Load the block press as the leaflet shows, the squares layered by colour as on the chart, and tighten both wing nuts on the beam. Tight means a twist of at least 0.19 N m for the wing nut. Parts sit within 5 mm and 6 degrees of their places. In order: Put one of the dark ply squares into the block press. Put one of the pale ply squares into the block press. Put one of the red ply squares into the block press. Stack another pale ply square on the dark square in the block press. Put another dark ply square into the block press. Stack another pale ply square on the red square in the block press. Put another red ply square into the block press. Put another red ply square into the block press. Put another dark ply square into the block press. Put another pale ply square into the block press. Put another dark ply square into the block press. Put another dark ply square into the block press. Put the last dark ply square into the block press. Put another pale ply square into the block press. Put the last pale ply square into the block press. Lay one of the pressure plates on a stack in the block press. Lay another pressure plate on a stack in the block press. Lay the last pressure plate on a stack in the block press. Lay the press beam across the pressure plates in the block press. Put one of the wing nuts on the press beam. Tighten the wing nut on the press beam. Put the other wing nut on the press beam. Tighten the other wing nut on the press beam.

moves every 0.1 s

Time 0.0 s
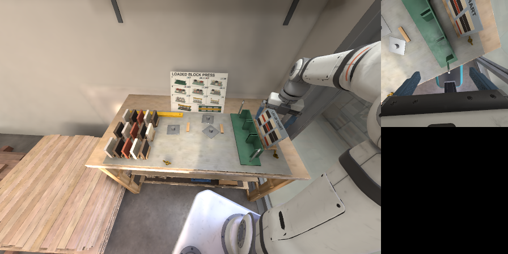C549 R592603348500600501589500455110e558514268

hold
B496500502
B486500508
B473500516
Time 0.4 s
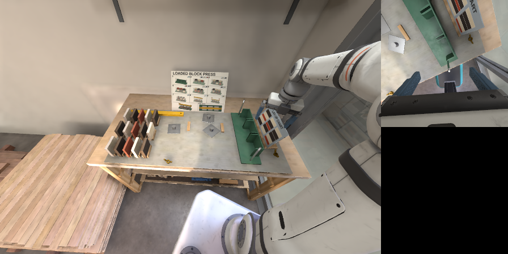C549 R592604348500600500589500455110e559514268

B462499525
B456499531
R499500500 B456500533
B461500533
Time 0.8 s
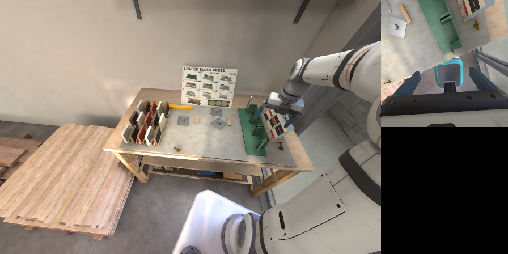C549 R592603349500600501589500455110e560514270

B470499530
B483499523
B494499517
B499498518
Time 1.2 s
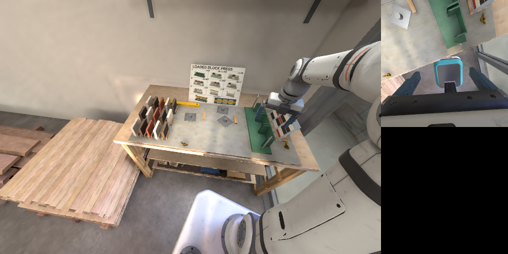C549 R592603349500600501589500455110e558514268

B501498526
B501498537
B502499550
B502499563
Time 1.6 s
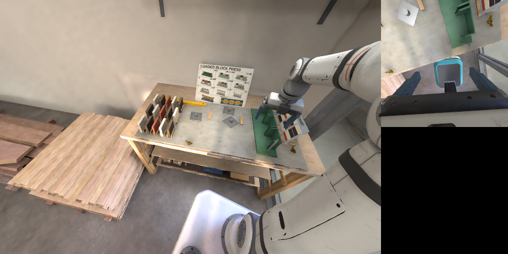C549 R592603349500600501589500455110e559514268

R499499500 B503500577
B503500588
R498500500 B503501597
B504502606
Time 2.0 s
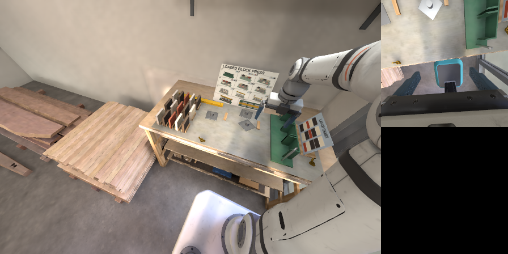C549 R592603349500600501589500455110e559514268

B505503610
R500501501500499500500 B503503614
B503504615
B503507613
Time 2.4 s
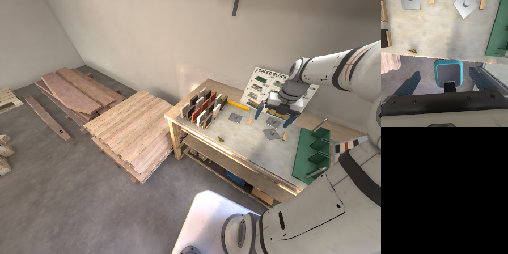C549 R592603349500600501590500456110e559514267

B502507611
B501507610
B504511601
B505513589
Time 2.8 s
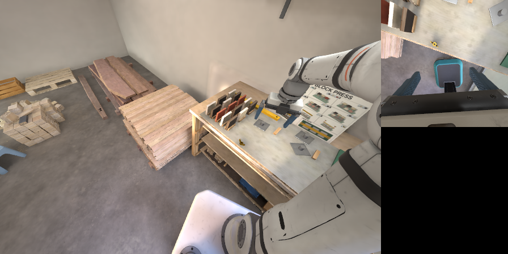C549 R592603348500600500590500456110e559513266

R500501502 B503510578
B503512569
B504515554
B503514546
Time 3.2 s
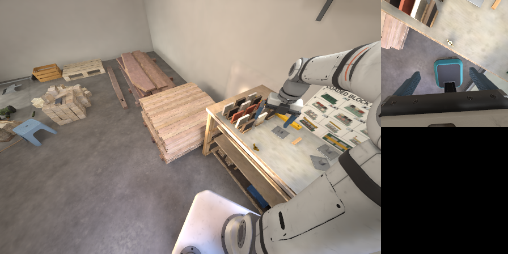C549 R592604348500600500590500456110e559514266

R503499496500501500500 B503514539
B504516522
B504516508
R502499498 B507516495
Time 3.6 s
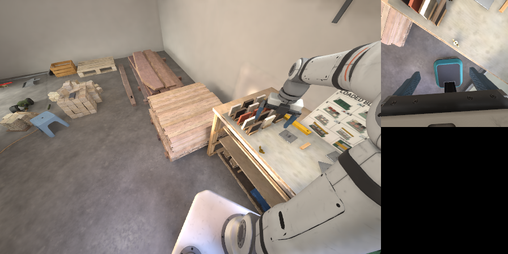C549 R592603349500600500589500455110e558514268

B513516477
B519516455
B523514431
R502500499 B527513408
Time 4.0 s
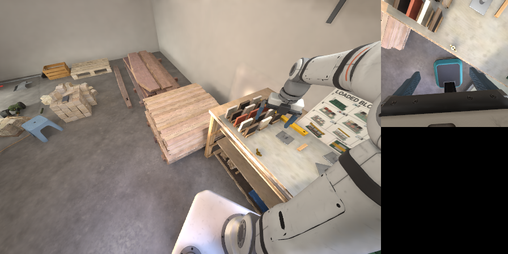C549 R592603348500600500589500455110e557514267

B531511391
B535508377
R502501501500501501500 B536508368
R499499499 B537505361
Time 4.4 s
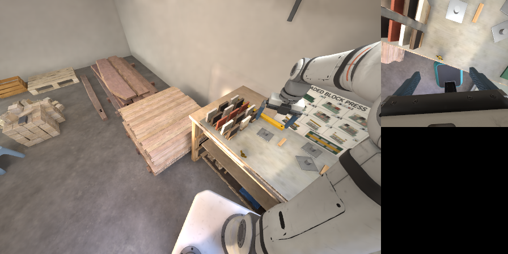C549 R593603348500600501589500454110e558514267

B538501363
R503502501500500500500 B534501365
R497499499 B532498375
B529494397
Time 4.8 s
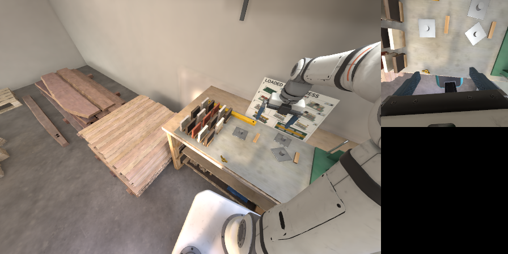C549 R593603348500600501589500454110e558514267

B523493417
R497500500 B516494434
B512489468
R502501501500499500500
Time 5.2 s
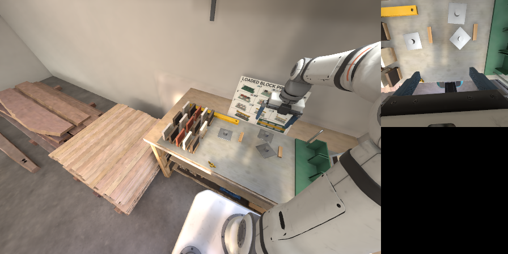C549 R592604348500600500589501455110e557514267

hold
R495498498
hold
hold
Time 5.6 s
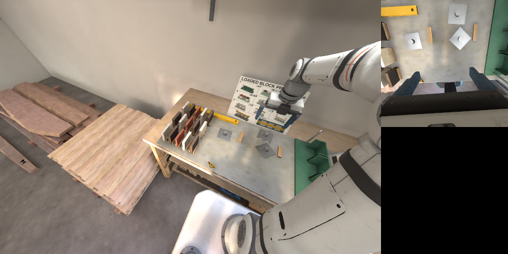C549 R592603348500600501589500455110e558514267

hold
hold
hold
hold
R500499500
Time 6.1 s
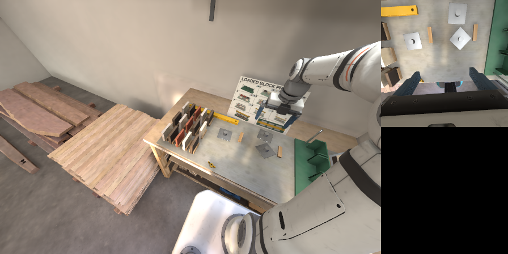C549 R592603348500600501589500455110e558514268

R499500501 B500500500
R493504509502493502500
R484509520505484505500
R477513529508478507500
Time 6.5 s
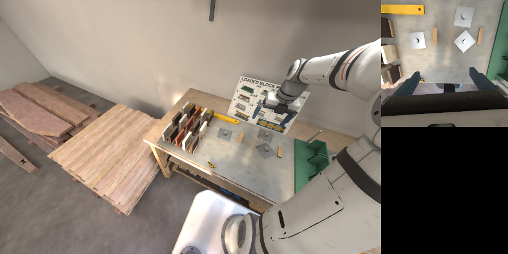C549 R589605353497600504594505465110e559514270

R474514532509476507500
R473514533509475507500
R472515534510475508500
R472516535511475508500
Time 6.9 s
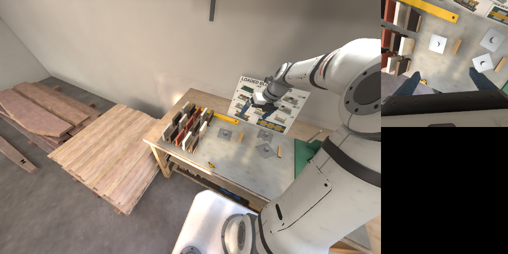C549 R578611366483598513599517502110e560517279

R472517534511475507500
R471517535511475506500
R470518535512476506500
R471519536513476505500
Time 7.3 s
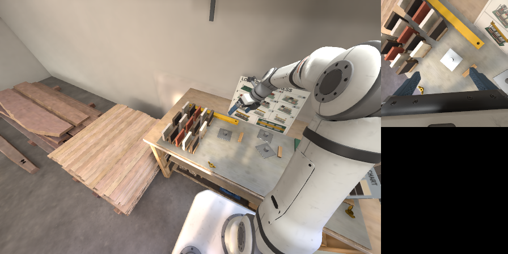C549 R566619381469593519589522540110e562522291

R470521536514476505500
R469523537515477504500
R469525538517477504500
R470527537517478504500
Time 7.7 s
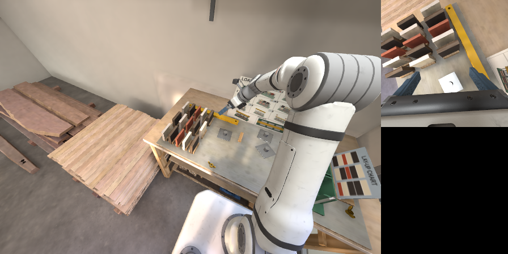C549 R553628397456586525568514572110e562530305

R471530536516479503500
R477531528513484502500
R484530519510489502500
R492519509
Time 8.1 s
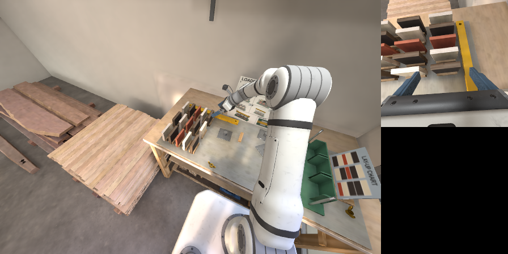C549 R543641409447580528548501588110e562541318

R498508503502498501500
hold
hold
R495513503500501500497
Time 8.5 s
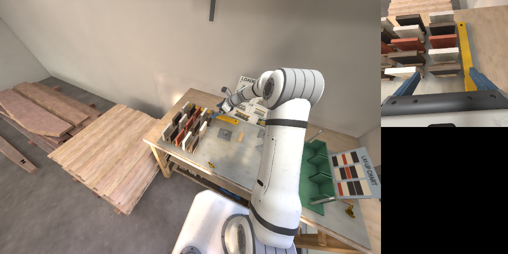C549 R543643410445579529547500588110e562543319

R490527505
R489534506
R490530505500500500497
R493519503
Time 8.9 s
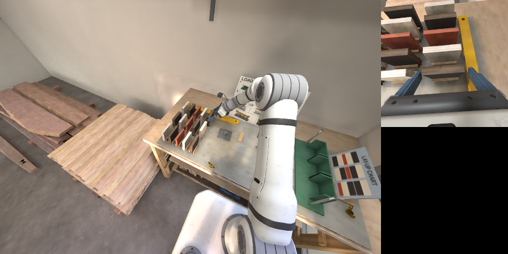C549 R539655412445579529547500588105e560549325

R497509501500500500497
hold
R500500500501500500497
hold
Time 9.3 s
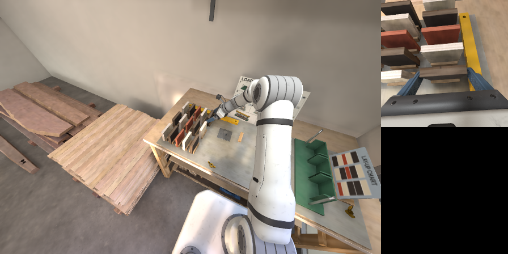C549 R538657413445579529547500588099e560551326

R500500500500500500497
hold
R500499499500500500497
R500499499
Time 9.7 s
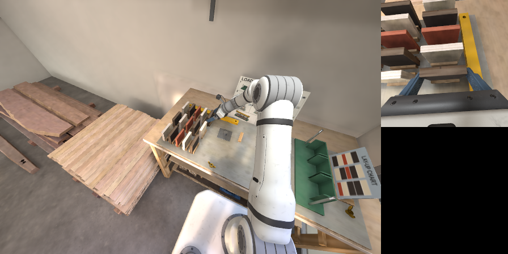C549 R538657413445579529547500588093e560551326

R500500500500500499497
hold
R500500500500500500497
hold
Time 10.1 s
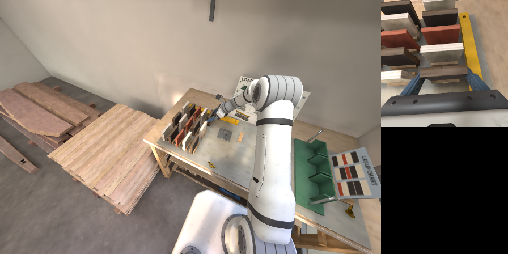C549 R538657413446579529547500588090e560550326

hold
hold
hold
R500487500
R500473500
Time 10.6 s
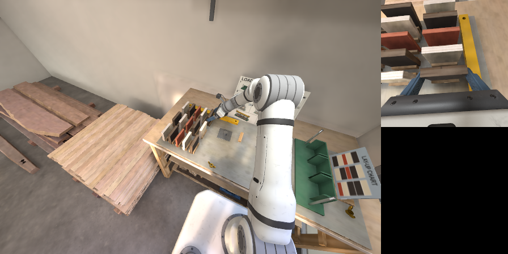C549 R538654412446579529547500588090e560550325

R501457499
R504449497499500499500
R518449492498500497500
R533457485497500495500
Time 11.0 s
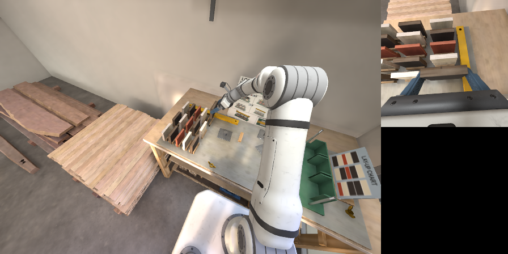C549 R543634410448581528547500588090e560540317

R546472479496500493500
R554486475495500491500
R558494473494500490500
R559496472494500489500
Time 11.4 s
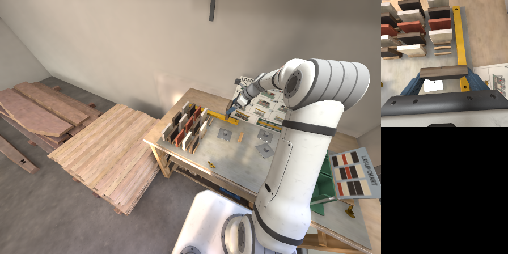C549 R566628399459589522548500588090e566534308

R558497471494499489500
R558498471494499490500
R559499472495500490500
R560500472495500489500
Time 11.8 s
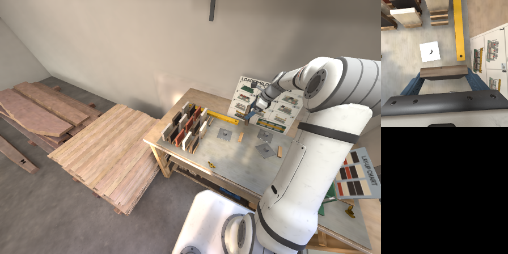C549 R590627387473595515548500588090e572531303

R559501472494500489500
R559501472494500489500
R560502472494500490500
R559503472494500490500
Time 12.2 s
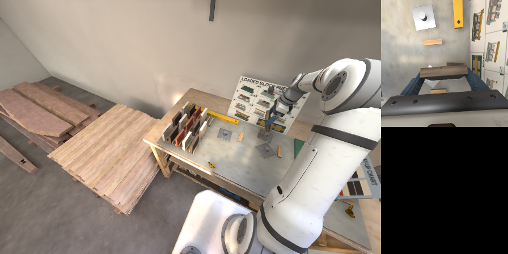C549 R615627375487599507548500588090e579531299

R559504472494499489500
R559504472495499489500
R560504472495500489500
R560505472494500489500
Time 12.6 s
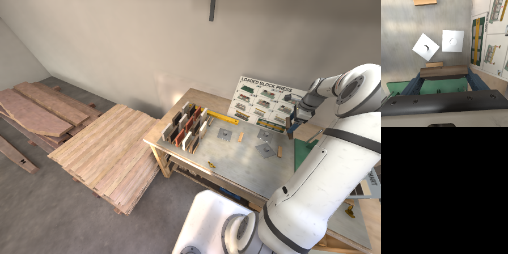C549 R640629363503600499548500588090e586532297

R559506473494500489500
R557506473495500490500
R550505476495500491500
R539503482496499493500
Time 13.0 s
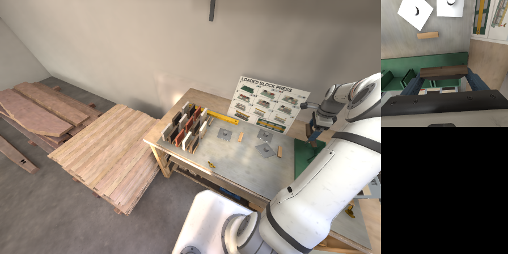C549 R662631352516598491548500588090e594536296

R521503490498499496500
hold
hold
R500500500
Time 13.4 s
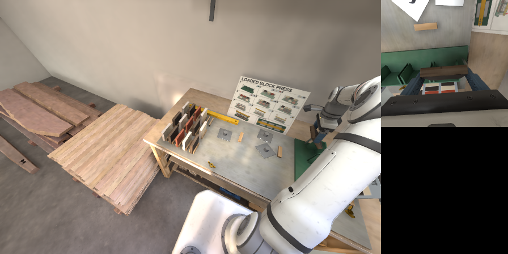C549 R666631351518598491547500588090e596537295

R501501500
R503509499
R506518498
R509524496
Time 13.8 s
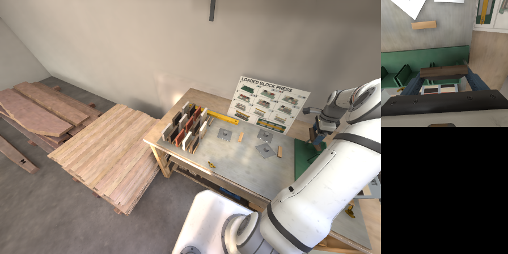C549 R668636350518598490547500588090e598538296

R511524495
R511526494
R510528495
R507529496
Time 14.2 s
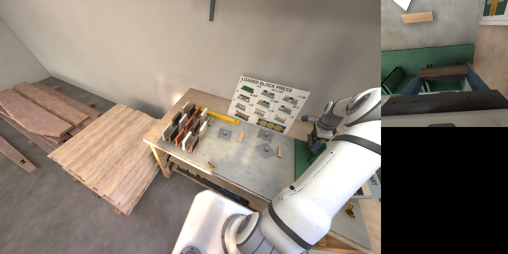C549 R672648348518598490547500588090e603543298

R504529497
R502528498
R501526499
R500525499
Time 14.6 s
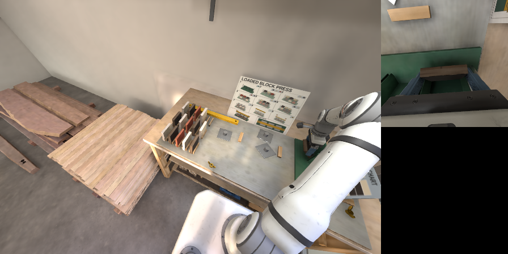C549 R673659347518598491547500588090e607549301

R500525499
R501524499
R501519500
R500510500
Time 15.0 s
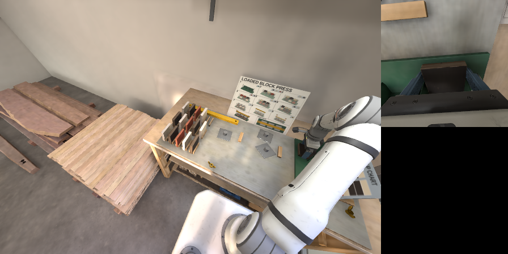C549 R673668347518598491547500588090e609553303

R500503500
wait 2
R500500499500500500507
R500499499
hold
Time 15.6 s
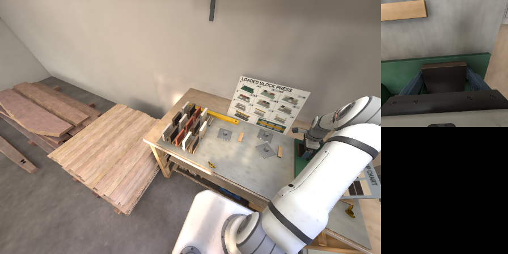C549 R673668347519598491547499588096e609553303

hold
hold
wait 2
R500485500
R500469501
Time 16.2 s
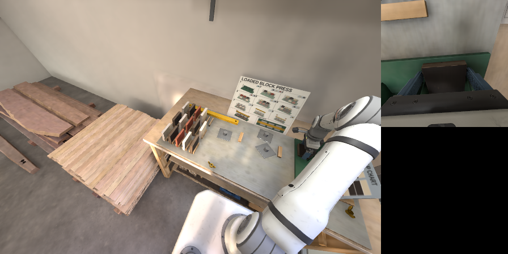C549 R673666347518598490547500588097e608552303

R500452501
R497445501500500501514
R484445503501500503500
R469452507502500505500
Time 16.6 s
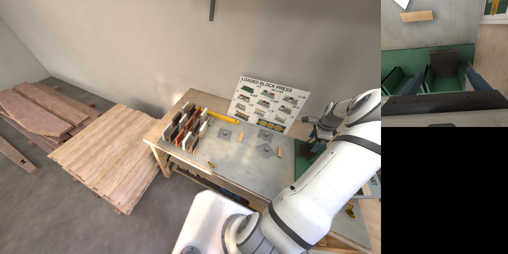C549 R670645348517598492547499588097e602542297

R453468511503500507500
R443484513504500509500
R437493514505500510500
R436494515505500510500
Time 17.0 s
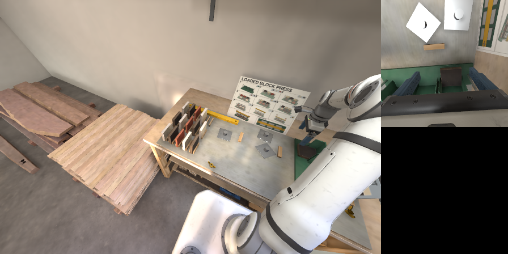C549 R648635353506600497547500588110e591533294

R436495515505500510500
R436496515505500511500
R436496515505500511500
R436497515505500511500
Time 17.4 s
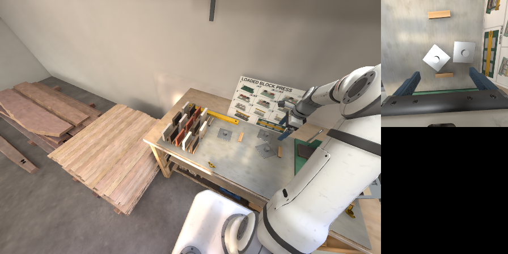C549 R621633360492600505547500588110e581527292

R436499515505500510500
R436499515505501510500
R435500515505501511500
R435501515505500511500
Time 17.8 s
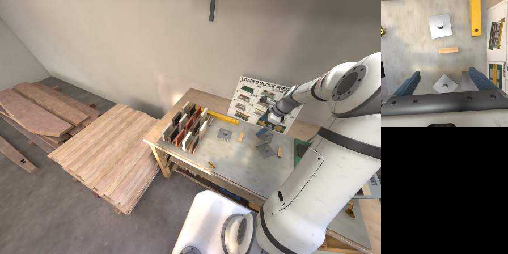C549 R594633366478597512547500588110e572524291

R436502515505500510500
R437503515506500510500
R436503514506500511500
R436504515505500511500
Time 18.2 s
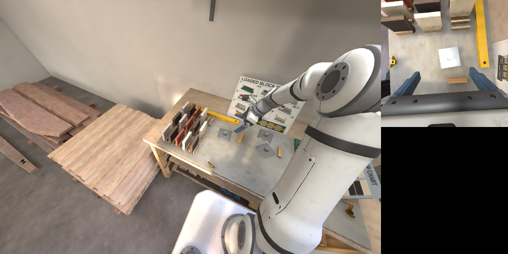C549 R567634373464591519547500588110e565523293

R437505515505500510500
R437506514505500510500
R439507514505500510500
R444510513505500509500
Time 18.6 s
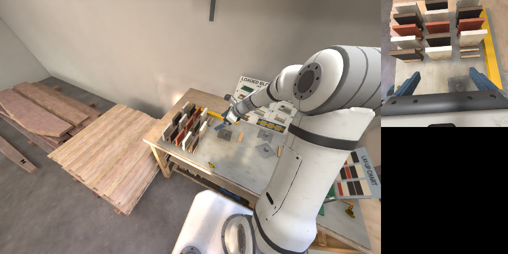C549 R541636379452584525547500588110e558524297

R458517510504500507500
R473520506503500505500
R487515503
hold
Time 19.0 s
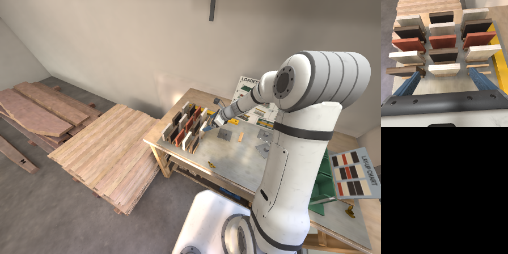C549 R528642382446579529547500588110e554528303

hold
R500500500
R499503501500500500497
R496514502
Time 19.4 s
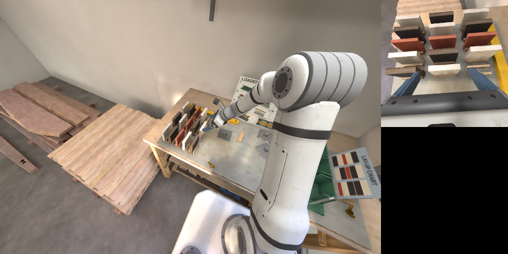C549 R528643383446579529547500588110e554528303

R492526503500501500500
R490533505500501500497
R490531505
R494520503500500500497
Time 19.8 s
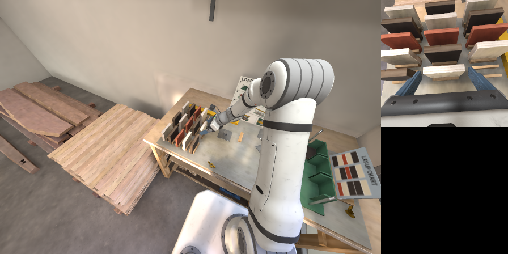C549 R524655384446579529547500588104e553535312

R497508501
R500501500500500500497
hold
R500500500500500500497
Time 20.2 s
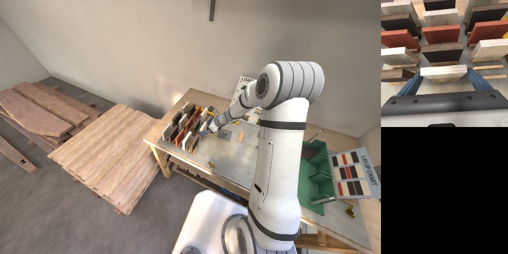C549 R523657385446579529547500588098e553536314

hold
R500500499500500500497
hold
R500500500500500500497
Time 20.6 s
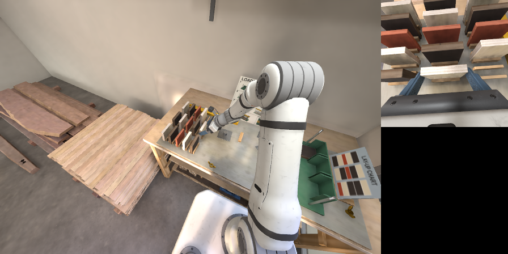C549 R523657385446579529547500588092e553536313

hold
R500499500500500500497
hold
hold
R500487500
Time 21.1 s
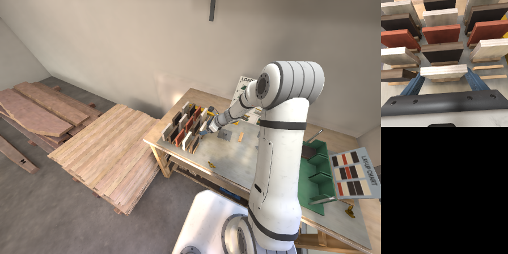C549 R523657385446579529547500588089e553536313

R500473500
R501456499
R505448498500500499500
R520449492498500497500
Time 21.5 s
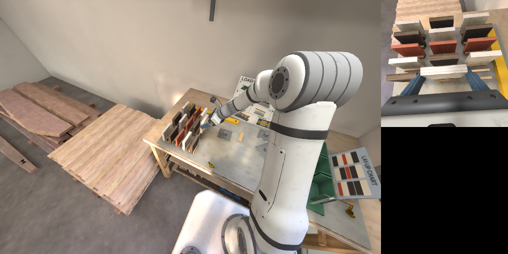C549 R525638384447579529547500588089e552528303

R535458485497500494500
R549473479496500492500
R556486475494500490500
R560493474494500490500
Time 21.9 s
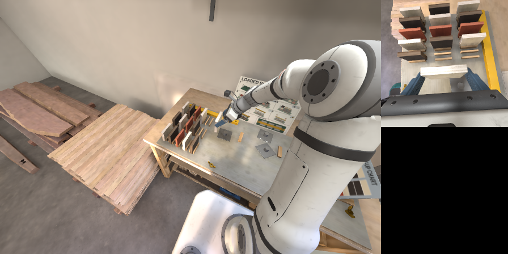C549 R546628375457587523548500588089e557521290

R561495474494500489500
R561496473494500489500
R560496473494500489500
R561497473494500489500
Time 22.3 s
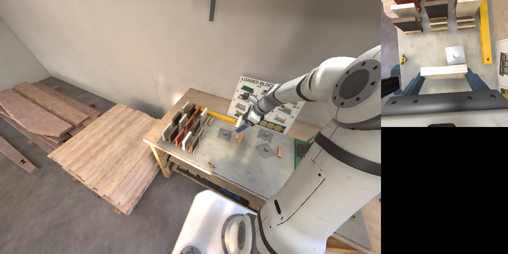C549 R571626363471594516548500588089e562518283

R562498473494499489500
R562500473494499489500
R561501473494500489500
R561501473494500489500
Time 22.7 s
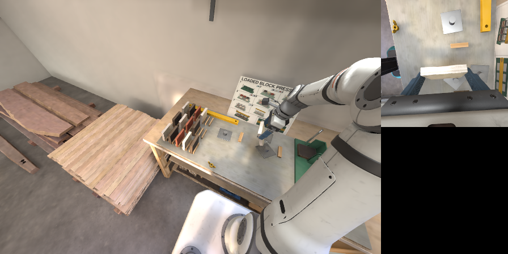C549 R597625351486599508548500588089e567518279

R561502473494500489500
R562504473494500489500
R561505473494499489500
R561505473494499489500
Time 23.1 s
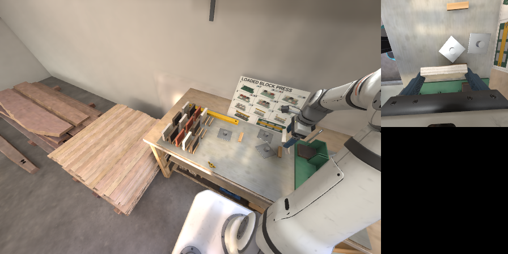C549 R623627340501600500547500588089e573519278

R561505473494500489500
R560507474494500490500
R556510476495500490500
R543515481496500492500
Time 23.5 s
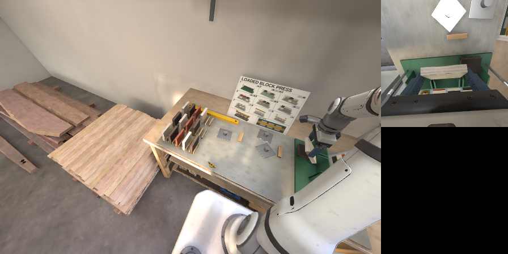C549 R647630329515599492548500588089e581522279

R529518487497500495500
R515513494498499497500
hold
R500500499500500499500
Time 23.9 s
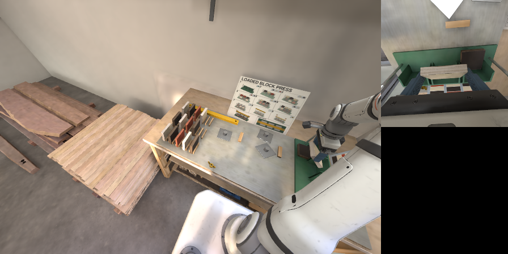C549 R652634327518598490547500588089e586524281

hold
R501502499
R504508497
R508515495
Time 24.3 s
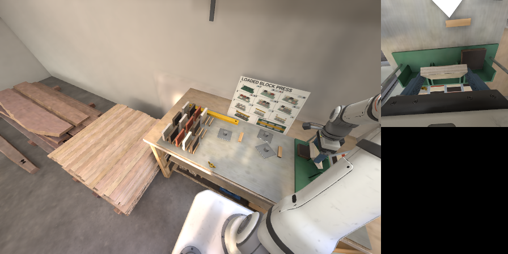C549 R654636326518598490548500588089e587524281

R512521493
R512523493
R510526494
R509527495
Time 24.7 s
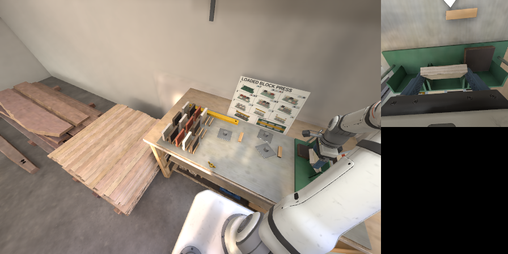C549 R658647323518598490548500588089e593528284

R506528497
R503527498
R501525499
R501524499
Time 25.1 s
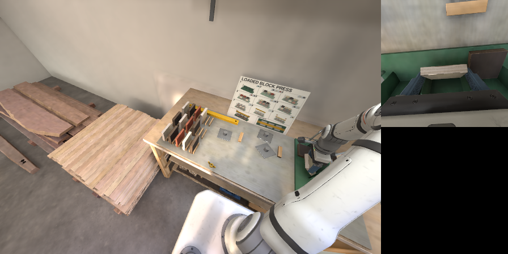C549 R660658322518598490548500588090e598533287

R501524499
R500524499
R500522499
R500517500
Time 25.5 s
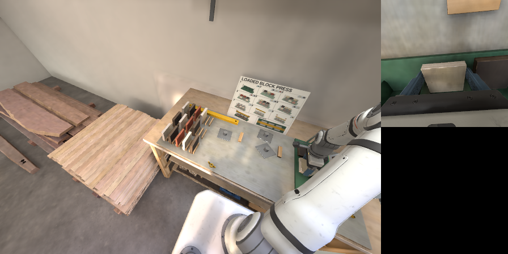C549 R660667322519598490547500588090e603538291

R500509500
hold
R500501499
hold
R500501499500500501507
hold
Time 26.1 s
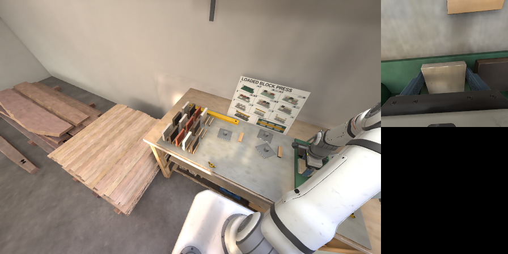C549 R660668322518598490547500588089e604539291

R500500499
hold
R500499500
hold
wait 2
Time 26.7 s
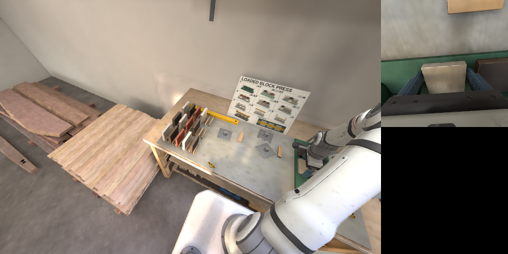C549 R660668322518598490547500588096e604539291

hold
R500485500
R500468500
R499450500
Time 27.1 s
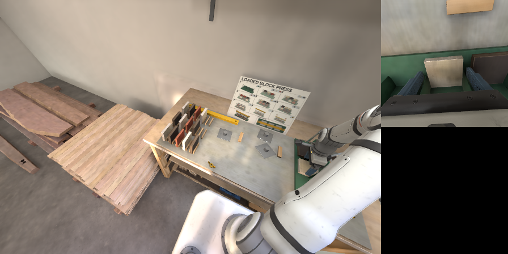C549 R660660322518598490548500588096e601536289

R496442502500500500514
R484444508501500502500
R468453515502500505500
R453470522503500507500
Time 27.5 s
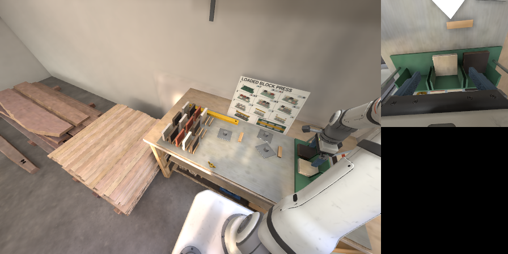C549 R651638327514599493547500588110e589526282

R444485526504500508500
R440494528505500509500
R439496528505500510500
R438496528505500510500
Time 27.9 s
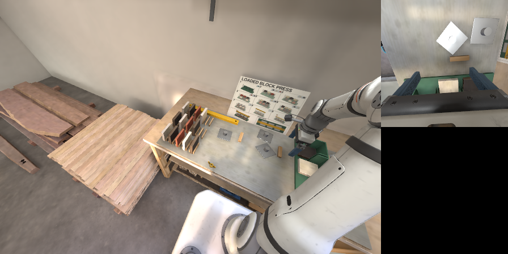C549 R625635339502600499547500588110e578521281

R438496529505500509500
R438497529505500509500
R438497528505500510500
R438498528504500510500
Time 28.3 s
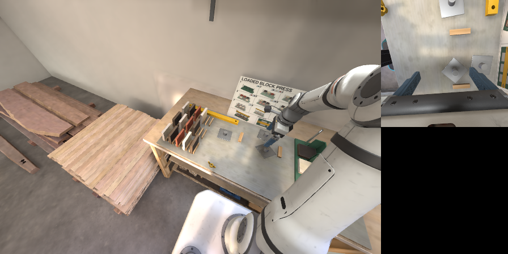C549 R599633351489599506547500588110e570520282

R438499528505500510500
R438500529505500510500
R439500529505500509500
R439501529505500509500
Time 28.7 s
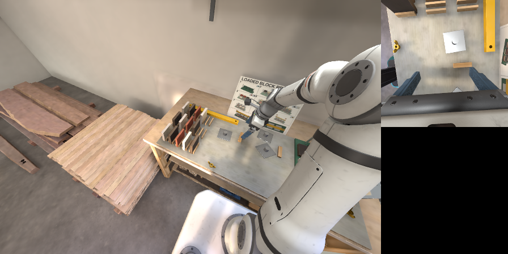C549 R574633363477596513547500588110e564520286

R438502528505500510500
R438502528505500510500
R438503529505500510500
R438504529505500509500
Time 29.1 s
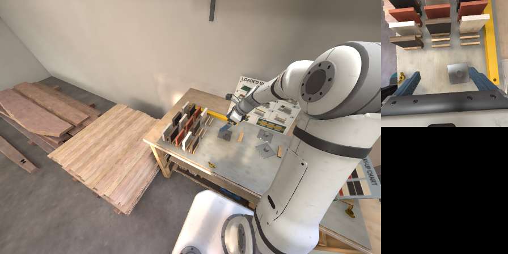C549 R548633375464591519547500588110e558522292

R439505529505501509500
R439504528505500510500
R440505528505500510500
R441507528505500509500
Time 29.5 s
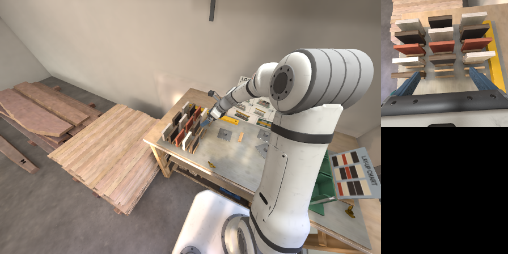C549 R522635387452584525547500588110e551526300

R445511526505500508500
R458517519504500506500
R473521513502501504500
R487515506501501503500
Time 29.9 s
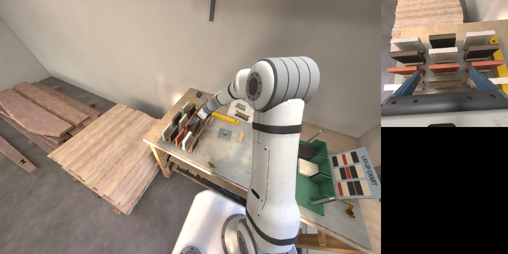C549 R506642394446579528547500588110e544532309

R496506502
hold
hold
R497510502500500500497
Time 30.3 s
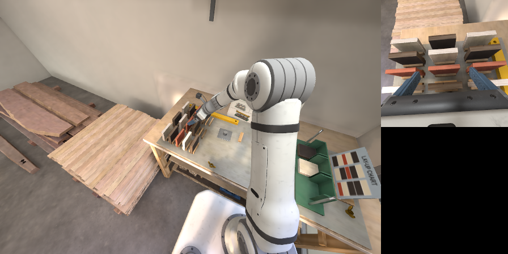C549 R506642395446579529547500588110e544533310

R494519503
R492524504
R492525504
R492524503501500500497
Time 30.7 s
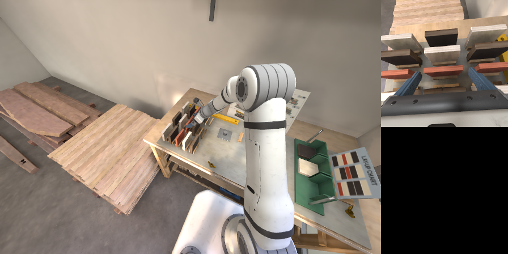C549 R503653396445579529547500588104e542538316

R493521502
R496513501500500499497
R498505501
R499501500500500500497
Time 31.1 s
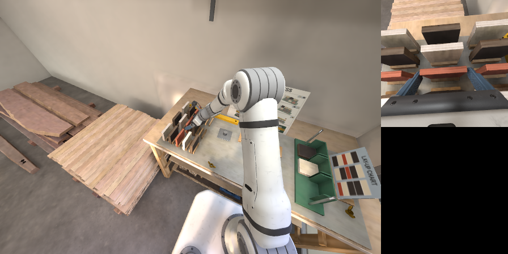C549 R501658397446579529547500588098e540542319

hold
R500500500500500500497
hold
R500500500500500500497
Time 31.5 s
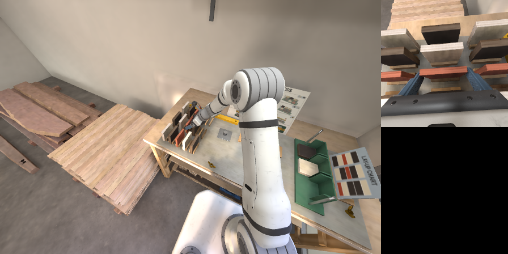C549 R501658397446579529547500588092e540542319

hold
R500500500500500500497
hold
R500500500500500500497
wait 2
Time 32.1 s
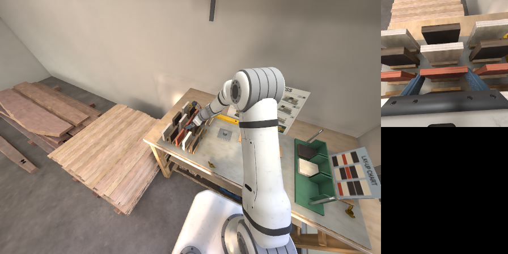C549 R501658397446579529547500588089e540542319

R500487500
R500472500
R500454500
R502445499
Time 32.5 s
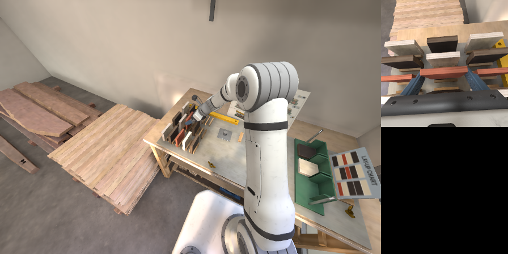C549 R501644397446579529547500588089e541537314

R511442493499500498500
R522448485498500496500
R537464475497500494500
R548482467496500493500
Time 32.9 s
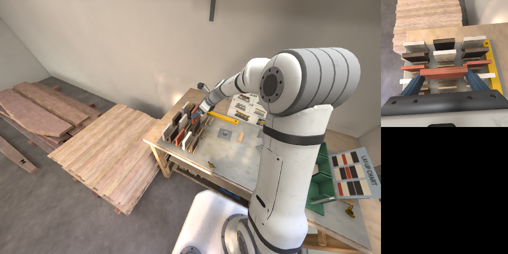C549 R513625389451583527547499588089e545525299

R554493463495500492500
R556497462495500491500
R556498462494499491500
R556498462494499491500
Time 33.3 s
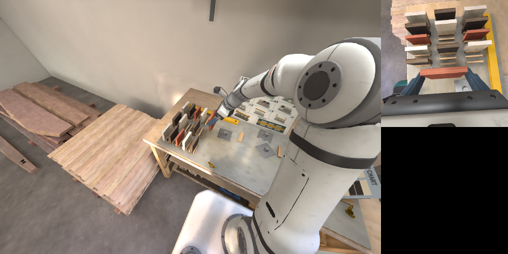C549 R536624373462590520547500588089e552519286

R556498462495500490500
R556499462495500490500
R556500462495500491500
R556501462494500491500
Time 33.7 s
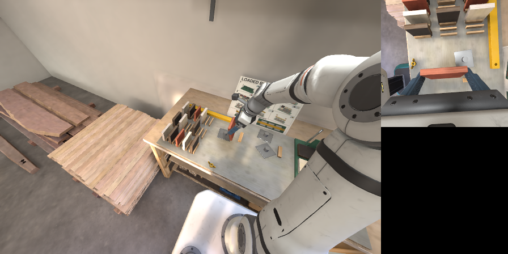C549 R559623357474595514547500588089e556515275

R556502461494500490500
R556502461495500490500
R556503462495500491500
R556503462495500491500
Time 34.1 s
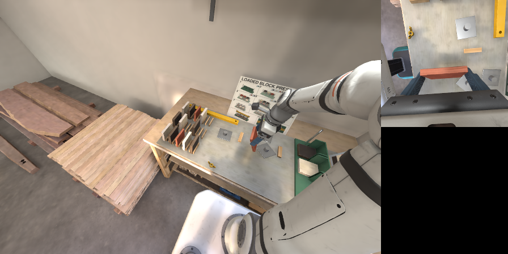C549 R583624341487599508548500588089e558514268

R556505462494500490500
R556505462494500490500
R556506462495499491500
R556506462495499491500
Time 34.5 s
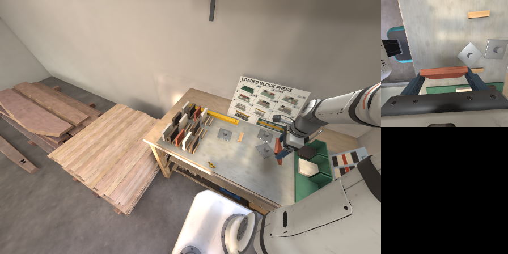C549 R606626325500600501547500588089e561513264

R556507462495500490500
R556507462495500490500
R554508463495500491500
R551510465495500492500
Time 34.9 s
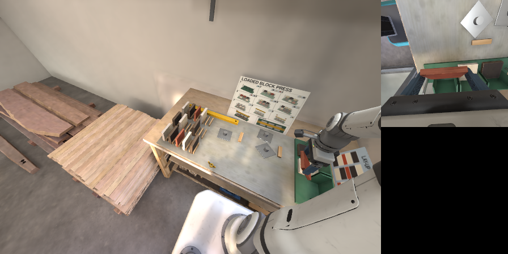C549 R629629309512599494548500588089e566514263

R540515473496500493500
R527518482497500495500
R513513491
R505506497
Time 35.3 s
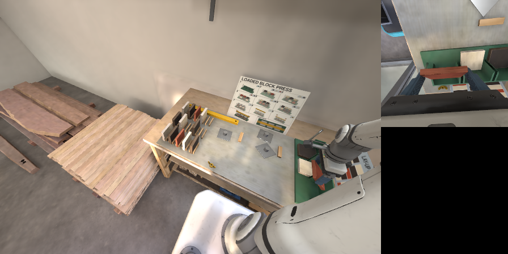C549 R639634302518598490548500588089e573516265

hold
hold
R504508497500500499500
R509516495
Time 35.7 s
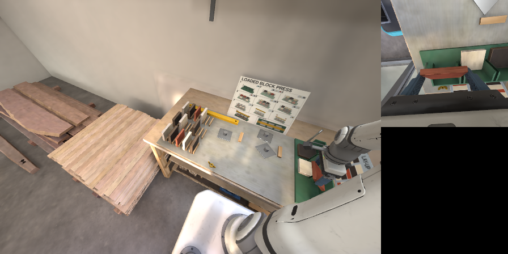C549 R640637301519598490548500588089e574516266

R512522493
R513523493
R511525494
R510527495
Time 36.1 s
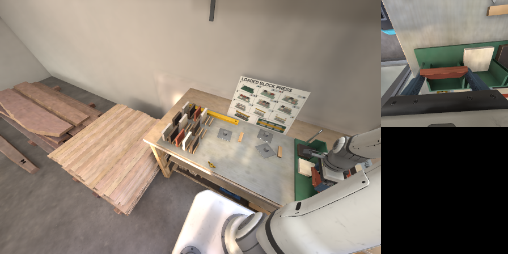C549 R645647299518598490548500588089e582519270

R507529496
R504528497
R502526498
R501525499
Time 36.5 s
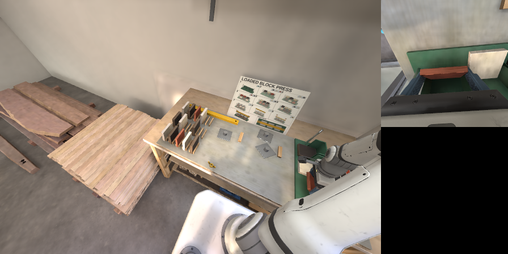C549 R647659298519598490548500588089e591524274

R500524500
R500524500
R501521500
R501517500
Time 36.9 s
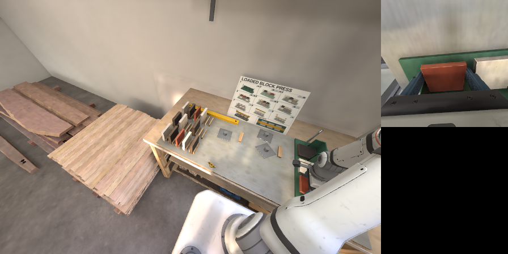C549 R647668298519598490548500588090e598529279

R500509500
hold
hold
R500501499500500501507
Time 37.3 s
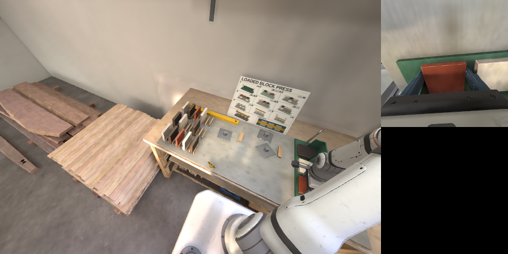C549 R647669298519598490548499588089e599530280

R500500499
hold
hold
hold
hold
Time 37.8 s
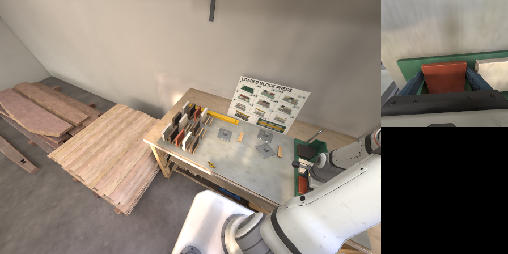C549 R647669298518598491548500588096e599530279

R500485500
R500469500
R500452500
R498444503500500500514
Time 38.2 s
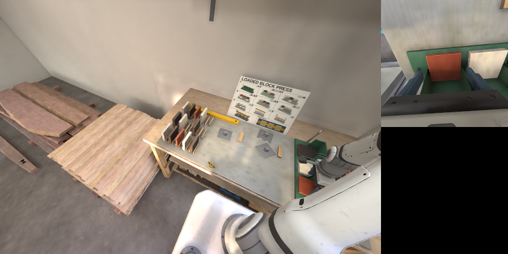C549 R647654298518598491548499588096e592524274

R489444512501500502500
R478451522502500504500
R467468534503500507500
R458484542504500509500
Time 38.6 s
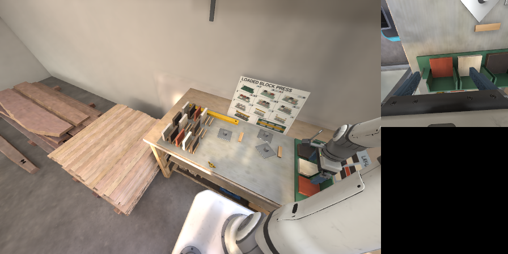C549 R636637309512599494548500588110e577517269

R454493546504500509500
R453495547505500509500
R453496547505500510500
R453497547505500510500
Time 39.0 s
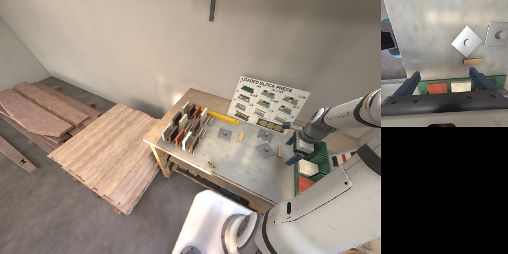C549 R617634328499600501548500588110e572517273

R453497548505500510500
R453497548505500510500
R453498547505500509500
R453500547505500509500
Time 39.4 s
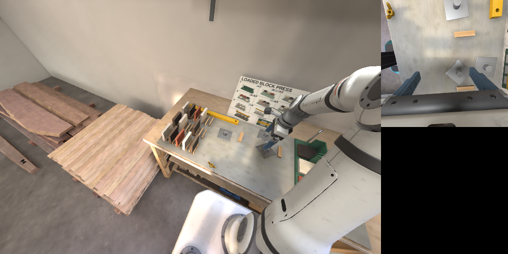C549 R597633348486599507547500588110e569518279

R453500547505500510500
R454501548505500510500
R453502548505500510500
R453502547505501509500
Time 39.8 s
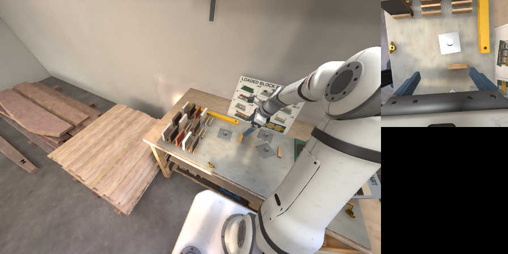C549 R578633368473595514547501588110e567522289

R453503547505501509500
R453504547506500509500
R453505548506500510500
R454505547505500510500
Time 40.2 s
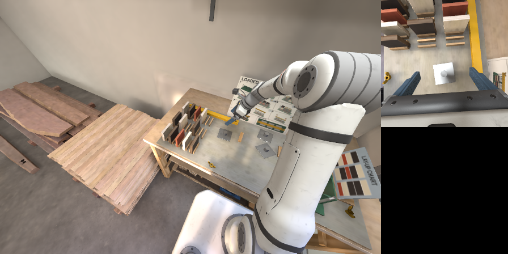C549 R558634388461590521547500588110e563528301

R454506547505500509500
R454506547505501509500
R455508545505501509500
R459511542505501509500
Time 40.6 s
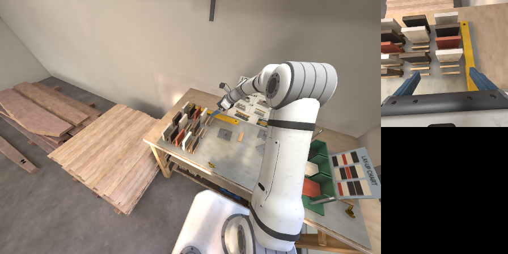C549 R539636408450583526547500588110e559536313

R469518532504500507500
R480522521502500504500
R491516510501501502500
hold
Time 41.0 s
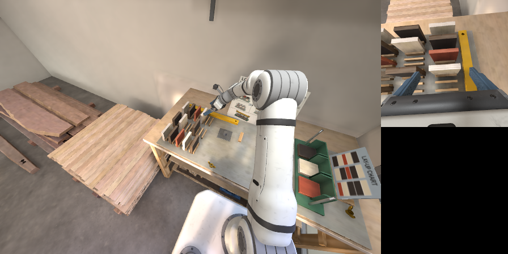C549 R532643415446579529547500588110e556545322

hold
hold
R496514503500500500497
R492528505
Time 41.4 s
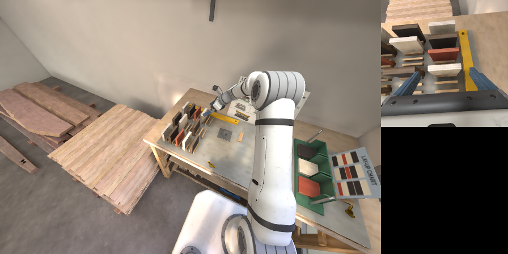C549 R531646416446579529547500588110e556546323

R489535506
R490531505500500500497
R494519503
R498508502501500500497
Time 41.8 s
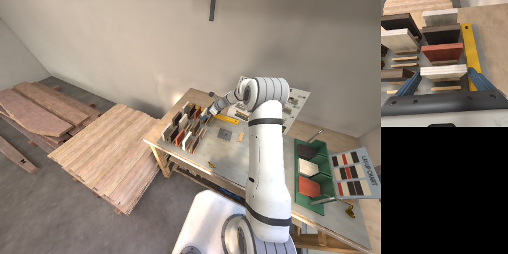C549 R527657418446579529547500588103e555553329

R500501500
R500500499500501500497
hold
R500500500500500500497
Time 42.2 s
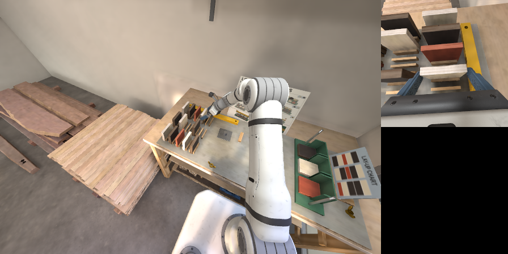C549 R527657418446579529548500588097e554553329

hold
R500500500500500500497
hold
R500499500500500500497
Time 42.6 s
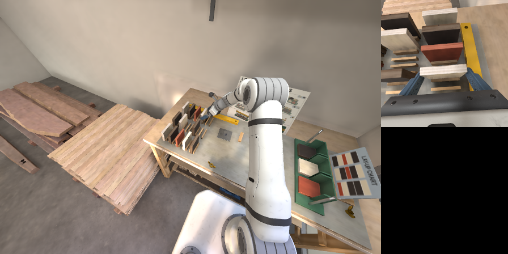C549 R527657418446579529547500588091e554553329

hold
R500499500500500500497
hold
R500498500
R500488500
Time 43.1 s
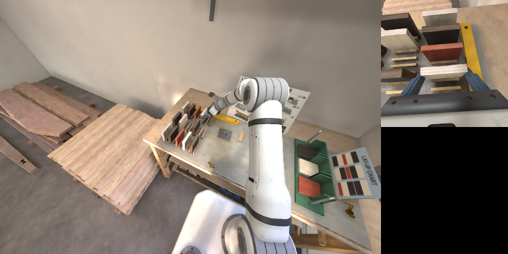C549 R527657418446579529547500588089e554553329

R500475500
R501459499
R504449497500500499500
R517448492498500497500
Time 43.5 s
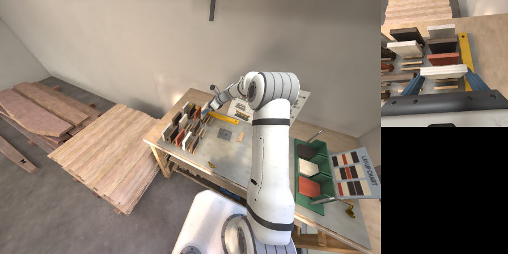C549 R528642418446579529548500588089e554545323

R532456485497500495500
R547472479496500493500
R555486474495500492500
R559493472495500491500
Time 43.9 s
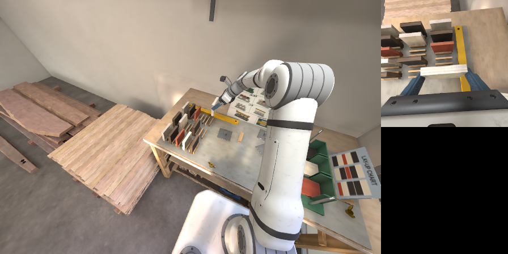C549 R546628410454585525548500588089e560537313

R559495471495499490500
R559496471495499490500
R560497471494500490500
R560497472494500490500
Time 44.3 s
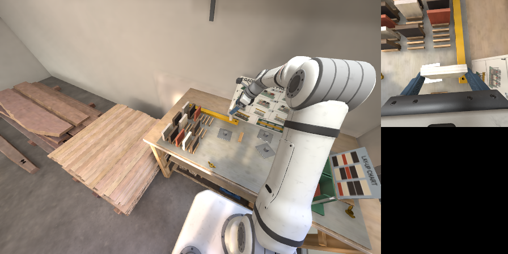C549 R571627397466592519548500588089e567532306

R560497472494500490500
R560499471495500490500
R560500471495500490500
R560501471494500490500
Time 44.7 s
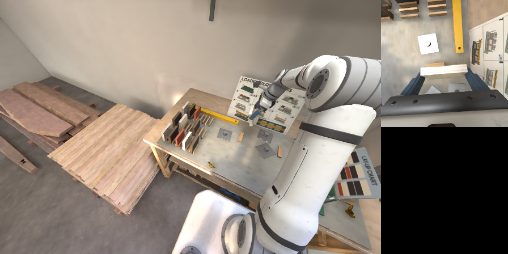C549 R596626385480597512548499588089e573530301

R560501472494500490500
R561502472495499490500
R560503471495499490500
R560504471494500490500
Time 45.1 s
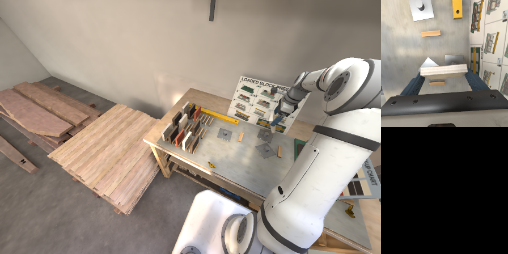C549 R621626373493600504547500588089e580531298

R560505472494500490500
R560505471495500490500
R560505471495500490500
R558506472495500490500
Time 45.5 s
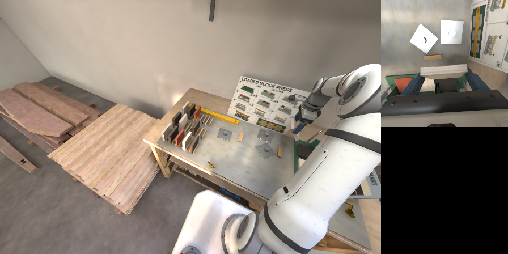C549 R646628361507600496548500588089e588533296

R555509474495500491500
R544514480496500493500
R531518485497499495500
R516514493
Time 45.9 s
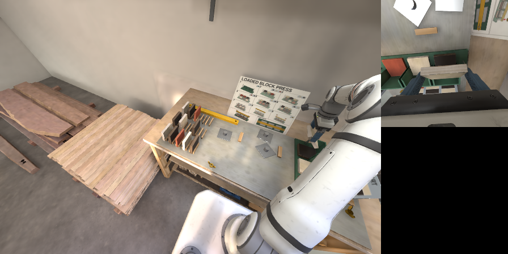C549 R664633352517598491548500588089e596537296

hold
R500500499500500499500
hold
R500500500
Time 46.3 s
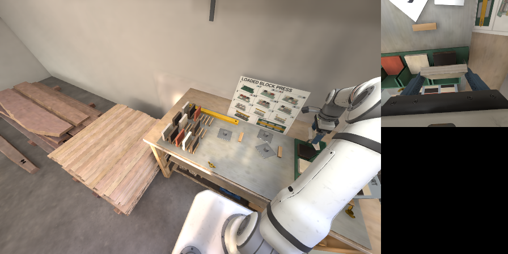C549 R666634351518598490547500588089e597538296

R501501500
R504507498
R509515495
R512521493
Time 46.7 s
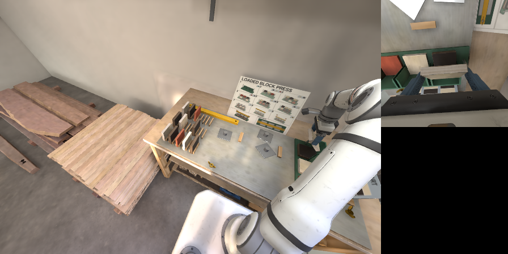C549 R668637350518598490547500588089e598539297

R512523493
R510526494
R509528495
R506529496
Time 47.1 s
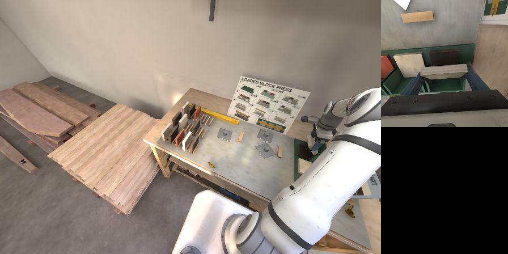C549 R672648348518598490547500588089e603544299

R503527498
R501525499
R501525499
R501522499
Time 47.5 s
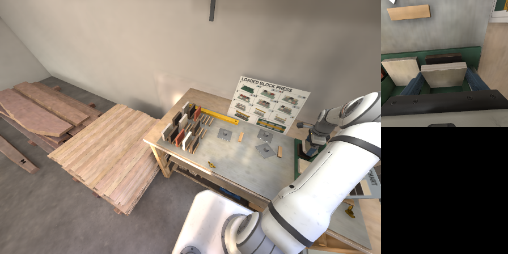C549 R673659347519598490547500588090e607549301

R500517499
R500510499
hold
hold
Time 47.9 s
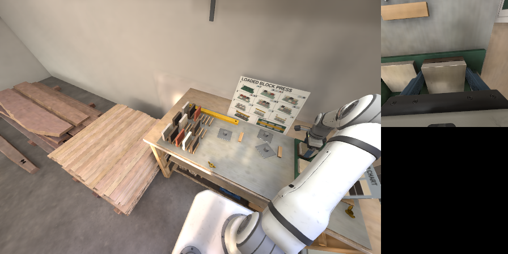C549 R673664347519598491547499588090e608551302

R500502499500500500507
R500501499
hold
hold
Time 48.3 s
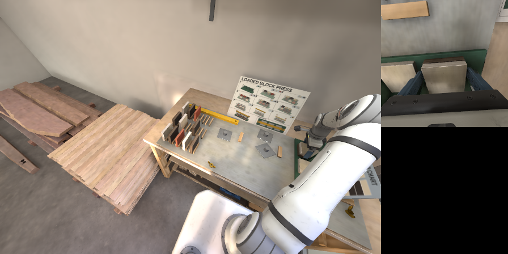C549 R673664347519598490547499588097e608551302

hold
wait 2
R500483500
R498466501500500501514
R489451501501500502500
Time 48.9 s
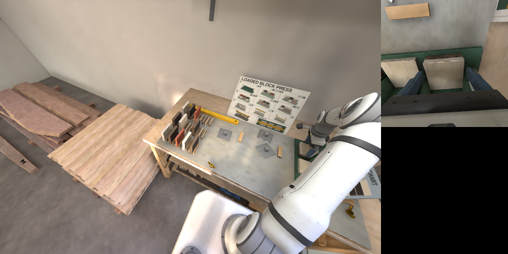C549 R673657347518598491547500588099e606548300

R476449501501500503500
R458458501502500506500
R443472502504500508500
R435483502505500509500
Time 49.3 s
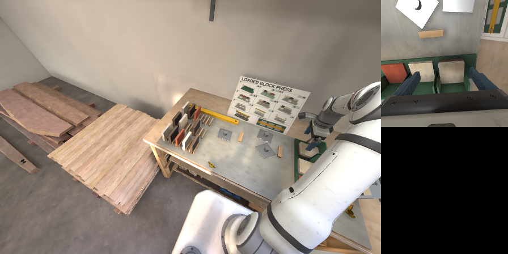C549 R657640348511599495547500588110e595535294

R432487503505500510500
R431489503504500511500
R431489503504500511500
R431489502505500510500
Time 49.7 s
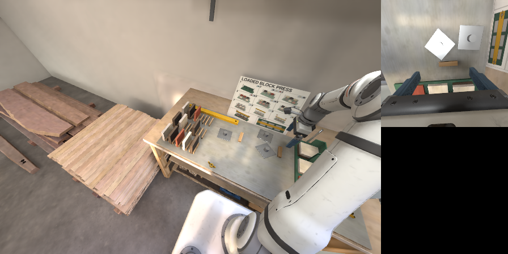C549 R628635349497600501547500588110e582525288

R431490502505500510500
R431491503505500510500
R431492503505500511500
R431492502505500511500
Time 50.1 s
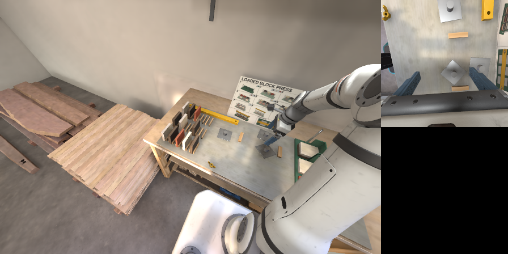C549 R599631351484598509547500588110e570519281

R431493502505500511500
R430495503505500510500
R430496503505500510500
R431496503505500511500
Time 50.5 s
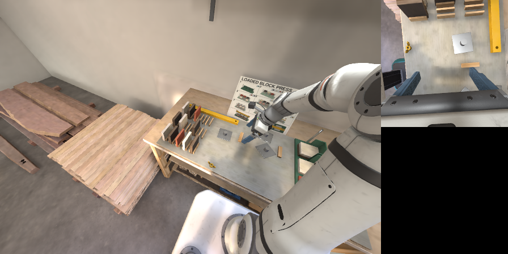C549 R570628352471594516547500588110e561516275

R431496503505500511500
R431497503505500510500
R430498503505500510500
R431499503505500510500
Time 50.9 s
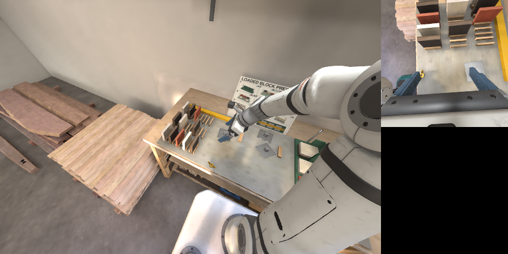C549 R541627354458588523547500588110e554514272

R434503502505500510500
R443514502505500509500
R454527502504500508500
R471535501
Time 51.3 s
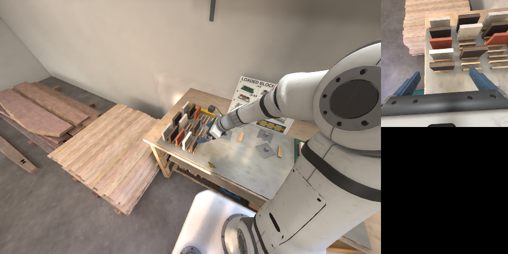C549 R517633355447580528547500588110e549516277

R487535501501500502500
R497523499
R500509500
hold
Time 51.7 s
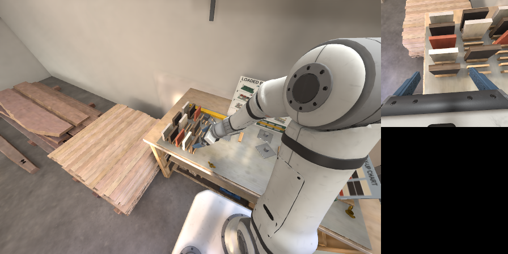C549 R513642355446579529547500588110e548519286

hold
R497510502500500500497
R493519503
R491525505
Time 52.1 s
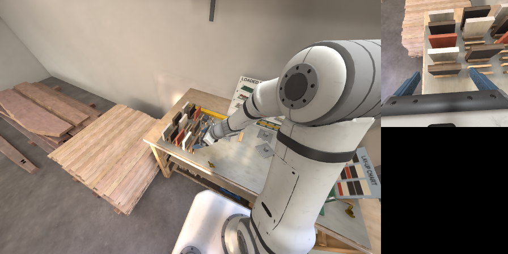C549 R512646355446579529547500588110e547521290

R491526505
R492524504500500500497
R493521504
R496513502500500500497
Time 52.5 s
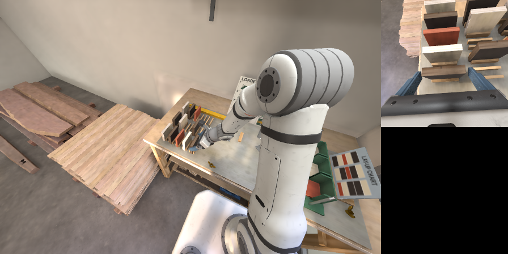C549 R508656358446579529547500588104e544527301

R498506501
R499501500500500500497
hold
R500500500500500500497
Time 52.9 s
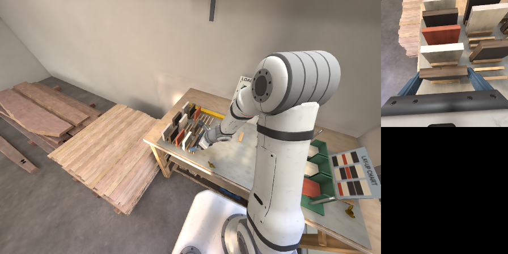C549 R508658358446579529547500588098e544528302

hold
R500500500500500500497
hold
R500500500500500500497
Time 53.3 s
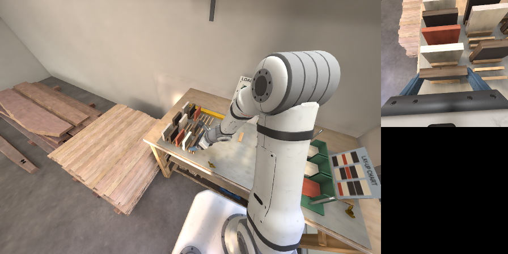C549 R508658358446579529547500588092e544528302

hold
R500500500500500500497
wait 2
R500486500
R501471500
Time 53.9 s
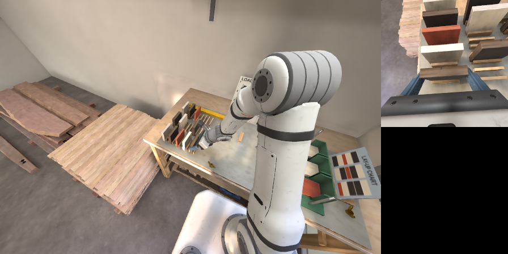C549 R508656358446579528547500588090e544527300

R502454499
R507445499500500499500
R524448496498500497500
R542459493497500494500
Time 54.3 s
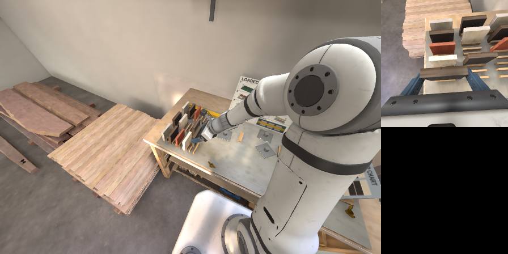C549 R512636357447580528547500588090e547517282

R557476491495500492500
R564488490495500490500
R567494490494500489500
R567495489494500489500
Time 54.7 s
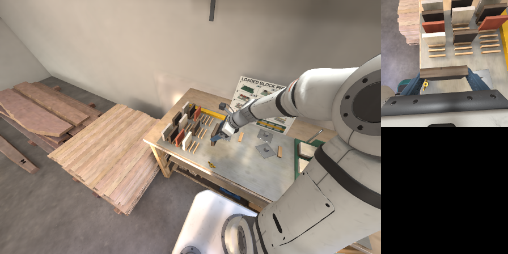C549 R538628353459588522547500588090e553514272

R568495488494500490500
R568496488495500490500
R568497488494500489500
R567498487494500489500
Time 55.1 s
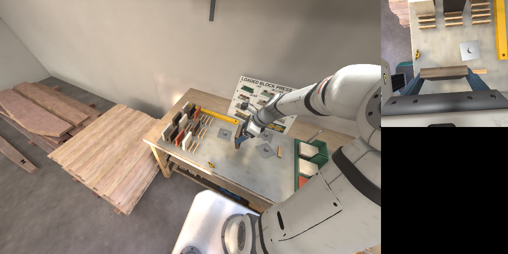C549 R566626347472595515547500588090e558514270

R568499486494500489500
R568500486494500489500
R568501486494500489500
R567503485494500489500
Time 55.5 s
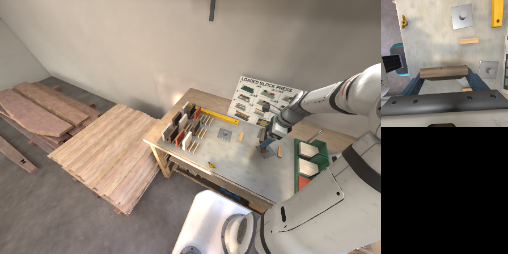C549 R595626341487599507548500588090e564515271

R568504484494500489500
R567504484494499489500
R567505484494499489500
R567505483495500489500
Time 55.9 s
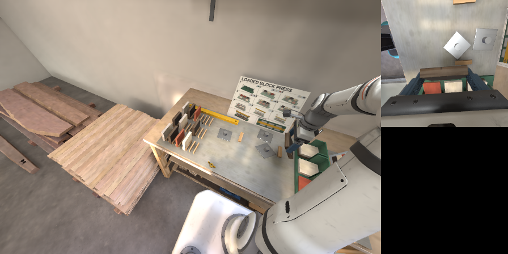C549 R623627334503600498547500588090e572518275

R566507484495500490500
R561509485495500490500
R548515488496500492500
R533518492497499494500
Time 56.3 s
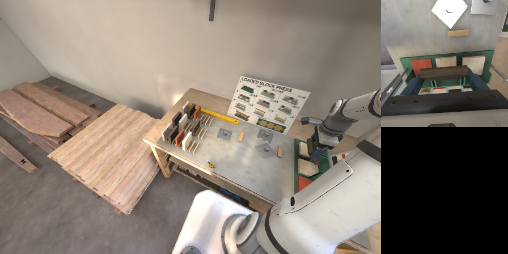C549 R648631328516598492548500588090e583522279

R517513496
R505506499499500499500
hold
hold
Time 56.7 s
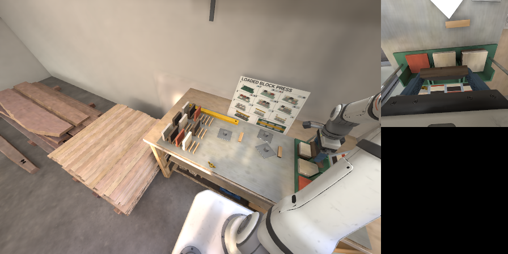C549 R652634327518598490548500588090e586524281

hold
hold
R504508497
R509517495
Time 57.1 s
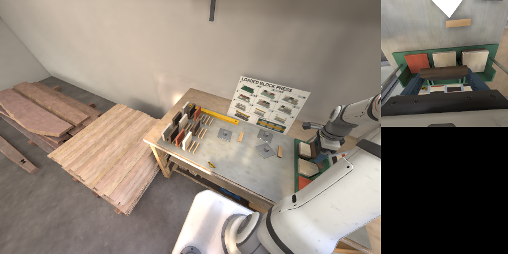C549 R654636326518598490548500588090e587524281

R513523493
R513524493
R511526494
R509528495
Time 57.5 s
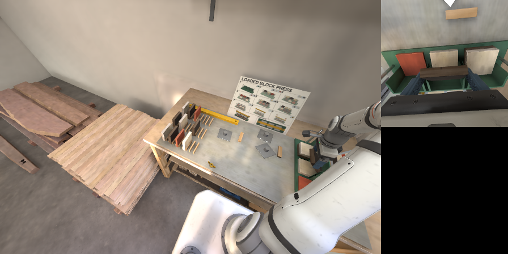C549 R659647323518598490548500588090e593529284

R506529497
R503528498
R502526499
R501524499
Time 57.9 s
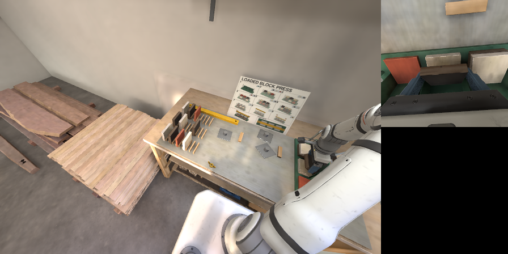C549 R660659323518598490548500588090e599534288

R501523498
R500518499
R500510499
hold
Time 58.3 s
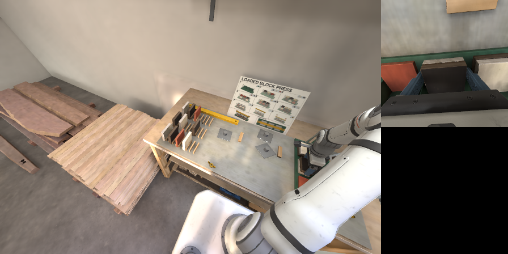C549 R660665322519598490548500588090e602537290

hold
R500499500500500500507
hold
hold
hold
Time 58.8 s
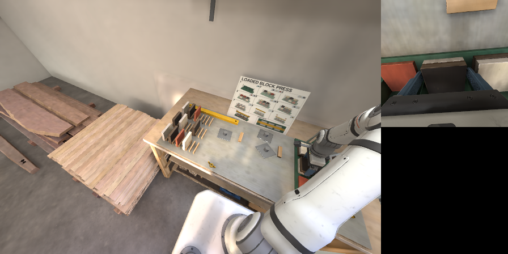C549 R660665322519598490548500588097e602537290

hold
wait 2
R500485500
R500469500
R497452500
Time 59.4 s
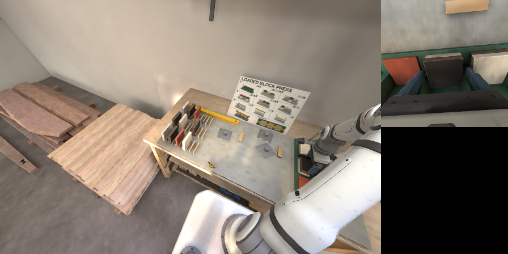C549 R660656322519598490548500588097e599534288

R492446502501500502514
R477450507502500504500
R460461511503500506500
R446476515503500508500
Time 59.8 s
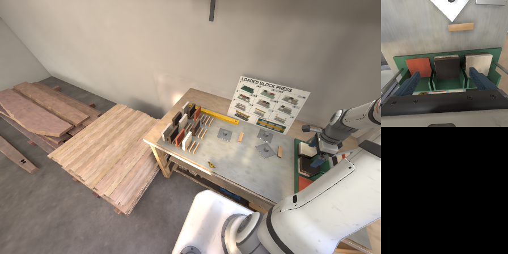C549 R648637326513599494548499588110e587524280

R440487517504500509500
R438493517505500509500
R436494517505500509500
R436494517504500510500
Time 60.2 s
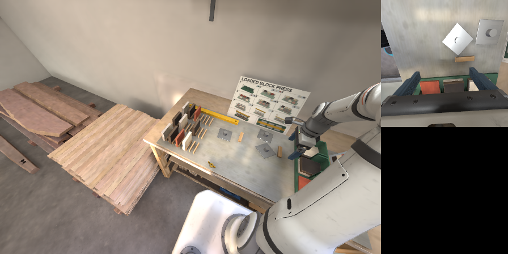C549 R622633333501600500547499588110e575519277

R436494517504500510500
R436495517505500510500
R436495516505500510500
R436496516505500510500
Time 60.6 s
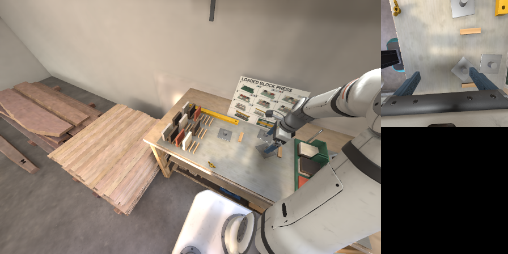C549 R595631340487599507547500588110e566516274

R436498516505500510500
R436498516505500510500
R436499515505500510500
R436499514505500510500
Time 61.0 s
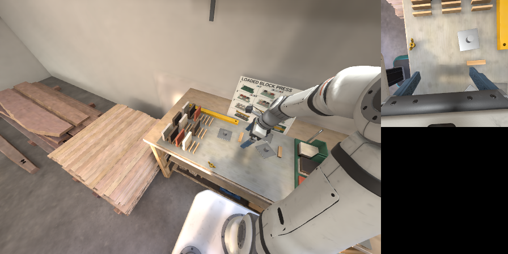C549 R568630347474596514547500588110e559515272

R435500514505500509500
R435501513505500509500
R435502513505500510500
R436502513505500510500
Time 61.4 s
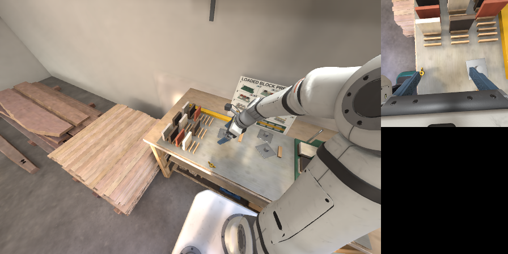C549 R541630353462590520547500588110e554515273

R436503513505500510500
R436503513504500510500
R438504512504500509500
R442511511505500508500
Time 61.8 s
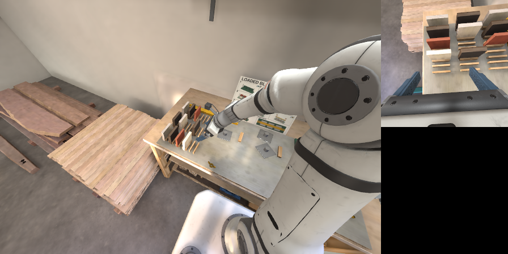C549 R514632358451583526547500588110e548516278

R449518510504501508500
R466526507502501506500
R483529504502500503500
R494521501
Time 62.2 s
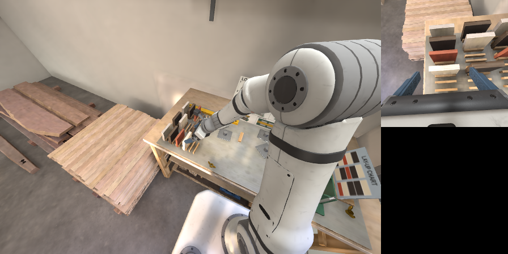C549 R502642361446579529547500588110e543520289

hold
hold
hold
R497509502500500500497
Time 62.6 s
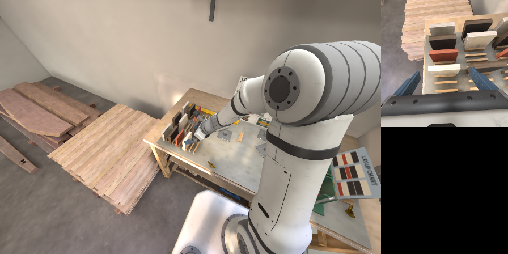C549 R502643361446579529547500588110e542521291

R494518503
R492524504
R493525504500500500497
R493523503
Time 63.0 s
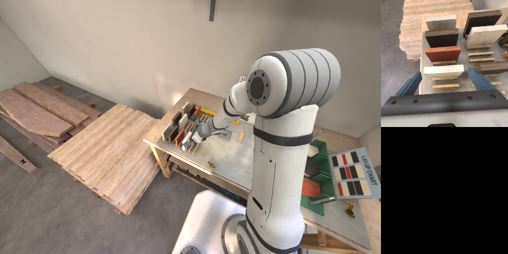C549 R499653363446579529547500588104e540526299

R493520503500501500497
R495513502
R498506501500500500497
hold
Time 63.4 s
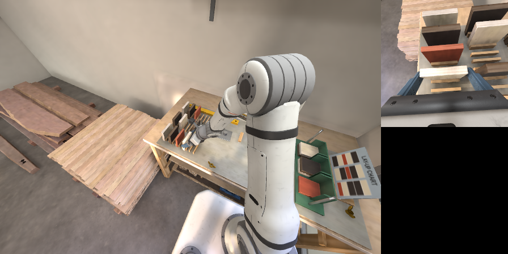C549 R497658364446579529547500588098e537530304

R501500500500500500497
hold
R500500500500500500497
hold
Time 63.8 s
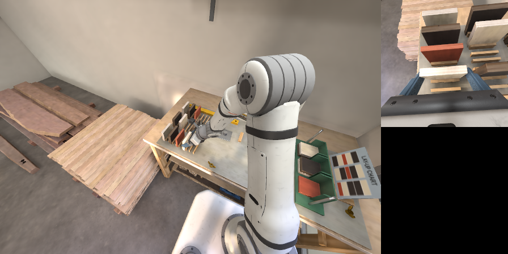C549 R497658364446579529547500588092e538530304

R500500500500500500497
hold
R500499500500500500497
hold
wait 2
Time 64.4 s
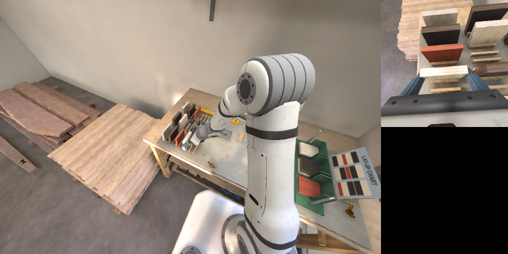C549 R497658364446579529547500588090e538530304

R500487500
R500472500
R502455499
R507446499499500499500
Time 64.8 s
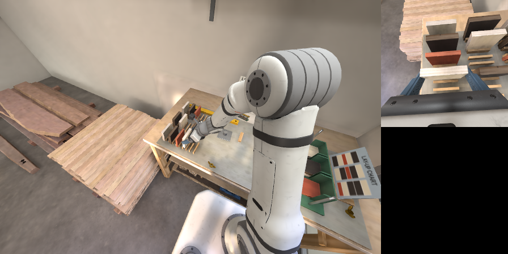C549 R497647363446579529547500588090e539524296

R523449498498500497500
R541459496497500494500
R555474495496500492500
R563487494495500491500
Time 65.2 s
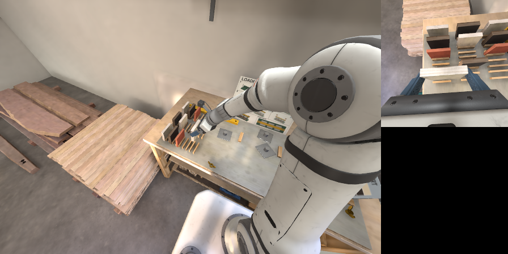C549 R512630362452584526547500588090e547517280

R566495493495500491500
R567496493495500491500
R567495491495500490500
R567496490494500490500
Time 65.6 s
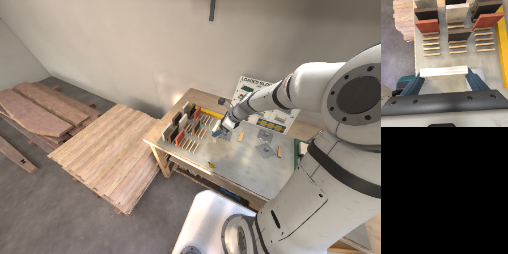C549 R540627358463591520547500588090e553515275

R566497487494500490500
R566498484495500490500
R565498479495500490500
R564499475494500490500
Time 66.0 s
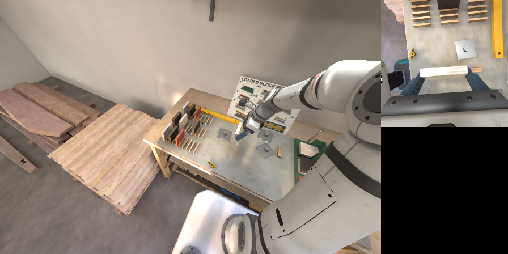C549 R568626351476596513548500588090e558515273

R562500472494500489500
R560501470495499489500
R558502466495499490500
R557503463494500490500
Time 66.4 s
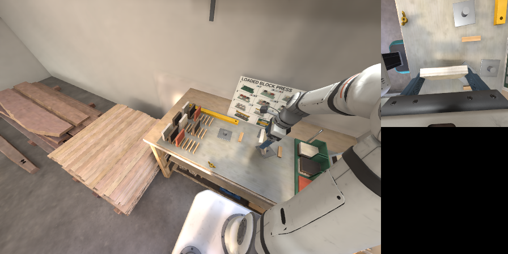C549 R594626338491599505547500588090e562514269

R556504460494500490500
R554504458495500490500
R553504457495500491500
R552504458495499491500
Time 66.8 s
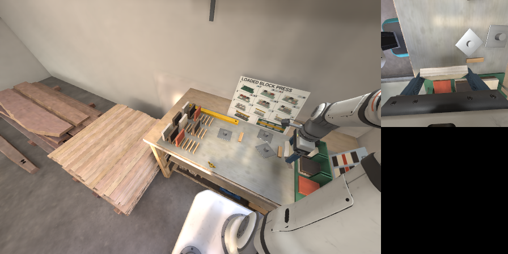C549 R617627321504600498548500588090e565514266

R551506459495499491500
R547509460495500491500
R537514468496500493500
R525517479497499495500
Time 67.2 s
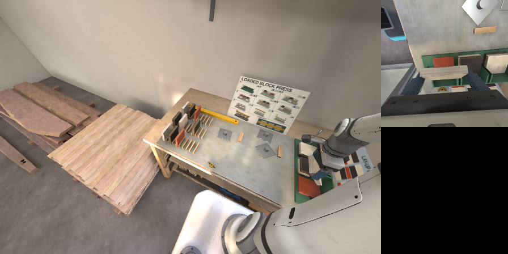C549 R636631305516598492548499588090e571515264

R513513490498499497500
hold
hold
hold
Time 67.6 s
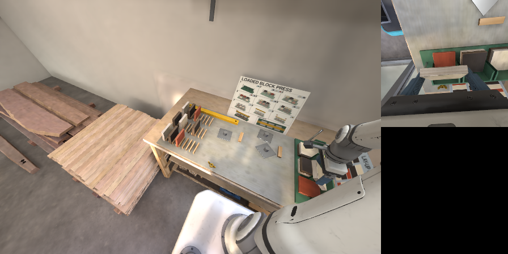C549 R639634302518598491547500588090e573516265

R504509497
R509519494
R513524493
R513525494
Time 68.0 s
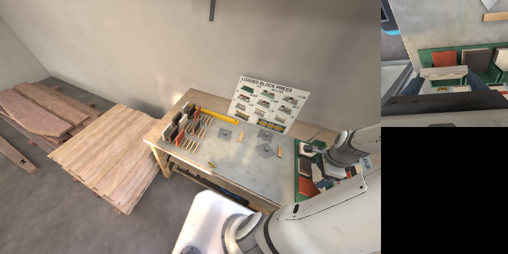C549 R642641300518598490547500588090e578518268

R511527494
R509530495
R506530496
R503528497
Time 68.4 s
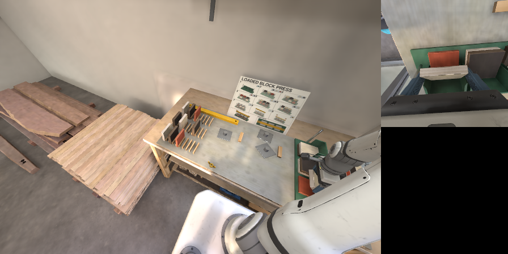C549 R646653298518598490547500588090e588522273

R501526499
R500525500
R500524499
R501519499
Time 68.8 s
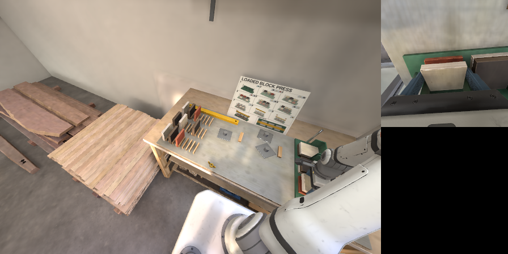C549 R647664298519598490547500588090e595527277

R500510500
hold
R500501500
hold
R500501500500500500507
hold
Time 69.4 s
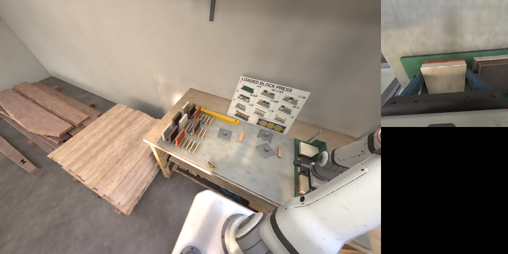C549 R647666298519598490547500588089e597528278

R500500500
hold
hold
hold
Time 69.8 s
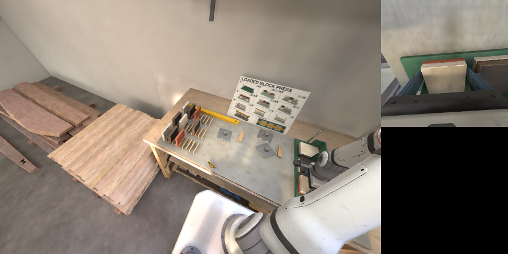C549 R647666298519598490547500588096e597529278

hold
R500483500
R500466500
R498450502500500501500
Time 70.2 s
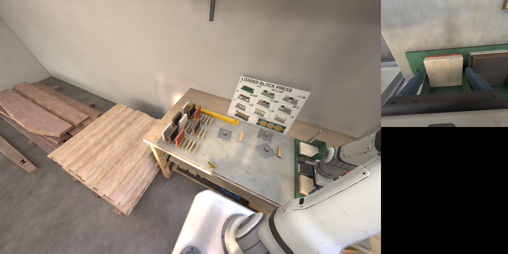C549 R647657298519598490547500588096e593525275

R494443506500500502514
R481449519502500504500
R467462532503500506500
R457479542503500507500
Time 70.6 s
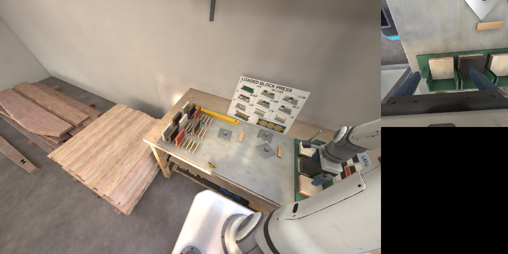C549 R637637307513599493547500588110e577517269

R452490546504500509500
R451495548505500509500
R451496548505500509500
R450497548505500510500
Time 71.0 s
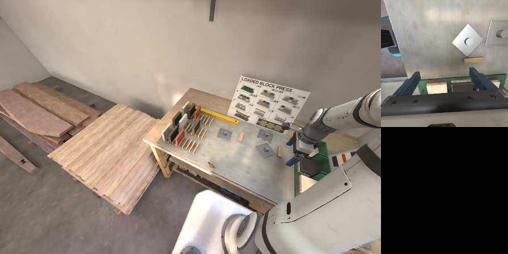C549 R617635327501600500547500588110e571517272

R449497548505500510500
R450498549505500509500
R450498549505500509500
R450499548505501510500
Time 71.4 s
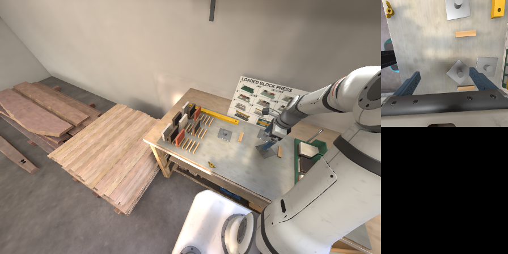C549 R596633348488599507547500588110e568518279

R450500548505501510500
R450500548505500509500
R450501549505500509500
R450502548505500509500
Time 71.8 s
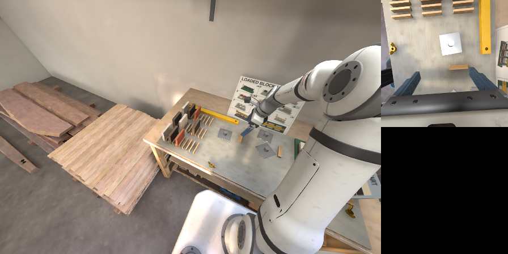C549 R575633368476596513547500588110e565521289

R450503548505500509500
R451503548505500509500
R451504549505500510500
R451505549505500510500
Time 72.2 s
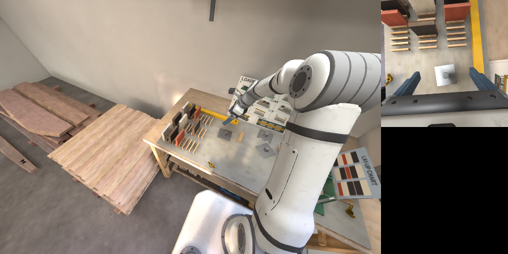C549 R554634389463591519547500588110e561527301

R450506548505501509500
R450506548505501509500
R451505548505500509500
R453508547505500509500
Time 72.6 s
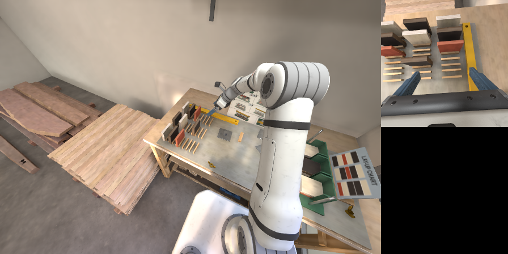C549 R534635409452584525546500589110e556537314

R456511543505501508500
R466517533504501506500
R477521522503500504500
R489517511
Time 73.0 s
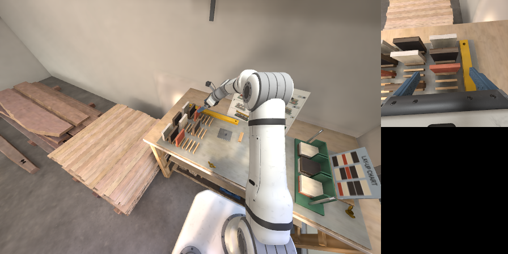C549 R521642421446579528546500589110e551547324

hold
hold
hold
hold
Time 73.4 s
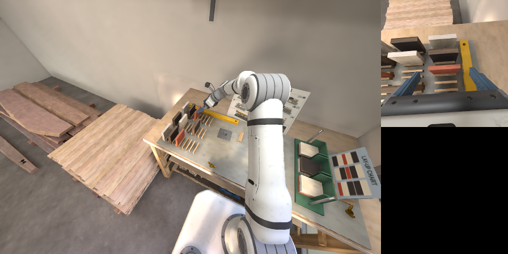C549 R521643422446579529547500588110e551549325

hold
R497509501500500500497
R494518503
R492524504
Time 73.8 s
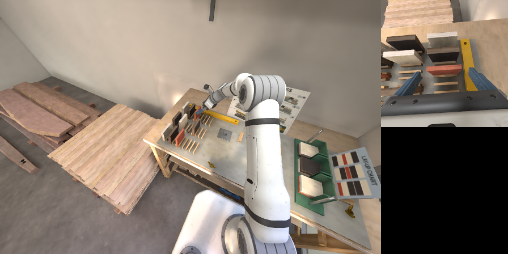C549 R519648423446579529547500588107e550551327

R492523504500501501497
R493522504
R494520504500500500497
R496513502
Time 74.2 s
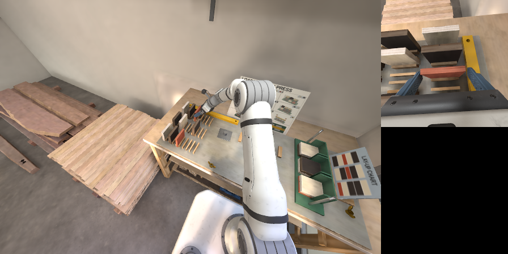C549 R516657424446579529547500588101e549557331

R498506500500500500497
hold
R500500500500500500497
hold
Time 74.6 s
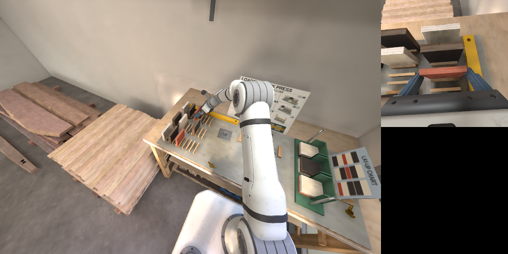C549 R516658424446579529547500588095e549558332

R500499500500500500497
hold
R500500500500500500497
hold
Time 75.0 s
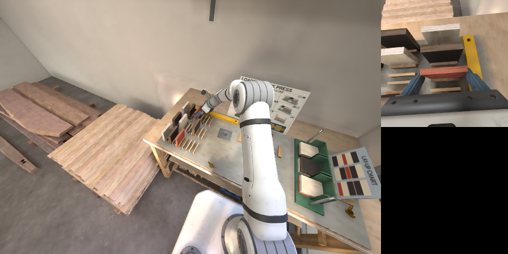C549 R516658425445579529547500588089e549558332

R500500500500500500497
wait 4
R500498500
R500487500
R500473500
R501458499
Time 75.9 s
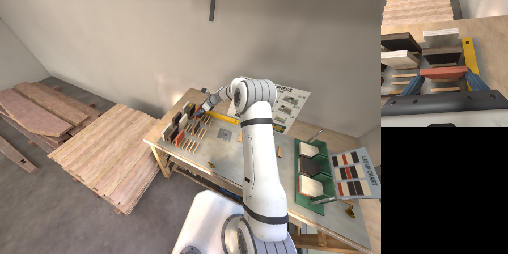C549 R516652425446579529547500588089e549555330

R505449497500500499500
R518449491499500497500
R533457484497500495500
R547473478496500493500
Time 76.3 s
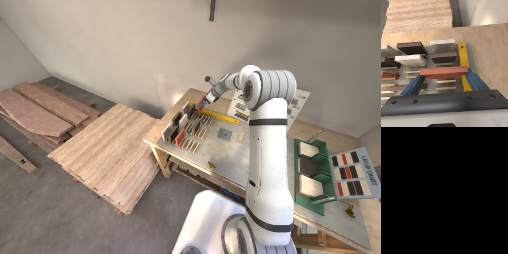C549 R523632421449581528547500588089e551544322

R555487474495500492500
R558494472495500492500
R559495472495500491500
R559496472495500491500
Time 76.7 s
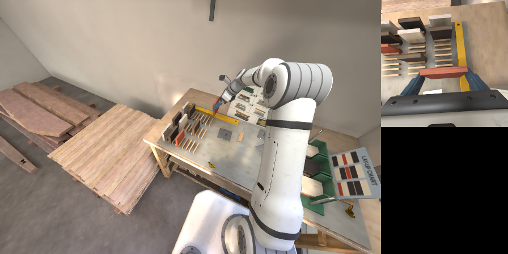C549 R547628409459588522547500588089e559537313

R559497472495500491500
R560497472495500491500
R560497471495500491500
R560498471495500491500
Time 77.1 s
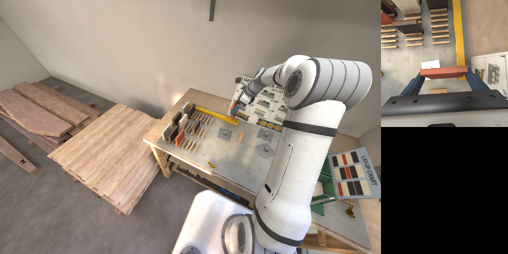C549 R572626397471594516548500588089e566532307

R560499471495500491500
R560500471495499491500
R559500471495499491500
R559501472495500491500
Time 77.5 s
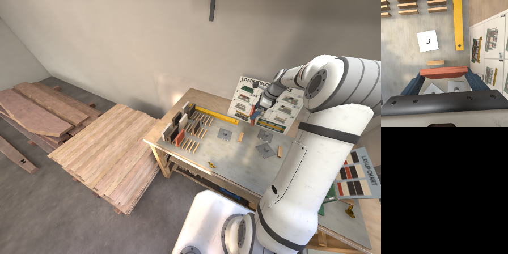C549 R597626385482598509547500588089e573531302

R560502472495500490500
R560503472495500490500
R560503472495500491500
R560504471495500491500
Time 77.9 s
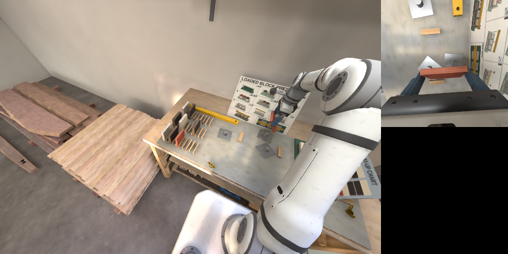C549 R622627373495600503547500588089e580531299

R560505471495500491500
R559505471495500491500
R559505472495500491500
R558506473495500491500
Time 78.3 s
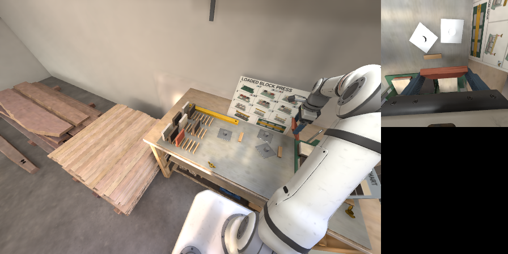C549 R646628361508600496548500588089e589533297

R554509475496500491500
R542513480497500493500
R528517486497499495500
R515513493
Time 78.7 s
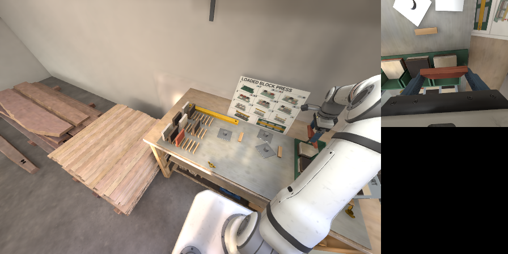C549 R664633352517598490548500588089e596537297

hold
hold
hold
R505509497
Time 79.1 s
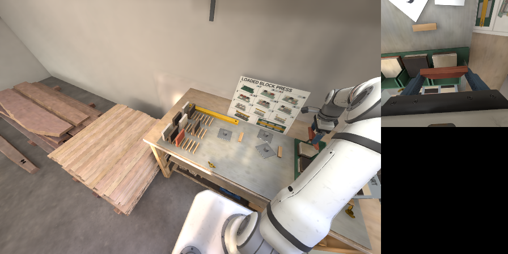C549 R665635351518598490547500588089e597538297

R510518494
R513524492
R513526493
R511528494
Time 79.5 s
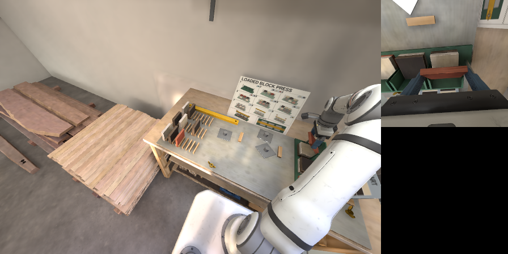C549 R670644348518598490547500588089e601542298

R510529495
R506528496
R502527498
R500524499
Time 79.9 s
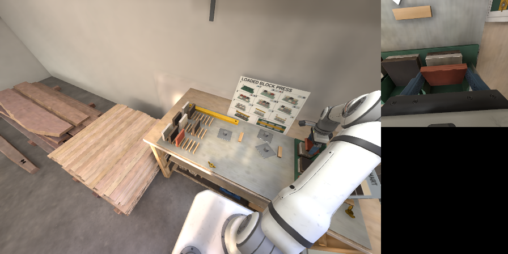C549 R673656347519598490547500588089e606547300

R500519500
R500510499
R500504499
hold
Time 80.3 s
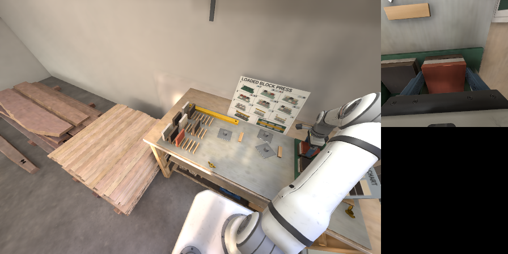C549 R673660347519598490547500588089e607549301

hold
R500501499500500500507
R500500499
hold
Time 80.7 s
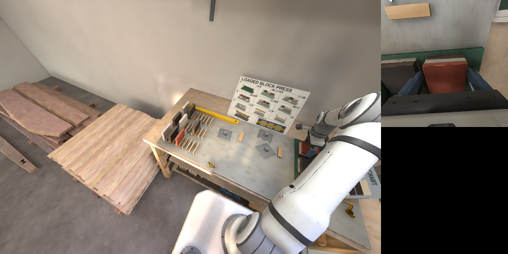C549 R673660347519598490547499588096e607549301

hold
hold
hold
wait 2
R499484500
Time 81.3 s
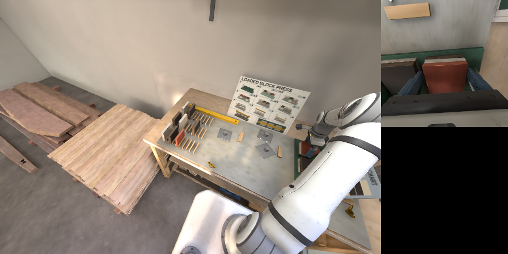C549 R673661347519598490547500588096e607549301

R496468501500500501514
R483457502501500502500
R468457503502500504500
R451468505503500506500
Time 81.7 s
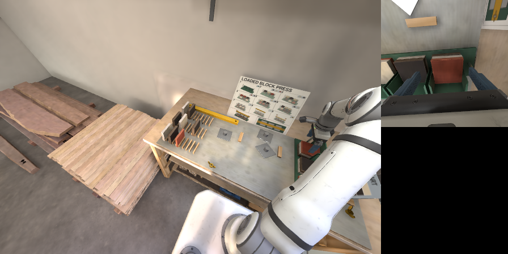C549 R666645348516598492547500588110e600540297

R439482506504500508500
R434491507504500509500
R433493507504501509500
R433494506504501509500
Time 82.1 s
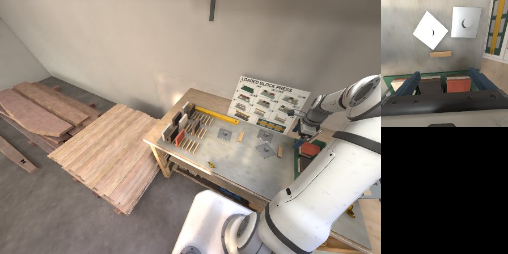C549 R640639351505600498547500588110e587530293

R432494506504500509500
R432494507504500509500
R432495507504500509500
R433496507504500509500
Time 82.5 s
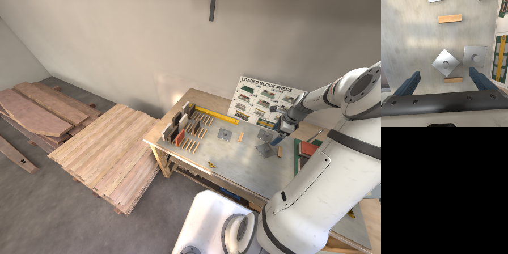C549 R611637354493600504548500588110e576524289

R433496507504500509500
R432496507505500509500
R432497507505500509500
R432498506504500509500
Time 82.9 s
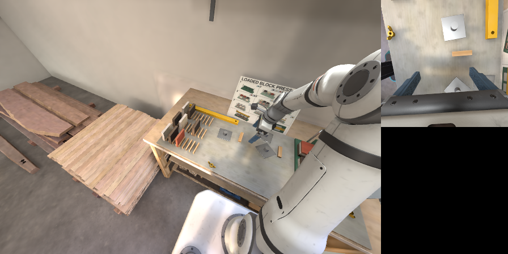C549 R583635357481598511547500588110e566520285

R433499507504500509500
R432499507505500509500
R432500507505500509500
R432500507504500509500
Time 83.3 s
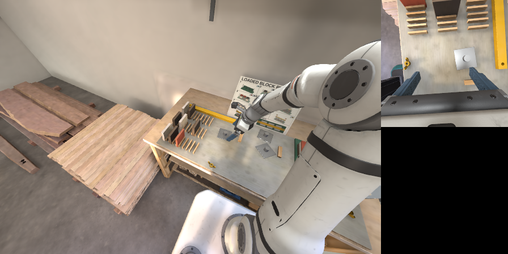C549 R554635360470594517547500588110e557518283

R433501507504500509500
R433502506505500509500
R433502507505500509500
R433502507504499509500
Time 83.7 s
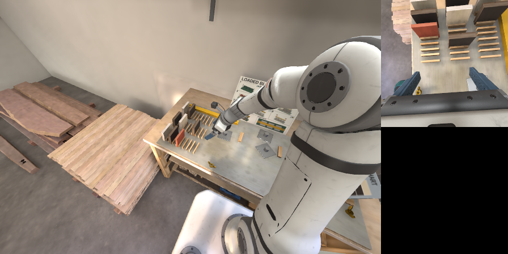C549 R526636363459588522548500588110e550518285

R433502507504499509500
R435504507505500509500
R439507506504500508500
R453514505503500506500
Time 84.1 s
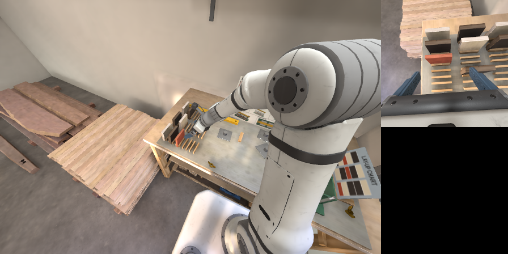C549 R499637366449582527547500588110e541521289

R469519504502500504500
R486515502
R496506501501500501500
hold
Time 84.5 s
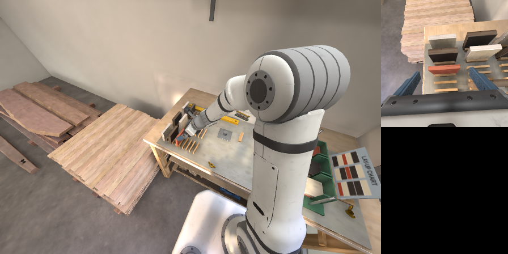C549 R491643367446579529547500588110e537524294

hold
R497509501500500500497
R494518502
R492524504500501500500
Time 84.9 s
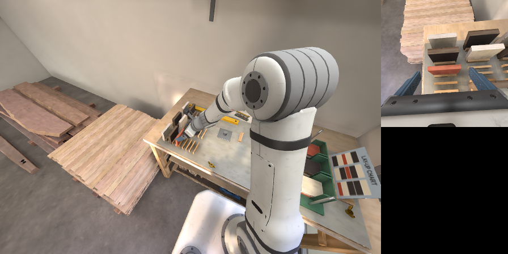C549 R490646368446579529547500588107e536526297

R492525504500501500497
R493524503
R493520503500500500497
R496513502
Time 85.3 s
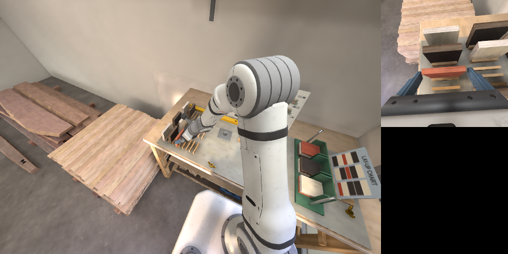C549 R486656369446579529547500588101e532531305

R498506501500500500497
hold
R500500500500500500497
hold
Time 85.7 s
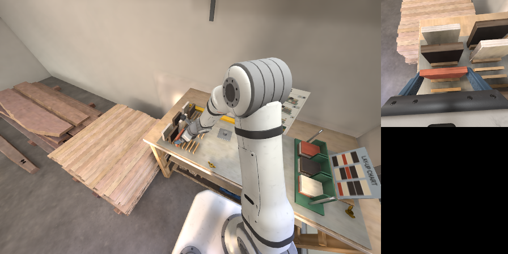C549 R486658370446579529547500588095e532532306

R500500500500500500497
hold
R500499500500500500497
hold
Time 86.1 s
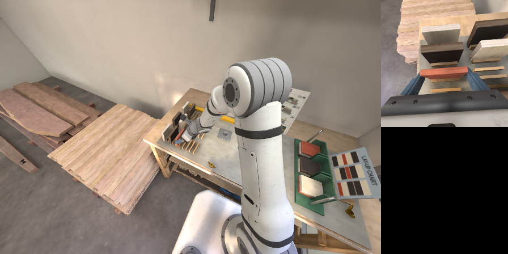C549 R486658370446579529547500588090e532532306

R500499500500500500497
R500500500
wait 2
R500487500
R500472500
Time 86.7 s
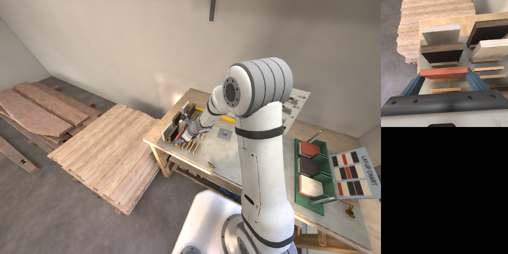C549 R486656369446579529547500588089e532531305

R502455499
R506446498
R521449495499500497500
R539459491497500495500
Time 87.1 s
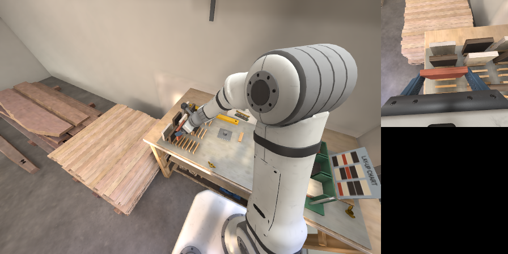C549 R490636368447580529547500588089e538522290

R554475488496500493500
R561488486495500492500
R564495485495500491500
R565496484495500491500
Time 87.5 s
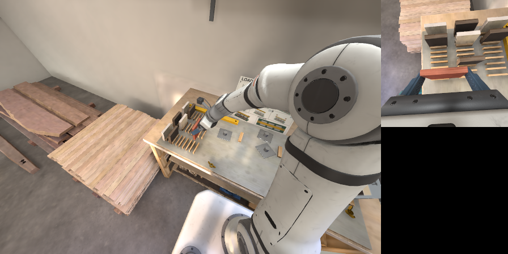C549 R514628363456587524548500588089e547516279

R565496484495500491500
R565497484495500491500
R565498484495500491500
R565498484495500491500
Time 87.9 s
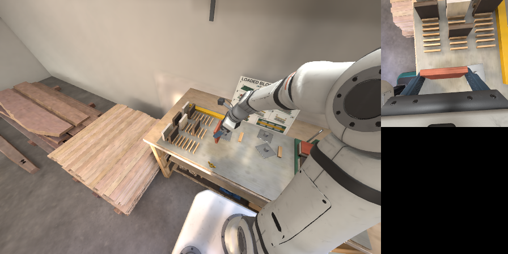C549 R542627356468593518548499588089e553515273

R565498484494500491500
R565499484494500491500
R566500484495500491500
R566500483495499491500
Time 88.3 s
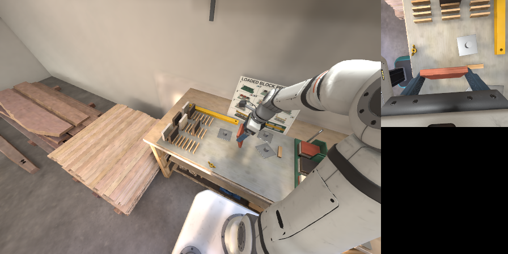C549 R569626349480597511548500588089e558514271

R565501483495499491500
R565503483495500491500
R565503484495500491500
R565504483495500491500
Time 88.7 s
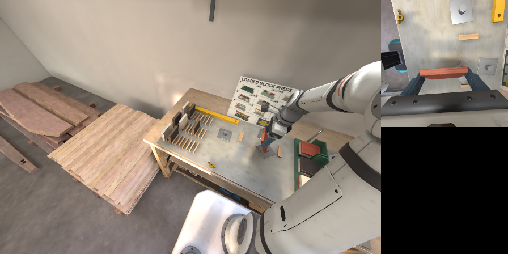C549 R597626342492600504548500588089e564515273

R565504483495500491500
R565505483495500490500
R565505483495499491500
R564505483495499491500
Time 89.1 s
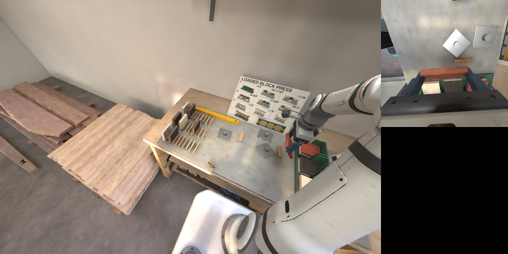C549 R624627334505600497548500588089e573518276

R563507484495500491500
R559509485496500492500
R546514488497500494500
R531518492497499495500
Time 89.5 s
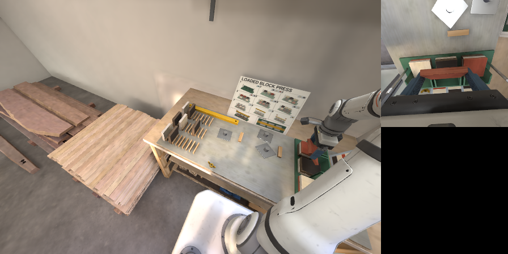C549 R648631328516598492548500588089e583522279

R515513496
R505506499
hold
hold
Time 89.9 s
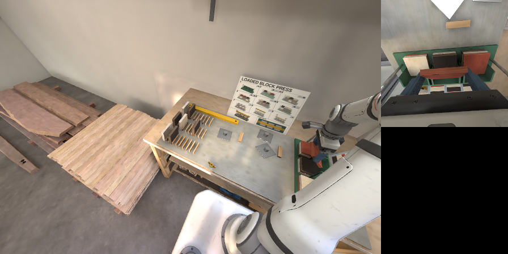C549 R652634327518598490547500588089e586524281

hold
hold
R504507498
R508515496
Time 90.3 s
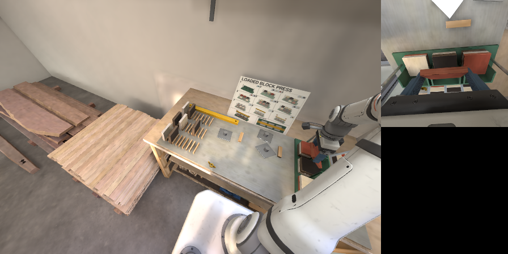C549 R653636326518598490547500588089e587524281

R511521494
R511521494
R510522494
R510523494
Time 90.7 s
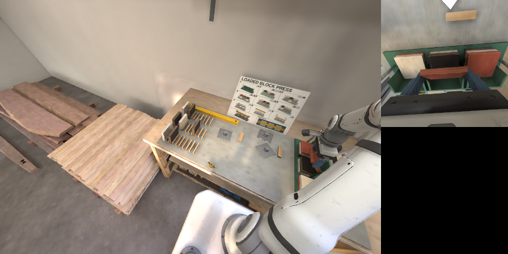C549 R658646324518598490547500588089e592528284

R508525495
R506524497
R503523499
R501523499
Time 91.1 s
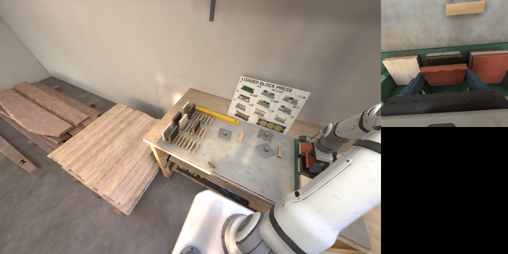C549 R660656323519598490547500588090e598533287

R501521499
R500515499
R500508499
hold
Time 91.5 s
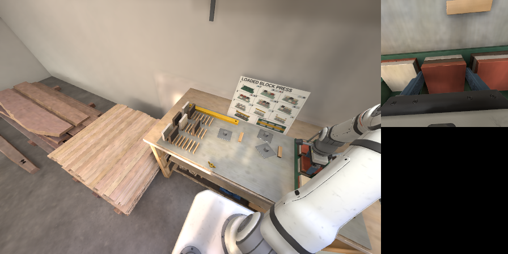C549 R660661323519598490547500588089e600535289

hold
R500501499500501500507
R500500499
hold
R500500500
hold
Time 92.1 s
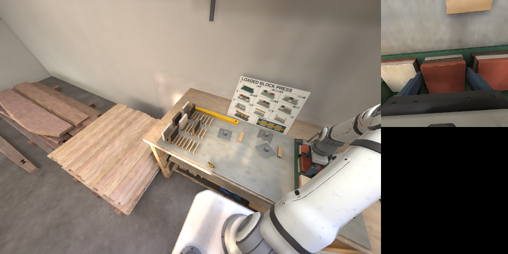C549 R660661322518598490548500588096e600536289

hold
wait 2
R499484500
R497468501501500501514
R484456507502500502500
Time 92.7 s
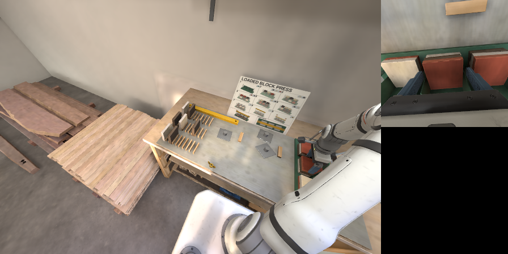C549 R659654323518598490548500588096e597532286

R470456514502500505500
R454468522503499507500
R443482526504500509500
R438490527505500510500
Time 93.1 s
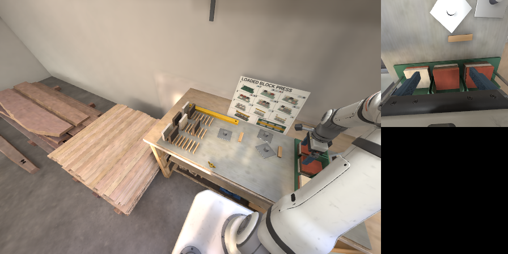C549 R642641331509599495547500588110e585525283

R437492528505500510500
R437493528505500511500
R437494529505500511500
R437494529506500510500
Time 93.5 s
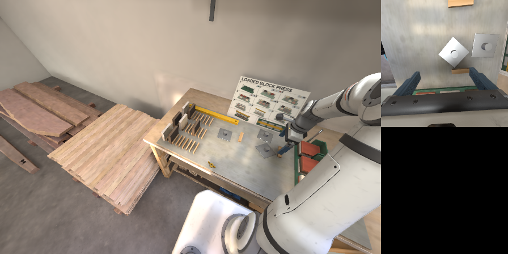C549 R616638343495600502547500588110e576521283

R437495528506500510500
R437496528505500511500
R437497529505500511500
R436498529505500511500
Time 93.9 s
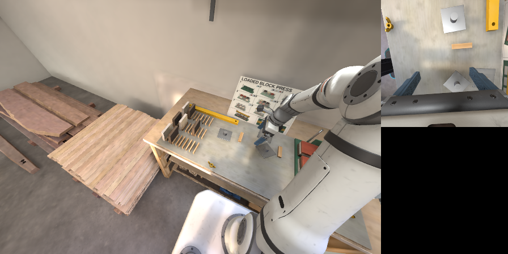C549 R589636355481598510547500588110e568520285

R436498528506500511500
R437499529506500510500
R437500529506500510500
R437501529505500511500
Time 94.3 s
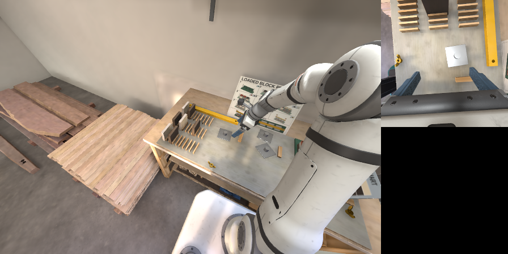C549 R563635367468593517547500588110e562521289

R437502528505500511500
R437503529505500510500
R437503529506500510500
R439505528506500510500
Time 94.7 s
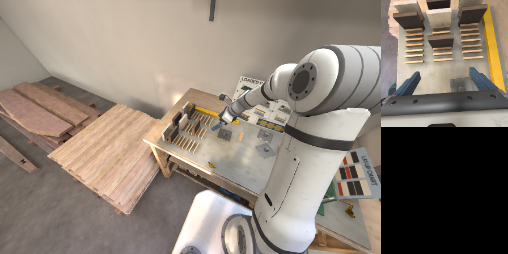C549 R537636379455586524547500588110e555524297

R444508525505500510500
R457514520504500508500
R471520513503500505500
R486515507
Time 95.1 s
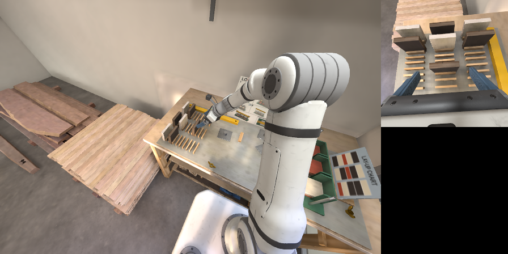C549 R518641388446579528546500589110e549530305

hold
hold
hold
R497509501500501500497
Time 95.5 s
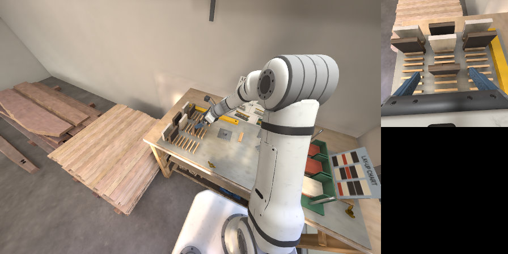C549 R517643389446579529547500588110e549531307

R494518503
R492524504500500500500
R492525504500499500497
R492524503
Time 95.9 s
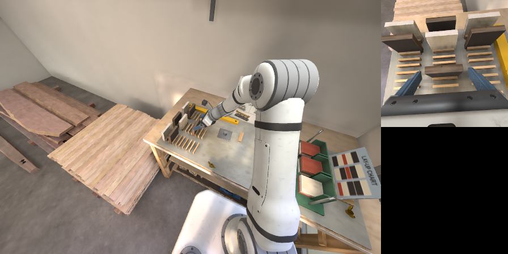C549 R514652390446579529547500588104e547535313

R493520503500500500497
R495512502
R498506501500500500497
hold
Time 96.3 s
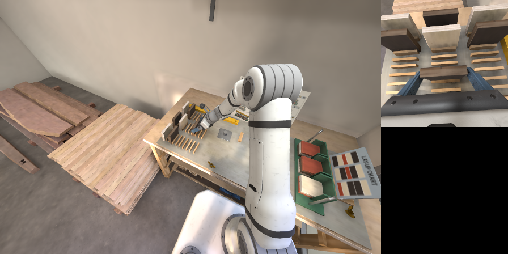C549 R512658391446579528547500588098e546539317

R500500500500500500497
hold
R500500499500500500497
hold
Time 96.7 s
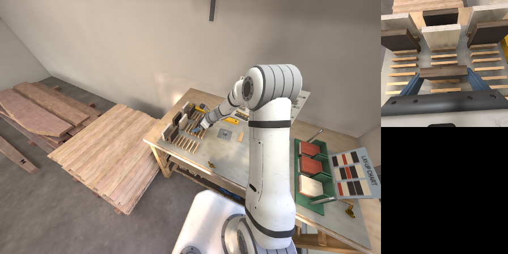C549 R512658391446579528547500589092e546539317

R500500500500500500497
hold
R500499500500500500497
hold
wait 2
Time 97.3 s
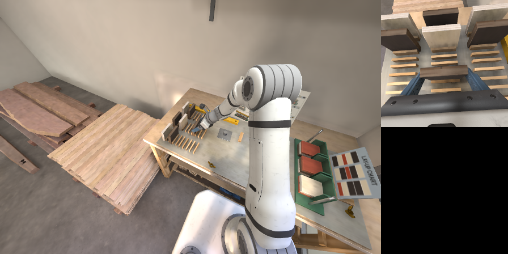C549 R512658391446579528547500589090e546539317

R500487500
R500472500
R501456499
R505448497
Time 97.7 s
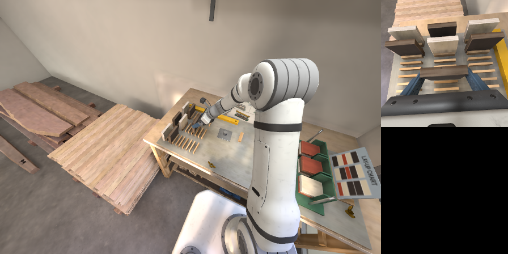C549 R512645391446579529547500588090e547534311

R518449488499500497500
R532457478497500494500
R544473470496500493500
R551487465495500492500
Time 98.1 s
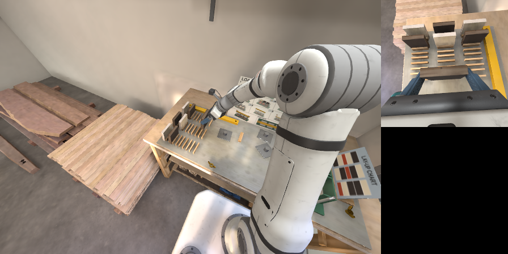C549 R527629381453584526547500588090e551523295

R554494463494500490500
R554495462494500490500
R554495462495500490500
R555496462495500490500
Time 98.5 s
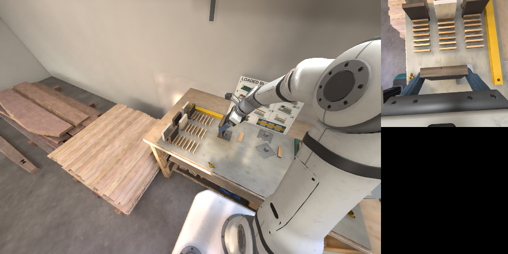C549 R549627365465592519547500588090e556518283

R555497462494500490500
R555498462494500490500
R555498462495500490500
R555499461494500490500
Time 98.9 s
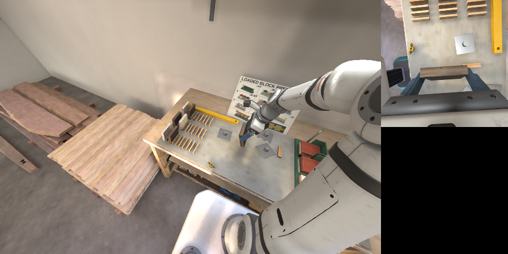C549 R572626349478597512548499588090e558515272

R555500462494500490500
R555502462494499490500
R555502462495499490500
R555502462495500490500
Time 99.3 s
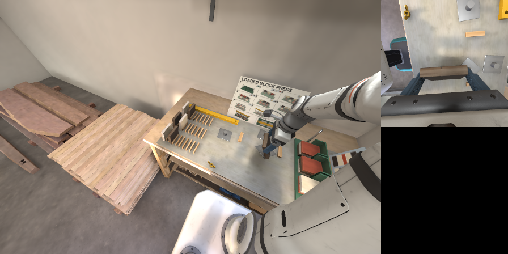C549 R595626333492600505547499588090e561514266

R555503462494500490500
R555504462494500490500
R555505462494500490500
R555505462494500490500
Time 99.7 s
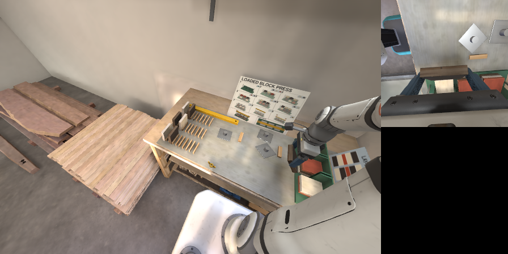C549 R618628316505600497548500588090e564514264

R554506464495500490500
R550508466495500491500
R539514473496499493500
R527517482497499495500
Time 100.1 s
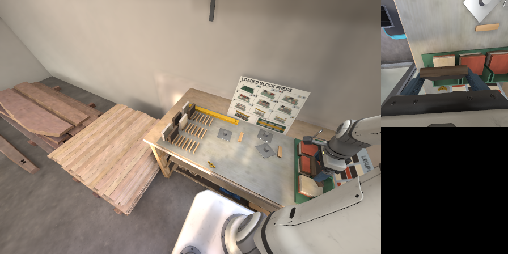C549 R637632303516598491547500588090e570515264

R513513490
R504505497499500498500
hold
R500500500
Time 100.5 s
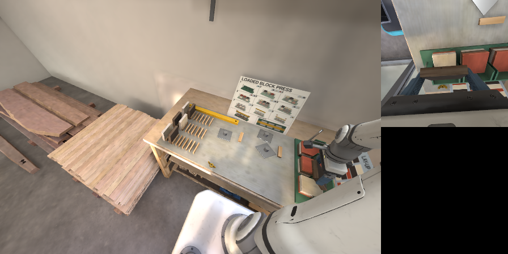C549 R639634302519598490548500588090e573516265

R501502499
R504508497
R508515495
R511519494
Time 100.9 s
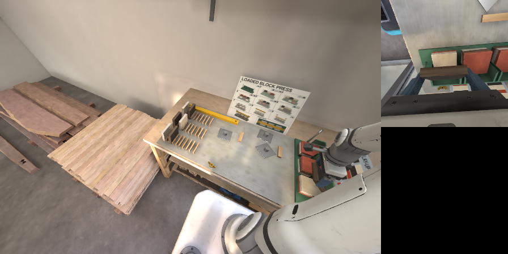C549 R642638300518598490548500588090e576517267

R512521494
R511523494
R509525495
R506526497
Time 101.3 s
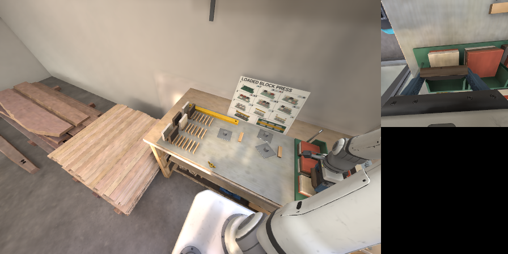C549 R646649298518598490548500588090e584520271

R504526498
R502525498
R501523498
R500520499
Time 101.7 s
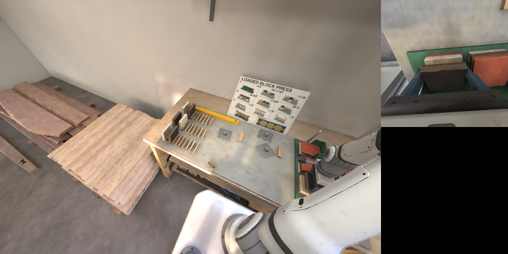C549 R647659298519598490548500588090e591524275

R500516500
R500509500
hold
hold
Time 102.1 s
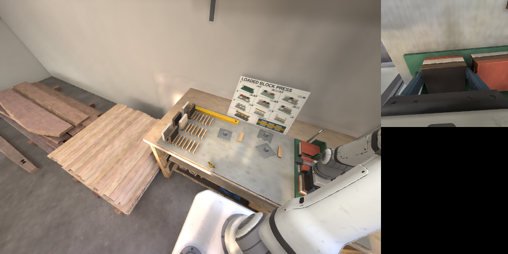C549 R647662298519598490547500588089e594526277

R500500499500500501507
R500499499
hold
hold
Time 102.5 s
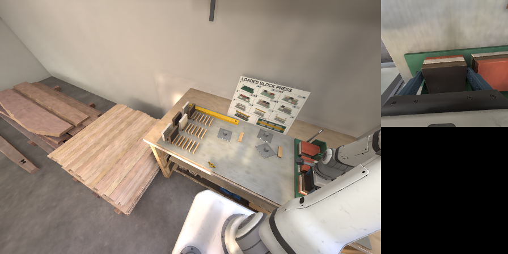C549 R647662297518598490547500588097e594526276

hold
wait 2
R500484501
R498468502500500500514
R487456508501500502500
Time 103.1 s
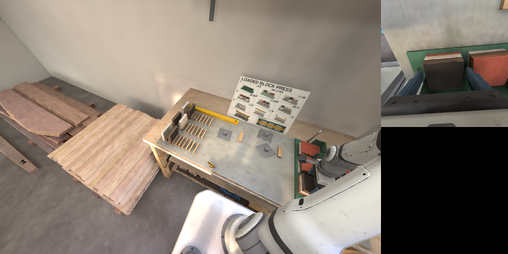C549 R646655298518598490547500588097e590523274

R474455517502500504500
R460467527503500506500
R449482533504500507500
R445491537504500508500
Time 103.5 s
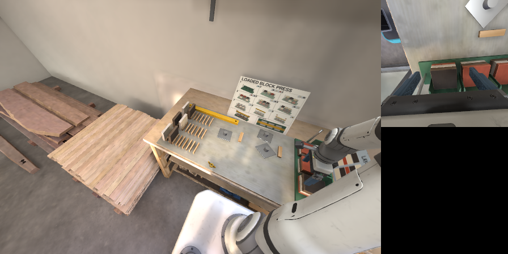C549 R631641308511599494548500588110e575517269

R444493538504500509500
R443494537504500510500
R443495537505500509500
R442495538505500509500
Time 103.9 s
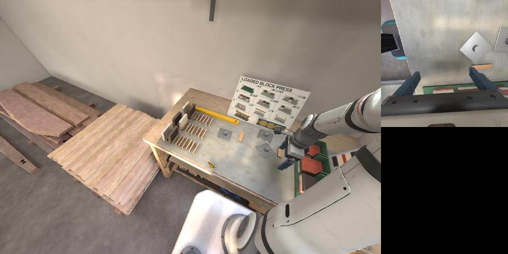C549 R608638324500600500547500588110e567516271

R442495538505500509500
R443496538505500509500
R443496537504500509500
R443497538504500509500
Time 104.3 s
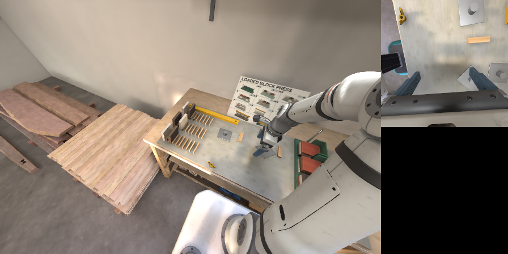C549 R584636340488599507547500588110e562516274

R443498538505500509500
R443498538505500510500
R443499538505500510500
R443500538505500509500
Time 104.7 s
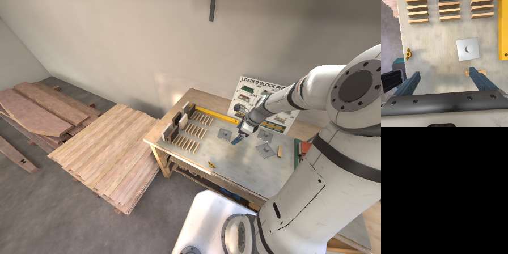C549 R560635356475596513547500588110e558518282

R443500538505500509500
R443500538505500509500
R443502538505500509500
R443503538505500509500
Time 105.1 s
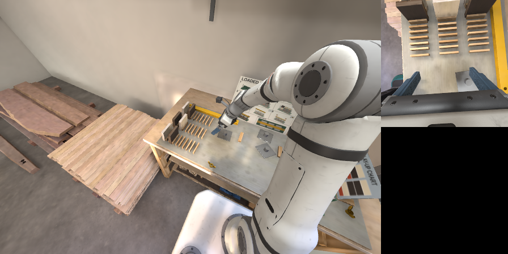C549 R536635372464591519547500588110e552521291

R443502538505500509500
R443502538505501509500
R443503538504501509500
R445505536504500508500
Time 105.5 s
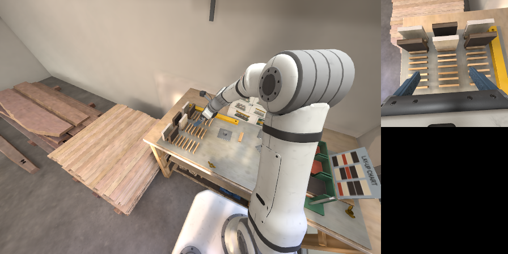C549 R512636388453585525547500588110e545528302

R449508534505500508500
R461515526504500506500
R474520517502500504500
R488515509
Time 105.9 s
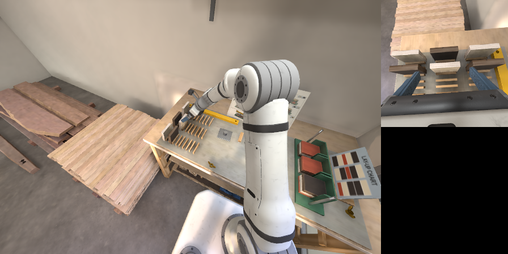C549 R496641399446580528547500589110e539536312

R496506503501501501500
R500501500
hold
hold
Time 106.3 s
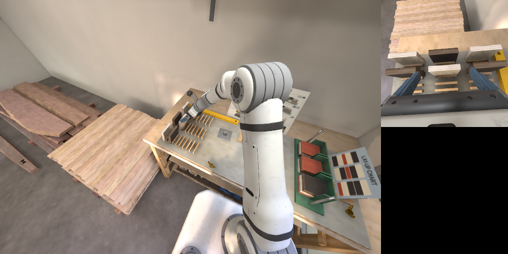C549 R495643400446579529547500588110e538537314

hold
R496513502500500500497
R492527504
R490535505
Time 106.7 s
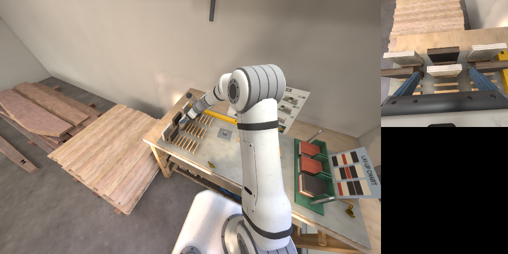C549 R493648401446579529547500588110e537540317

R491531504
R494519502500500500497
R497508501
R499501500501500500497
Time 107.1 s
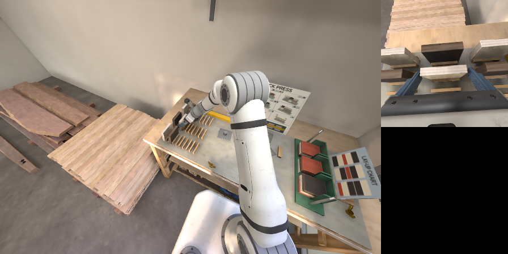C549 R490657403446579529547500588104e535546321

R500500500
R500500500500500500497
hold
R500499500500500500497
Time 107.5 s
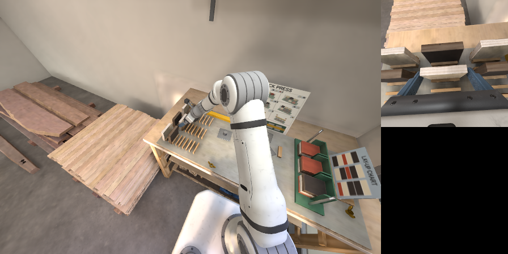C549 R490657403446579529547500588098e535546321

hold
R500500500500500500497
hold
R500500499500500500497
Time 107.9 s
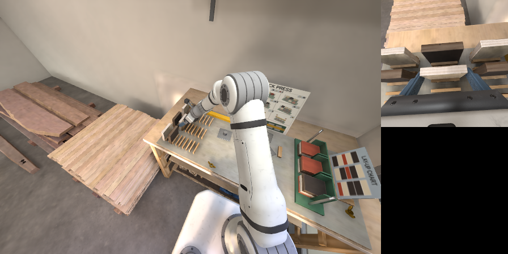C549 R490657403446579529547500588092e535546321

hold
R500499500500500500497
hold
hold
R500487500
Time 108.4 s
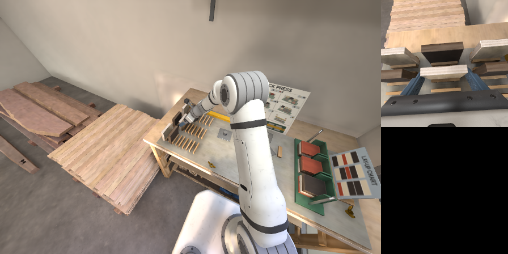C549 R490657403446579529547500588089e535546321

R500472500
R502456499
R506448498
R521449494498500498500
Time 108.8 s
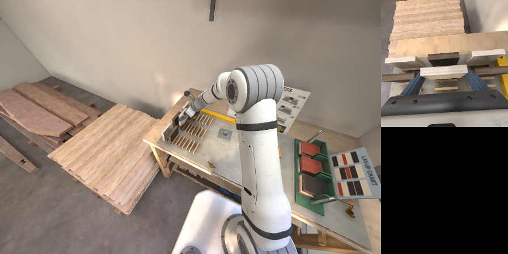C549 R491641402446579529547500588089e537537314

R537458490497500495500
R552474486496500493500
R559488483496500492500
R563495482496500492500
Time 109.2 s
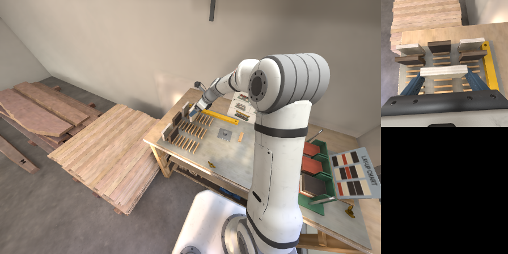C549 R511629397453585526547500588089e545529304

R564496482495500492500
R564496482495500492500
R564497482495500492500
R564497482496499492500
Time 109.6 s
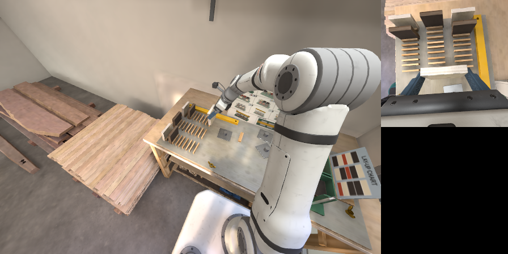C549 R538627389463591520548500588089e553525298

R564497482496499492500
R564498482495500491500
R564499482495500491500
R564500482495500491500
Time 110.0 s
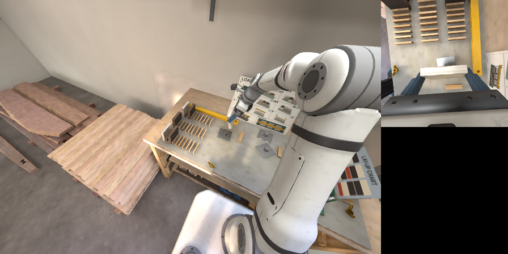C549 R564626381474596514547500588089e561524295

R564500482496500492500
R564500482496500492500
R564501482495500492500
R564502482495500491500
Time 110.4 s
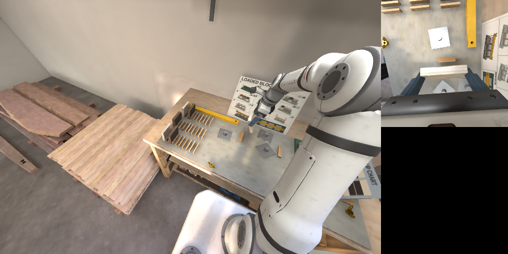C549 R591626373485599508547500588089e569524293

R565503482496500491500
R565503481496500491500
R564503482496500492500
R564504482495499492500
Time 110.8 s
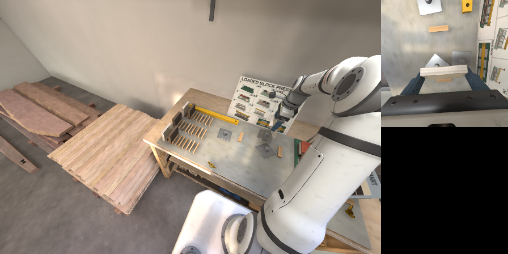C549 R618626365497600502548500588089e577527293

R564505482495499491500
R564505482496500491500
R564505482496500492500
R563506482496500492500
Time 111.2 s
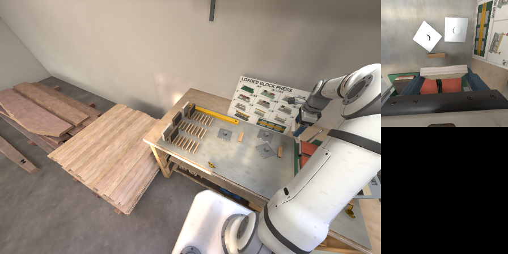C549 R645628357509599495548500588089e587531294

R558509484496500492500
R545514487497500494500
R531517491498499496500
R516513496499499497500
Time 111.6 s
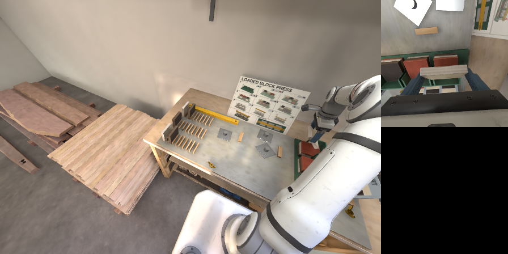C549 R664633351517598491547500588089e596537296

R505505499
hold
hold
R505508497
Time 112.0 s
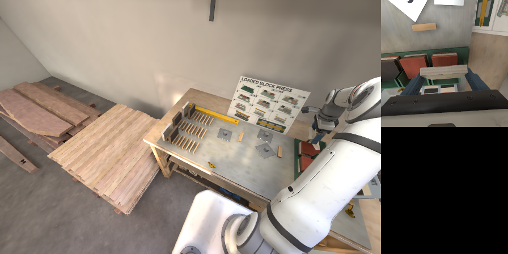C549 R666634351518598491547500588089e597538296

R509517495
R512522493
R512523494
R510523494
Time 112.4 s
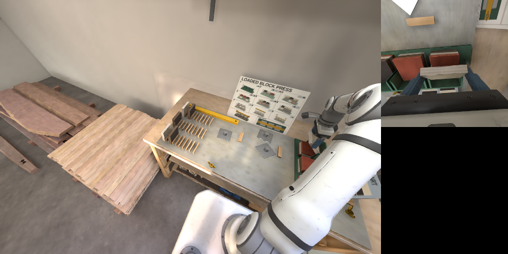C549 R670643349518598490547500588089e601541298

R508524496
R505524497
R503524498
R502523498
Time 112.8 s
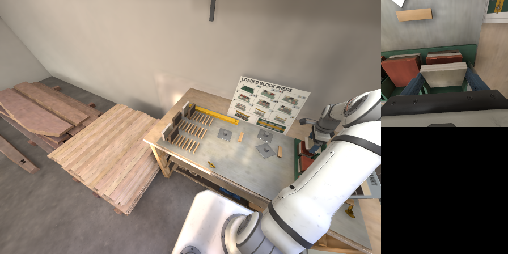C549 R673652348519598490547500588090e605546300

R501518498
R500510499
hold
hold
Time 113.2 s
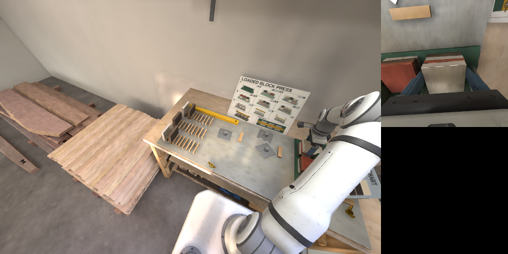C549 R673657347519598491547499588089e606548301

R500502500499500501507
R500501500
R500501500500500500500
hold
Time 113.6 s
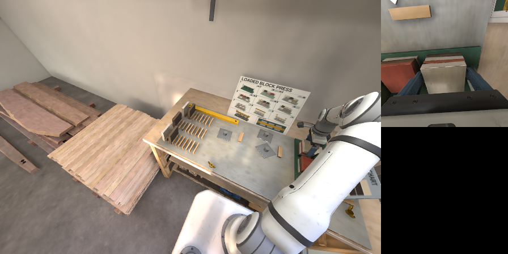C549 R673657347518598490547500588096e606548301

hold
hold
hold
R500499500
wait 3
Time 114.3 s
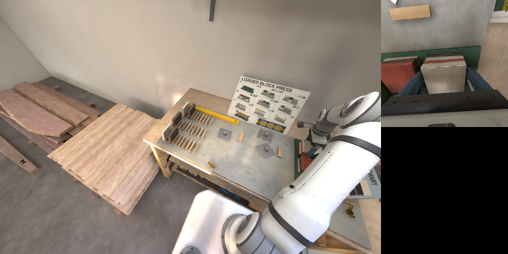C549 R673657347518598490547500588096e606548301

R499485500
R496470502500500501514
R481462509502500503500
R464466517503500505500
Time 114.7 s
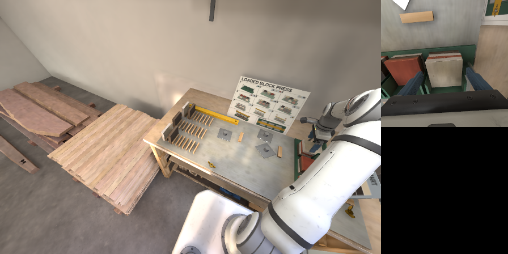C549 R670647349517598491547500588101e602543299

R451476524503500506500
R444487527503500508500
R441493528504500509500
R441494528504500508500
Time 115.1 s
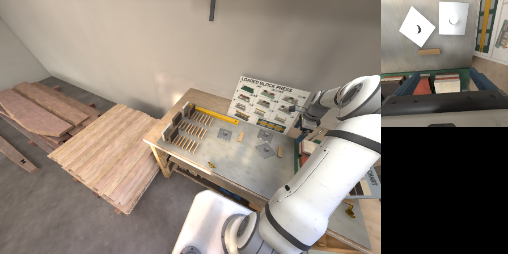C549 R647640360507600496547500588110e592537299

R440494528504500508500
R440494529505500509500
R440495529505500509500
R441495529504500509500
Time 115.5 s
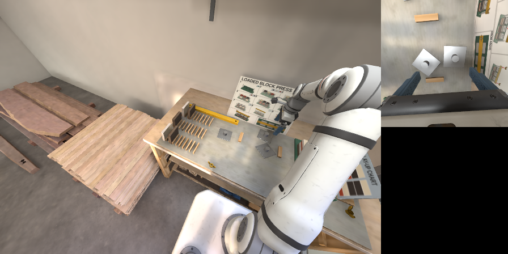C549 R622637372495600503547500588110e583534302

R440495529504501509500
R440496529504500509500
R440497528505500509500
R441498529505500509500
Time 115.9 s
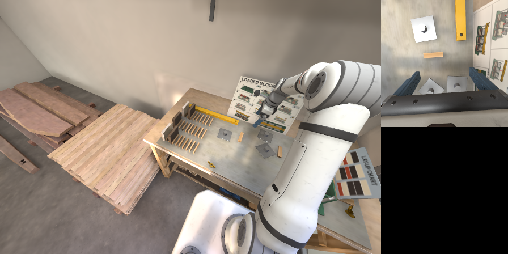C549 R597636384483598509547500588110e575533305

R441498529504500508500
R440499529504500508500
R440499529505500509500
R441500529505500509500
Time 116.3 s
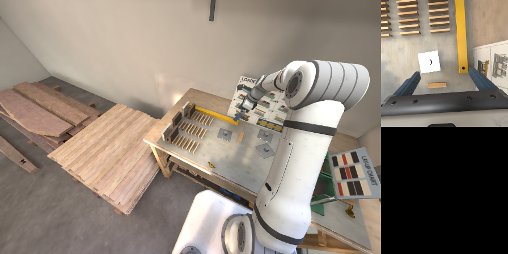C549 R572635397472595515547500588110e567535310

R441501529505500509500
R440502529505500508500
R440501529505500508500
R441502529504500509500
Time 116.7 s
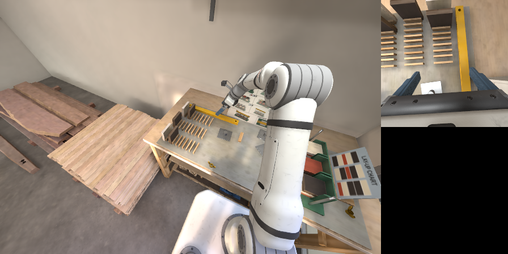C549 R547635409461590521547500588110e559539316

R441502529504501509500
R441503529505501509500
R443504528505500508500
R448508526504500507500
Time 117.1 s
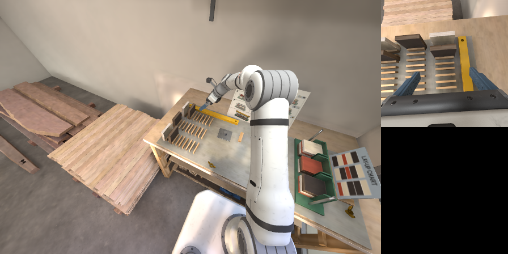C549 R522636421451583526547500588110e550546323

R460515520503500506500
R473519513503500504500
R488514507
R496506502501500501500
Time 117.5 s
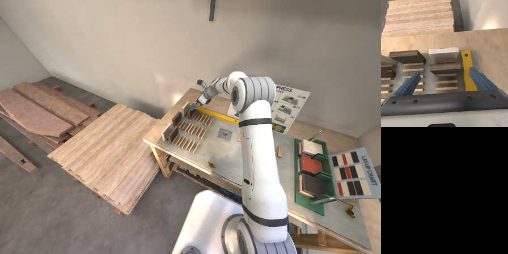C549 R510642427446579528547500588110e545553329

hold
hold
hold
hold
R498508502500500500497
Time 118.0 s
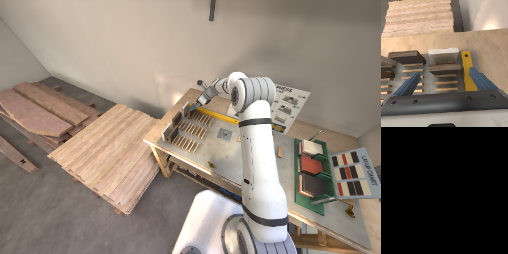C549 R510643427446579529547500588110e545553329

R494518504
R492525505
R491525504500500500497
R492523503
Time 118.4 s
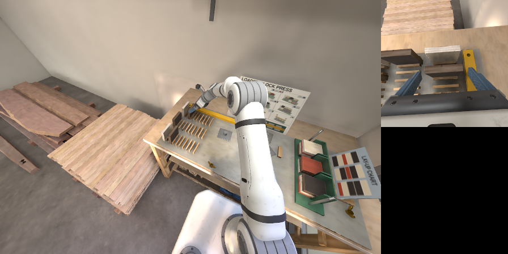C549 R507652429446579529547500588104e544559333

R493520504500500500497
R495513503
R498506501500500500497
hold
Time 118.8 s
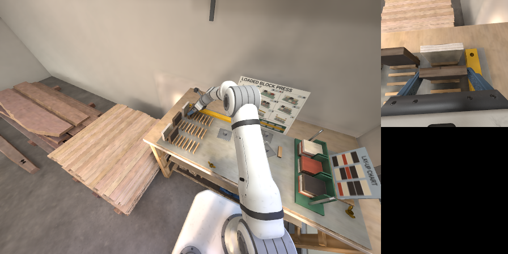C549 R505658431446579528547500589098e543563335

R500499500500501500497
hold
R500500499500500500497
hold
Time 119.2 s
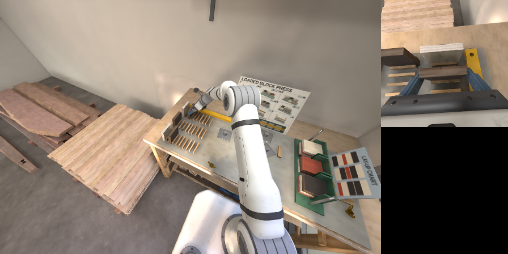C549 R505658431446579529547500588092e542563335

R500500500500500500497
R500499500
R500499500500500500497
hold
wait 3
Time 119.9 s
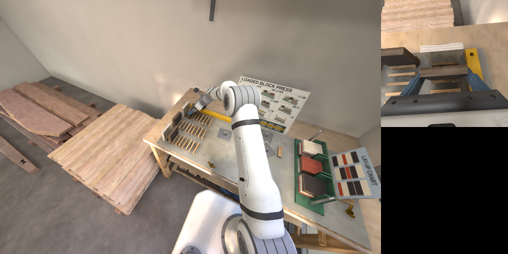C549 R505658431446579529547500588090e542563335

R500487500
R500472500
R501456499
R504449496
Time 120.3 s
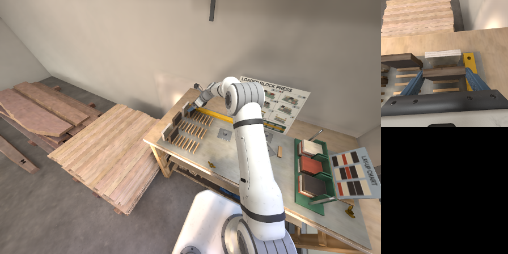C549 R505647430446579529547500588090e543558332

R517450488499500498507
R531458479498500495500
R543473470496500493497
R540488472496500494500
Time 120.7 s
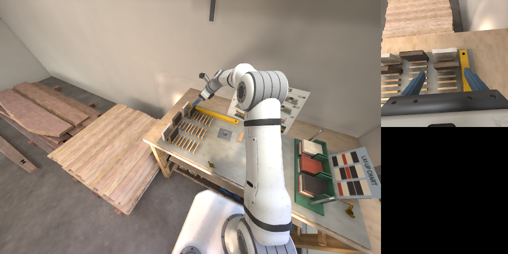C549 R516630422451583527548500588087e547544322

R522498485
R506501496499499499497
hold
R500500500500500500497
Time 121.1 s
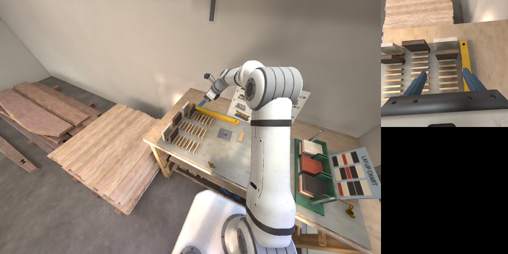C549 R522629418453585525547500588081e550542319

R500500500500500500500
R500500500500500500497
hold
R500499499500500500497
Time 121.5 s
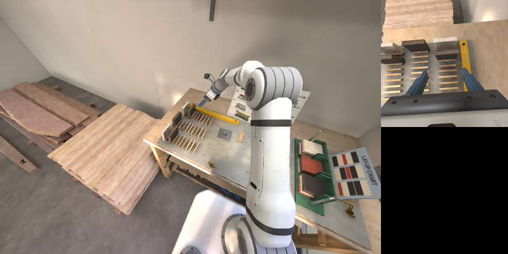C549 R522629418453584525547500588075e549542319

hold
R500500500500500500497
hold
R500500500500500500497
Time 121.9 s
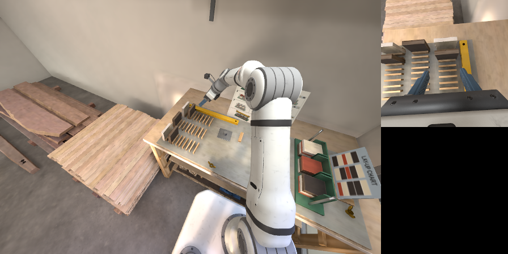C549 R522629418453584525547500588069e550542319

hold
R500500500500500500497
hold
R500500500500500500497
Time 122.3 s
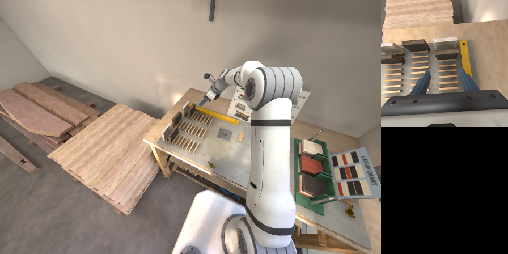C549 R522629418453585525547500588063e549542319

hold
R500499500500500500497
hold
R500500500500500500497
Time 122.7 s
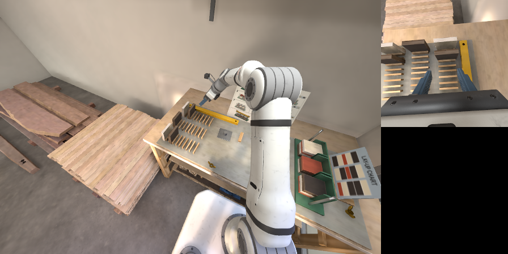C549 R522629419453585525547500588057e550542319

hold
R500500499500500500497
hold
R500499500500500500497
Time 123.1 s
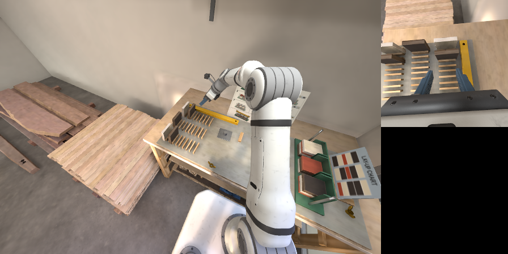C549 R522629418453585525547500588051e550542319

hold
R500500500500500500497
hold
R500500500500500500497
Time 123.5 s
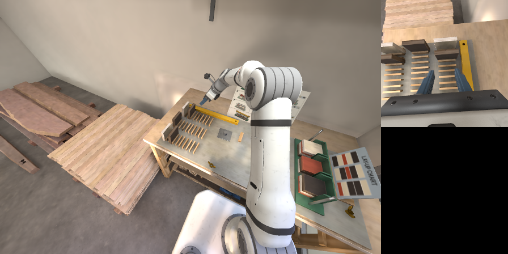C549 R522629418453585525547500588045e550542319

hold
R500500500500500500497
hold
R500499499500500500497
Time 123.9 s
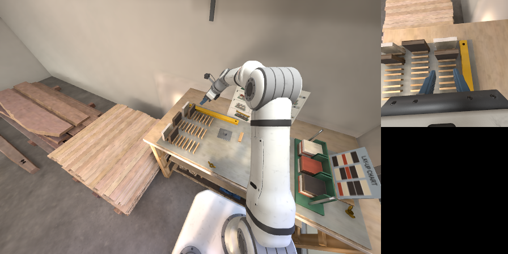C549 R522629419453585525547500588039e550542319

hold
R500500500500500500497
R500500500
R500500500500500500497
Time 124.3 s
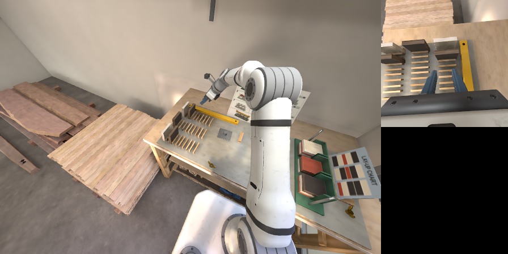C549 R522629418453585525547500588033e550542319

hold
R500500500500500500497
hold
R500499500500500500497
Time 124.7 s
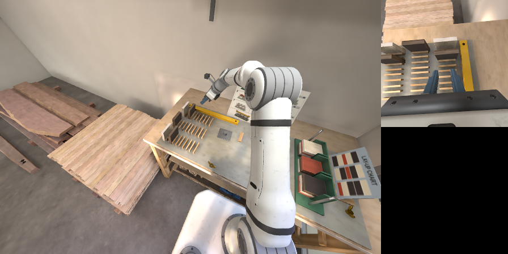C549 R522629418453585525547500588027e550542319

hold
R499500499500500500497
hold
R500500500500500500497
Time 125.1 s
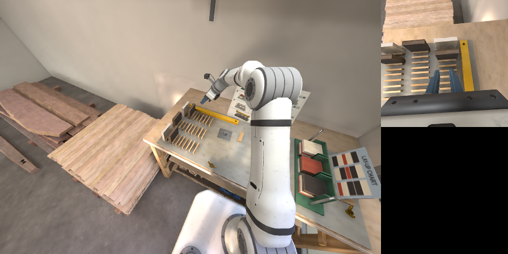C549 R522629418453585525547500588021e549542319

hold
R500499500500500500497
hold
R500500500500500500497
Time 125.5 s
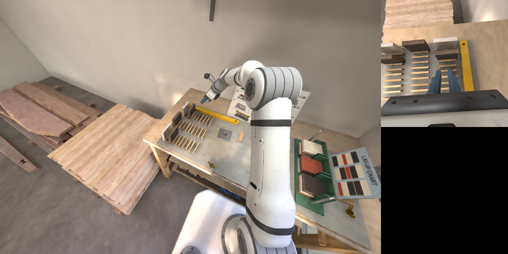C549 R522629418453585525547500588015e549542319

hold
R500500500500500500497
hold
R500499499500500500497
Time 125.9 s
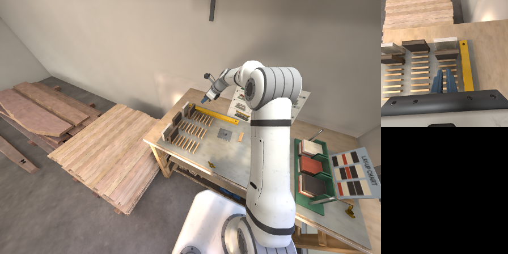C549 R522629418453585525547500588007e549542319

hold
R500500500500500500540
R497503502501500501540
R493507505501500501540
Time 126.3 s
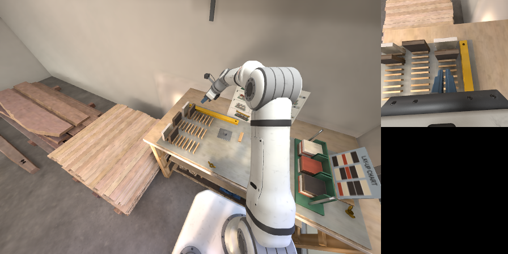C549 R522629419452584525547500588009e549542320

R491510507501500501540
R490510508501500502540
R490510507501500502540
R490510507501500502540
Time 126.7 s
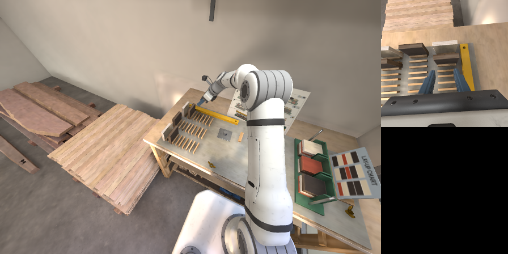C549 R518634422450583526547500588045e548545323

R490510507501500502540
R491511507501500502540
R491511508501500502540
R490510508502500502538
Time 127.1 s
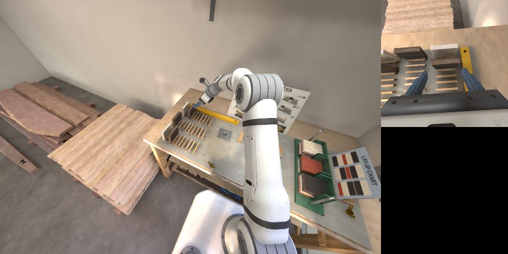C549 R514638425448581527547500588081e547550326

R490510507502500502500
R490510507501500502500
R492508505
R496503503501500501500
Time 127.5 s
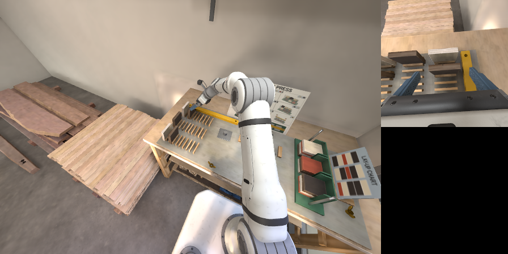C549 R510643428446579528547500588110e545554329

hold
hold
R500502500500500500497
R498509501
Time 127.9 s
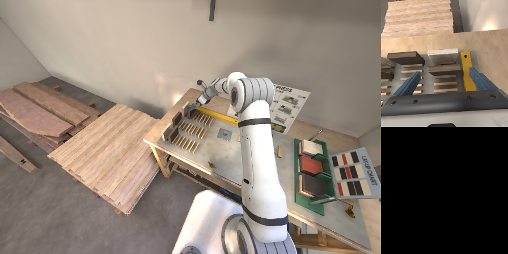C549 R509643428446579529547500588110e545554329

R495517502
R493522503499500500497
R492524504
R493523503
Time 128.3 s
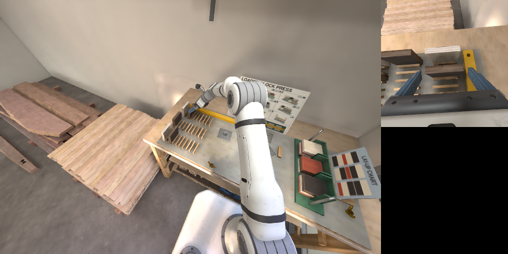C549 R507651430446579528547500588104e544559333

R494520503500500500497
R496512502
R498506501500500500497
hold
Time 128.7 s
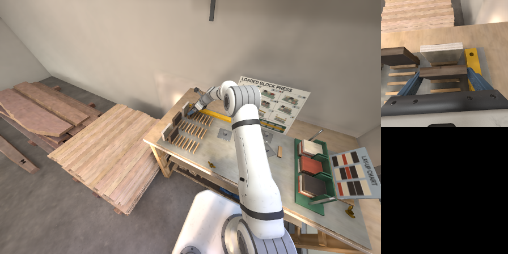C549 R505658431446579528547501588098e543563335

R500500499501500500497
hold
R500499500500500500497
hold
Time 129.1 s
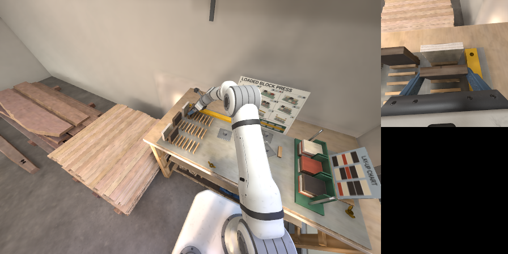C549 R505657431446579529547500588092e543563335

R500500500500500500497
hold
R500500500500500500497
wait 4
R500487500
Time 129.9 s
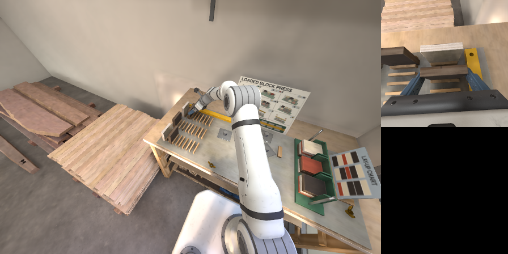C549 R505657431446579529547500588090e543563335

R500472500
R501456499
R504448496
R517449489499500497500
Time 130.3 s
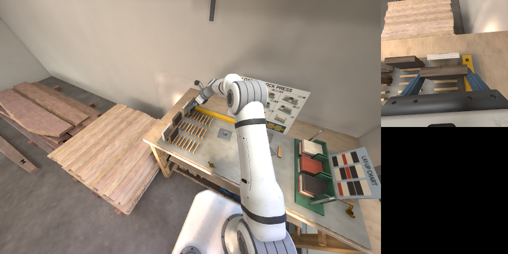C549 R506641430446579529547500588090e543555330

R531457479497500495500
R543473470496500494500
R550487465496500493500
R553494463495500492500
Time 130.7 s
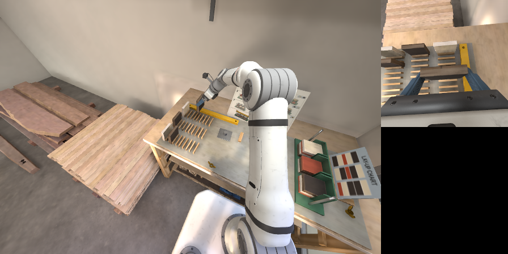C549 R522629419453584525547500588090e550542319

R554495462495500492500
R554496462495499492500
R554496462495499491500
R554497463495500491500
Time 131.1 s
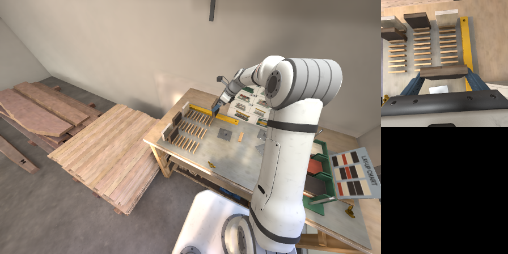C549 R544627403463591519547500588090e556533309

R554497463496500491500
R555497462496500492500
R554498462495500492500
R554499462495500492500
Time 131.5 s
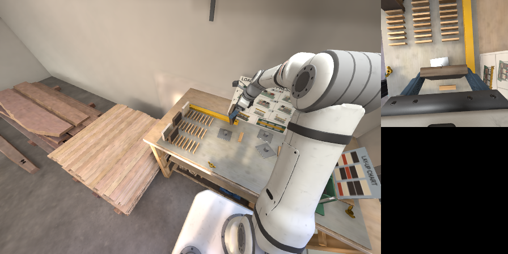C549 R567626387474595514547500588090e562527299

R554499462495500491500
R555499462495500491500
R555500462495500491500
R554502463495499492500
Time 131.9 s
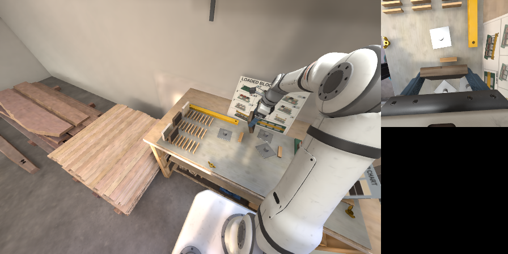C549 R590625371486599508548500588090e567523291

R554502462495499492500
R555503462495500491500
R555503462496500491500
R554503462496500491500
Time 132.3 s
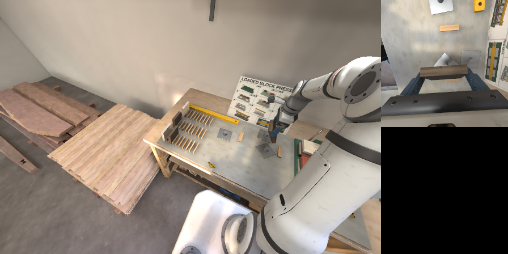C549 R612626355497600501547500588090e572521285

R554503462495500492500
R554504463495500492500
R555505463495500491500
R553506463495500491500
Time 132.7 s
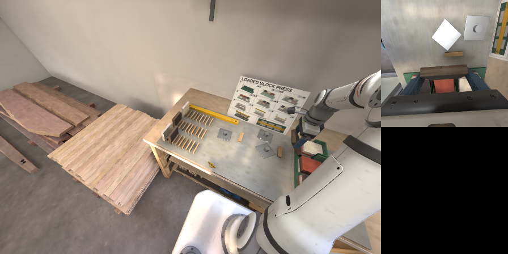C549 R635628339509599495547500588090e578522281

R549507465496500492500
R538513473497500494500
R526517482498500496500
R513513491
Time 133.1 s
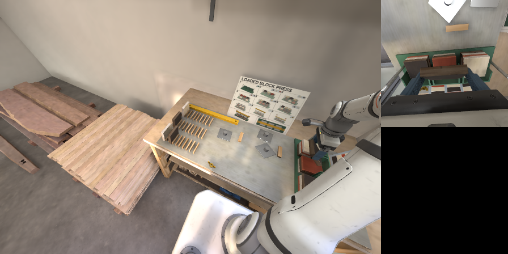C549 R651632327517598491548500588090e585523280

R505505497499500499500
hold
hold
R505508497
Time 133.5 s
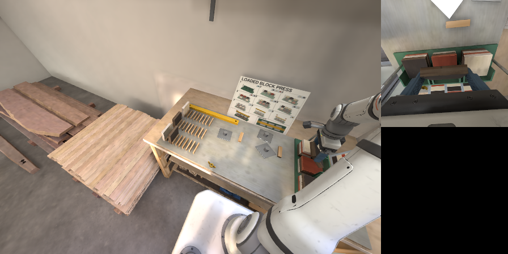C549 R652634326518598490548500588090e586524281

R510516495
R512522493
R512523494
R510524494
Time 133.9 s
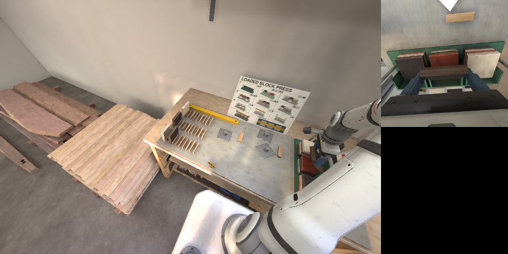C549 R657642324518598490548501588090e591527283

R508524496
R505525497
R504524497
R503522498500500500500
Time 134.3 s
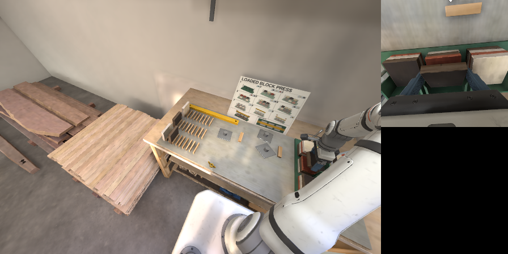C549 R660652323519598490548500588090e597532286

R502518499
R500510499
hold
hold
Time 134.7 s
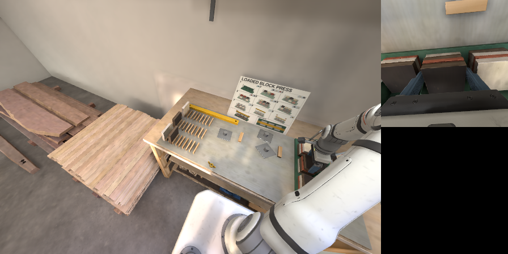C549 R660657322519598490548500588090e599534287

R500500499500500501507
R500499499
hold
R500499500
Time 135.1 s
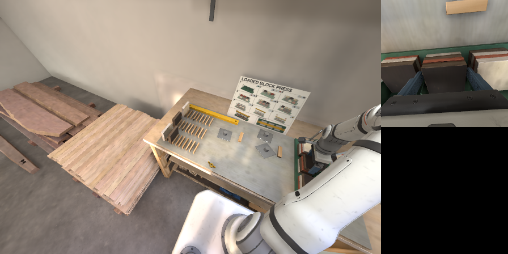C549 R660657322518598490548500588097e599534287

hold
hold
hold
hold
R499484500
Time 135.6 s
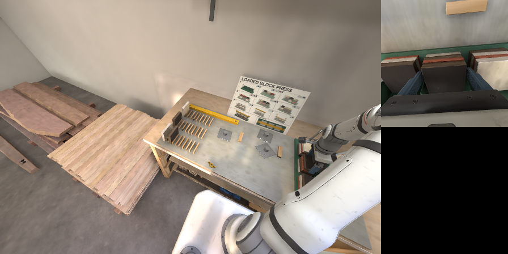C549 R660656322518598490548500588097e599534287

R495469501500500500514
R478463506501500502500
R459467512503500505500
R445477517504500507500
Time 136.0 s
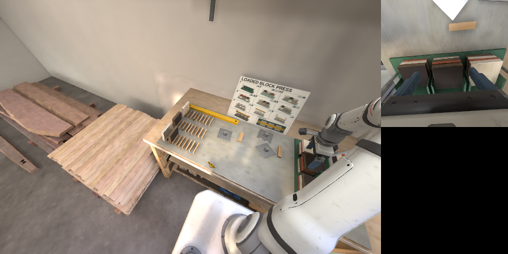C549 R648642326514599493548499588110e589526282

R437487518504500508500
R435493518504500509500
R434494518504500509500
R434494518504500509500
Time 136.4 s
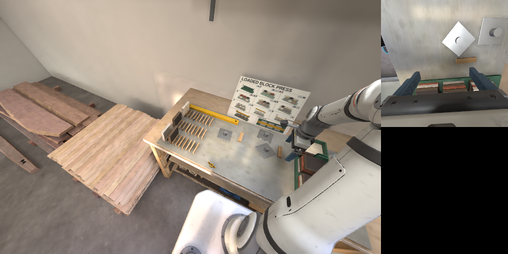C549 R621639334503600499548500588110e577521280

R434495519504500509500
R434495519504500509500
R434495518505500509500
R434495518505500509500
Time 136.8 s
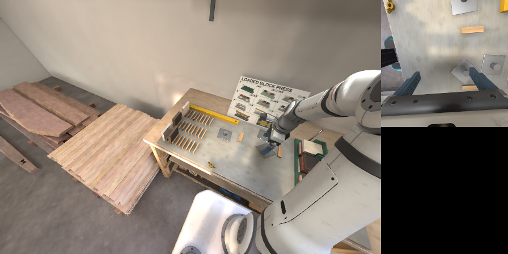C549 R594636342491599505548500588110e567517278

R434496518505500509500
R434497518504500509500
R434498518504500509500
R434499518504500509500
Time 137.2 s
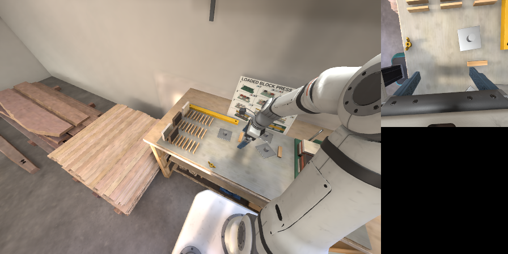C549 R566635349479597511547500588110e559516277

R434499518505500509500
R433499518505500509500
R433499518505500509500
R434501518504500509500
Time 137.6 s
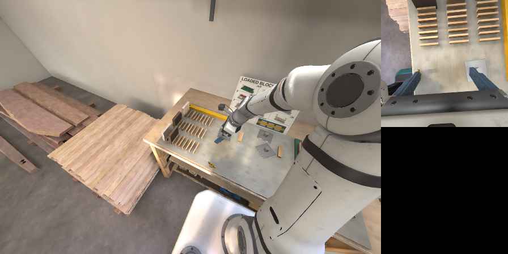C549 R538635357468593517547500588110e553516279

R434502517504500509500
R434502517505500509500
R434501517505500509500
R434502517505500509500
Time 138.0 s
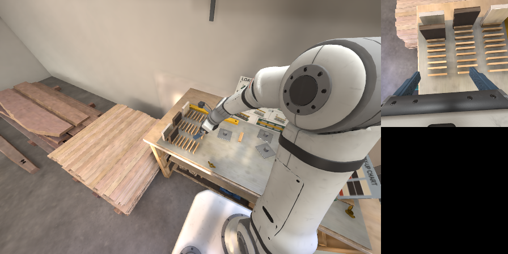C549 R511635365457587523547500588110e546519285

R434502517505500509500
R436504517504500508500
R441507516504500508500
R455515512503500506500
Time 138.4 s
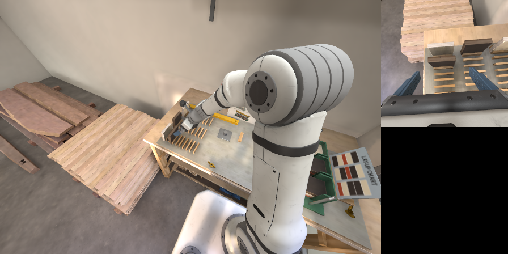C549 R485638371448581528547500588110e536523293

R470520508502500504500
R485514504
R495505501501500501500
hold
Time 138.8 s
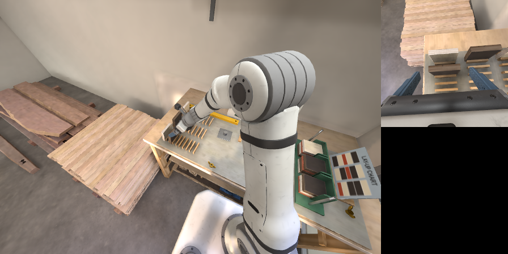C549 R480642373446579529547500588110e532527298

hold
R497510502500500500497
R494519503
R493524504500500500497
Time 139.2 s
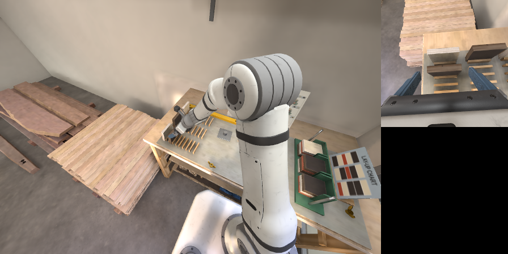C549 R478648374446579529547500588105e530529301

R492524504
R493523503500501500500
R493521503500501500497
R496514502
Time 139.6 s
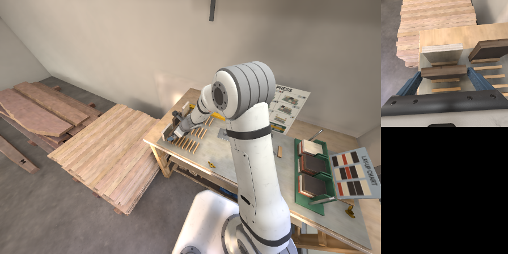C549 R475657375446579529548500588102e526535307

R499506501500500500497
R500501500
R500500500500500500497
hold
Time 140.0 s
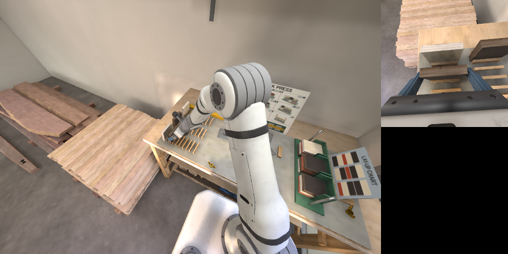C549 R475658375446579529548500588096e526536309

R500500500500500500497
hold
R500499500500500500497
hold
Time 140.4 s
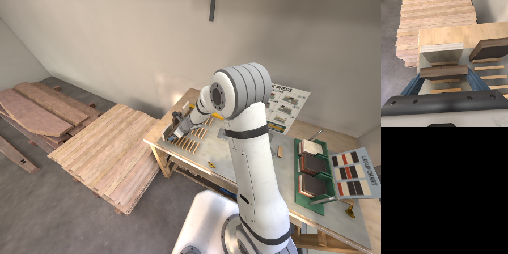C549 R475658375446579529548500588090e526536309

R500499500500500500497
hold
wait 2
R500487500
R500473500
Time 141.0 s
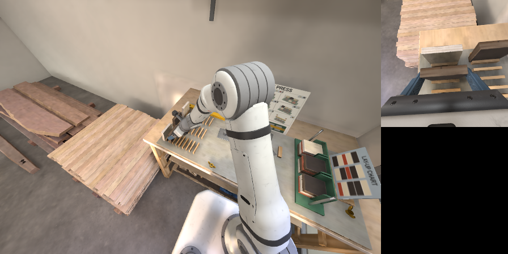C549 R475654375446579529548500588090e526535307

R502456499
R506447498
R521449496499500498500
R538458493497500495500
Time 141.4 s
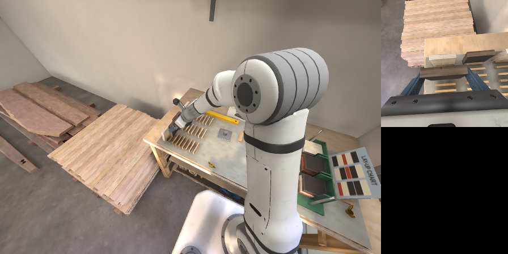C549 R481634374448580528548500588090e532525295

R552474491496500493500
R560488489496500492500
R564495487495500492500
R565496487495500491500
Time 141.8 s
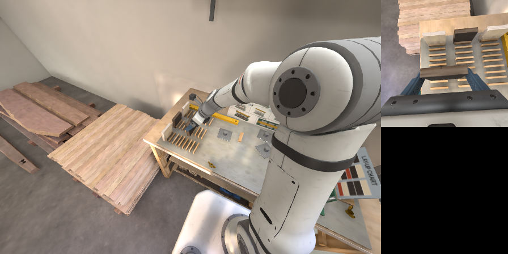C549 R506628369457587523548500588090e542519285

R565496487495500491500
R564496486495500491500
R564497484495500492500
R564497482496499492500
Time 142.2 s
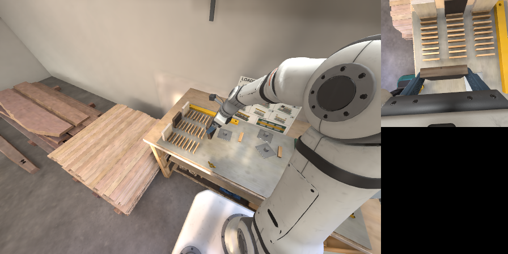C549 R533626363468593517548500588090e550516279

R563498481496499491500
R562498479495500491500
R561499476495500491500
R561500474495500491500
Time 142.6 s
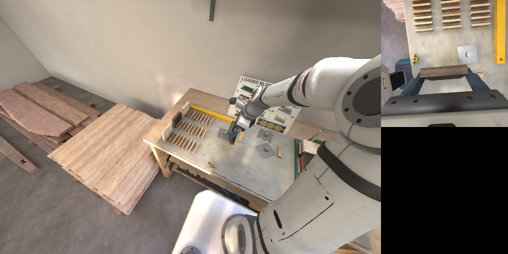C549 R559626353480597511548500588090e555515274

R560500472495500492500
R559501470495500492500
R558502468496500491500
R557502466496499491500
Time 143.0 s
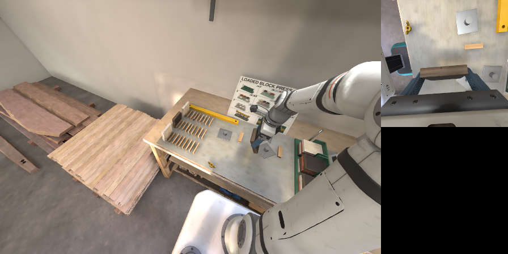C549 R584626340492599505548499588090e558514269

R556502465495499492500
R556503464495500492500
R555504463495500492500
R554504462495500492500
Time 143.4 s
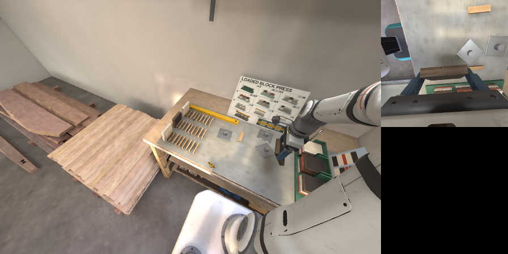C549 R608627325503600499548500588090e562514265

R554504462496499492500
R553504462496499492500
R552505463496500492500
R549507466496500493500
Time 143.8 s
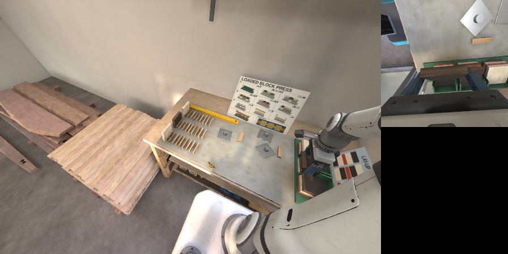C549 R630629309514599493548499588090e567514264

R539513473496500494500
R526517482497500496500
R512513491
hold
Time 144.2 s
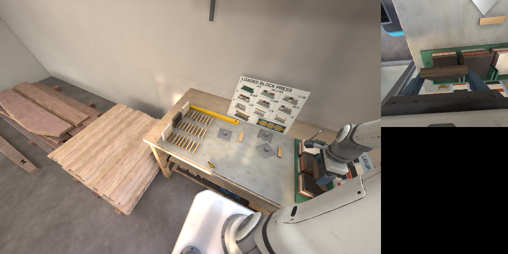C549 R639634302518598490548500588090e573516265

hold
hold
R505509498
R509517495500500499500
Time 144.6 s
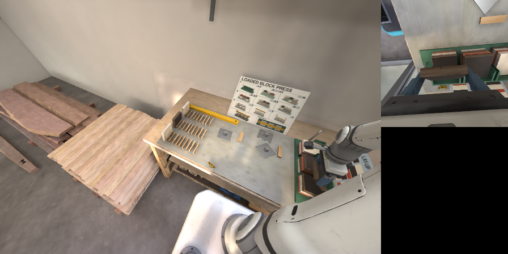C549 R641636301518598490548500588090e575516266

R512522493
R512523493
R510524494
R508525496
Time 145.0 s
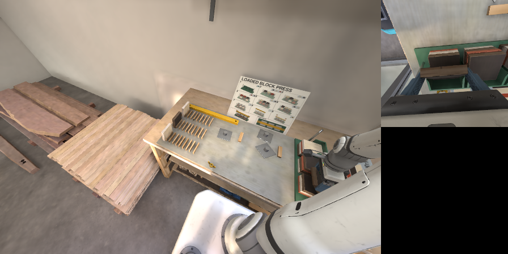C549 R645646299518598490548500588090e582519270

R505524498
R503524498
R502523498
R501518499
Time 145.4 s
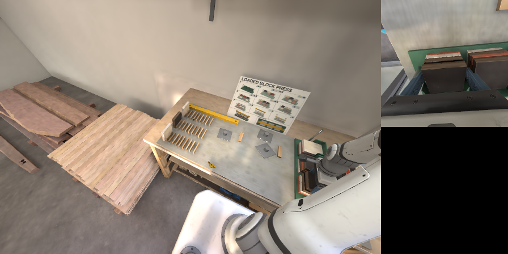C549 R647656298519598490548500588090e589523274

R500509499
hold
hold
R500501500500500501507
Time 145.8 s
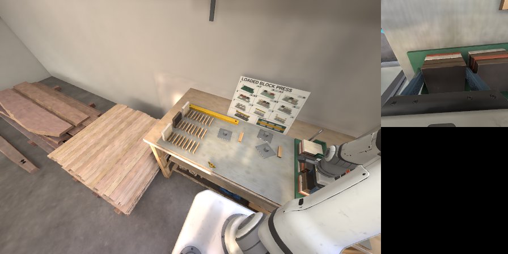C549 R647657298519598490548500588089e591524275

R500500500
hold
hold
hold
hold
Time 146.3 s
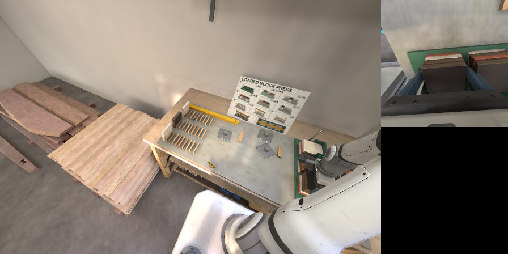C549 R647657298518598490548500588096e591524275

R500485500
R496470503500500500514
R482463512501500502500
R466467522502500505500
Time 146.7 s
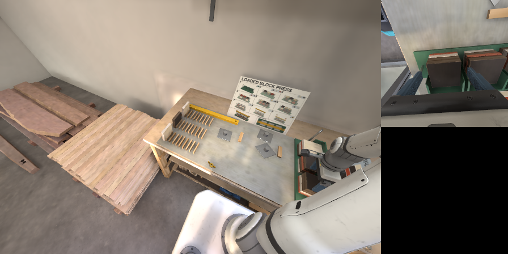C549 R642645301516598491548500588105e583520271

R454477530503500507500
R447488534504500507500
R445494536504500508500
R445495536504500508500
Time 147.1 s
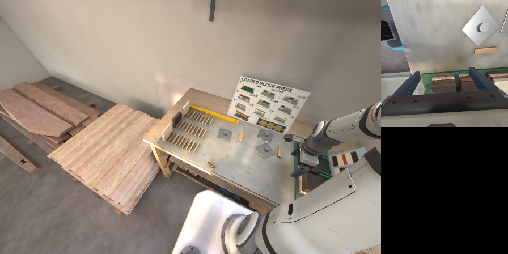C549 R620640316507600496548500588110e572516270

R444495536504500508500
R444494536505500508500
R444495536505500509500
R444495536504500509500
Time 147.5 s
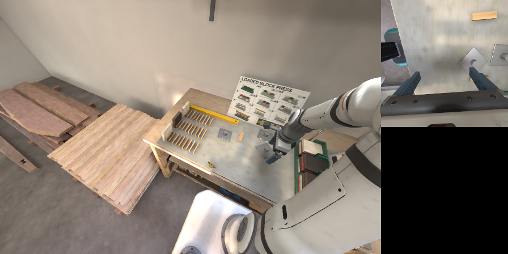C549 R597638331496600503547500588110e565515272

R444496537504500509500
R444496537504500508500
R445497537505500508500
R444498536505500508500
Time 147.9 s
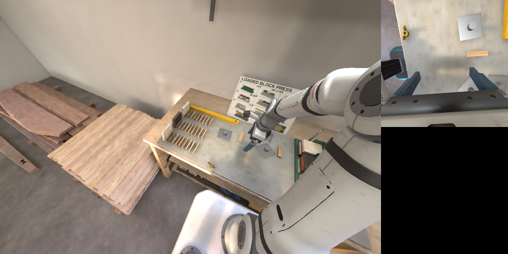C549 R574636347485599508547500588110e560516276

R444498536504500509500
R444498537504500509500
R444499537504500509500
R444500537505500508500
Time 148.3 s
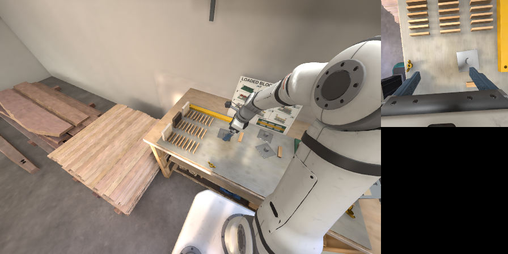C549 R550635362474596513547500588110e556518284

R444500537505500508500
R445501537504500508500
R445501537504500508500
R444502537505500508500
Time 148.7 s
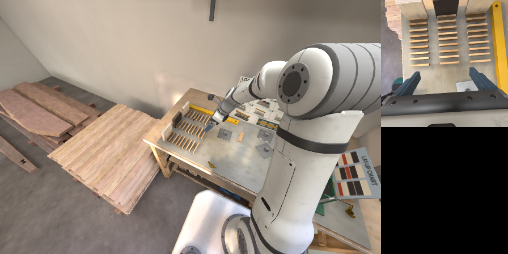C549 R527635378464591519547500588110e550522293

R444502536505500508500
R444502536504501509500
R445502537504501509500
R445503537505500508500
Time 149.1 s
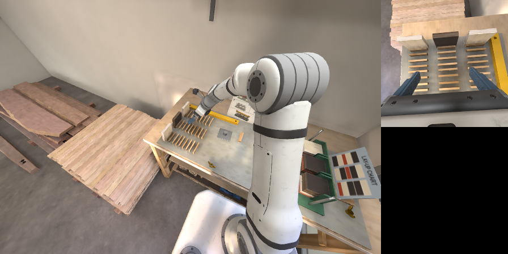C549 R504636393454585524547500588110e542529304

R447505535505500507500
R450508533504500507500
R462515525503500506500
R475520517502501504500
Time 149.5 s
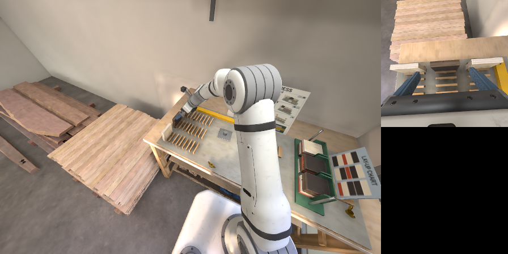C549 R486640405447580528547500589110e534538314

R488514508
R496505503501500501500
hold
hold
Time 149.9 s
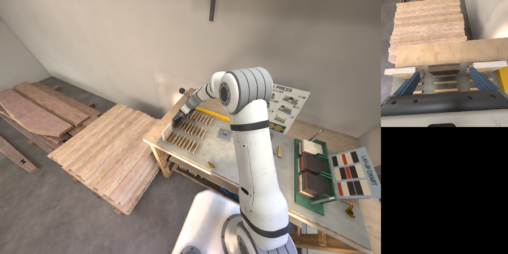C549 R484643407446579529547500588110e533541317

R497510501500500500497
R494518502
R493524504
R493524504500500500497
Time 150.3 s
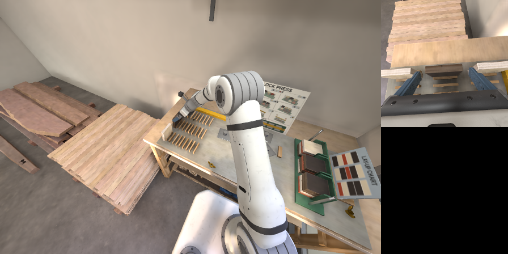C549 R481650408446579529547500588104e531545320

R492524503
R493520503500500500497
R496513502
R498506501500500500497
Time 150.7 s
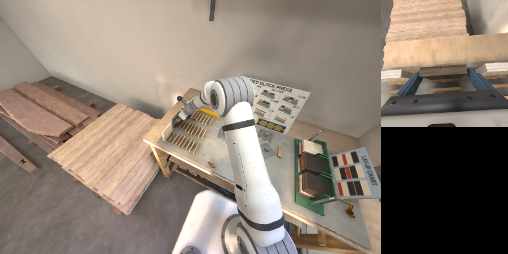C549 R479658409446579528547500588098e529551324

hold
R500500500500500500497
hold
R500499500500500500497
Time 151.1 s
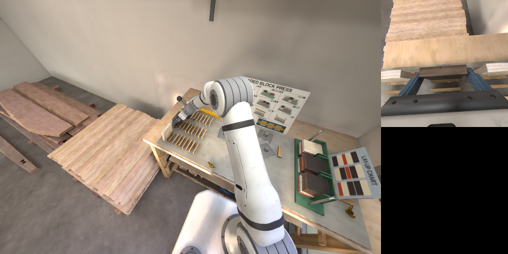C549 R479658409446579528547500588093e529551325

hold
R500500500500500500497
hold
R500500500500500500497
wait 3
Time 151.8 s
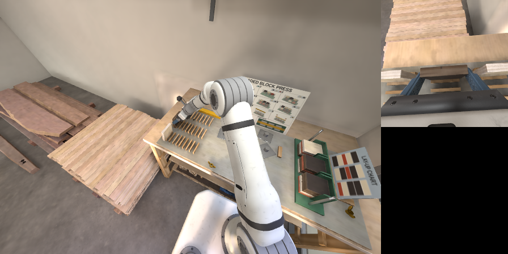C549 R479658409446579528547500588090e529551325

hold
R500487500
R500473500
R502456499
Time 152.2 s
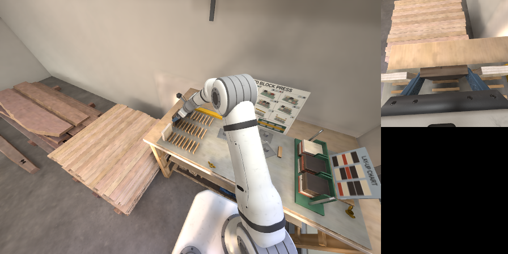C549 R479650409446579528547500588090e529548322

R506447498
R520448494499500498500
R536458489498500496500
R551474485497500494500
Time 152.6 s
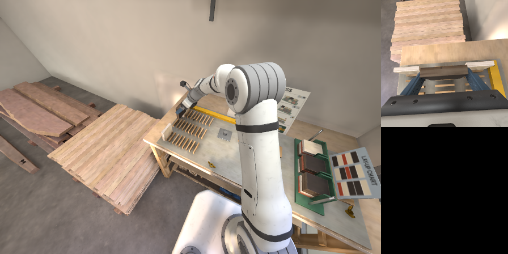C549 R490631406449582527547500588090e535537313

R559488483496500493500
R562495482495500492500
R563496481496500492500
R563496481496500492500
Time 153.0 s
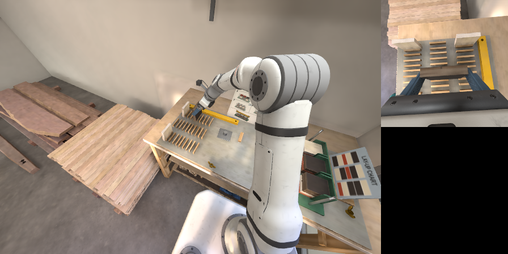C549 R516628398458588523547500588090e544530306

R564497480496500492500
R564497481495500492500
R563497481495500493500
R563498481496500492500
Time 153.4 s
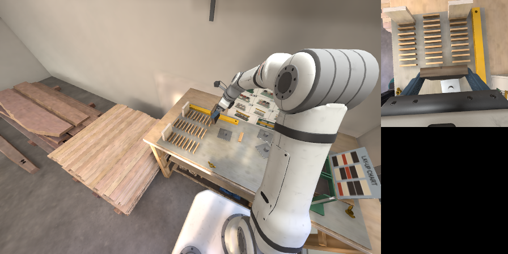C549 R542626389468593517547500588090e553526300

R563498481496500492500
R563498481496500492500
R564499481496500492500
R564500480496500492500
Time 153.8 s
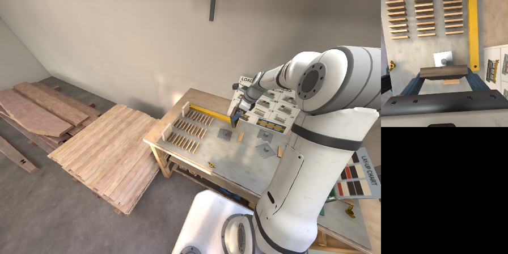C549 R569626381479597512547500588090e561524296

R564500480495500492500
R564501481495500492500
R563502482496500492500
R563503481496499492500
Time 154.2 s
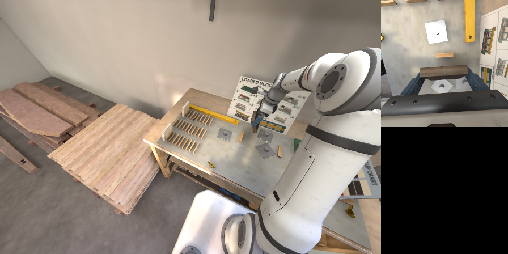C549 R595626373489599506547500588090e568525294

R564502480496500492500
R564503481496500492500
R563504481496500492500
R563504481495500492500
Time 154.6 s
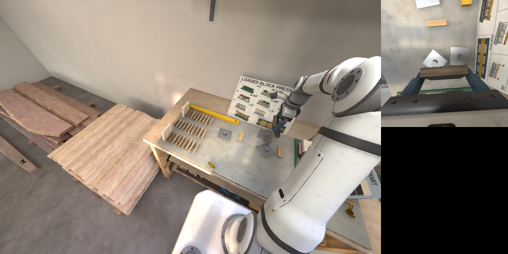C549 R622627365500600500548500588090e577527294

R564504481495500492500
R564504481496500492500
R563504481496500493500
R561505482496499493500
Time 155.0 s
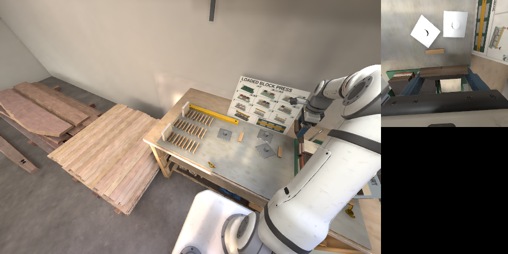C549 R648628356511599494548500588090e587531295

R558508483496499493500
R545514487497500494500
R531518491498500496500
R516513495
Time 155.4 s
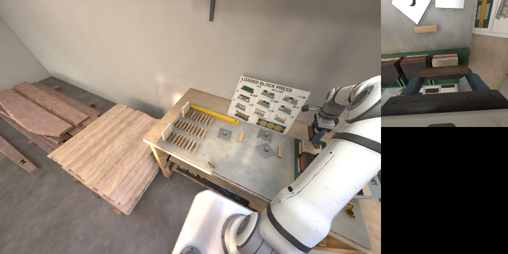C549 R665634351517598490548501588090e596537296

R505505498500500498500
R500500499
hold
R501501500
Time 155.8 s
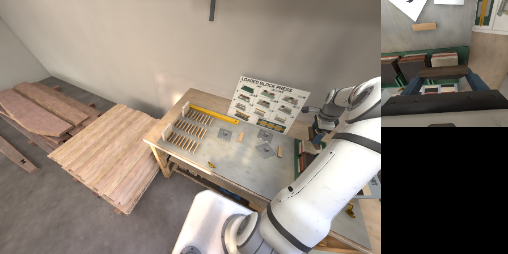C549 R666634351519598490548500588090e597538297

R506509497
R510517494
R514522492
R514523492
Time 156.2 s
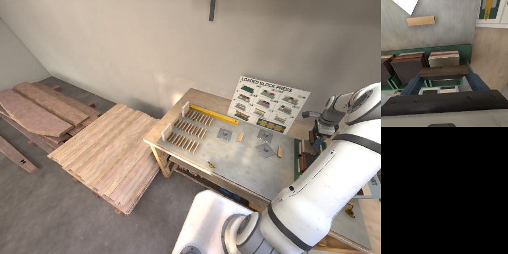C549 R670642349519598490548500588090e600540297

R511524494
R506525496
R503524498
R502518499
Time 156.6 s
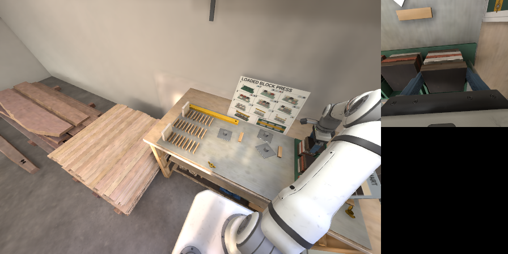C549 R673651347519598490548500588090e604545299

R501510499
hold
hold
R499501500500500501500
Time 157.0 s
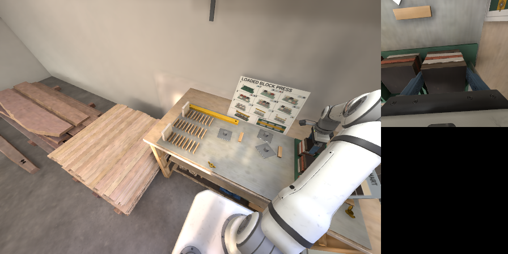C549 R673653347519598490548500588090e605546300

hold
R500500500500500501507
R500499500
hold
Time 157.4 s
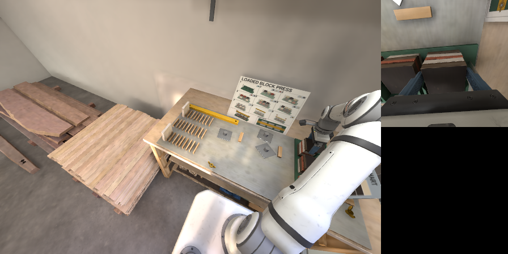C549 R673653347518598490548500588096e605546300

R500499500
hold
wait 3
R498484501
R493469503501500501514
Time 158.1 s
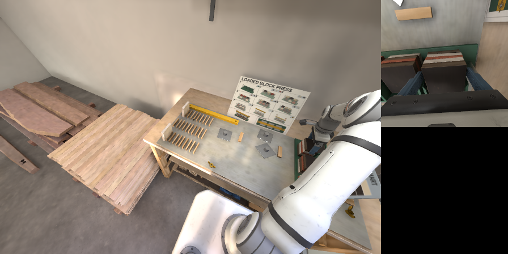C549 R673651347518598490548500588097e604545299

R475465512502500503500
R456472521503500505500
R443483528503500507500
R438491529504500508500
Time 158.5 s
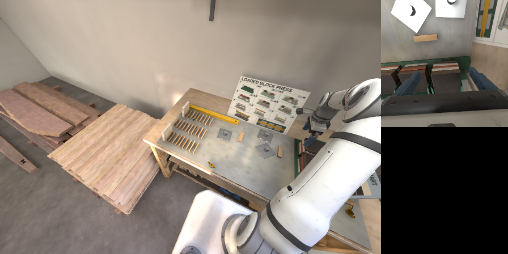C549 R657639355512599494548500588110e595538298

R438495530504500508500
R438495531504500509500
R437495531504500509500
R437495530504500509500
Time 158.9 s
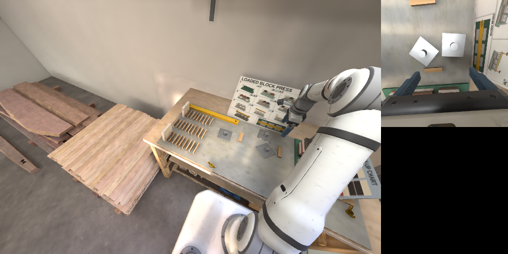C549 R631637368500600500547500588110e585534301

R437495530504500508500
R437496530505500508500
R437497531505500509500
R438497531504500509500
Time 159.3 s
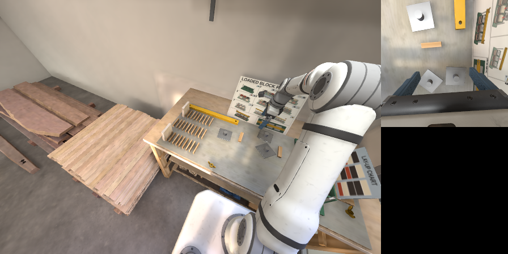C549 R604635381489599506547500588110e576533304

R438498531504500509500
R437499531505500509500
R437500530505500509500
R437500530504500508500
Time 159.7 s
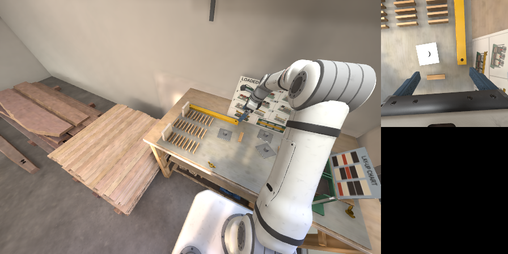C549 R578634394477597512547500588110e568534309

R438500531504500508500
R438501531505500508500
R438502531505500509500
R437502531505500509500
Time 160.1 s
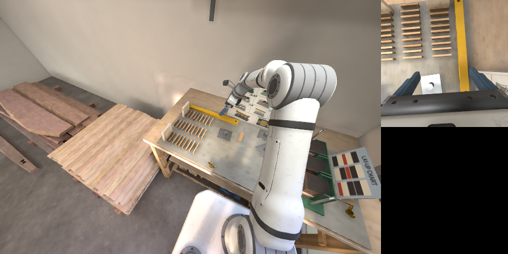C549 R552634408466592518547500588110e559538316

R437503531505500509500
R438503531505500508500
R438503531504500508500
R438503531504501508500
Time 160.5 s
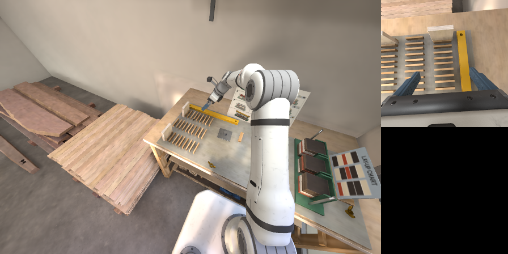C549 R525635421456587523547500588110e550546323

R440505530505501509500
R444508528505500508500
R457516522504500506500
R471521515502500504500
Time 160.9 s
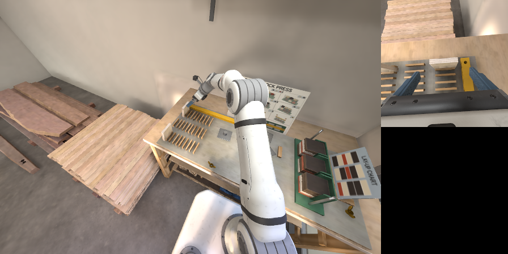C549 R503639432447580528547500588110e542556330

R486515507
R496505503501500501500
hold
R501500500
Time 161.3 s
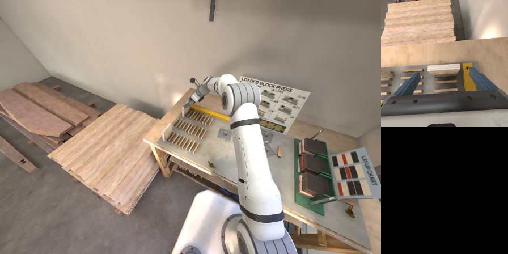C549 R499643434446579529547500588110e540560333

R500502500500500500497
R497508501
R494516502
R492523504500501500497
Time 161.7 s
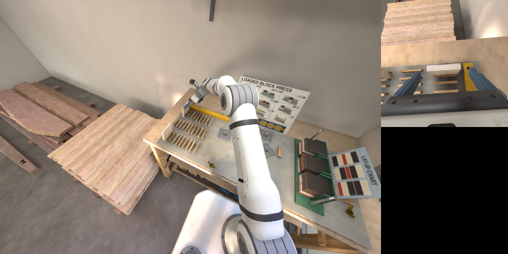C549 R498646434446579528547500588107e539562334

R492525504
R492523503
R493520503500500500497
R495512502
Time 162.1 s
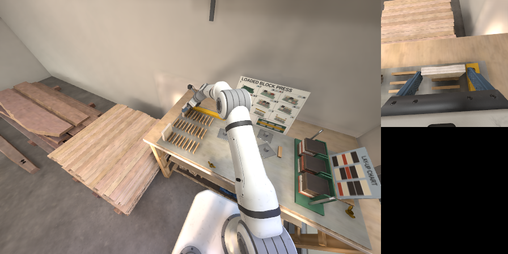C549 R495656436446579529547500588101e537568337

R498506501501500500497
hold
R500500499500500500497
hold
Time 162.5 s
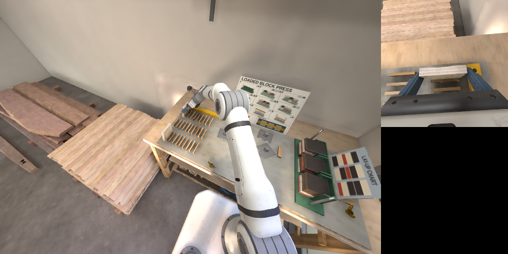C549 R494658436446579529547500588095e537569337

R500499500500500500497
hold
R500500500500500500497
hold
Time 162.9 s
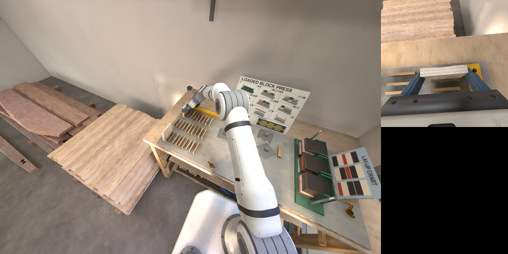C549 R494657436446579529547500588090e537569337

R500500500500500500497
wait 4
R500498500
R500486500
R500471499
R502454498
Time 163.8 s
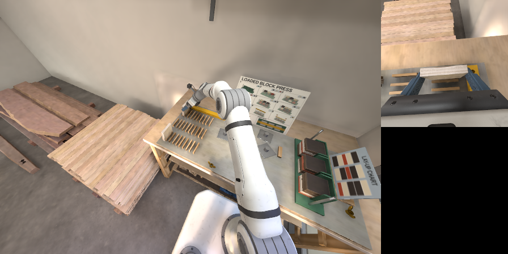C549 R494652436446579529547500588090e537566336

R506445495499500499500
R521448486498500497500
R536460475497500495500
R549476467496500494500
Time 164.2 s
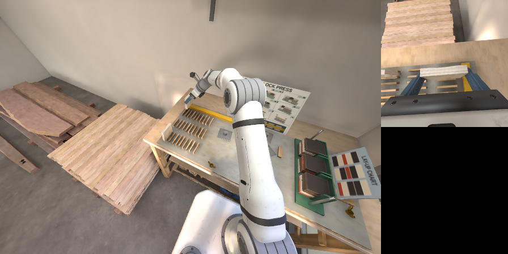C549 R502631430449582528548500588090e541552328

R555489464496500493500
R557495462496499492500
R557496461495499491500
R557496460495500491500
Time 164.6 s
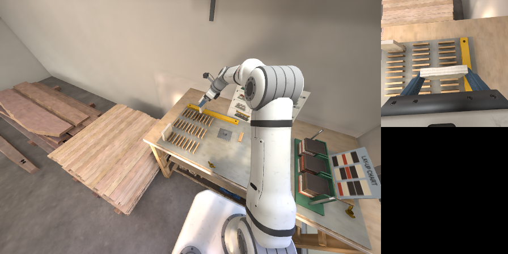C549 R525628415458588523547500588090e550539317

R557496460495500492500
R557496461495500492500
R557497461495500492500
R557498461495499492500
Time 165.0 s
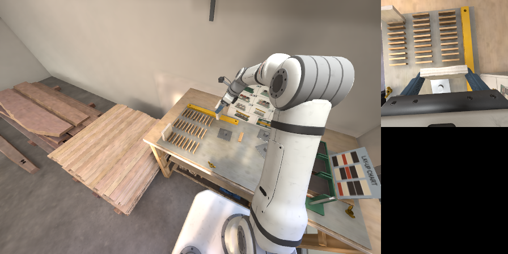C549 R549626398469594517548500588090e557530306

R558498461496499491500
R558499461496500491500
R558500460495500492500
R558500460495500492500
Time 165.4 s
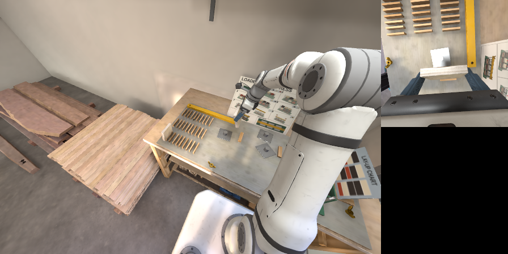C549 R573626381480597511547500588090e563525296

R558501461495500491500
R557501461495500491500
R558502461495500492500
R558503461495500492500
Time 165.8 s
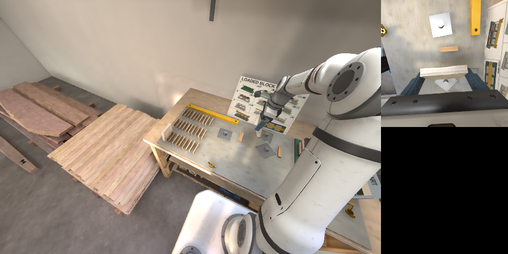C549 R597626365491600505548500588090e569522289

R558503461496500491500
R557503461496499491500
R558503461495499492500
R558504461495500492500
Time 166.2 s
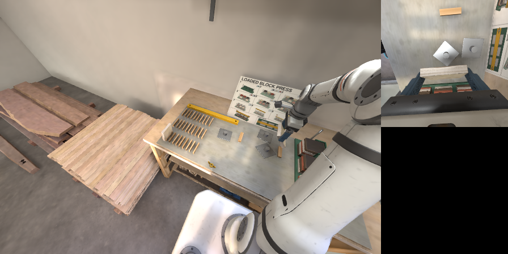C549 R621627348503600499547500588090e574521283

R558504461495500491500
R556505461495500491500
R553508464496500492500
R542514472497500494500
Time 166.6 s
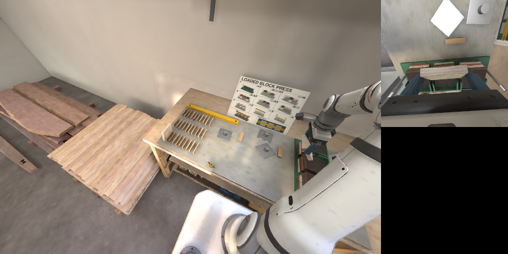C549 R644629332514599492548500588090e581522280

R529517480497500495500
R515513490
hold
hold
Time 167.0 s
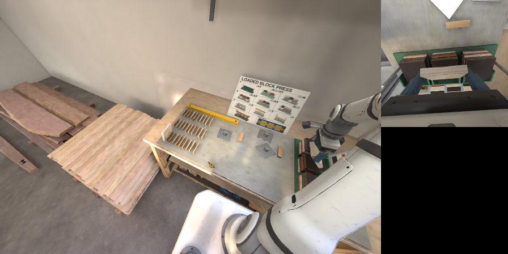C549 R652634327518598490548500588090e586524281

hold
R504507498
R509514495
R512518493
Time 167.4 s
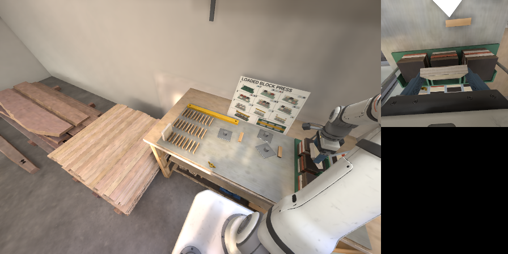C549 R654637326518598490548500588090e588525282

R513518493
R511518494
R509519495
R506521497
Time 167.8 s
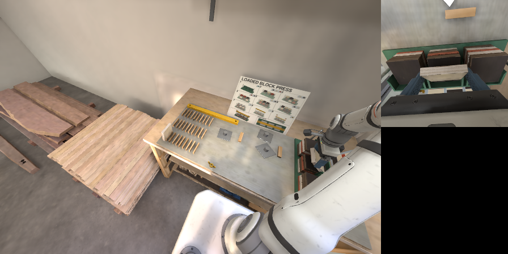C549 R659644323519598490548500588089e593528284

R504522498
R502519498
R501513499
R500508499
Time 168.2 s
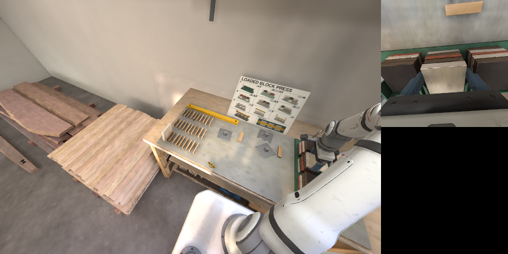C549 R660652323519598490548500588089e597531286

R500503500
hold
hold
R500500500500500501507
hold
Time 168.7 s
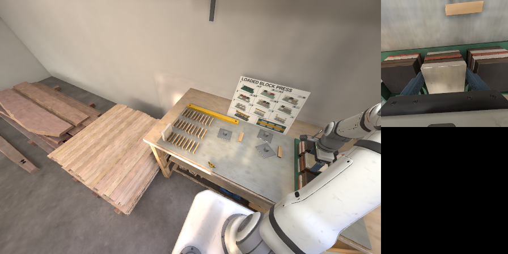C549 R660653323518598490548500588091e597532286

R500499500
hold
hold
hold
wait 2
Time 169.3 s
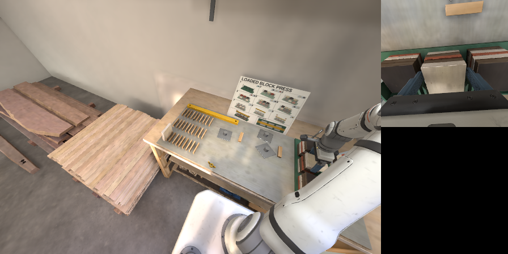C549 R660652323518598490548500588096e597532286

R499485500
R494471502501500500514
R475467507502500502500
R456472512502500505500
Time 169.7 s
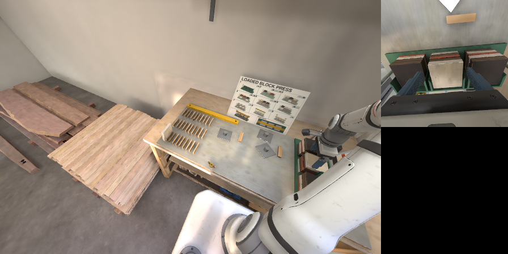C549 R653642325516598492548500588104e591527283

R443482516503500507500
R438490517504500508500
R436495518504500508500
R435496519504500508500
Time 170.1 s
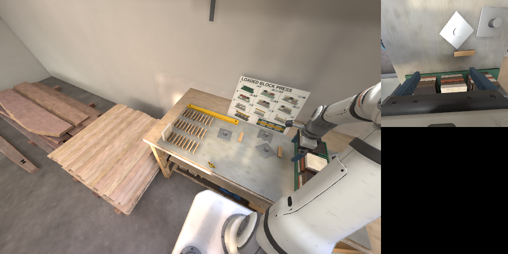C549 R627638332506600497548500588110e578521280

R435496518504500508500
R436495518504500508500
R435495518504500508500
R435496518504500509500
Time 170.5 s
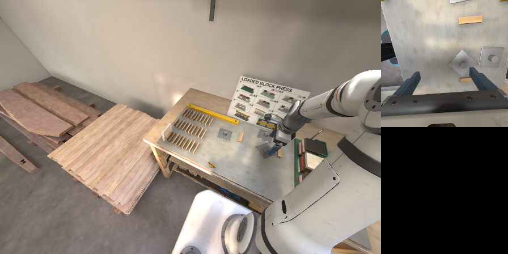C549 R600635340496600503547499588110e568518277

R435497518504500509500
R436497518504500508500
R435498518504500508500
R435498518504500509500
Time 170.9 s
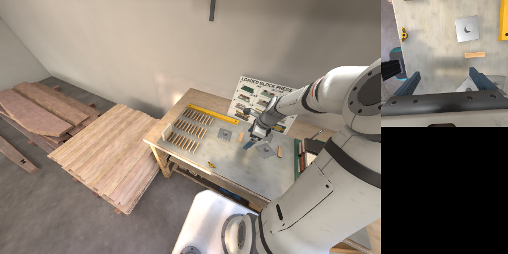C549 R573634348485598509547500588110e560516277

R435499519504500509500
R435499519504500508500
R435500518504500508500
R435500518504500508500
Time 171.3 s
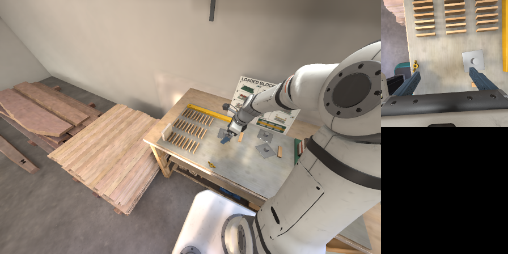C549 R546634356474596514547500588110e554516279

R436501518504500508500
R436502518505500509500
R435502518505500509500
R435502519504500508500
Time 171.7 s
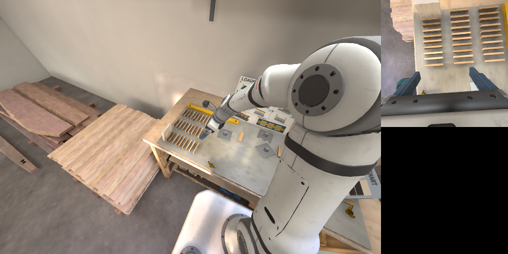C549 R519634364464591520547500588110e547518284

R435502519504500508500
R436503519504500508500
R436503518504500508500
R436503518504500508500
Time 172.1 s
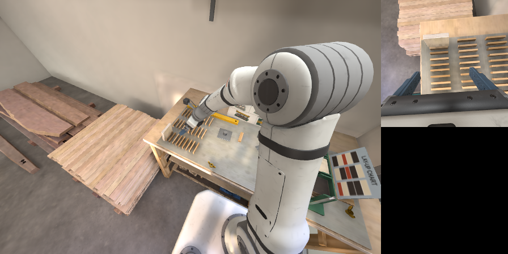C549 R492635372454586524547500588110e538522291

R438505518505500508500
R442508516504500508500
R456515512503500506500
R471520509502500504500
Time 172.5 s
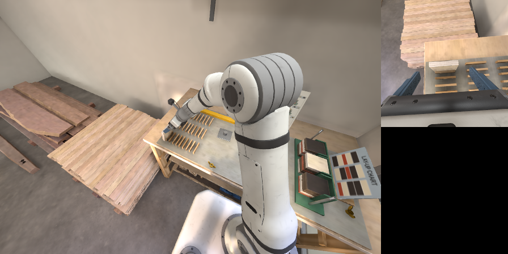C549 R471640378447580528547500588110e529528299

R486514504
R495505502
R500500500
hold
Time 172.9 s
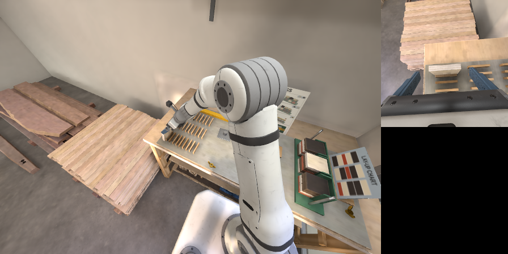C549 R469642378446579529547500588110e526530302

R500502500500500500497
R497509501
R495517503
R493523504500500500497
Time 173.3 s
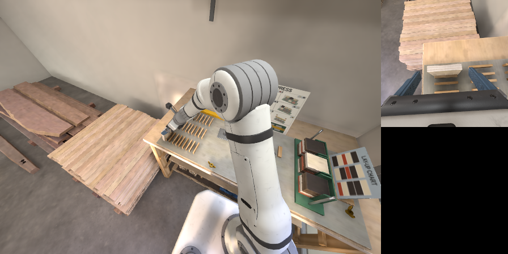C549 R467647379446579529547500588104e525533304

R493524504
R494523503
R494520503500500500497
R496513502
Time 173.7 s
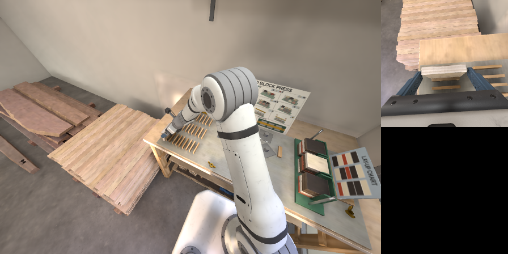C549 R465657381446579529547500588101e521538310

R499506501501500500497
hold
R500501500500500500497
R500500500
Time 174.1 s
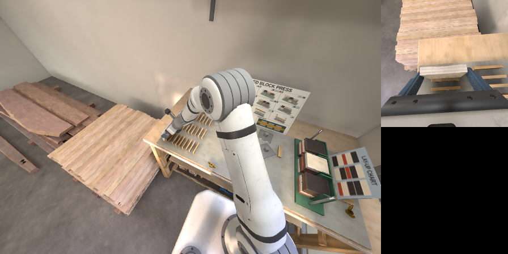C549 R464658381446579529547500588095e520540311

R500500500500500500497
hold
R500500500500500500497
hold
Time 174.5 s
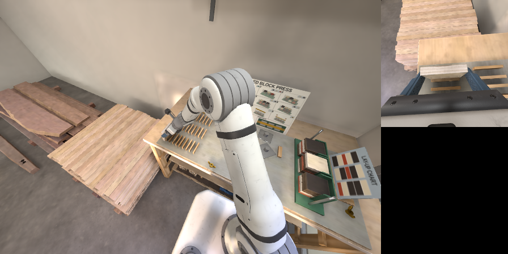C549 R464658381446579529547500588089e520540311

R500500500500500500497
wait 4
R500486500
R500470500
R502452499
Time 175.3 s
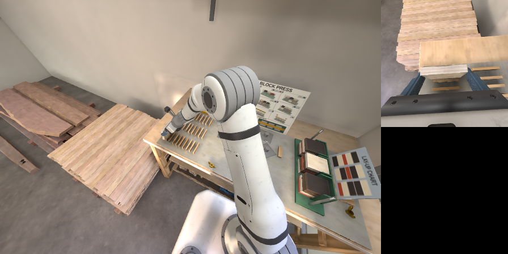C549 R464652381446579529547500588089e522536308

R508445498499500499500
R525449494498500497500
R544461490497500494500
R557476486496500493500
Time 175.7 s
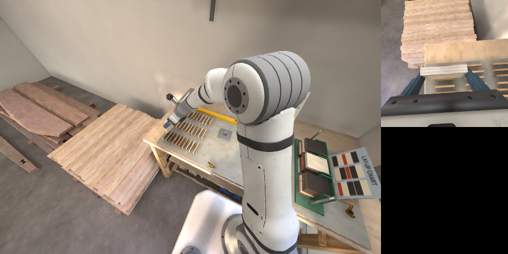C549 R475632378449582527547500588089e531525295

R564489484496500492500
R566495483495500492500
R567496483495500492500
R567496483495500491500
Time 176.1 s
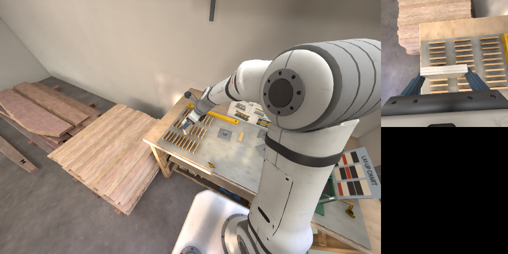C549 R502628371459588522547500588089e541520287

R567497482495500491500
R567497481495500491500
R566497479495500491500
R565497477496500491500
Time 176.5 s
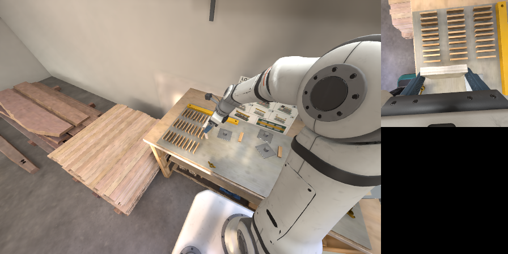C549 R530626363470594516548500588089e549516279

R565499475496500492500
R565499474495499492500
R564500472495499491500
R562500471495500491500
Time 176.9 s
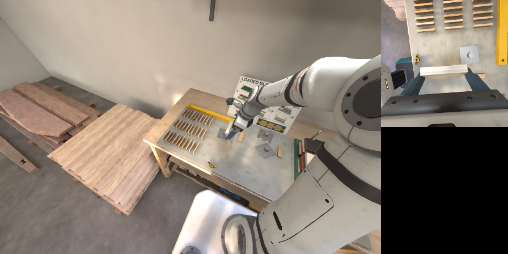C549 R557626352481598510547500588089e554514272

R562501469495500492500
R562502468495500492500
R561502466496500492500
R559502464496500492500
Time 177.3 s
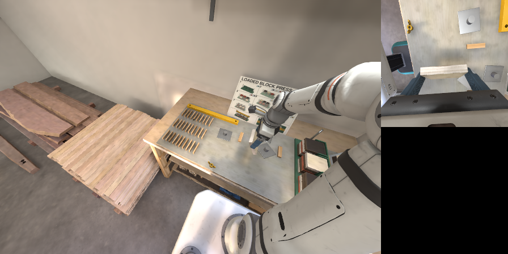C549 R583626338493600504548500588089e558513267

R558503463496499492500
R559504463495499492500
R559504463495500492500
R558504463496500492500
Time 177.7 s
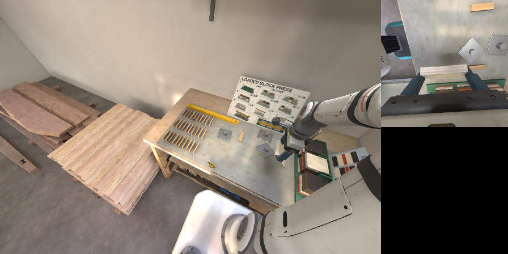C549 R608627323503600498548500588089e562513264

R557504462496500492500
R556505463495500492500
R554507466496499492500
R543513473497499494500
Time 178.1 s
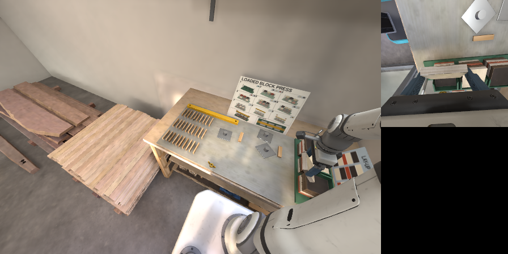C549 R631629307514599493548500588089e568514264

R529517481497500496500
R515513491498500497500
hold
hold
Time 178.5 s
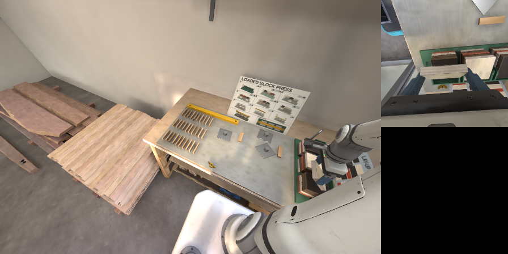C549 R639634302518598490548500588089e573516265

hold
R504507497
R508514495
R512517493
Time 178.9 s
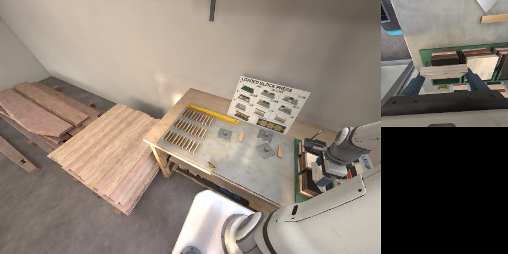C549 R641637301519598490548500588089e576516267

R513517493
R511518494
R508520495
R506521497
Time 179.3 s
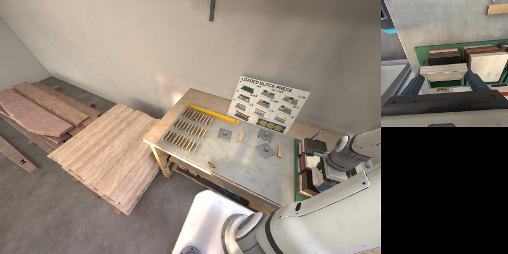C549 R646645298519598490547500588090e583519269

R504522498
R502519498
R501514499
hold
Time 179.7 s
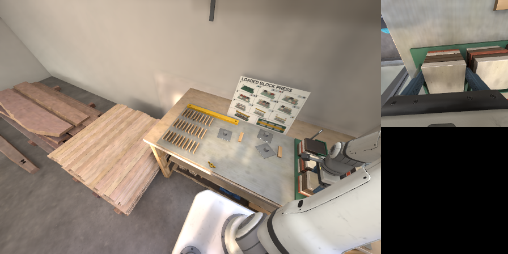C549 R647652298519598490547500588090e588522272

R500502500
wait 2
R500502500500500501507
R500501500
hold
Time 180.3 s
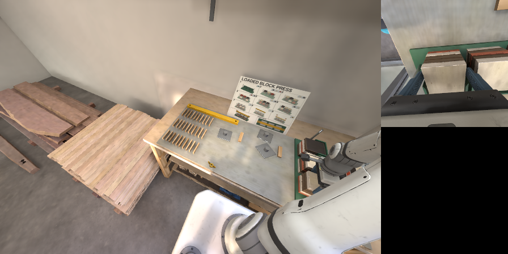C549 R647653298518598490548500588096e588522273

hold
hold
hold
hold
R499485501
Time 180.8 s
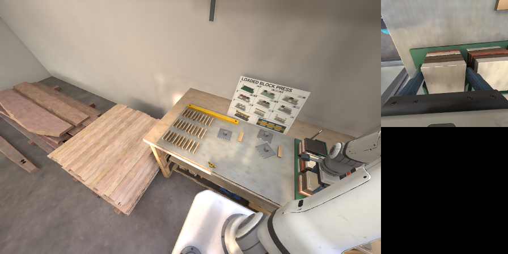C549 R647652298518598490548500588096e588522273

R498471507500500500497
R494470526501502501500
R491479545502504503500
R488491559502504504497
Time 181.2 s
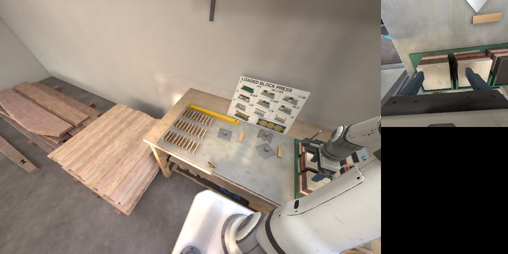C549 R644641311515598491551500586090e582520273

R487500562503504504500
R486506563503505504497
R486509563503505504500
R486511564503505504497
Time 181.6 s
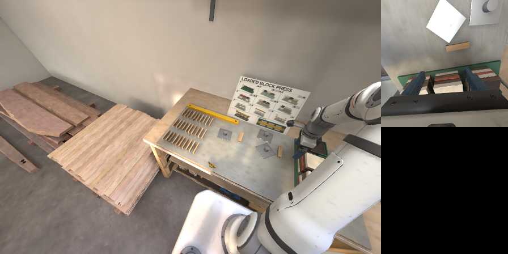C549 R638644338509599494556500583084e585526286

R486512563503505504500
R487514562503505504497
R487516562504504504500
R487519559504504504497
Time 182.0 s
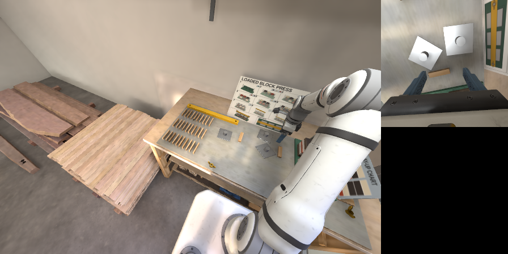C549 R633649364503600497562500579078e588536301

R488521554503504503500
R492525541502503502497
R495526526502502502500
R498517512502501501497
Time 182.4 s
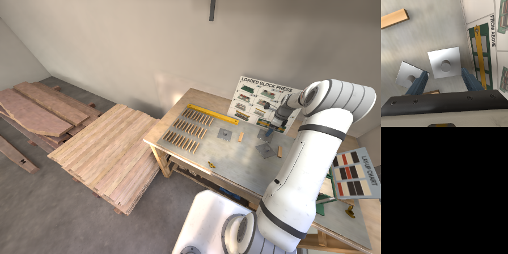C549 R629659379500600499565500576072e590548314

hold
R500500499500500500497
hold
R501501500500500500497
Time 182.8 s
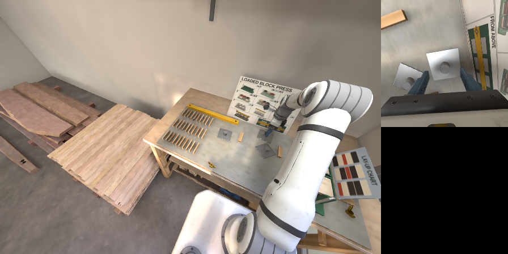C549 R630660380500600500565500576066e590549315

R500500500
R500500500500500500497
R500505500500500500494
R500514500500500500494
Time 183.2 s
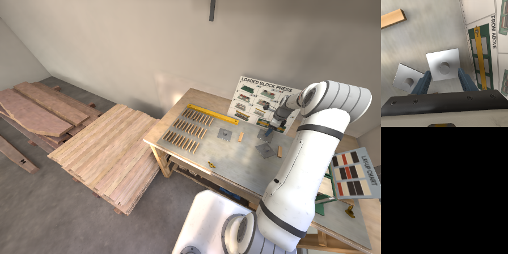C549 R630662380500600500565500576057e590549315

R500521500500500500494
R501523500500500500494
R501519500500500500494
R501510500501500500494
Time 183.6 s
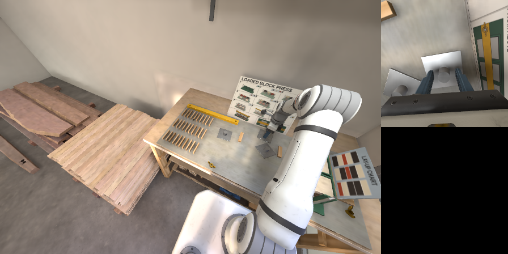C549 R630670380500600500565500576045e592554318

R500503500500500500494
R500500500500500500494
R499500500500500500494
R500500500500500500494
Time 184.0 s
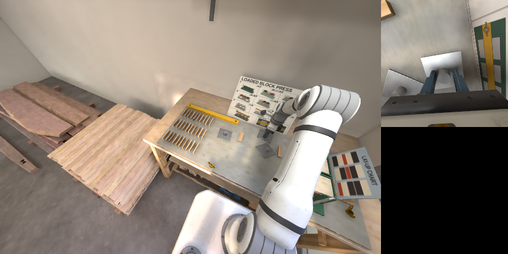C549 R630671380500600500565500576033e592554318

R500499500500500500494
R500500500500500500494
R500500499500500500494
R500500500500500500494
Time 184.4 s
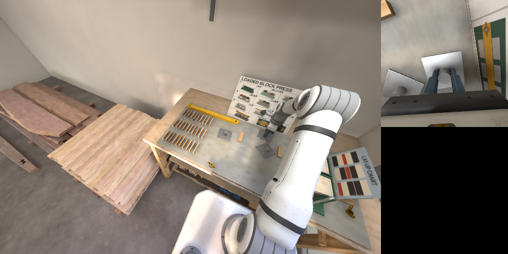C549 R630671380500600500565500576026e592554318

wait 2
R500500500500500500494
R500499500
R500492500
R501480499
R508468494
R518461486500499500500
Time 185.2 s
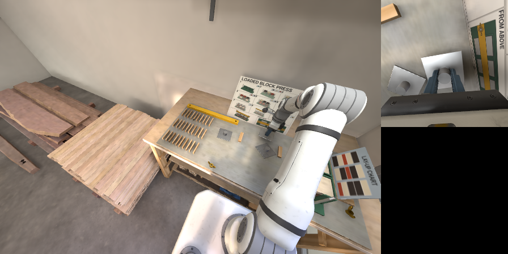C549 R631664379500600500565500576026e592551315

R530463478500498500500
R538468472500497500500
R543473469500497500500
R544476468500497500500
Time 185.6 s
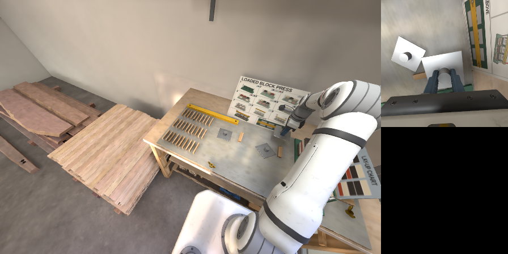C549 R646650368500600500562500579026e596545306

R544478468500497500500
R545481468500497499500
R545484468500497499500
R544486468500497500500
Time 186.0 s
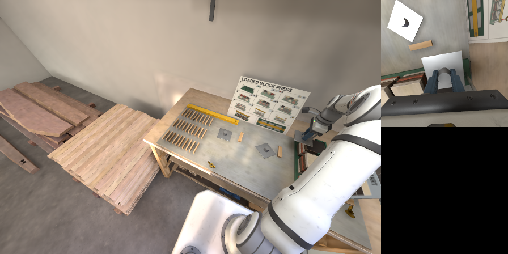C549 R665643354500600500558500581026e604543298

R537494473500497500500
R527502479
R514505489
R505501496
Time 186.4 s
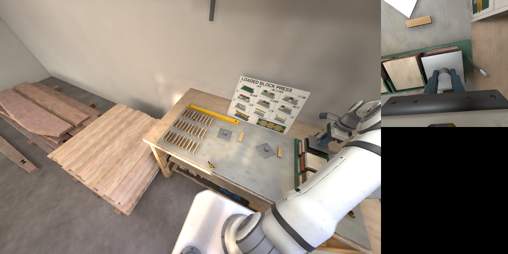C549 R677642345500600500556500583026e610546294

hold
R500498500500499500500
hold
hold
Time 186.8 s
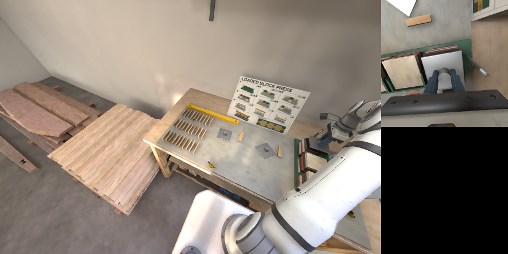C549 R677642345500600500555500583026e610546294

R499504499
R498510499
R499512500
R499509500
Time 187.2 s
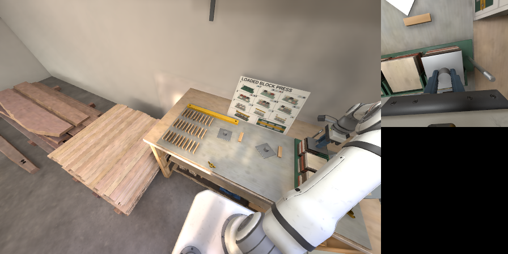C549 R677646345500600500555500583026e611547294

R500504500
hold
hold
R499500499500500500515
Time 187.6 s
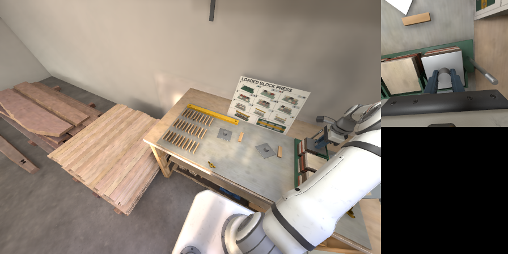C549 R677648345500600500555500583026e611548295

R499499499
hold
hold
R500500500
hold
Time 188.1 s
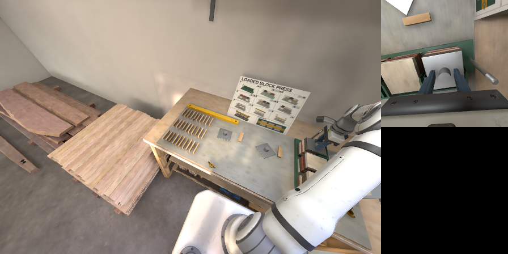C549 R677647345500600500555500583041e611548295

R500500500
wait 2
R498486501
R492474503500500500522
R473474509
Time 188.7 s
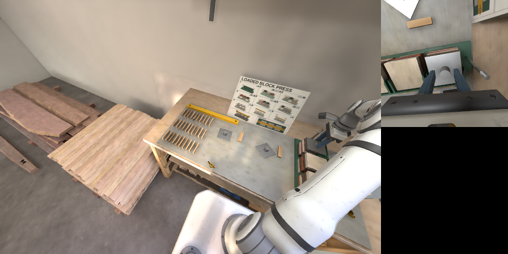C549 R674641346500600500555500583042e609545294

R453484514500499500500
R443493518
R441498519500499500500
R441502519
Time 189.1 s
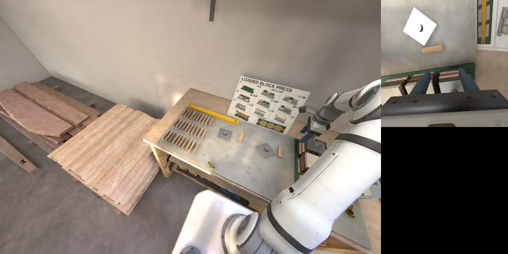C549 R651638354501600500554500584063e596536295

R440503519
R440504519500499501500
R441504519
R441506519500499500500
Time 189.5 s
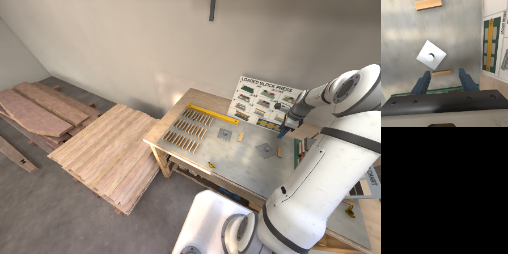C549 R625640362500600500553500585063e584531297

R440508519
R441509519
R442510519500499501500
R442511518
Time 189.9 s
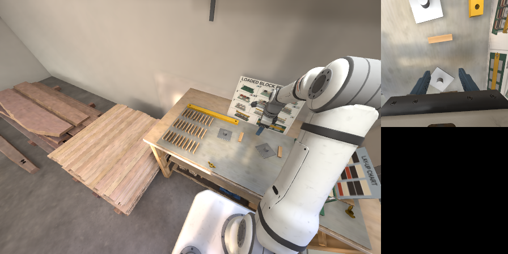C549 R600644370500600500552500585063e573530301

R441513518
R442514518500499500500
R443514518
R445516518
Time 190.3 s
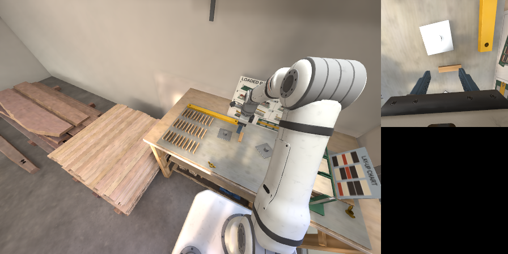C549 R576650378501600499552500586063e563532308

R449519516501499501500
R462523512
R477523508
R490515503
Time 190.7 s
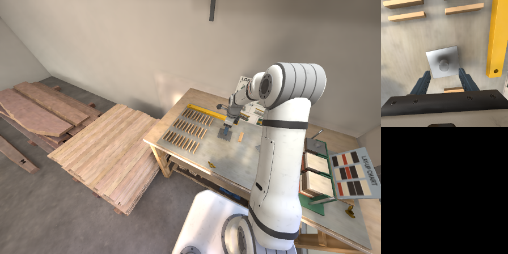C549 R562660383500600500551500586063e556538315

R497505501
hold
hold
R500510500500500500494
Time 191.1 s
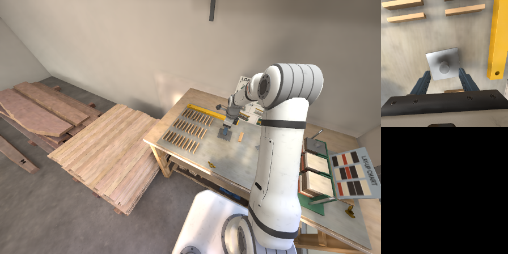C549 R561660383500600500551500586063e555538316

R500519500
R500524500
R500522500500500500494
R500514500
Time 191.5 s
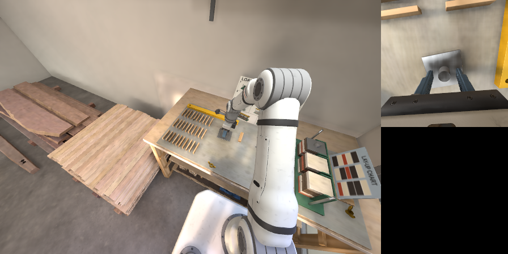C549 R561670383500600500551500586051e556543320

R500506500500500500494
hold
R500500500500500500494
hold
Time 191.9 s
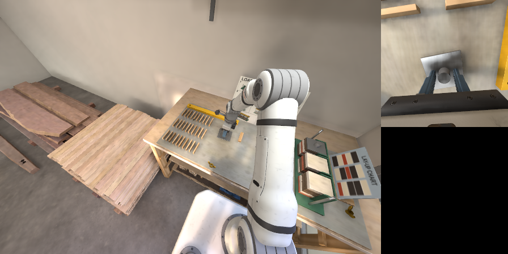C549 R561670383500600500551500586039e556544321

R500500500500500500494
hold
R500500499500500500494
hold
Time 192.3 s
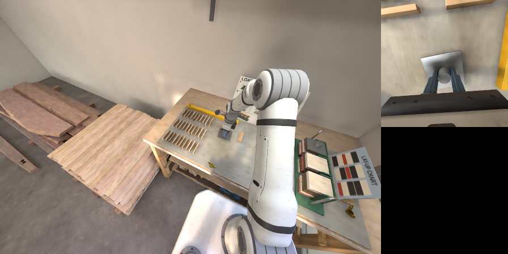C549 R561671383500600500551500586027e556544321

R500500500500500500494
hold
R500500500500500500494
hold
R500495500
R500484500
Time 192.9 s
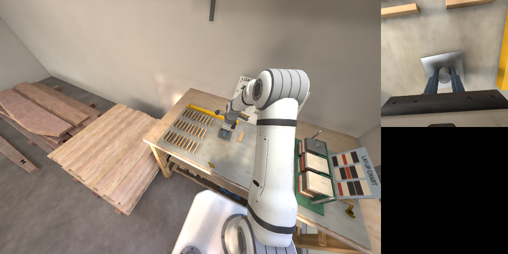C549 R561670383500600500551500586026e556543321

R506471496
R520463488
R535465479500501500500
R546473473
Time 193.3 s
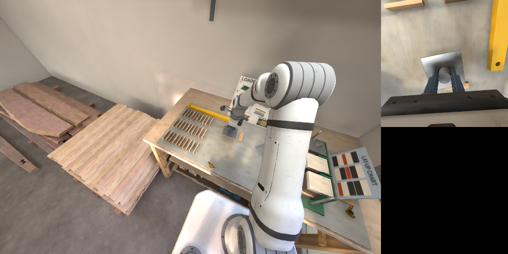C549 R569657378500600500551500586026e559535312

R551479469500501500500
R552482468500502500500
R552482468
R552483468
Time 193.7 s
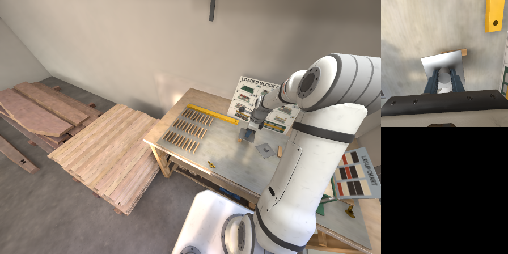C549 R591650365500600500553500585026e568529301

R553485468500501500500
R553486468
R554487468499501499500
R554489468499501499500
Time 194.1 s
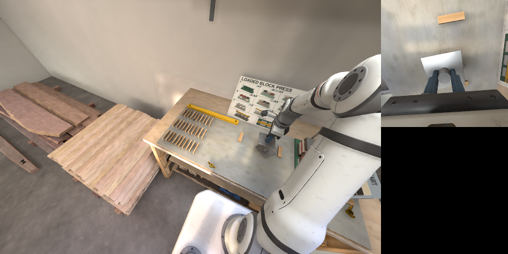C549 R613644351500600500554500584026e576525291

R554490468500502499500
R554491468
R554492468500501500500
R554494468500501500500
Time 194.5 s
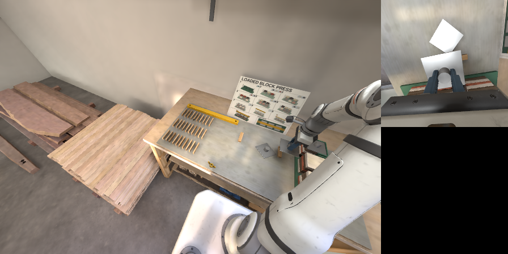C549 R636641338500600500556500583026e585525285

R554495468
R553496468500502499500
R548499471
R538505478
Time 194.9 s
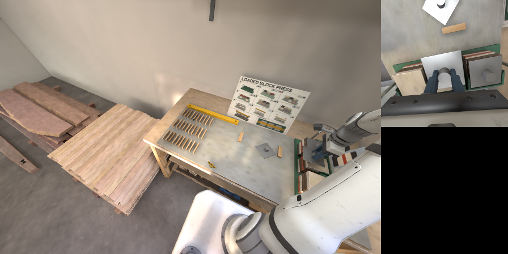C549 R657640324500600501558500582026e595528280

R525508486
R512505494
hold
hold
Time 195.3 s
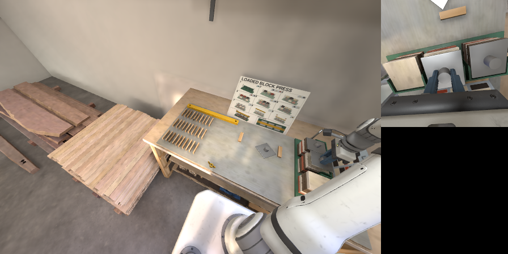C549 R664642320500600500558500582026e599531279

hold
R500504500
R500508499
R500509499
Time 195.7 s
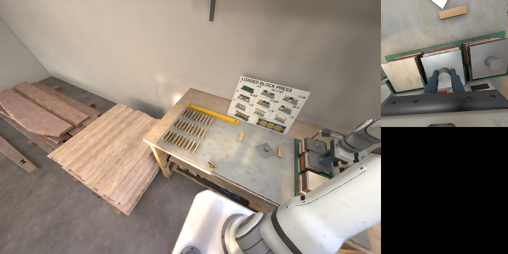C549 R664644320500600500558499582026e600531280

R499507499
R499506500
R500505500
R500503500
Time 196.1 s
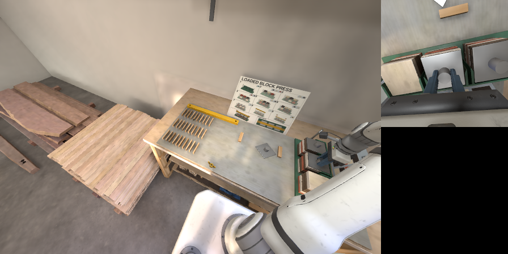C549 R664648320500600500558500582026e602532281

hold
hold
R499500500500500501515
hold
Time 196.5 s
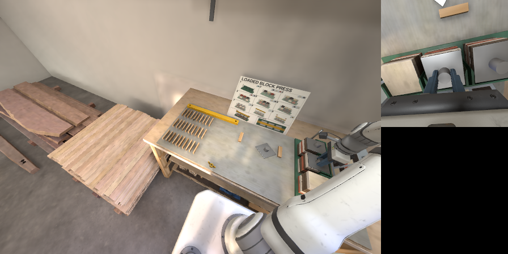C549 R664648320500600500558500582031e602533281

R500499500
hold
hold
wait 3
R499484500
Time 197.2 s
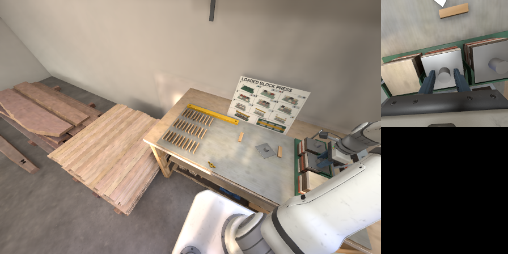C549 R664647320500600500558500582041e602533281

R495470503500498500522
R479470514500494499500
R462482526500490500500
R452499534500487500500
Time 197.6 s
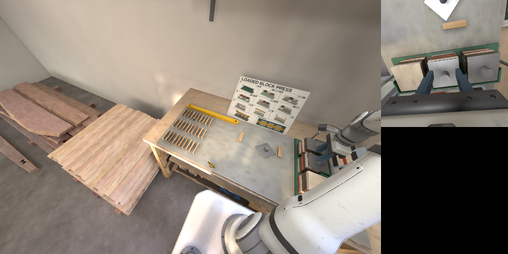C549 R655637326500600500551500586053e593527280

R449513536500486500500
R449522535500486500500
R450526535500486501500
R452529533500487501500
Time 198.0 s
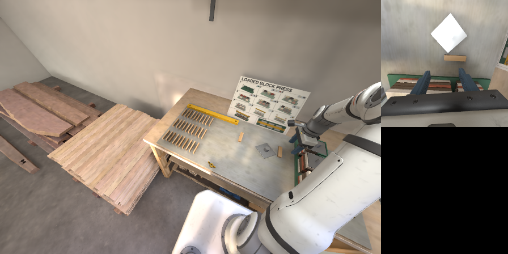C549 R634645341500600500532500595063e586527288

R457531529500488500500
R468533521501491500500
R480530513501494501500
R491519506
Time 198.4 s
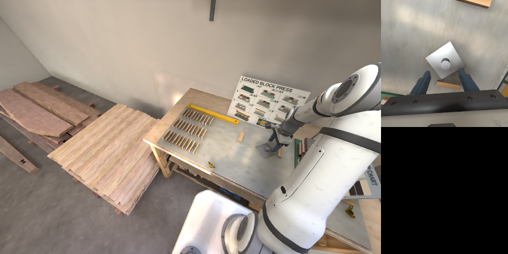C549 R620658351500600500519500598063e584532299

hold
hold
hold
R500510500500500500494
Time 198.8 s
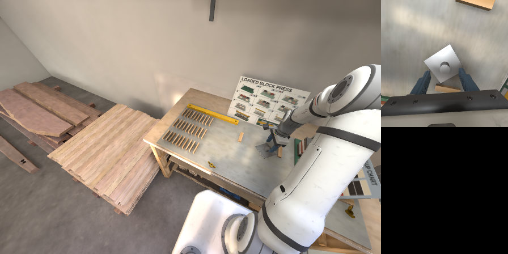C549 R619660352500600500518500598063e584533300

R500520500
R500525501
R500522501500500500494
R500514500
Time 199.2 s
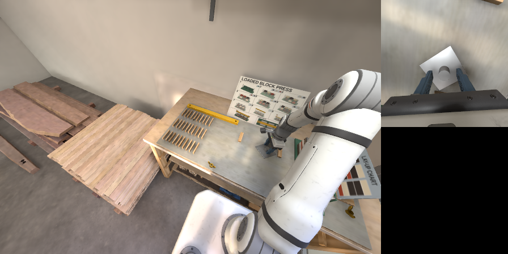C549 R619669352500600500518500598051e587538304

R500506500500500500494
hold
R500500500500500500494
hold
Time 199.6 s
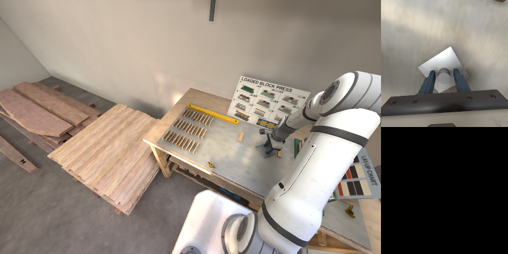C549 R619671352500600500518500598039e588539305

R500500499500500500494
hold
R500500500500500500494
hold
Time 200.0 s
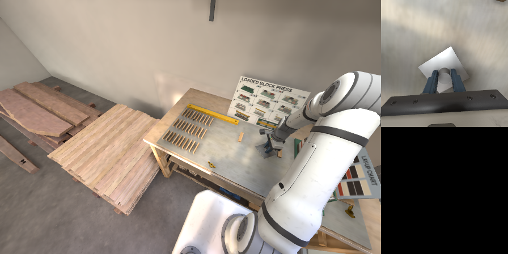C549 R620671352500600500518500598027e588539305

R500500500500500500494
hold
R500500500500500500494
hold
R500494500
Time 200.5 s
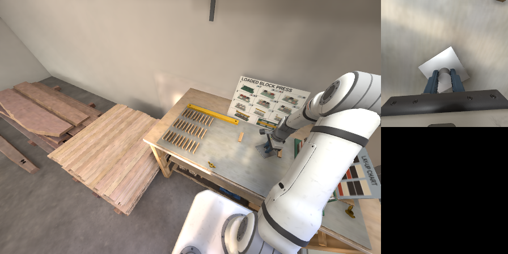C549 R620671352500600500518500598026e588539305

R500482500
R503467495500502499500
R508454486500506499500
R515453473500511500500
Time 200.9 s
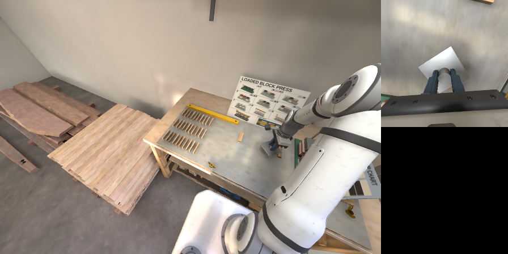C549 R622656348500600500524500597026e585532298

R523462460500516500500
R528472451500520500500
R530477448500521500500
R530481446500522500500
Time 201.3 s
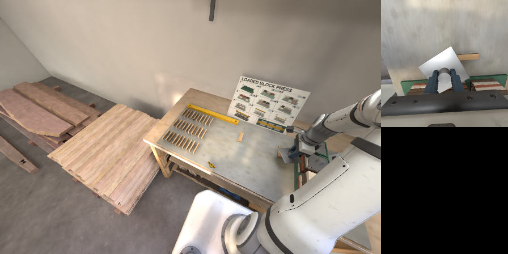C549 R633645327500600500550500586026e584524282

R530484445500522500500
R531486445499522500500
R531489446499522500500
R528495452499520500500
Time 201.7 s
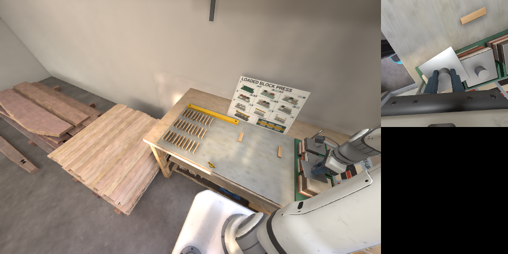C549 R646640304500600500575500566026e586521270

R521503462500516500500
R514506475500510499500
R506504489
R502500497499501500500
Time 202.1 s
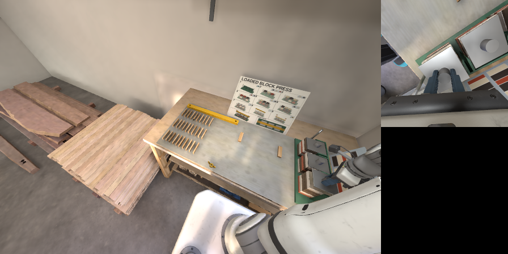C549 R650642296500600500583500556026e589521266

hold
R500499501500500500500
R500501500
R499505500
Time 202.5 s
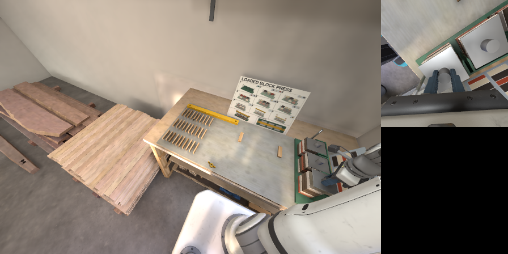C549 R650643296500600500583500556026e589521266

R499509500
R499509500
R500507500
R500506499
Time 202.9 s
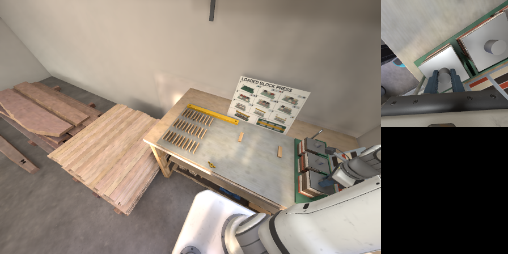C549 R650647296500600500583500556026e591522267

R499505499
hold
R500500500
hold
hold
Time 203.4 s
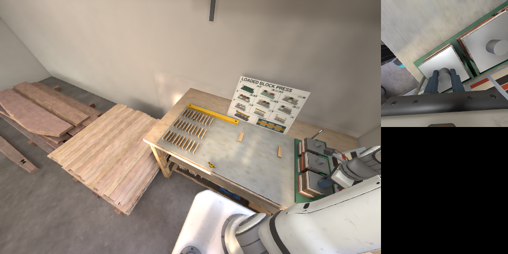C549 R650648296500600500583500556026e592523268

R500500500500500500515
hold
hold
hold
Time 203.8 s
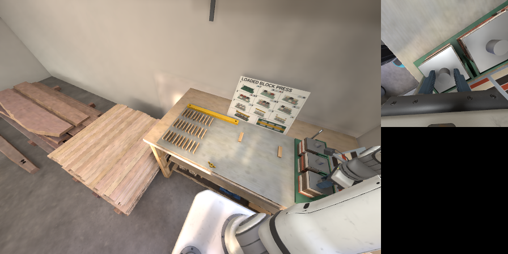C549 R650648296500600500583500556041e592523268

hold
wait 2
R499486502
R495473507500499500524
R484471523500497499500
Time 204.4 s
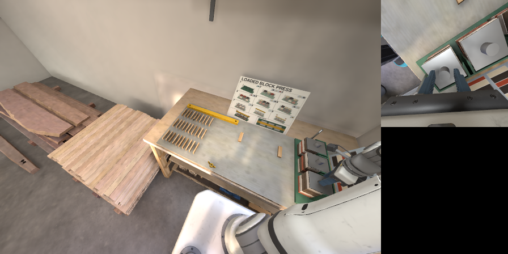C549 R649641298500600500582500557041e589521267

R474479539500495500500
R469487550500494500500
R467493552500494500500
R465495552500495500500
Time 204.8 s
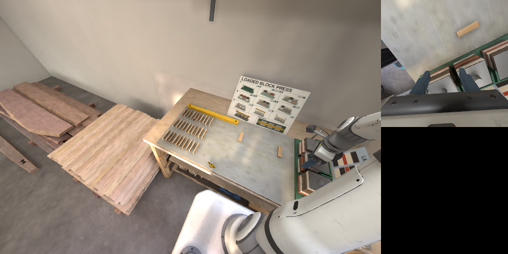C549 R635636319501600500577500564065e580519272

R465496552500495501500
R466496553501494501500
R466497553501494501500
R465498553500494500500
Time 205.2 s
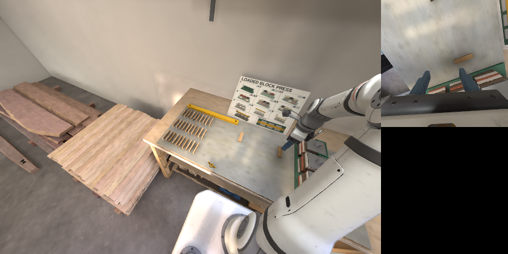C549 R621634341500600500572500570065e576520280

R465499553500494500500
R466500553501494501500
R466502553501494501500
R466503553500494500500
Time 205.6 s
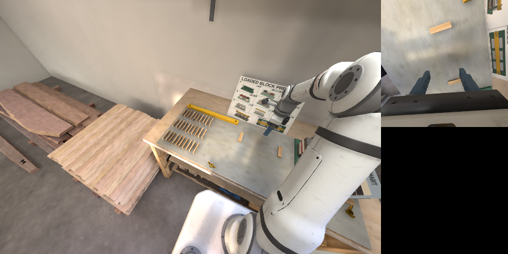C549 R607634363500600499565500576065e573525292

R465503554500494500500
R465504553501494500500
R466505552501494501500
R466506552501494501500
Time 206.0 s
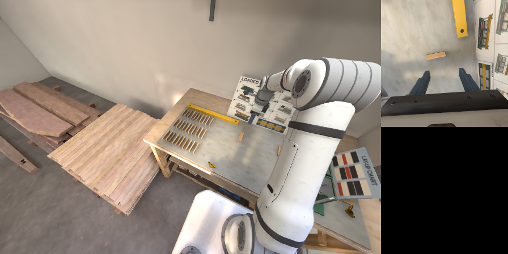C549 R592636386500600499558500581065e569532306

R466507553501494500500
R466507553501494500500
R467509551500494500500
R470515547500495500500
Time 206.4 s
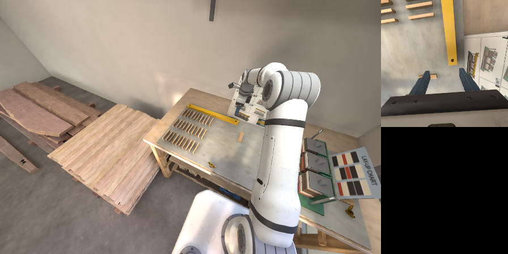C549 R578639408501600499551500586065e563545321

R474522541501496500500
R482528527501497501500
R491529514
R498519505
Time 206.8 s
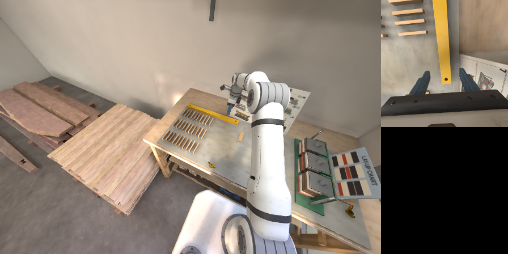C549 R571650418500600499548501588065e560559332

R500507501501500500500
hold
hold
R490503505500500500494
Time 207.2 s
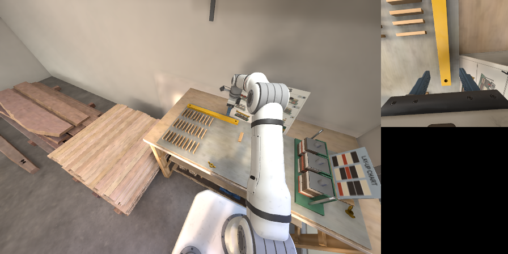C549 R571651418500600500548500588065e560559332

R479507511
R468512517500500500494
R462515520500500500494
R459518521500500500494
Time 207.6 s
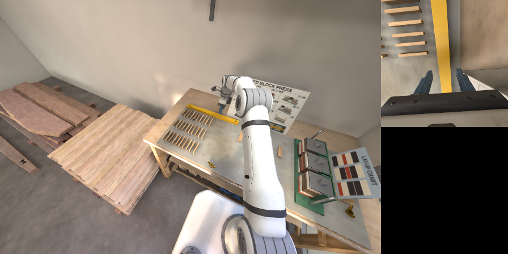C549 R557656426500600500548500588050e554567337

R460519521500500500493
R467517518
R475513513
R486507507501500500500
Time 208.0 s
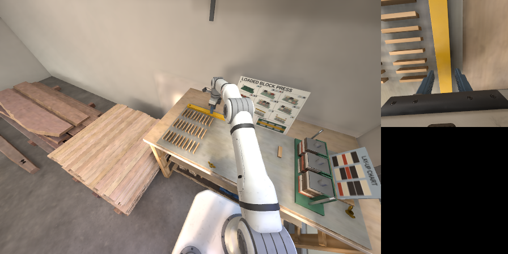C549 R544663433500600499548500588046e547581343

hold
hold
hold
R500507500
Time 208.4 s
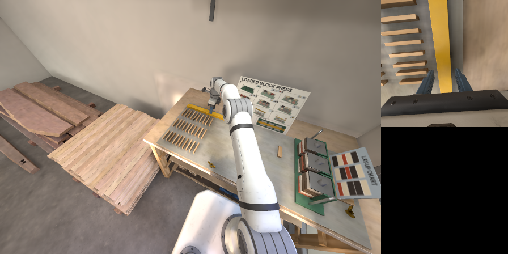C549 R544663433500600500548500588046e547582343

R500514500
R500518500
R500516500
R500510499
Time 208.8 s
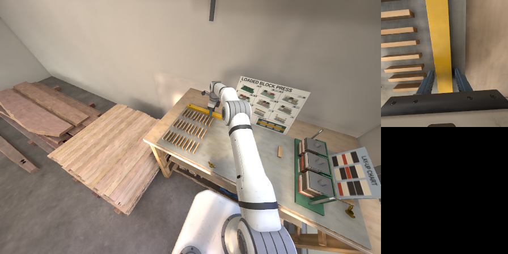C549 R544670433500600500548500588046e546585344

R500504499500500500494
R500501500
R500501500
hold
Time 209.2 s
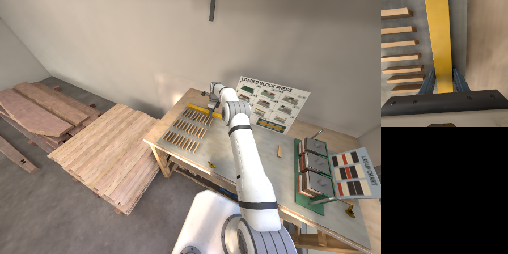C549 R544671433500600500548500588040e546586344

R500500500500500500494
hold
R500499500500500500494
hold
hold
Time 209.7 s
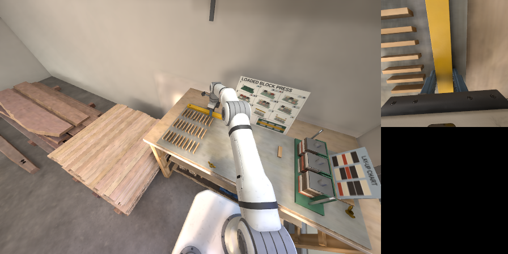C549 R544671433500600500548500588034e546586344

hold
R500486499500501500500
R503473497500502500500
R516461486501506500500
R530458473500510500500
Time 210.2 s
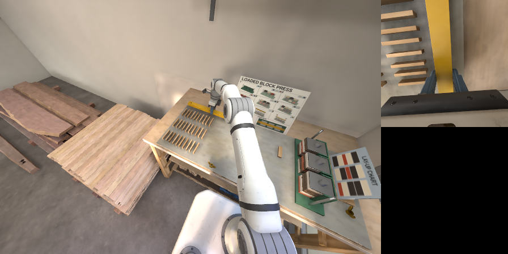C549 R547663430500600500551500586034e548577341

R541464463500514500500
R544472458500516500500
R546478456500517500500
R546477456499517500500
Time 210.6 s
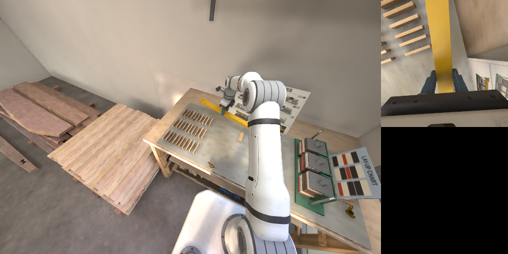C549 R565652414500600501570500572034e557554329

R546478456499517500500
R547478456499517499500
R547479456499517499500
R547479456500517500500
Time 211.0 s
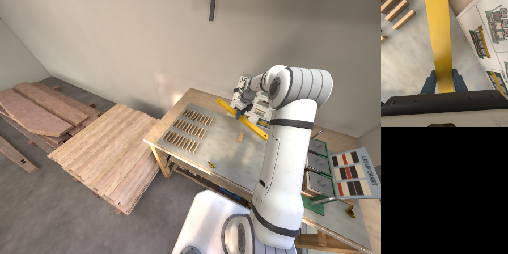C549 R584644395500600500586500551034e565540316

R547480456500517500500
R548481456500517500500
R547482456499517500500
R548483456499517500500
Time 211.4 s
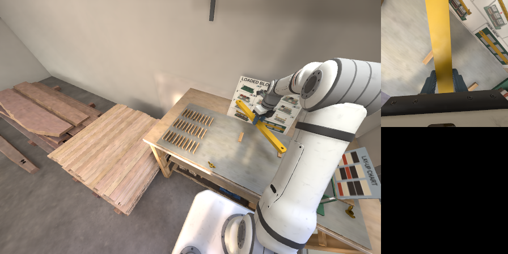C549 R604637376499600501596500528034e573531303

R548484456499517499500
R548485456500518499500
R548485456500518500500
R549486456500517500500
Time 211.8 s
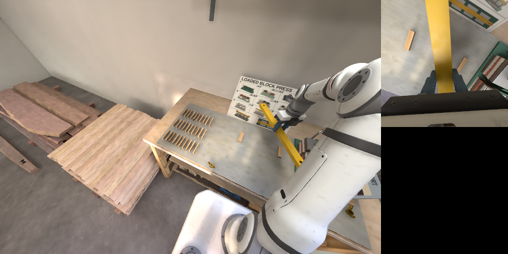C549 R624632357500600501600500501034e579526291

R549487456499517500500
R548488455499518500500
R549487456500518499500
R549488456500517499500
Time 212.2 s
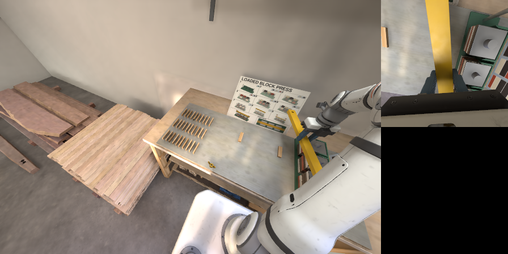C549 R644627338500600500597500475034e585524282

R546491458500516500500
R542496462500515500500
R533504471499512500500
R522511481499507499500
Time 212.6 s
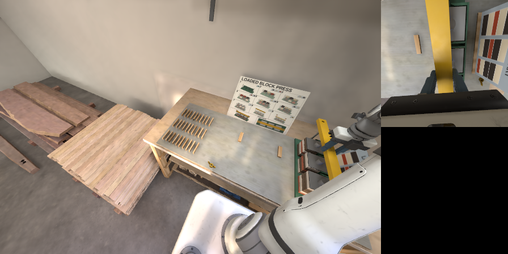C549 R661627322500600500589501455034e593526277

R511509491500503499500
R503503497500501500500
R500497500
hold
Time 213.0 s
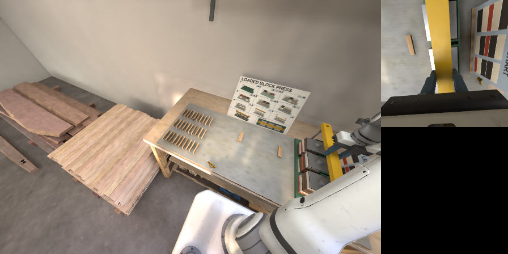C549 R664630320500600500588500452034e595527276

hold
hold
R499502499
R499506499
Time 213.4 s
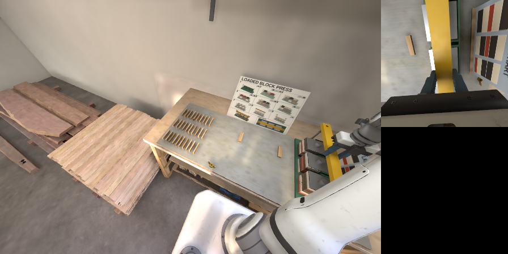C549 R664631320500600500588500452034e595527276

R499506499
R499504500
R499503500
R500503500
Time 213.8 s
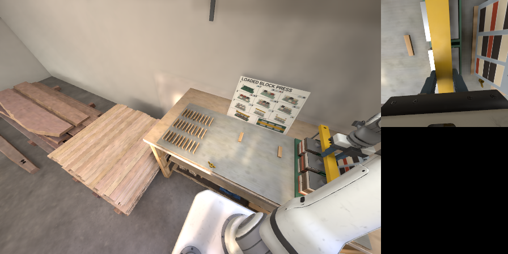C549 R663634320500600500588500452034e596528277

R500501500
hold
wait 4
R499497499
hold
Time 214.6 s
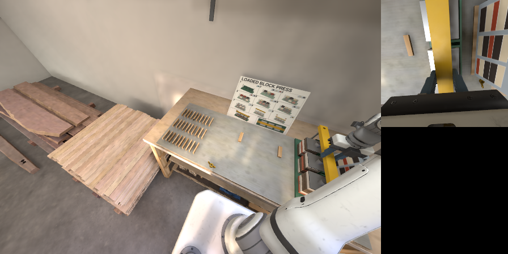C549 R663635320500600500588500452034e596528277

hold
hold
R500505499
R500512499
R500514500
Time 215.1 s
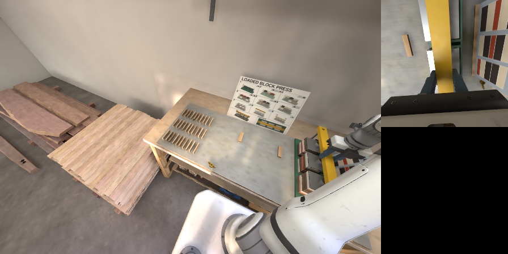C549 R663638320500600500588500452034e598529278

R500510500
R499504499
R499500499
hold
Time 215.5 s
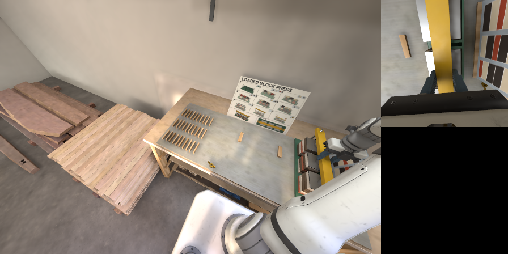C549 R663641320500600500588500452034e599530279

hold
R500500500500500500514
R500499500
hold
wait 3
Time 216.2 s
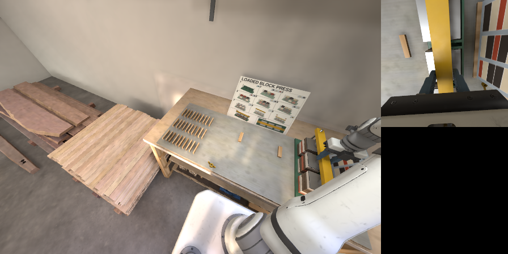C549 R664641320500600500588500452042e599530279

hold
hold
hold
R501487497
R503476492501500500508
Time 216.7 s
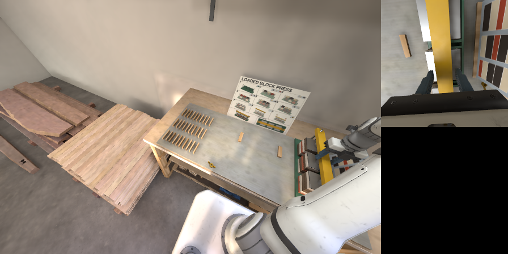C549 R664639319500600500588500452048e598529278

R509475475502501499500
R515483457503501498500
R519491447504501497500
R520497445505501497500
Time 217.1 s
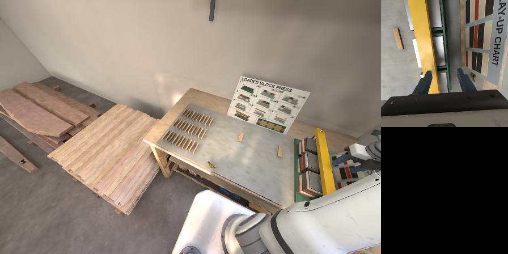C549 R669631304503600504587500451056e596525269

R520501445505501497500
R520505445504501498500
R519510447504501498500
R518517451504501498500
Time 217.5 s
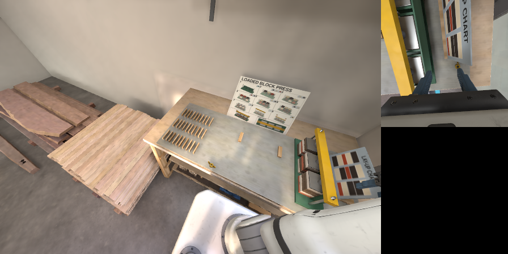C549 R677633281506599512587500450056e598524258

R514527461503501498500
R510536473502501498500
R505542485
R502542493
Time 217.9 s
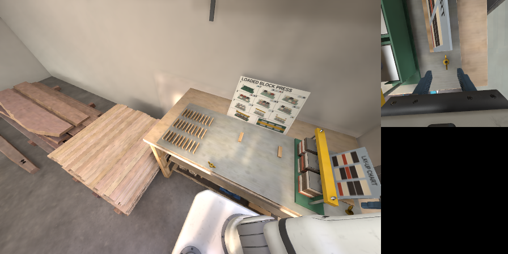C549 R682648268509598515586500449056e607529253

R501539498
R500533499
R500519500
R500506500
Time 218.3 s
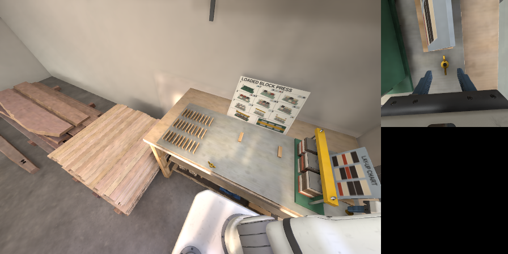C549 R682661268509598515586500449056e614535253

hold
hold
R501510502500500500494
R503519504
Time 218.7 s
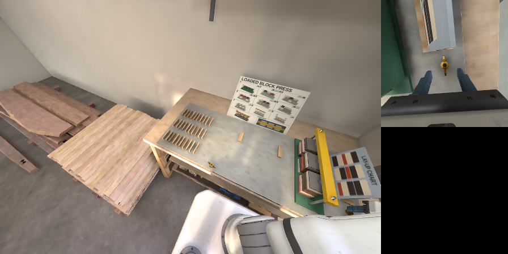C549 R682663268509598515586500449056e616536254

R504524505500499500500
R504521505
R502513503500499499494
R501506502
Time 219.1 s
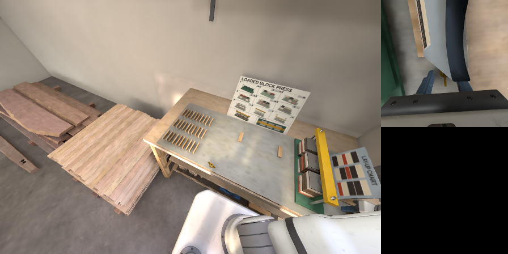C549 R684671270509598515587500450044e621541255

R500502501500500500494
hold
R501500500500500500494
hold
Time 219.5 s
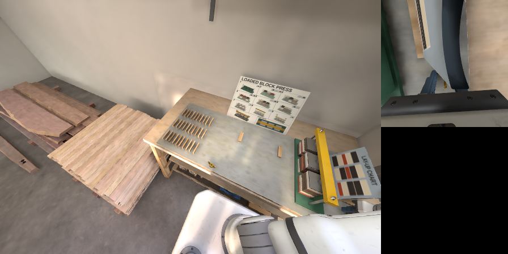C549 R684672270509598515587500450032e621542255

R500500499500500500494
hold
R499500500500500500494
hold
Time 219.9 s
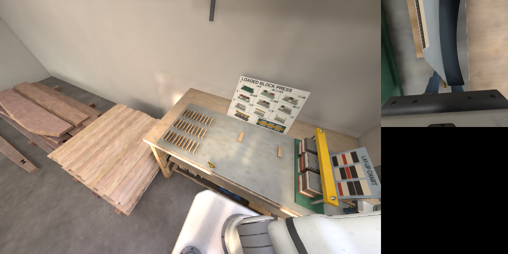C549 R684672270509598515587500450022e621542255

R500500500500500500494
hold
hold
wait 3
R500488500
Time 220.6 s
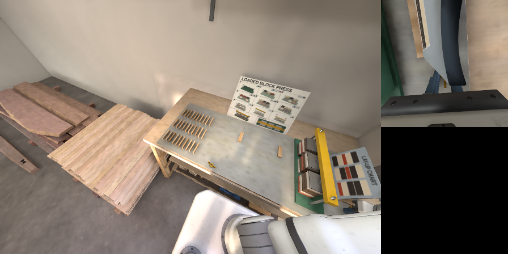C549 R684672270509598515587500450021e621542255

R497474501
R487462503
R477456506500499500500
R467454508500498500500
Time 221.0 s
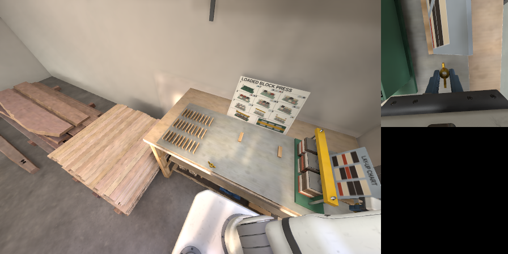C549 R679658271509598515587499450021e611532255

R460455509500497501500
R456457510
R456459510500498501500
R455461511500497500500
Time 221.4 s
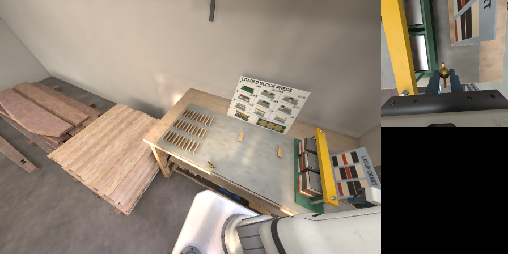C549 R661639275509598515588499453021e589519254

R455466510500497500500
R462478509500498501500
R472491507501498501500
R485498504
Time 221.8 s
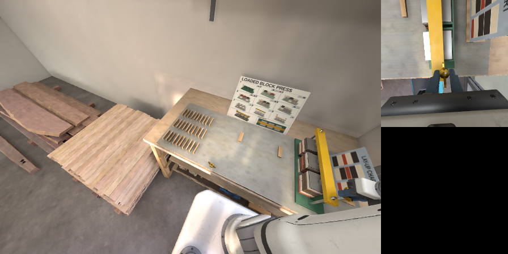C549 R646630279508598516590499456021e571514253

hold
hold
hold
R500500500
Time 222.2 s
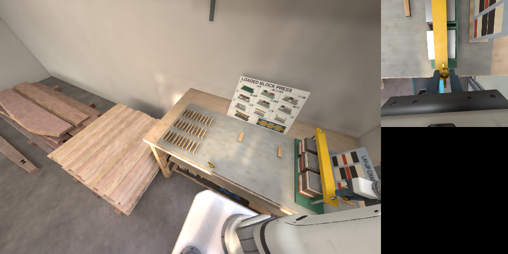C549 R644630280508598516590500457021e570513253

hold
R498501499
R495503497
R492505496
R493506496
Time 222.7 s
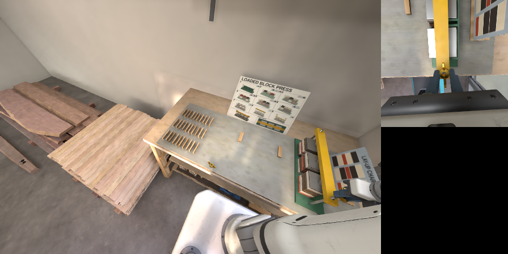C549 R642631279508598516590500457021e569513252

R495506497
R498506498
R499506499
R500506500
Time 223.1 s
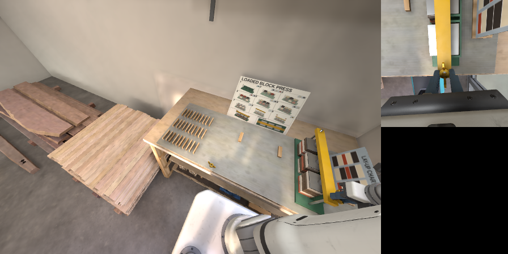C549 R641634278508598516590500457022e570513252

R500505500
hold
R500505501499500501500
R500504501
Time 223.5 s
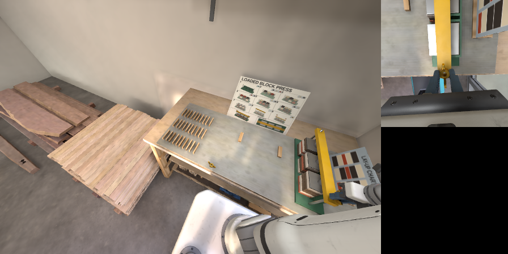C549 R641634278508598516590500457022e571513253

hold
R499502500500509500500
R499500499500526500500
R498500499500538500500
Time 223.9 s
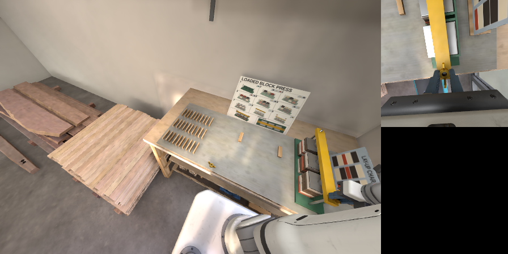C549 R641635278510598514582500442021e570513253

R498500499500541500500
R498500499499542501500
R498500499499542501500
R499500499500542500500
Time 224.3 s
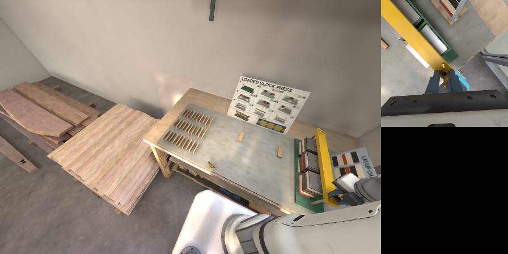C549 R641635278516598506534500406021e568513253

R499500499500542500500
R499498499500543500500
R499495499499543501500
R499494499499533500500
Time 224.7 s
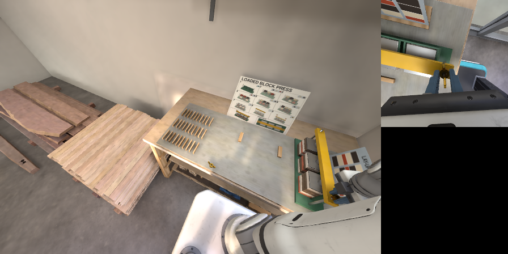C549 R641634278517598496474500404021e568513255

R499496499500517500500
hold
hold
hold
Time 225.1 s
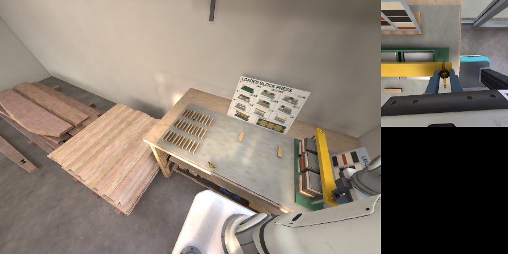C549 R641633278516599493460500408021e568513255

hold
R503502498500480500500
R505504496500459500500
R503503497500451500500
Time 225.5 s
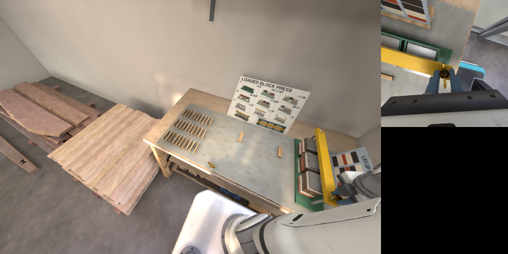C549 R642634277517598500496500400021e568513254

R500502500500450500500
R498502501500450500500
R497502501500450500500
R497502500500449500500
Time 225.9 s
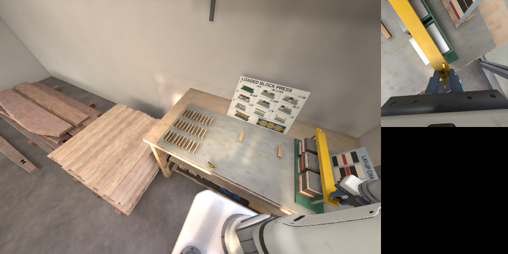C549 R641634278514598511564500423021e568513253

R498502500500449500500
R499502500500463500500
R500502500
R500502500500496501500
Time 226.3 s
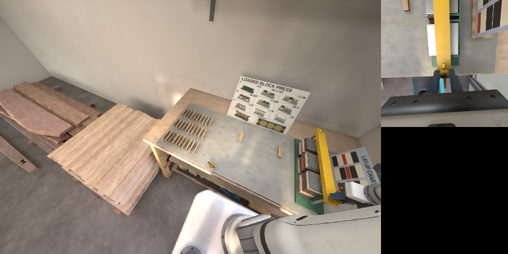C549 R641634278508598516590500456021e570513252

R501502501
hold
R501502502
R500502502
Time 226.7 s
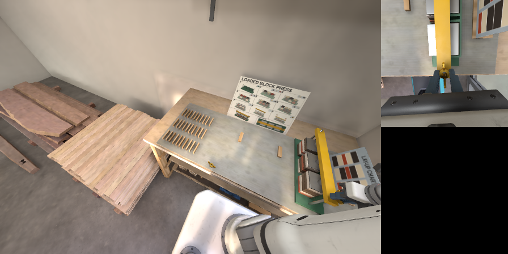C549 R641634278507598516590500457021e571513253

R499502502
hold
R499499499
R500500499
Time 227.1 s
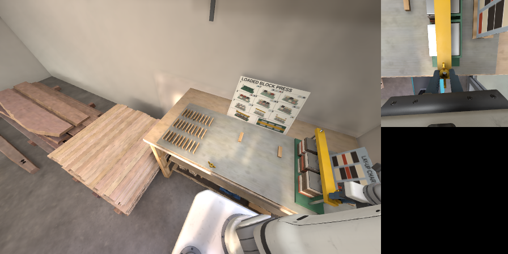C549 R641634278507598516590500457021e571514253

R500503499
hold
hold
hold
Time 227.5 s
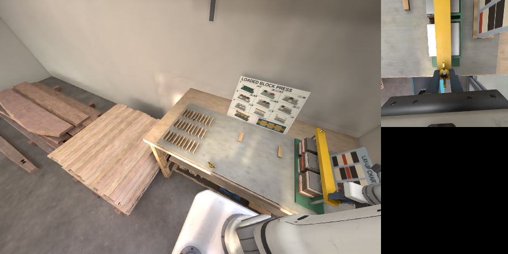C549 R641635278507598516590500457021e572514253

R499500500499517500500
R499500500499534500500
R499500500500541500500
R499500500500542500500
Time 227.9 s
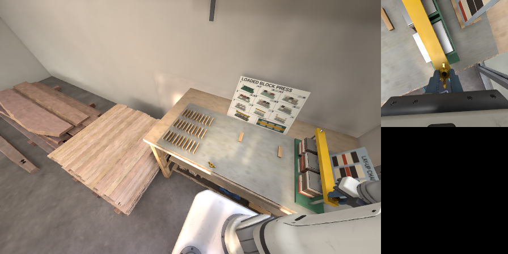C549 R641635278514598511561500421021e569513253

R499500500500542500500
R499500500500542500500
R499500500500542500500
R499500500500542500500
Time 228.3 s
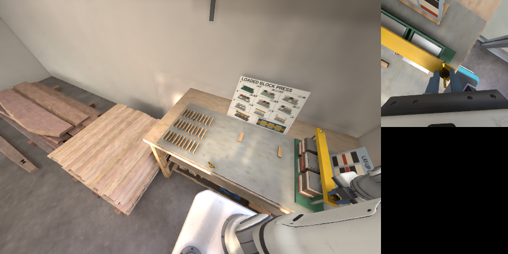C549 R641635278518598501504500400021e568513254

R499498500500542501500
R500497500500539501500
R500496500500525500500
hold
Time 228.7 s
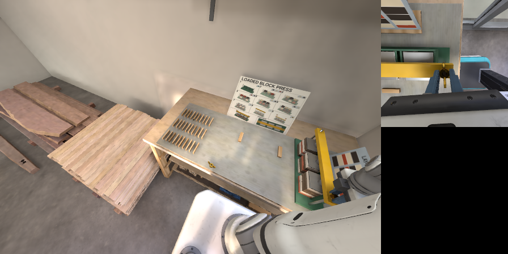C549 R641635278516599493460500408021e570514256

hold
hold
R500497499500500499540
R500497499500500499540
R499497499500500500540
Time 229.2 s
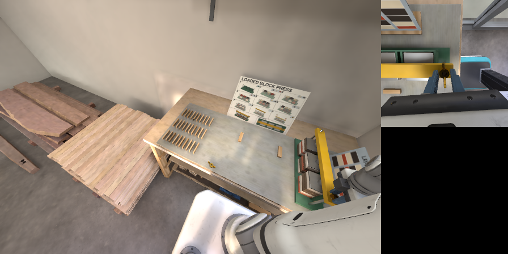C549 R641635278516598493460500408030e570513256

R499499500500500500538
hold
hold
hold
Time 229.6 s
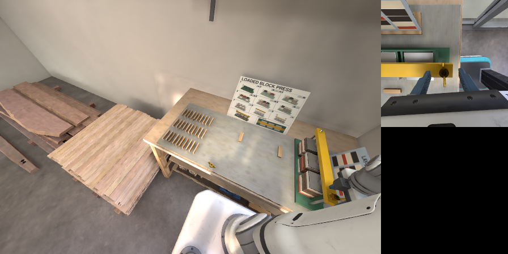C549 R641634278516598493460500408066e569513256

hold
R503499496501500503500
R508496490503500508500
R513495485504500511500
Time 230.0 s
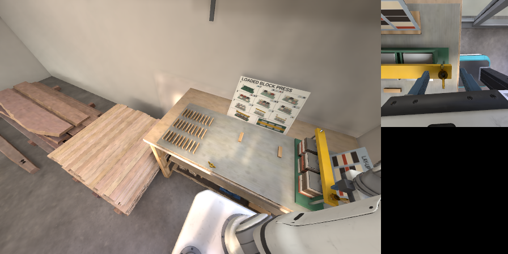C549 R642634276511599495460500408068e571514255

R515496484505500511500
R507498489504500508500
R494499499
R489499499500498500500
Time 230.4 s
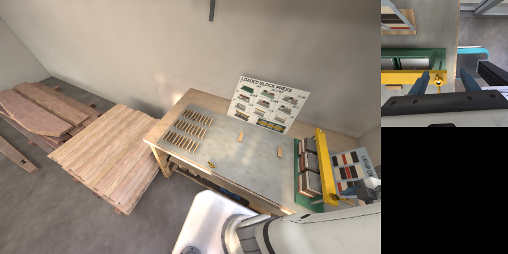C549 R644633272500600501460501408068e575515254

R496499486499495500500
R500500476500493500500
R494501475500492500500
R483500482500492500500
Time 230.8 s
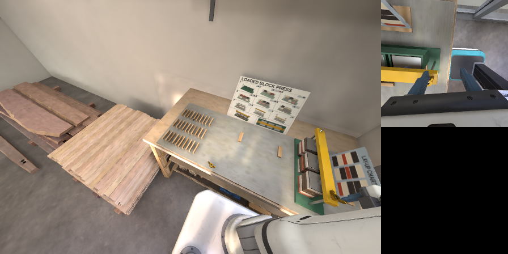C549 R642633265500600501469501405069e573514252

R477500492500492500500
R478500505499491500500
R482500516499491500500
R492500523500491500500
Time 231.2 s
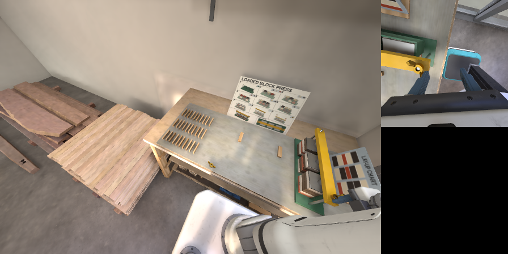C549 R634633266501600500481500402068e566513251

R505500525500492501500
R516500522500492501500
R525500515501491500500
R528500504501491500500
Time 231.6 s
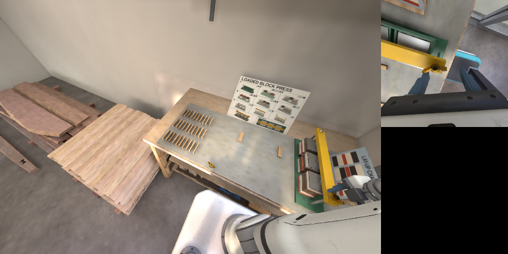C549 R639633274500600500493500400068e572514254

R528500491501492500500
R521500482500492500500
R510500475500492499500
R498500475500492499500
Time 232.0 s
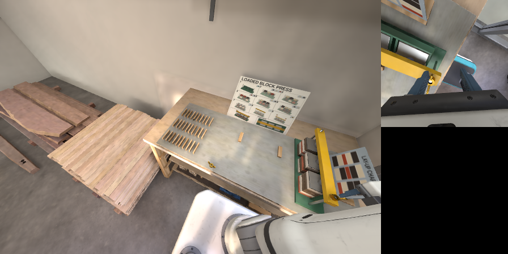C549 R648633268500600500506500400069e578515253

R487500479500492500500
R479500489500492500500
R476500501499491500500
R480500512499491500500
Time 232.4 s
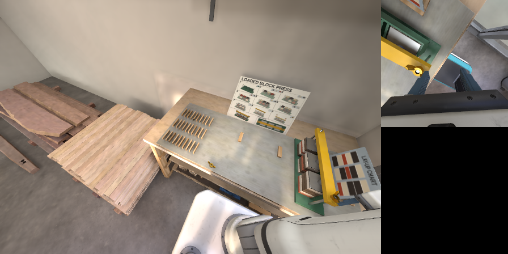C549 R641633263500600500518500402068e572514251

R488500522500491500500
R499500526500491501500
R510500526500492501500
R521501519500492500500
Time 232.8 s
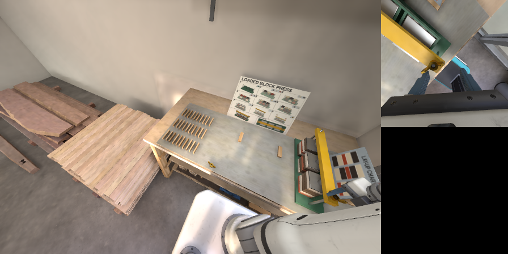C549 R640633273500600500530500405068e573514254

R529501509501492500500
R529500497501492500500
R524500486500492500500
R513500478500491499500
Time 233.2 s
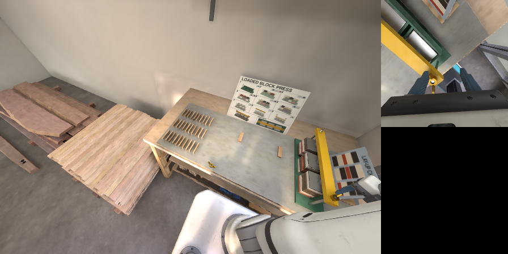C549 R650633272499600500541500409069e581516255

R502500475500491499500
R491500478500492500500
R481500486500492500500
R476500497499492500500
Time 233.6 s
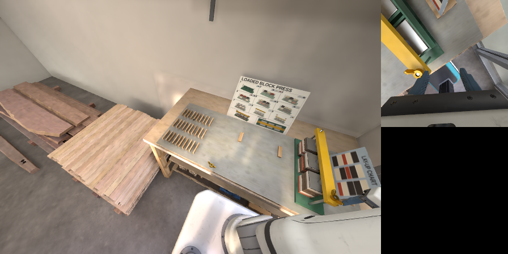C549 R648634264500600501552501415068e578515252

R476500509499491500500
R484500520500491500500
R494500526500491500500
R506500527500492501500
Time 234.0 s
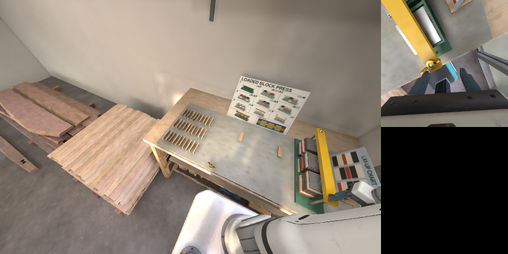C549 R642634271501600500563499422068e574514254

R517500524500492501500
R526500514501492500500
R529500502501492500500
R525500490501492500500
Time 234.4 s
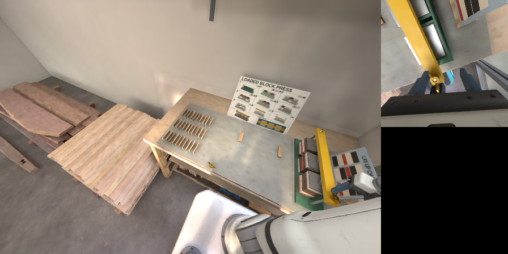C549 R650634277500600500572500430069e582517257

R518501482500492499500
R507500477500492499500
R494500477500491500500
R483500484500491500500
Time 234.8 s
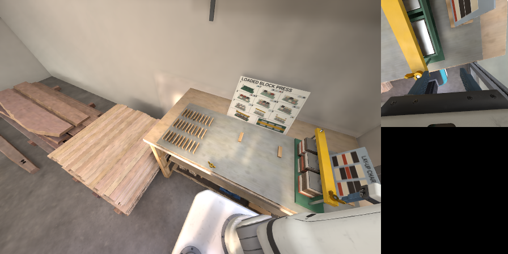C549 R654634269500600500580500440068e583517254

R476500494500492500500
R476500506500492500500
R480499517500491500500
R489500524500491500500
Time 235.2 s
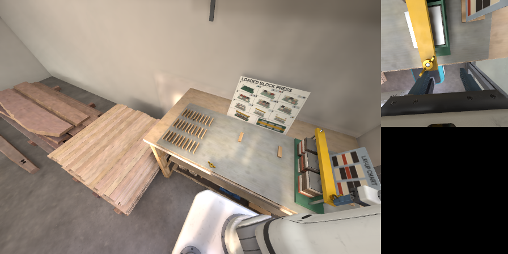C549 R645634270500600500587500450068e576515254

R501500528500491500500
R502501522500494501500
R492501511500497501500
R486501501
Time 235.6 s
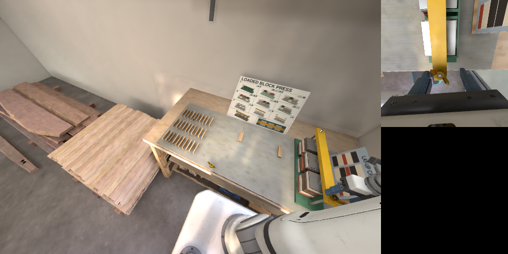C549 R643634278500600500591500458068e576515256

R491500498
hold
hold
hold
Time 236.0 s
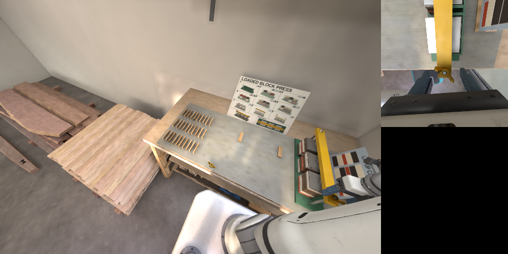C549 R641634278500600500591500458068e575515256

R500500500500500500462
hold
hold
hold
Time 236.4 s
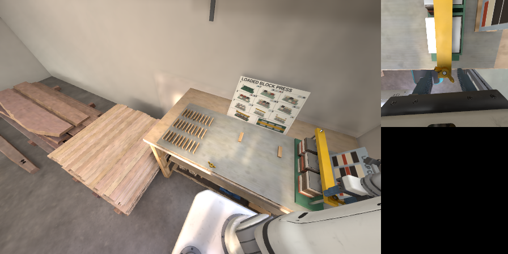C549 R641634278500600500591500458052e575515256

hold
hold
hold
hold
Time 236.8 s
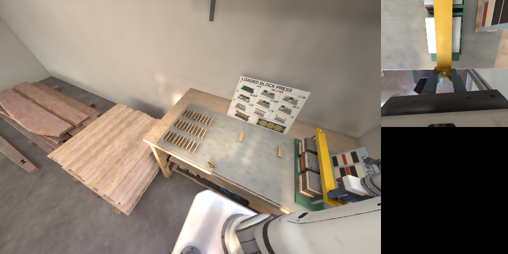C549 R641634278500600500591500458030e575515256

R500499500500512500500
R500499500500532500500
R500499500500546500500
R500500500499551500500
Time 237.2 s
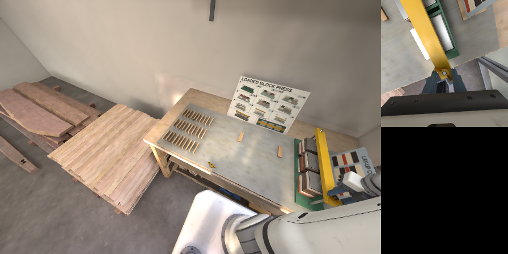C549 R641634278500600500561500421031e575515256

R500500500499545500500
R500500500500532500500
R500500500500519500500
hold
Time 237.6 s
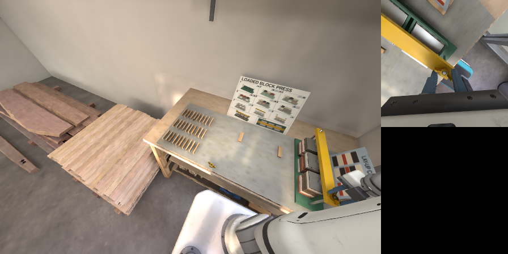C549 R641634278500600500525500403031e575515256

hold
R500500500500501500500
hold
R500500500500502500500
R500500500500505500500
R500500500500505500500
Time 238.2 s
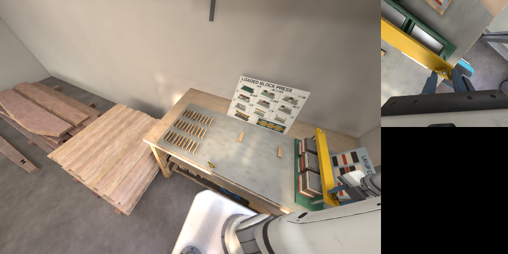C549 R641634278500600500521500402031e575515256

hold
R500500500500502500500
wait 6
R500500500500502500513
R500499500
hold
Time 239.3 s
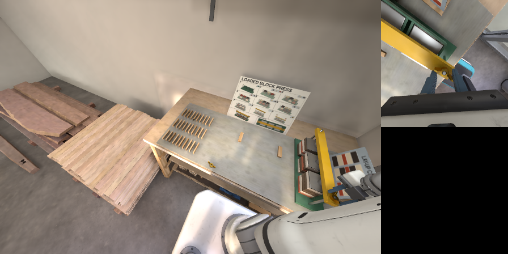C549 R641634278500600500520500402038e575515256

hold
hold
R500500500500500500500
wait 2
R500485501
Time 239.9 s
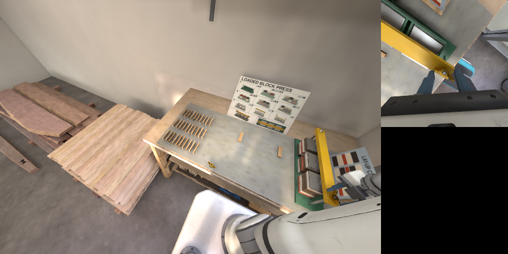C549 R641634278500600500519500402044e575515256

R498472505500499500528
R491470521500497500500
R483478539500495500500
R479492552500494500500
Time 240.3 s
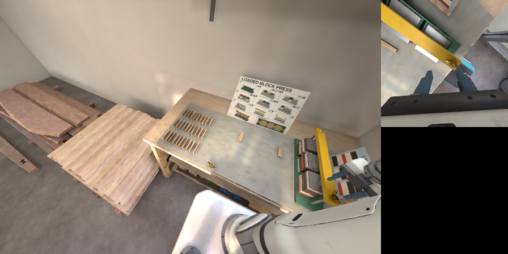C549 R638623287500600500523500403058e568513256

R476504556500493500500
R475510558500493501500
R475511558501493501500
R471511556501492500500
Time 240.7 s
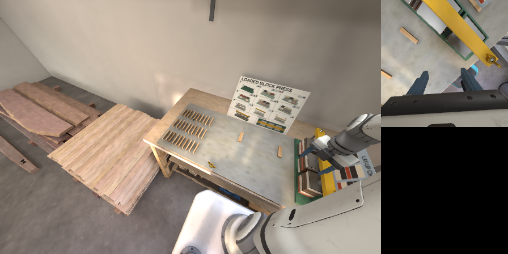C549 R628626311500600499533499406072e569514263

R467512552501492500500
R461514547501492500500
R455516540501491501500
R448518531500491501500
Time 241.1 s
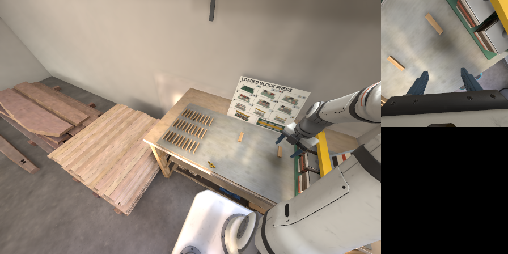C549 R612632331500600500544500410072e568516272

R444519522500492500500
R441519513501492500500
R439518505501492501500
R439518497501493501500
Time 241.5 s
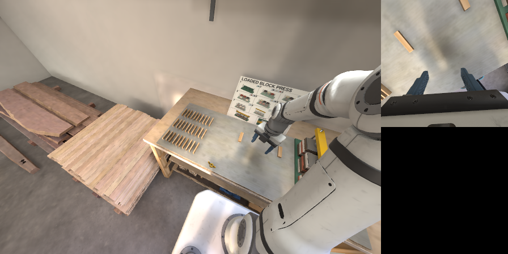C549 R587639338501600500554499416072e562516277

R440518492500494501500
R440518489500494500500
R440518488500494500500
R440518487500493501500
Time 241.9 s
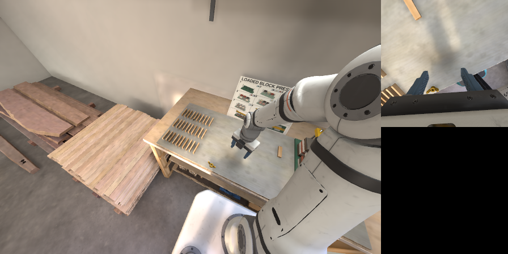C549 R562647334501600500562499421072e554516277

R441518486500494501500
R443520487500494501500
R448522488500495501500
R461525490500496501500
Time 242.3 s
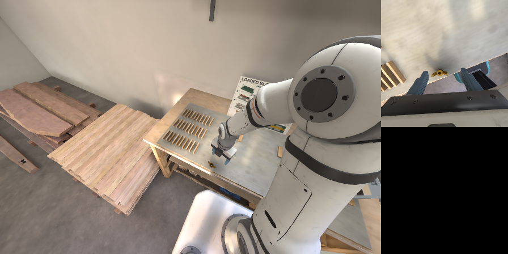C549 R538655330501600500568499427072e545517282

R475525493
R488517497500499501500
hold
hold
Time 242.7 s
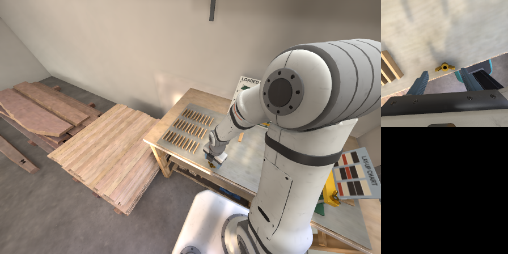C549 R532662328501600500570499428072e540520288

hold
R500508500500499500494
R501515499
R501518499500499500500
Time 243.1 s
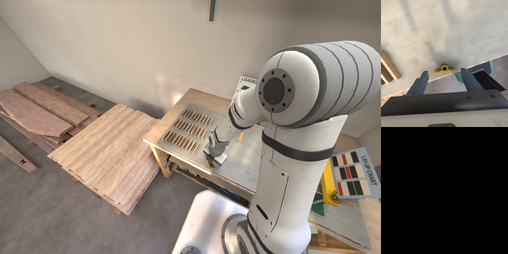C549 R532665328500600500570499429072e540522291

R500516499
R500510499500499500497
R500504500500499500494
R500502500500500500494
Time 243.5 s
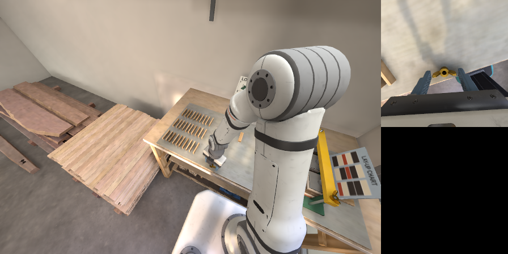C549 R532670328500600500571499430060e539524296

R500501500500500500494
R500501500500500500494
R500500500501500500494
hold
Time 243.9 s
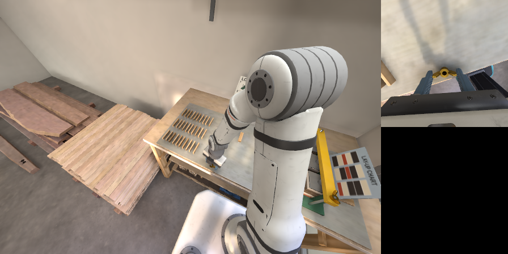C549 R532670328500600500571500430052e538525296

R500500500500500500494
hold
R500498500
R501487500
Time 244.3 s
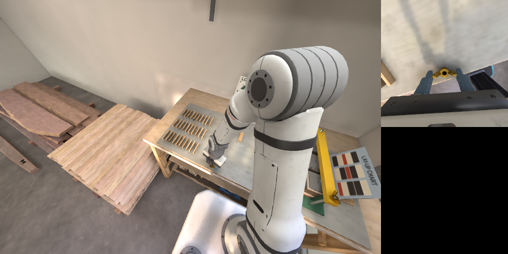C549 R532670328500600500571500430051e539524296

R505476501500501500500
R521469504500504500500
R538469509500508500500
R551474512500511500500
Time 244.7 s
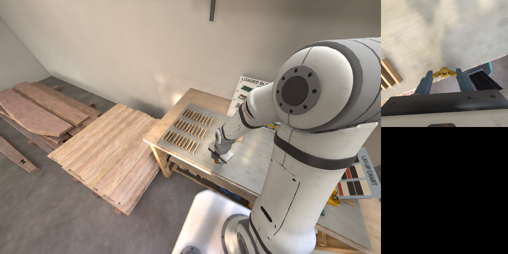C549 R540658329500600500567500426051e545519285

R557479513500512500500
R560481514500512500500
R561482513500513499500
R561482513500513499500
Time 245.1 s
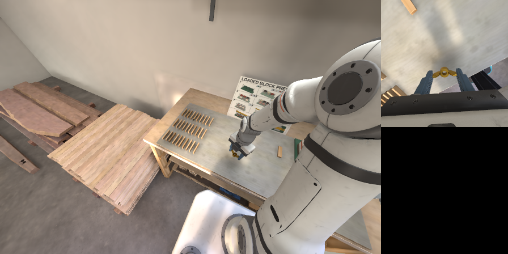C549 R565650335499600501553501415051e555517280

R561482514499513499500
R561483514499513499500
R561483514500512499500
R561484514500512499500
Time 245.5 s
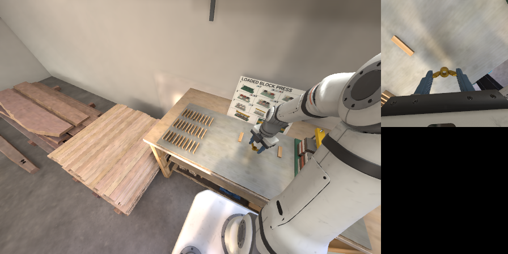C549 R590642340499600500536500407051e564518280

R562485514500513499500
R562487514500513499500
R562487513500513499500
R562487513500513499500
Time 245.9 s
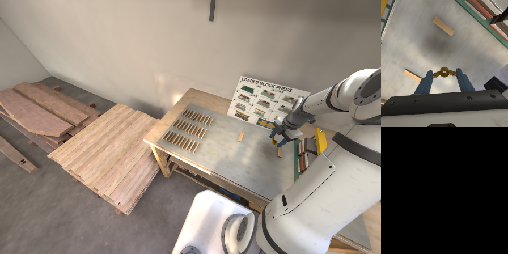C549 R616636345500600500518500402051e575522284

R562488514500513500500
R562490515500513500500
R562490514500513499500
R562490514500513499500
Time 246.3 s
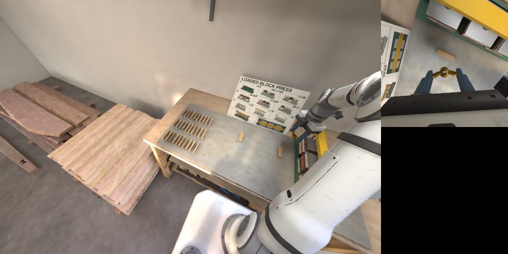C549 R642631351499600500499500400051e588529290

R561491514500513499500
R561492514500513499500
R561492513500513499500
R559493512501512500500
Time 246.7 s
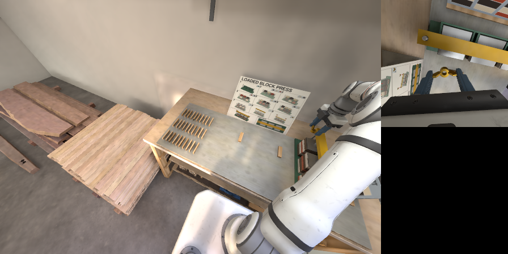C549 R669627357500600499480499402051e603542297

R555496512501511500500
R544502510500509499500
R531507507500507499500
R515505504
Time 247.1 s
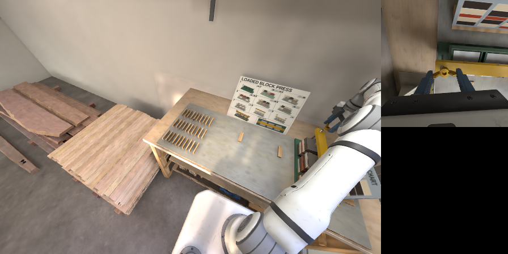C549 R687628360499600500467500406051e616560302

R505501501
R500499500
hold
hold
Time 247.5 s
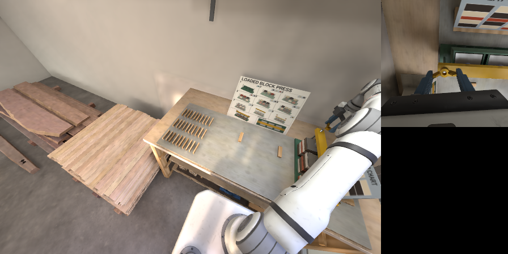C549 R689628361500600500466500406051e617562303

R496502502
R493504503
R493505503
R495505502
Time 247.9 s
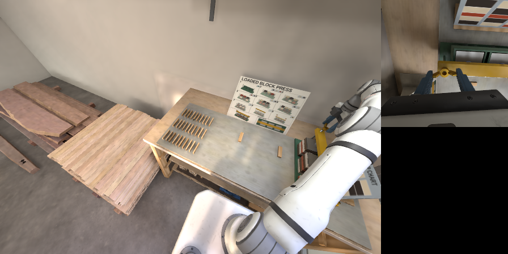C549 R687630362500600500466500406051e616561303

R497505501
R498506500
R500505500
R500505500
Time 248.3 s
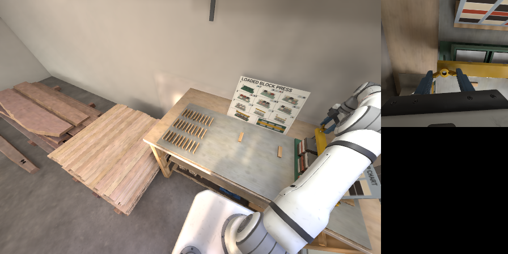C549 R686632362500600500466500406051e616561303

hold
R500502500
hold
hold
R500502500500521500500
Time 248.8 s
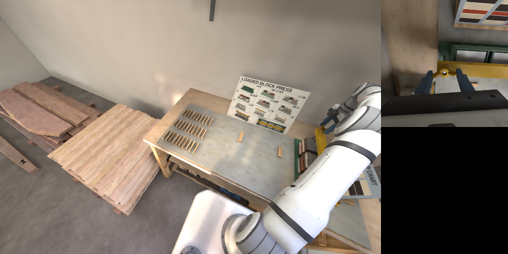C549 R686632362500600500463500407051e616561303

R500502500500543500500
R500502500500552500500
R500502499500553499500
R500502499500553499500
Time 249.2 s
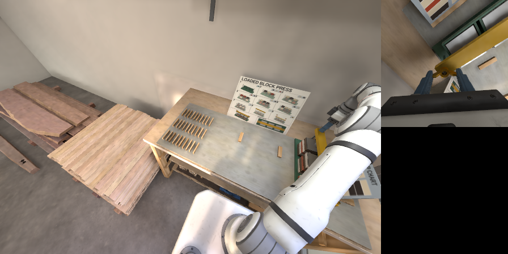C549 R686633362500600500410500457051e616561303

R500502499499553500500
R499499499499553500500
R499497499500550500500
R499497499500532500500
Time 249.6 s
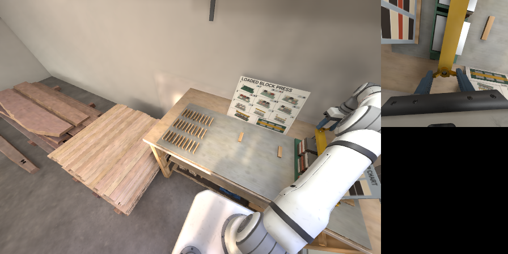C549 R686633362500600501404500527051e615560303

hold
hold
hold
R499497499500500500517
hold
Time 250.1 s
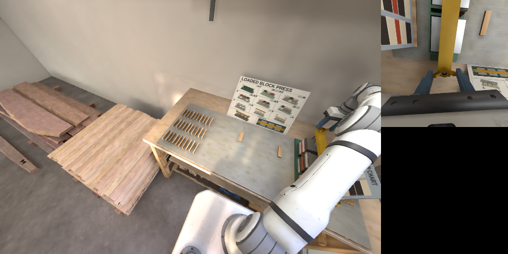C549 R686632362500600501405500531054e615560303

hold
R500498500
hold
hold
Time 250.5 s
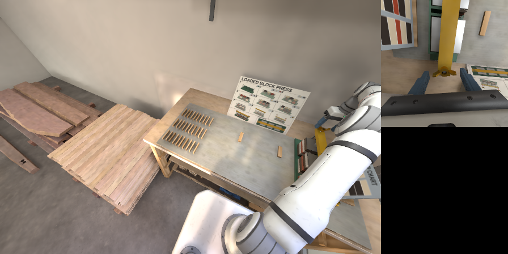C549 R686632362500600500405500531068e616560303

R499500506
R500501517
R496501522
R488501516
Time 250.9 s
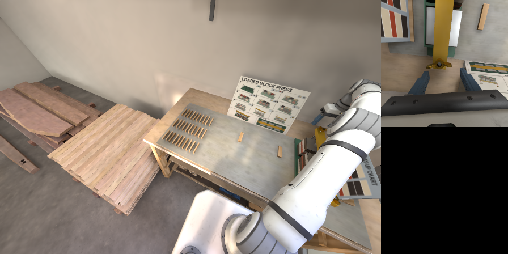C549 R685632368500600500405500531068e616565306

R487499500500497500500
R495499482500490500500
R499500471500485500500
R492500469500483500500
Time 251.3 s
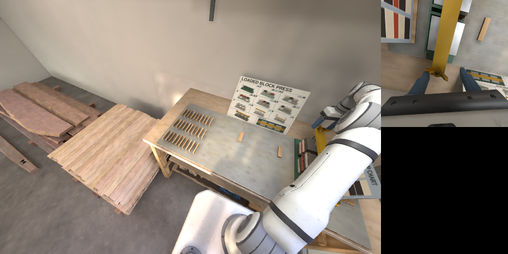C549 R682632361500600500401500515068e613557303

R482499475500483500500
R475499485500483500500
R475499497499483500500
R478499508499484501500
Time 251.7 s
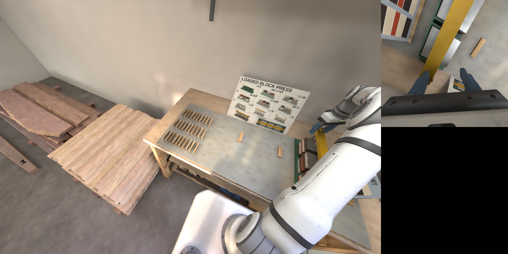C549 R673632357501600500400501490069e607546298

R488499517500484501500
R499501521500483500500
R511501519500483500500
R522500511500483500500
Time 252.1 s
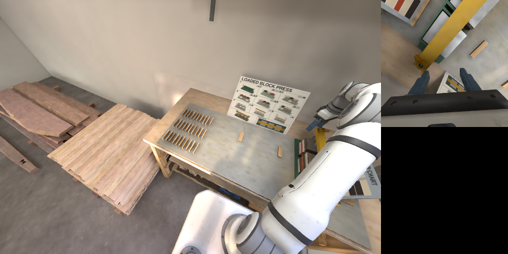C549 R674632364500600500406500467068e608550302

R528500500500483500500
R529500488501483500500
R523501478501483500500
R514500470500483500500
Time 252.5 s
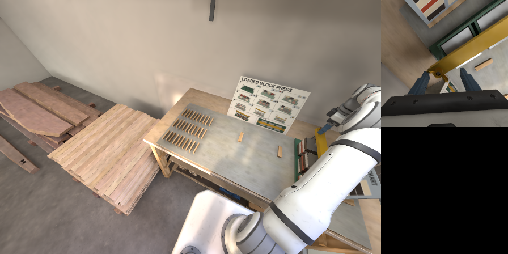C549 R684633358500600500417500444068e613556301

R501500469500483500500
R489499473500484500500
R481499483500484500500
R477499494500483500500
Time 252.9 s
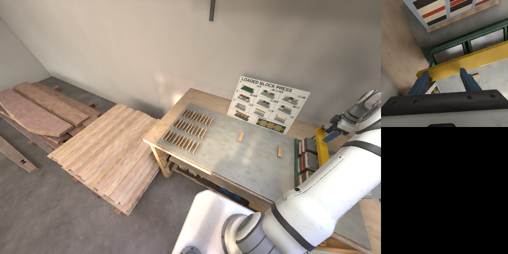C549 R679633349500600501433501425069e610547295

R480500507500483500500
R487500517499483500500
R499500523499483501500
R511500524500483501500
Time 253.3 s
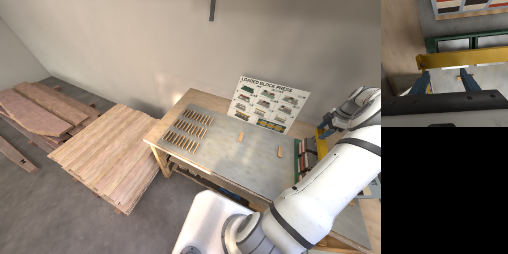C549 R676632356500600499454500411068e608547298

R522501517501483500500
R530501508501483500500
R531501496500483500500
R528501485500484500500
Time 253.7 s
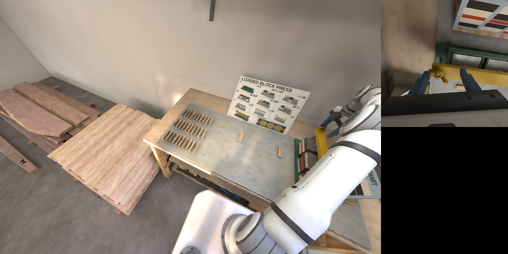C549 R688633357500600500478500402068e615558301

R519500477500484500500
R508499472500483500500
R496499475500483500500
R485499482500484500500
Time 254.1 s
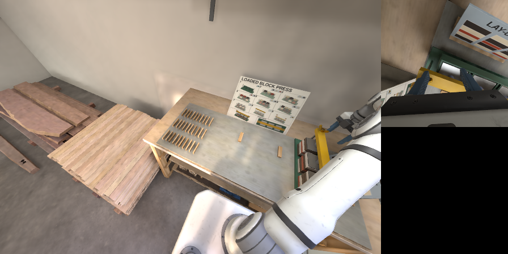C549 R690633348500600500502500400069e617555296

R480499494500484500500
R479500506500483500500
R485500518500483500500
R494500526500483500500
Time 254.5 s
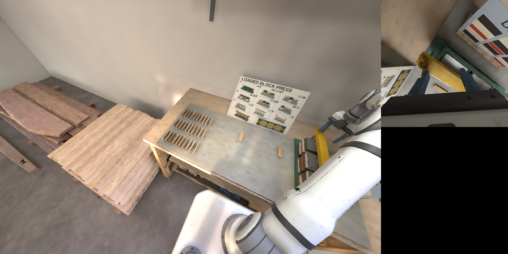C549 R683633351501600500526500403068e612549296

R507500528500483501500
R518500526500483501500
R527501517500483500500
R531501505500483500500
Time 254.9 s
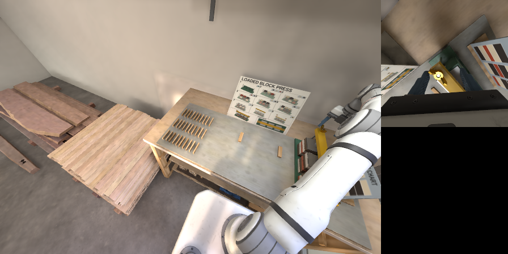C549 R691633360500600500550500413069e618563302

R529501493501483500500
R523501483501484499500
R512500478500484499500
R500499477500484499500
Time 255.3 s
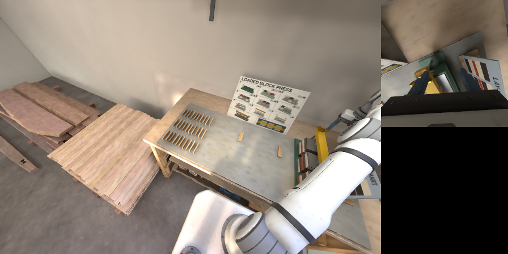C549 R698633353500600500569500428069e623569300

R488499484500483500500
R479499493500483500500
R477500506500483500500
R480500518500483500500
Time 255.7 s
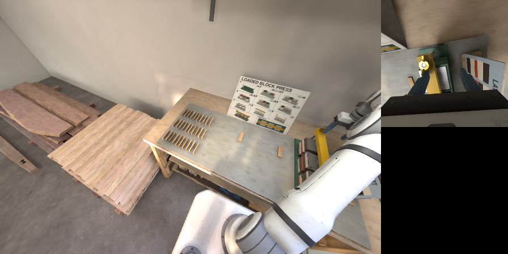C549 R691633352501600500585500447068e618558298

R488500526500483501500
R499500532500483501500
R500501525500487500500
R490502512500494500500
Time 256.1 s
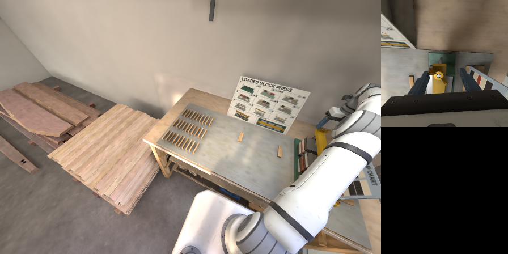C549 R689634362500600500594500466068e618565304

R486500500
R492499497
hold
hold
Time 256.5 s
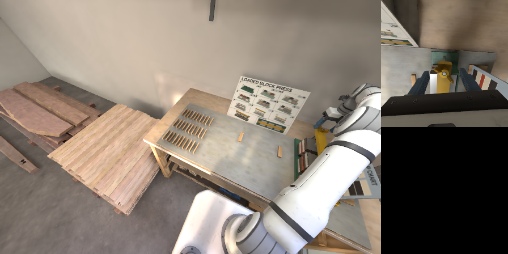C549 R686634362500600500594500466068e616561303

R499499500
hold
hold
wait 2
R499499500500500500462
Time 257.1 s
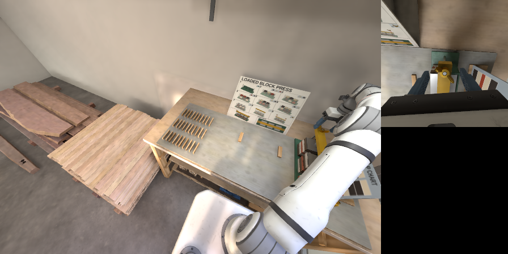C549 R686634362500600500594500466068e616561304

hold
hold
hold
hold
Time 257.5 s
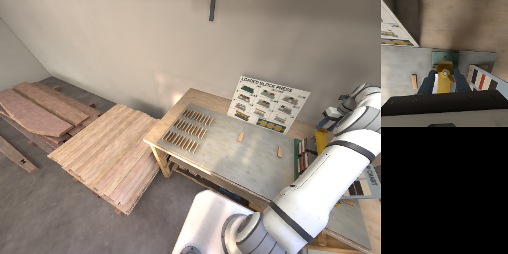C549 R686634362500600500594500466038e616561304

hold
hold
hold
R500500499500511500500
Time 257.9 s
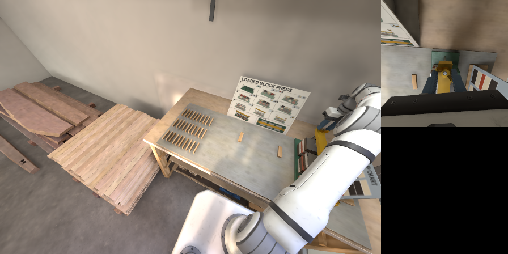C549 R686634362500600500594500465030e616561304

R500500499500531500500
R500500500500546500500
R500500500500552500500
R500500500500545500500
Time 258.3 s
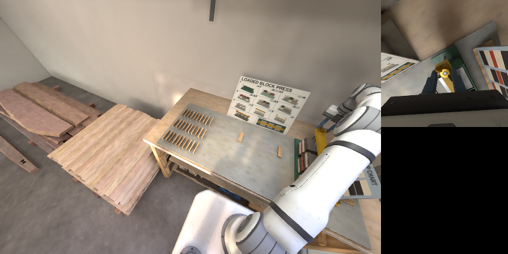C549 R686634362500600500553500415031e616561303

R499500499500532500500
R499499499500519500497
R499499499500508500509
hold
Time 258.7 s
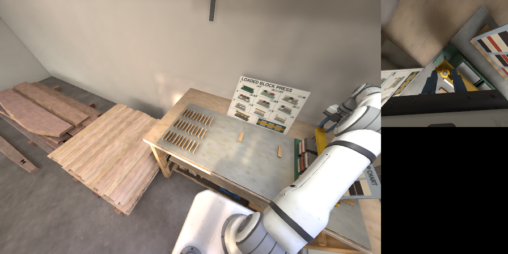C549 R686634362500600500533500406031e616561303

hold
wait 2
R499499500500501500513
hold
hold
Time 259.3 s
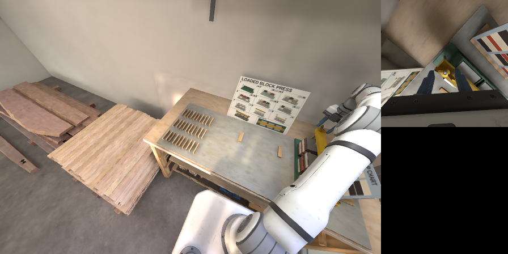C549 R686634362500600500533500405044e616561303

hold
R500493499
R500482499
R498471498500500500540
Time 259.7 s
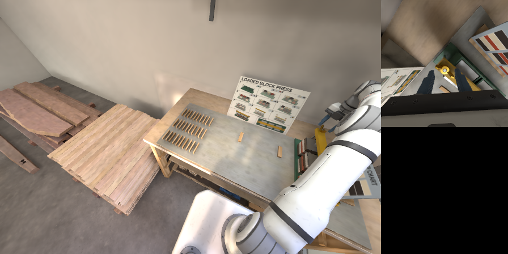C549 R686629362500600500532500405044e615560303

R495465496500500500540
R489466490500500500540
R482470483500500500540
R476474478500500500540
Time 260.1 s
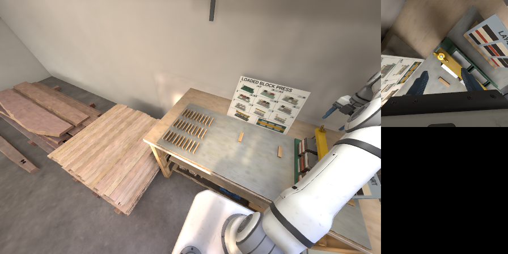C549 R680615357501600500532500405078e610550299

R474476476500500501537
R475478477
R478481480
R484487486
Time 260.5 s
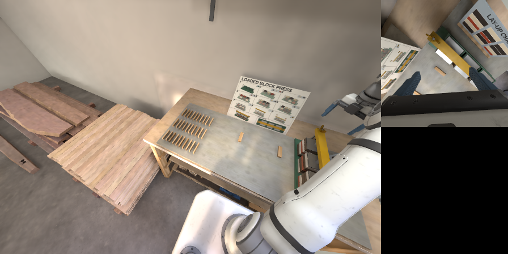C549 R670607348500600501532501405110e601536290

R493494493
hold
hold
hold
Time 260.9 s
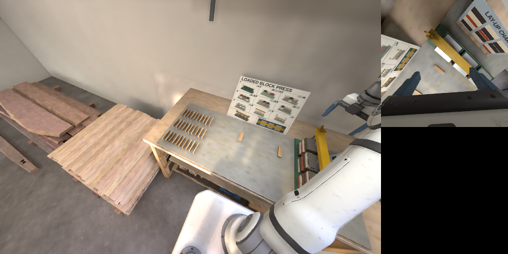C549 R669606347500600500532500405110e599534288

hold
hold
hold
hold
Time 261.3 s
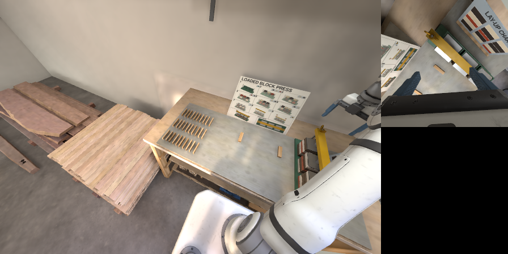C549 R669606347500600500532500405110e599534289

hold
hold
hold
hold
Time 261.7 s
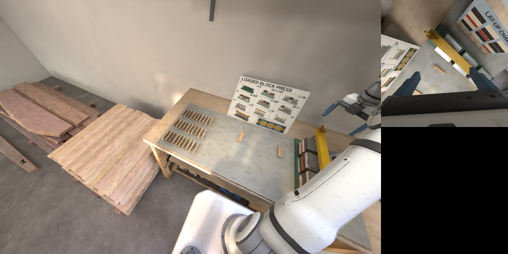C549 R669606347500600500532500405110e599534289

done
